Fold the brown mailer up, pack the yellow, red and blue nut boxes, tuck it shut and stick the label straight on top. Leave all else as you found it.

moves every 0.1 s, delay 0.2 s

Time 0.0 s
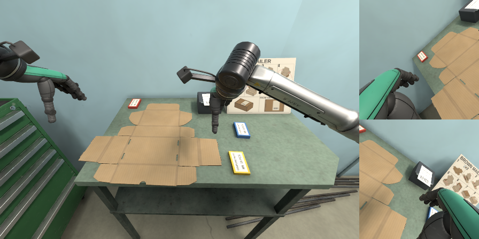C538 R522569338500600501515499599096t515488623i521606624m504606625r487607622l472604602e589550274 L412555336500600500485500401096t515512623i521394624m504394625r487393622l472396602e376561255 E508530

hold
R500496499e502491499 L500496499
R500488499e504475497 L500488499e499488498
R500479499501500500500e504461494 L500479499501500500500e499479497
R500473499e503457493 L500474498e499473496
R500473499e501459493 L500473498e499471497
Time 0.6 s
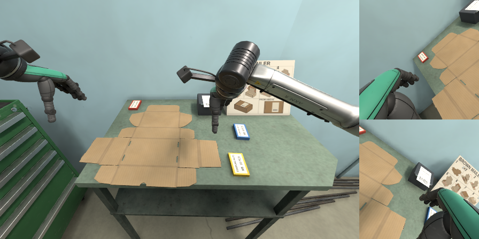C537 R522568340500600501515499599096t515488623i521606624m504606625r487607622l472604602e590544274 L412554337500600501485501401096t515512623i521394624m504394625r487393622l472396602e375560256 E508530

R500477500e500465494 L500477500e500474498
R501482501e500469494 L500482502e500477497
R501489501499500500500e500473494 L501488502499500500500e500480496
Re500482496 L501495501e500488496
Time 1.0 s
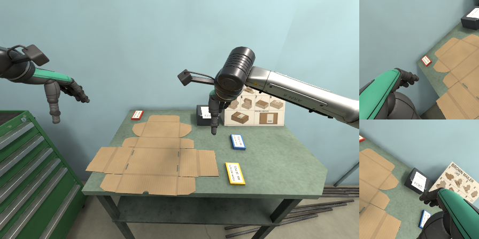C535 R523569344500600501515499599096t515488623i521606624m504606625r487607622l472604602e591540276 L413555342500600501485501401096t515512623i521394624m504394625r487393622l472396602e376560260 E508530

R500500500
hold
hold
hold
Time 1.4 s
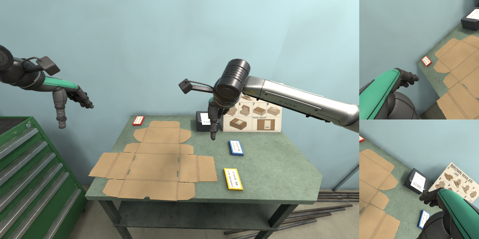C534 R523573346500600501515499599096t515488623i521606624m504606625r487607622l472604602e591539276 L413558343500600500485500401096t515512623i521394624m504394625r487393622l472396602e376561260 E508530

B500501501
B498507510
B496517525
B493528540
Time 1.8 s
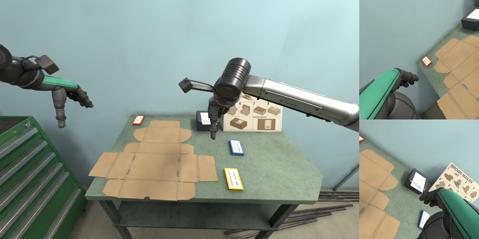C534 R523572346499600501515499599096t515488623i521606624m504606625r487607622l472604602e590539276 L413558343500600500485500401096t515512623i521394624m504394625r487393622l472396602e375560260 E508530

B491535549
B490536550
B492530543
B495519528
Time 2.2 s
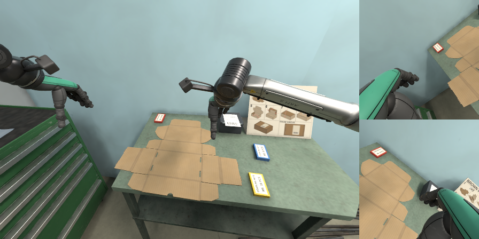C534 R523572346500600501515499599096t515488623i521606624m504606625r487607622l472604602e592539275 L413558343500600500485500401096t515512623i521394624m504394625r487393622l472396602e377560260 E508530

hold
hold
hold
hold
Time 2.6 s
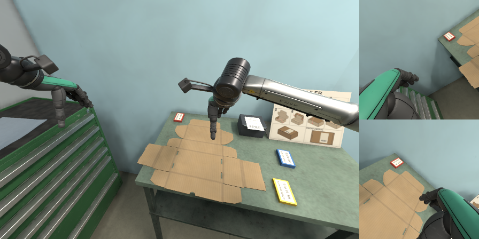C534 R523572346500600501515499599096t515488623i521606624m504606625r487607622l472604602e592539276 L413558343500600500485500401096t515512623i521394624m504394625r487393622l472396602e376561260 E508530

hold
hold
hold
L502499500
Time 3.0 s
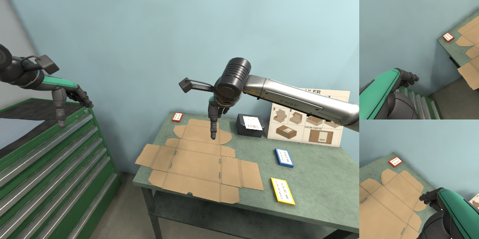C534 R523572346500600501515499599096t515488623i521606624m504606625r487607622l472604602e592539276 L413558343500600500485500401096t515512623i521394624m504394625r487393622l472396602e377560260 E508530

hold
hold
E498504
E488521
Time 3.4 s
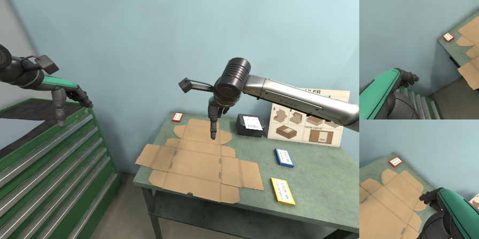C534 R523572346500600501515499599096t515488623i521606624m504606625r487607622l472604602e591539276 L413558343500600500485500401096t515512623i521394624m504394625r487393622l472396602e376560260 E508530

E475544
E467558
E472550
hold
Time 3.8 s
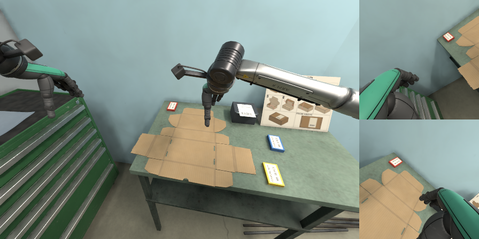C542 R514569349500600501507499600096t515488623i521606624m504606625r487607622l472604602e587536284 L404555337500600500493500400096t515512623i521394624m504394625r487393622l472396602e374557252 E504538

hold
hold
hold
hold
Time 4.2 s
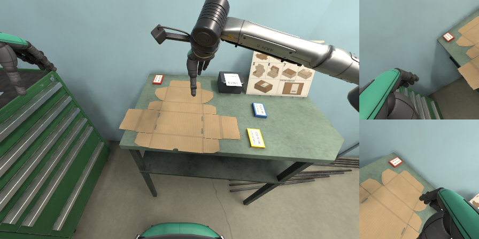C548 R506566351500600501501499600096t515488623i521606624m504606625r487607622l472604602e583533291 L398552333500600500499500400096t515512623i521394624m504394625r487393622l472396602e372555246 E500544

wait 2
Lm500502500
Li498500500m500519499r500511501l500502501
Li496500500m500544485r500542494l502524507
Li495500500m502554462r502563467l506554496
Lm502540457r503550448l507560468
Li498500500m502517470l505537455
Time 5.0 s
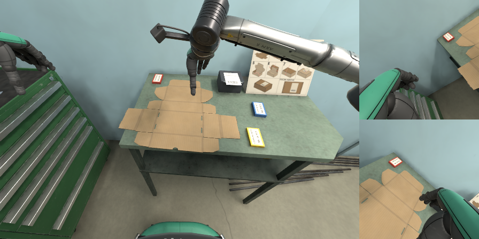C548 R506566351500600501501499600096t515488623i521606624m504606625r487607622l472604602e583533291 L398552333500600500499500400085t515512623i518395624m504429617r487424620l473412608e372555246 E500544

Ll501510466
Lm500501494l500500486
Lm500500495r500499495l500499494
Rm500498500
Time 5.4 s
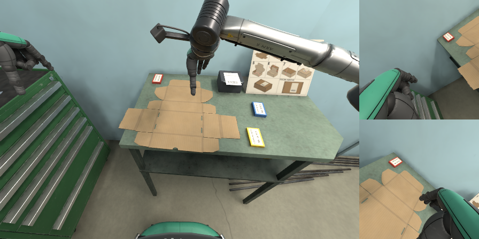C548 R506566351500600501501499600096t515488623i521606624m504606625r487607622l472604602e583533291 L398552333500600500499500400072t515512623i515395624m506457578r490461571l478462564e372555246 E500544

Ri498500500m500481499r500489501l500498501 Lr500500498
Ri496500500m500456485r500458494l502476507 Lr500500499
Ri495500500m502445462r502437467l506446496
Rm502460457r503451448l507440468
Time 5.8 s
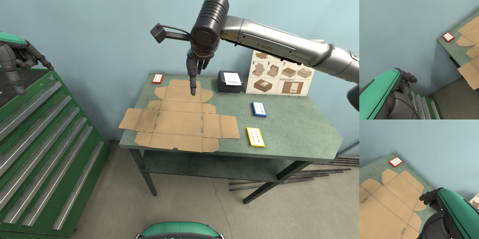C548 R506566351500600501501499600096t515488623i520606624m504593625r487599622l472602604e583533291 L398552333500600500499500400072t515512623i515394624m506457574r490460567l479461560e372554246 E500544

Ri498500500m502484470l505463455
Rm501496488l501490466
Rm500499494l500500486
Rm500500495r500500495l500501494
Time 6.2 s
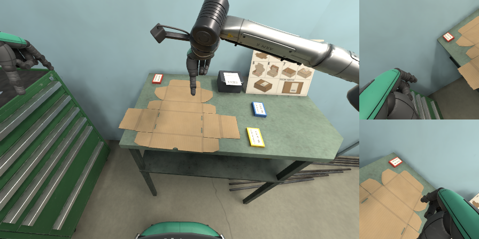C548 R506566351500600501501499600072t515488623i516605624m506544580r490540572l479538570e583533291 L398552333500600500499500400072t515512623i515394624m506457574r490460566l479461560e372555246 E500544

R500500499
R498501498499500502500r500500498
R494504495497500505500r500500499
R491506492494500509500e504503498
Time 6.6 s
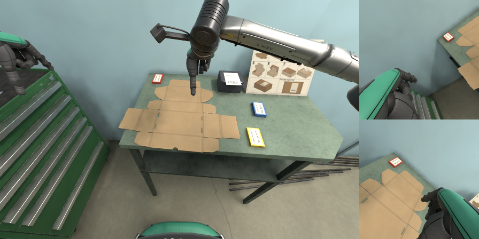C548 R506566351499600501501499600072t515488623i515606624m506544574r490540567l479539560e584534291 L398552333500600500499500400072t515512623i515394624m506457574r490460566l479461560e372554246 E500544

R487508488491500512500e504503498
R484508484489501515500e505505497
R480507480487502519500e507507496
R477504476484503522500e509508495
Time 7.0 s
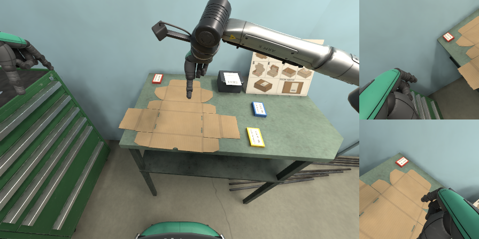C548 R501569346485598491501510600072t515488623i515606624m506544574r490540566l479539560e585535290 L398552333500600500499500400072t515512623i515394624m506457574r490460566l479461560e372554246 E500544

R475501473481504525500e509510494
R474495472478505528500e510510493
R473489472475508530500e511510492
R474482472472510532500e512512491
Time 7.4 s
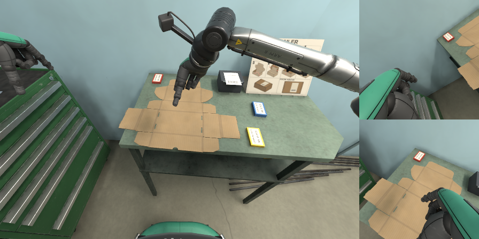C548 R490570335453583470498533594072t515488623i515606624m506544574r490540566l479539560e589539288 L398552333500600500499500400072t515512623i515394624m506457574r490460566l479461560e372554246 E500544

R477473475469512533500e513512490
R482466480465514534500e513512489
R487459488461516535500e513513488
R495455498458517535500e513512487
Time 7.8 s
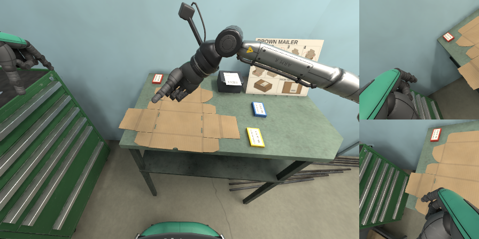C548 R478559323418535455488567574072t515488623i515606624m506544574r490540566l479539560e594544284 L398552333500600500499500400072t515512623i515394624m506457574r490460566l479461560e372554246 E500544

R503455507455518534500e513512486
R511457518452520534500e513512485
R518461529448521534500e512513485
R525469538444522535500e511514485
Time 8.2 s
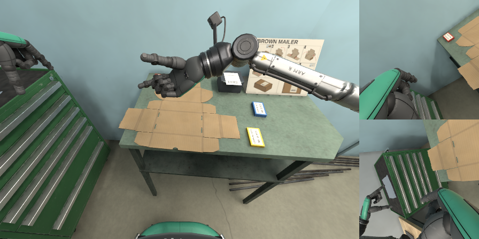C548 R476538324408466479461587530072t515488623i515606624m506544574r490540566l479539560e599548278 L398552333500600500499500400072t515512623i515394624m506457574r490460566l479461560e372554246 E500544

R532481544441522535500e510513485
R538497546439521535500e509513485
R542514544439520533500
R543530538439519532500
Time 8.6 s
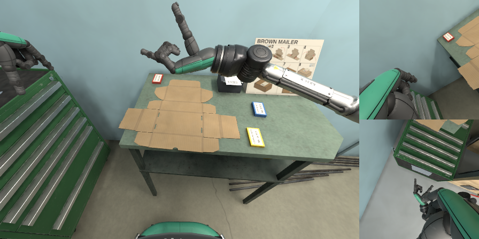C548 R489526344440437550422561483072t515488623i515606624m506544574r490540566l479539560e603553272 L398552333500600500499500400072t515512623i515394624m506457574r490460566l479461560e372554246 E500544

R541543529441519530500
R537553519442519528500
R533557507445518526500e505509487
R528560496447518523500
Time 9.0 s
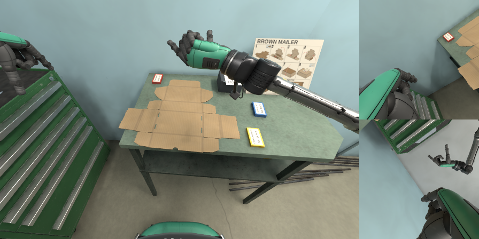C548 R508543360482489598402499482072t515488623i515606624m506544574r490540566l479539560e607556266 L398552333500600500499500400072t515512623i515394624m506457574r490460566l479461560e372555246 E500544

R523559485450517520500
R519555477454516518500
R515549472457515515500e504505489
R512543469461514512500
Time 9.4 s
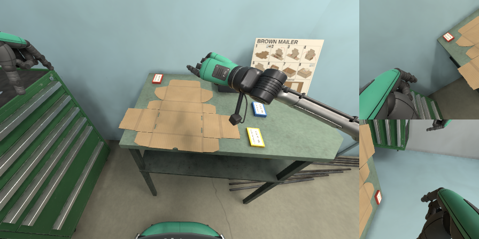C548 R520571357498558581409466522072t515488623i515606624m506544574r490540566l479539560e610558260 L398552333500600500499500400072t515512623i515394624m506457574r490460566l479461560e372554246 E500544

R508536467465512510500
R506529467469510507500
R505522470474509505500
R504517474479507504500e502503495
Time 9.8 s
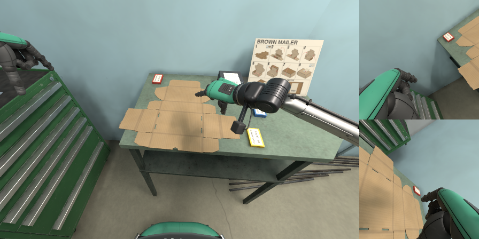C548 R525590342496592539422473557072t515488623i515606624m506544574r490540566l479539560e611559257 L398552333500600500499500400072t515512623i515394624m506457574r490460566l479461560e372555246 E500544

R503512479483505503500
R502508485488504502500
R501503492493503501500
hold
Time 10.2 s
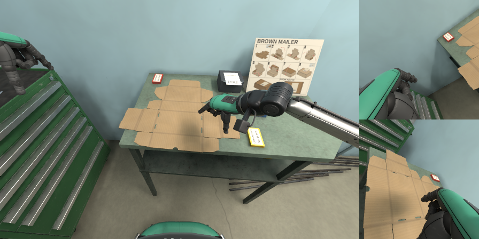C548 R526597330493599511430487570072t515488623i515606624m506544574r490540566l479539560e612559255 L398552333500600500499500400072t515512623i515394624m506457574r490460566l479461560e372554246 E500544

hold
R500500500
hold
Rt500502501i500498501 L502501500500501500500t500498501i500502501
Rt500507502i500493502 L516511500501507500500t500493502i500507502
R499499500500499500500t500512501i500488501 L533523501501514499500t500488501i500512501
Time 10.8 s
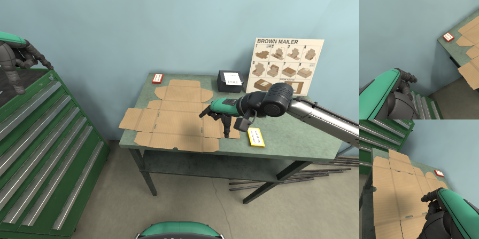C548 R526597328493599508431490572072t515488623i515606624m506544574r490540566l479539560e612559255 L398552333500600500499500400072t515512623i515395624m506457574r490460566l479461560e372554246 E500544

Rt500513500i500489500 L543529501502518499500t500487500i500511500
Rt500509500i500492498 L545530501502519499500t500491500i499508498
Rt500505500i499491489 L544530501502519499500i499509490
Ri500488483 L543530501502518498500t500498497i501512483
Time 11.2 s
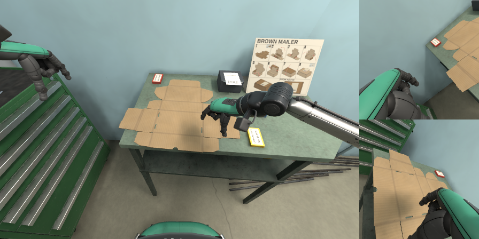C548 R526597328493599507431490571052t515500624i515591625m506544574r490540566l479539560e612559255 L412561333501600502478502402051t515498626i515409625m506457574r490460566l479461560e375562246 E500544

Rt500500497i501491485 L543530501502518498500t500494492i501509485
Rt500505493i501497493 L544530501502519498500t501488483i501502492
Rt501511485i500500498 L544530501502519498500t501489487i500499500
Rt501511488i500499500 L544530501502518499500t500491500i501508497m500500498r500499498l500500498
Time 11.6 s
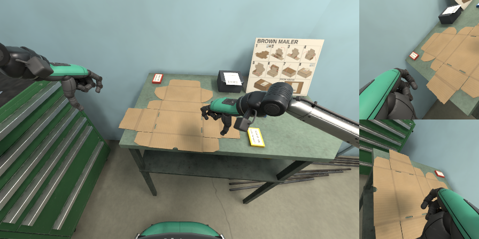C548 R526597328493599507431490571041t515505624i516578608m506544574r490540566l479539560e612559255 L430575334503600504452505412037t515492620i516422609m506457574r490460566l479461560e380570248 E500544

Rt501511499i501492497m500500498r500501498l500500498 L543529501502518499500t499502501i500501499m500500501r500499500l501500500
Rt499497503i500500499m500499500r500501500l501500500 L543529501502518498500t499500498i500502499m500500501
Rt500499495i500502500m500500501 L543530501502518498500t500502494i499496501r500500501l500500501
Rr500500501l500500501 L542528501502518499500
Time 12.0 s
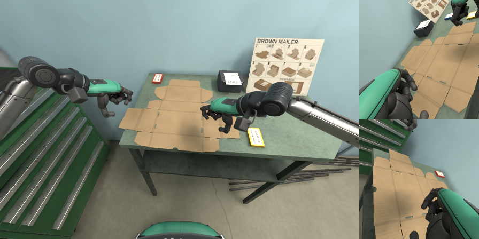C548 R526597328493599507431490571026t516518614i517573606m506544573r490540565l478539559e612559255 L449588334506600505430508429028t516484613i516425607m506457574r490459565l479461559e387577253 E500544

Ri500502501 L527518501502512499500t501500497
Rt500500497 L510507500
Lt500500499
hold
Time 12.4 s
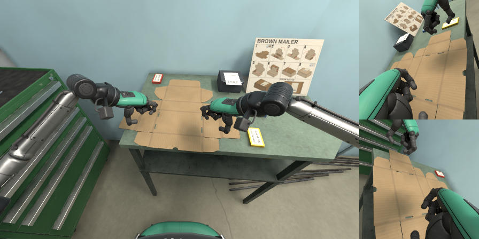C548 R526597328493599507431490571030t516516608i516578608m506544574r490541566l479539560e612559255 L463597335509599506417511445029t516484607i516422608m506457574r490459566l479461560e393581256 E500544

hold
hold
R508518502 L490517505
R514535503 L481534509
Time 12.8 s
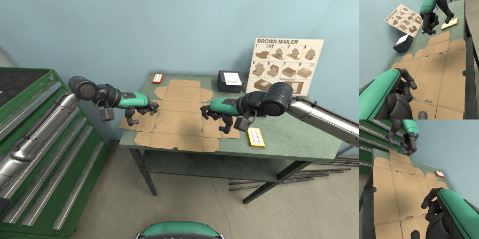C548 R526597328493599507431490571030t516516607i516578608m506544575r490541566l479539560e612559255 L463597335509599506417511445030t516484607i516422608m506457574r490459566l479461560e393581256 E500544

R515541503500501500500 L479540509499501500500
R512536503 L483534508
R508528502 L489527505
R504521501 L495521502
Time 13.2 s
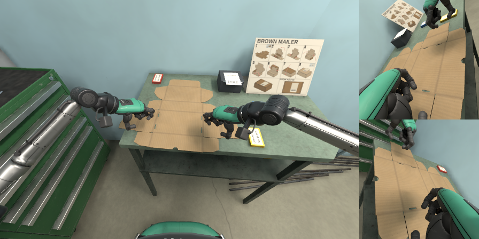C548 R531611329493599507431490572030t516516607i516578608m506544575r490541566l479539560e613562251 L456610338509599505417511445030t516484607i516422608m506457574r490459566l479461560e392583252 E500544

R501517500 L498517500
R500513500 L499514500
R500508500 L500508500
hold
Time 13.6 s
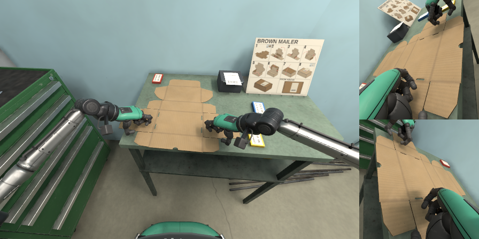C548 R532620330493599507431490572030t516516607i516578608m506544575r490541566l479539560e612564250 L454619339509599505417511445030t516484607i516422608m506457574r490459566l479461560e393584251 E500544

hold
hold
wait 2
R500499500
L499499500
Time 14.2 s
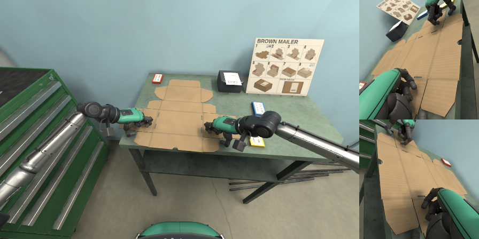C548 R533621330493599507431490572030t516516607i516578608m506544575r490541566l479539560e612564250 L454621339509599506417511445030t516484607i516422608m506457574r490459566l479461560e393584250 E500544

R500499500
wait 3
L500501500
R500501500
L500502499
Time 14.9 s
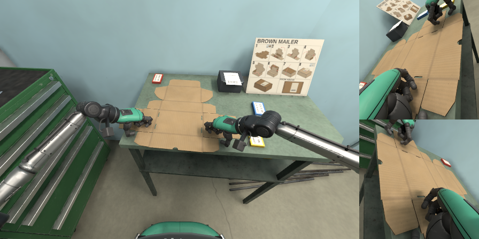C548 R533621330493599508431490572030t516516607i516578608m506544575r490541566l479539560e612564250 L454621339509599506417511445030t516484607i516422608m506457574r490459566l479461560e393584250 E500544

R500501500
R500501500 L500501500
R500502499 L500501500
hold
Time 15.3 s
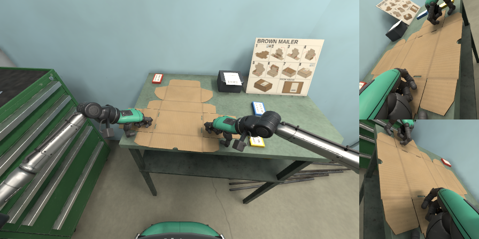C548 R533622330493599507431490572030t516516607i516578608m506544575r490541566l479539560e612565250 L454621339509599506417511445030t516484607i516422608m506457574r490459566l479461560e393585250 E500544

L500501500
R500500500
hold
hold
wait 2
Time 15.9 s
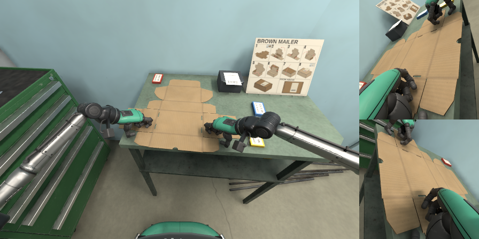C548 R533622330493599508431490572029t516517607i516578608m506544575r490541566l479539560e612565250 L454622339509599506417511445029t516484607i516422608m506457574r490459566l479461560e393585250 E500544

hold
R500501500 L500501500
Lt499500500
R500502500
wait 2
R497501499 L502502499
R495501498t499499501 L505502498
R493501499 L507503498
R494501500 L507502499t501500500
R495502501t501500500 L506502499t502500500
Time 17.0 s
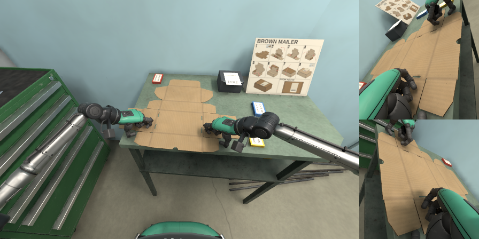C548 R531622330493599507431490572030t515516607i516578608m506544575r490541566l479539560e611566251 L455622339509599506417510445029t514484607i516422608m506457574r490459566l479461560e394585250 E500544

Lt504499500
R497499501t504501500 L505500500
R497496501 L505497500t505499500
R497493501t505502499 L505494499t506498499
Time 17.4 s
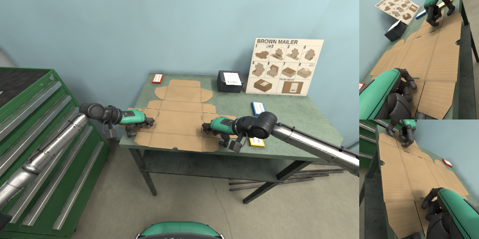C548 R531622330493600507431490572032t513514607i516578608m506544575r490541566l479539560e611566251 L455622339508600506417510445031t513485607i516422608m506457574r490459566l479461560e394585251 E500544

R497491500 L505491499
R498492503501499501500t506504498 L506493498500498499500t506497498
R500495507500497501500 L507496498500496499500
R503498512500495501500t507504497 L510499498500495499500t506496498
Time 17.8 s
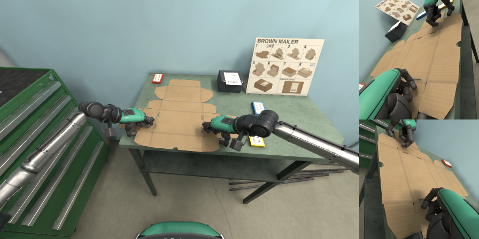C548 R531620330493600507431490571032t513514608i516578608m506544575r490541566l479539560e611565251 L456619339508599506417510445031t514486608i516422608m506457574r490459566l479461560e393585251 E500544

R504499515500494501500t506504497 L512500498500494499500
R503499514500495501500t506504497 L512500498500494499500t507496498
R500498510500497501500 L511499498500495499500
R495494505 L510494498t507496497
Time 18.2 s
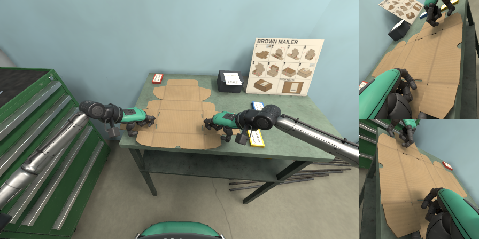C548 R534619335493600507425490566030t515516607i516578608m506544575r490541566l479539560e610564254 L458619338508599506421510440031t514485608i516422608m506457574r490459566l479461560e394585250 E500544

R491489501 L511488498
R487485500500500500500 L514485499500499500500t508496497
R484485500 L517485500
R481486500499500500500 L521487500499499500500
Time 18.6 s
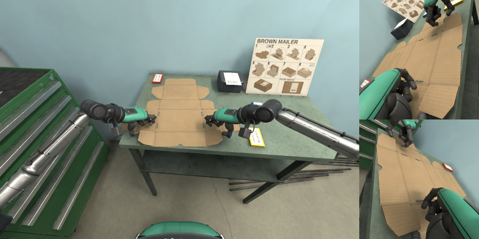C548 R534616337493600507424490564030t515516607i516578608m506544575r490541566l479539560e610564256 L459615338507600507423510437030t515484607i516422608m506457574r490459566l479461560e394585252 E500544

R479489501498501499500t506503498 L523490500498499500500
R477493501498501499500t506501498 L526493500498500501500
R475496501t504499499 L526497500t505502500
R475498500t502497500 L526498499500499499500t502504500
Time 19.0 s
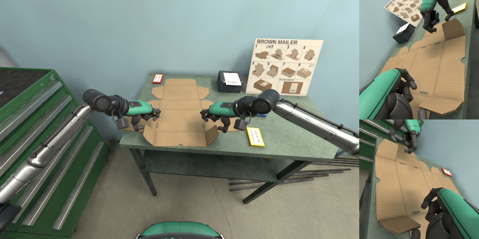C548 R527608338494600505424493564026t519520605i516578608m506544575r490541566l479539560e606565261 L466608339506600505423508437025t519479605i516422608m506457574r490459566l479461560e398585258 E500544

R475499499502500502500t500496501 L525500498502499497500t501505501
R477502498505500506500t500495501 L523503498505500494500t501505501
R480506498508501509500t499495501 L521506498507500492500t500505501
R484511499509502510500t498496500 L517510499509498490500t499504500
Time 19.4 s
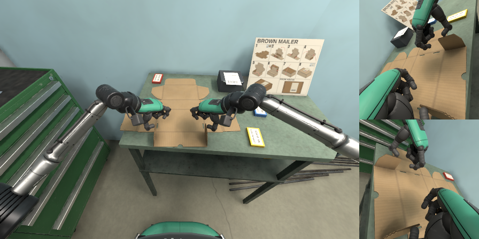C548 R516607337492600506424490564027t520519606i516578608m506544575r490541566l479539560e602568264 L476607338508599506423510437027t521481606i516422608m506457574r490459566l479461560e403588259 E500544

R487514500509504510500t497497500 L514513499509496490500t498503500
R491516500507507507500t497498499 L509517500507494493500t497502500
R494517501504508503500t497498499 L506518501504492496500t496501499
R496517502501508501500t498499499 L504517501501491499500t496500499
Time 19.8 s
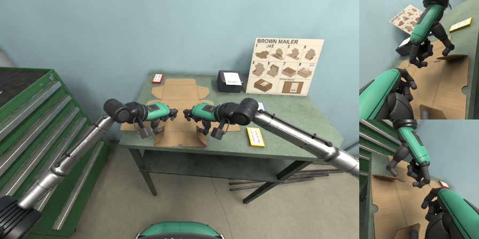C548 R510611337481597517428474564030t519516607i516578608m506544575r490541566l479539560e602572260 L483611338519597517427526437031t520485607i516422608m506457574r490459566l479461560e404592253 E500544

R498516502499508500500 L502515501499492500500t497500499
R500510500t499499499 L500509501t498500499
hold
L500501500
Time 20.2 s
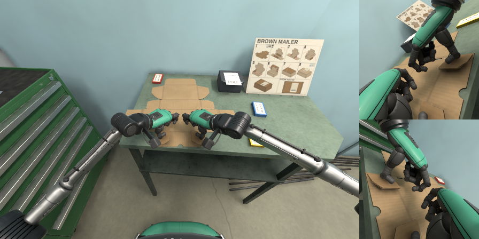C548 R508618338481596522437471572031t516515607i516578608m506544575r490541566l479539560e598579256 L485618339520596521436529429030t516485607i516422608m506457574r490459566l479461560e408596247 E500544

Rt500499499
R500500501
hold
R500493500500497499500 L500493500500503501500
R499480500498491497500t501500499 L500480500498509503500t501501499
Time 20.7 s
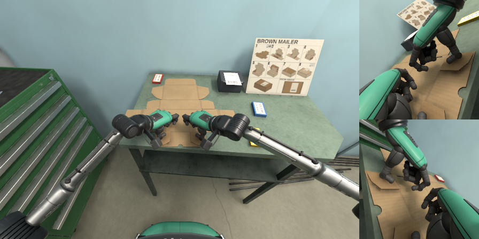C548 R508618338481596522437471572030t515516607i516578608m506544575r490541566l479539560e598579256 L485618339520596522436529429030t515484607i516422608m506457574r490459566l479461560e408596247 E500544

R501470504496488496500 L499470504496512504500
R504467509495490496500e503475523 L496468510495510505500t501500500
R509472517495494495500t500499500 L491472518495505505500
R516481526496498495500t500499500 L485480526496502504500
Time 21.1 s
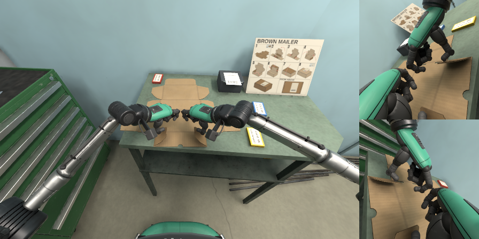C548 R509608339483597515427477564030t516516607i516578608m506544575r490541566l479539560e600571263 L484608340517598515426522437030t516484607i516422608m506457574r490459566l479461560e406591257 E500544

R521491533497500496500 L479491533497501503500
R526500539497500497500 L474500539497500503500
R529506542498500498500 L471506542498500503500
R530509544498500498500 L471510543498500503500
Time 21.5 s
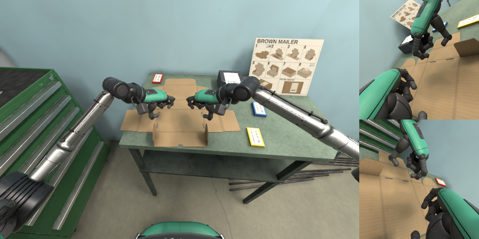C548 R518603353489599509425486564030t516516607i516578608m506544575r490541566l479539560e597567271 L476603353512599509424515437030t516484607i516422608m506457574r490459566l479461560e408584268 E500544

R528513543499500498500 L473514542
R526518541500500498500 L474518541
R525523540 L476523540500500501500
R524526540 L477526541
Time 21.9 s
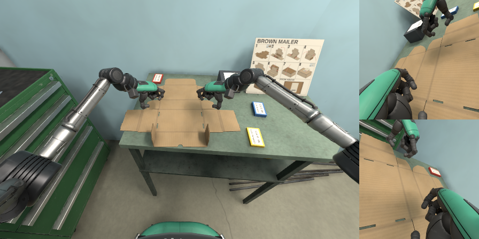C548 R530609370491599507424489564030t516516607i516578608m506544575r490541566l479539560e590566278 L464609371509599506423511437030t516484607i516422608m506457574r490459566l479461560e412578277 E500544

R518522531 L483522531
R508512515 L492511515
R502503503
hold
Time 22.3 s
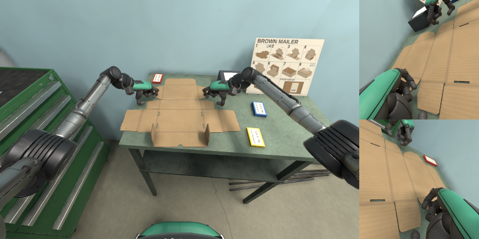C548 R537618382491599506424489564030t516516607i516578608m506544575r490541566l479539560e579565284 L457617384509599506423511437030t516484607i516422608m506457574r490459566l479461560e420572285 E500544

hold
hold
L500501500
R500502500 L500501500
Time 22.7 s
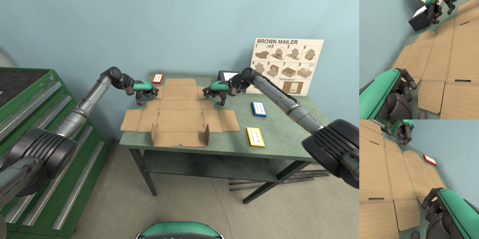C548 R537617383492599507424489564030t516516607i516578608m506544575r490541566l479539560e579565285 L457617384509599507423511437030t516484607i516422608m506457574r490459566l479461560e420572286 E500544

L500501500
hold
hold
hold
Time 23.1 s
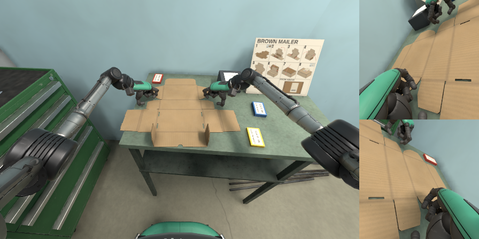C548 R537618383492599507424489564030t516516607i516578608m506544575r490541566l479539560e579565285 L457618384509599507423511437030t516484607i516422608m506457574r490459566l479461560e420572286 E500544

R500505500 L500505500
R499510500 L501510500
R498511500499501500500 L502511500
R497508500 L503508500
R496505500 L505504500
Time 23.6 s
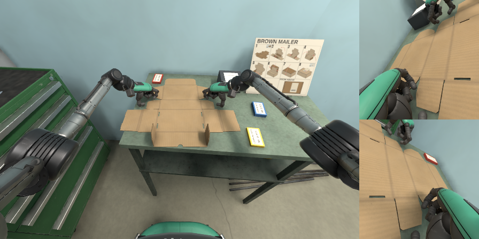C548 R537620383492599507424489564030t516516607i516578608m506544575r490541566l479539560e577566285 L457620384509599507423511437030t516484607i516422608m506457574r490459566l479461560e421572286 E500544

R494502499 L505502499
R494502499 L506502499
R493502500t501500500 L506502500
Rt502501500 L506502500t502500500
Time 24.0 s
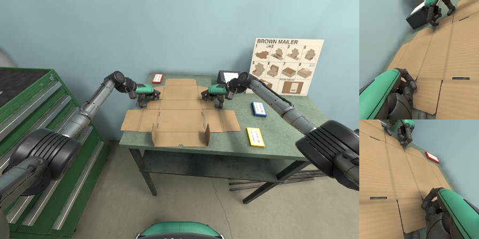C548 R536622383492599507424490565030t515516607i516578608m506544575r490541566l479539560e576567286 L458622384508599507423511437030t515484607i516422608m506457574r490459566l479461560e422573286 E500544

Lt503499500
R495499500 L504500500t504498500
R495496500t505502499 L504497500t505498500
R495493501t505503499 L504493500t506498499
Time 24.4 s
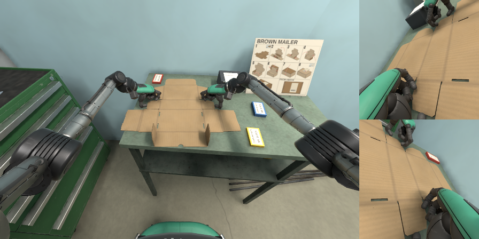C548 R535622383493600507424490565031t513515607i516578608m506544575r490541566l479539560e576567286 L459622384508599507423510437031t513485607i516422608m506457574r490459566l479461560e422573286 E500544

R495489500t506503498 L505490500
R493486499t506504498 L507486500t506497498
R490485499 L509485500t507496498
R487484500500500500500 L512484500500500500500
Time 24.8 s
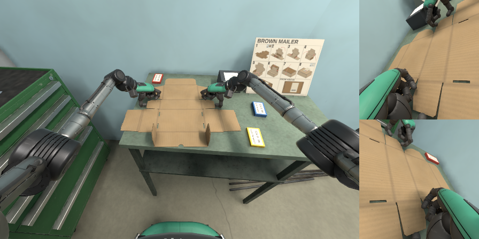C548 R535619383493600507424490565031t514515608i516578608m506544575r490541566l479539560e577566285 L459619384508599507423510437031t514486608i516422608m506457574r490459566l479461560e422572286 E500544

R484484500t507503498e500492504 L515484500t507496497
R480486500499500500500t507503498 L519486500499499501500
R478489500498500499500t507503498 L522489500498499501500t506497498
R475493500 L525493500498500501500
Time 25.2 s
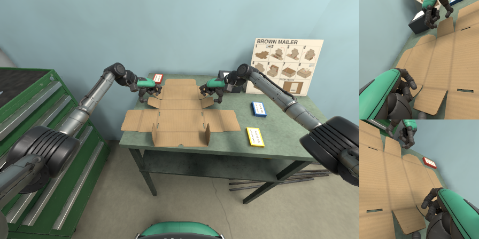C548 R532612384493600507424490564029t515517607i516578608m506544575r490541566l479539560e578562287 L462611385507599507423510437029t516483607i516422608m506457574r490459566l479461560e422570288 E500544

R475496501498501499500t505499500 L525496500498500501500
R474498500500501500500t503497501 L526498500500499500500t503503500
R475500500502500502500t502496501 L525500499502499498500t502504501
R477503499505500506500t501496501 L523503498505500494500t500504501
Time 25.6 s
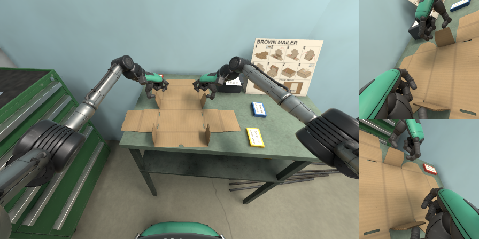C548 R522607383495600504424493565025t519520605i516578608m506544575r490541566l479539560e573561290 L472607384505600504423507437025t520479605i516422608m506457574r490459566l479461560e427569290 E500544

R480506499507501509500t499496501 L519506499507500491500t499504501
R484511499509502510500t499496501 L516511499509498490500t498504501
R487514499509504510500t498497500 L514514500509496490500t497503500
R491516500507506507500t498498500 L510517500507494493500
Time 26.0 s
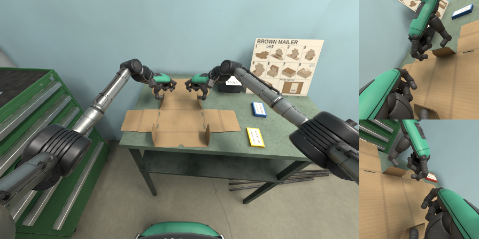C548 R513609383486598512425482564030t520516607i516578608m506544575r490541566l479539560e573566287 L481608384515598512424519438029t520484607i516422608m506457574r490459566l479461560e428575286 E500544

R494518501504508504500t497499500 L507518501504492496500t498501499
R496517501501509501500 L503518501501491499500t498500499
R498516501499508500500t498500499 L501515501499492500500
R499509501 L500508501
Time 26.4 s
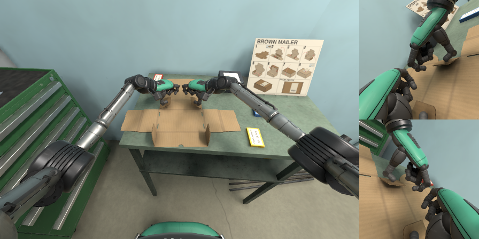C548 R509616384479595522434470569031t517514607i516578608m506544575r490541566l479539560e573572283 L485615385521595521433530433031t517485607i516422608m506457574r490459566l479461560e429581281 E500544

Rt499501499 L500504500
hold
hold
R502487499498499498500 L498486499498501502500t499507506i499494507
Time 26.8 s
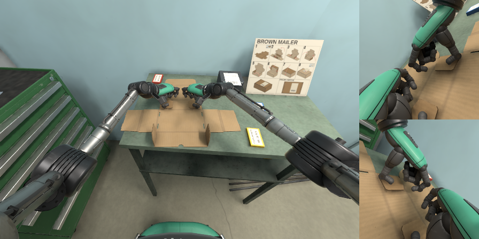C548 R509619384481596522438471573030t516516607i516578608m506544575r490541566l479539560e572573283 L485618385520596522436529429030t515484607i516422608m506457574r490459566l479461560e429582281 E500544

R503473498497498496500e508485507 L497472498497502504500t499514514i499489516
R504465495496496496500e511481507 L496464494496505505500t499518516i500488515
R506468489495494496500 L497467488495508505500t496513510i500489508
R513473483495494496500t501500500 L498474483496511505500t501506504
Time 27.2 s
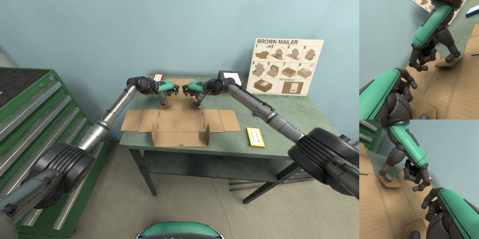C548 R510612383484597519435475572030t515516607i516578608m506544575r490541566l479539560e575568285 L484611384517597518434525429045t515494618i515412621m506457574r490459566l479461560e427578283 E500544

R520479479496495496500 L500483480496513505500t502500501i500497501
R531487476496497497500 L503493479497516505500
R539494474497499497500 L504500478497518504500
R543500474497500498500 L505504478497519504500
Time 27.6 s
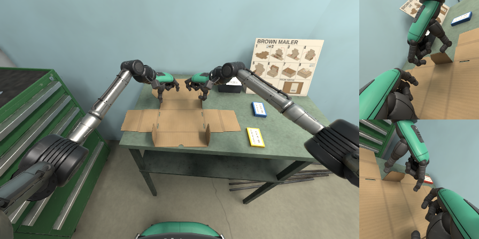C548 R516601376488599512429483568030t516516607i516578608m506544575r490541566l479539560e585564282 L484601376511599510421515441058t515503625i515404625m506457574r490459566l479461560e425575285 E500544

R544503475497500498500 L506504478498519504500
R544509480 L506504478498518504500
R543516485498501499500 L505505477498518504500
R543523490e519498480 L505505478498518504500
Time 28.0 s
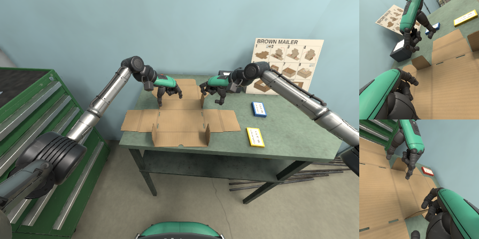C548 R534601365492599509428488569030t516516607i516578608m506544575r490541566l479539560e599563271 L486603367507600505407508464057t515502625i515404626m506457574r490459566l479461560e424575285 E500544

R542527494500502500500 L505507480497517504500
R538529496 L504512485498513504500
R531527497 L502518490499509502500
R520523498499501499500 L501524494499504501500
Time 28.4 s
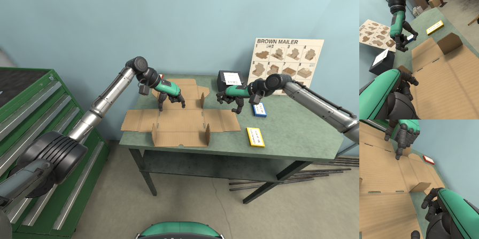C548 R552611361492599508430489570030t516516607i516578608m506544575r490541566l479539560e605564263 L488606358502600501401502489057t515502625i515404626m506457574r490459566l479461560e425575285 E500544

R510519499 L500525498
R503514500500500500500 L500521499
R501511500 L500516500
L500512500
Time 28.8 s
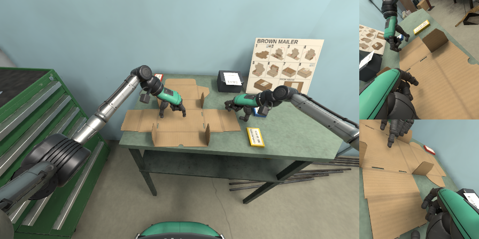C548 R560620360493599507430490571030t516516607i516578608m506544575r490541566l479539560e605566262 L488616356500600500400500494057t515502625i515404626m506457574r490459566l479461560e427577284 E500544

R499503499 L500512500
L499513500
Lt500498500
hold
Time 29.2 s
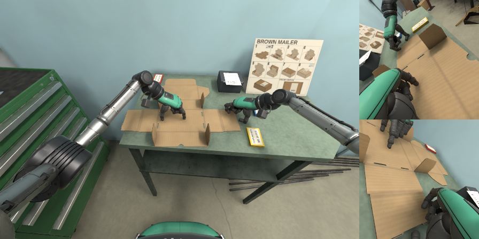C548 R560622361493599508430489571029t515517607i516578608m506544575r490541566l479539560e605566263 L488618357501600501400501494058t515504624i515405626m506457574r490459566l479461560e427578285 E500544

L499513500499500501500i501498499
Li500498499
R498503503t501499501 Lt500497501
R496503503 Lt499496501
R495503502 Li501497500
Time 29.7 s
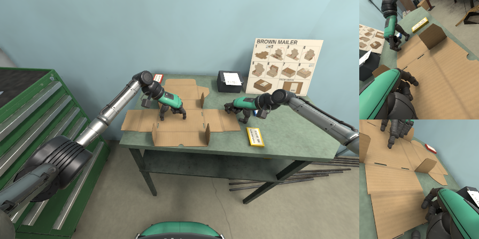C548 R560622361493599508430490571030t516516607i516578608m506544575r490541566l479539560e605566263 L488618356501600501400501494058t515504624i515405625m506457574r490459566l479461560e427578285 E500544

R494503502t501499500 Lt500495501
R493503502
R493503501 Li501497500
Rt503500500
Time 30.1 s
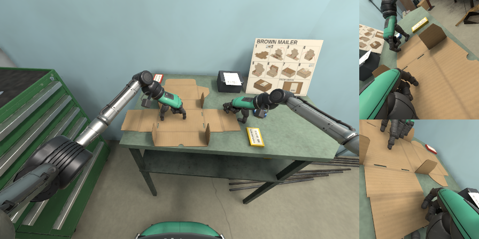C548 R558622361493599508430490571031t514515607i516578608m506544575r490541566l479539560e604567263 L488618356501600501400501494058t515504624i515405625m506457574r490459566l479461560e427577285 E500544

R495503502t504501500 Lt500494501i501496500
R495500502
R494497502t505502500 L499513500
R493493502t506502499 Lt499494501
R492490502501500501500t506503498
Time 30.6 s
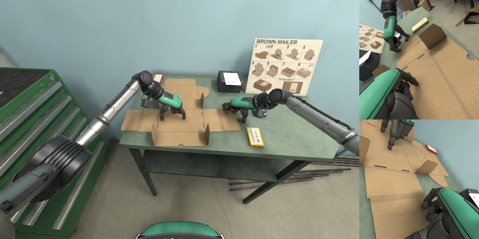C548 R557622361493599507430490570032t513514608i516578608m506544575r490541566l479539560e604567263 L488618356501600501400501494058t515504624i515405626m506457574r490459566l479461560e427578284 E500544

R490485501505500505500t507504498 Li501495499
R488482501508501510500t507504497 Lt499495501i500497500
R485480501510501512500 Lt500492501i500504501m500500499r500500499l500500499
R483481500512500513500t508504497 Lt500487501i500510501m500500497r500500497l501500497
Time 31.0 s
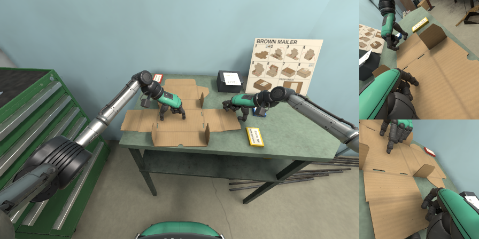C548 R556617361489599512430484570032t513514608i516578608m506544575r490541566l479539560e606566260 L488618356501600501400501494059t515505624i515404626m506457574r490459566l479461560e427578284 E500544

R482484500512500513500t508503498 Lt501480502i501516501
R482485500511501512500 Lt501477501i502518500m500500497r500500497l501499497
R477481501505502507500e503497497 Lt501481501i502514500m500500497r500500497l501500497
R474476502500504501500t504498500 Lt501486501i502510501m500500497l500500498
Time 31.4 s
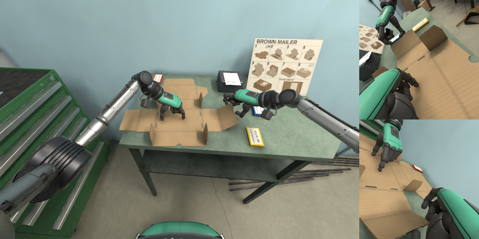C548 R551607361473592529435461565027t517519606i516578608m506544575r490541566l479539560e608568255 L488618357501600501400501494054t514502625i514409626m506457572r490459563l479461557e427578285 E500544

R470472504497507498500t501497500 Lt501492501i501504501m500500497r500500497l500500498
R468473503496509497500t496497501 Lt501497500i501501500m500500497l500500498
R464478504495511496500t495498501 Lt501500500i501500500m500500497r499499497l500499498
R461483505494512496500 Lt500502500i500498500m500499498r499499499
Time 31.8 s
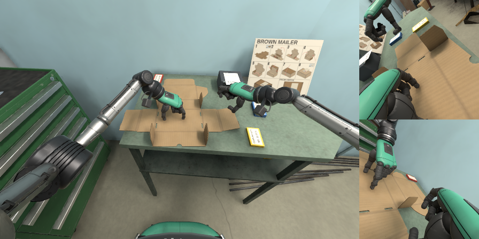C548 R540597361474592531440460569028t521518606i516578608m506544575r490541566l479539560e609563259 L489617356501600501400501494047t515496625i515411627m506457568r491460560l479460554e427577285 E500544

R460489505493512495500t498499500 Lt500503500i500497500m500500501r500499501l500499501
R461495505492512495500 Lt500503500m500500503r500500502l500500502
R463501504492511496500 Li500496499m500500504r500500503l500501503
R469505501493509496500 Lt501504499i501495499r500500503
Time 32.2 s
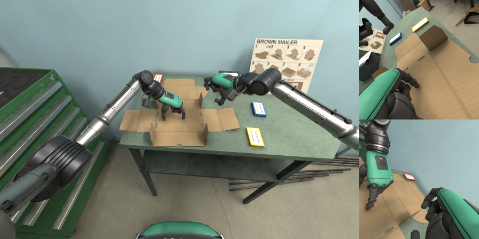C548 R525591362485595526451470582030t516516607i516578608m506544575r490541566l479539560e598567270 L489617356501600501400501494048t515496625i514411626m506456566r490459559l478459554e427577285 E500544

R488503487496505497500 Lm500500503l501501502
R506499472498502499500 Lt500505500r500500502l501500502
R514497463499500500500 Li500495500m500500502
R510499458498498500500 Ll500500501
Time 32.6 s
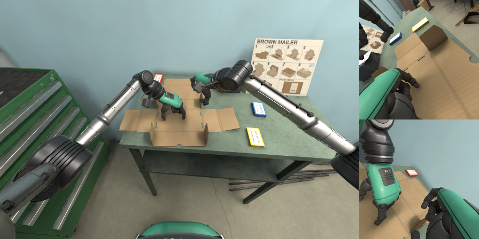C548 R516591358492598519459479589030t516516607i516578608m506544575r490541566l479539560e595568272 L489618356501600501400501494048t515496624i515410626m506456571r490459562l479461557e428577284 E500544

R500502454497496499500e521494480 Lm500500501r500501501
R492504451496495498500
R489505448496495498500
R489505451496495498500 Lt500502500i500499500
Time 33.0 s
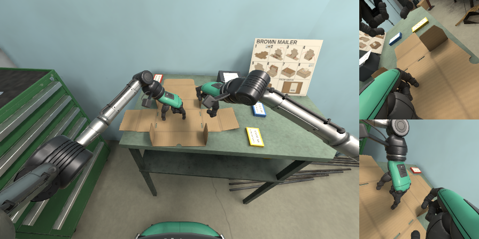C548 R518591339492598517456481588030t516516607i516578608m506544575r490541566l479539560e603567264 L489618356500600501400500494051t514498625i515408626m506456572r490460564l479461558e427577285 E500544

R493504469496496499500 Lt500501500m500500499r500500499
Li501500500l500500499
Lt501499500i501502500m500500498r500499498l500500498
Lm500500497r500499498
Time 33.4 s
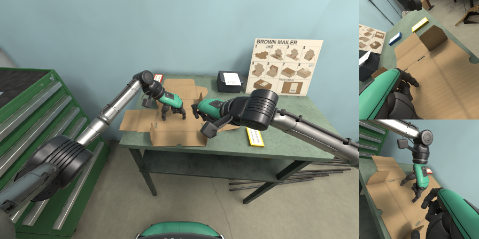C548 R514592322493599513451485586030t516516607i516578608m506544575r490541566l479539560e605567261 L489618356500600501400500494051t514498625i514408626m506456572r490460564l479461558e427577285 E500544

Li500501500r500499498l501499498
Lt501500500
R499501502 Lt500501500i500499500
R499501503 Lt500502500m500500501r500500501l500500501
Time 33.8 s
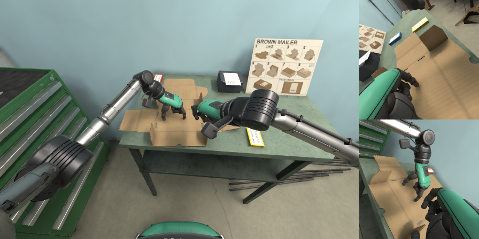C548 R514592322493599512451486586030t516516607i516578608m506544575r490541566l479539560e605567261 L489618356500600501400500494051t515498625i515408626m506456569r490459561l479460555e427577285 E500544

Lm500500502
Li500498500r500501502l500501502
Lt500503500m500500502
hold
R505503512500498499500 Lr500500501l500500501
R515506530499494499500 Lm500500501
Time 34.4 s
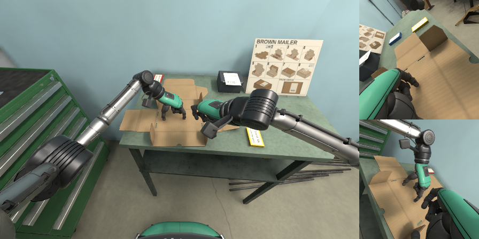C548 R514592323493599512451486586030t516516607i516578608m506544575r490541566l479539560e605567261 L489618356500600501400500494051t514498625i515408626m506456571r490460563l479461557e427577285 E500544

R522508544499492499500 Lt501501499i501500500
R525508548499491500500 Lt501500499i501501500m500500499r500500499l500500499
R524509548499491500500 Lm500500498r500500498
R522509548499491499500 Lt500501500i501500500
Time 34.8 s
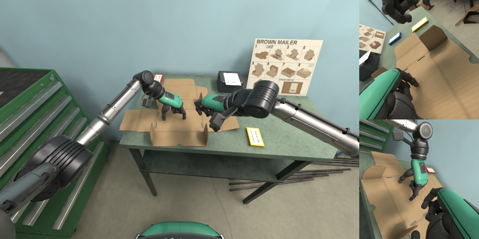C548 R521595335494599510443488581030t516516607i516578608m506544575r490541566l479539560e606564262 L489618356500600501400500494051t515498625i515408626m506456572r490460564l478461558e427577285 E500544

R521511546499491499500
R521512545500491500500 Lt500502500i500499500
R525515538501493500500 Lm500500501r499500501
R530519526501496500500 Lt500503500i500498500l501500501
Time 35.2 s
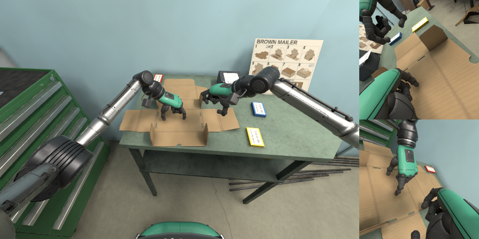C548 R531598354493599507433490573030t516516607i516578608m506544575r490541566l479539560e601564269 L489618356500600501400500494051t515498625i515407626m506456570r491460562l478461557e427577284 E500544

R536525513
R540529504 Lm500500501r500500501
R539529499500501499500e512501485 Ll500500501
R534529498500502499500e510500487 Lm500500501r500500501
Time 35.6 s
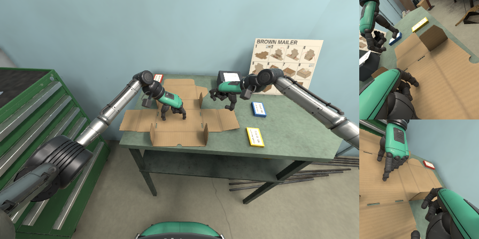C548 R544607363492599507429489569030t516516607i516578608m506544575r490541566l479539560e601566268 L489618356500600501400500494051t515498625i515407626m506456571r490460563l479461558e427577284 E500544

R525526499
R514521500 Lm500500501
R506518500
R501515501
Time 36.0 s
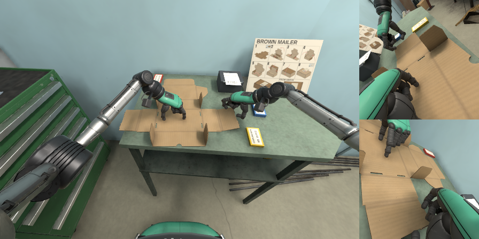C548 R557618362493599508430489570030t516516607i516578608m506544575r490541566l479539560e604566263 L489618356500600501400500494051t515498625i515407626m506456572r490460564l478461558e427577285 E500544

R500510502
R499505502
Lr500500501
hold
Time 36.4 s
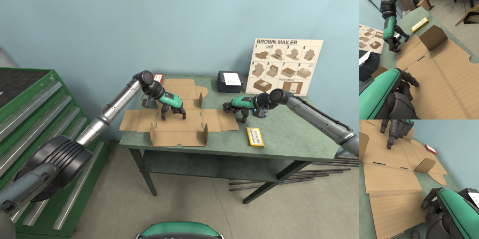C548 R558622362493599508430489570030t516516607i516578608m506544575r490541566l479539560e603568264 L489618356500600501400500494051t514498625i515407626m506456573r490460564l478461558e427577285 E500544

Ri499500500
R498504502
R496504502
R494505502
R492504502t500499500
R492504501
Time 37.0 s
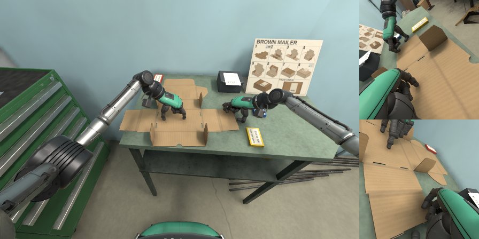C548 R558622362493599508430490570030t516516607i516578608m506544575r490541566l479539560e603568264 L489618357500600501400500494051t514498625i515407626m506456573r490460565l478461558e427577285 E500544

R492504501
R493504501
Rt502500500
R495503501
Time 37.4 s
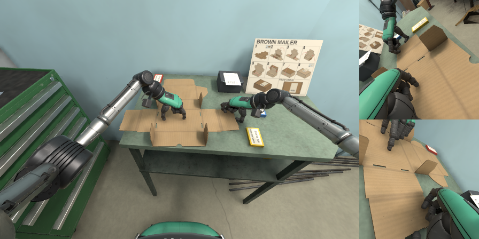C548 R556622362494599508430490570031t514515607i516578608m506544575r490541566l479539560e602568264 L489618357500600501400500494051t514498625i515408626m506456573r490460565l478461558e427577285 E500544

R495500501t504501500
R494496501
R493492502t505501500
R491488501502500503500
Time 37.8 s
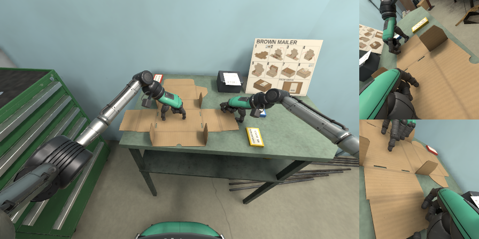C548 R555622361493599508430490570031t513515607i516578608m506544575r490541566l479539560e602568264 L488618356501600501400501494051t515499625i515408626m506456573r490460565l478461558e427577284 E500544

R490484501507500508500t506502499
R488482500510500511500
R485482500511501512500t507502499
R483483500511501513500
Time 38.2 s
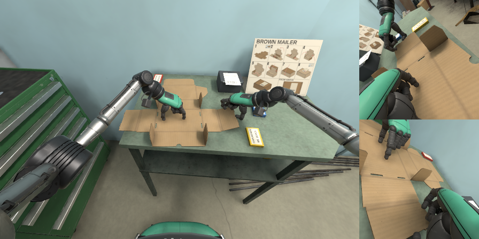C548 R553615362485597516431478569030t514515607i516578608m506544575r490541566l479539560e605568261 L488618356501600501400501494052t514499625i515408626m506456573r490460565l478461558e427577285 E500544

R482485500511500513500
R484481502509501509500
R481474502503503503500
R475471502498505499500t500501500
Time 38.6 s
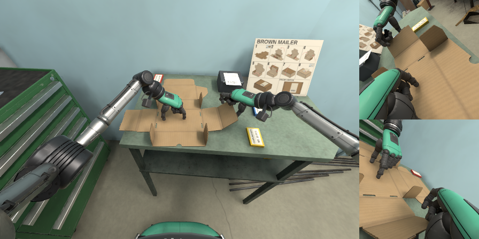C548 R546606362470590531436457564029t520517607i516578608m506544575r490541566l479539560e607570255 L489618356500600501400500494052t515498625i515407626m506456573r490460565l478461558e427577284 E500544

R470472503496508497500t499500500
R466477504495510496500t499500500
R461481505494512496500
R457488506493513496500t502502499m500499500
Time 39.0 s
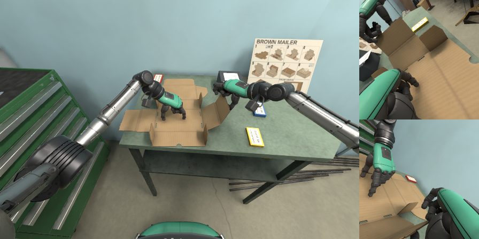C548 R535595362476592530442462572031t516515608i516578608m506544574r490541566l479539560e606566261 L488618357500600501400501494052t514499625i514408626m506456573r490460565l478461558e427577285 E500544

R458494506492512495500
R461499505492511495500t501501499
R463504504492511496500t500501499
R476505494494508497500
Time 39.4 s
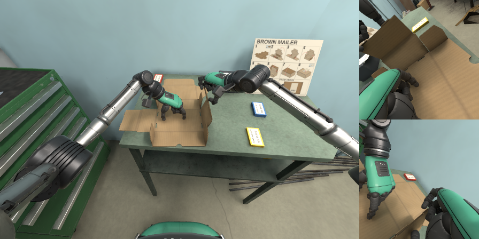C548 R519591363487596524453473584029t517517607i516578608m506543574r490541566l479539560e594570272 L489618356500600501400501494052t515499625i515408626m506456573r490460565l478461558e427577284 E500544

R498502480497504498500i500499500e507499495
R511500466t502499500
R512498459499499500500t502498500i500498499
R505500456498497499500t502498500
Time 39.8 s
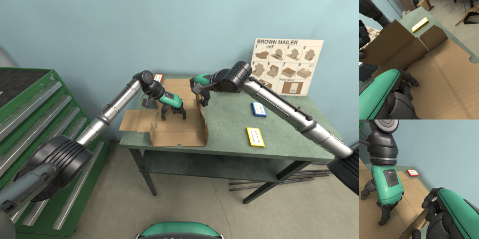C548 R515591355492598519459479589028t516518606i516579608m506543574r490541566l479539560e594570272 L489618356500600501400501494052t515499625i515408626m506456573r490460565l478461558e427577284 E500544

R496503453496496498500t501498500
R491505450496495498500
R489506448495495498500t499499500
R491505460496496499500
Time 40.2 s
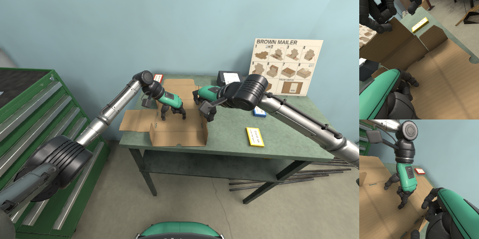C548 R515591334492598516454482587029t517516607i516577607m506543574r490541566l479539560e601570264 L489618356500600501400501494052t515499625i515408626m506456573r490460565l478461558e427577285 E500544

R495502481
hold
hold
hold
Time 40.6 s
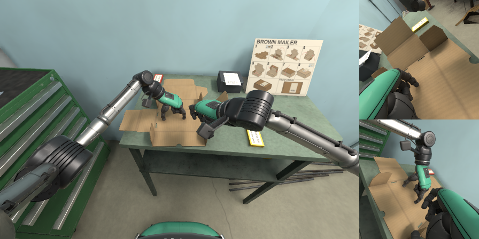C548 R512592323493599513451485586029t516516607i516577607m506543574r490541566l479539560e603570261 L489618356500600501400501494052t514499625i515408626m506456573r490460565l478461558e427577285 E500544

R500501502
Ri500500501
Rt500498504i500503506m500500504
Rt503491512i501512514m499505522
Rt500482516i503521516m499527543
Rt496478511i505521509m500552543
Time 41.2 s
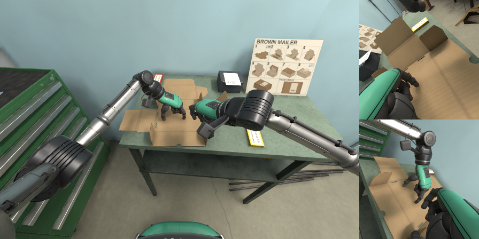C548 R512592323493599513451485586032t516515609i516580612m506543577r490541566l479539560e603570261 L489618356500600501400501494052t515499625i515408626m506456573r490460565l478461558e427577285 E500544

Rt498483504i505510503m501555525
Rt500491500i505503500m501533506
Rt500496500i503503500m501516500
Rt499497499
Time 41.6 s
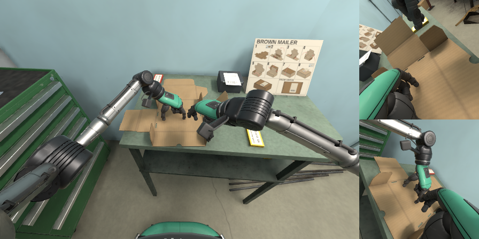C548 R512592323493599513451486586094t515491623i521603625m506597625r490541566l479539560e603570261 L489618356500600501400501494052t515499625i515408626m506456573r490460565l478461558e427577285 E500544

hold
hold
R498500511499492498500t500507502i500493501m500496500 L494504500499499500500t500495500i500505500
R496499520498485497500t500509502i500492501m500495500 L490495500499497500500t501483500i501517500m500500499r500500498l501500499
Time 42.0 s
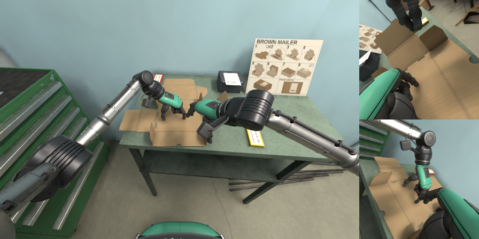C548 R512592323493599513451485586096t515487622i523606624m506606625r490541566l479539560e603570261 L489618356500600501400501494052t515499625i515408626m506456573r490460565l478461558e427577285 E500544

R494498523497482497500i500493500m500495500 L480482502499493500500t502471498i502531498m500500497r500500497l501500497
R494497521497482497500i500497500m500495500 L472471501500489500500t503464493i503536493
R494496520498482498500m500495500 L464467500500486500500m500500497r500500497l501500498
R496497516499485498500m500496500 L469473500500487499500t499524499i498478494m500500504r500500504l500500504
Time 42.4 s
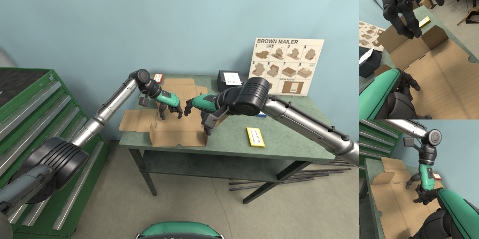C548 R511592329495600508434491574089t514495624i523597625m506601625r490541566l479539560e599568267 L483613356500600500401500487018t515476624i516431625m506456571r490460563l479461557e421577281 E500544

R498499509t500496499i500499500m500499500 L484486500t498528496i498474489r500500504l500500504
R500501503500498500500t500507501i500494501m500494500r500500498l500500498 Lt499518486i499481487
Rt500502500i501500500m500499500r500499500l501500500 Lt501495492i500498502m501500500r500499500l501500500
Rt501507501i500497500m500496500r500500499l500500499 L501500500500500501500t499504498i499497500m501500500r500500501l501500500
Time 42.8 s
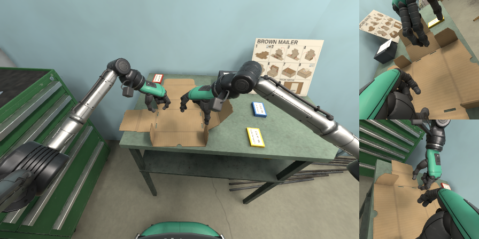C548 R510591335496600505422494562086t515495625i523596625m506597625r490541566l479539560e597567271 L473604356501600500404501473030t515485619i516423613m506457574r490460566l479461559e415577280 E500544

R500499499t500497499i500503500m500503500r500500501 Lt500501496i500500496m500500501l500500501
Rt500497499i500502500m500502500l500500501 Lm499500501
R500500500t500497499 Lt500499495
L499499500r500500499
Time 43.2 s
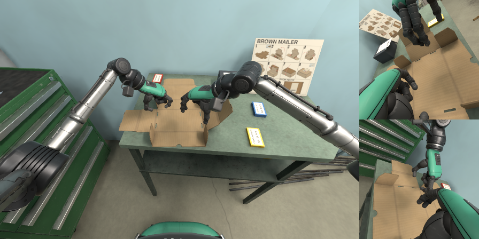C548 R510591335496600505422494562080t515500625i524595626m506595625r490540566l478539559e597567271 L473604356500600500404500473030t516484610i516422609m507457574r490460567l479461560e415577280 E500544

R499499501500498500500 L495496500500498500500l500500499
R498497504499495499500 L489493501500495499500
R497497511498490498500 L481490503501490498500
R495498518498485498500 L475489506502486497500
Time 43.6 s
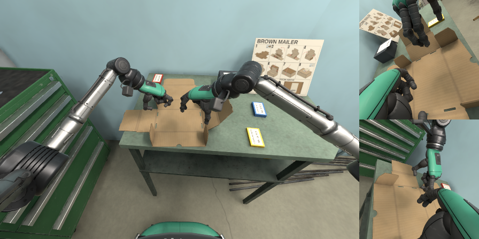C548 R509591336496600505420494560083t515498624i524596626m506596625r490540566l479539560e596566272 L472603356500600500404500472030t516484607i516422608m506457575r490460566l478461560e413577279 E500544

R494500522498482498500 L476493509503483495500
R494504522498481498500 L480498511504483494500
R493514521499482498500 L481500511504483494500
R493524521500482499500 L480502510504484494500
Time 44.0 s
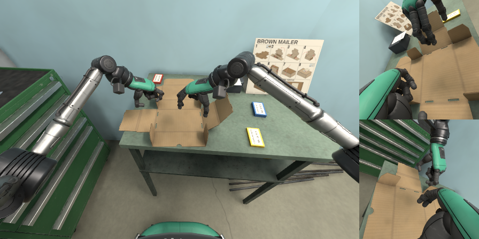C548 R508591343499600501409498541083t515498624i524596626m506596625r490540566l479539560e588565280 L463599359506600504413507452030t516484607i516422608m506457575r490460566l478461559e407579274 E500544

R493531521501483500500 L475507507504487494500
R494534519501485500500 L469513504504490494500
R495535514501489500500 L461519500505493494500
R497533508501493500500 L457524497505496494500
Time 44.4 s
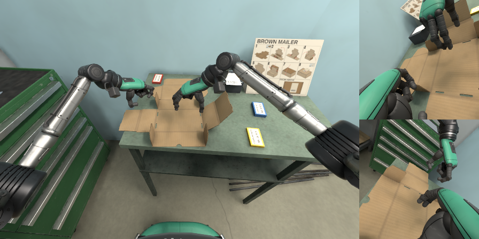C548 R505601352500600500401500516083t515498624i524596626m506596625r490540566l479539560e576566286 L453601363513598512426518435030t516484607i516422608m506457575r490460566l478461559e402582266 E500544

R499529503 L458526495505498495500
R501524500 L464526495505499496500
R501518500 L475526497504499497500
R501514500 L486526498502499497500
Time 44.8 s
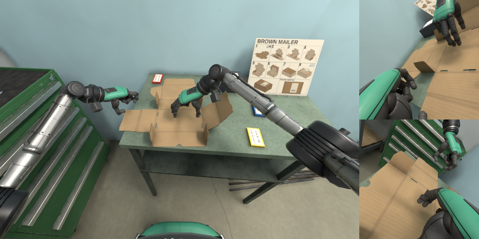C548 R504615355500600500400500507083t515498624i524596626m506596625r490540566l479539560e572569286 L436611363520596520431529433030t516484607i516422608m506457575r490460566l478461559e398585256 E500544

R500511500 L494525499501500498500
R501512500 L498521500502500499500
R501513500499500499500m500502501 L500513501
L500505502500500500500
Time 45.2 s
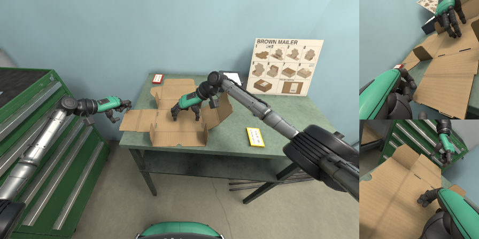C548 R503618356499600501400499507084t515496624i524596626m506594625r490540566l479539560e570570286 L430622362524594524433534434030t516484607i516422608m506457575r490460566l478461559e399588254 E500544

Rt500503501
Rm500504502
hold
Rt500504501m499505502
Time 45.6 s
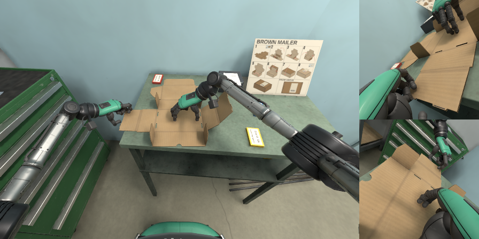C548 R503618356499600501400499507084t515496624i524596626m507594625r490540566l479539560e570570286 L430624363524594524433534434030t516484607i516422608m506457575r490460566l478461559e400588254 E500544

Rt500504500 L501500503
Rt500505500m499506502
Rm499506501
Rm499507501
Rt500505501
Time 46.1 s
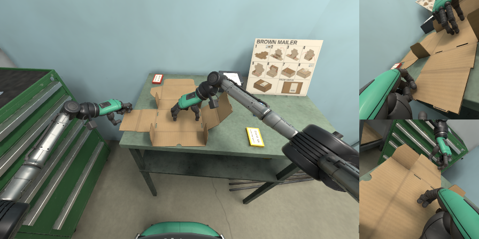C548 R503618356499600501400499507084t515496624i524596626m507595625r490540566l479539560e570570286 L430623363524594524433534434030t516484607i516422608m506457575r490460566l478461559e400588255 E500544

hold
Rt500505501 L503502502
Rt500506501m499507502 L509502502
L512502503
Rm499508502 L513502503
Rt499506501m498508501 L509498502
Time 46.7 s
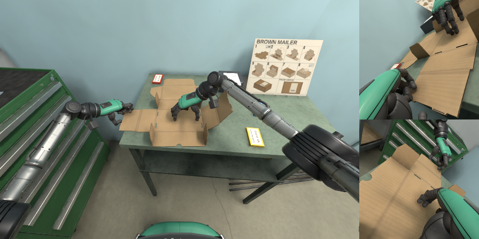C548 R503618356499600501400499507083t515497624i524596626m507595625r490540566l479539560e570570286 L433624363524594524433534434030t516484607i516422608m506457575r490460566l478461559e400589255 E500544

L504493502498500501500
L501489503497500502500
L501487503497500503500
Rm499509501 L503486502
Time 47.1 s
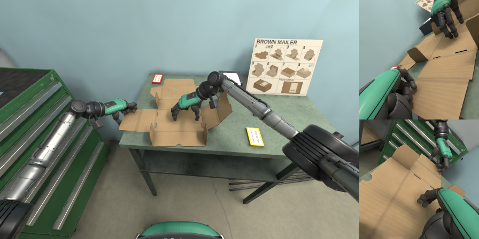C548 R503618356499600501400499507083t515497624i524596626m506595626r490540566l479539560e570570286 L436621363523595523433533434030t516484607i516422608m506457575r490460566l478461559e400588256 E500544

L506484502
Rm499509500 L508484502500500499500
L509484502502500497500
L510485502506500493500
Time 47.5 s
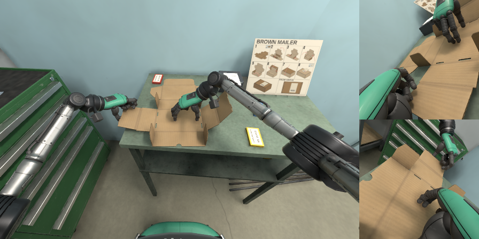C548 R503618356499600501400499507083t515497624i524596626m506595626r490540566l479539560e570570286 L438615363521595521432530433030t516484607i516422608m506457575r490460566l478461559e399587257 E500544

Rm499509500 L511485501510500490500
L515480501507499493500
Rt500507501m499507501 L520473502501497498500t501499500
Rm499505501 L525471504497494502500
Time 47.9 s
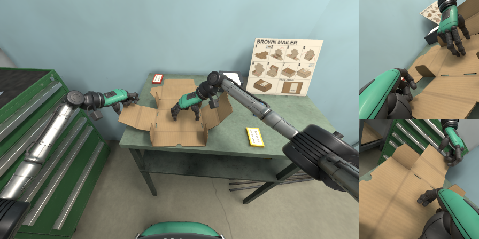C548 R503618356499600501400499507085t515497624i524596626m506598625r490540566l479539560e570570286 L443607363530590531436543437030t515484607i516422608m506457575r490460566l478461559e400589254 E500544

Rt500507500 L528473504496491503500
Rm499504501 L534478504495489504500t501500499
L538482505494489504500
Rm499503501 L540488505493489505500
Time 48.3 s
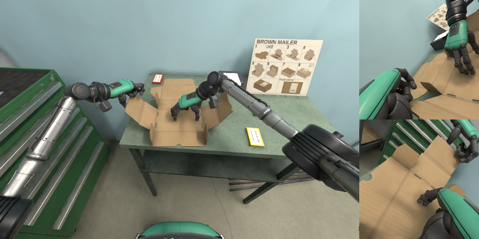C548 R503618356499600501400499507085t515497624i524596626m506599625r490540566l479539560e570570286 L454595363525592530441539429030t516484607i516422608m506457575r490460566l478461559e402588259 E500544

Rm500502501 L540494505492488505500r500500501
L538499505492489504500
Rt499507502m500501502 L536503504492490503500t505498499
Rm500500502 L520502492494493502500t508498498
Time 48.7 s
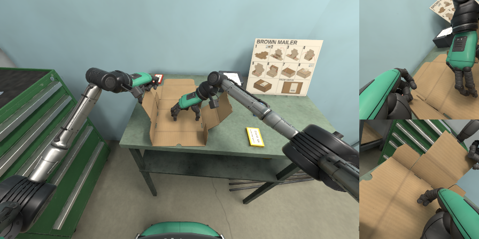C548 R503618356499600501400499507085t515497624i524596626m506599625r490540566l479539560e570570286 L468591364514596525450529418031t513485608i516422608m506456574r490460566l478461559e410587267 E500544

Rt499508502 L500498476497496500500t510497497m501500500
Rt499507501 L489496464498499499500t512497497m501501499
R502513499i500498500m498497500r500500499l500500499 L489497457t512497497
Rt500514501i500495501m498492500r500500497l500500497 L497501453496502500500t511499497m500502498
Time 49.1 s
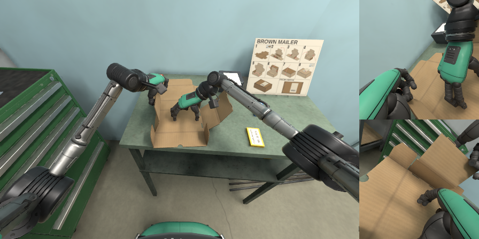C548 R503618356499600501400499507086t515496625i524596626m508600625r490540566l479539560e570570286 L475591357508598520457521412031t510484608i516422608m506455576r490460566l478461559e413589266 E500544

Rt501522501i499491501m498487500l501500497 L504506451495504502500t503501499m500502499
Rt502523501r500500497 L509507449495505502500m499500500
Rt502520501r500500497l501501497 L510507448495505502500t496503501
Rt501512500i500496500m500496500 L507506462496504501500t495502501i500501500
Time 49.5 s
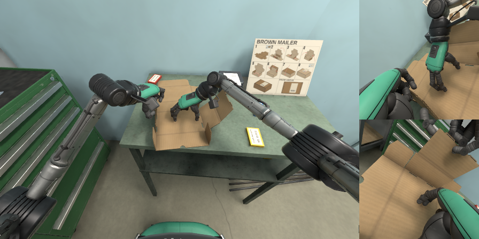C548 R503618356500600501400500507080t514499625i524593626m506594625r490540563l479539557e570570286 L475591337508598517454519413027t521481606i516422608m507457574r490460567l478461559e407592256 E500544

Rt501506500i500499500m500500501r500500497l500500498 L503504484
Rt501502500i500501500m500502500r500500497l500500498
Rt501499500m500503500
Rt501498500i500502499m500504500r499501499l500501499
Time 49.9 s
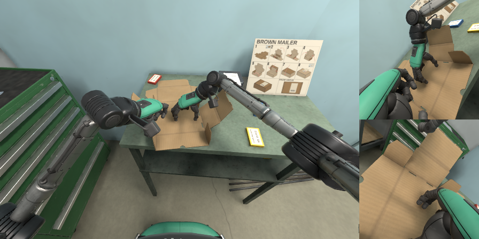C548 R503618356500600501400500507071t514504625i524591626m506590625r491540560l479540554e570570287 L477592324507599513450515415029t516484607i516422608m506456574r490460567l478461559e406593252 E500544

Rt501497500i500503499r499501501l500501501
Rt501496500i500503500m500503501r499501502l500500502
Rr500500503l500499502 L500502502
Ri500501500m500504501r500500503l500499502
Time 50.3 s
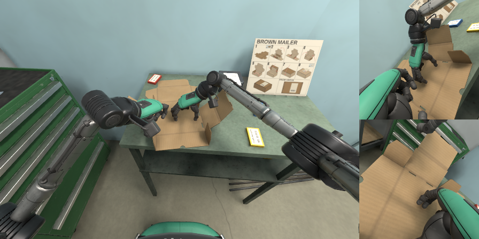C548 R503618356500600501400500507073t514504625i524592625m506591625r490541559l479541553e570570287 L477593324507599513450515415029t516484607i516422608m506456574r490460567l478461559e406593252 E500544

Rt500496500l501499502
Rr500500502l501500502
Ri500501500
Rr500500501l500500501 L500501501499502501500t501495500i501504500
Rr500500501 L498503501499508502500t501494500i501505500
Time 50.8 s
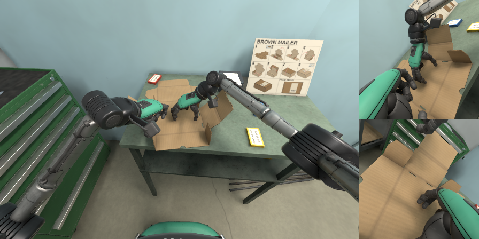C548 R503618356501600501400500507075t514503625i524595625m506591625r490541563l479539557e570570287 L477593324507599513450515415029t516484607i516422608m506456574r490460567l478461559e406593252 E500544

Rl500500501 L497505501500514503500i501505500
L496506500500517503500i500505500
L496507500500517503500i500505500
L496507500500517503500t500499499e492495500
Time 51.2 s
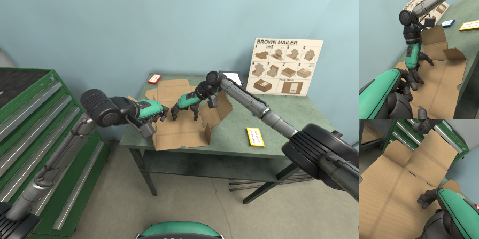C548 R503618356501600501400501507075t514503625i524596625m506591625r490541564l478539558e570570287 L476594323506599511438512423021t517478607i517428608m506456574r490460567l478461559e402591252 E500544

L497507500500517504500i501503499r500500499
L497506500500517504500t500501500i500501500
L496506500500517503500t500499500i500501500
L496507500500517503500t500494499i501506498m500500498r500500498l501500499
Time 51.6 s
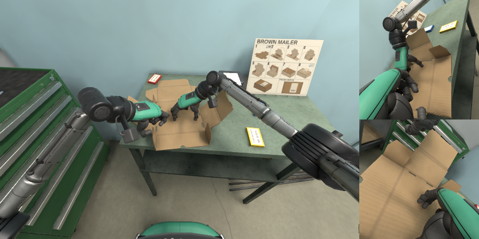C548 R503618356501600501400501507075t514503625i524596625m506591625r490541564l478539558e570570287 L474597322503599511420509441018t517477606i517432607m506456574r490460566l478461559e399588253 E500544

L496507500500517503500t500497500i500499500m501500500r500500501l501500500
L497507500500517503500t500500501i500498500m500500501r500500501
L497508500499516504500t500501501i499497501m500500501l500500501
L497509500499514503500
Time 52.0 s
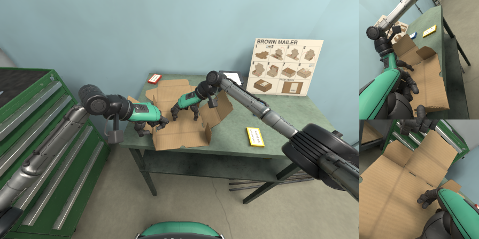C548 R503618356501600501400500507075t514503625i524596625m506591625r490541564l478539558e570570287 L472599322501599511407505463013t517473606i518434607m506457574r490460566l479461559e397586255 E500544

L498512500500511502500
L499517501500507501500
L500521501
L500523501
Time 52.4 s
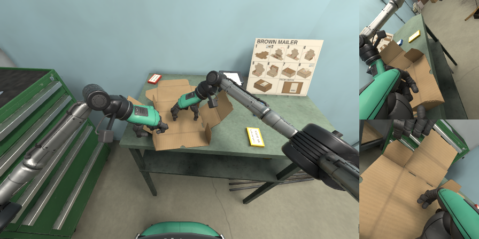C548 R503618356501600501400501507075t514503625i524596625m506591625r490541564l478539558e570570286 L471603321499599511402501480015t517474607i517432608m506457574r490460566l479461560e396585256 E500544

L500521501500500501500
L500512502
hold
L501504501499500500500
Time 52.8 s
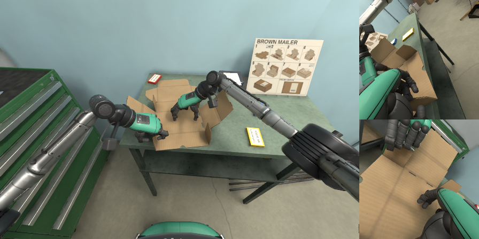C548 R503618356501600501400501507075t514503625i524596625m506591625r490541564l478539558e570570287 L471611321499599511402501483015t517474607i517432608m506457572r490460566l479461560e396586253 E500544

Lm500499504
Lt500496499i500504500
L500504501t501495499i501505500m500499503
Li501505500
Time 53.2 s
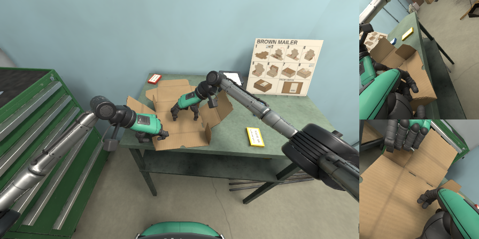C548 R503618356501600501400501507075t514503625i524596625m506591625r490541564l478539558e570570287 L471611321499599511402501483015t517474607i517432608m506457571r490460566l479461560e396586253 E500544

Lt500498500i500505500
Li500505500m500500503
Lt500498500i501505500
Lt500497500i501505500
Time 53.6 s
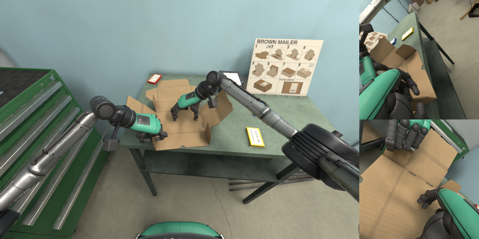C548 R503618356501600501400501507075t514503625i524596625m506591625r490541564l478539558e570570287 L471611321499599511402501483006t517469606i518439608m506457571r490460566l479461560e396586253 E500544

Lt500496500i500505500
Lt500496500i500505500
Lt500497500i500505500
Lt500497500
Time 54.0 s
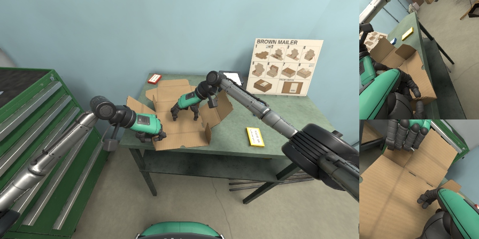C548 R503618356501600501400501507075t514503625i524596625m506591625r490541564l478539558e570570287 L471612321499599511402501483000t517465606i519445608m506457571r490460566l479461560e396586253 E500544

Lt500497500i500500499
Lt500501500i500501499
Lt501496497i501506497m500499502r500500498l500500499
Lt501491494i502510494m500499499r500500497l500500497
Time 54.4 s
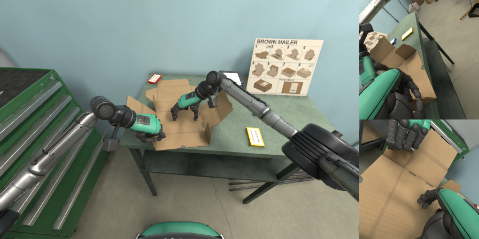C548 R503618356501600501400501507075t514503625i524596625m506591625r490541564l478539558e570570287 L471612321499599511402501483000t517463607i519447608m506457571r490460566l479461560e396586253 E500544

Lt502488493i503511493m500500497r500500497l501500497
Li502511493m500500497r500500497
L501502501m500500497r500500497l501499498
L502502501m500500497r500500497l500500498
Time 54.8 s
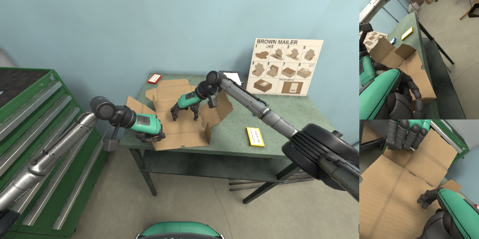C548 R503618356501600501400501507075t514503625i524596625m506591625r490541564l478539558e570570287 L471612321499599511402501483000t518463606i519448607m507456569r490460563l479461557e396586253 E500544

Lm500500497r500500497l500500498
Lm500500497r500500497l500500498
L501502501
Lm500499498r500499498l500499498
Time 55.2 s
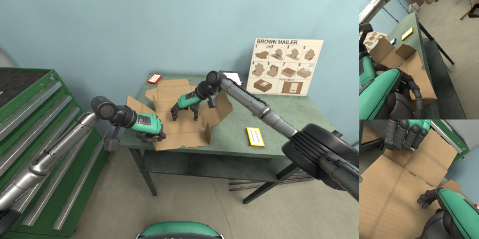C548 R503618356501600501400501507075t514503625i524596625m506591625r490541564l478539558e570570287 L471612321499599511402501483000t518463605i520449607m507456565r490460559l479460554e396586253 E500544

L501501502
L501499504
L500495508r499499499l500499499
L499492512
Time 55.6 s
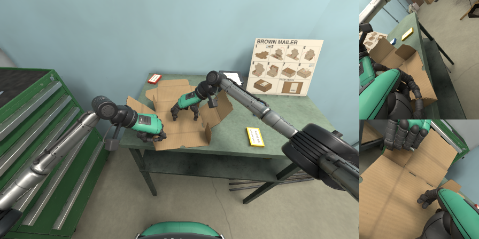C548 R503618356501600501400501507075t514503625i524596625m506591625r490541564l478539558e570570287 L472612322499599511401501483000t518463605i520449607m507455563r490459557l479459552e397586254 E500544

L498491516
L498491519i502511493m500500499r500499499
L498491522
L498492523
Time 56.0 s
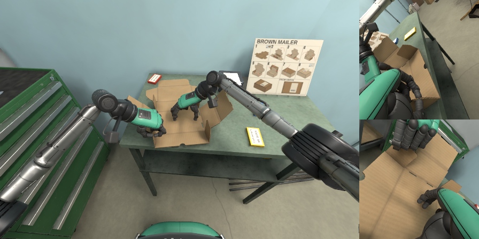C548 R503618356501600501400500508076t514503625i524596625m505592625r490541564l478539558e570570287 L471608326499599510401501483000t518463605i520449608m507455563r490458557l478459551e399585258 E500544

L498494524
L498497525
L498501526
L498504525
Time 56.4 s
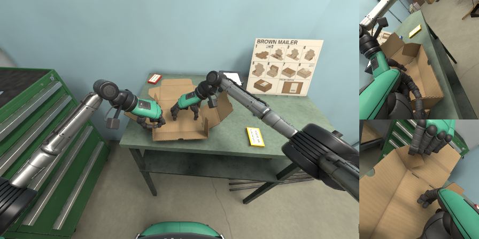C548 R503618356500600501400500508077t513502625i524596625m505593625r490541564l478539558e570570287 L470606335499599510401501483000t517463605i519449608m507455562r490458556l478459551e402584265 E500544

L499508523
L499510520
L499512517
L499512514
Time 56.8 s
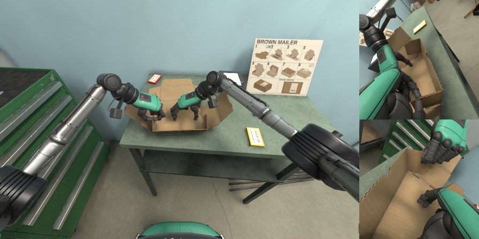C548 R503618356500600501400500507078t513502625i524596625m505594625r490541564l478539558e570570287 L470607344499599511401501483000t517463605i519449607m507455562r490458556l478459551e405582270 E500544

L499511509
L500507503
L501502494
L502497486
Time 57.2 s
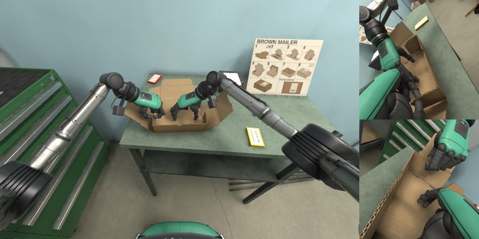C548 R503618356500600501400500507078t513502625i524596625m506594625r490541564l478539558e570570287 L469608347499599511402501483000t517463605i519449607m507455562r490458556l478459551e407582271 E500544

L502496481
L502496479
L503498479
L503499482
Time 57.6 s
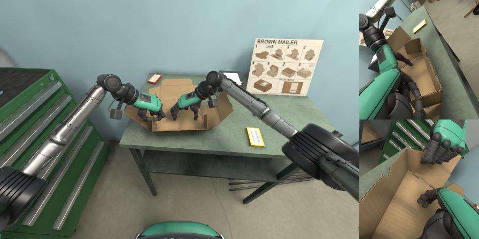C548 R503618356500600501400500507078t513502625i524596625m506594625r490541564l478539558e570570287 L470606341499599511402501483000t517463605i519449607m507455562r490458556l478459551e404583268 E500544

L502499491
hold
hold
Lt501493497i502508495
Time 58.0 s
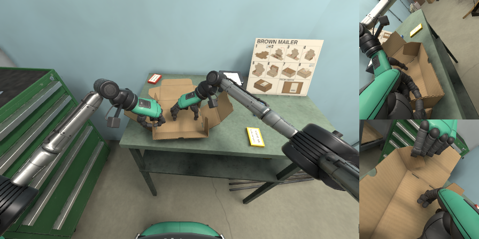C548 R503618356500600501400500507078t513501625i524596625m506594625r490541564l478539558e570570286 L471606334499599511402501483000t518463606i519449608m507455562r490458556l478459551e401584263 E500544

Lt500498499i500502499
Lt500501500i500499500
Lt500501500i500498500
Lt500502500i500498500
Lt500503500i499497500
Lt500507501i499491500m500501503r500501502l500501501
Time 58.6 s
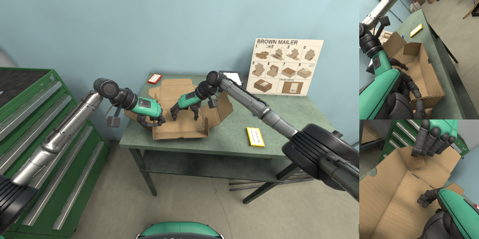C548 R503618356500600501400500507078t513502625i524596625m506594625r490541564l478539558e570570286 L471606334499599511402501483000t518464607i519447608m507455562r490458556l478459551e401584264 E500544

Lt499511501i498486500m500501507r500503503l500501504
Li499488499m500502507r500501506l500501503
Lt499503499m500500506r500500504l501501505
Lt500499499m500500505r500500503l501501504
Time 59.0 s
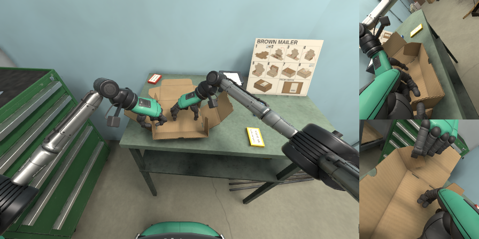C548 R503618356500600501400500507078t513502625i524596625m506594625r490541564l478539558e570570286 L471606334499599511402501482009t518472607i518438608m507456566r490459558l478459553e401584264 E500544

Lr500500502l501501504
Lr500500502l500500502
Lm500500501r500500502
Lr500500502l500500501
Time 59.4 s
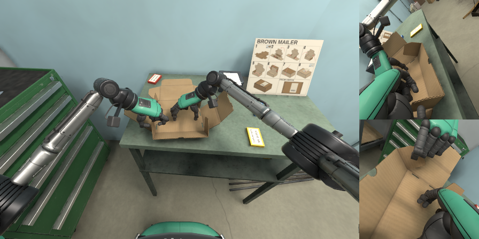C548 R503618356500600501400500507078t513502625i524596625m506594625r490541564l478539558e570570286 L471606334499599511402501482015t517474606i517432607m507457573r490460564l479461559e401584264 E500544

Lr500500502
L500500501
L500498501
L500495501
L499489502
L498484504
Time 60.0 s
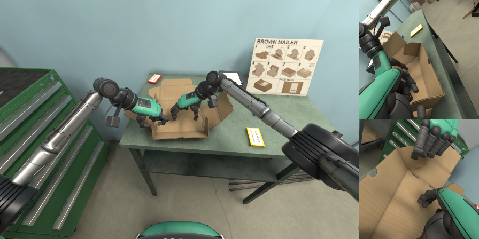C548 R503618356500600501400500507078t513502625i524596625m506594625r490541564l478539558e570570286 L470605334499599511402501483015t517474606i517432607m507457574r490460566l478461560e401583264 E500544

L499482511500501500500
L499483521501501500500
L498490535503501500500
L498497547504501501500
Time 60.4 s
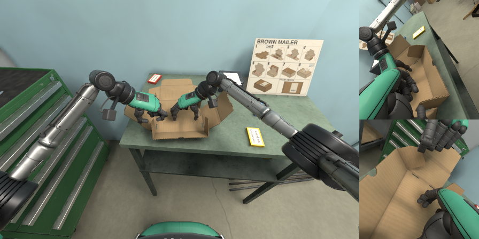C548 R503618356500600501400500507078t513502625i524596625m506594625r490541564l478539558e570570286 L470598337499599511401501483015t517474606i517432607m507457574r490460566l478461560e402581269 E500544

L498502553505502501500
L498503554506502501500
L497503555506502500500
L497503555506502500500
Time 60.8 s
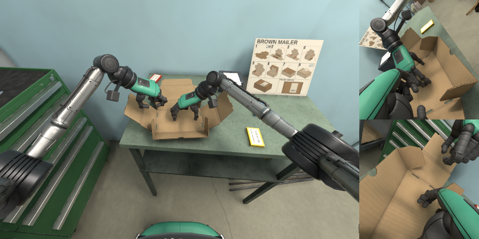C548 R503618356500600501400500507078t513502625i524596625m506594625r490541564l478539558e570570286 L469596356499599517401501486015t517474606i517432607m507457574r490460566l478461560e411575280 E500544

L498504553506501501500
L498506548505501501500
L498511536504501501500
L499517523503501500500
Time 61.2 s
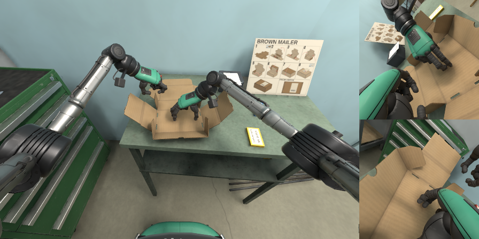C548 R503618356500600501400500507078t513502625i524596625m506594625r490541564l478539558e570570286 L467597378499597524401502488015t517474606i517432607m507457574r490460566l478461560e422565291 E500544

L500522512502500500500
L500525505
L500526501
L501523501
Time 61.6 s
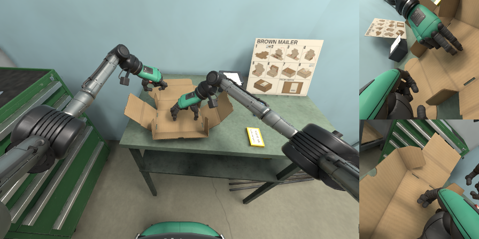C548 R503618356500600501400500507078t513501625i524596625m506594625r490541564l478539558e570570286 L467604387499596527401502489015t517474606i517432607m507457574r490460566l478461560e428562293 E500544

L501514501
hold
hold
R504514499 L501501502t500499500i500501500
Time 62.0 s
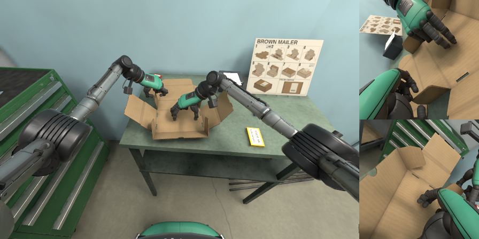C548 R503618356500600501400500507078t513501625i524596625m506594625r490541564l478539558e570570286 L467612387499596528401502489015t517474606i517432607m507457574r490460566l478461560e429564293 E500544

Lt500495500i500505500
R504515499
R504516499 Li500505500
Li500505500
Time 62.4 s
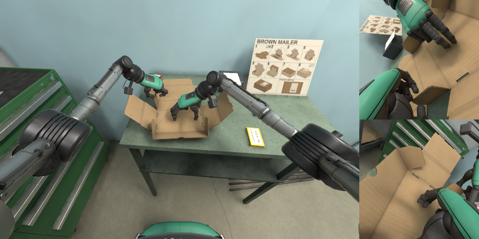C548 R503618356500600501400500507078t513501625i524596625m506593625r490541564l478539558e570570287 L467612387499596528401502489009t517470606i518435608m507457574r490460566l478461560e429564293 E500544

R504517499 L501501502t500499500i500505500
Lt501498500i501505500
Lt501497500i501505500
L501502503t500496500i500505500
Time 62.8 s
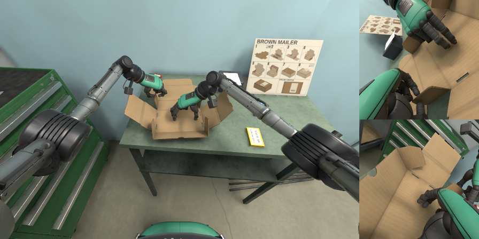C548 R503618356500600502400500507078t513501625i524596625m506593625r490541564l478539558e570570287 L467612387499596528401502489004t517468606i518441608m507457574r490460566l478461560e429564293 E500544

L502502503i501505500
L502501502t500497500i501505500
L502501501t500499500
L502500501t500498498i500503498m500500499r500500499l500500499
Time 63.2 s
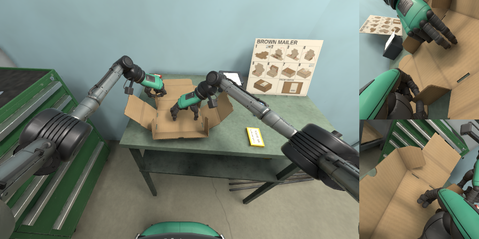C548 R503618356500600502400500507079t513501625i524596625m506593625r490541564l478539558e570570287 L468612387499596528401502489000t518465607i519447608m507457574r490460566l478461560e430564293 E500544

L502499499501501500500t501492494i501507494m500500497r500500497l501500497
L502496496503500500500t502488492i502510492
L502494493504500500500t502491495i502507495m500500497r500500497l501499497
L502493489504500500500t501491496i502508496m500500497r500500497l501500497
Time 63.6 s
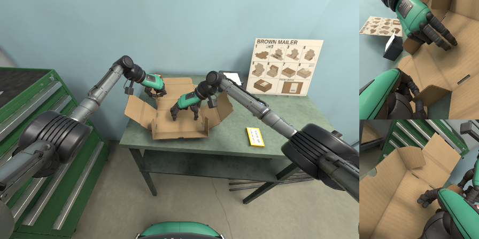C548 R503618356500600501400500507079t513501625i524596625m506593624r490541564l478539558e570570287 L468611386499596529401502489000t518463605i519449607m507457572r490460564l479461558e429565293 E500544

L503492486505500500500m500500497r500500497l500500498
L503493484506500501500t501489494i502510494m500500497r500500497l500500498
L503495482506500501500t502487493i503512492m500500497r500499497l500500498
L502498480509500502500t503486491i503513490m500500497l500499498
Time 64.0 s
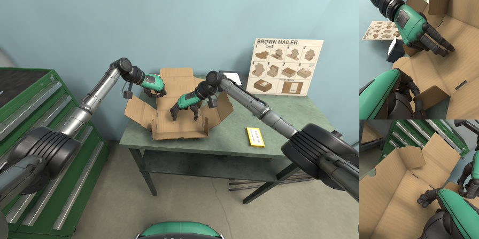C548 R503618356500600501400500507079t513501625i524595625m507593624r490541564l478539558e570570287 L469607380498593538401502489000t517463606i519449608m507457568r490460560l479460554e420574285 E500544

L502500479513500504500t504484490i504515488m500500497r500499498l500499498
L502504479516501505500t504482489i504517487
L502507480517501505500i504517486m500499498r499499498l500499499
L502510481517501505500t504481488i505518485l500499499
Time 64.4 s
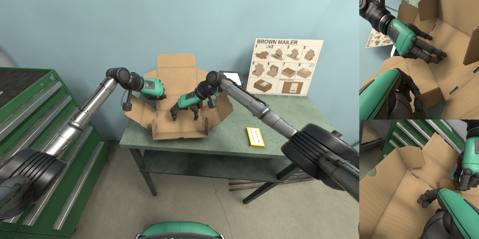C548 R503618356500600501400500507079t513501625i524596625m507593624r490541564l478539558e570570287 L469605372494584554401500490000t517463606i519449608m507457564r490459557l479459552e411581275 E500544

L502511483518502505500m500499499r500499499
L501512486517502505500
L501513489514502504500
L501512492509501503500
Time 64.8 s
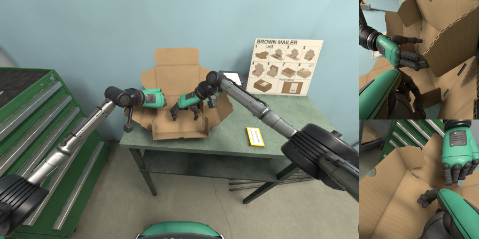C548 R503618356500600501400500507079t513501625i524596625m506593624r490541564l478539558e570570287 L470607365490566575401496491000t517463606i519449608m507455563r490458556l478458551e404587262 E500544

L501511495505501502500
L501508499
hold
hold
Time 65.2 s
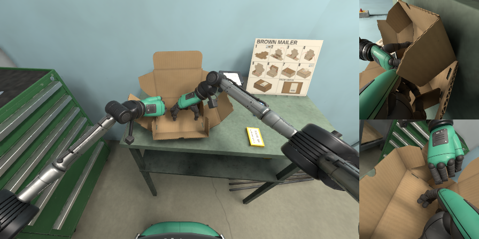C548 R503618356500600502400500507081t513499624i524596625m506593624r490541564l478539558e570570287 L470609362490558581400494492000t517463606i519449608m507455563r490458556l478458551e402589257 E500544

R505506499t502513500i500491500m500494500
R506495499t502526499i499484500m500488500r500500498l501500498
R506477500499499500500t503537496i499479500m500481499r500500497e508490503
R506460500500497501500t503535492i499480498m500481497l501500497e510483505
R506454498t500490501i501500500m500499501r500499503l500500502
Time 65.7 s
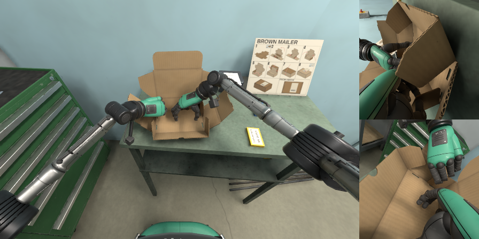C548 R504616355501600500400501507053t515516624i523584626m506585624r490541563l479539557e572568286 L470608362490558581400494492000t518463606i519449608m507455563r490458556l478458551e402589256 E500544

R505464496r500499503
R503482498r500500502
Rr500500502l500500502
Rt500498500 Lt503481489r499499500
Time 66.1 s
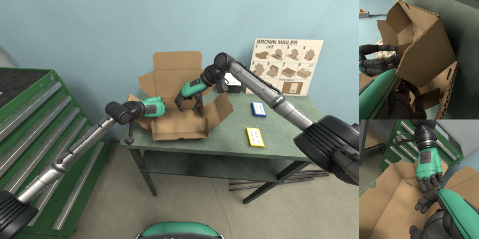C548 R506600354500600501400500505047t515517624i524579626m506580625r490540565l479539558e576564287 L470609362490558581400494492000t518463606i519449608m507455563r490458556l478458551e402589256 E500544

R500500501r500500501 L500500501500500500500
hold
L500501501
hold
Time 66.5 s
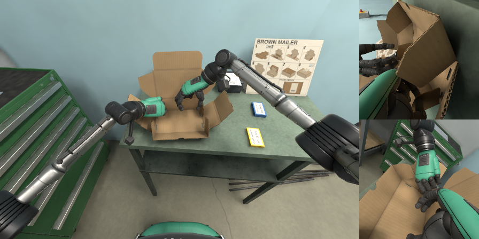C548 R507600354500600500400500505052t515513625i524580626m506581625r490540566l479539560e576564287 L470608362490558581400494492000t518463606i519449608m507455563r490457556l478458551e402589256 E500544

hold
R501497499
R501494497500502500500
R499492488501507501500
R497493477501512502500
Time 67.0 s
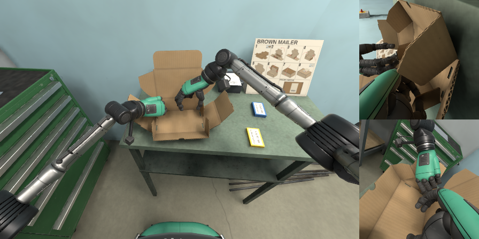C548 R507599354500600500400500505052t515513625i524580626m506581625r490540566l479539560e577563287 L470608362490558581400495492000t518463606i519449608m507455563r490457556l478458551e402589256 E500544

R496495469501516503500
R495499466501518503500
R494501466501519503500
R493501466501519503500
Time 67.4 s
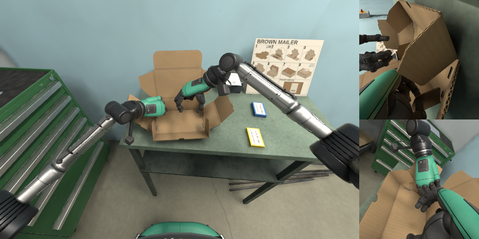C548 R505596344497600503403496524052t515513625i524580626m506581625r490540566l479539560e587568279 L470608362490558581400495492000t518463606i519449608m507455563r490457556l478458551e402589256 E500544

R493501465501518503500
R493501465501518503500
R493501466501519504500
R493501466501519504500
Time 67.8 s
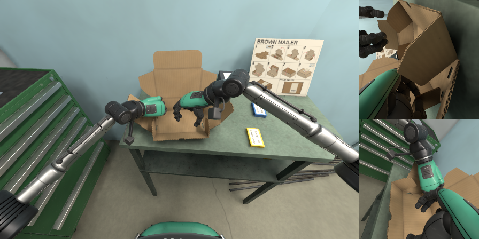C548 R502597329494600507413492549052t515513625i524580626m506581625r490540566l479539560e595571269 L470608362490558581400495492000t518463606i519449608m507455563r490457556l478458551e402589256 E500544

R493502466501519503500 Li505519484
R492503469501519502500
R489508475500519502500
R487514483500519501500
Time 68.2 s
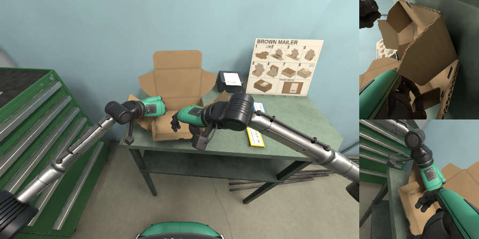C548 R499597315491599511431486571052t515513625i524580626m506581625r490540566l479539560e596577262 L470608362490558581400495492000t518463606i519449608m507455563r490457556l478458551e402589256 E500544

R484521490500519500500
R482524494500519500500
R482525497500519500500
R483524498500518500500e469518499 Lt503482490
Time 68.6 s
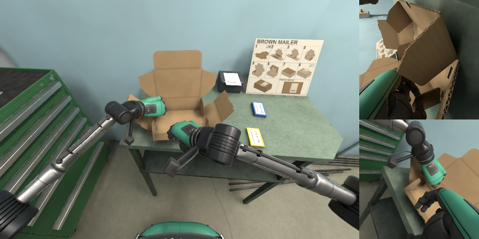C548 R493604309493599514454485588052t515513625i524580626m506581625r490540566l479539560e586587261 L470608362490558581400494492000t518463606i519449608m507455563r490457556l478458551e402589256 E500544

R486518502501514500500
R490511506501509500500
R495502510501504500500
R498494512502501500500
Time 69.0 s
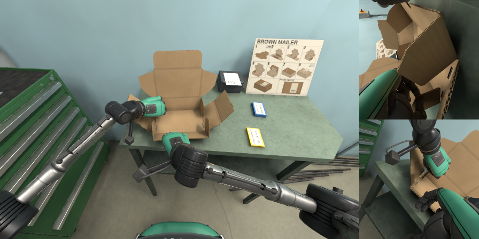C548 R487613309496599516476484596052t515513625i524580626m506581625r490540566l479539560e575593260 L470608362490558581400495492000t518463606i519449608m507455563r490457556l478458551e402589256 E500544

R500491514504500500500
R500491515506500501500
R500492516506500502500m501504501
R500493517505500501500m501505501
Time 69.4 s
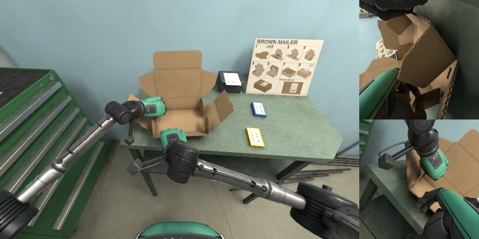C548 R486611314496598520478480596051t515513625i524580626m506577625r490540566l479539560e574592262 L470609362490558581400494492000t518463607i519449608m507455563r490457556l478458551e402589256 E500544

R500495518503500501500
R500497518502499500500m500507501
R500499519m500508501
R499501519m500508501
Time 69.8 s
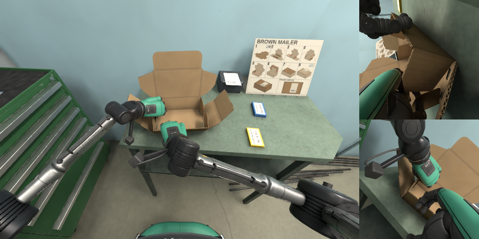C548 R485607320494596527479473594050t515513625i524580626m507576625r490540566l479539560e574591264 L470609362490558581400494492000t518463607i519449609m507455563r490457556l478458551e402589256 E500544

R500503513499500500500m500507502
Rm500505501
hold
Rm500502500
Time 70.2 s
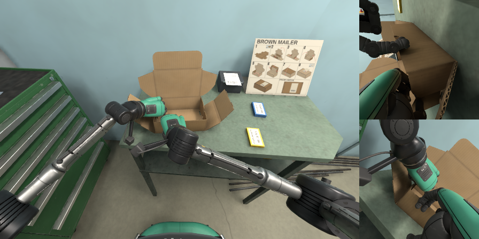C548 R485607326494596528479472593053t515513625i524580626m506583626r490540566l479539560e573590265 L470609362490558581400494492000t518463607i519449609m507455563r490457556l478458551e402589256 E500544

Rm500501501 L500501500501500501500
Rm500500501 L501501500506501504500
L501501499512501508500t502482489i505519482
Rm500499500 L501501499514502509500
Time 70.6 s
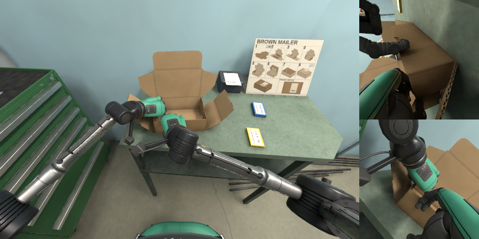C548 R485607326494596528479471593054t515513625i524580626m506583626r490540566l479539560e573590266 L470609362490556582401493492000t518463607i519449609m507455563r490457556l478458551e402589256 E500544

L501501500514502509500
Rm500498499 L500501500512502508500
L500502500510502506500
Rm500498500 L500502500509502506500
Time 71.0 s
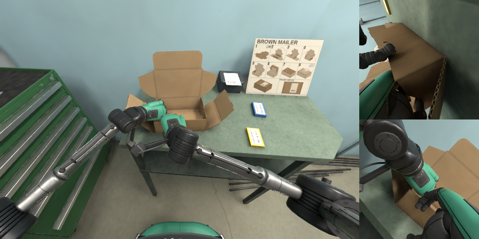C548 R485607326494596528479471593053t515513625i524580626m506582626r490540566l479539560e573590266 L470608362486538591402483492000t518464607i519450608m507455563r490457556l478458551e403591252 E500544

L501502500507502506500i504518484
L501503499505502504500
hold
Rm499503501 Lt501480487
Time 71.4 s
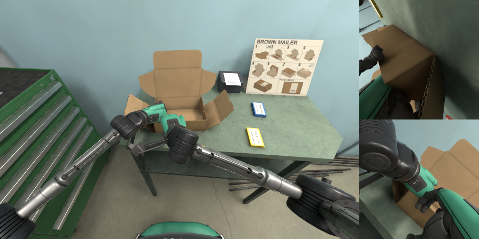C548 R485607326494596528479471593051t515513625i524580626m507578625r490540566l479539560e573590266 L470608363486527595403477493000t519464608i519450607m507455563r490457556l478458551e402592251 E500544

Rm499504501
hold
Rm500505501 L499505500
L499506500
Rm500505500
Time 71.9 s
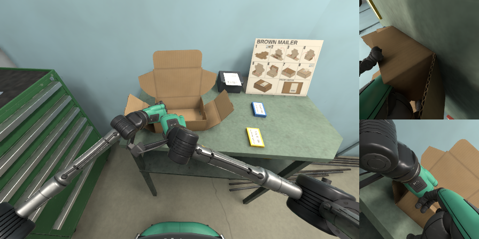C548 R485607326494596528479471593051t515513625i524580626m506578625r490540566l479539560e573590266 L470608363487527595403477493000t519464608i519450608m507455563r490457556l478458551e402591251 E500544

hold
hold
R506503496497499499500m500505501
R514503491496497499500e516495496
R527502492493495498500e528490495
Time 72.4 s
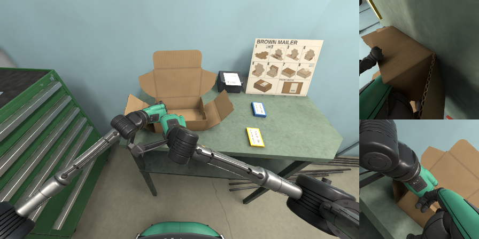C548 R486607325494596527478472594053t515513625i524580626m507582625r490540566l479539560e574590265 L470608363487528595403477493000t519464608i519450608m507455563r490457556l478458551e402591251 E500544

R538500495490494497500m499499500e536485494
R545499497488492496500m500497500e540480492
R548499500487491495500e541475491 Lt500479486i504518485
R547499501488490495500e539472490
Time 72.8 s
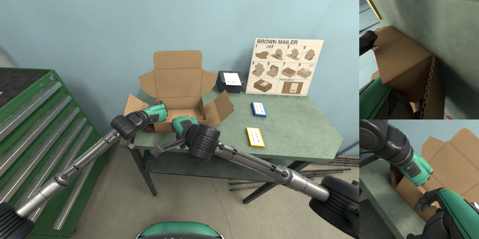C548 R500607321496599514469485594053t515513625i524580626m506583626r490540566l479539560e588584262 L470608363487528595403477493000t519464608i519450608m507455563r490457556l478458551e402591251 E500544

R545498502489489496500
R540497503491487496500
R536496504493485496500
R533496505495484496500
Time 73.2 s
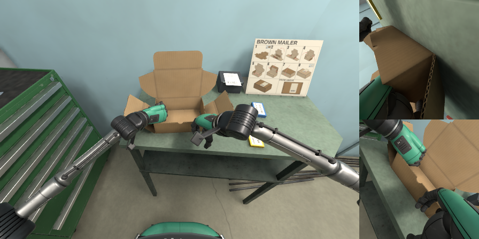C548 R520607321502600499453502588052t515513625i524580626m506581626r490540566l479539560e603573258 L470608363487528595403477493000t518464608i519450608m507455563r490457556l478458551e402591251 E500544

R533496505495483497500
R533496504495483497500
R533496505495483496500
R534494506496484496500
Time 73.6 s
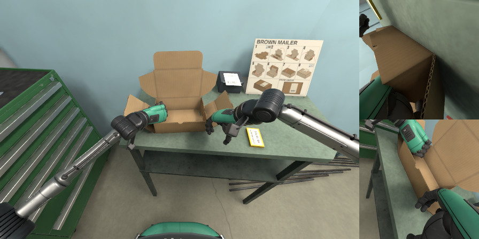C548 R535605323508599493434511574052t515513625i524580626m506581626r490540566l479539560e611564254 L470608363487528595403477493000t518464608i519450608m507455563r490457556l478458551e402591251 E500544

R537492508496485496500
R541489511496485495500
R543486513497485495500
R544485514497486496500
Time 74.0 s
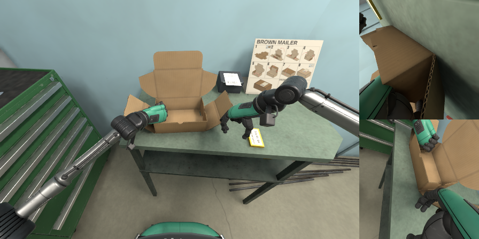C548 R551602326517598489420520556052t515513625i524580626m506581626r490540566l479539560e614558253 L470608363487528595403477493000t518464608i519450608m507455563r490457556l478458551e402591251 E500544

R542486513497487496500
R526490509498492497500
R509497503
R500500501500499499500 Lt500479485i504517486
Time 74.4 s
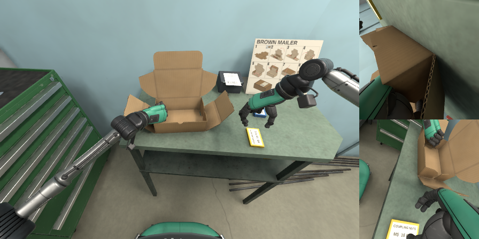C548 R567596330523597489412525541052t515513625i524580626m506581626r490540566l479539560e614555254 L470608363487528595403476493000t518464608i519450608m507455563r490457556l478458551e402591251 E500544

hold
hold
hold
hold
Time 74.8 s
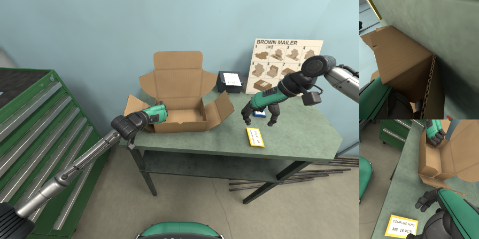C548 R567596330524597490412526540052t515513625i524580626m506581626r490540566l479539560e614555255 L470608363487528595403477493000t518464608i519450608m507455563r490457556l478458551e402591251 E500544

R500500500
R500500499
hold
R500500500
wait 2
R496497523500498500500
R491494545500495500500
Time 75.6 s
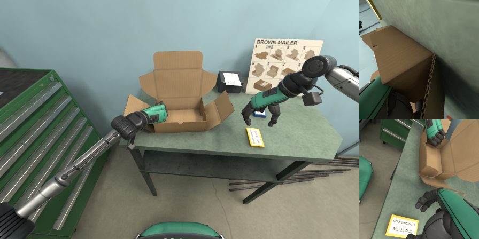C548 R568596330524597490412526540052t515513625i524580626m506581626r490540566l479539560e614555254 L470608363487528595403477493000t518464608i519450608m507455563r490457556l478458551e402591251 E500544

R485492550500493500500
R481491541500494500500 L498505501
R476489525501495499500
R472487511501496499500
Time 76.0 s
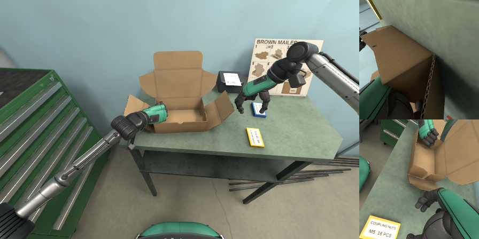C548 R563593348524597491409526533052t515513625i524580626m506581626r490540566l479539560e602558271 L470608362487528595403477493000t518464608i519450608m507455563r490457556l478458551e402591250 E500544

R469486503501496500500
R467487501500495500500
R466490500500494500500
R466492500500494500500m500500499e486496513
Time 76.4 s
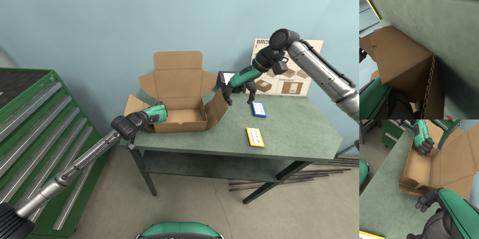C548 R550587351525597493407526527052t515513625i524580626m506580626r490540566l479539560e595557279 L470608363486528595403476493000t518464608i519450608m507455563r490457556l478458551e402592251 E500544

R467496500500493501500
R468498500501492503500
R471502500501492507500 Lt500479484i504517487
R475506501501492511500
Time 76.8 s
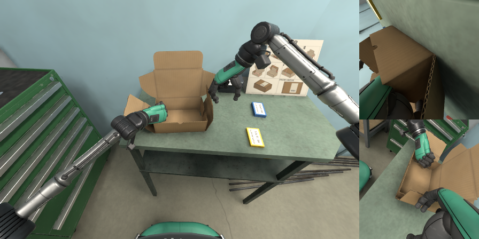C548 R536585351524597496405524517052t515513625i524580626m506580625r490540566l479539560e588556284 L470608362487528595403477493000t518464608i519450608m507455563r490457556l478458551e402592251 E500544

R479510501501493515500
R483512501501494517500
R487513501501495518500
R489515501501495519500m500502501
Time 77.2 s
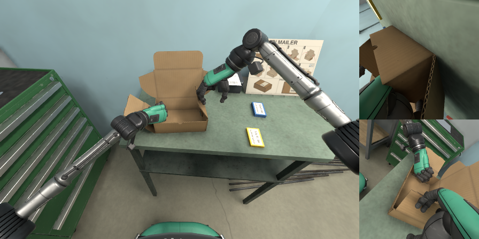C548 R526589351505600499400505507052t515513625i524580626m506579625r490540566l479539560e586562283 L470608362487528595403477493000t518464608i519449608m507455563r490457556l478458551e402591251 E500544

R491516502501496519500
R492517503501496518500m500500501
R493517505500496517500i500503500m500499500
R494518506501496515500i500504500
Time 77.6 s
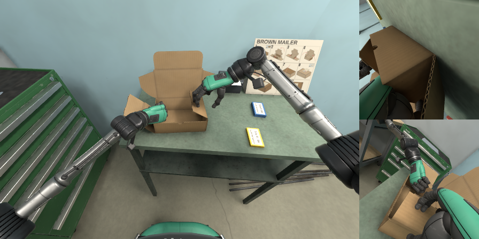C548 R521595352477597501403477500051t515513625i524578625m506581626r490540566l479539560e584569279 L470608362487528595403477493000t518464608i519449608m507455563r490457556l478458551e402591251 E500544

R495518504505497509500
R496517501510499504500m500501500
R497515498514500499500i500499500
R498514497515500495500m500502500
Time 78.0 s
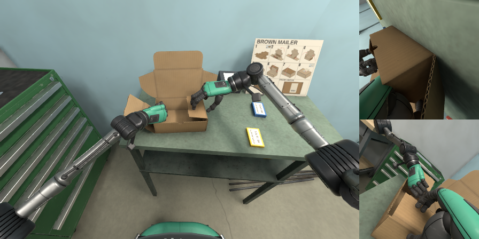C548 R518601353462592506407463493052t515513625i524582625m507579625r490540566l479539560e582575277 L470608362487528595403477493000t518464608i519449608m507455563r490457556l478458551e402591251 E500544

R499509498510500496500m500501500
R499504499504500498500
Ri500499500
Lt499479483i504517488
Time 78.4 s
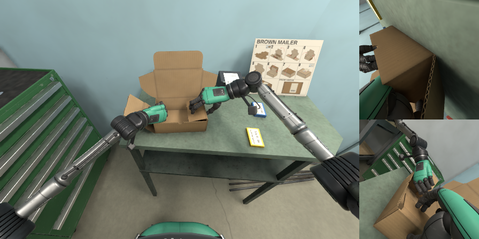C548 R518605353466592520406468488053t515513625i524581625m506581625r490540566l479539560e585578273 L470608362487528595403477493000t518464608i519449608m507455563r490457556l478458551e402591251 E500544

R500502500501500500500t500503500m500497500
R502506500507501498500t500505500m500495500e509501493
R503510499513502495500i501500500m500495500
R503511498515503493500t500499500m500495500
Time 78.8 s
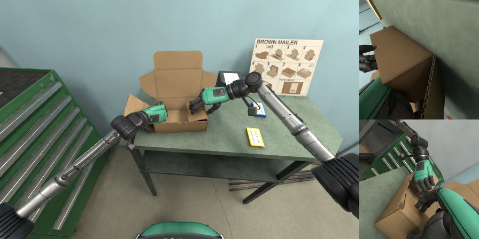C548 R518606353467591524406470488050t515515625i524581625m506578625r490540566l479539560e586578271 L470608362487528595403477493000t518463608i519449608m507455563r490457556l478458551e402591251 E500544

R502508498514503492500t500506499i500496500m500497499r500500499l500500499
R502507499509503492500r500500498l500500498
R501506501503503493500t500507499i499495500m500498500
R501506502500503495500t500505499i500495500m500498500r500501498l501500498
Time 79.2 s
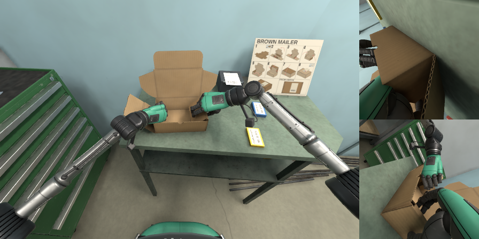C548 R520609353479588542402483487041t515521624i524580625m506574624r490540565l478539559e591579266 L470608362487528595403477493000t518463608i519449608m507455563r490457556l478458551e402591251 E500544

R502504502500502496500m500497500
R503503501t500503500i500496500m500497500
R503502501t500503500i499496500m500497500
R504501502500500501500t500503500i499495500m500497500r500500499
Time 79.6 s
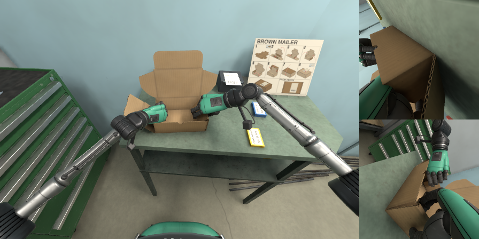C548 R521611353485589543401489490034t515525623i524577625m506572625r490541563l479539557e592578266 L470608362487528595403477493000t518463608i519449608m507455563r490457556l478458551e402591251 E500544

R505501503500499503500t500503500m500496500
R504501503t500503500i500495499m500496499
Rt500504499i500494499m500495499l500500499
Rt500505499i500494499m500494498
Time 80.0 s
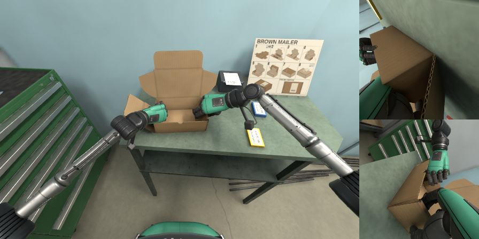C548 R522611353482589543402486489028t516529623i523574626m507571625r490541563l479539557e592579265 L470608362487528595403477493000t518463608i519449608m507455563r490457556l478458551e402591251 E500544

R500500500t500506499i500494499m499494499r500500499 L500500501500500500500
Rt500506499i499494499m499494499
Rt501506498i499494499m500494498r500501499l500501499
Rt501508498i499494499m500494498
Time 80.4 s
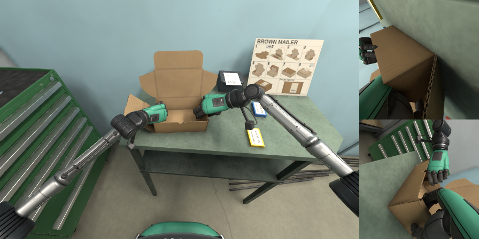C548 R522612353483589543402486489020t515533623i524569625m506567625r490541562l479539556e592579265 L471608362487530595403477493000t518463608i519449608m507455563r490457556l478458551e402591251 E500544

Rt501509497i500495499m500494498r500501499
Rt501510497i500495499m500494498r499500499l500500499
Rt501511496m500494498r499500498l500500498 L499501500
R500499501500498503500t501512496i500496499m500494498
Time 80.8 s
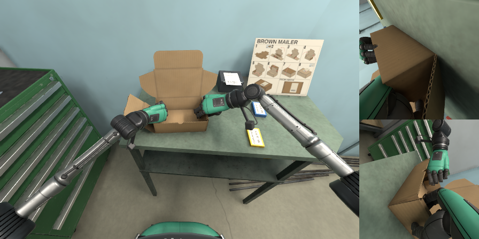C548 R522612353483589543402486489013t516536622i523565624m506563624r490541561l479540555e592579265 L471608362487529595403477493000t518463608i519449608m507455563r490457556l478458551e402591251 E500544

R501499501500496507500t501512496i500496499m499494498r500501498
R501499500499496509500t501513496i499495499m499493498r500501498l500501499
R501499500499496509500t501514495i499494499m499492497
R501499501500496509500t501515495i499494499m500491497l500501499
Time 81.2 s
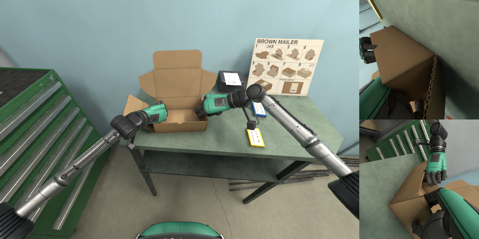C548 R523611353474587541404478485009t516538622i523563624m506562624r490542559l478541553e591580265 L470608362487528595403477493000t518463608i519449608m507455563r490457556l478458551e402591250 E500544

R500499501500496508500t501516494i499493498m500490496
R500500500499497505500t501516494i499493498m500489496
R499499500t502517493i499492498m499488495
R499499500500500501500t502519492
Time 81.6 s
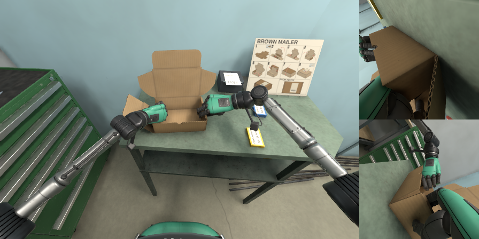C548 R523611354463584539407468480005t516540621i523561624m507560624r490542558l478542552e589581265 L470608362487528595403477493000t518463608i519449608m507455563r490457556l478458551e402591250 E500544

Rt502521491i499491497m499487494
R500499500499500500500r500501499
R499498501493500499500t502520491l501500499
R499498502487500498500t501516493i499494498m499489495r500501498
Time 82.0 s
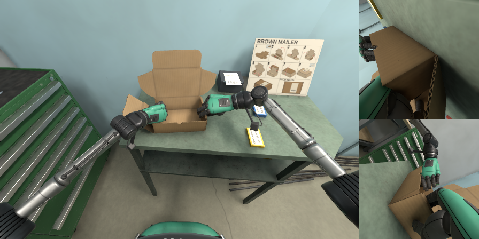C548 R523611354462584539407468480004t516540622i523560624m507559625r490542558l478542552e589581264 L470608362487528595403477493000t518463608i519449608m507455563r490457556l478458551e402591250 E500544

R499498502485501497500t500509497i500497499m499492497l500500499
R499498502487501496500t501510496
R499498502489501495500t501513495m499492496
R499499501490501495500t501515495i499496499m499491496
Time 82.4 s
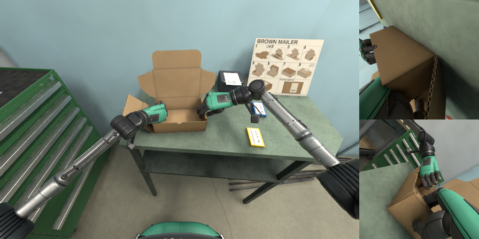C548 R523611354467592523406469487006t515539622i523560624m506559625r490543556l478542551e587578271 L470608362487528595403477493000t518463608i519449608m507455563r490457556l478458551e402591250 E500544

R499499501490501496500t501514495
R499500501489501496500i500496499
R499501502489500497500
R499503502489500497500
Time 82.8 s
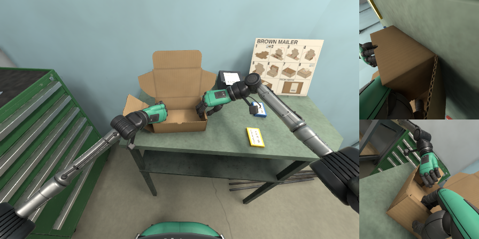C548 R522611354473596509404473493005t514539623i523559624m506559625r490543556l478542551e583575276 L470608362487528595403477493000t518463608i519449608m507455563r490457556l478458551e402591251 E500544

R500507502492500498500
R500511501t503515494i499498499m500492497
R501512501m500493497
Rt503514495i499495498
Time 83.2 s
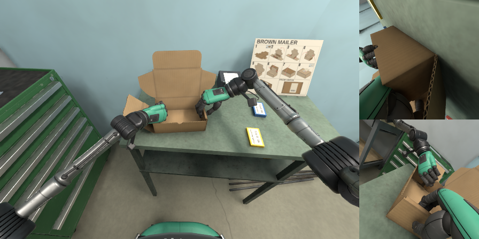C548 R522611354475597501403475494005t514538623i524559624m506558625r490543556l478542551e580573280 L470608363486528595403477493000t518463608i519449609m507455563r490457556l478458551e402592251 E500544

R500512500
R500512500497501499500
hold
hold
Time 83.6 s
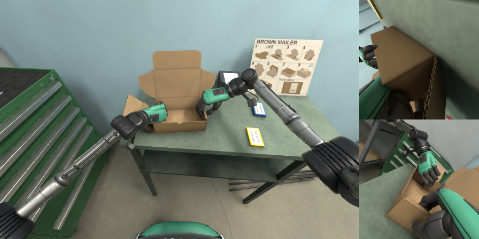C548 R522611354474597502403475494005t514538623i523558624m506558625r490543556l478542551e581573280 L470608363486528595403477493000t518463608i519449608m507455563r490457556l478458551e402592251 E500544

R500514500
R500516501
R501518501
R501519500
hold
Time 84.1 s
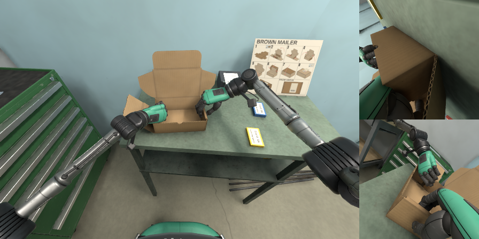C548 R522611355474597502404474494005t514538623i523558624m506558625r490544556l478542551e580573280 L470608363486528595403477493000t518463608i519449609m507455563r490457556l478458551e402592252 E500544

hold
R501517500 L501500502498500499500t499488492i502509494
R500514500 L501500502495499497500t500500501i500501500
R500512500 L500499502494499496500t500501500i500499500
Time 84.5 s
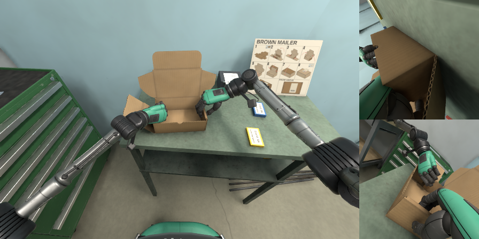C548 R522611355474597503404474494005t515538623i523558624m506558625r490544556l478542551e581573280 L470608363486529595403477493000t518463608i519449609m507455563r490457556l478458551e402591252 E500544

R500510500 L500499502494499496500t500502500i500498500
L499499503493499496500t500502499i500498500
L499499502493499496500t500503499i500497500
R501509501 L500500502493499496500t500507500i499491499m500501504r500501502l500501501
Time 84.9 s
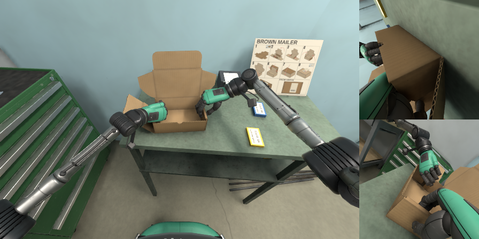C548 R522611354475597502403475495005t514538623i523558624m506558625r490544556l478542551e581573280 L470608362487538592402482493000t518465608i519447609m507455563r490457556l478458551e402590253 E500544

L500500502493499496500t499510499i498486499m500502507r500502506l501502505
L499500502493499496500t499512500i498483499m499502507r500501505l500501504
L499499503492498495500t498512501i498484499m499500506l500501503
L500497503490498495500t499509500m500499504r500500502l500500502
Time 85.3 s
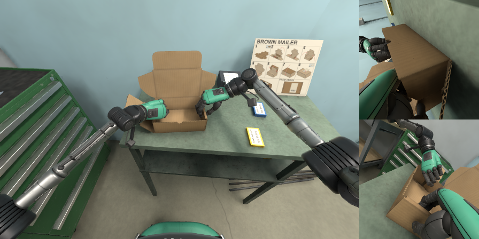C548 R522611354475597501403475495005t514538623i523558624m506558625r490544556l478542551e581573280 L470608362488548587401488493013t517474607i518436608m507457568r490459560l478460554e401589256 E500544

L500493502489499495500t499504499i499495500m500499503r500500502
L500490503487499495500r500500502l501500502
L500488504485498495500r500500502
L499486503485497495500r500500502l500500502
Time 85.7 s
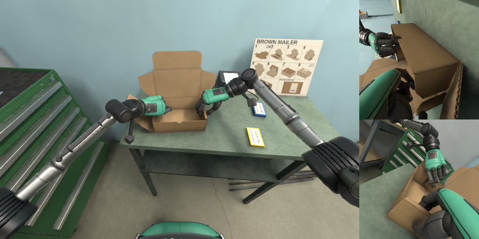C548 R522611354475597501403475495005t514538623i523558624m506558625r490544556l478542551e581573280 L470606362490561579400494492029t516484607i516423607m506457573r490459563l478460557e401586260 E500544

L499485501485496495500l500500502
R501510500 L498485497484494496500r500501501
L496485495483492497500
L495485493484492497500r500501501
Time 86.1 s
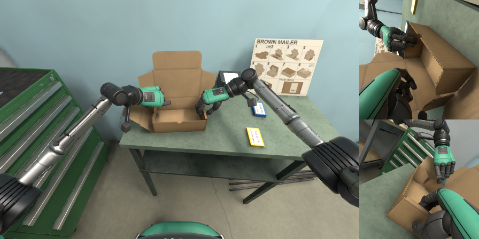C548 R522611354475597501403475495005t514538623i523558624m506558625r490543556l478542551e581573280 L470600362492577563401499488029t516484607i516423608m506456574r490459565l478461559e403583267 E500544

L495484493484491498500
L495484493484491498500
L495485494483491498500
L495485493483491498500
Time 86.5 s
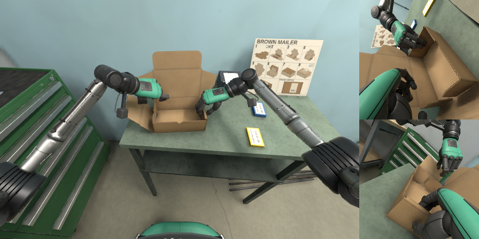C548 R522611354475597501403475495005t514538623i523558624m506558625r490544556l478542551e581573280 L468594357488590542403498476029t516484607i516423608m506456574r490460566l478461560e405579272 E500544

L495485493484491498500
L495485493484491498500
L495486494483491498500
L494485494483491498500
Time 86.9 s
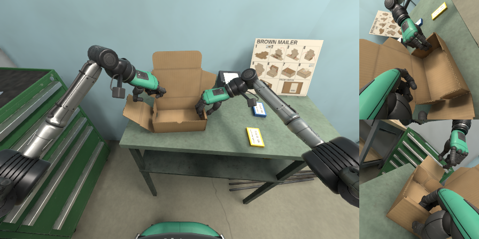C548 R522611354475597501403475495005t514538623i523558624m506558625r490544556l478542551e581573280 L465588353487598518407494464029t516484607i516423608m506456574r490460566l478461560e407575277 E500544

L494487494485492498500
L497492496491495499500
hold
L500501502499500500500
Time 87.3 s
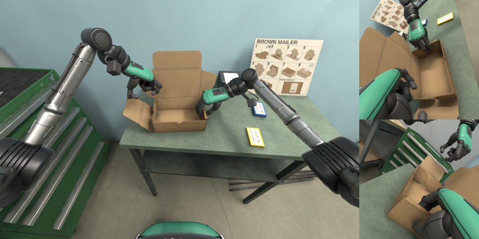C548 R522611354475597501403475495005t514538623i523558624m506558625r490544556l478542551e581573280 L463582349489599496411489455029t516484607i516423608m506456574r490460566l478461560e408572281 E500544

hold
hold
hold
Lt501502504i500497506m500500505
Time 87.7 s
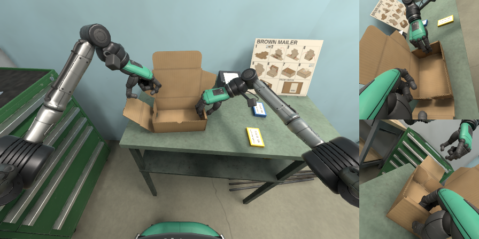C548 R522611354475597501403475495005t514538623i523558624m506558625r490544556l478542551e581573280 L463581348490599493412488455029t516484607i516423608m506456574r490460566l478461560e409572281 E500544

Lt503509512i501488514m499498521
Lt500518516i503479516m499477542
Lt498523511i505479509m500445543
Lt498518504i505490503m501447527
Li505494500m501463508
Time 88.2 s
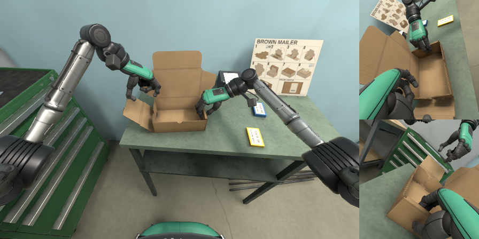C548 R522611354475597501403475495005t514538623i523558624m506558625r490544556l478542551e581573280 L463581348490599493412488455059t517498622i518403624m505445609r490460566l478461560e409572281 E500544

Lt500504500m501483500
hold
Lt499501500
hold
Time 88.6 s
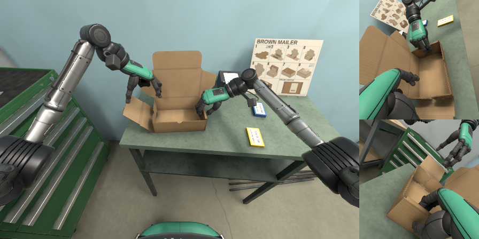C548 R522611354475597501403475495005t514538623i523558624m506558625r490544556l478542551e581573280 L463581348490599493412488455096t516511623i523396625m506395626r490460566l478461560e409572281 E500544

Lt500497501i500501500m500501500
L486502500499499501500t500489501i500506500m500506500
L465503497498498504500t500488501i500511500m500512500
L450504494497498505500t500488500m500512500
L446505493496498505500t500489500i500510500m500512500
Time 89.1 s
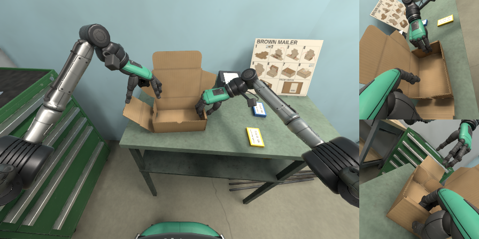C548 R522611354474597501403475495005t514538623i523558624m506558625r490544556l478542551e580573280 L459582348488599492412486454090t515505625i523401626m506397625r490460566l478461560e405571279 E500544

L449509496497499505500t500488500i500512500m500512500
L455516499498502505500t500493500m500512500
L469520502498504503500t500495500i500504500m500505500
L487519505499505501500t499500500m500500499
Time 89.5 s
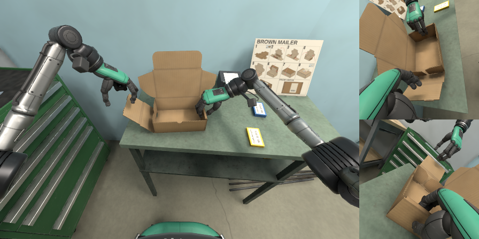C548 R522611354475597501403475495005t514538623i523558624m506558625r490544556l478542551e581573280 L437584345481598488415478453060t515490624i523416626m506414625r490460566l478461560e396570273 E500544

L505510506499505501500t500492499i500504499m500503499r500500499l501500499
L520499505499504501500t500499500i500502500m500503500r501500500l501500500
L530492504500505500500t501493499i500502500m500504500r500500499l501500499
L535491504500506500500t500502500i501495500m500497501r500500501l500501500
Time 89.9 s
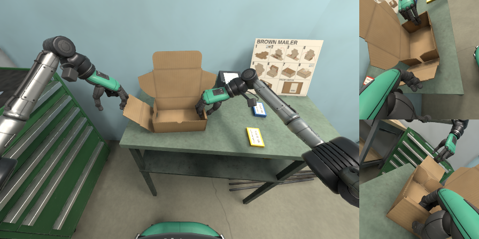C548 R522611354475597501403475495005t514538623i523558624m506558625r490544556l478542551e581573280 L433590346479597488412476459049t515485624i523423625m506420624r490460566l479461559e397570274 E500544

L537494503499506501500i502491501m501494502
L538498503498507501500i503488501m501491502l500500501
L536500504499508500500i502490501m501493502
L536504503500508498500i502488501m501492501
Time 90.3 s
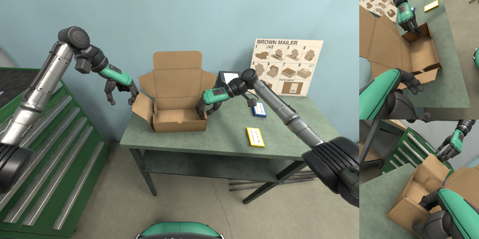C548 R522611355475597501403475495005t514538623i523558624m506558625r490544556l478542551e581573280 L446585347478597491409476465048t515486624i523424625m506422625r490460566l479461559e404569280 E500544

L534511503500508495500i503485501m501490501r500500499
L530519502499509493500i503483501m501489502
L522525502500509490500i503489500m501492502
L517520503502507486500i500502500m501499501
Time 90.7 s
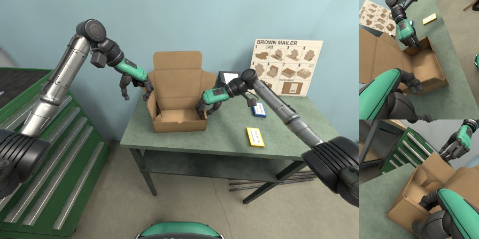C548 R522611355475597501403475495005t514538623i523558624m506558625r490544556l478542551e580573280 L460582349486599496404485475055t515486624i524417626m507417625r490460566l479461560e410570283 E500544

L514514503502506484500i498507500
L512514503502505483500i498507500m500501500
L510516504502504482500i499505499m499502499
L508517505502504482500
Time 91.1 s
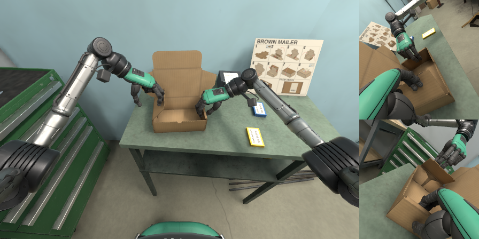C548 R522611354475597501403475495005t514538623i523558624m506558625r490544556l478542551e581573280 L467590350506600499401506485055t515487624i524418626m507416626r490460566l479461560e412577279 E500544

L507517506502504484500m499500500
L506518507502504485500i500499500
L505518506504503489500
L504518504508502495500i500499501
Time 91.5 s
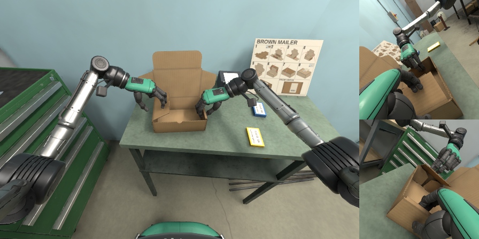C548 R522611354475597501403475495005t514538623i523558624m506558625r490544556l478542551e581573280 L471597351531595501405531492051t515487624i523421625m506420625r490460566l479461560e415582275 E500544

L503516501512501501500
L502514499516500505500i500499500
L502510498513499506500m500501500
L501506499
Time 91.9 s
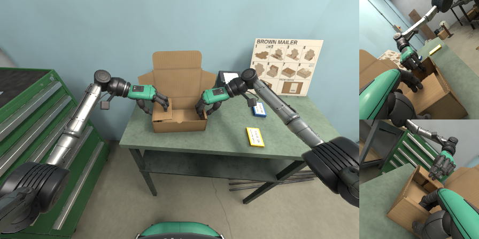C548 R522611354475597501403475495005t514538623i523558624m506558625r490544556l478542551e581573280 L473603352537592513407537499053t515487624i524420626m506418626r490460566l479461560e414587270 E500544

hold
hold
hold
L500502501501500500500
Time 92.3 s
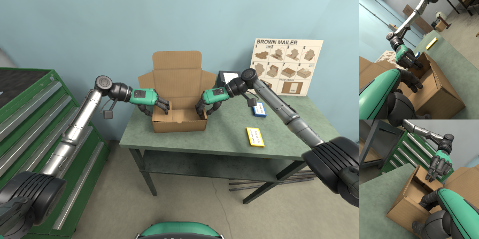C548 R522611354475597501403475495005t514538623i523558624m506558625r490544556l478542551e581573280 L473605352533592521406533501053t515487624i523419625m506419626r490460566l479461560e413588268 E500544

L499506500506500503500t500495500m500505499
L497510499512499507500
L497511499514497509500t500495500m500505500
L498510500513496509500t500496500m500501500
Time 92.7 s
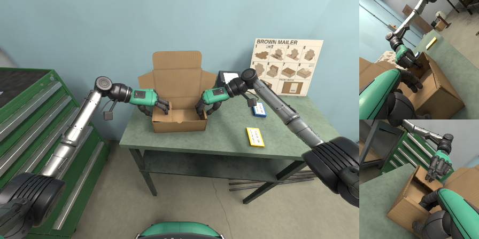C548 R522611354475597501403475495005t514538623i523558624m506558625r490544556l478542551e581573280 L472606352530591527405530503049t515485624i523419625m506422625r490460566l479461560e412589265 E500544

L498509501508497508500t500497500m500499500
L498508502503497507500t500497500
L498506502500497506500t500497500
L497505502499498505500t500497500i500500501
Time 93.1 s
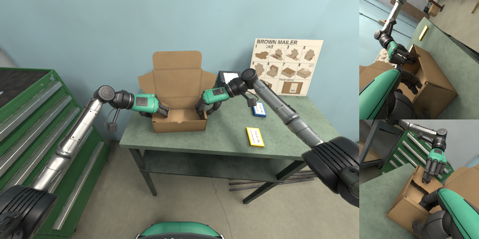C548 R522611355475597501403475495005t514538623i523558624m506558625r490544556l478542551e580573280 L471609352518589542402518503045t515480624i523418625m506423625r490460566l479461560e409591261 E500544

L497504502t500497500
L497504502t500497500
L495503503500500499500i500499499
L494503503500501497500t500497500
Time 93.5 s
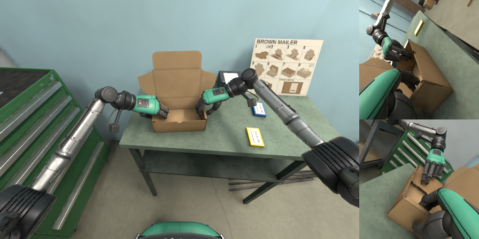C548 R522611354475597501403475495005t514538623i523558624m506558625r490544556l478542551e580573280 L470611352512590542401513500043t515477624i524416626m506422625r490460566l479461560e409590261 E500544

L495502503500503494500i500499500m501500500
L497501503500504492500t500498500m500501500
L498501502500504492500t499498500m500501500
L498501502501504492500i500500499m500501500
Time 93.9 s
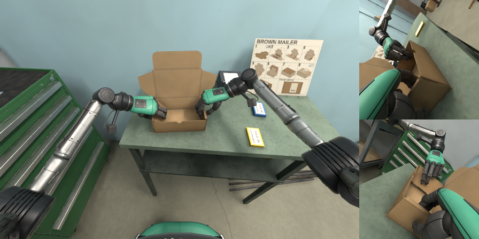C548 R522611354475597501403475495005t514538623i523559624m506558625r490544556l478542551e580573280 L468611352519589542402519503042t516473624i524414625m507419625r490460566l479461560e409591260 E500544

L498501502501504491500t500498500i500499500
L499500501500504492500t500498500m500501500
L499500501500502495500
Lt500498500
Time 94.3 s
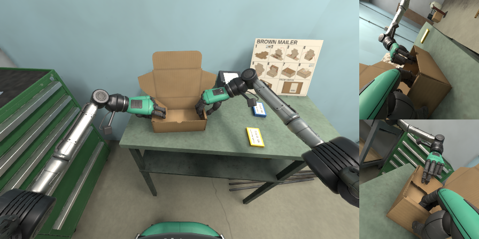C548 R522611354475597501403475495005t514538623i523558624m506558625r490544556l478542551e580573280 L468611352532585542405531509041t515471624i524412625m506418626r490460566l479461560e410592259 E500544

Li500499500
Lt500498500i500499500
Lt500498499i500503500m500504499
L500501502499499503500t502484495i499510500m500511498r500499498l500500498
L501501502499498505500t503472488i499517499m500517495r500500497
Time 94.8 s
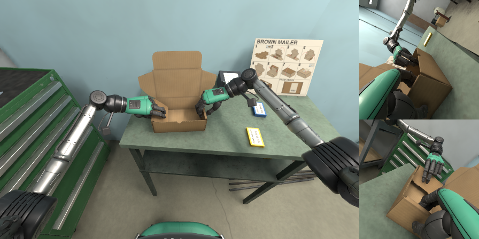C548 R522611354475597501403475495005t514538623i523558624m506558625r490544556l478542551e580573280 L468611352535584541407534510040t515469624i524411625m506418626r490460566l479461560e410592259 E500544

L501500501500497506500t504470486i499517499m499518495r500500497l501500497
L503499500500497506500t504471486i499513498m499516495r500500497
L505499500499497506500t504475488i500508498m499513496r500500497l501499497
L505500501499497506500t504474488i500508498r500500497
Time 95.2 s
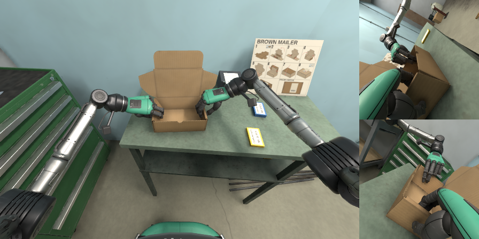C548 R523611354475597501403475495005t514538623i523558624m506558625r490543555l478542551e581573280 L468611352527587542404527507016t515459621i523426625m506429623r490460563l479461557e409591259 E500544

L504501501500497506500t504473487m500514497r500500497l500500498
L504501501500497506500t504473487m500512497r500499497l500500498
L504501501499497506500t503477489i500505499m500511497l500500498
L504501501499497506500t502480491i500503500m499509498r500499498l500499498
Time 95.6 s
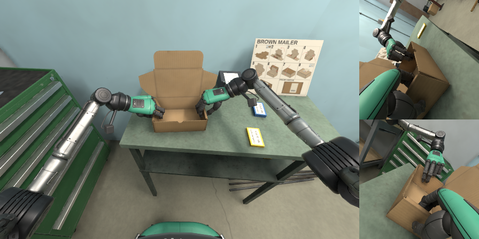C548 R523611355475597501403475495005t514538623i523558624m506558625r490543556l478542551e581573280 L468611352517589543402518502015t515459622i523427624m506430624r490460559l479460554e408590260 E500544

Lt502483493i500501500m499507499l500499498
Lt502485494i500499500m500505499r499499499
Lt501486495m500504500l500499499
Lt501488496i500498501m500503500r500499499
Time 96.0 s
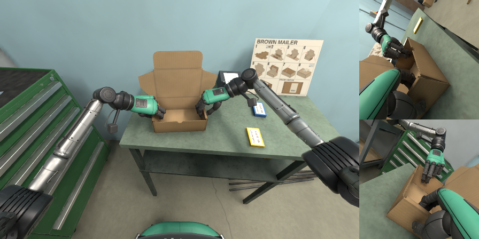C548 R522611355475597501403475495005t514538623i523558624m506558625r490544556l478542551e581573280 L468611352510590543401512499017t515461623i523427624m506430624r490458557l478459551e408590261 E500544

Lt501483493i500500501m500504499r500499499
Lt503473487i499509499m500510497r500499500
Lt504471484i499512497m499512496
L503501501500501498500t504468484i499513497m499515496
L503500501500503495500i499512497
L502500501500504493500t504468483r500499499
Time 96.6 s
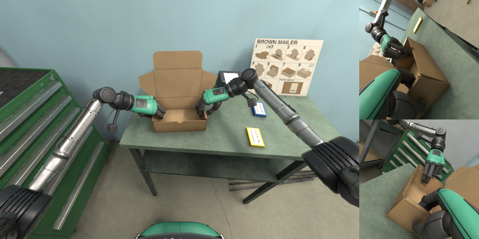C548 R522611354475597501403475495005t514538623i523558624m506558625r490544556l478542551e581573280 L468611352510590543401512499016t515460623i523428625m506430624r490457556l478458551e408590261 E500544

L502501501500504492500
L502501501500504491500
L502500501500505490500
L502500501500505490500
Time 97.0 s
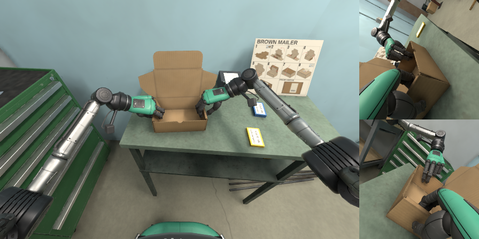C548 R522611354475597501403475495005t514538623i523558624m506558625r490544556l478542551e581573280 L467611352521588542402521504015t515459623i523428625m506430625r490457556l478458551e408591260 E500544

L503500501500504491500
L504500501500503494500t503470484m500515494
hold
hold
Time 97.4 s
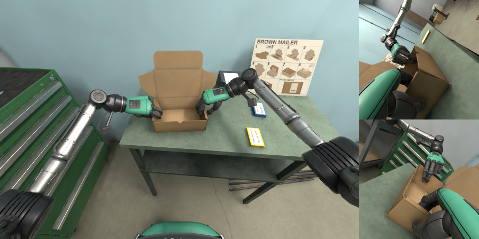C548 R523611354475597501403475495005t514538623i523558624m506558625r490543555l478542551e581573280 L467611352533585541406533509013t515457622i523429625m506431625r490457556l478458551e409591259 E500544

hold
L506500501500499502500t503474487i499509498m499513495
L508499501500498504500t501488495i500504499m500506498
L509499501500498505500t500501500i500499500m500499500
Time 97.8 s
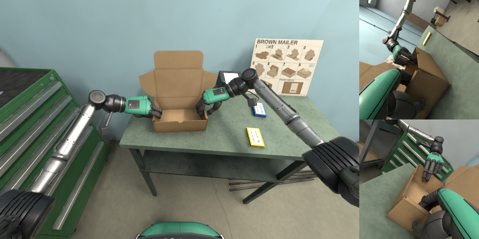C548 R523611355475597501403475495005t514538623i523558624m506558625r490543556l478542551e581573280 L467611352534585541406533510011t515457622i523430624m506432625r490457556l478458551e409591259 E500544

L509500501499498505500i500498500
L508501501499497506500
L506500501500497506500i500500501
L505500502500497506500i500502500m500502500
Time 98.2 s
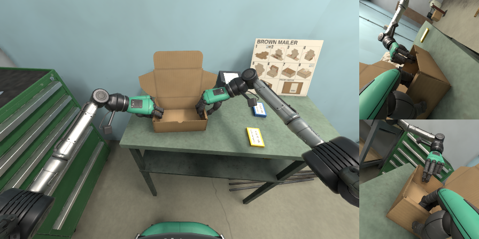C548 R522611355475597501403475495005t514538623i523558624m506558625r490544556l478542551e581573280 L468611352525587542403525506018t515464624i523430624m506431625r490457556l478458551e409591260 E500544

L505501502499497506500t500492498i500504500m500503501
L505501501499497506500t500490497i500504499m500503500
L504501501500497506500t500489497i500504500m500502500
Lt500487496i500504500
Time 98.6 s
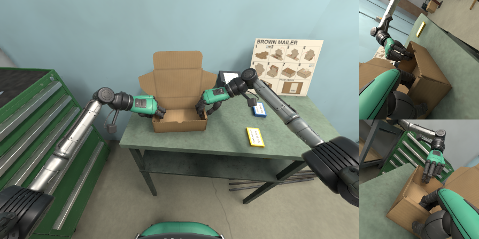C548 R522611355475597501403475495005t514538623i523558624m506558625r490544556l478542551e581573280 L469611352514590542401515501017t515465624i523432625m506433626r490457556l478458551e408590261 E500544

Lt501487495i500504500
Lt501486495
Lt501485495
Lt500497499i501499500m500503500r500503510l501503509
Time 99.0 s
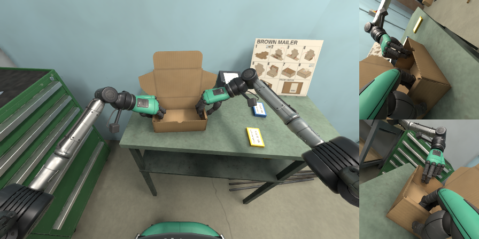C548 R523611355475597501403475495005t514538623i523558624m506558625r490544556l478542551e581573280 L469611352509590543401511498014t515463624i523434625m506434625r490457556l478458551e408590261 E500544

Lt501494498i500502500m500503499l501503508
Lt502481493i499509498m500509496r500502505l500501504
Lt504468485i498515495m499514493r500499498l500499498
Lt505465482i498516494m499515493r500500497l501499497
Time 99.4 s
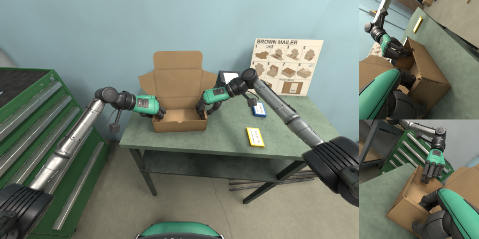C548 R522611355475597501403475495005t514538623i523558624m506558625r490544556l478542551e581573280 L469611352509590543401511499013t515464624i523435625m506436625r490460564l479461558e408590261 E500544

L502501501500502497500m499514494r500500497l501499498
L503500501500503494500i499512496r500500497l501499498
L504500500500504492500i499508497m500509496l500500498
L504500500500505491500r500499497l500500498
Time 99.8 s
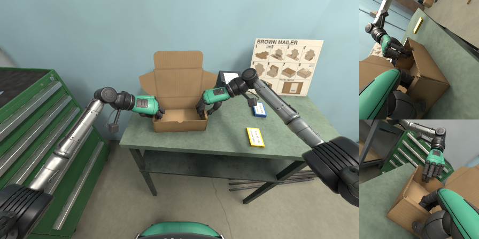C548 R523611355475597501403475495005t514538623i523558624m506558625r490543555l478542551e581573280 L468612353513590543401514500004t515460623i523441623m506441623r490459560l479460555e408590261 E500544

L504500500500505491500l500500498
L504499501500505491500i499509497r500499498l500499498
L504500501500505491500
L504500501500504491500t505471485i499510496m499511495r499499498l500499499
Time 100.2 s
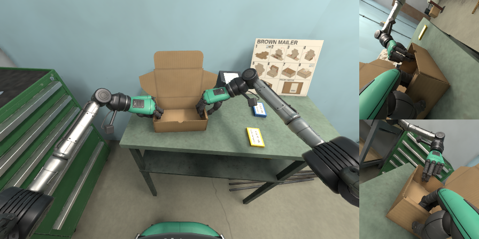C548 R523611355475597501403475495005t514537623i523558624m506557625r490543555l478542551e581573280 L468611353526587542403525506004t515459622i523440624m507440624r490458558l479459552e409591260 E500544

L505500500500503493500
hold
hold
L506499501492501499500t504473487m499510495
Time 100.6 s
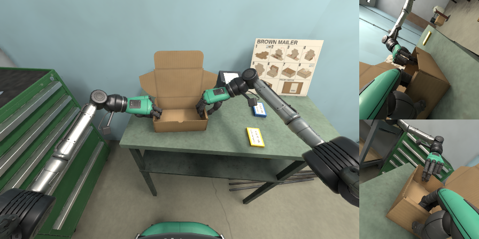C548 R523611355475597501403475495005t514537623i523558624m506557625r490543555l478542551e581573280 L468611353534585541406533510004t515459622i523440624m507440624r490457556l478458551e409591260 E500544

L506499502485500500500t503477490i498508498m499508496r500499500
L506498503485499501500t503480492i499506498m499507497
L506499503487499503500t503482492i499505498m499505497
L506499503488499504500t503483493i499504498m500504498
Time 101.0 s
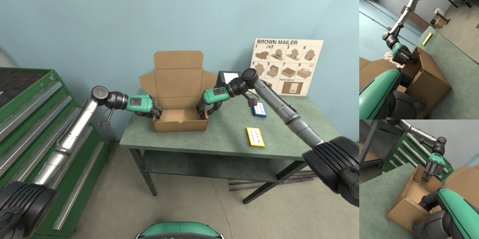C548 R523611355475597501403475495005t514537623i523558624m506557625r490543555l478542551e581573280 L468611352532591528405532503005t514460623i523440624m506440624r490457556l478458551e410589265 E500544

L506499503488499504500t503484493i499503499
L506500502488500503500t503484494i500502499m500503498
L505501502488501502500
L505503502488500502500i500501499m500502499
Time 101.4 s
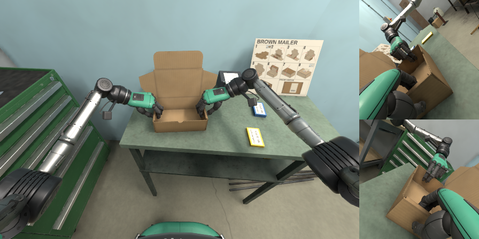C548 R523611355475597501403475495005t514537623i523558624m506557625r490543556l478542551e581573280 L468611353527595515404527498006t514461623i523440624m506440624r490457556l478458551e411586269 E500544

L505505502488500502500m500501500
L504509502
L504513502t504482493i500500501
L503513501497500500500t503484494i500501500m500503499
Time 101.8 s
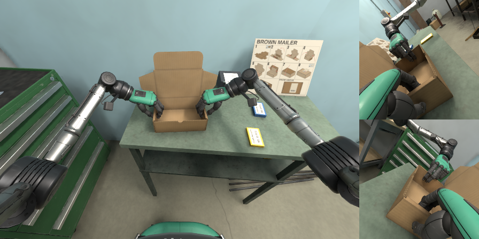C548 R523611355475597501403475495005t514537623i523558624m506557625r490544556l478542551e580573280 L469610353524597502403524495007t514463624i523441623m506441624r490457556l478458551e414582275 E500544

hold
hold
hold
R499509499t501507498i500498500m500497499 L503511501t501492498m500501500
R499508500t500499500i500499500m500499500 L504510501t500499500i500500501m499500500
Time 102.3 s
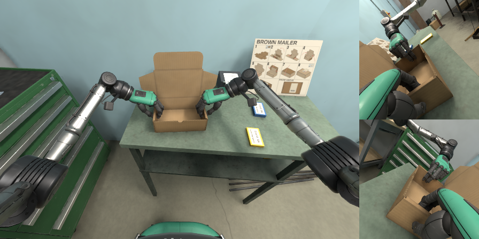C548 R523611355475597501403475495006t514537623i523558624m506558625r490544556l478542551e580573281 L469611353524597503403524495007t514463624i523441623m506441624r490456556l478458551e414582276 E500544

R499507500i500501500m500501500 L504509501t500501500i500499500m500499500
Rt500499500i500502500m500502500 L503508501t500501500i500498500m500498500
R500506500t500499500i500503500m500503500 L502507501t500501499i500497500m501497500
R500505500t500498500i500503500m500503500 L502506501t500501499i500496500m500497500
R500503500t501490500i500510501m500509500r500498503l501499503 L502504500t501511500i500490501m500491501r500502503l500501503
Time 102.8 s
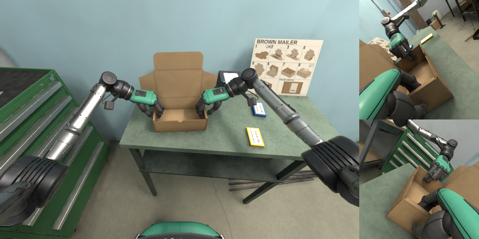C548 R522611355475597500403475495011t513534624i523560624m506560625r490543555l478542551e580573280 L469610353524597502403524494012t513467624i523439624m506439624r490457555l478458551e414582275 E500544

R500501500t502482500i500516501m500514500r500498508 L501502500t501518499i501484501m500485501r500502508
R500496500499500498500t501481500i500519501m500518500r500498507l501498506 L500498500t501522500i501480501m500481501r500502507l501502506
R500489501500500497500t500482500i500519500m500518500r500497507l500499503 L500493501498500501500t501518500i501480501m500481501r500503508
R500481500500501495500t500483500i500519500m500518500r500499505l500500503 L500486500499500502500t501516500i500481500m500482500r500501508l500500503
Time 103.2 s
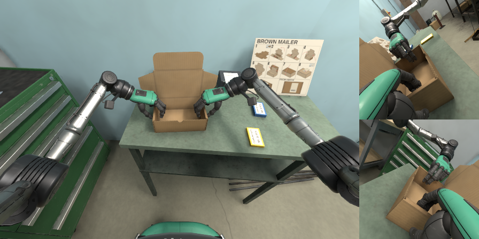C548 R522610354476597499403476496042t515518624i523576625m506574625r490541562l478540555e580572280 L469610352524597500403524494045t514483624i524422625m506424625r490459561l478460555e414582275 E500544

R501477498500503493500t500483500i500515500m500517500r500500503l500500502e510488502 L500481499499499504500t500510500i500489500m500489500r500500503l500500502
R501473495500506490500i500510500r500501501 L500476497499496507500i500496500
R502473492500508488500i500503500l500500501 L500474495499493510500i500501500
R511477489499508489500l501500501 L498472491498491512500i500502500r500500499l501500501
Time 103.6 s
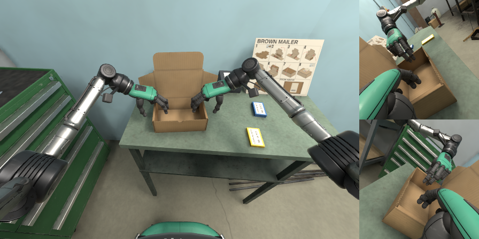C548 R523601353486599500401486500083t515498624i524597626m506596625r490540566l478540558e584568280 L469603352518598499402518491078t515499624i524405625m506407625r490460567l478460558e413579277 E500544

R523483486499506491500 L493471487498489511500
R536491482500504496500 L486472481499486507500
R546497479500502499500 L478473475499484504500
R551500477 L472472471499483502500
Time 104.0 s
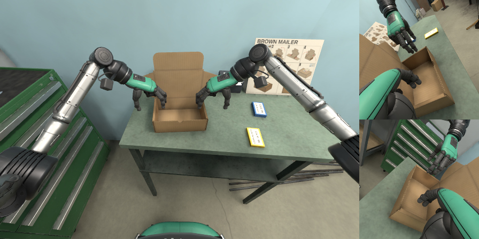C548 R532593347499600501400499510086t515496624i524597626m506597625r490540566l479540559e593564276 L465591347503600499403503475078t515499624i524407625m506407625r490460566l479461559e407577275 E500544

R551500477499501501500 L470472469499482500500
R551501478 L469473469499482499500
R551501478 L471475471499483500500
R551501478500501501500e526483467 L482484482499490500500
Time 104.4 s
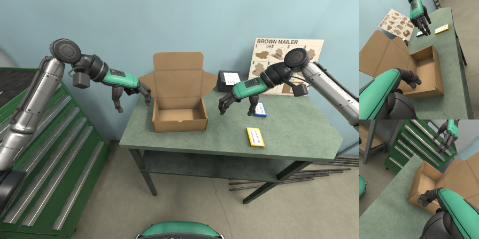C548 R554593338498600500401498512086t515496624i524597626m506597625r490540566l479540559e607562262 L453579334502600499413502450078t515499624i524407625m506407625r490460566l479460559e394577264 E500544

R548501480e523481469 L494495493
R531501488 L499500500499500500500
R511501496 L500501501
hold
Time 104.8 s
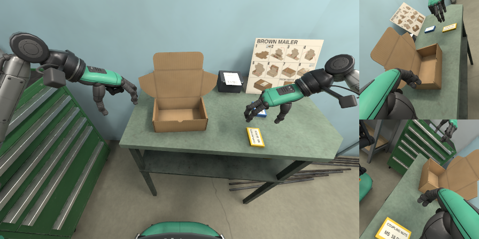C548 R572593330497600501401497512086t515496624i524597626m506597625r490540566l479540559e615556250 L448575329502600499418502442078t515499624i524407625m506407625r490460566l479460559e390576261 E500544

L499500500500500500500
hold
hold
R501500500
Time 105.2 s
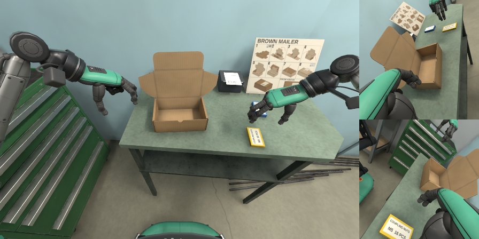C548 R573593330497600501401497512086t515496624i524597626m506597625r490540566l479540559e616556250 L448575329502600499418501442078t515499624i524407625m506407625r490460566l479460559e391575260 E500544

R501500500 L500499499
L500499498
R500500499
hold
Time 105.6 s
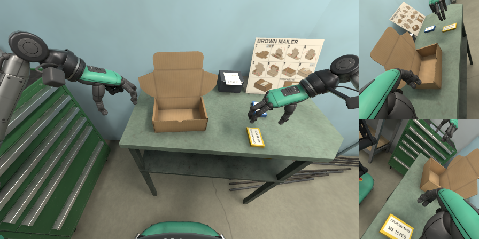C548 R573593329497600500401497512086t515496624i524597626m506597625r490540566l479540559e616556249 L448574329502600499418501442078t515499624i524407625m506407625r490460566l479460559e390575260 E500544

hold
R501519500t500505500i500497500m500497500
R502539499t500507500i500496500m500495500
R502545499i500496500m500495500
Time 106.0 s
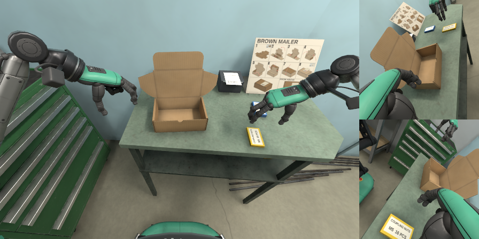C548 R573596330497600501401497512084t515497624i523596626m506597625r490540566l479540559e616556249 L448574329502600499418501442078t515499624i524407625m506407625r490460566l479460559e390575260 E500544

R502540499i500501500m500499500
R501531499t500506501i500497500m500497500r500500499 L500499500
R501523499t500500501i500497500m500498500
R500516500t500499500
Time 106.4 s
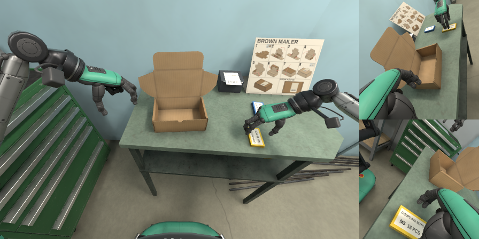C548 R574613329497600500401497512074t515504624i523594626m506592625r490540566l479540559e614561248 L448574329502600499418501442078t515499624i524407625m506407625r490460566l479460559e390575260 E500544

R500513500
R500507500
hold
hold
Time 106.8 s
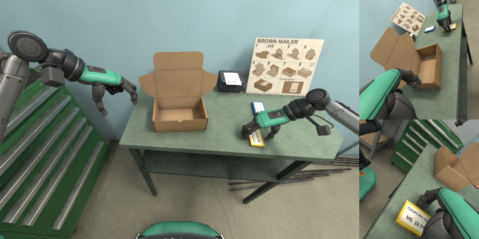C548 R574618329497600501401497512072t515503624i523591626m506591625r490540566l479540559e613563248 L448574329502600499418501442078t515499624i524407625m506407625r490460566l479460559e390575260 E500544

hold
Rt500506500i500496500m500495500
R501501499
Rt500506500i500496500m500495500
Rt500506500i500496500m500495500
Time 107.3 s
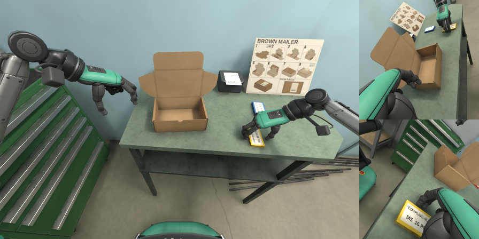C548 R574618329498600501401498512068t515505624i523588626m506587625r490540566l479540559e613563248 L448574329502600499418501442078t515499624i524407625m506407625r490460566l479460559e390575260 E500544

R499501500t500506500i500496500m500495500
Rt500506500i500496500m500495500
Rt500506501i500496500m500501500
Rt500506501i500495500
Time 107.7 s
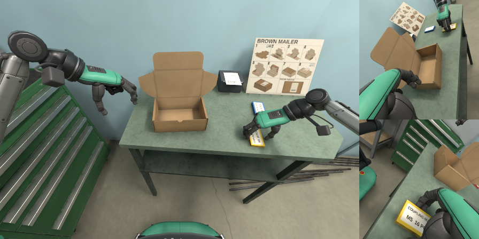C548 R574618329498600501401498512059t514508624i523583626m506581625r490540566l479540559e613563248 L448574329502600499418501442078t515499624i524407625m506407625r490460566l479460559e390575260 E500544

Ri500495500
Rt500504500i500495500
Rt501504500i500495500
Ri500495500
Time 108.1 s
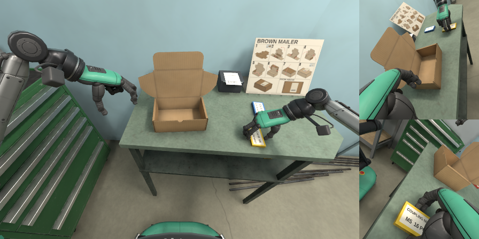C548 R574618329498600501401498512056t514510625i523577626m506584625r490540566l479540559e613563248 L448574329502600499418501442078t515499624i524407625m506407625r490460566l479460559e390575261 E500544

Rt500505500i500494500
Rt500504500i500498500m500498500
Rt501513499i500495499m500494499r500500498l500500499
Rt502521497i499491498m500490498r500500497l500500497
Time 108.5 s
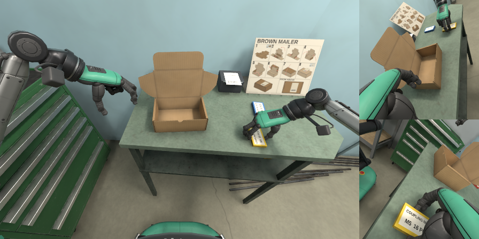C548 R574618329498600501401498512054t515510625i524574626m506583625r490540566l479540559e613563248 L448574329502600499418501442078t515499624i524407625m506407625r490460566l479460559e390575260 E500544

Rt502523496i499490497m500491498r500500497
Rt502524496i498486497m500492499r500500497l501500498
R499500499i498484497r500500497l501501498
R499492499r500500497l500501498
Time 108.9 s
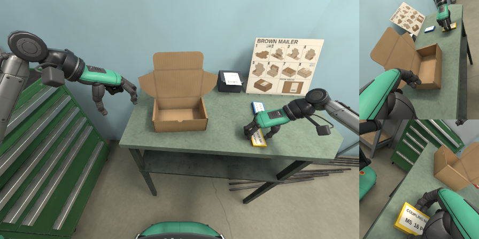C548 R574618329498600501401498512047t514514624i524575625m506576624r490540562l479540556e613563248 L448574329502600499418501442078t515499624i524407625m506407625r490460566l479460559e390575260 E500544

R499482500r500500497l500500498
R497469502t503523496r500501497l500500498
R492461503
R480465506500499500500l500501498
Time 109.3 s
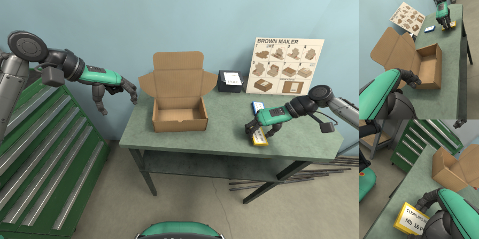C548 R573611329497600501401497512046t514514624i524574626m506576625r490540559l479540553e614561248 L448574329502600499418501442078t515499624i524407625m506407625r490460566l479460559e390575260 E500544

R467474510500498500500r499501499
R456483513500497500500e484507526
R450488515500496500500e480508530
R448489516500496500500r500501499
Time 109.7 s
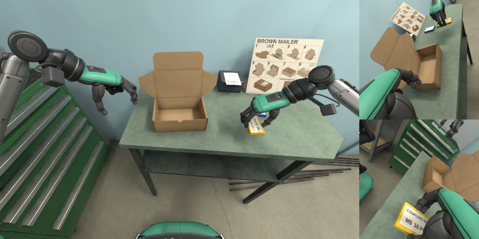C548 R561600333497600500401497510046t514514624i524574626m506576625r490541557l478541552e610562256 L448574329502600499418501442078t515499624i524407625m506407625r490460566l479460559e390575260 E500544

R448490516500497501500
R448491516500497501500
R448494515500497500500
R448496516501497500500
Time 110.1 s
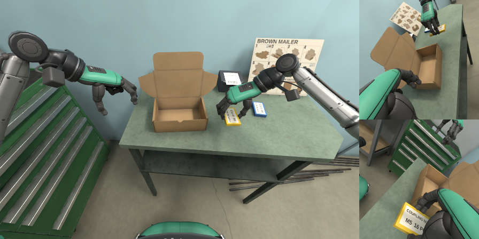C548 R539596340497600500400497504046t514514624i524574626m506576625r490542556l478541551e599566270 L448574329502600499418501442078t515499624i524407625m506407625r490460566l479460559e390575260 E500544

R448498516501497500500
R447499516501497500500
R447499516501497500500
R448499516501497501500
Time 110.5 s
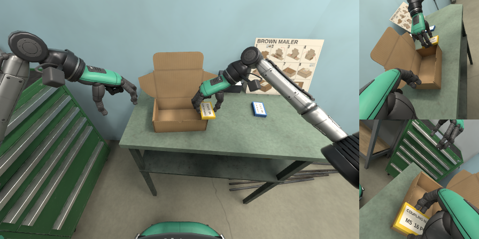C548 R516595347498600500400498500046t514514624i524574626m506576625r490542556l478541551e583566282 L448574329502600499418501442078t515499624i524407625m506407625r490460566l479460559e390575260 E500544

R451499514501497501500
R469499509
R490499503500499500500
R501500500t504523496m499493498r500501499
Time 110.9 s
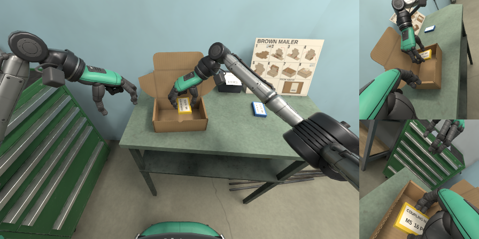C548 R497595353497600500400497496046t514514624i524574626m506576625r490542556l478541551e567564290 L448574329502600499418501442078t515499624i524407625m506407625r490460566l479460559e391575260 E500544

Re503497500
hold
hold
hold
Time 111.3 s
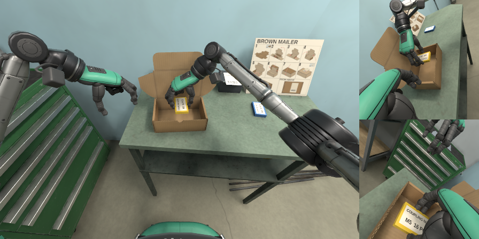C548 R497595353497600499400497495046t515514624i524574626m506575624r490543556l478541551e567563290 L448574329502600499418501442078t515499624i524407625m506407625r490460566l479460559e390575260 E500544

hold
hold
R500499501
hold
hold
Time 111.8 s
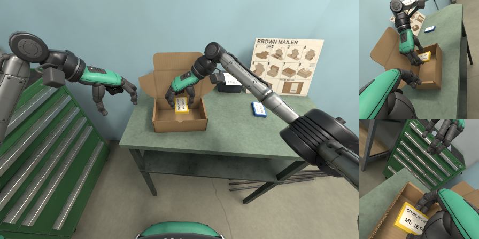C548 R497595354497600499400497495046t515514624i523574626m506575624r490543556l478541551e567563290 L448575329502600499418501442078t515499624i524407625m506407625r490460566l479460559e390575260 E500544

hold
R500517499t501523496
R500535499
R501541499
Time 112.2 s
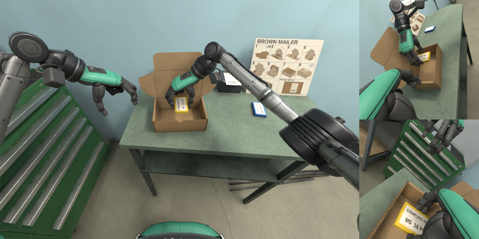C548 R497597354497600500400497495046t515514624i523574626m506575624r490543556l478541551e567564290 L448575329502600499418501442078t515499624i524407625m506407625r490460566l479460559e390575260 E500544

R500535500
R500528500
R500521500501500500500
R500511500
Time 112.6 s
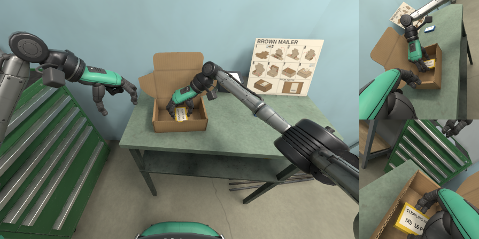C548 R497612354497600499400497495046t514514624i523574626m506576624r490543556l478541551e566568288 L448575329502600499418501442078t515499624i524407625m506407625r490460566l479460559e390575260 E500544

R500503499
hold
hold
R500500500
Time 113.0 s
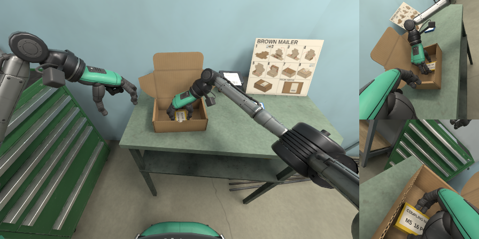C548 R497616354497600500400497495046t514514624i523574626m506576624r490543556l478541551e565570287 L448575329502600499418501442078t515499624i524407625m506407625r490460566l479460559e390575260 E500544

R500502500
R500504500
R500505500
R500505500
R500499500
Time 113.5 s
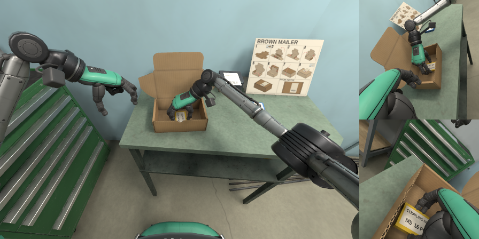C548 R497617354497600500400497495046t514514624i523574626m506576624r490543556l478541551e565571287 L448575329502600499418501442078t515499624i524407625m506407625r490460566l479460559e390575260 E500544

hold
hold
hold
hold
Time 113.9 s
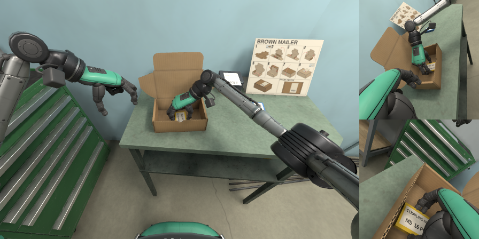C548 R497618354497600500400497495046t514514624i523574626m506576624r490543556l478541551e564571287 L448575329502600499418501442078t515499624i524407625m506407625r490460566l479460559e390575260 E500544

hold
Rt502517498i499488498m501495499 L485505511502503501500t500502500i500498500m500498500
Rt501506500i500496500m500498500 L469510523504505502500t500504500i500496500m500496500
R500498500t500499500i500501500m500501500 L462512528505506502500m500496500
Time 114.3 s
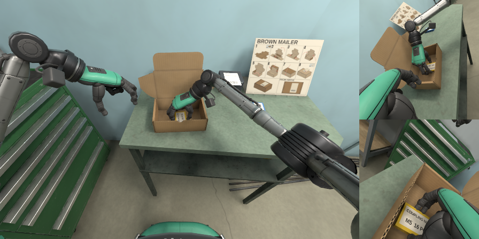C548 R497617354497600500400497495046t514514624i523574626m506576624r490543556l478541551e564571287 L448575329502600499418501443078t515500624i524407625m506407625r490460566l479460559e390575260 E500544

R499496499t500499500i500501500m499501500 L462512528506507502500
R500491499t500499500i500502500m500502500 L463512527506507502500
R501485500t500498500i500502500m500502500 L463512527506506502500
R500475500t500495500i500507500m500506500r500499501l500499501 L463511528506506502500
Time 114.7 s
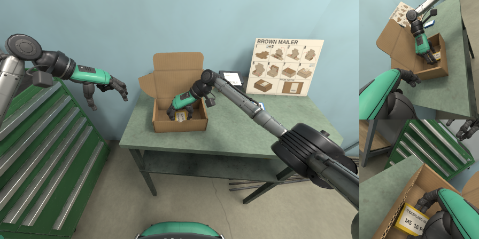C548 R497617353497600500400497495051t514511624i524576626m506577625r490543556l478541551e565570287 L432580341500600507413503451086t515503624i524403625m507403625r490460566l479460559e388573260 E500544

R500466499t500491499i500513499m500511500r500499502l500499504 L463512528506506503500
R503458498500501500500t501490500i500515500m500513501r500498506l500499503 L463512527506507503500
R509457495499504500500t501494500i500510499r500499504l501499506 L463512527506507503500
R520463490499508500500r500498504 L463512527506506502500
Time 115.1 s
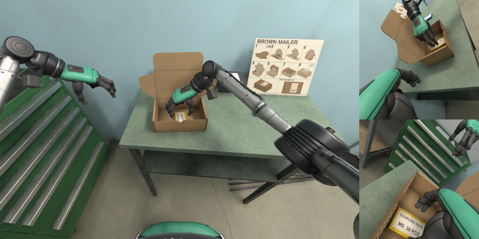C548 R497605353497600500400497495067t514505624i524586626m506586625r490542558l478540554e567567288 L416585354498599515409504460086t515503624i524403625m507403625r490460566l479460559e389570265 E500544

R531472483499512499500m500502500r500498503l501499504 L464512528506506502500
R539478479500516499500r500499503l500500502 L464511528506506503500
R542481477500517500500l500500501e548499474 L466510526506506503500
R544482476499517500500 L478506516504504502500
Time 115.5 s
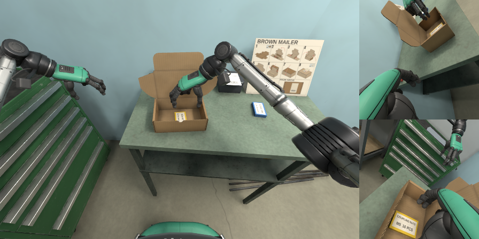C548 R507590348498600501400498510078t515500624i524593625m506593626r490539563l479539559e582566283 L400591366498597523405505469086t515503624i524403625m507403625r490460566l479460559e393563274 E500544

R544482476498518499500r500501501
R543482476499518499500r500501501
R543482476499518499500r500501501
R543482476499517499500r500500501
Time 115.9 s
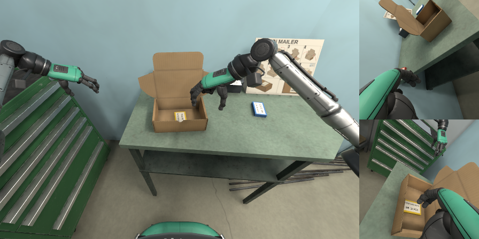C548 R525582338499600501406499535078t515500624i524593625m506593626r490540565l479539559e601563269 L392593372497596527404504474086t515503624i524403625m507403625r490460566l479461559e395559278 E500544

R540483479499516500500
R525490487499510500500
R509497495
R501500500
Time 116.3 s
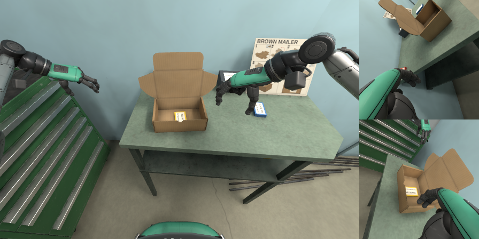C548 R542575329499600501418499557078t515500624i524593625m506593626r490540566l479539559e613556255 L392593372497596527404504474086t515503624i524403625m507403625r490460566l479460559e395559279 E500544

hold
hold
hold
hold
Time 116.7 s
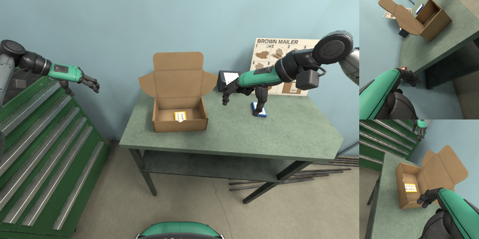C548 R543575328500600500418500558078t515500624i524593625m506593626r490540566l479539559e613556255 L392593372497596527404504474086t515503624i524403625m507403625r490460566l479461559e395559278 E500544

R501500499
hold
hold
hold
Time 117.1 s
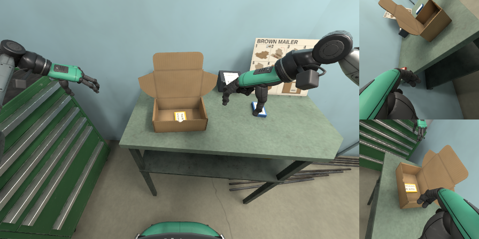C548 R543575328500600500418500558078t515500624i524593625m506593626r490540566l479539559e614556255 L392593372497596527404504474086t515503624i524403625m507403625r490460566l479461559e395559278 E500544

B500502497
B502507488
B505515475
B507523462
B509529451
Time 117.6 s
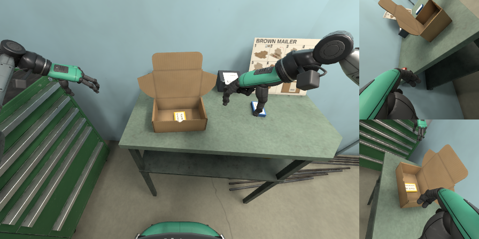C548 R543575328499600500418499558078t515500624i524593625m506593626r490540566l479539559e612556254 L392592372496596528404504474086t515503624i524403625m507403625r490460566l479460559e394559280 E500544

B511535442
B514540434
B515543427
B516544424
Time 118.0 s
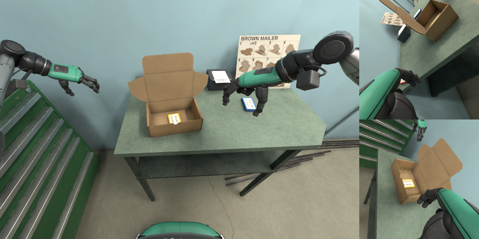C548 R543575328500600500418499557078t515500624i524593625m506593626r490540566l479539559e612556252 L392592372497596527404504474086t515503624i524403625m507403625r490460566l479460559e394559282 E500544

B516545423
B516544424
B514542428
B513538434
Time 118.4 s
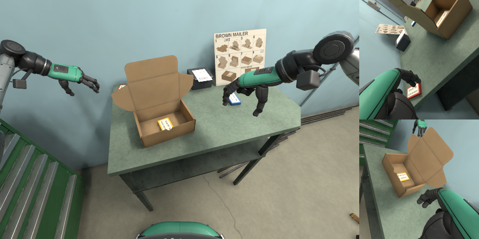C548 R543575328500600500418499558078t515500624i524593625m506593626r490540566l479539559e612556252 L392593372497596527404504474086t515503624i524403625m507403625r490460566l479460559e394559282 E500544

B511534443
B509528452
B507522464
B504514476
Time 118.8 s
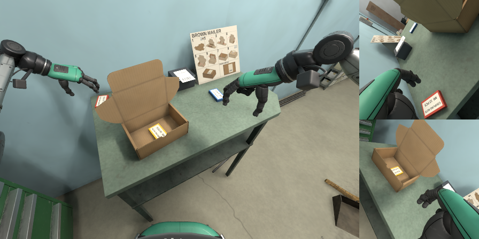C548 R544575328500600500418500557078t515500624i524593625m506593626r490540566l479539559e613556253 L392593372497596527404504474086t515503624i524403625m507403625r490460566l479460559e395559280 E500544

B502506490
hold
hold
hold
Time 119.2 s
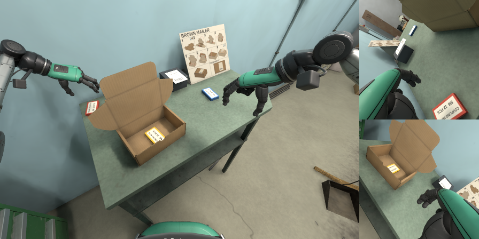C548 R544575328500600500418500557078t515500624i524593625m506593626r490540566l479539559e614556255 L392593372497596527404504474086t515503624i524403625m507403625r490460566l479460559e395559278 E500544

hold
hold
L497520498t500494500i500505500m500505500
L495539497501500501500
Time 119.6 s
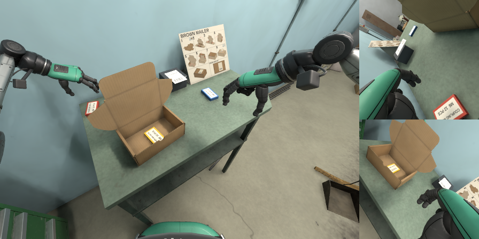C548 R543575328500600500418500557078t515500624i524593625m506593626r490540566l479539559e614556255 L392593372497596527404504474086t515503624i524403625m507403625r490460566l479460559e395559278 E500544

L494545496501500502500i500505500m500505500
L495540497t500496500i500502500m500502500
L497532498t500499500m500502500
L499523499i500501500
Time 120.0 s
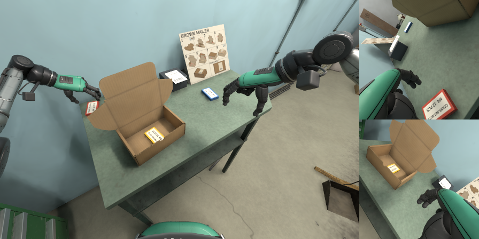C548 R543575328500600500418500557078t515500624i524593625m506593626r490540566l479539559e613556255 L390607371495596528404503474075t515498624i524408625m506408625r490460566l479460559e396564277 E500544

L500516500
L500513500
L500507499
L499504499
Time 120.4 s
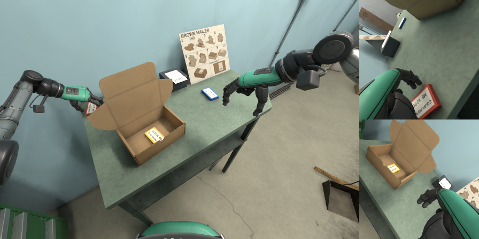C548 R543575328500600500418500557078t515500624i524593625m506593626r490540566l479539559e614556255 L390617371495596528404503474072t515496624i524409625m506409625r490460566l479460559e398565277 E500544

L499504500500499501500
hold
hold
L499503500t501496500i500503500m500503500
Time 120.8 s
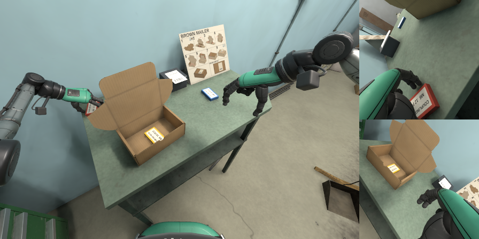C548 R543575328500600500418499557078t515500624i524593625m506593626r490540566l479539559e613556255 L389618371495596529404503473072t514497624i523409625m506409625r490460566l479460559e397566277 E500544

L500502500t501494500i500506500m500505500
Lt501494500m500505500
L499502500t500494500i500506500m500505500
Lt500494500i500506500m500505500
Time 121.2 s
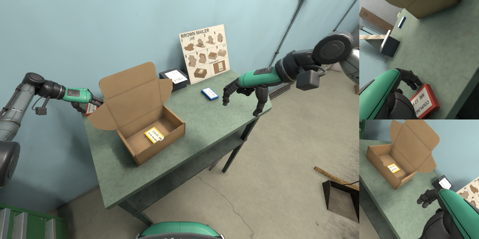C548 R543575328500600500418499557078t515500624i524593625m506593626r490540566l479539559e613556255 L390617371495596529404503473065t515493624i523411625m506414625r490460566l479460559e397566277 E500544

Lt500494500i500506500m500505500
Li500506500m500505500
Lt500496501i501506501m500505500
Lt500496501i501506501m500505500
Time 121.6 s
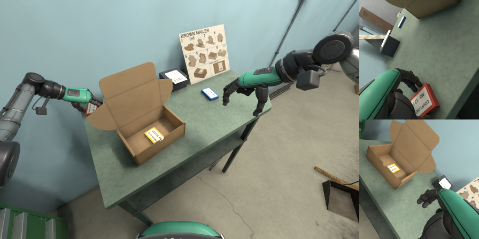C548 R543575328500600500418499557078t515500624i524593625m506593626r490540566l479539559e613556255 L390617371495596529404503473055t515487624i523415625m506420625r490460566l479460559e398566277 E500544

Lt500501500m500501500
Li500504500
hold
Li500504500
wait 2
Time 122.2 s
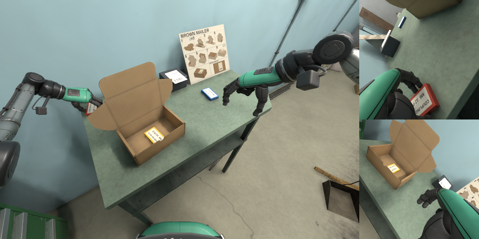C548 R543575328500600500418499557078t515500624i524593625m506593626r490540566l479539559e613556255 L390617371495596529404503473054t515488624i523417626m506422626r490460566l479460559e397566277 E500544

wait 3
Lt501496500i500501500m500502500
Lt501487499i500506500m500506499r500499498l500500499
Lt501480497i500510499m500510497r500500497l500500497
Lt501479497i500512499m500511497r500500497
Lt501480496i500511499m499515496r500500497l501500498
L498501499t500480496m499516496r500500497l501499498
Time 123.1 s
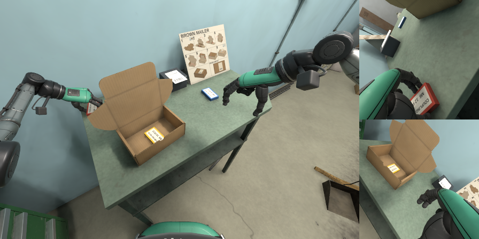C548 R543575328500600500418499557078t515500624i524593625m506593626r490540566l479539559e613556255 L390617371495596529404503473047t516483624i523420625m506422626r490460564l479460557e397566277 E500544

L498494499r500500497l501499498
L499483499t500479496r500500497l500500498
L500468499r500500497l500500498
L502457497
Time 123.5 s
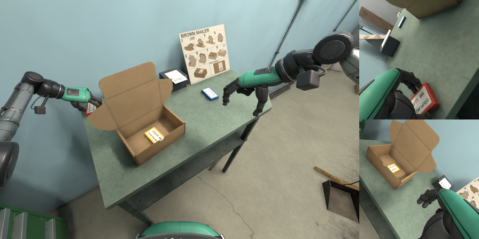C548 R543575328500600500418500557078t515500624i524593625m506593626r490540566l479539559e614556254 L390615370494596529404503473046t515484624i523422625m506423626r490460560l479460554e397566276 E500544

L505451493500499500500r500499498l500499498
L509450488500498500500
L510451484500497500500
L512452481500496499500r500499499l500499499e484497484
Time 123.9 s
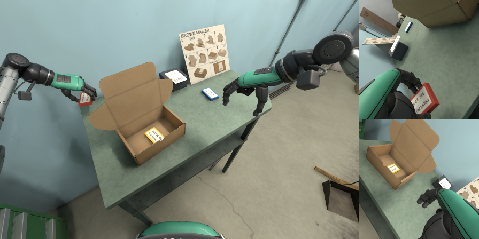C548 R543575328500600500418500557078t515500624i524593625m506593626r490540566l479539559e613556255 L391595368494596529404502471046t515484624i523422625m506423626r490459558l478459552e392565272 E500544

L513452480500496499500
L514452480500496500500
L514452480500497500500r499499499
L514452481500497499500
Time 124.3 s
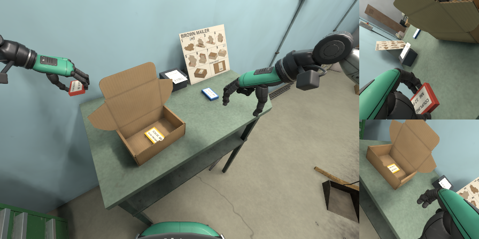C548 R543575328500600500418500557078t515500624i524593625m506593626r490540566l479539559e614556255 L397575359492596528406502466046t515484624i523422625m506423626r490459557l478458551e386563266 E500544

L513452481500496499500
L513452481499496500500
L514453480499497500500
L517456480500496499500
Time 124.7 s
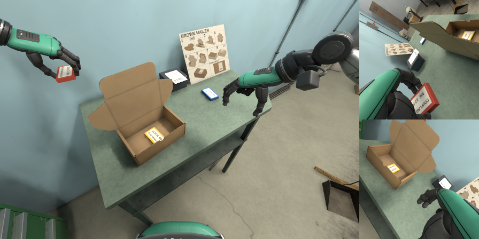C548 R543575328500600500418500557078t515500624i524593625m506593626r490540566l479539559e614556255 L403555351490596528408502461046t515484624i523422625m506423626r490458556l478458551e383558265 E500544

L524466480500495499500
L532478479500495500500t499478495m500514496r500499499
L541489478500494500500
L546496478500493500500
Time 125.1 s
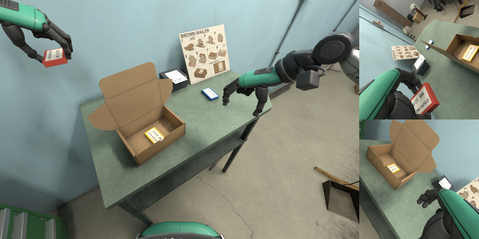C548 R543575328500600500418500557078t515500624i524593625m506593626r490540566l479539559e614556255 L411541343489596527410503456046t515484624i523422625m506423626r490458556l478458551e382555267 E500544

L548499478500493500500e499500499
L549499478500493499500e497494500
L549499477500493499500e502494506
L548500478500493499500e510498514
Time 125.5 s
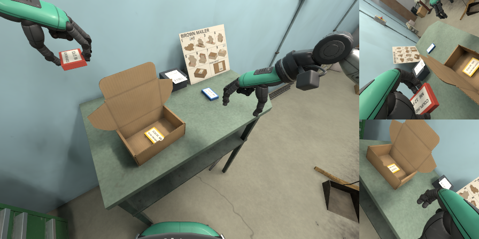C548 R543575328500600500418500557078t515500624i524593625m506593626r490540566l479539559e613556255 L433539332486595526416502446046t514484624i524422625m506423625r490457556l478458551e382555267 E500544

L545504480500493499500
L542511484500494499500e509497512
L533523490e502499502
L524535496500499500500e498508494
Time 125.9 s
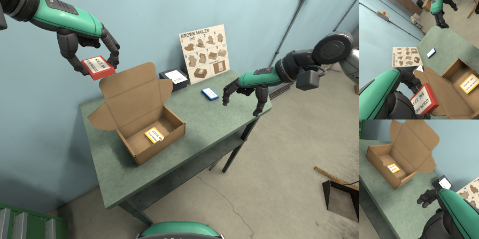C548 R543575328500600500418500557078t515500624i524593625m506593626r490540566l479539559e613556255 L452542324484596525422503437046t514484624i524422625m506423625r490457556l478458551e386554272 E500544

L518545500
L516549502
L516550503e503525487
L516550503t502478496i499507499e505526488
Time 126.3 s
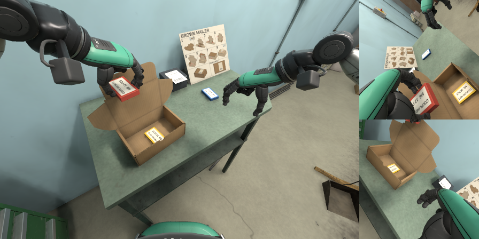C548 R543575328500600500418500557078t515500624i524593625m506593626r490540566l479539559e614556255 L460557323483596524423502436046t514484624i524422625m506423625r490457556l478458551e386557270 E500544

L516550503
L515550502
L515549503
L515546503
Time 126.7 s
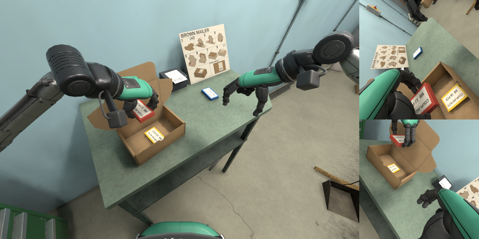C548 R543575328500600500418500557078t515500624i524593625m506593626r490540566l479539559e613556255 L468581325483596524423502437046t515484624i523422625m506423625r490457556l478458551e388570264 E500544

L509529501
L503510500
hold
hold
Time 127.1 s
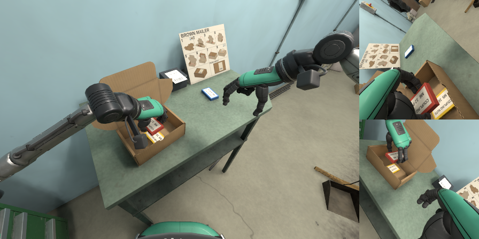C548 R543575328500600500418500557078t515500624i524593625m506593626r490540566l479539559e613556255 L472594326483596524423502437046t515484624i523422625m506423625r490457556l478458551e390574261 E500544

L500513499
L501527499
L501530499
L501526500
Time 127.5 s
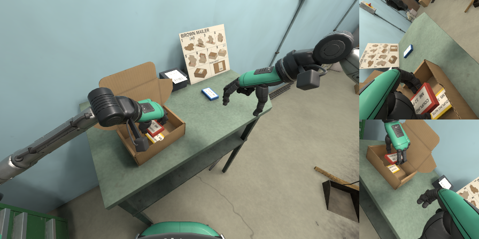C548 R543575328500600500418500557078t515500624i524593625m506593626r490540566l479539559e613556255 L472600325483596524423503437046t515484624i523422625m506423625r490457556l478458551e390576259 E500544

L500521500
L500516500
L500509499
hold
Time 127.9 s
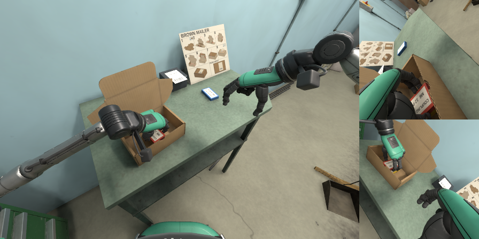C548 R543575328500600500418500557078t515500624i524593625m506593626r490540566l479539559e613556255 L472610326483596524423502437046t515484624i523422625m506423625r490457556l478458551e390578256 E500544

hold
L500499500
L500500500
L500502500
L500504500t500478495
L500504500
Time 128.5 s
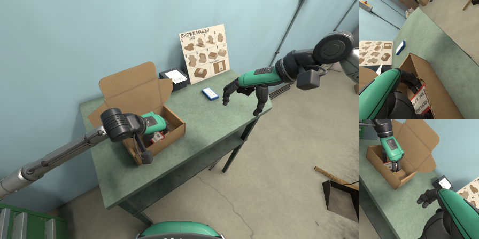C548 R543575328500600500418500557078t515500624i524593625m506593626r490540566l479539559e613556255 L472611326483596524423503437046t515484624i523422625m506423625r490457556l478458551e390579256 E500544

L500505500
L500505499
L500505499
L500505500
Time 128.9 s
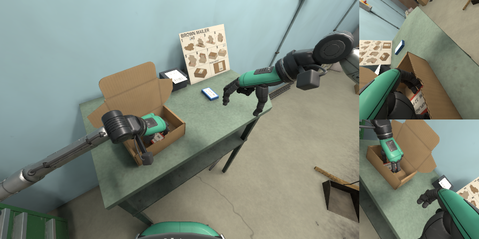C548 R543575328500600500418500557078t515500624i524593625m506593626r490540566l479539559e613556255 L472613326483596524423503437046t515484624i523422625m506423625r490457556l478458551e390579255 E500544

L500505500
L500499500
hold
hold
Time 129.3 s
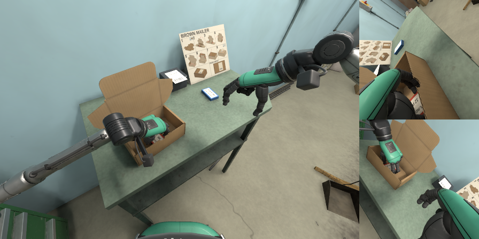C548 R543575328500600500418499557078t515500624i524593625m506593626r490540566l479539559e613556255 L472614326484595525423503437046t514484624i523422625m506423625r490457556l478458551e390579255 E500544

hold
L500499499
hold
R510504506500498500500t500496500i500504500m501504499 Lt500489499i500503500m500507499
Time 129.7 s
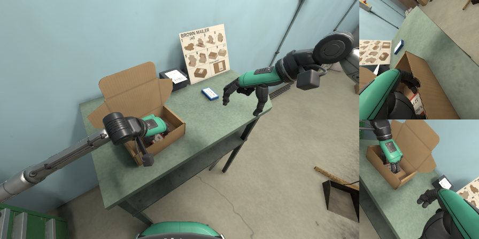C548 R543575328500600500418500557078t515500624i524593625m506593626r490540566l479539559e614556255 L472614326483596524423503437046t514484624i523422625m506423625r490457556l478458551e390579255 E500544

R528511516500494500500 Lt500501500i500501500m500501500
R542516524500491501500m500503500 Li500499500m500499500
R547517526501490501500 Lt500501500i500498500m500498500
R546517526501490500500 L500499500t500501500i500497500m500498500
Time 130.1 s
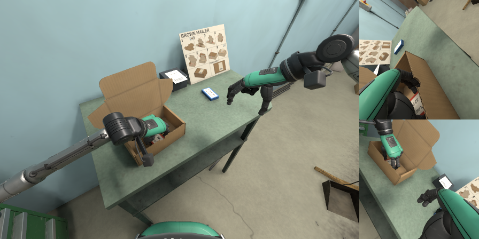C548 R551578332500600500415500553085t515497624i524597625m507597625r490540566l479539559e614556254 L472614326483596524423503437049t514486624i523422625m506422626r490457556l478458551e390579255 E500544

R545517525500490500500 Lt500502500i500497500m500497500
R545517526500490500500 Lt500507500i500492500m500492500r500501504l501502502
R546517527501490499500 L500499500t500512500i500487500m500488499l500501503
R546517527501490499500 Lt501511500i500490500m500489499r500502507l501502506
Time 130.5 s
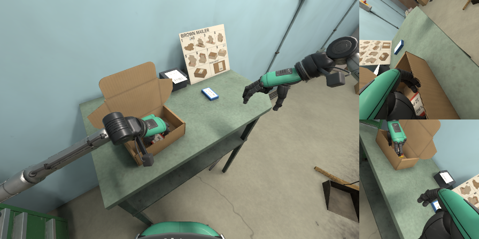C548 R573586344498600500407498538086t515496624i524597625m506597625r490540566l479539559e610559259 L472614326483596524423503437057t514489624i523416625m506417626r490458556l478458551e390579255 E500544

R546517526501490499500 L500499500l500501504
R535513520501492499500 Lm500498500r500500503
R517505510 L500499500r500500502l500500502
R504500502 Lr500500502
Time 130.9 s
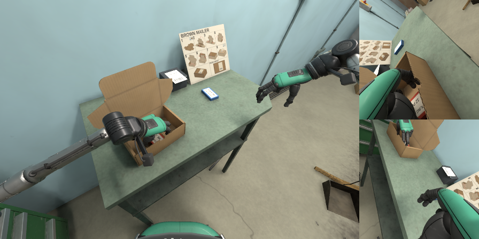C548 R590592354497600500403497526086t515496624i524597625m506597625r490540566l479539559e604557269 L472613325483596524423503437078t515499624i523407625m506407625r490459563l478460557e390579255 E500544

L500498499r500500502
L500497499r500500502l501500501
R500500500500500500500 L500494500
R500500501 L500488501
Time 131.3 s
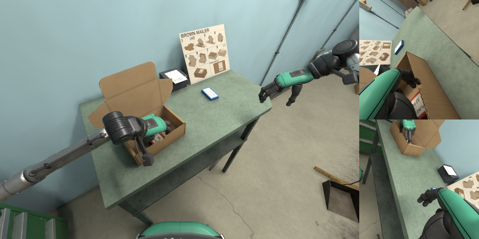C548 R592593355498600501403498524086t515496624i524597625m506597625r490540566l479539559e602556273 L472613325483596524423503437078t515500624i523407625m506407625r490459565l478460559e390579255 E500544

L500480500l500501501
L499468499
L499457499499500500500
L497450497497501499500
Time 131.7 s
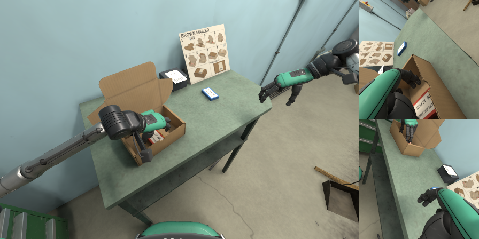C548 R592593355498600501403498524086t515496624i524597625m506597625r490540566l479539559e602556273 L472604325483596525423503437078t515500624i523407625m506407625r490459566l479461560e390577258 E500544

L495447494496502498500
L492447491495504497500
L490447488493505496500
L489447487492505496500
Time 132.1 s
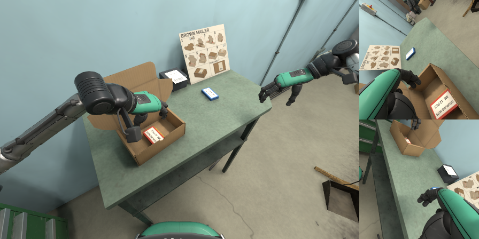C548 R592593355498600501403498524086t515496624i524597625m506597625r490540566l479539559e601556273 L470582323487597520421502439078t515500624i523407625m506407625r490459566l479461560e389571264 E500544

L489447488492505496500
L490448488492505496500
L490448488492505496500
L490447488492505496500
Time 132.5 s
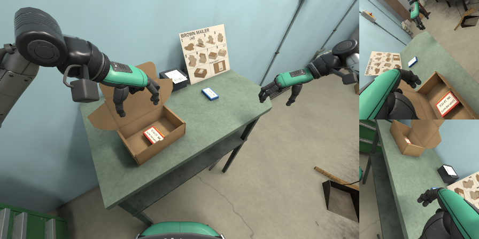C548 R592593355498600501403498524086t515496624i524597625m506597625r490540566l479539559e602556273 L467563318493599512417501444078t515500624i523407625m506407625r490459566l479461560e389565268 E500544

L489447488492505496500e498468514
L492459491494503497500e495471508
L496480495497501498500
L499495499
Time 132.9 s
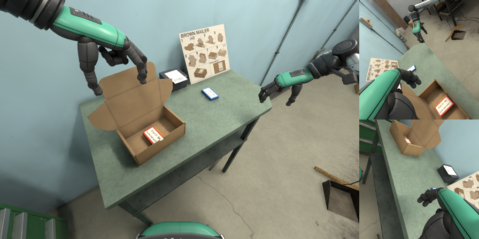C548 R592593355498600501403498524086t515496624i524597625m506597625r490540566l479539559e601556273 L462540312499600501413500451078t515500624i523407625m506407625r490459566l479461560e389552276 E500544

hold
hold
hold
hold
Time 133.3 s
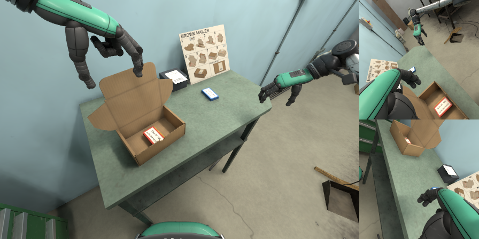C548 R592594355498600501403498524086t515496624i524597625m506597625r490540566l479539559e601556273 L462538312500600500413500451078t515500624i523407625m506407625r490459566l479461560e389551276 E500544

L500501500
hold
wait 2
B500498503
B499493511
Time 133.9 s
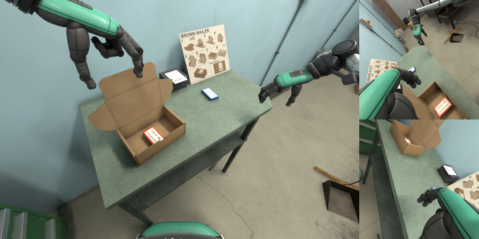C548 R592593355498600501403498524086t515496624i524597625m506597625r490540566l479539559e601556273 L462539312500600500413500451078t515500624i523407625m506407625r490459566l479461560e389551276 E500544

R500499499 B499486524
R501500499 B499478536
B499471547
B498465557
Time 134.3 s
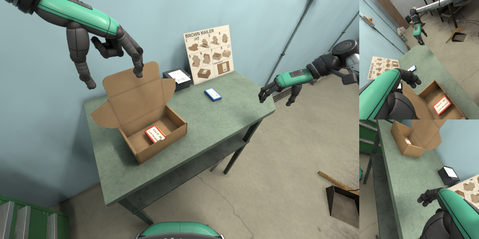C548 R592593355498600501403498524086t515496624i524597625m506597625r490540566l479539559e603556273 L462539312501600500413500451078t515500624i523407625m506407625r490459566l479461560e390551276 E500544

B499461566
B499457572
B499454576
B499453578
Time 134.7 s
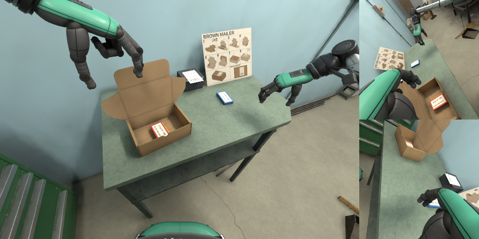C548 R592593355498600501403498524086t515496624i524597625m506597625r490540566l479539559e602556273 L462539312500600500413500451078t515500624i523407625m506407625r490459566l479461560e389551276 E500544

B499453578
B499454575
B499457571
B499461565
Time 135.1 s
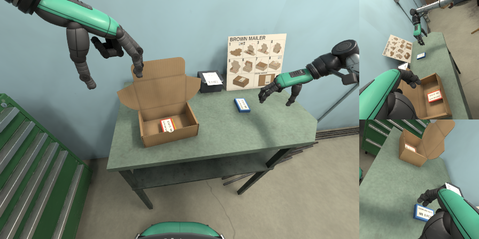C548 R592593355498600501403498524086t515496624i524597625m506597625r490540566l479539559e601556273 L462539312500600500413500451078t515500624i523407625m506407625r490459566l479461560e389551276 E500544

B499466557
B499472547
B499479536
B499486524
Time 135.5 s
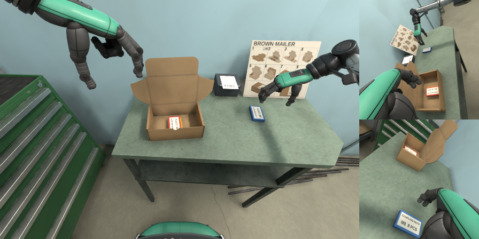C548 R592594355498600501403498524086t515496624i524597625m506597625r490540566l479539559e601556273 L462539312500600500413500451078t515500624i523407625m506407625r490459566l479461560e388551276 E500544

L498500500 B499493511
hold
hold
hold
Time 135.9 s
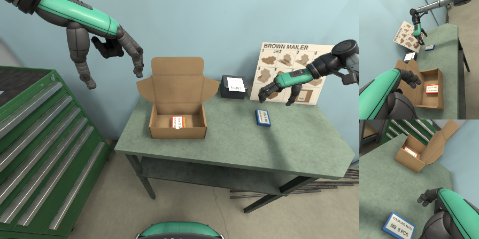C548 R592593355498600501403498524086t515496624i524597625m506597625r490540566l479539559e601556273 L462539312500600500413500451078t515500624i523407625m506407625r490459566l479461560e389551276 E500544

hold
hold
R500519501t500505500i500494500m500496500
R499537502m500495500
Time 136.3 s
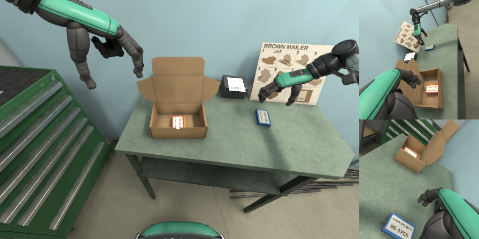C548 R592593355498600501403498524086t515496624i524597625m506597625r490540566l479539559e602556273 L462539312500600500413500451078t515500624i523407625m506407625r490459566l479461560e389551276 E500544

R499544502t500505500m500495500
R500539502t500503501i500497501m500498500
R500532501t500509501i500495501m500496500r500501498l500500499
R500523500500500500500t500501500i500499500m500499500r499500500l501500500
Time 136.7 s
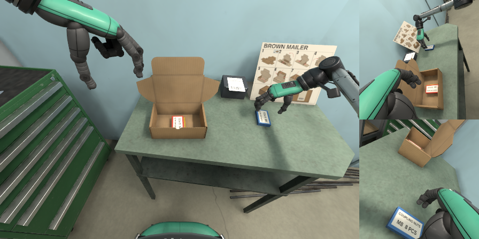C548 R592610356498600500403498524074t515502625i524591625m506592625r490540566l479539559e598561274 L462539312500600500413500451078t515500624i523407625m506407625r490459566l479461560e389551276 E500544

R500517500i500501500r500500501
R500513500r500500501l500500501
R499507500
hold
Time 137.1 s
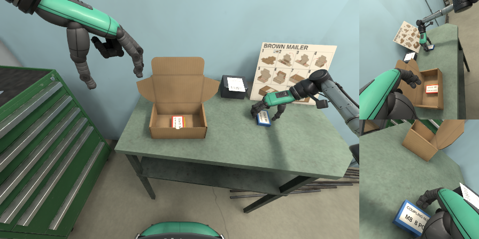C548 R592618356497600500403497524072t515504625i524590626m506591625r490540566l479539560e595562275 L462539312500600500413500451078t515500624i523407625m506407625r490459566l479461560e389551276 E500544

hold
hold
Rt500505500i500496500m500495500
R501501499
Rt500505500m500495500
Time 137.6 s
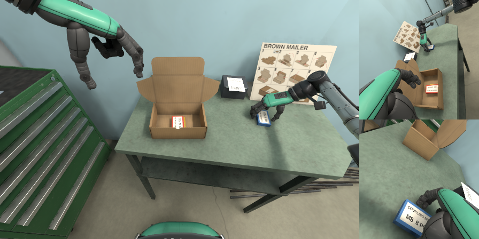C548 R592618357498600500403498524073t515503624i524590626m506591625r490540566l479539560e596562275 L462539312500600500413500451078t515500624i523407625m506407625r490459566l479461560e389551276 E500544

Rt500505500i500496500m500495500
Rt500505500m500495500
Rt500505500i500496500m500495500
Rt500506500i500496500m500495500
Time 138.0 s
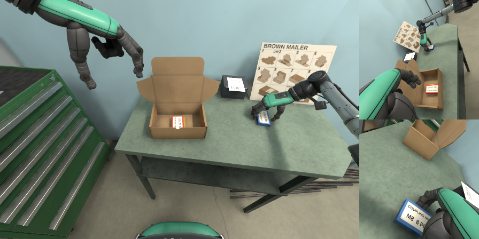C548 R592618356498600500403498524064t515505624i524585626m506584625r490540566l479539560e596562275 L462539312500600500413500451078t515500624i523407625m506407625r490459566l479461560e389551276 E500544

Rt500506500i500495500m500501500
Rt500506500i500495500
Rt500506500i500495500
Rt500506500i500500499
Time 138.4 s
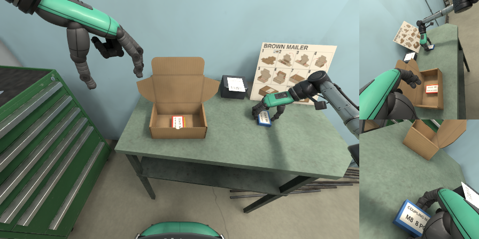C548 R592618356498600500403498524057t515508624i524579626m506582625r490540566l479539560e596562275 L462539312500600500413500451078t515500624i523407625m506407625r490459566l479461560e389551276 E500544

Ri500501500
Rt500506500
hold
Rt500506500
R499501500t501501500i500499500m500499500
Rt501507499i499496499m500497499r500500499l500500499
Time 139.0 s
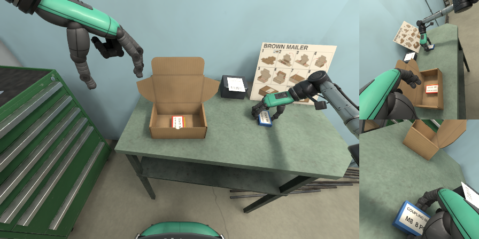C548 R592618356498600500403498524054t514512624i524579626m506583625r490540566l479539560e596562275 L462539312500600500413500451078t515500624i523407625m506407625r490459566l479461560e389551276 E500544

Rt501514499i499492499m500493499r500500497l501500497
Rt502523497i499489498m500490498
Rm500492498r500500497l501501497
Rt502523496i499487498m500491498r500500497l501500497
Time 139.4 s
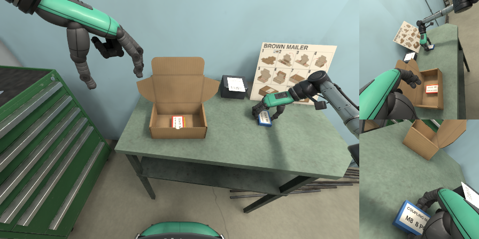C548 R592618356498600500403498524048t515515624i524577625m506578625r490540564l479539557e596562275 L462539312500600500413500451078t515500624i523407625m506407625r490459566l479461560e389551276 E500544

Rr500500497l500500498
Ri499487498r500500497l500500498
Rr500500497l500500498
hold
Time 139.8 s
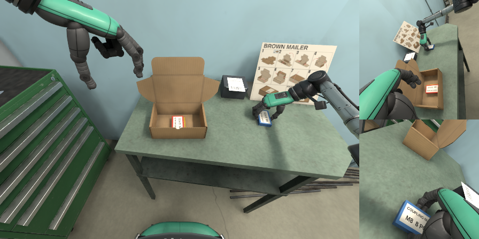C548 R592618356498600500403498524046t515515624i524576625m506577624r490540560l479540555e596562275 L462539312500600500413500451078t515500624i523407625m506407625r490459566l479461560e389551276 E500544

Rr500501498l500501498
hold
hold
Rr499501499l500501499
hold
hold
Rr500502499
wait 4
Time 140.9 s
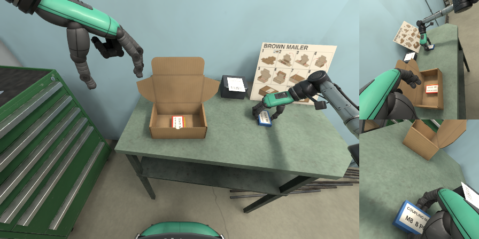C548 R592618356498600500403498524046t515515624i524576625m506577624r490543556l478541551e596562275 L462539312500600500413500451078t515500624i523407625m506407625r490459566l479461560e389551276 E500544

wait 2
R500492500
R499481500
R497469499
R493462497500499500500
R482464492500498500500
R470472488500497501500e512500487
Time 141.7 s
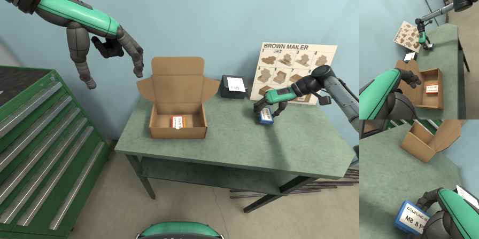C548 R591609356498600500403498524046t515515624i524576625m506577625r490543556l478541551e599561273 L462539312500600500413500451078t515500624i523407625m506407625r490459566l479461560e389551276 E500544

R460482484500495501500
R455486483500495501500
R452488483500495500500
R452488484499495500500
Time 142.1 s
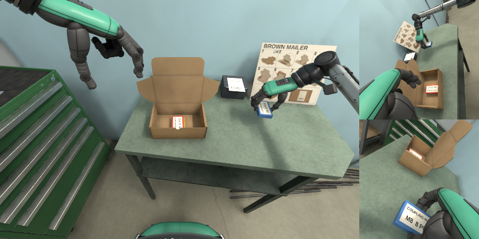C548 R578599351498600501402498518046t515515624i524576625m506577625r490543556l478541551e603562267 L462539312500600500413500451078t515500624i523407625m506407625r490459566l479461560e389551276 E500544

R450491487499496501500
R449494492500496501500
R449497496500497501500
R448498499500497501500
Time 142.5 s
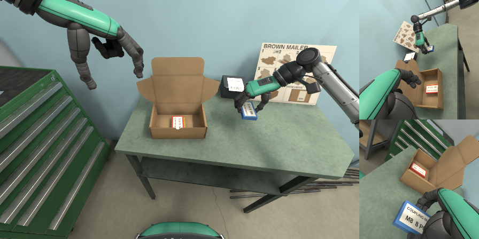C548 R557595345498600500401498512046t515515624i524576625m506577625r490543556l478541551e600566268 L462539312500600500413500451078t515500624i523407625m506407625r490459566l479461560e389551276 E500544

R447499499500497500500e481505516
R447499500500497500500e480503517
R448499500
R448499500500498501500
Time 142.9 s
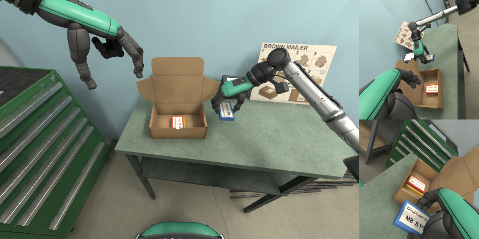C548 R534595344498600500400498507046t515515624i524576625m506577625r490543556l478541551e592568275 L462539312500600500413500451078t515500624i523407625m506407625r490459566l479461560e389551276 E500544

R448499499501497501500
R448499499501497500500
R448499499500497500500
R452498500500497500500
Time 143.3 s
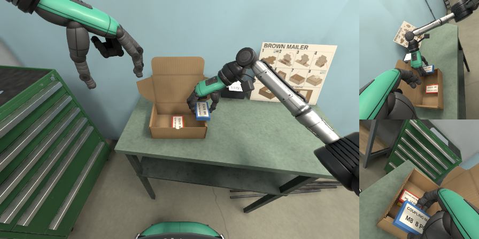C548 R512595345498600500400498503046t515515624i524576625m506577625r490543556l478541551e580569282 L462539312500600500413500451078t515500624i523407625m506407625r490459566l479461560e389551276 E500544

R470499499
R489499499
hold
hold
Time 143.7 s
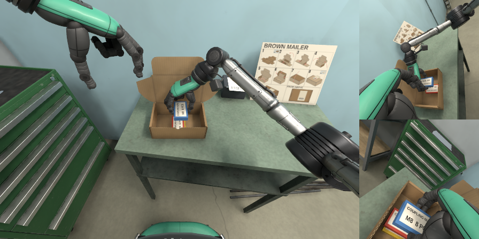C548 R496595344498600499400498500046t515515624i524576625m506577625r490543556l478541551e572569286 L462539312500600500413500451078t515500624i523407625m506407625r490459566l479461560e389551276 E500544

hold
hold
R500515500
R501531500
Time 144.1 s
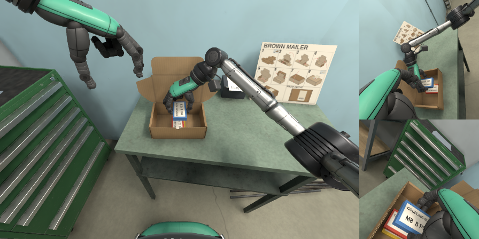C548 R496595345498600500400498500046t515515624i524576625m506577625r490543556l478541551e571569286 L462539312500600500413500451078t515500624i523407625m506407625r490459566l479461560e389551276 E500544

R501533500
R500524499
R500513499
hold
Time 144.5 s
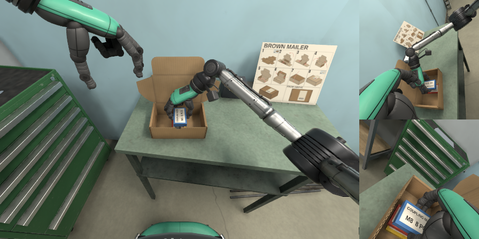C548 R496606345498600499400498500046t515515624i524576625m506577625r490543556l478541551e571573283 L462539312500600500413500451078t515500624i523407625m506407625r490459566l479461560e389551276 E500544

hold
hold
R500500500
R500502500
R500504500
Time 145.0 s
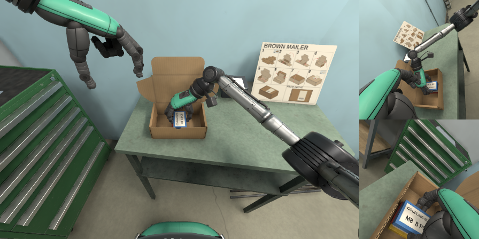C548 R496608344498600500400498500046t515515624i524576625m506577625r490543556l478541551e571574283 L462539312500600500413500451078t515500624i523407625m506407625r490459566l479461560e389551276 E500544

R500505500
R500505500
R500505500
R500505499
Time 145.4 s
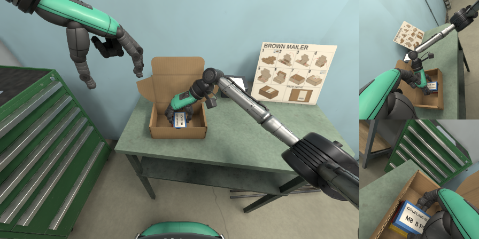C548 R496610345498600500400498500046t515515624i524576625m506577625r490543556l478541551e571574282 L462539312500600500413500451078t515500624i523407625m506407625r490459566l479461560e389551276 E500544

R500505499
R500499500
hold
hold
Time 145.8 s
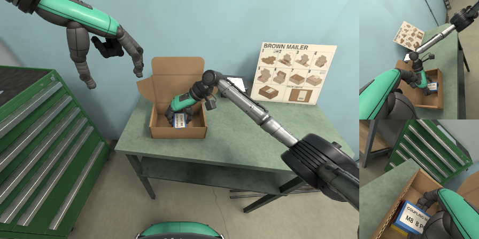C548 R496611345498600500400498500046t515516624i524576625m506577625r490543556l478541551e571574283 L462539312500600500413500451078t515500624i523407625m506407625r490459566l479461560e389551276 E500544

hold
R500499499
hold
Rt501512498i499494499m500496499 L499501504499498497500t500502500i500497500m500497500
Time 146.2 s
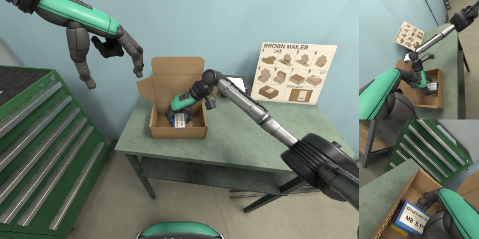C548 R496611345498600500400498500046t515516624i524576625m506577625r490543556l478541551e571574282 L462539312500600500413500451078t515500624i523407625m506407625r490459566l479461560e389551276 E500544

Rt501500500i500499500m500499500 L497504512496494491500
Rt500499500i500501500m500501500 L494506518495491486500
R500497500t500499500i500502500m500502500 L493507520494489485500
R500493500t500499500i500502500m500502500 L494508520494489485500
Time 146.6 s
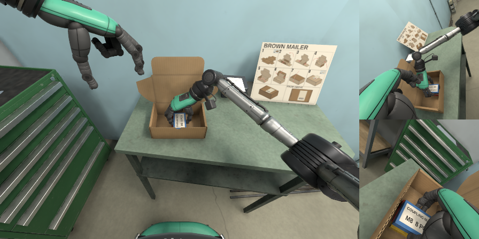C548 R496611345498600500400498500050t515513624i524578625m506578625r490543556l478541551e571574282 L462540316512599496417508444083t515502624i523404625m507404625r490459566l479461560e387555273 E500544

R500488500t500498500i500503500m500503500 L495508520495490485500
R500479500t500492500i500508500m500508500r500498504l500499501 L495507519495490485500
R501468500500500501500t500488500i500513500m500513500r500499503l501498505 L494507519494490485500
R504464499498502503500t500487500i500514500m500513501r500498507l500499504 L494508519494489485500
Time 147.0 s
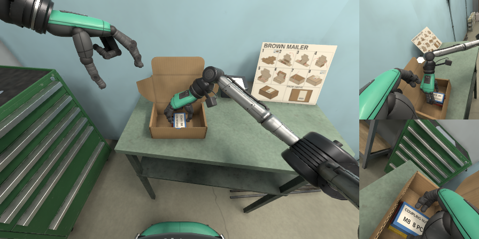C548 R496606345498600500400498500057t515510624i524582625m506583625r490543557l478541551e571573283 L460543324535593491430519431083t515502624i523404625m507404625r490459566l479461560e386561267 E500544

R510468498496506505500l500499503 L495508519494489486500
R515475498494509508500m500504500r500500504l500500502 L496508519495490486500
R519484498492510511500r500500502 L496508519495490485500
R521489498491511512500r500500502l501500502 L496509517494490485500
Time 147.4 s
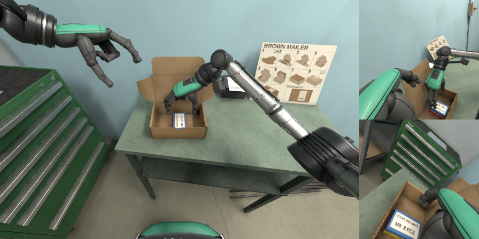C548 R499592344490599495401491508083t515497624i524596626m506596626r490541563l478539556e575571283 L459546333556583490447526420083t515502624i523404625m507404625r490459566l479461560e386567263 E500544

R522490497490512512500 L496510516494490485500
R522490496490512512500l500500502 L497511512495489485500
R521490496491512512500 L499515505495489485500
R521490496491512512500 L501518499494490486500
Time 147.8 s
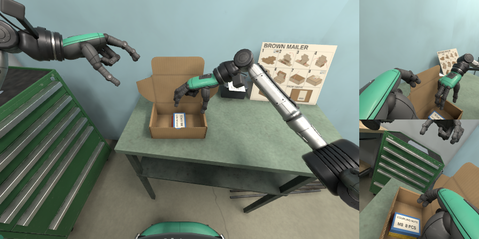C548 R508588342471595486407475527084t515497624i524596626m506596625r490541565l479539558e583575276 L458550340574567493466529411083t515502624i523404625m507404625r490459566l479461560e388575258 E500544

R521490497490512512500 L502519497494490486500
R522491497490512512500 L503519496495490485500
R521491496491512512500 L503520496495490485500
R521491496491512512500 L503520495494490485500
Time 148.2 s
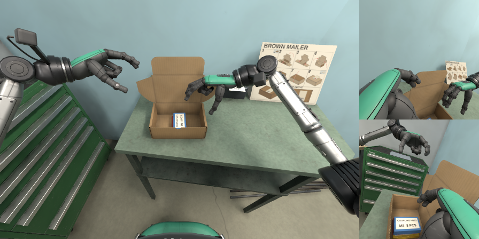C548 R516583341451585480419465547084t515497624i524596626m506596625r490541565l478540559e589578268 L459557339587549501486526405083t515502624i523404625m507404625r490459566l479461560e390584246 E500544

R521491496491512512500e515504478 L503520495494490485500
R521491496491512512500 L504520495494490485500
R519491496491512512500 L504520495494490485500
R516494496490511512500 L504520496494490485500
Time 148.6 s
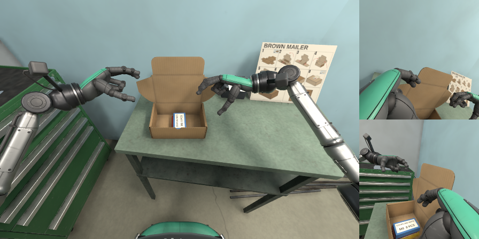C548 R524579339434572481437459565084t515497624i524596626m506596625r490541565l478540559e596581258 L460565338595529511506519402083t515502624i523404625m507404625r490459566l479461560e396592234 E500544

R511497496490511512500 L504520496494490486500
R505499497491512512500 L504520495494490486500
R501501498491512512500 L504520495494489485500
R500501498491512512500 L504515496496492488500
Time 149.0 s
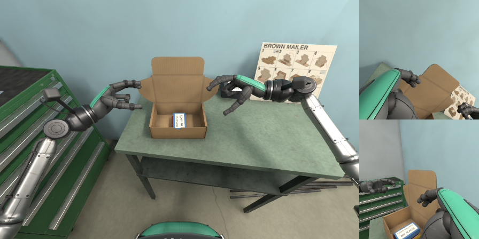C548 R528576338419556485457459581084t515497624i524596626m506596625r490541565l478540559e598584248 L462573337597510524523507403083t515502624i523404625m507404625r490459566l479461560e405598222 E500544

R500501497491512512500 L502507498498496494500
R499502497491512512500
R499502497491512513500
R499502498491512512500 L500500500
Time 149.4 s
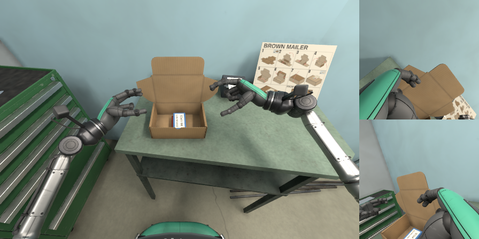C548 R528576337408539494479465591084t515497624i524596626m506596625r490541565l478540559e597587239 L463576336595500531531500405083t515502624i523404625m507404625r490459566l479461560e411600217 E500544

R499502497491512512500
R499502497491512512500
R499502497491512512500
R499501497491512512500
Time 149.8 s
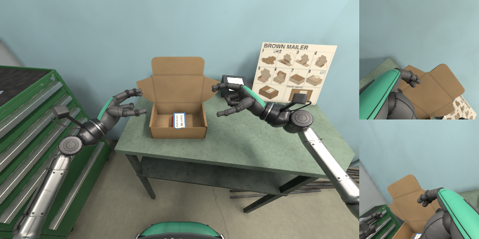C548 R527576336403522507502476597084t515497624i524596626m506596625r490541565l478540559e596590230 L463576336595500531531500405083t515502624i523404625m507404625r490459566l479461560e411600217 E500544

R498502497491512512500e508494484
R498502497491512512500
R498502496491511512500e509492490
R498500497493509510500e496503489
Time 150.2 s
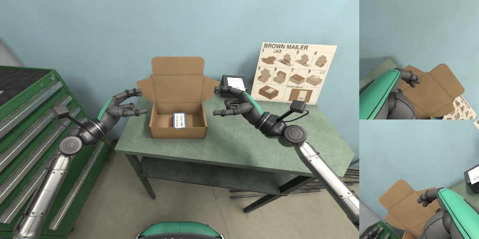C548 R527577336403507523523491597084t515497624i524596626m506596625r490541565l478540559e599587224 L463576336595500531531500405083t515502624i523404625m507404625r490459566l479461560e411600217 E500544

R499499499496505505500
R500499500
R500500500
hold
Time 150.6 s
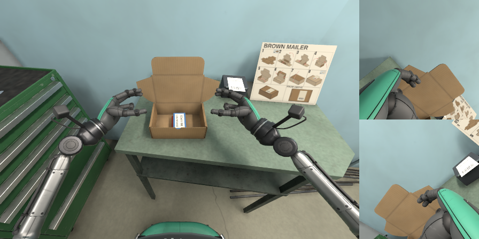C548 R527576336405500531531500595084t515497624i524596626m506596625r490541565l478540559e598589220 L463576336595500531531500405083t515502624i523404625m507404625r490459566l479461560e411600217 E500544

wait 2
Lt510494502i501494499m500498500
Lt539473498i502482494m500485500r500502510l501501503
Lt556446483i503465482m499470495r497482543l498496523
Lt544425463i502464478m498453481r493432551l490465543
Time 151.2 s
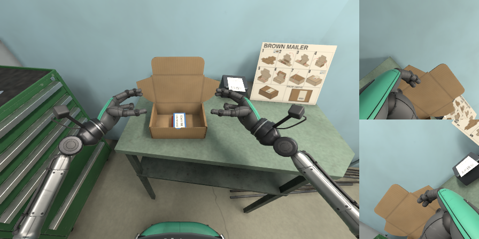C548 R527577335405500531531500595084t515497624i524596626m506596625r490541565l478540559e598589220 L463576336595500531531500405083t522499626i524400625m507402625r490460567l479461560e411600217 E500544

Lt505422454m498464482r493400519l484428530
Lt485447466i500490491m499479486r496418487l484427503
Lt481475485i500497496m499493494l489456486
Lt489492496i500497496m500495495r500489490
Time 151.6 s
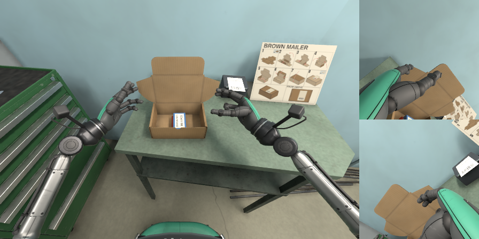C548 R527577335405500531531500595084t515497624i524596626m506596625r490541565l478540559e598589220 L463576336595500531531500405039t573412583i526361602m505354608r483378615l467409605e411600217 E500544

Lt494496499m500496496r500495495l498493493
Rt510507502i500506498m500502500r500499501 Ll499495494
Rt541530497i501517494m500514500r500499512l501499503
Rt557557482i502536482m499532495r497516542l498504525
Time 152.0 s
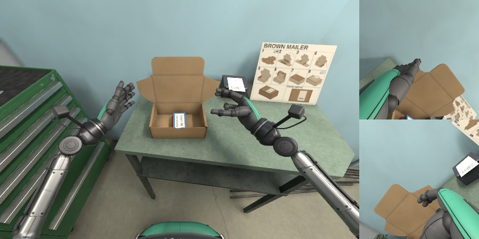C548 R527577335405500531531500595084t515497625i524596625m506596625r490541565l478540559e598589220 L463576336595500531531500405028t557397575i526361602m504347602r483356598l461380588e411600217 E500544

Rt543576462i502536478m498542486r494564551l489534544
Rt502577454i501523483m498538480r493597522l485573529
Ri500510491m499523483r495584488l487574502
Rt482524484i501507493m500511489l489543486
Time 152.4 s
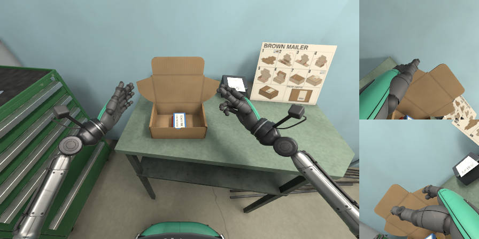C548 R527577335405500531531500595063t575551608i526630610m506629620r487559611l478545587e598589220 L463576336595500531531500405028t555396575i526360602m504346602r483355597l461378585e411600217 E500544

Rt490508496r500513489
R500500501t494503499m500502498r500505495l497507493 L500500501
R497499515 L502499516500501500500
R494498534500499500500t498501499l499504496 L505498535500502500500
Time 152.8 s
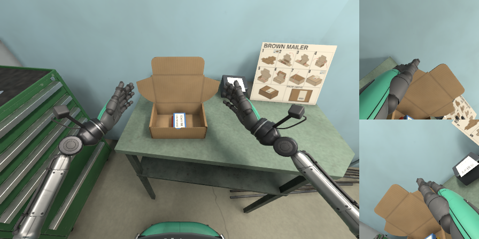C548 R527577336405500531531500595030t558603575i527643597m505653602r482643599l462618590e598589221 L463576336595500531531500405028t556396575i526360602m504346602r483355597l461378585e411600217 E500544

R493499546500498500500 L507499546500502500500
R493500548 L507500548
R492499540500499500500t502500500 L508498540500501501500
R491498530t501500500 L509497530500501501500
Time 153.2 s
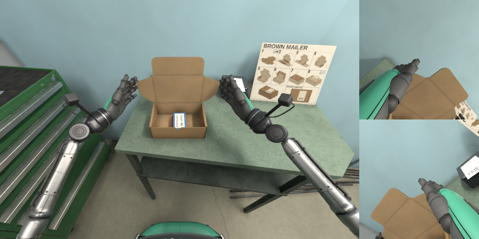C548 R524576350404500529529500596030t555604574i527644597m505653602r482645597l460623585e593591237 L465576350596500529529500404028t556396575i526360602m504346602r483355597l461378585e413601235 E500544

R491499518 L509498518
R491500508 L509500508
R493500502t499500500 L508500501
R495500499500500500500 L506500498500500500500
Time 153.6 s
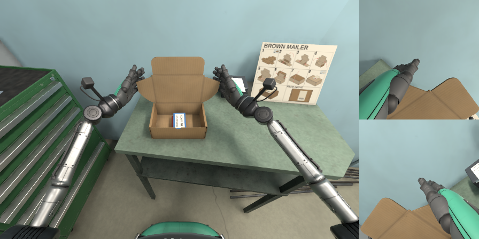C548 R520575361404499528528500596030t556604574i527644597m505653602r482645597l460623585e588592246 L469575362596500527527500404028t556396575i526360602m504346602r483355597l461378585e416600245 E500544

R496500498 L504500498
hold
Rl499501499 Ll500501501
hold
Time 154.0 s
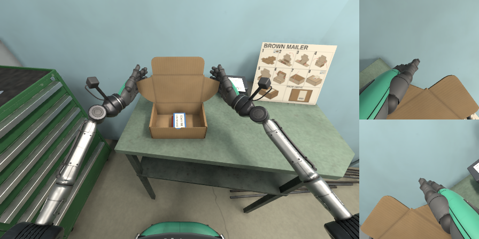C548 R518575361404499528528500596030t555604574i527644597m505653602r482645597l460623585e587593247 L471575362596500527527500404028t556396575i526360602m504346602r483355597l461378585e416600245 E500544

hold
R499500500l500499501 L501499500
R498500500 L502499500l499500501
hold
Rl500500499 L502500500
Rl500499500 Ll500499500
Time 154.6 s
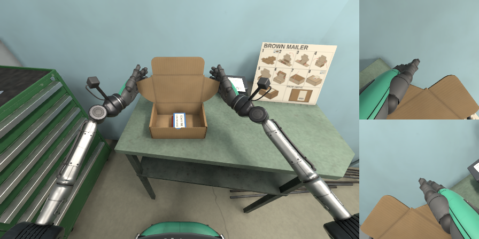C548 R518576361404500528528500596030t556604574i527644597m505653602r482645597l460623585e587593247 L471575362596501528528500404028t556396575i526360602m504346602r483355597l460378586e417600245 E500544

hold
Ll500501501
Rl500501499 Ll501503503
R498500500 Ll500499498
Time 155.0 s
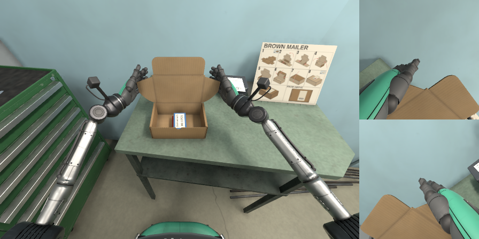C548 R518576361404500528528500596030t556604574i527644597m505653602r482645597l460623584e587593247 L471576362596501528528500404028t556396575i526360602m504346602r483355597l460377586e417600245 E500544

R497500500 L504499499
Ll499496495
R497499499 Ll500497495
Rl500499501 L503500500
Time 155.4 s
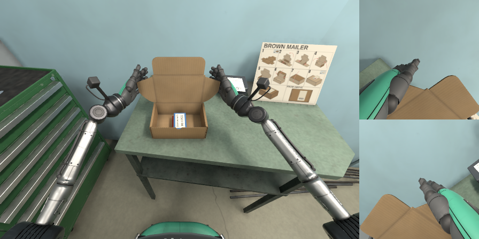C548 R518576361404500528528500596030t556604574i527644597m505653602r482645597l460624583e587593247 L472575362596501528528500404028t556396575i526360602m504346602r483355597l460379587e417600245 E500544

Ll500498496
Rl500499502 Ll499498496
Ll499498496e496498501
Rl500499503 Ll499499496e479491503
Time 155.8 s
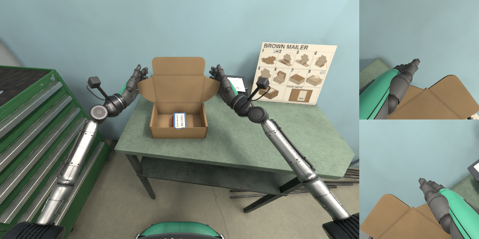C548 R517576361404500528528500596030t556604574i527644597m505653602r482645597l460624583e587593247 L472576362596501528528500404028t556396575i526360602m504346602r483355597l461377586e417600245 E500544

Rl500497504 Le465483506
Rl501496505 L502499499e461478508
Rl500498503 Le463475510
Rl500498502 Le466473511
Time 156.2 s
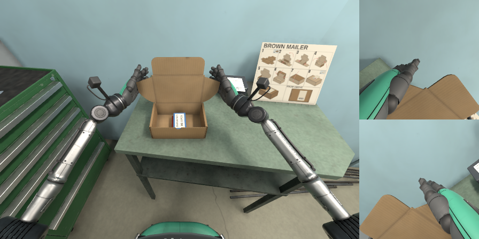C548 R517576361404500529529500596030t556604574i527644597m505653602r482645597l460623585e587593247 L472576362596501528528500404028t556396575i526360602m504346602r483355597l460376582e408597246 E500544

Rl500497503 Lr499501501l500500501e471472512
Rl501497503 Ll500501502e477475511
Rl500499501 Le483479509
Ll500501502
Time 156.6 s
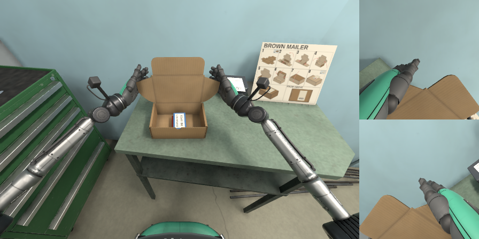C548 R517576361404500528528500596030t556604574i527644597m505653602r482645597l460620588e587593247 L472575362596501528528500404028t556396575i526360602m504346602r482355598l460376582e392583251 E500544

Rl500500499 Ll500501502e493489505
Rl500501499
Rl500501499 Lr501500500l500501502
Rl500501499 Le498496503
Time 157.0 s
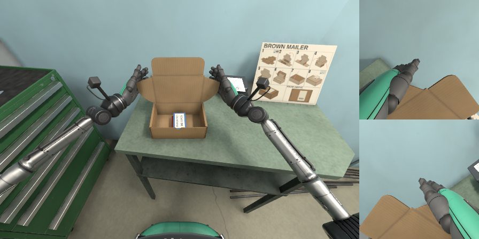C548 R517576361404500528528500596030t556604574i527644597m505653602r482645597l460621587e587593247 L472576362596501528528500404028t556396575i526360602m504346602r482356598l460376583e389578253 E500544

Ll500500501
Ll501501502
Ll501502502
hold
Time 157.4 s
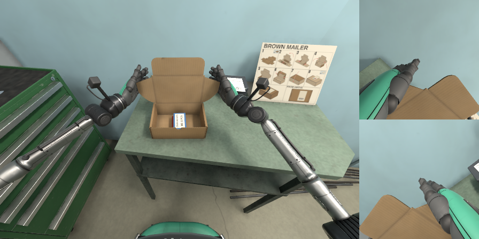C548 R517576361404500528528500596030t556604574i527644597m505653602r482645597l460623585e587593247 L472576362596501528528500404028t556396575i526360602m504346602r483356598l460376584e388577254 E500544

Le499498502
Ll500501501
Re506496503
Re520485508
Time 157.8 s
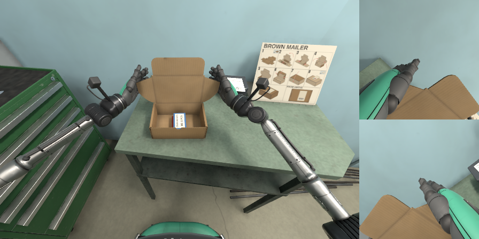C548 R517576361404500528528500596030t556604574i527644597m505653602r482645597l460623585e587593247 L472576362596501528528500404028t556396575i526360602m504346602r483356598l461378585e387576254 E500544

Re528476511
Re526474512 Li501497496
Re519477510 Ll499500501
Rl500499502e513483508
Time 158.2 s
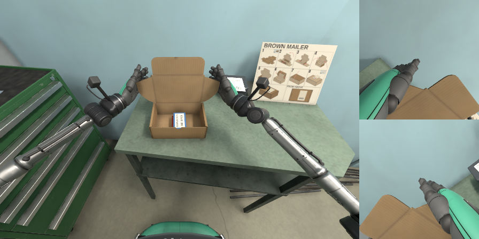C548 R517576361404500529529500596030t556604574i527644597m505653602r482645597l460623585e596585250 L472575362596502528528500404028t556396575i526360601m504346602r483356598l461378585e387576254 E500544

hold
Re506492505
Rl499500500
R497499499500499501500l500499501 Ll500501500
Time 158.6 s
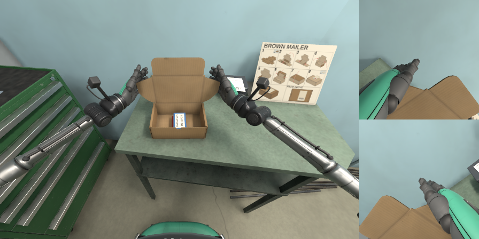C548 R518576361404501529529500596030t556604574i527644597m505653602r482645597l460623585e600580252 L471576362596502528528500404028t556396575i527360601m504346602r483356598l460377585e387576254 E500544

Rl500499501
Rl500499501e502496503
R497499499 Ll500499499
Ll500499498
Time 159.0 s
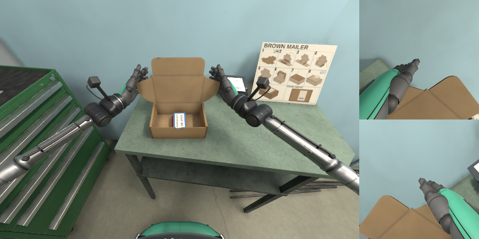C548 R518576361404501529529500596030t556604574i527644597m505653602r482645597l460623585e601578253 L472576362596502528528500404028t556396575i527360601m504346602r483356598l460379588e387576254 E500544

R497500498 L503499499l500499497
R497499496500500501500e499502498 L503499497l500499498e502503498
R496499493500502501500e497508493 L504499494500498499500l500499498e504509493
R493499489500505502500 L506499490500495499500l501501499e510520486
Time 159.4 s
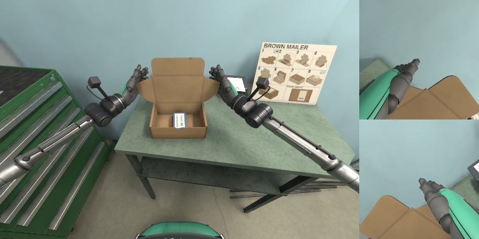C548 R517576361404501529529500596030t556604574i527644597m505653602r482645597l460623585e601578253 L472576361596501528528500404028t556396575i527360601m504346602r483356598l460378585e387576254 E500544

R492499487500508502500 L507499488500491498500l501501500e519530479
R491499487500511502500 L508499487501489498500e530538474
R489499489500513502500 L509499488501487498500e541542473
R488500490500515502500 L511500490500485499500l499500501e551542472
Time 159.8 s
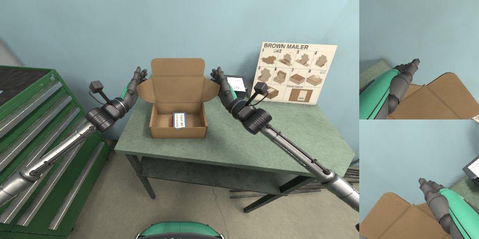C548 R516576357408501540540500592030t556604574i527644597m505653602r482645597l460624584e595588245 L474576357592501538538500408028t556396575i527360601m504346602r483355598l461378584e394587246 E500544

R486501490500516501500l501499501 L513501491500483499500r499499500e559538472
R484500491500515501500l501499501 L516500492500484499500e563531475
R481499492500512501500l501499501 L518499492500487499500
R479499493500507501500l500499501e460511488 L520499492l500501501e540512487
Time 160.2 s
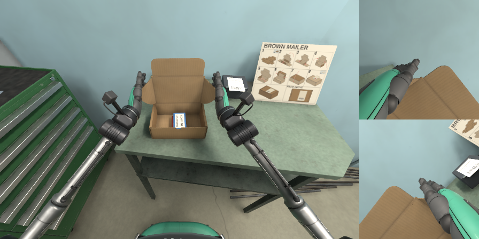C548 R511576353419501559559500581030t556604574i527644597m505653602r482645597l460623585e572603234 L478576354582501558558500418028t556396575i527360601m504346602r482355597l460377584e416602235 E500544

R478500493e480504495 L521500492r500500499l500502503e523505494
R479501494500499501500e493501501 L521501494e511502500
R481501496e499500504 L519501496500501499500r501500500l500501501e504501504
R488500498 L513501498i500498497
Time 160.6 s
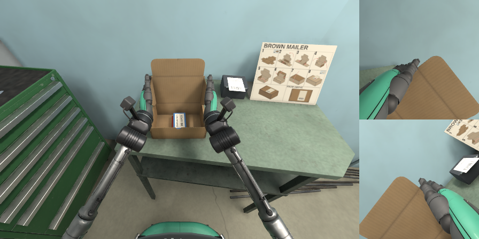C548 R502577351422500563563500578030t556604574i527644597m505653602r482645597l460623585e561605231 L486576351578500562562500422029t556396575i527359600m504346602r482355597l460379586e427605232 E500544

Rl499497503 Li500499498l500501502
R495500499500498501500i500497503r500498502l499497504
Ri500496504r500498503 Ll500501502
Lr499500499l500502503
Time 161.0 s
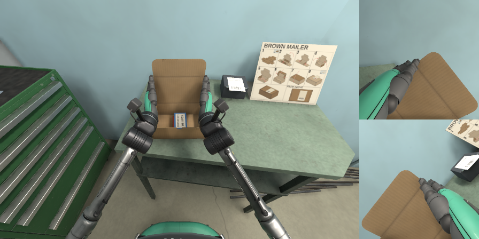C548 R501577350423501564564500577031t556604574i527646594m505654601r482646595l460625582e561605231 L488576351578500563563500422031t556396575i527354594m504346602r483355597l460375583e428605232 E500544

R496500498500498501500r501497504l500494506 L505501499500503500500i499501501
R496502492500497499500i500497503m500499502r500498503l500494506 L504503493499503502500i499502501r500501500l500503504
R497505485499496498500i500497504l500494506 L503505485499504503500i499503502r500500501l500504505
R497506478499497498500i500498503r500498502 L503507479499504502500i499503502l500505505
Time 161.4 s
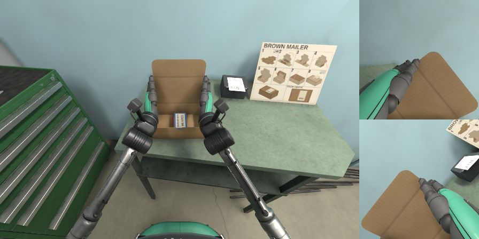C548 R501577349422502563563499578031t556604574i527644595m505654601r482647595l460624583e562605231 L488577349578502562562501422031t556396575i527354594m504346602r482355597l460376584e427605231 E500544

R496508474499497498500i499498503m499499501r500497504l500495505 L503508475499503502500i498503501l500505505
R497512471499496498500i498496505r500497503l500495505 L502512472499504503500i498502501r500500499l500503503
R499516470499494497500r500497503l500497504e521493476 L501516471499506504500i498500498r500503503l500501500e478493477
R502520470499492494500i498495505m499498502r500496503 L498520470499508506500i498501499r500502501e467488480
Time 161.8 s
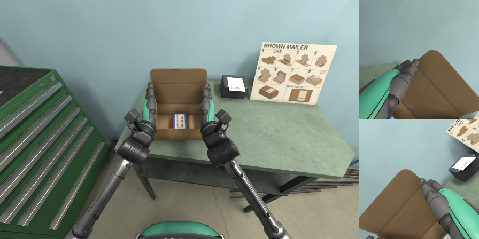C548 R501581339421506561561496579031t556604574i528645595m504654601r483646597l460619588e566605222 L488580340580506560560504420031t556396575i527355594m505346601r483354596l460378587e423604222 E500544

R504522470499489492500i498495505m500499501r499498501l500500501 L495522469499510508500i499502501r500502502l500500499e460484482
R506524470499487491500i498496505r499499500l500504496 L493524470499512509500m499502502l500501501e456479487
R507525472499487490500r499500499l500504495 L492524473499513510500i499502503m499503503e455476492
R507524476499487491500i497496506r500500498l500503496 L492523477499514509500i499503504m499504504r500502502
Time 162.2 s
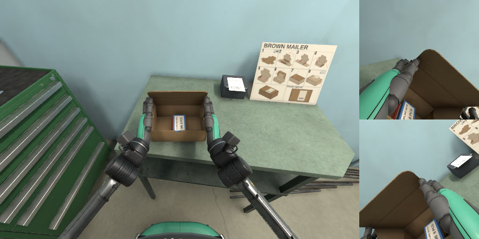C548 R503589326415516551550490586030t556604574i528644596m504654602r483642601l460619589e581599214 L486590327585516550549510413032t556396575i527355592m505344599r482354596l460379586e408598214 E500544

R507522481499487493500r500502496l500502498 L493520481499513507500m499504504l500499499
R505518485499488495500i496495507r500503494 L494518486498511505500t501500499i498505507m499503504r500500501l497499500
R504514489499491497500t499500500r499505493 L497514490498509502500i497506508r500499499
R501509493t499501500i495493509 L499508494498506501500i496507510
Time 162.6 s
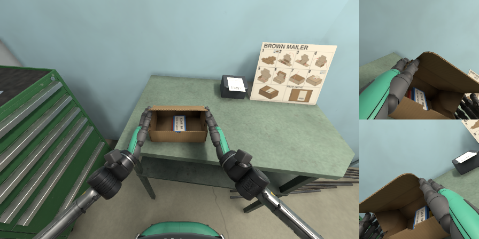C548 R506598318411526537534485593032t555604574i529647592m504655600r482643600l460623585e594590212 L482598318589526537534516407034t555396576i529351588m504344598r483356598l460377585e395589212 E500544

R498505497498497500500t501500500m500498503r500501499l500500499 Lt501499498i496509512m500505507l500499499
Rt500501500i495492509m500498503 Lm500506508l500499498
Rt501500500i497492509m500498502l500500499 Lt502499497i498509512r497501502
Rm500498502r500499501l500500501 Li498510513r496501502
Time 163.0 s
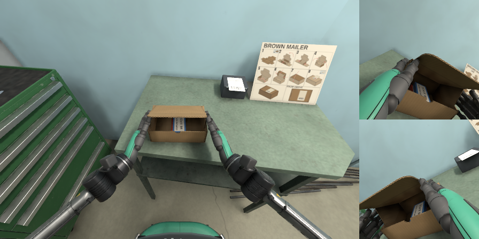C548 R507600316410527534531484594032t556604574i526647593m504655601r482645596l460623585e596589212 L482600317590527534530516406034t554396575i527351589m504344599r485355597l460377585e393588212 E500544

Ri498491509r500499502l500500501 Lt503500497m500506506l500499499
R498502499t499500500i499490510m500498502 L503501500i499510513m500506506r496501501
R502501499t501500500i499489511 L499501500i499511513m501504505r495502501l500498498
R508500499t500499500i500490510m500497502 L493500500t501500500i499514515m501505505l500498498
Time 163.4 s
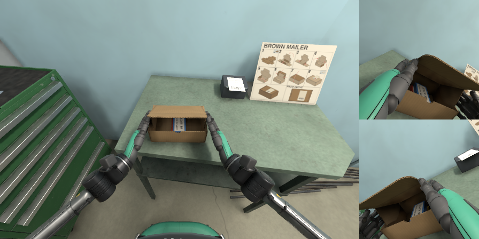C548 R507600316410527535531484594031t555604574i525646594m505654601r483645597l460623585e596589212 L481600317590527534531516406031t554395573i526352592m503347602r484355598l460377586e393588212 E500544

R513497500t501500500i500490510m500499501r499500500 L488497501t502501500i499513514r496500500
R517493501t499500500i501490508m500501499 L485493502499503500500t500501501m501501500r499499499
R521486504i501494505 L480486505t500501501i500509507m500496496r502499499
R524478507i501504497m500501499 L476478508i501503502m500495495l500501501
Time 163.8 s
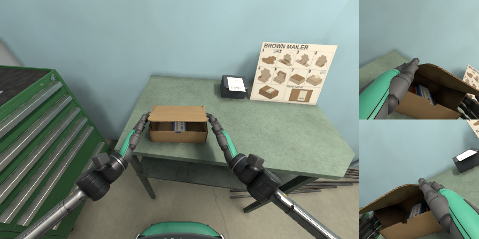C548 R513599316410527533530485594025t556604574i525634605m505652603r482645598l460623586e601585211 L476598317591527532529515406023t556396573i525364605m504352607r480356598l460376584e389584212 E500544

R527471509t501500500i501508494 L473472511i501494494r502500500
R528470510t501500500i501507494 L472470512i501491492r501500500l500501501
R518478507i501505495 L481478508i501492492
R507490503 L493490503i501494494
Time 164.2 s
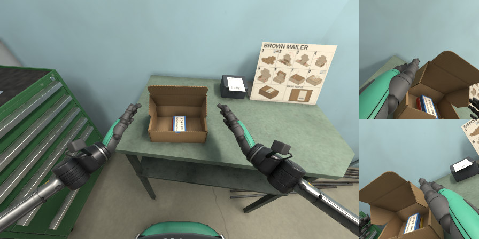C548 R524588319409528532529486595028t556604574i526640600m504653602r482645598l460623586e611573214 L465588321591528531528515405027t556396574i526362603m504347602r482355598l460377585e378572216 E500544

hold
Ri500501499
hold
Li500500499
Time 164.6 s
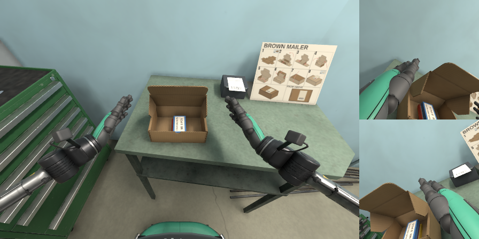C548 R525585320409527532529486595029t556604574i527643597m505653602r482645598l460623586e613570215 L464585322591528531528515405030t556396574i527356597m504347602r482355598l460377585e377569217 E500544

hold
R500501500 Li499500500
hold
Li500500501
hold
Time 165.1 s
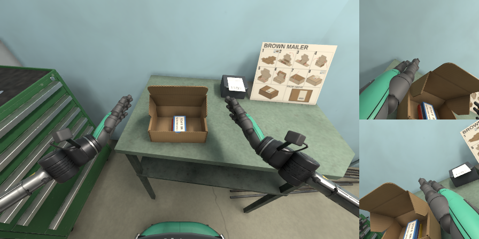C548 R525586320409527532529486595029t556604574i527643597m504653602r482645598l460623586e612571215 L464585322591527531528515405030t556396574i527356596m504347602r482355598l460377585e377569217 E500544

hold
Rt502499500i500499501 Li500499498
Rt516486508i497493508m499486512r501495505
Rt522458526i492480518m499440524r502461522l502485512
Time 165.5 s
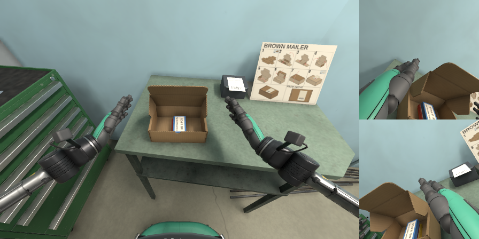C548 R525586320409527532529486595029t556604574i527643597m504653602r482645598l460623586e612571215 L464585322591527531528515405030t556396574i527356597m504347602r482355598l460377585e377569217 E500544

Rt505430542i490472521m500402498r505414510l509445517 Li500499498
Rt465413541i492473517m502414461r507408471l517422489 Li500499498
Rt445425524i496481510m504455454r506441447l515438462
Rt456455507r503481463l514476460
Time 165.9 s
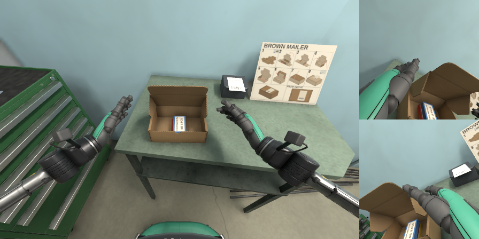C548 R525586320409527532529486595028t573551609i517620617m503568616r485576617l465583604e612571215 L464585322591527531528515405029t556396574i526358599m504347602r482355598l460377585e377569216 E500544

Rt477478498
Rt489491497m500499495r500500495l501499494
R502500508t493504500i500496502l501500498 L501493505500500502500
R507500528t495513501i500490502 L503476517502499506500
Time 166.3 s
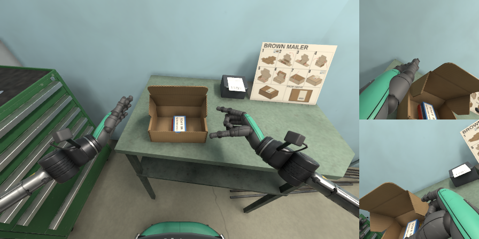C548 R525586320409527532529486595070t521490624i515606624m506544578r490539570l478539562e612571215 L464585322591527531528515405029t556396574i526359600m504347602r482355598l460377585e377569217 E500544

R511500543501498499500t498514501i500489501 L505463528503499510500
R510500543502496497500i500490500 L505459532503499512500
R507500535503494495500 L504461531503498513500e494478540
R502498526506491492500i500492499 L507465525504498513500
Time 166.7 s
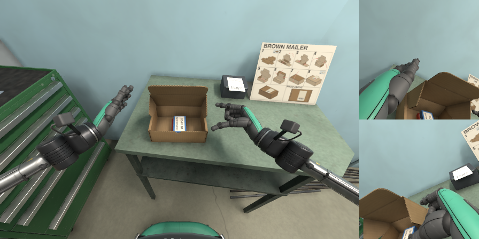C548 R528586333409528531527484595053t515501625i515593627m506543575r490540567l479539560e614569229 L465575330587536533527520406029t556396574i526359600m504347602r482355598l460377585e371559233 E500544

R499497520508488490500t500501498i500490500 L511472517505498514500
R498497517508487488500t500508500i500495500 L515482511505498516500
R498499517508487488500t500502500 L519491507505498517500
R498499518508487488500t500506500i500494500m500500499r500500498l500500499e496486527 L521496504505498518500
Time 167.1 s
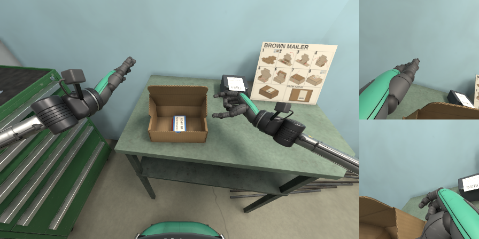C548 R529585343409536520511473596043t515505624i515583625m506543575r490540567l479539560e616560243 L468562340577551538525531408029t556396574i526359600m504347602r482355598l460377585e374558246 E500544

R497498517508487488500t500501500i500497500r500500499 L520497502506498518500
R497498517508487488500t500503500 L520497502506498518500
R496498516508487489500t500502500i500498500 L520498502505498517500
R496498517508487489500t501510499i501490499m500500498r500501498l500500499 L520498502505498517500
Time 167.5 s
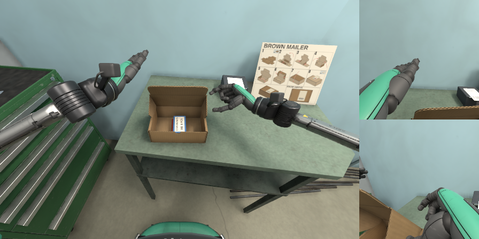C548 R528586350414550508487462592036t515510625i515579626m506543574r490540566l479539559e613556255 L476562342561566544518543412029t556396574i526359600m504347602r482355598l460377585e381565257 E500544

R496498517508487488500t500501500i500501500m500500501r500500501l500500501 L521499502505498518500
R496498517508487488500t500499500m500500501r500500501l500500501 L521500499505498518500
R496498516508487489500t499497500 L521503494505498518500e524503525
R495498516508486489500t500499500 L520509484505498517500e523504520
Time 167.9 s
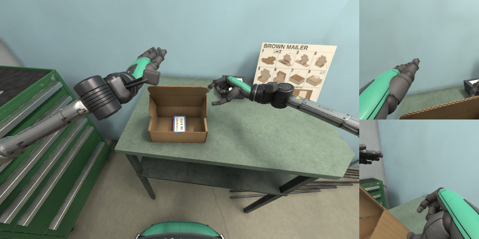C548 R527586357423564498463457582030t515515624i515576625m506543574r490540566l478539559e608554266 L484562343540576551508553416029t556396574i526359600m504347602r482355598l460377585e392569269 E500544

R495498516509486488500 L520515474505498517500e523508515
R495498513509487488500 L520520465505498518500e525512512
R495498510508487489500 L519520463505498516500e525512509
R494499506508487489500 L512513476503499509500e516507505
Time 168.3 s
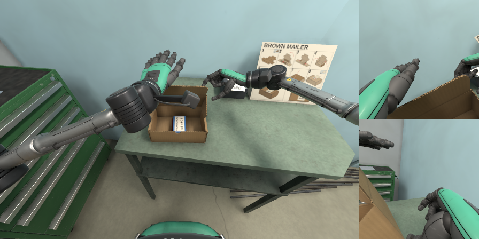C548 R525585364436576493440456566034t515513624i515580626m506543574r490540566l478539560e600552276 L491567335518579558495560420029t556396574i526359600m504347602r482355598l460377585e402572276 E500544

R493499503508487489500
R493501501508487489500 L499501500499500501500
R493501501508487488500
R493500500509487488500
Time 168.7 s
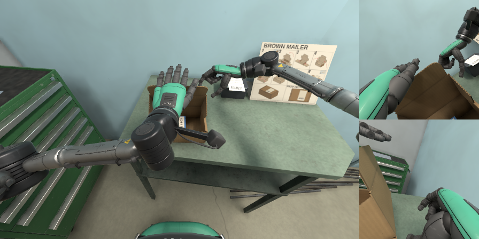C548 R523586366451587491422461548034t515513624i515580626m506543574r490540566l478539560e592549283 L495571327508578562490562422029t556396574i526359600m504347602r482355598l460377585e406574278 E500544

R493500500509487489500
R493501500508486489500
R493500500508486489500
R493500500508487488500
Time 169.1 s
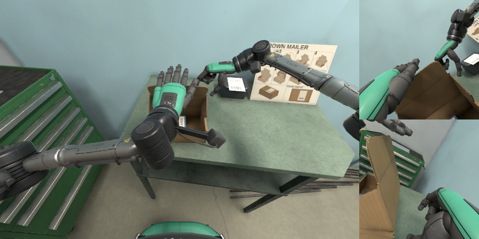C548 R521587366468595495408471527034t515513624i515580626m506543574r490540566l478539560e586545288 L495571327508579561489562422029t556396574i526359600m504347602r482355598l460377585e406573278 E500544

R494501500507488489500
R496500500504493494500
hold
R501499500500500500500
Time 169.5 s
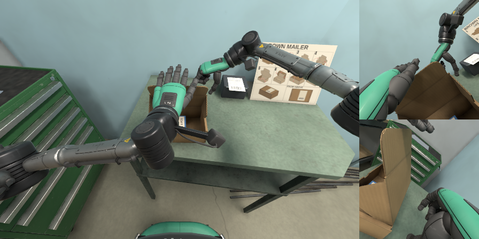C548 R519587367484599500402484507034t515513624i515580626m506543574r490540566l478539560e581542291 L495571327508579561489561422029t556396574i526359600m504347602r482355598l460377585e406573278 E500544

R500499500
L500502500
L500510499
L500518496
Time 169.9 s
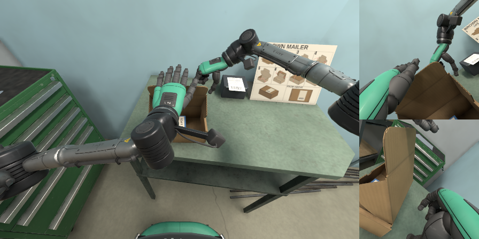C548 R519587367484599500401484506034t515513624i515580626m506543574r490540566l478539560e581542291 L495571327508579561489561422029t556396574i526359600m504347602r482355598l460377585e406574278 E500544

L500521490
L500520484
L500521479
L499522476e498508490
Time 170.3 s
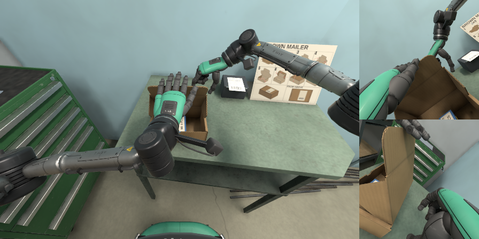C548 R519587367484599500401484506034t515513624i515580626m506543574r490540566l478539560e581542291 L495579324508579561489562422029t556396574i526358599m504347602r482355598l460377585e405577274 E500544

L499523476i501498498e498508490
R496502500 L499524477i501498497e498509488
R480508499 L499525477e498509487
R464515497 L499525478i501499497e498508488
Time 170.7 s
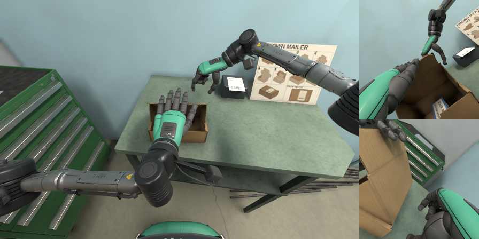C548 R519587367484599500401484506034t515513624i515580626m506543574r490540566l478539560e581542291 L495588314508579561489562422030t556396574i527357598m504347602r482355598l460377585e403581269 E500544

R458518496 L499526480499500500500e499508488
R461520496 L499528482i500498496e499508488
R471522495 L500529483498500500500i500498496e499507488
R482524494 L500529484497500501500i500498495e499507489
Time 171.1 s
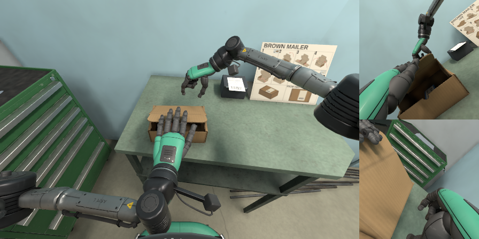C548 R505594366484599500401484506034t515513624i515580626m506543574r490540566l478539560e573545294 L494599305508579561490561422029t556396574i527357598m504347602r482355598l460377585e403584264 E500544

R492524494 L500529485496500501500i500497494e499506490
R498522494 L499530487496500500500i500498495e499506491
R500518494 L499530489496500500500i500501501l500501501e499505492
R500513495 L499530491496500501500i500501502e500504493
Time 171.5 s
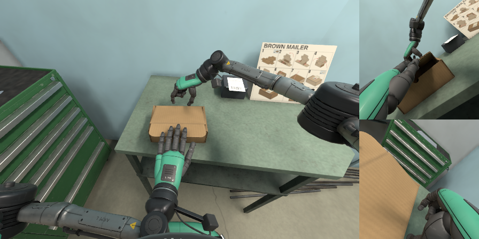C548 R498604363484599500401484506034t515513624i515580626m506543574r490540566l478539560e571550294 L494612299507581557489558419031t556396574i527355593m504347602r482355598l460376584e402587259 E500544

R500506497 L499525496496500501500i500501503l500502502
L498521500496500500500i500502503
L498520505i500501501
Rt502500500 L499516507497500500500i499502502
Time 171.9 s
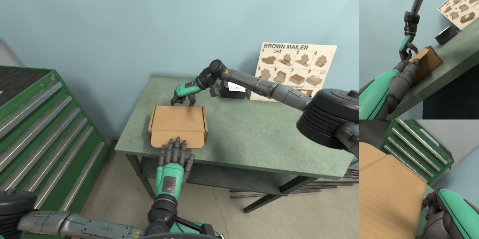C548 R498608362484599500401484506034t513513624i515580626m506543574r490540566l478539560e571551293 L494623296507584554489554417032t556396574i527355594m504344598r482353595l460377585e402588257 E500544

Rt503500500 L499499503i499501502m499504505r500503504l500499499
L499480500498500500500r500504505
L499465503500500500500i500500501m499506507r500504505e498494509
R500500499t503500500 L500457509502499500500m499506507e499492513
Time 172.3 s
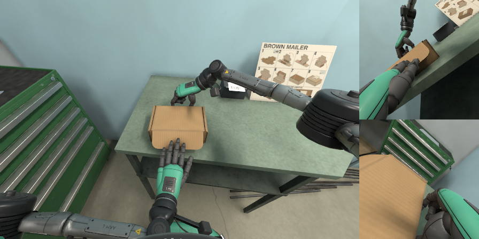C548 R498608362484599500401484506033t513513624i515580626m506543574r490540566l478539560e571551293 L493625297507585553488553416032t556396574i526356596m505343598r483354596l460377585e402588257 E500544

Rt503500500 L501453514m500502502e501492514
L501451516i500499499m500499499r500499499e502491516
L500451518498500500500i501499498r500498498e503490518
L500456517e505491517
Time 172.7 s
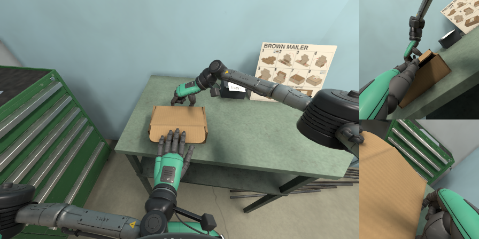C548 R498609362484599500401484506034t515513624i515580626m506543574r490540566l478539560e571551293 L493607301507584554489555417029t556396574i526356597m504349604r483357600l460377585e402585263 E500544

L500474510499500500500r500499499
L500491503i500499498
Rt502501501 Li500499498r500500499
Li500498497r500499499
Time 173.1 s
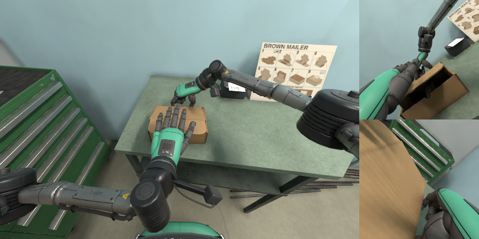C548 R498609362484599500401484506034t515513624i515580626m506543574r490540566l478539560e571551293 L493592307507585552489553416029t556396574i527358599m504347602r482355598l460377585e404582267 E500544

Lt500500501i500498498
Lt512509506i499503503m500502503r499500500
Lt522535523i497515514m500514512r501505505l501502502
Lt511565540i495528521m500526518r503518516l503505506
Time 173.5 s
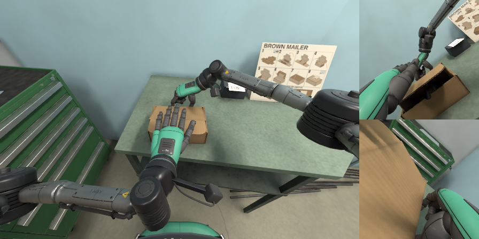C548 R498608362484599500401484506034t516513625i515580626m506543574r490540566l478539560e571551293 L493592307507585553489553416029t557397574i527358599m504347602r482354596l460377585e404582267 E500544

Lt474586544i496529519m500537517r505531521l507511512
Rt501501499 Lt445580528m500529511r503522515l509512512
Lt448552509i499510505m500517505r502519508l508513510
Lt473527498m500508501r501511504l505508506
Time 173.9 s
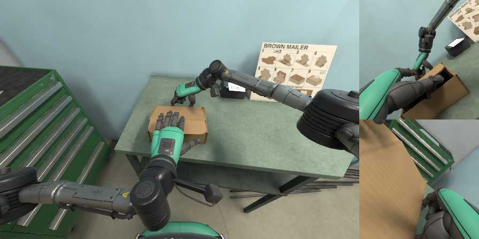C548 R498608362484599500401484506034t516513625i515580626m506543574r490540566l478539560e571551293 L493592307507585553489553416074t559473621i522387621m504381623r486379616l465385594e404582267 E500544

Lt489510497l502504503
Rt501500500 Lt494504499
Rt501500500 L500498501499500500500t496497501i500506502m500504500r500504500l501503502
Rt500499500 L500493507493498501500t498495501i500506501m500505500r500506500l501504502
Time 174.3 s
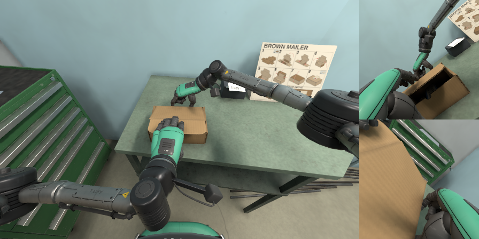C548 R498609362484599500401484506033t516514624i515580626m506543574r490540566l478539560e571551293 L493592307507585553489553416096t518512623i521394624m504393625r487392621l471395602e404582267 E500544

L500487512488496501500m500505500
L500484514486496501500t500497501i500503500m500502500r500503500l500502501
L499485514486496501500i500499500m500502500l500502501
L499489513487496501500i500499500
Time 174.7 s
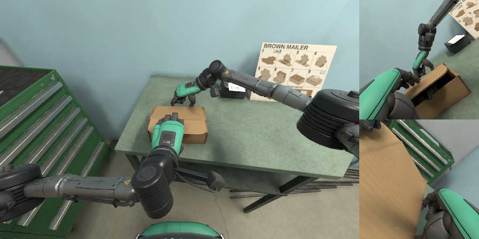C548 R498609362484599500401484506034t515513624i515580626m506543574r490540566l478539560e571551293 L493589310504591542492542410093t515507624i521400625m504398625r487398622l472399604e409582271 E500544

Rt500500501 L500496512490497501500e511497510
L500506511494498501500l500499500e504498505
L500513511496499500500
L500512514496499500500
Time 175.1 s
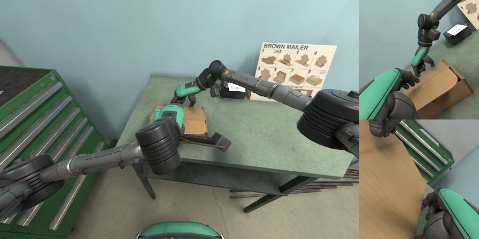C548 R498609362484599500401484506034t515513624i515580626m506543574r490540566l478539560e572551293 L493586315501596526496526404091t516506625i521400625m504400625r487399622l472401605e413581275 E500544

L500506517497500500500
L501502518
L501502517501500500500
Rt501501499 L500502516503500500500t499500500
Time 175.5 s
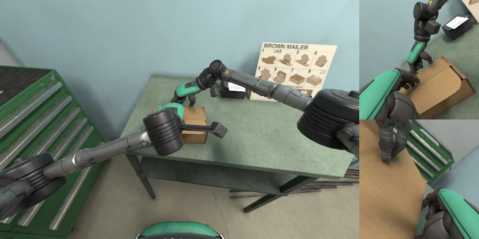C548 R498608362484599500401484506034t515513625i515580626m506543574r490540566l478539560e572551293 L493590321501598521496521402091t516506625i521400625m504400625r487399622l472400604e413581275 E500544

L500502517503500500500
L500504519503499500500t500494501
L500505520503499500500t501489503i500504501m500502500r500505500l500504502
Rt504499500 L500506519503500500500t501479505i500509502m500505501r500506500l500505502
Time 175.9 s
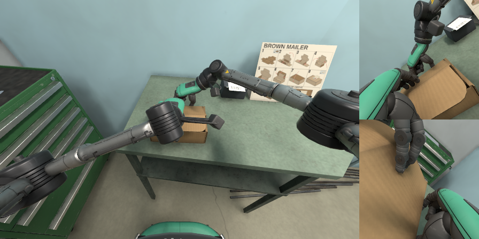C548 R498608362484599501401484506032t513514624i514580625m506543574r490540566l478539560e571551294 L494591328501597524496524403096t514515622i521399625m504399625r487399622l472400604e414580276 E500544

L499507518t501478505i499511502m500506501r500502500
Rt505499501 L499509516498499500500t501485504i500508502m500505501r500503501e500496503
L499510514495499500500t500494502i500506502m500504501
Rt505499501i501501500 L500508509t500499500i500504501m500503500r500502501
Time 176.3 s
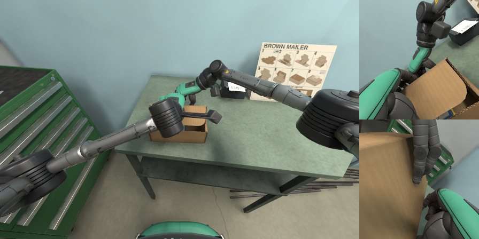C548 R498608362484599500401484506032t513514624i514580625m506543574r490540566l478539560e571551294 L494591335501596529496529404092t515507624i521400625m504399625r487401621l472405607e414579277 E500544

Lt499500500r500502500
Ri501501500 Lt500495501i500506501m500504500
Rt504500500 L499503499t500496501i500504501m500503501r500502500
L499504500497500500500t500497501i500502501m500501501
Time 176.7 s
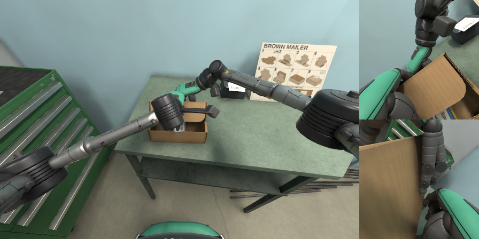C548 R498609362484599500401484506034t515513625i515580625m506543574r490540566l478539560e571551293 L494593338501597526496526404094t515509624i521401626m504401625r487402621l472405607e414579278 E500544

L499507502492500501500t500499500i500502500
L500510504487500501500t499500500i500502500
L500512503485500501500t499494502i500506501m500504501r500503501
L500513501485500500500t500492503
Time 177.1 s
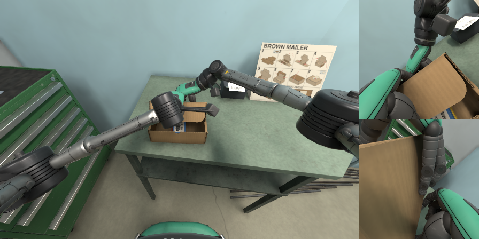C548 R498609362484599500401484506034t516513625i515581625m506543574r490540566l478539560e571551293 L494594339501598520496520402096t515511623i521399625m504399625r487401621l472405607e416579279 E500544

L499511498487500500500t500493502i500505501m500504500r500502501
L499510496488500501500i500504501m500503500
Rt502501500i500500499 L499511494489500501500m500505500
L499510492491499501500m500505501r500501500
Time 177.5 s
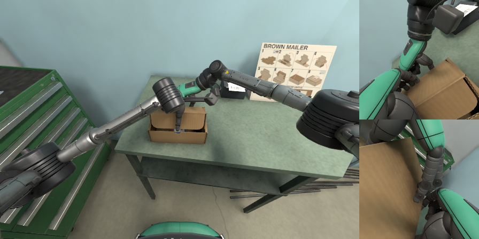C548 R498609362484599500401484506034t516513625i516581625m506543574r490540566l478539560e571551294 L494596339501600505496505400096t515510624i521399625m504398625r487402622l472405607e419578281 E500544

L499510491492499501500t501493502r500500499
Rt501501499 L499508491493500500500t501492502i500507501m500508501l500501501
Ri499500501 L499505493r500501500
Lt500496501m500507501r500498501l500495498
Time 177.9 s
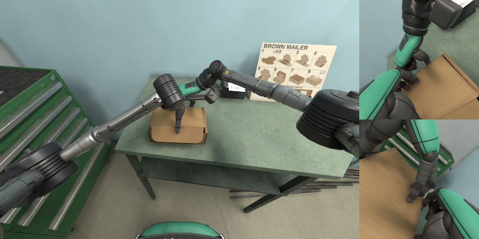C548 R498609362484599500401484506034t517513625i515581625m506543574r490540566l478539560e571551293 L494598336500600496496496400093t515507625i521401626m504395624r487403621l472405607e419579280 E500544

Rt499500500 Lt500503499i500496499m500503501r500497500
Li500495500m499503502r500497500
Rt499499501 Lm499504502
Li500499500
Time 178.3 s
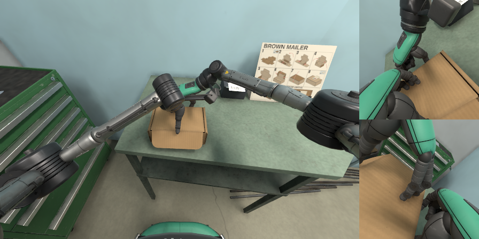C548 R498609362484599500401484506033t516514624i515581625m506543574r490540566l478539560e571551293 L494599335500600495496495400089t515504625i521402625m504397624r487400622l472400605e419579280 E500544

L500500500500500500500i500502500m500505501
Lm500506501
hold
hold
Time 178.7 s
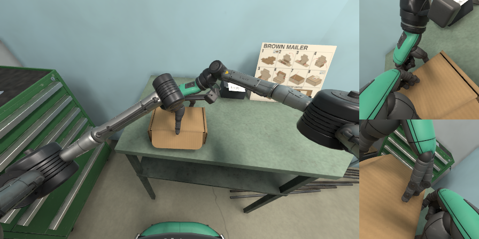C548 R498609362484599500401484506034t515513625i515581626m506543574r490540566l478539560e572551293 L494598335500600495496495400091t515506624i521400626m504399626r487399622l472400605e419579280 E500544

hold
L500503498498500500500
L500506496497500501500
hold
hold
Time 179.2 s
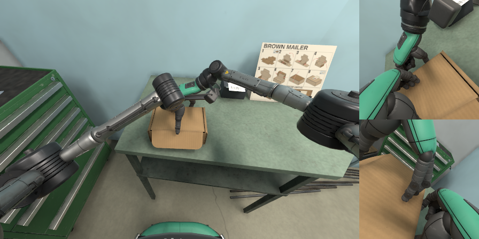C548 R498609362484599500401484506034t515513625i515581626m506543574r490540566l478539560e572551293 L494598335500600494496494400091t515506624i521400626m504399625r487399622l472400605e419579280 E500544

Lm500506501
hold
L499504498m500507501
L499496498498500500500
L498487498500501500500
L498478497503501499500m500504501
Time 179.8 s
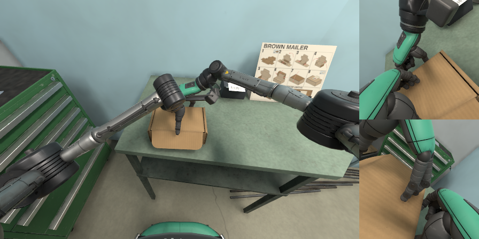C548 R498609362484599500401484506034t515513625i515581626m506543574r490540566l478539560e571551293 L494598334499600494496494400092t515506624i521400626m504399625r487399622l472400605e419579280 E500544

L498476495505501499500m500501501
L499475491508501499500m500496500
L499476487512501500500
L499481482515500500500m500496499
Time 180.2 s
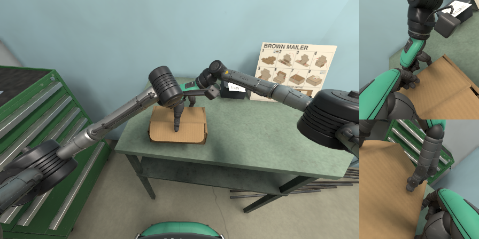C548 R498609362484599500401484506034t515513625i515581626m506543574r490540566l478539560e572551293 L493590333500600500494500400089t515506624i521400626m504405626r487399622l472400605e418577281 E500544

L498488479516500499500
L498496475517500499500
L499501475516500499500e486503489
L500501484509500499500
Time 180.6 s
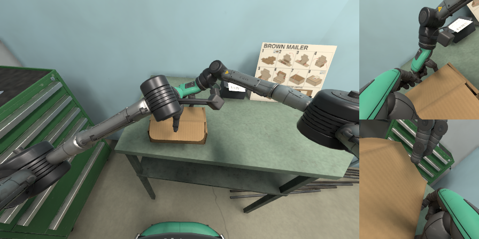C548 R498609362484599500401484506034t515513625i515581626m506543574r490540566l478539560e571551293 L492583326501597522494522403091t515506624i521400626m504400625r487399622l472400605e413578278 E500544

L500501494
hold
hold
L500514499503500500500
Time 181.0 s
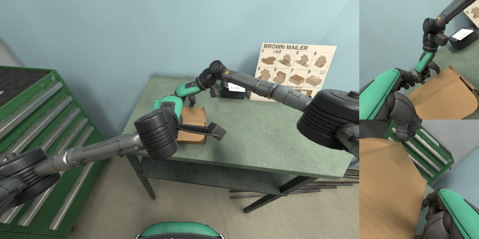C548 R498609362484599500401484506034t515513625i515581626m506543574r490540566l478539560e572551293 L492583321502594533495534406091t515506624i521400626m504400625r487399622l472400605e410579276 E500544

L500527497506500500500
L500530498506500500500
L501524500505500500500
L501515504
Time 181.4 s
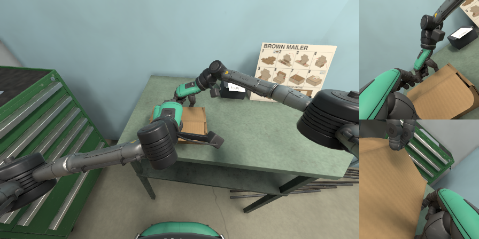C548 R498609362484599500401484506034t515513625i515581626m506543574r490540566l478539560e571551293 L492591320502592538495538408091t515506624i521400626m504400625r487399622l472400605e408581272 E500544

L500506509
L500501512
L501499513e500495506
L501498514
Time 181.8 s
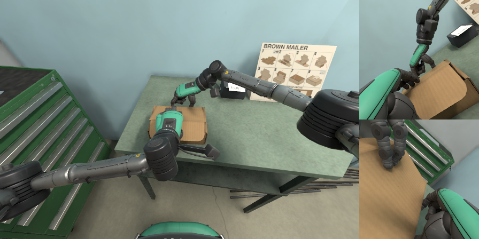C548 R498609362484599500401484506034t515513625i515581626m506543574r490540566l478539560e571551293 L492596323502591541495541409091t515506624i521400625m504400625r487399622l472400605e407582271 E500544

L501497515
L501498515498500500500
L501498515
L501499516496500500500t500497501
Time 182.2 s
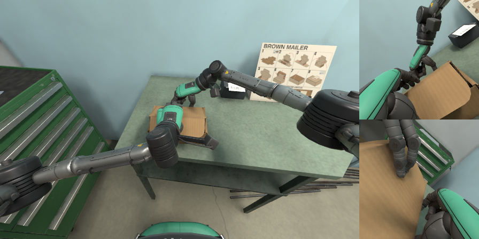C548 R498609362484599500401484506034t515513625i515581626m506543574r490540566l478539560e572551293 L493595329502591541494541409093t515508624i521400625m504400625r487399622l472400605e408580273 E500544

L501501516495500500500
L501502516493500500500t500496501
Rt500501500 L501503515492500500500
L501502511493500500500t501495501
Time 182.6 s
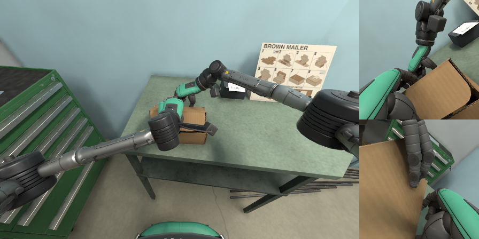C548 R498609362484599500401484506034t515513625i514581625m506543574r490540566l478539560e571551293 L493596335502594534494535406094t515509624i521400625m504400625r487399622l472400605e410579276 E500544

Ri501500500 L501501507495500500500
L500501504t501495501
Rt502500500 L500500502499500500500
hold
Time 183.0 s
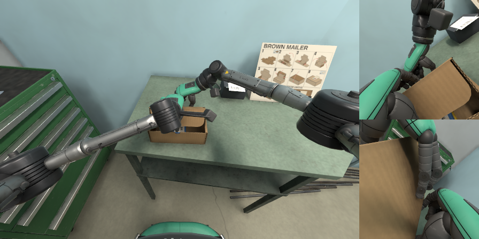C548 R498609362484599500401484506034t514513625i515581625m506543574r490540566l478539560e571551293 L494596339502597525494525403093t515507624i521400625m504400625r487399622l472400605e412578278 E500544

Ri500499500 Lt501496501
Rt501500499
L500501501497500501500
L500503503493500501500
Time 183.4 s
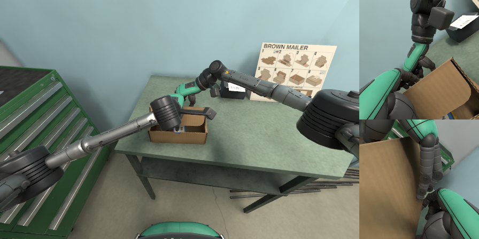C548 R498609362484599500401484506033t515513624i515580625m506543574r490540566l478539560e571551293 L494597339502597525494525403092t515506624i521400625m504400625r487399622l472400605e412578278 E500544

L500504504491500501500e505495507
L500505502490500501500
Rt502499501 L500505501490500501500
Ri501500500 L500506501491500500500m500503501
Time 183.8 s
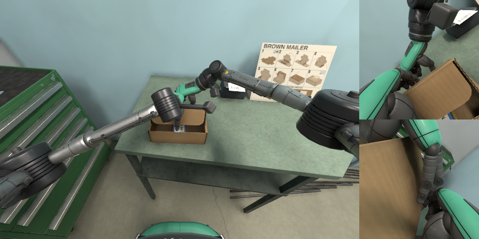C548 R498609362484599500401484506033t515514624i515580625m506543574r490540566l478539560e571551293 L494597340501599514494514401094t515507624i521397625m504397625r487399622l472400605e414576280 E500544

L500507500493500500500i499504501m500504501
Li499505501m500505501
Li500506502r500501500
Li500507502m501506501
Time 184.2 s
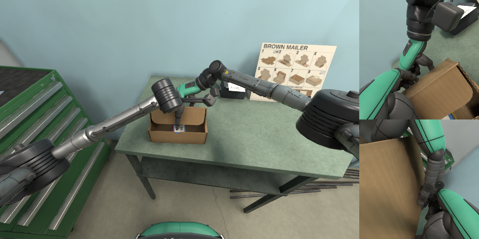C548 R498609362484599500401484507034t515513624i515580625m506543574r490540566l478539560e571551294 L494597340501600508494509401095t515507624i521397624m504397625r487399621l472400605e415576281 E500544

L499507499497500501500t500491502i500508502m501505501l500502501
L499505497503500500500t500490502m501504501r500502500l500504502
L499502494510499500500t500491502
Ri500500499 L499499492513500500500t500495501m500504501
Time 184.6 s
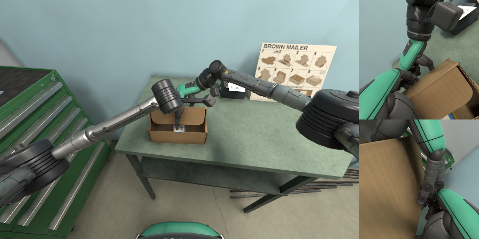C548 R498609362484599500401484506034t515513624i515580625m506543574r490540566l478539560e571551293 L494597340501599512494512401091t515504625i521398625m504398625r487400621l472402606e414576280 E500544

Ri499500500 L500496492513500499500r500502500
L500497492509500499500t499497500m500501500
Rt500501500 L500499494505500499500t500495501r500502500
L500501499499500500500t500494501i500504501m500501500r500502500l500501500
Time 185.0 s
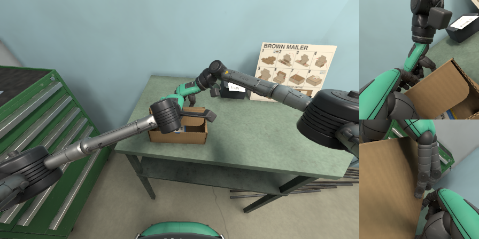C548 R498609362484599500401484506034t516513624i515580625m506543574r490540566l478539560e571551293 L493596338502596529494529405084t515501626i521403626m504402626r487402621l472404607e411578277 E500544

L500503501494500501500t500493501i500505501r500502500
L500504502491500501500t500492500i500506501m500502500r500503500
L500505501489500501500i500507501
L500507501488500501500i500508501m500503500r500503501e505496506
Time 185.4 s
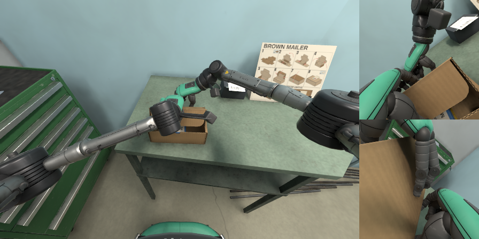C548 R498609362484599500401484506033t515513624i515580625m506543574r490540566l478539560e571551293 L493596338502597525494525403082t515498626i521402626m504401625r487404621l472405607e412578278 E500544

L500508501489500501500t500496500e504496506
L500506501493500500500t500502500i500502500m500500501r500501500
L499505500496500500500
L499504501t500499500i501500500m500499500
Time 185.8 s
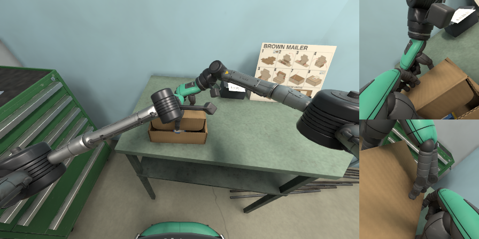C548 R498609362484599500401484506033t515513624i515580625m506543574r490540566l478539560e571551293 L494597338501599514494514401079t515498625i520405626m504403625r487407622l472405607e413577280 E500544

Li501500501r500499500
hold
L499503500498500501500
L499504499495500501500
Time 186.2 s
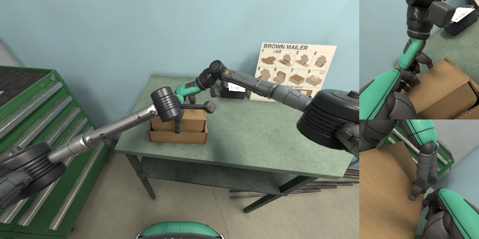C548 R498608362484599500401484506033t515513624i515580625m506543574r490540566l478539560e571551293 L494598337501599513494513401085t515502625i521402626m504401625r487406622l472405607e413577280 E500544

Rt501500500 L499505498491500501500
L499506495489500501500t500494501i500504500r500501500
L499507492488500501500
L499507488489500501500t500492501i500507501m500505501
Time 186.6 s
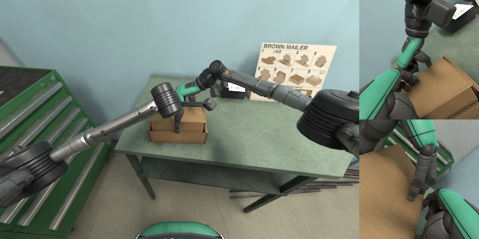C548 R498608362484599500401484506033t515513624i515580625m506543574r490540566l478539560e571551293 L493598336500600505494505400087t515501625i521400626m504398625r487406622l472405607e415576281 E500544

L499506484491500501500t500492501r500501500
Rt499500500 L499505480493500501500t500493500i500507501m500509501
L498504479495500500500t500495500i500505501r500501500l500501501
L498503480496500500500t500494500i500505500m500507501r500502500
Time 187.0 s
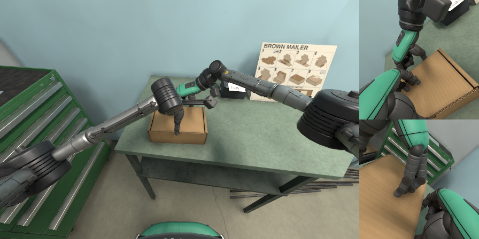C548 R498609362484599500401484506033t516513624i515580625m506543574r490540566l478539560e572551293 L493599330499600494494494400075t516493626i521406626m504399625r487407622l472405607e416577280 E500544

L499503486t500493500i500506500m500507501r500502500
Lt500493499i500506500m500507500r500502500
Lt500493499i500505500m500507500
L500500500500500500500t500492498i500506499m500509500r500501500
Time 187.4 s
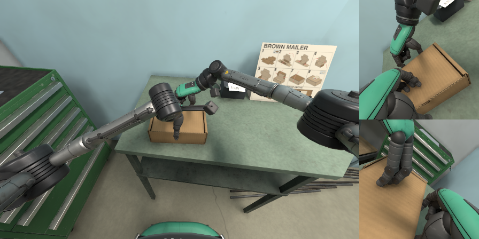C548 R498608362484599500401484506033t515513624i515580625m506543574r490540566l478539560e572551293 L493599325500600492494492400061t516485626i521413626m504404625r488409622l472406607e415578279 E500544

Lt500493499i500507500m500507500r500501500
Lt500494499i500505500
Lt500496499
Lt500496499i500502500r500501500
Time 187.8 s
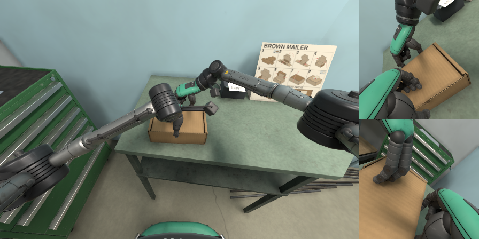C548 R498609362484599500401484506033t515513624i515580625m506543574r490540566l478539560e572551293 L492599325500600492494492400044t516476624i521419626m504414625r488410622l472406607e415578278 E500544

Lt499515500i500499499m500502500r500507500l500504501
Lt499517501i500495499m500501500r500504500l500507502
L500500498t499520500i500489499m500495500r500497500l500501500
L500501493499500500500t500513500i500489500m500493500r500493500l500496499
L500501491i500493500
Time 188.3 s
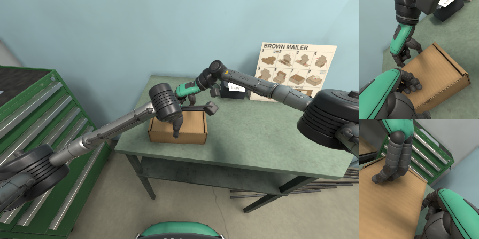C548 R498609362484599500401484506033t515513624i515580625m506543574r490540566l478539560e572551293 L493599325500600492494492400057t515488624i521417625m504415625r488415622l472411609e415578278 E500544

L500501494m500497500
Lr500499500
hold
Lm499500501
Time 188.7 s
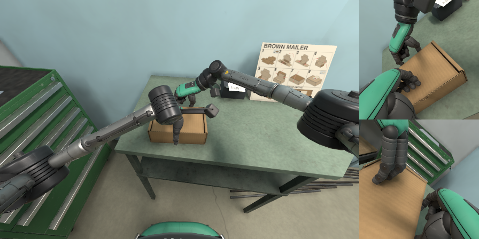C548 R498608362484599500401484506033t515513624i515580625m506543574r490540566l478539560e572551293 L493600322500600492494492401075t515498624i521408625m504408625r488408622l472406608e414579278 E500544

hold
Re500489503
Re500481504
Re499480504
Re498481504
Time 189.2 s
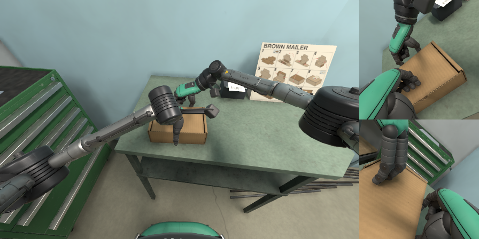C548 R498609362484599500401484506033t515513624i515580625m506543574r490540566l478539560e571547294 L493600322500600492494492401075t515498624i521408625m504408625r488408622l472406608e414579278 E500544

Re496481504
Re495482504 Lm500501500
Re494482503
Re493483503
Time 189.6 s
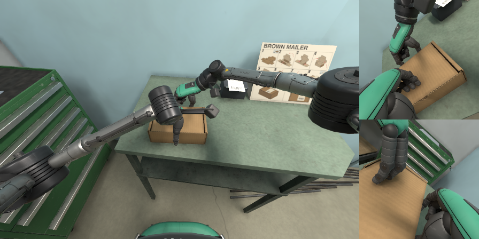C548 R498608362484599501401484506033t515513624i515580625m506543574r490540566l478539560e570539296 L493600322500600492494492401075t515498624i521408625m504408625r488408622l472406608e414579278 E500544

R500496500t500504500i500496500e493484503 L500499500t500495500i500504500m500504500r500504500l500503501
R500487501i501496500e498485500 L500490500t500489500i500510500m500510500r500509500l501509502
R501477503t501500500i500499500e502487499 L499483501499502500500t500487500i500512500m500512500r500512500l500510501
R503476503501502501500t500501500i500498500 L498482503500505500500t500488500i500512500m500512500r500512500l500512500
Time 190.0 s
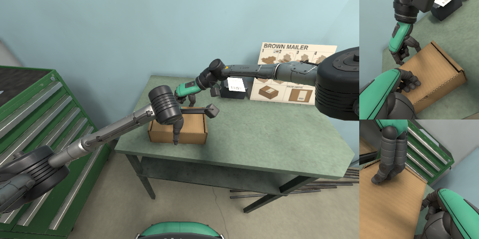C548 R498606362484599501401484506029t515516624i515577625m506543574r490540566l478539560e568532297 L493598322499600491494491401066t515493624i521413625m504412625r488412622l472411609e415578278 E500544

R507479503502505502500t501509499i501490499m500500499r500500498l501500499 L496485506501508500500t500496500i500502500m500501500r500506500l500505500
R513488502503509503500t500503500i500498500m500501500r499500500l501500500 L494491509501512499500t500502500i500501500m500501500r500501500l500501500
R518494502505512505500m500500501r500500501 L491495512501516499500t500498500i500504500m500504500r500503500l500503500
R521499502506514506500m500500501r500500501 L490497513500518499500i500505500m500505500l500503500
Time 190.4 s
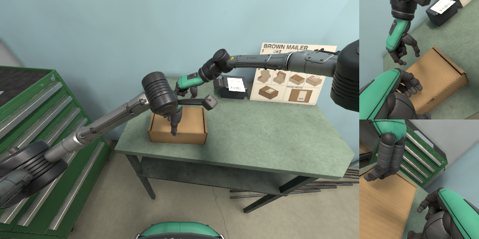C548 R500598363482598504402482511022t515521624i516572625m506543574r490540565l479539559e571528296 L491593324499600492485492401048t515484624i521422625m504421625r488423622l472421609e414576280 E500544

R522500502506516507500 L490497514501518499500t500495500m500504500
R522501501506516507500 L491498514501518499500t500488498i500506499m500503499
R522500501507516507500 L490498513501518499500t500501500i500501500m500501500
R522500501507516506500 L490497513501518499500t500502500i500499500
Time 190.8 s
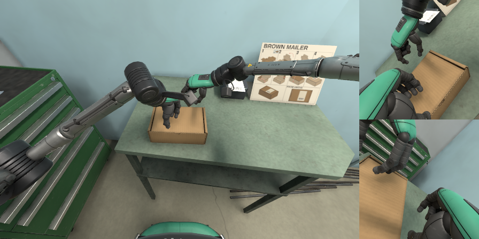C548 R509598365475595518410470532025t515519624i515575625m506543575r490540566l479539560e588527288 L487591331498600493457493410037t515479624i521427625m504426625r488425622l472423609e406573278 E500544

R522501501506516506500 L490497513501518499500
R522501501506516507500 L490498514501519499500
R522501501507516507500 L490498514501519499500
R521501502507515507500 L491498513501518499500
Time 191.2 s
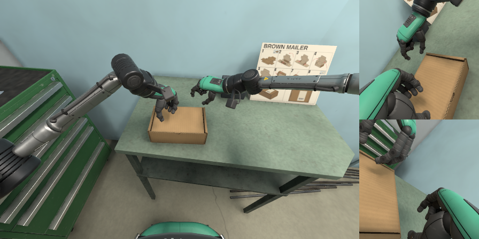C548 R519598366472590534423458548025t515519624i515575625m506543575r490540566l479539560e599530280 L483590336498600495434495425039t515481624i521426625m504426625r488425622l472423609e402570277 E500544

R521501502507515506500 L490498513501518499500
R521501501506516506500 L490498513500518499500
R521501501506516507500 L490498513500518499500
R521501502507516507500 L490497513501519499500
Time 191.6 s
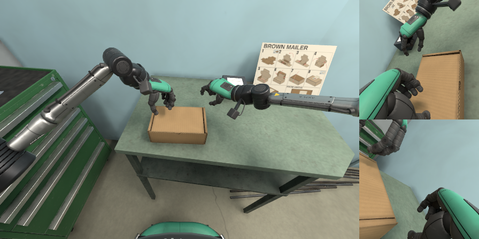C548 R528598367474583549440446560025t515519624i515575625m506543575r490540566l479539560e607539271 L479589342498600496416496446039t515481624i521426625m504426625r488425622l472423609e401568278 E500544

R522501502507516506500 L491497513501519499500
R521501502507516507500 L491498513501518499500
R520501502507516507500 L490498514501518499500
R521502502507516507500 L490498514501519500500
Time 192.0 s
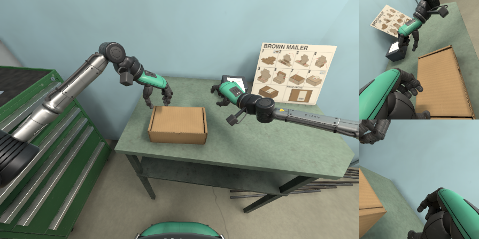C548 R538598368479575562461435566025t515519624i515575625m506543575r490540566l479539560e611549264 L475588348499600498404499471040t515481624i521426625m504426625r488425622l472423609e404566282 E500544

R520501502507516506500 L490498514501519500500
R520501502506516506500 L490498513501518500500
R520501502506516507500 L491498511501516499500
R520501502507516507500 L495498506
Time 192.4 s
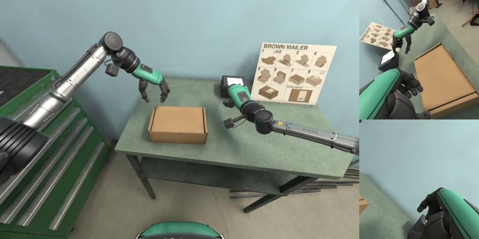C548 R547598370488567573484426565025t515519624i515575625m506543575r490540566l479539560e611555260 L470587354499600499400499498040t515481624i521426625m504426625r488425622l472423609e409562287 E500544

R520501502507517506500 L499499502500503500500
R520501502506517506500e494509504
R520502503506516506500e493508506
R520501503507516506500
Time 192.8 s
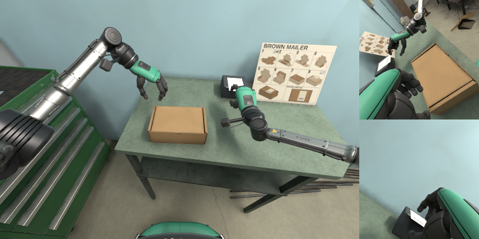C548 R556598371501559581507420559025t515519624i515575625m506543575r490540566l479539560e609559260 L469587356500600500400500506040t515481624i521426625m504426625r488425622l472423609e411560289 E500544

R518501502506514506500
R510500501503508503500
R503500501501503501500
hold
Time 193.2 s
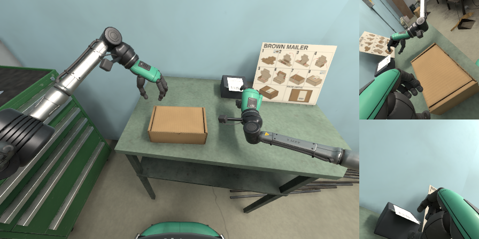C548 R564598372511553584523416550025t515519624i515575625m506543575r490540566l479539560e607562262 L469587356500600500400500506040t515481624i521426625m504426625r488425622l472423609e411560288 E500544

hold
R502505514t500505500i500496500
R503509528t500506500i500495500
R504507530t500506500i500495500
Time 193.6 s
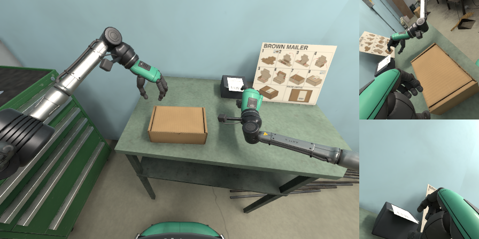C548 R564599374512553584524416549024t515520625i515574625m506543575r490540566l479539560e606563263 L469587356500600500400500506040t515481624i521426625m504426625r488425622l472423609e411560289 E500544

R503503525t500502500i500498500
R503500520t501508498i501491498m500500498r500500498l500500499
R502499514t500502499i500496499m500500499r500500499
R501499507t500509498i501491498m500500498r500500498l500500498e496498506
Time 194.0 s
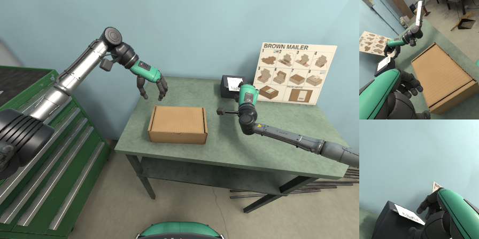C548 R566601385512553584524416549015t516526624i516568625m506543574r490540566l479539560e600565268 L469587356500600500400500506040t515481624i521426625m504426625r488425622l472423609e411560288 E500544

Rt499499500i499501500m500500501r500500501l500500501
Rt500505499i500495499m500500499r500500499l500500499
Rt500494502i499505502m500500502r500500501l500500501
R500500500t500498501i500502501
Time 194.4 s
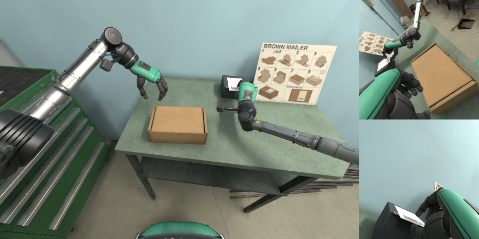C548 R566601387512553584524416549008t515531623i516563624m506543573r490540565l478539559e599565270 L469587356500600500400500506040t515481624i521426625m504426625r488425622l472423609e411560288 E500544

Rt500501501i500499501
Rt500505500i500496500
Ri500496500
Rt500504500i500495500
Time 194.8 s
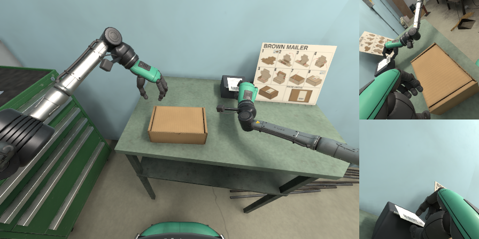C548 R566601387512553584524416549007t515531624i516563625m506543574r490540566l478539559e599565270 L469587356500600500400500506040t515481624i521426625m504426625r488425622l472423609e411560289 E500544

Rt499504500
Ri500495500
Rt500504500i501495500
Rt500504500i500495500
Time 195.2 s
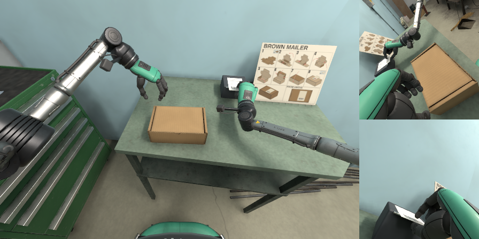C548 R566601387512553584524416549000t515536624i516558626m506543575r490540566l478539559e599565270 L469587356500600500400500506040t515481624i521426625m504426625r488425622l472423609e411560289 E500544

Rt500504500i500495500
Rt500504500i501495500
Rt501503499i501495498m500500499
Rt501509496i502489495m500500497r500501498l501500498
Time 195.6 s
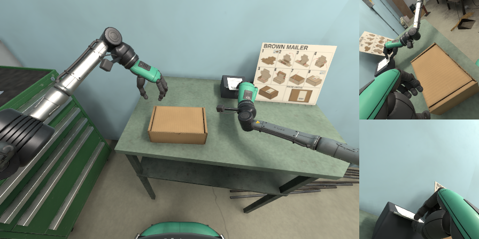C548 R566601387512553584524416549000t515539625i516554626m506543575r490540566l478539559e599565270 L469587356500600500400500506040t515481624i521426625m504426625r488425622l472423609e411560289 E500544

Rt502516493i503485493r500500497
Rt502518493i503486493m500500497r500500497l501501497
Ri502485493m500500497r500500497
Rt501514494i501484492m500500497r500500497l501500498
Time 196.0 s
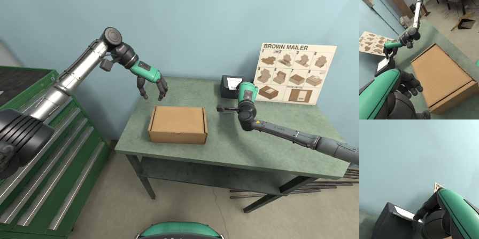C548 R566601388512553584524416549000t516541623i519553626m506543571r490540563l479539557e599565270 L469587356500600500400500506040t515481624i521426625m504426625r488425622l472423609e411560289 E500544

Rt501513495m500500497r500500497l500500498
Rm500500497r500500497l500500498
Rt501514495i495485493m500500497l500500498
Rt502515494i494485493m500500497r500501497l500501498
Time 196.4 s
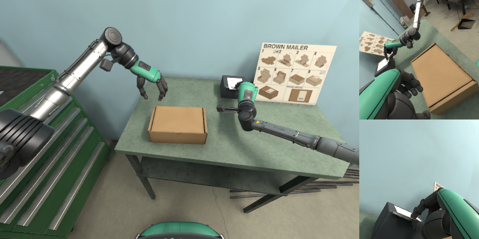C548 R566601388512553584524416549000t516541623i526551625m506543567r490540560l479540554e599565270 L469587356500600500400500506040t515481624i521426625m504426625r488425622l472423609e411560289 E500544

hold
Rt504514494m500501498l500501498
Rt507514494i502486494r500501499
hold
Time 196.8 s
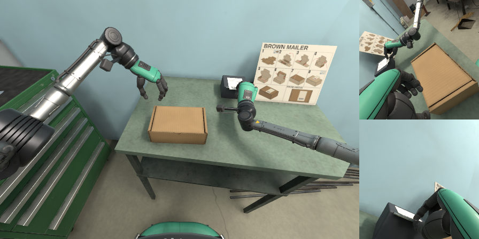C548 R566601388512553584524416549000t513541623i517552625m506544564r490541557l478541552e599565270 L469587356500600500400500506040t515481624i521426625m504426625r488425622l472423609e412560288 E500544

R501500499
R501494500m500501499r499502499l500501500
R501486502501500499500
R502479505503500499500
R502474507504501499500
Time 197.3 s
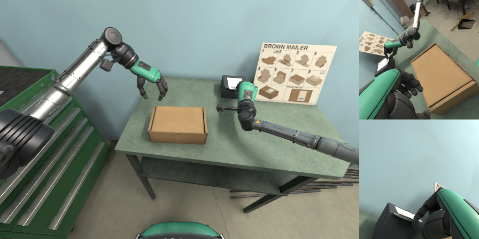C548 R566599388512553584523416549000t515541623i517551625m506545563r490543556l478542551e600564270 L469587356500600500400500506040t515481624i521426625m504426625r488425622l472423609e411560288 E500544

R502469506505501499500
R500465503507500500500e505490501
R493464494507499500500
R484468485506499499500
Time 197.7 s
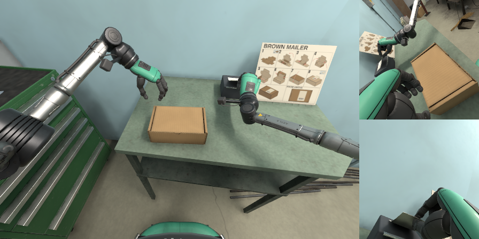C548 R566590390513548587522413545000t515542623i517551625m506545563r490543556l478542551e600563270 L469587356500600500400500506040t515481624i521426625m504426625r488425622l472423609e411560288 E500544

R473480476
R463491471502499500500
R458499468501498500500e497505501
R456501466500498500500
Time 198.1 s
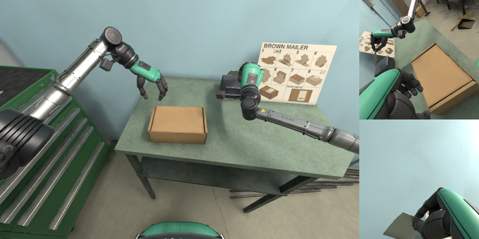C548 R558577383512541590521410538000t515542623i517551625m506545563r490543556l478542551e602561269 L469587356500600500400500506040t515481624i521426625m504426625r488425622l472423609e411560289 E500544

R455501466500498500500
R455501466
R456502466500498500500e485512507
R456501466e483512508
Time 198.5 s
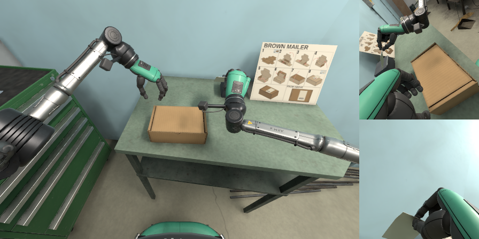C548 R539577369510540591520410538000t515542623i517551625m506545563r490543556l478542551e599565270 L469587356500600500400500506040t515481624i521426625m504426625r488425622l472423609e411560288 E500544

R456501466500498500500e480514508
R456501466500498500500e477516508
R456501466500498500500e474516509
R456501466e470517508
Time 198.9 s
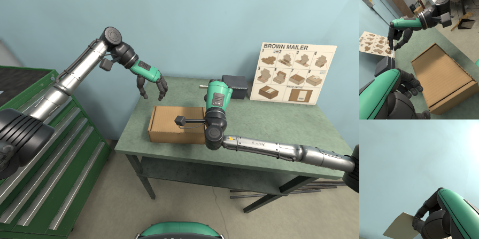C548 R520578354507540591520410538000t515542623i517551625m506545563r490543556l478542551e591571274 L469587356500600500400500506040t515481624i521426625m504426625r488425622l472423609e411560289 E500544

R456501466500498499500e467517507
R459501469e468515506
R474501480500499500500
hold
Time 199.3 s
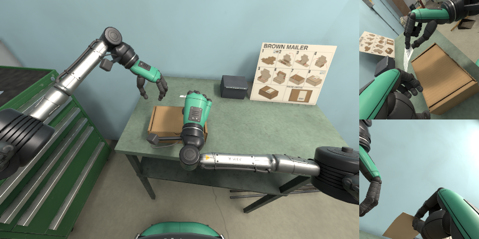C548 R503578342506540591518410539000t515542623i517551625m506545563r490543556l478542551e581576276 L469587356500600500400500506040t515481624i521426625m504426625r488425622l472423609e411560289 E500544

R500500500
hold
hold
hold
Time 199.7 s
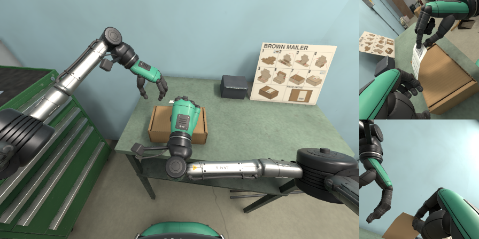C548 R497578337505540591518410539000t515542623i517551625m506545563r490543556l478542551e575579277 L469587356500600500400500506040t515481624i521426625m504426625r488425622l472423609e411560288 E500544

R499506499
R499513498
R499516496
R499515495501500500500
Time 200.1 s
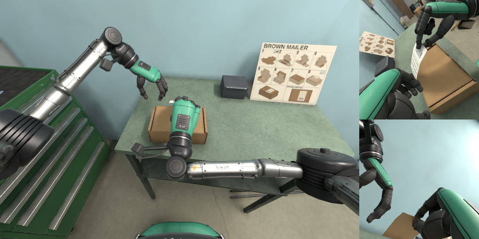C548 R497580336505541591518410539000t515542623i517551625m506545563r490543556l478542551e575580276 L469587356500600500400500506040t515481624i521426625m504426625r488425622l472423609e411560289 E500544

R499515492
R499515490502500500500
R499515490503500500500
R500516491503500500500e498512488
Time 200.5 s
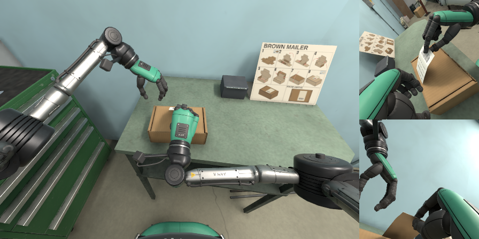C548 R496587334505539592518409538000t515542623i517551625m506545563r490543556l478542551e574583274 L469587356500600500400500506040t515481624i521426625m504426625r488425622l472423609e411560288 E500544

R500517491502500500500e499512487
R500516492502500500500
R499510495
hold
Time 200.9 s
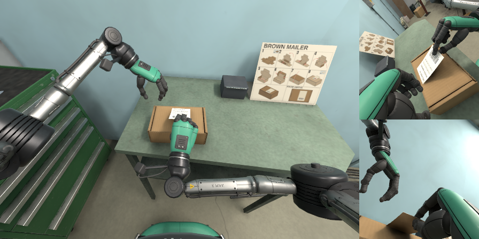C548 R496594330505536593518408534000t515542623i517551625m506545563r490543556l478542551e573587270 L469587356500600500400500506040t515481624i521426625m504426625r488425622l472423609e411560289 E500544

hold
hold
hold
hold
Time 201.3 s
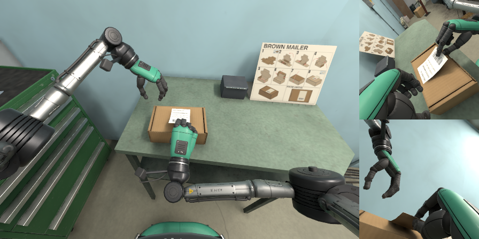C548 R496595329505535594518408534000t515542623i517551625m506545563r490543556l478542551e573587270 L469587356500600500400500506040t515481624i521426625m504426625r488425622l472423609e411560289 E500544

R501499500
hold
R500499500
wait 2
R502499500500499500500
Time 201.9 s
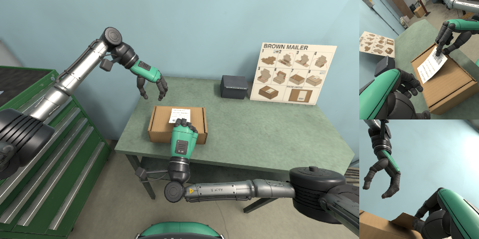C548 R496595329505535594518408534000t515542623i517551625m506545563r490543556l478542551e573587270 L469587356500600500400500506040t515481624i521426625m504426625r488425622l472423609e411560289 E500544

R503499501
R504500501500498500500
R504500501
hold
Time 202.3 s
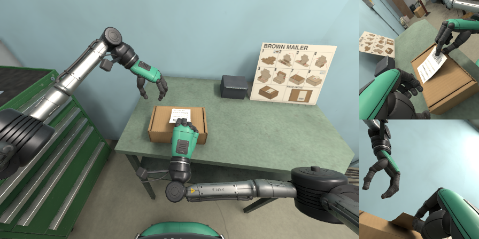C548 R496595330504535594518408534000t515542623i517551625m506545563r490543556l478542551e575586269 L469587356500600500400500506040t515481624i521426625m504426625r488425622l472423609e411560289 E500544

hold
R500500500
hold
L503500499
L520504496
L540508492
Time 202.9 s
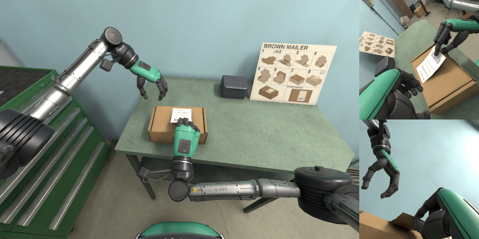C548 R497595330503535594517408534000t515542623i517551625m506545563r490543556l478542551e575586269 L469587356500600500400500506040t515481624i521426625m504426625r488425622l472423609e412560289 E500544

L549510490
L548510490500500499500e519506504
L541512491e516505503
Rt506514495 L532514493
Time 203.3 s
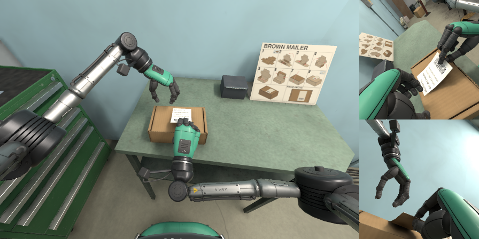C548 R497595330503535594517408534000t515542623i517551625m506545563r490543556l478542551e575586269 L485591352500600500400500506040t515481624i521426625m504426625r488425622l472423609e419563290 E500544

L520514495
L511513497
L504511498
L501509499
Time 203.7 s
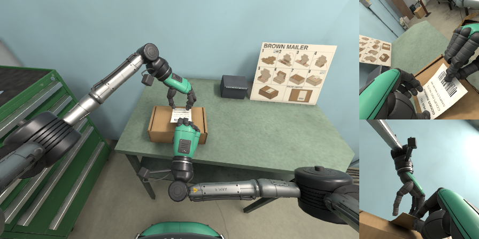C548 R497595330503535594517408534000t515542623i517551625m506545563r490543556l478542551e575586269 L497596350501600499400501506040t515481624i521426625m504426625r488425622l472423609e424565290 E500544

L499507500
L500505500
L499504500
Rt506511496i502489496 L499504500500500500500
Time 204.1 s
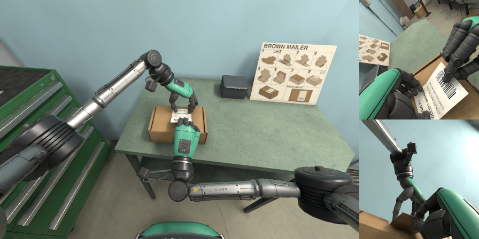C548 R497595330503535594517408534000t515541623i517551625m506545563r490543556l478542551e575586269 L498599350501600500400501506040t515481624i521426625m504427625r488425622l472423609e424567290 E500544

Rt506513495i502487495 Lt499499501m500499501
Rt506511496i502489496
Rt504507498i501493497
Rt501502499i500498499 Lm500498500
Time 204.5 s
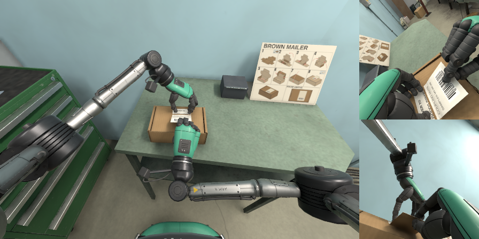C548 R497595330503535594517408534000t516541623i517551625m506545563r490543556l478542551e575586270 L498599350501600500400501506040t515481624i521426625m504427625r488425622l472423609e424567290 E500544

Rt500499500i500501500
Ri500501500
Rt500499500i500502500
Rt501498500i500503500
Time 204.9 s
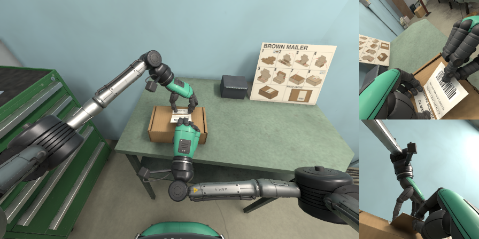C548 R497595330503535594517408534000t515540624i517552625m506545563r490543556l478542551e575586270 L498599350501600500400501506040t515480625i521426625m504425625r488425622l472423609e424567290 E500544

Rt500494500i499507500m500500502r500499501l500499501
Rt500487500i498511500m500501504r500499502l500500503
Rt500486500m500499505r500498506l500499504 Lt499500500m499500501
Rt501488500i499506500m500498507r500499504l501498506
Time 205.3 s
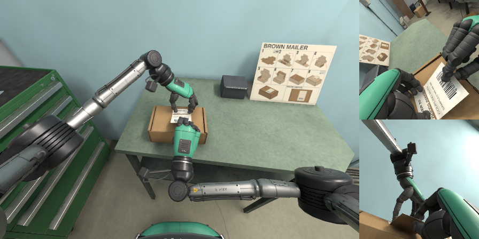C548 R497595330503535594517408534001t515536624i517557625m506545564r490543556l478542552e575586270 L498599350501600500400501506040t515480625i521426625m504425625r488425622l472423609e424567290 E500544

Rt502492500r501497504
Rm500499504r500498504l501500502 Lt499499499
Rt502498501m500500502r500499503l500500502
Rt502499501m500500502l500500501
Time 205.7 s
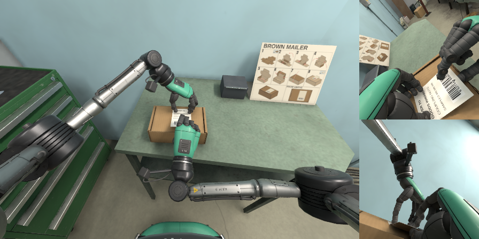C548 R497595330503535594517407534017t514523623i515565625m506543571r490540562l478540558e575586270 L498599350501600500400501506040t515481625i521426625m503426625r488425622l472423609e424567290 E500544

Rt503500501m500500502r500501501 Lm500499501
Rt503501501r500501501l501499501
Rt503502501r500501501 Lt500498500
Rr500500501 Lm501499500
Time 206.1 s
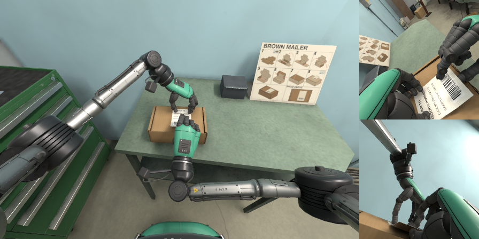C548 R497595330503535594517408534016t514523624i515566625m506543574r490540565l478540559e576586270 L498599350501600500400501506040t515481624i521426625m503426625r488425622l472423609e424567290 E500544

Rt502502500
R499499498t502502500
R499498494 Lt500498501m500500501
R500498489t499502499
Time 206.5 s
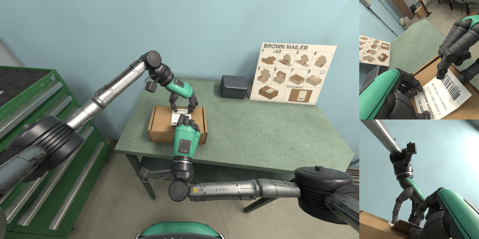C548 R497595330503535594517408534014t515525625i515566625m507543574r490540566l479539560e575586270 L498599350501600500400501506040t515481624i521426625m504426625r488425622l472423609e424567290 E500544

R500499485
R502499481e504508487
R506497479e509510480 Lt499499500
R515492479e517508476
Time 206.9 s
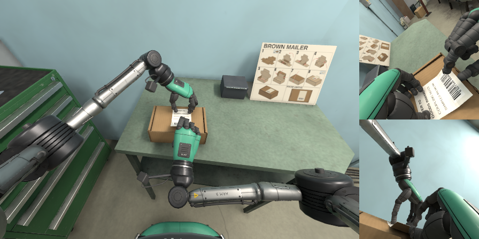C548 R497594324502535594517408534012t516527624i515566625m507543574r490540566l479539560e576588267 L498599350501600500400501506039t515480625i521426625m504426626r488425622l472423609e424567290 E500544

R524487481e525500480
R532484484e532490485
R536480488e536482489 Lt500500499
R528484493
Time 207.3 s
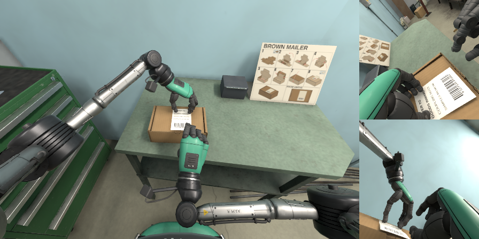C548 R505590315502535594517408534012t515527624i515565625m507543574r490540566l479539560e586588258 L498599350501600500400501506039t515480625i521426625m504426626r488425622l472423609e424567290 E500544

R513492498
hold
Lm500499500
hold
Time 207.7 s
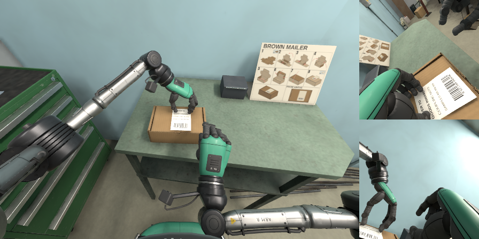C548 R514585312502535594517408534012t515527624i515566625m507543574r490540566l479539560e593584256 L498600350501600500400501506040t515481624i521426625m504426625r488425622l472423609e424567290 E500544

hold
hold
R500501501 Lt499499501
Lm500500501
hold
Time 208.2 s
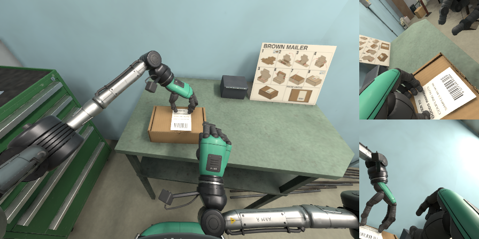C548 R514585312503535594517408534012t515527624i515566625m507543574r490540566l479539560e593584256 L498600350501600500400501506040t515481624i521426625m504426625r488425622l472423609e424567290 E500544

hold
hold
L500501500500500501500
L500498499500500502500
L499495496500500502500
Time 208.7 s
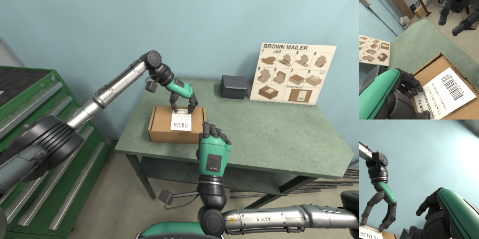C548 R514585313503535594517408534012t515527624i515566625m507543574r490540566l479539560e593584256 L498599350500600500400500506039t515480625i521426625m504426625r488425622l472423609e424567290 E500544

L499493491500500502500t501501500
L499495486
L499498483
L499501484
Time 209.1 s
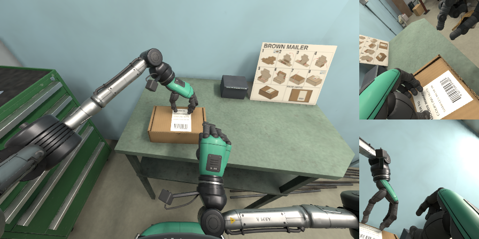C548 R514585312503535594517408534012t515527624i515566625m507543574r490540566l479539560e593584256 L498597346498600500400498506039t515480625i521426625m504426626r488425622l472423609e422567289 E500544

L500503487m500500499
L500505492
L500505496
L500506498
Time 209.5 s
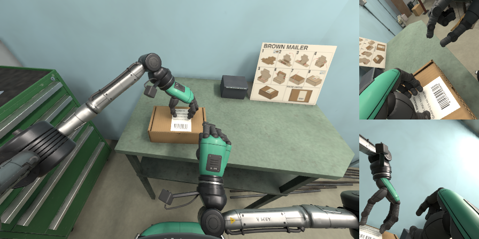C548 R514585312503535594517408534012t515527624i515566625m507543574r490540566l479539560e593584256 L498599341498600501400498506040t515481625i521426625m504426625r488425622l472423609e419569287 E500544

L500505499
L500504500
Lm500500501
hold
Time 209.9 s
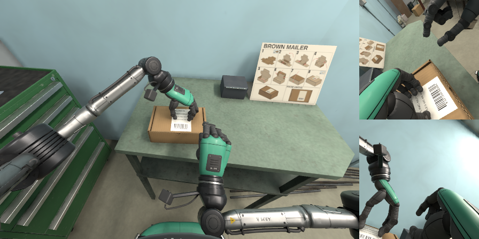C548 R514585313503535594517408534012t515527624i515566625m507543574r490540566l479539560e593584256 L498600340498600501400498506039t515481625i521427625m504426624r488425622l472423609e419570287 E500544

Li500499501
Li500498501
L499504500m500499502
L499505500m500498501
L499506500i500497500
Lm500498501
hold
L499506500
Lm500498502
hold
Li500497501m500497502
hold
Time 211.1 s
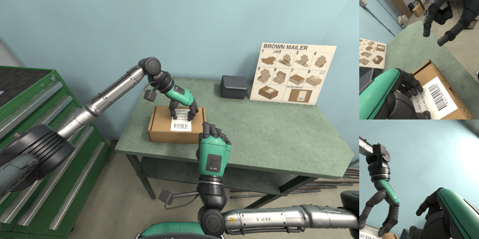C548 R514585313503535594517408534012t515527624i515566625m507543574r490540566l479539560e593584256 L498600341499600501400499506039t515481625i521426626m504427625r488425622l472423609e418570287 E500544

hold
L499506502499500501500
L499505504499500500500
L500504506i499498500m500496502
L500504507499499500500
hold
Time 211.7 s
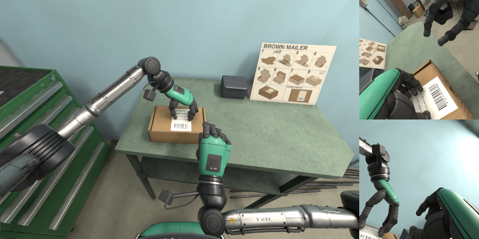C548 R514585313503535594517407534012t515527624i515566625m507543574r490540566l479539560e593584256 L498600341500600500400500506040t516481625i521425626m504427625r488425622l472423609e419570287 E500544

L499504503500500501500t499500499i500501499m499496501
hold
Li501502500
L499504503
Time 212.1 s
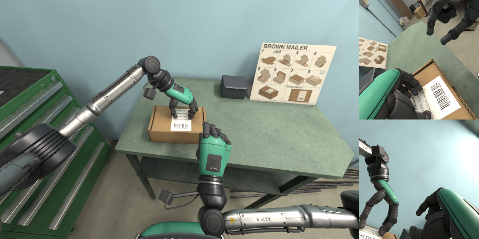C548 R514585313503535594517408534012t515527624i515566625m507543574r490540566l479539560e593584256 L498600342501600500400501506040t516481624i520425625m505426625r488425622l472423609e419570287 E500544

L499504509
L499504515500499500500m499497502
L499504517
L499504514499500500500t500500501
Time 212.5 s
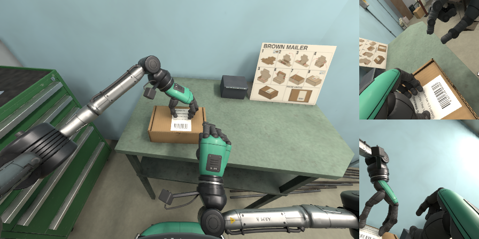C548 R514585313503535594517407534012t515527624i515566625m507543574r490540566l479539560e593584256 L498600344501600500400501506040t515481624i521426626m504425625r488425622l472423609e421569288 E500544

L499504506t499500501
L498505497
L498505489m499498501
L498505482
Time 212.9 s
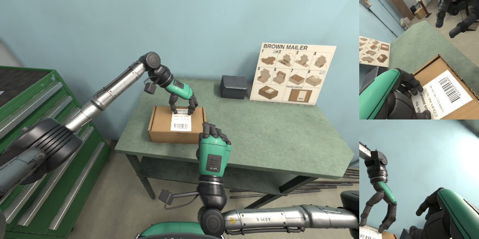C548 R514585313503535594517408534012t515527624i515566625m507543574r490540566l479539560e593584256 L498599348502600500400502506039t516480625i521426626m503425626r488425622l472423609e422568289 E500544

L498504478
L498504478t502501500m501499500
L498504479m501500500
L498504479t502501500m501500500
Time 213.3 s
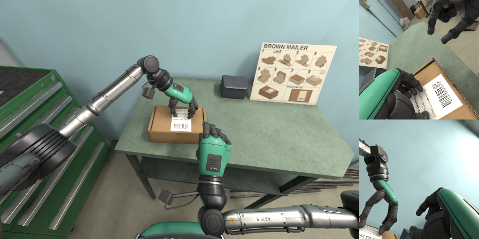C548 R514585313503535594517408534012t515527624i515566625m507543574r490540566l479539560e593584256 L497600341502600500400502506040t514480625i521426626m503424626r488425622l472423609e417571285 E500544

L499503479
L499503480m501501500
L499503487t502500500
Lt502500500
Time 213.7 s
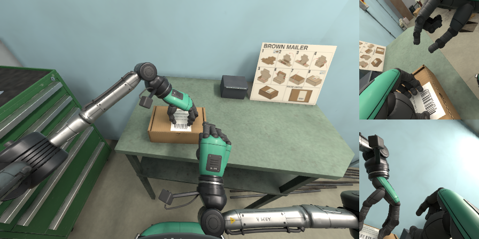C548 R514585313503535594517408534012t515527624i515566625m507543574r490540566l479539560e593584256 L497600332501600500400501506041t514481624i521426626m504425626r488425622l472423609e413574282 E500544

hold
hold
L500495500500500500500t502500500
R500500500 L500490499
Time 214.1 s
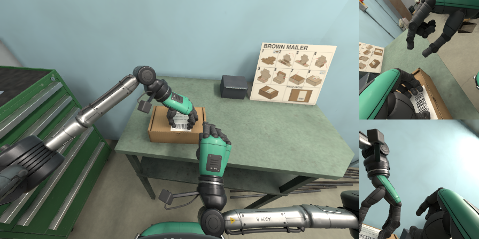C548 R514585313503535594517408534012t515527624i515566625m507543574r490540566l479539560e593584256 L497600330501600500400501506040t515481624i521426626m504425625r488425622l472423609e412574281 E500544

L500486500t500499500
L499487500t499500500
L500491500
Lt499500500
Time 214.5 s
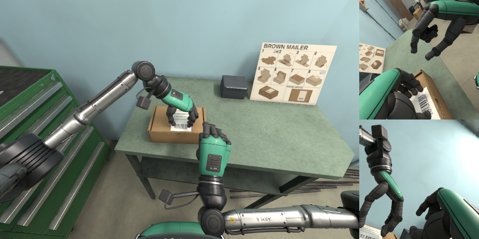C548 R514585313503535594517408534012t515527624i515566625m507543574r490540566l479539560e593584256 L497595330501600500400501506040t516480624i521426626m504425626r488425622l472423609e412572282 E500544

hold
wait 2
R500500500e501502496
Re500504493
hold
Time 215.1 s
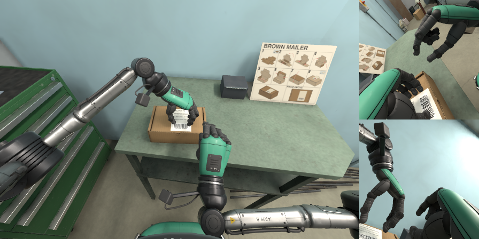C548 R514585313503535594517408534012t515527624i515566625m507543574r490540566l479539560e593584255 L497595330501600500400501506040t515480624i521426626m504425626r488425622l472423609e413572283 E500544

R500500500
hold
hold
R518497508t500497500i500504500 L484485501t500502500i500498500m500499500r500498500l500499500
R536494516t500491500i500509500 L467471501t500507500i500493500m500493500r500493500l500494500
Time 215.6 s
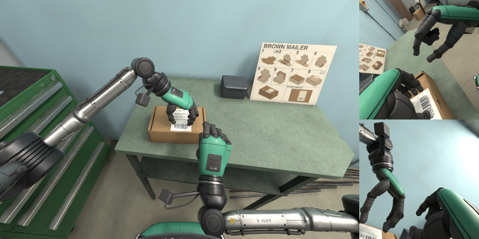C548 R514585313503535594517408534012t515527624i515566625m507543574r490540566l479539560e593585254 L497595330501600500400501506040t515480624i521426626m504425626r488425622l472423609e413572282 E500544

R544492519t500486500i500514500 L458469502t500513500i500487500m500488500r500488500l500488500
R544492518t500484500i500516500 L455475502t500516500i500484500m500484500r500485500l500486498
R544492518t500484500i500516500 L451480503t500517500i500483500m500483500r500484500l500487496
R541492518t500489500 L449484503t500515500m500485500r500487500l500489495
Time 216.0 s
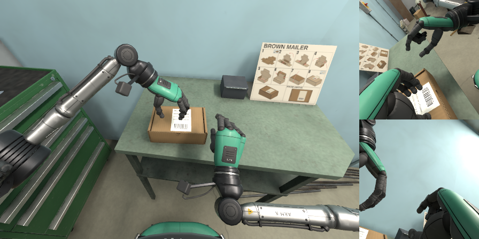C548 R528583319502535594517408534029t515517624i515577625m506543574r490540566l479539560e607573249 L483584331501600501400501506059t515490624i521416626m504416626r488416622l472413610e403567280 E500544

R526495511 L449486502i500492500r500490500l500492497
R509498503 L452487502
L470491502
R499500500 L489496501
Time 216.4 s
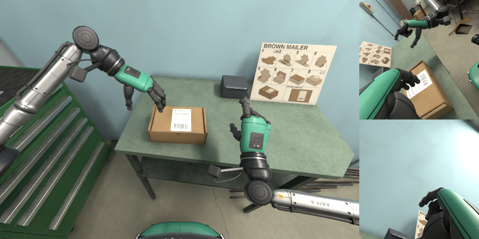C548 R542580325502535594517408534048t515503624i515590625m506543574r490540566l479539560e614563245 L462577332502600501400502506093t515507624i521400626m504399626r487399622l472400604e393563274 E500544

hold
hold
hold
hold
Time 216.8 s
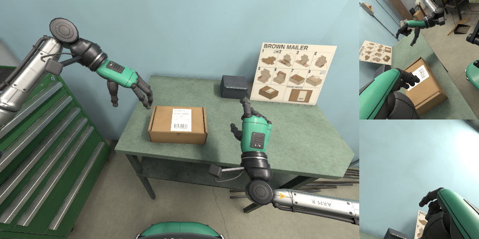C548 R542580325503535594517408534049t515503624i515590625m506543574r490540566l479539560e614563245 L457576332501600500400501506094t515508624i521399626m504399626r487398622l472399604e392563273 E500544

R499499499
hold
hold
hold
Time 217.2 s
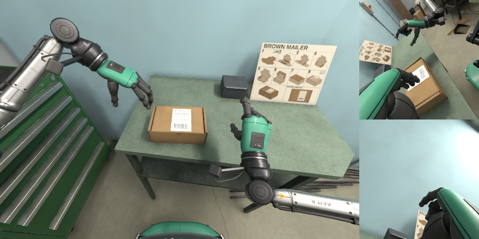C548 R542580325503535594517407534049t515503624i515590625m506543574r490540566l479539560e614563245 L457576332501600500400501506094t515508624i521399626m504399626r487398622l472399604e392563274 E500544

hold
hold
hold
hold
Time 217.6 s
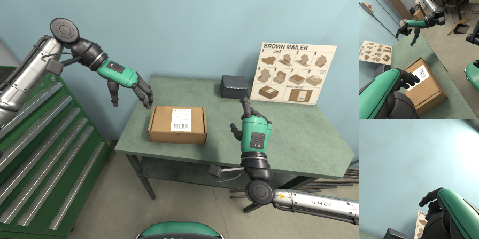C548 R542580325503535594517408534049t515503624i515590625m506543574r490540566l479539560e614563245 L457576332501600500400501506094t515508624i521399626m504399626r487398622l472399604e392563274 E500544

hold
hold
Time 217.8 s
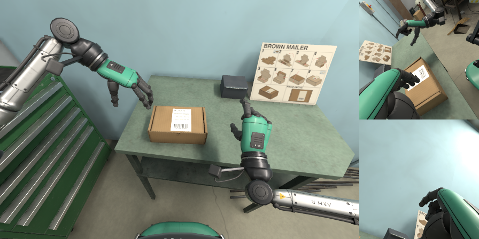C548 R542580325503535594517408534049t515503624i515590625m506543574r490540566l479539560e614563245 L457576332501600500400501506094t515508624i521399626m504399626r487398622l472399604e392563274 E500544

hold
hold
L500500500
done
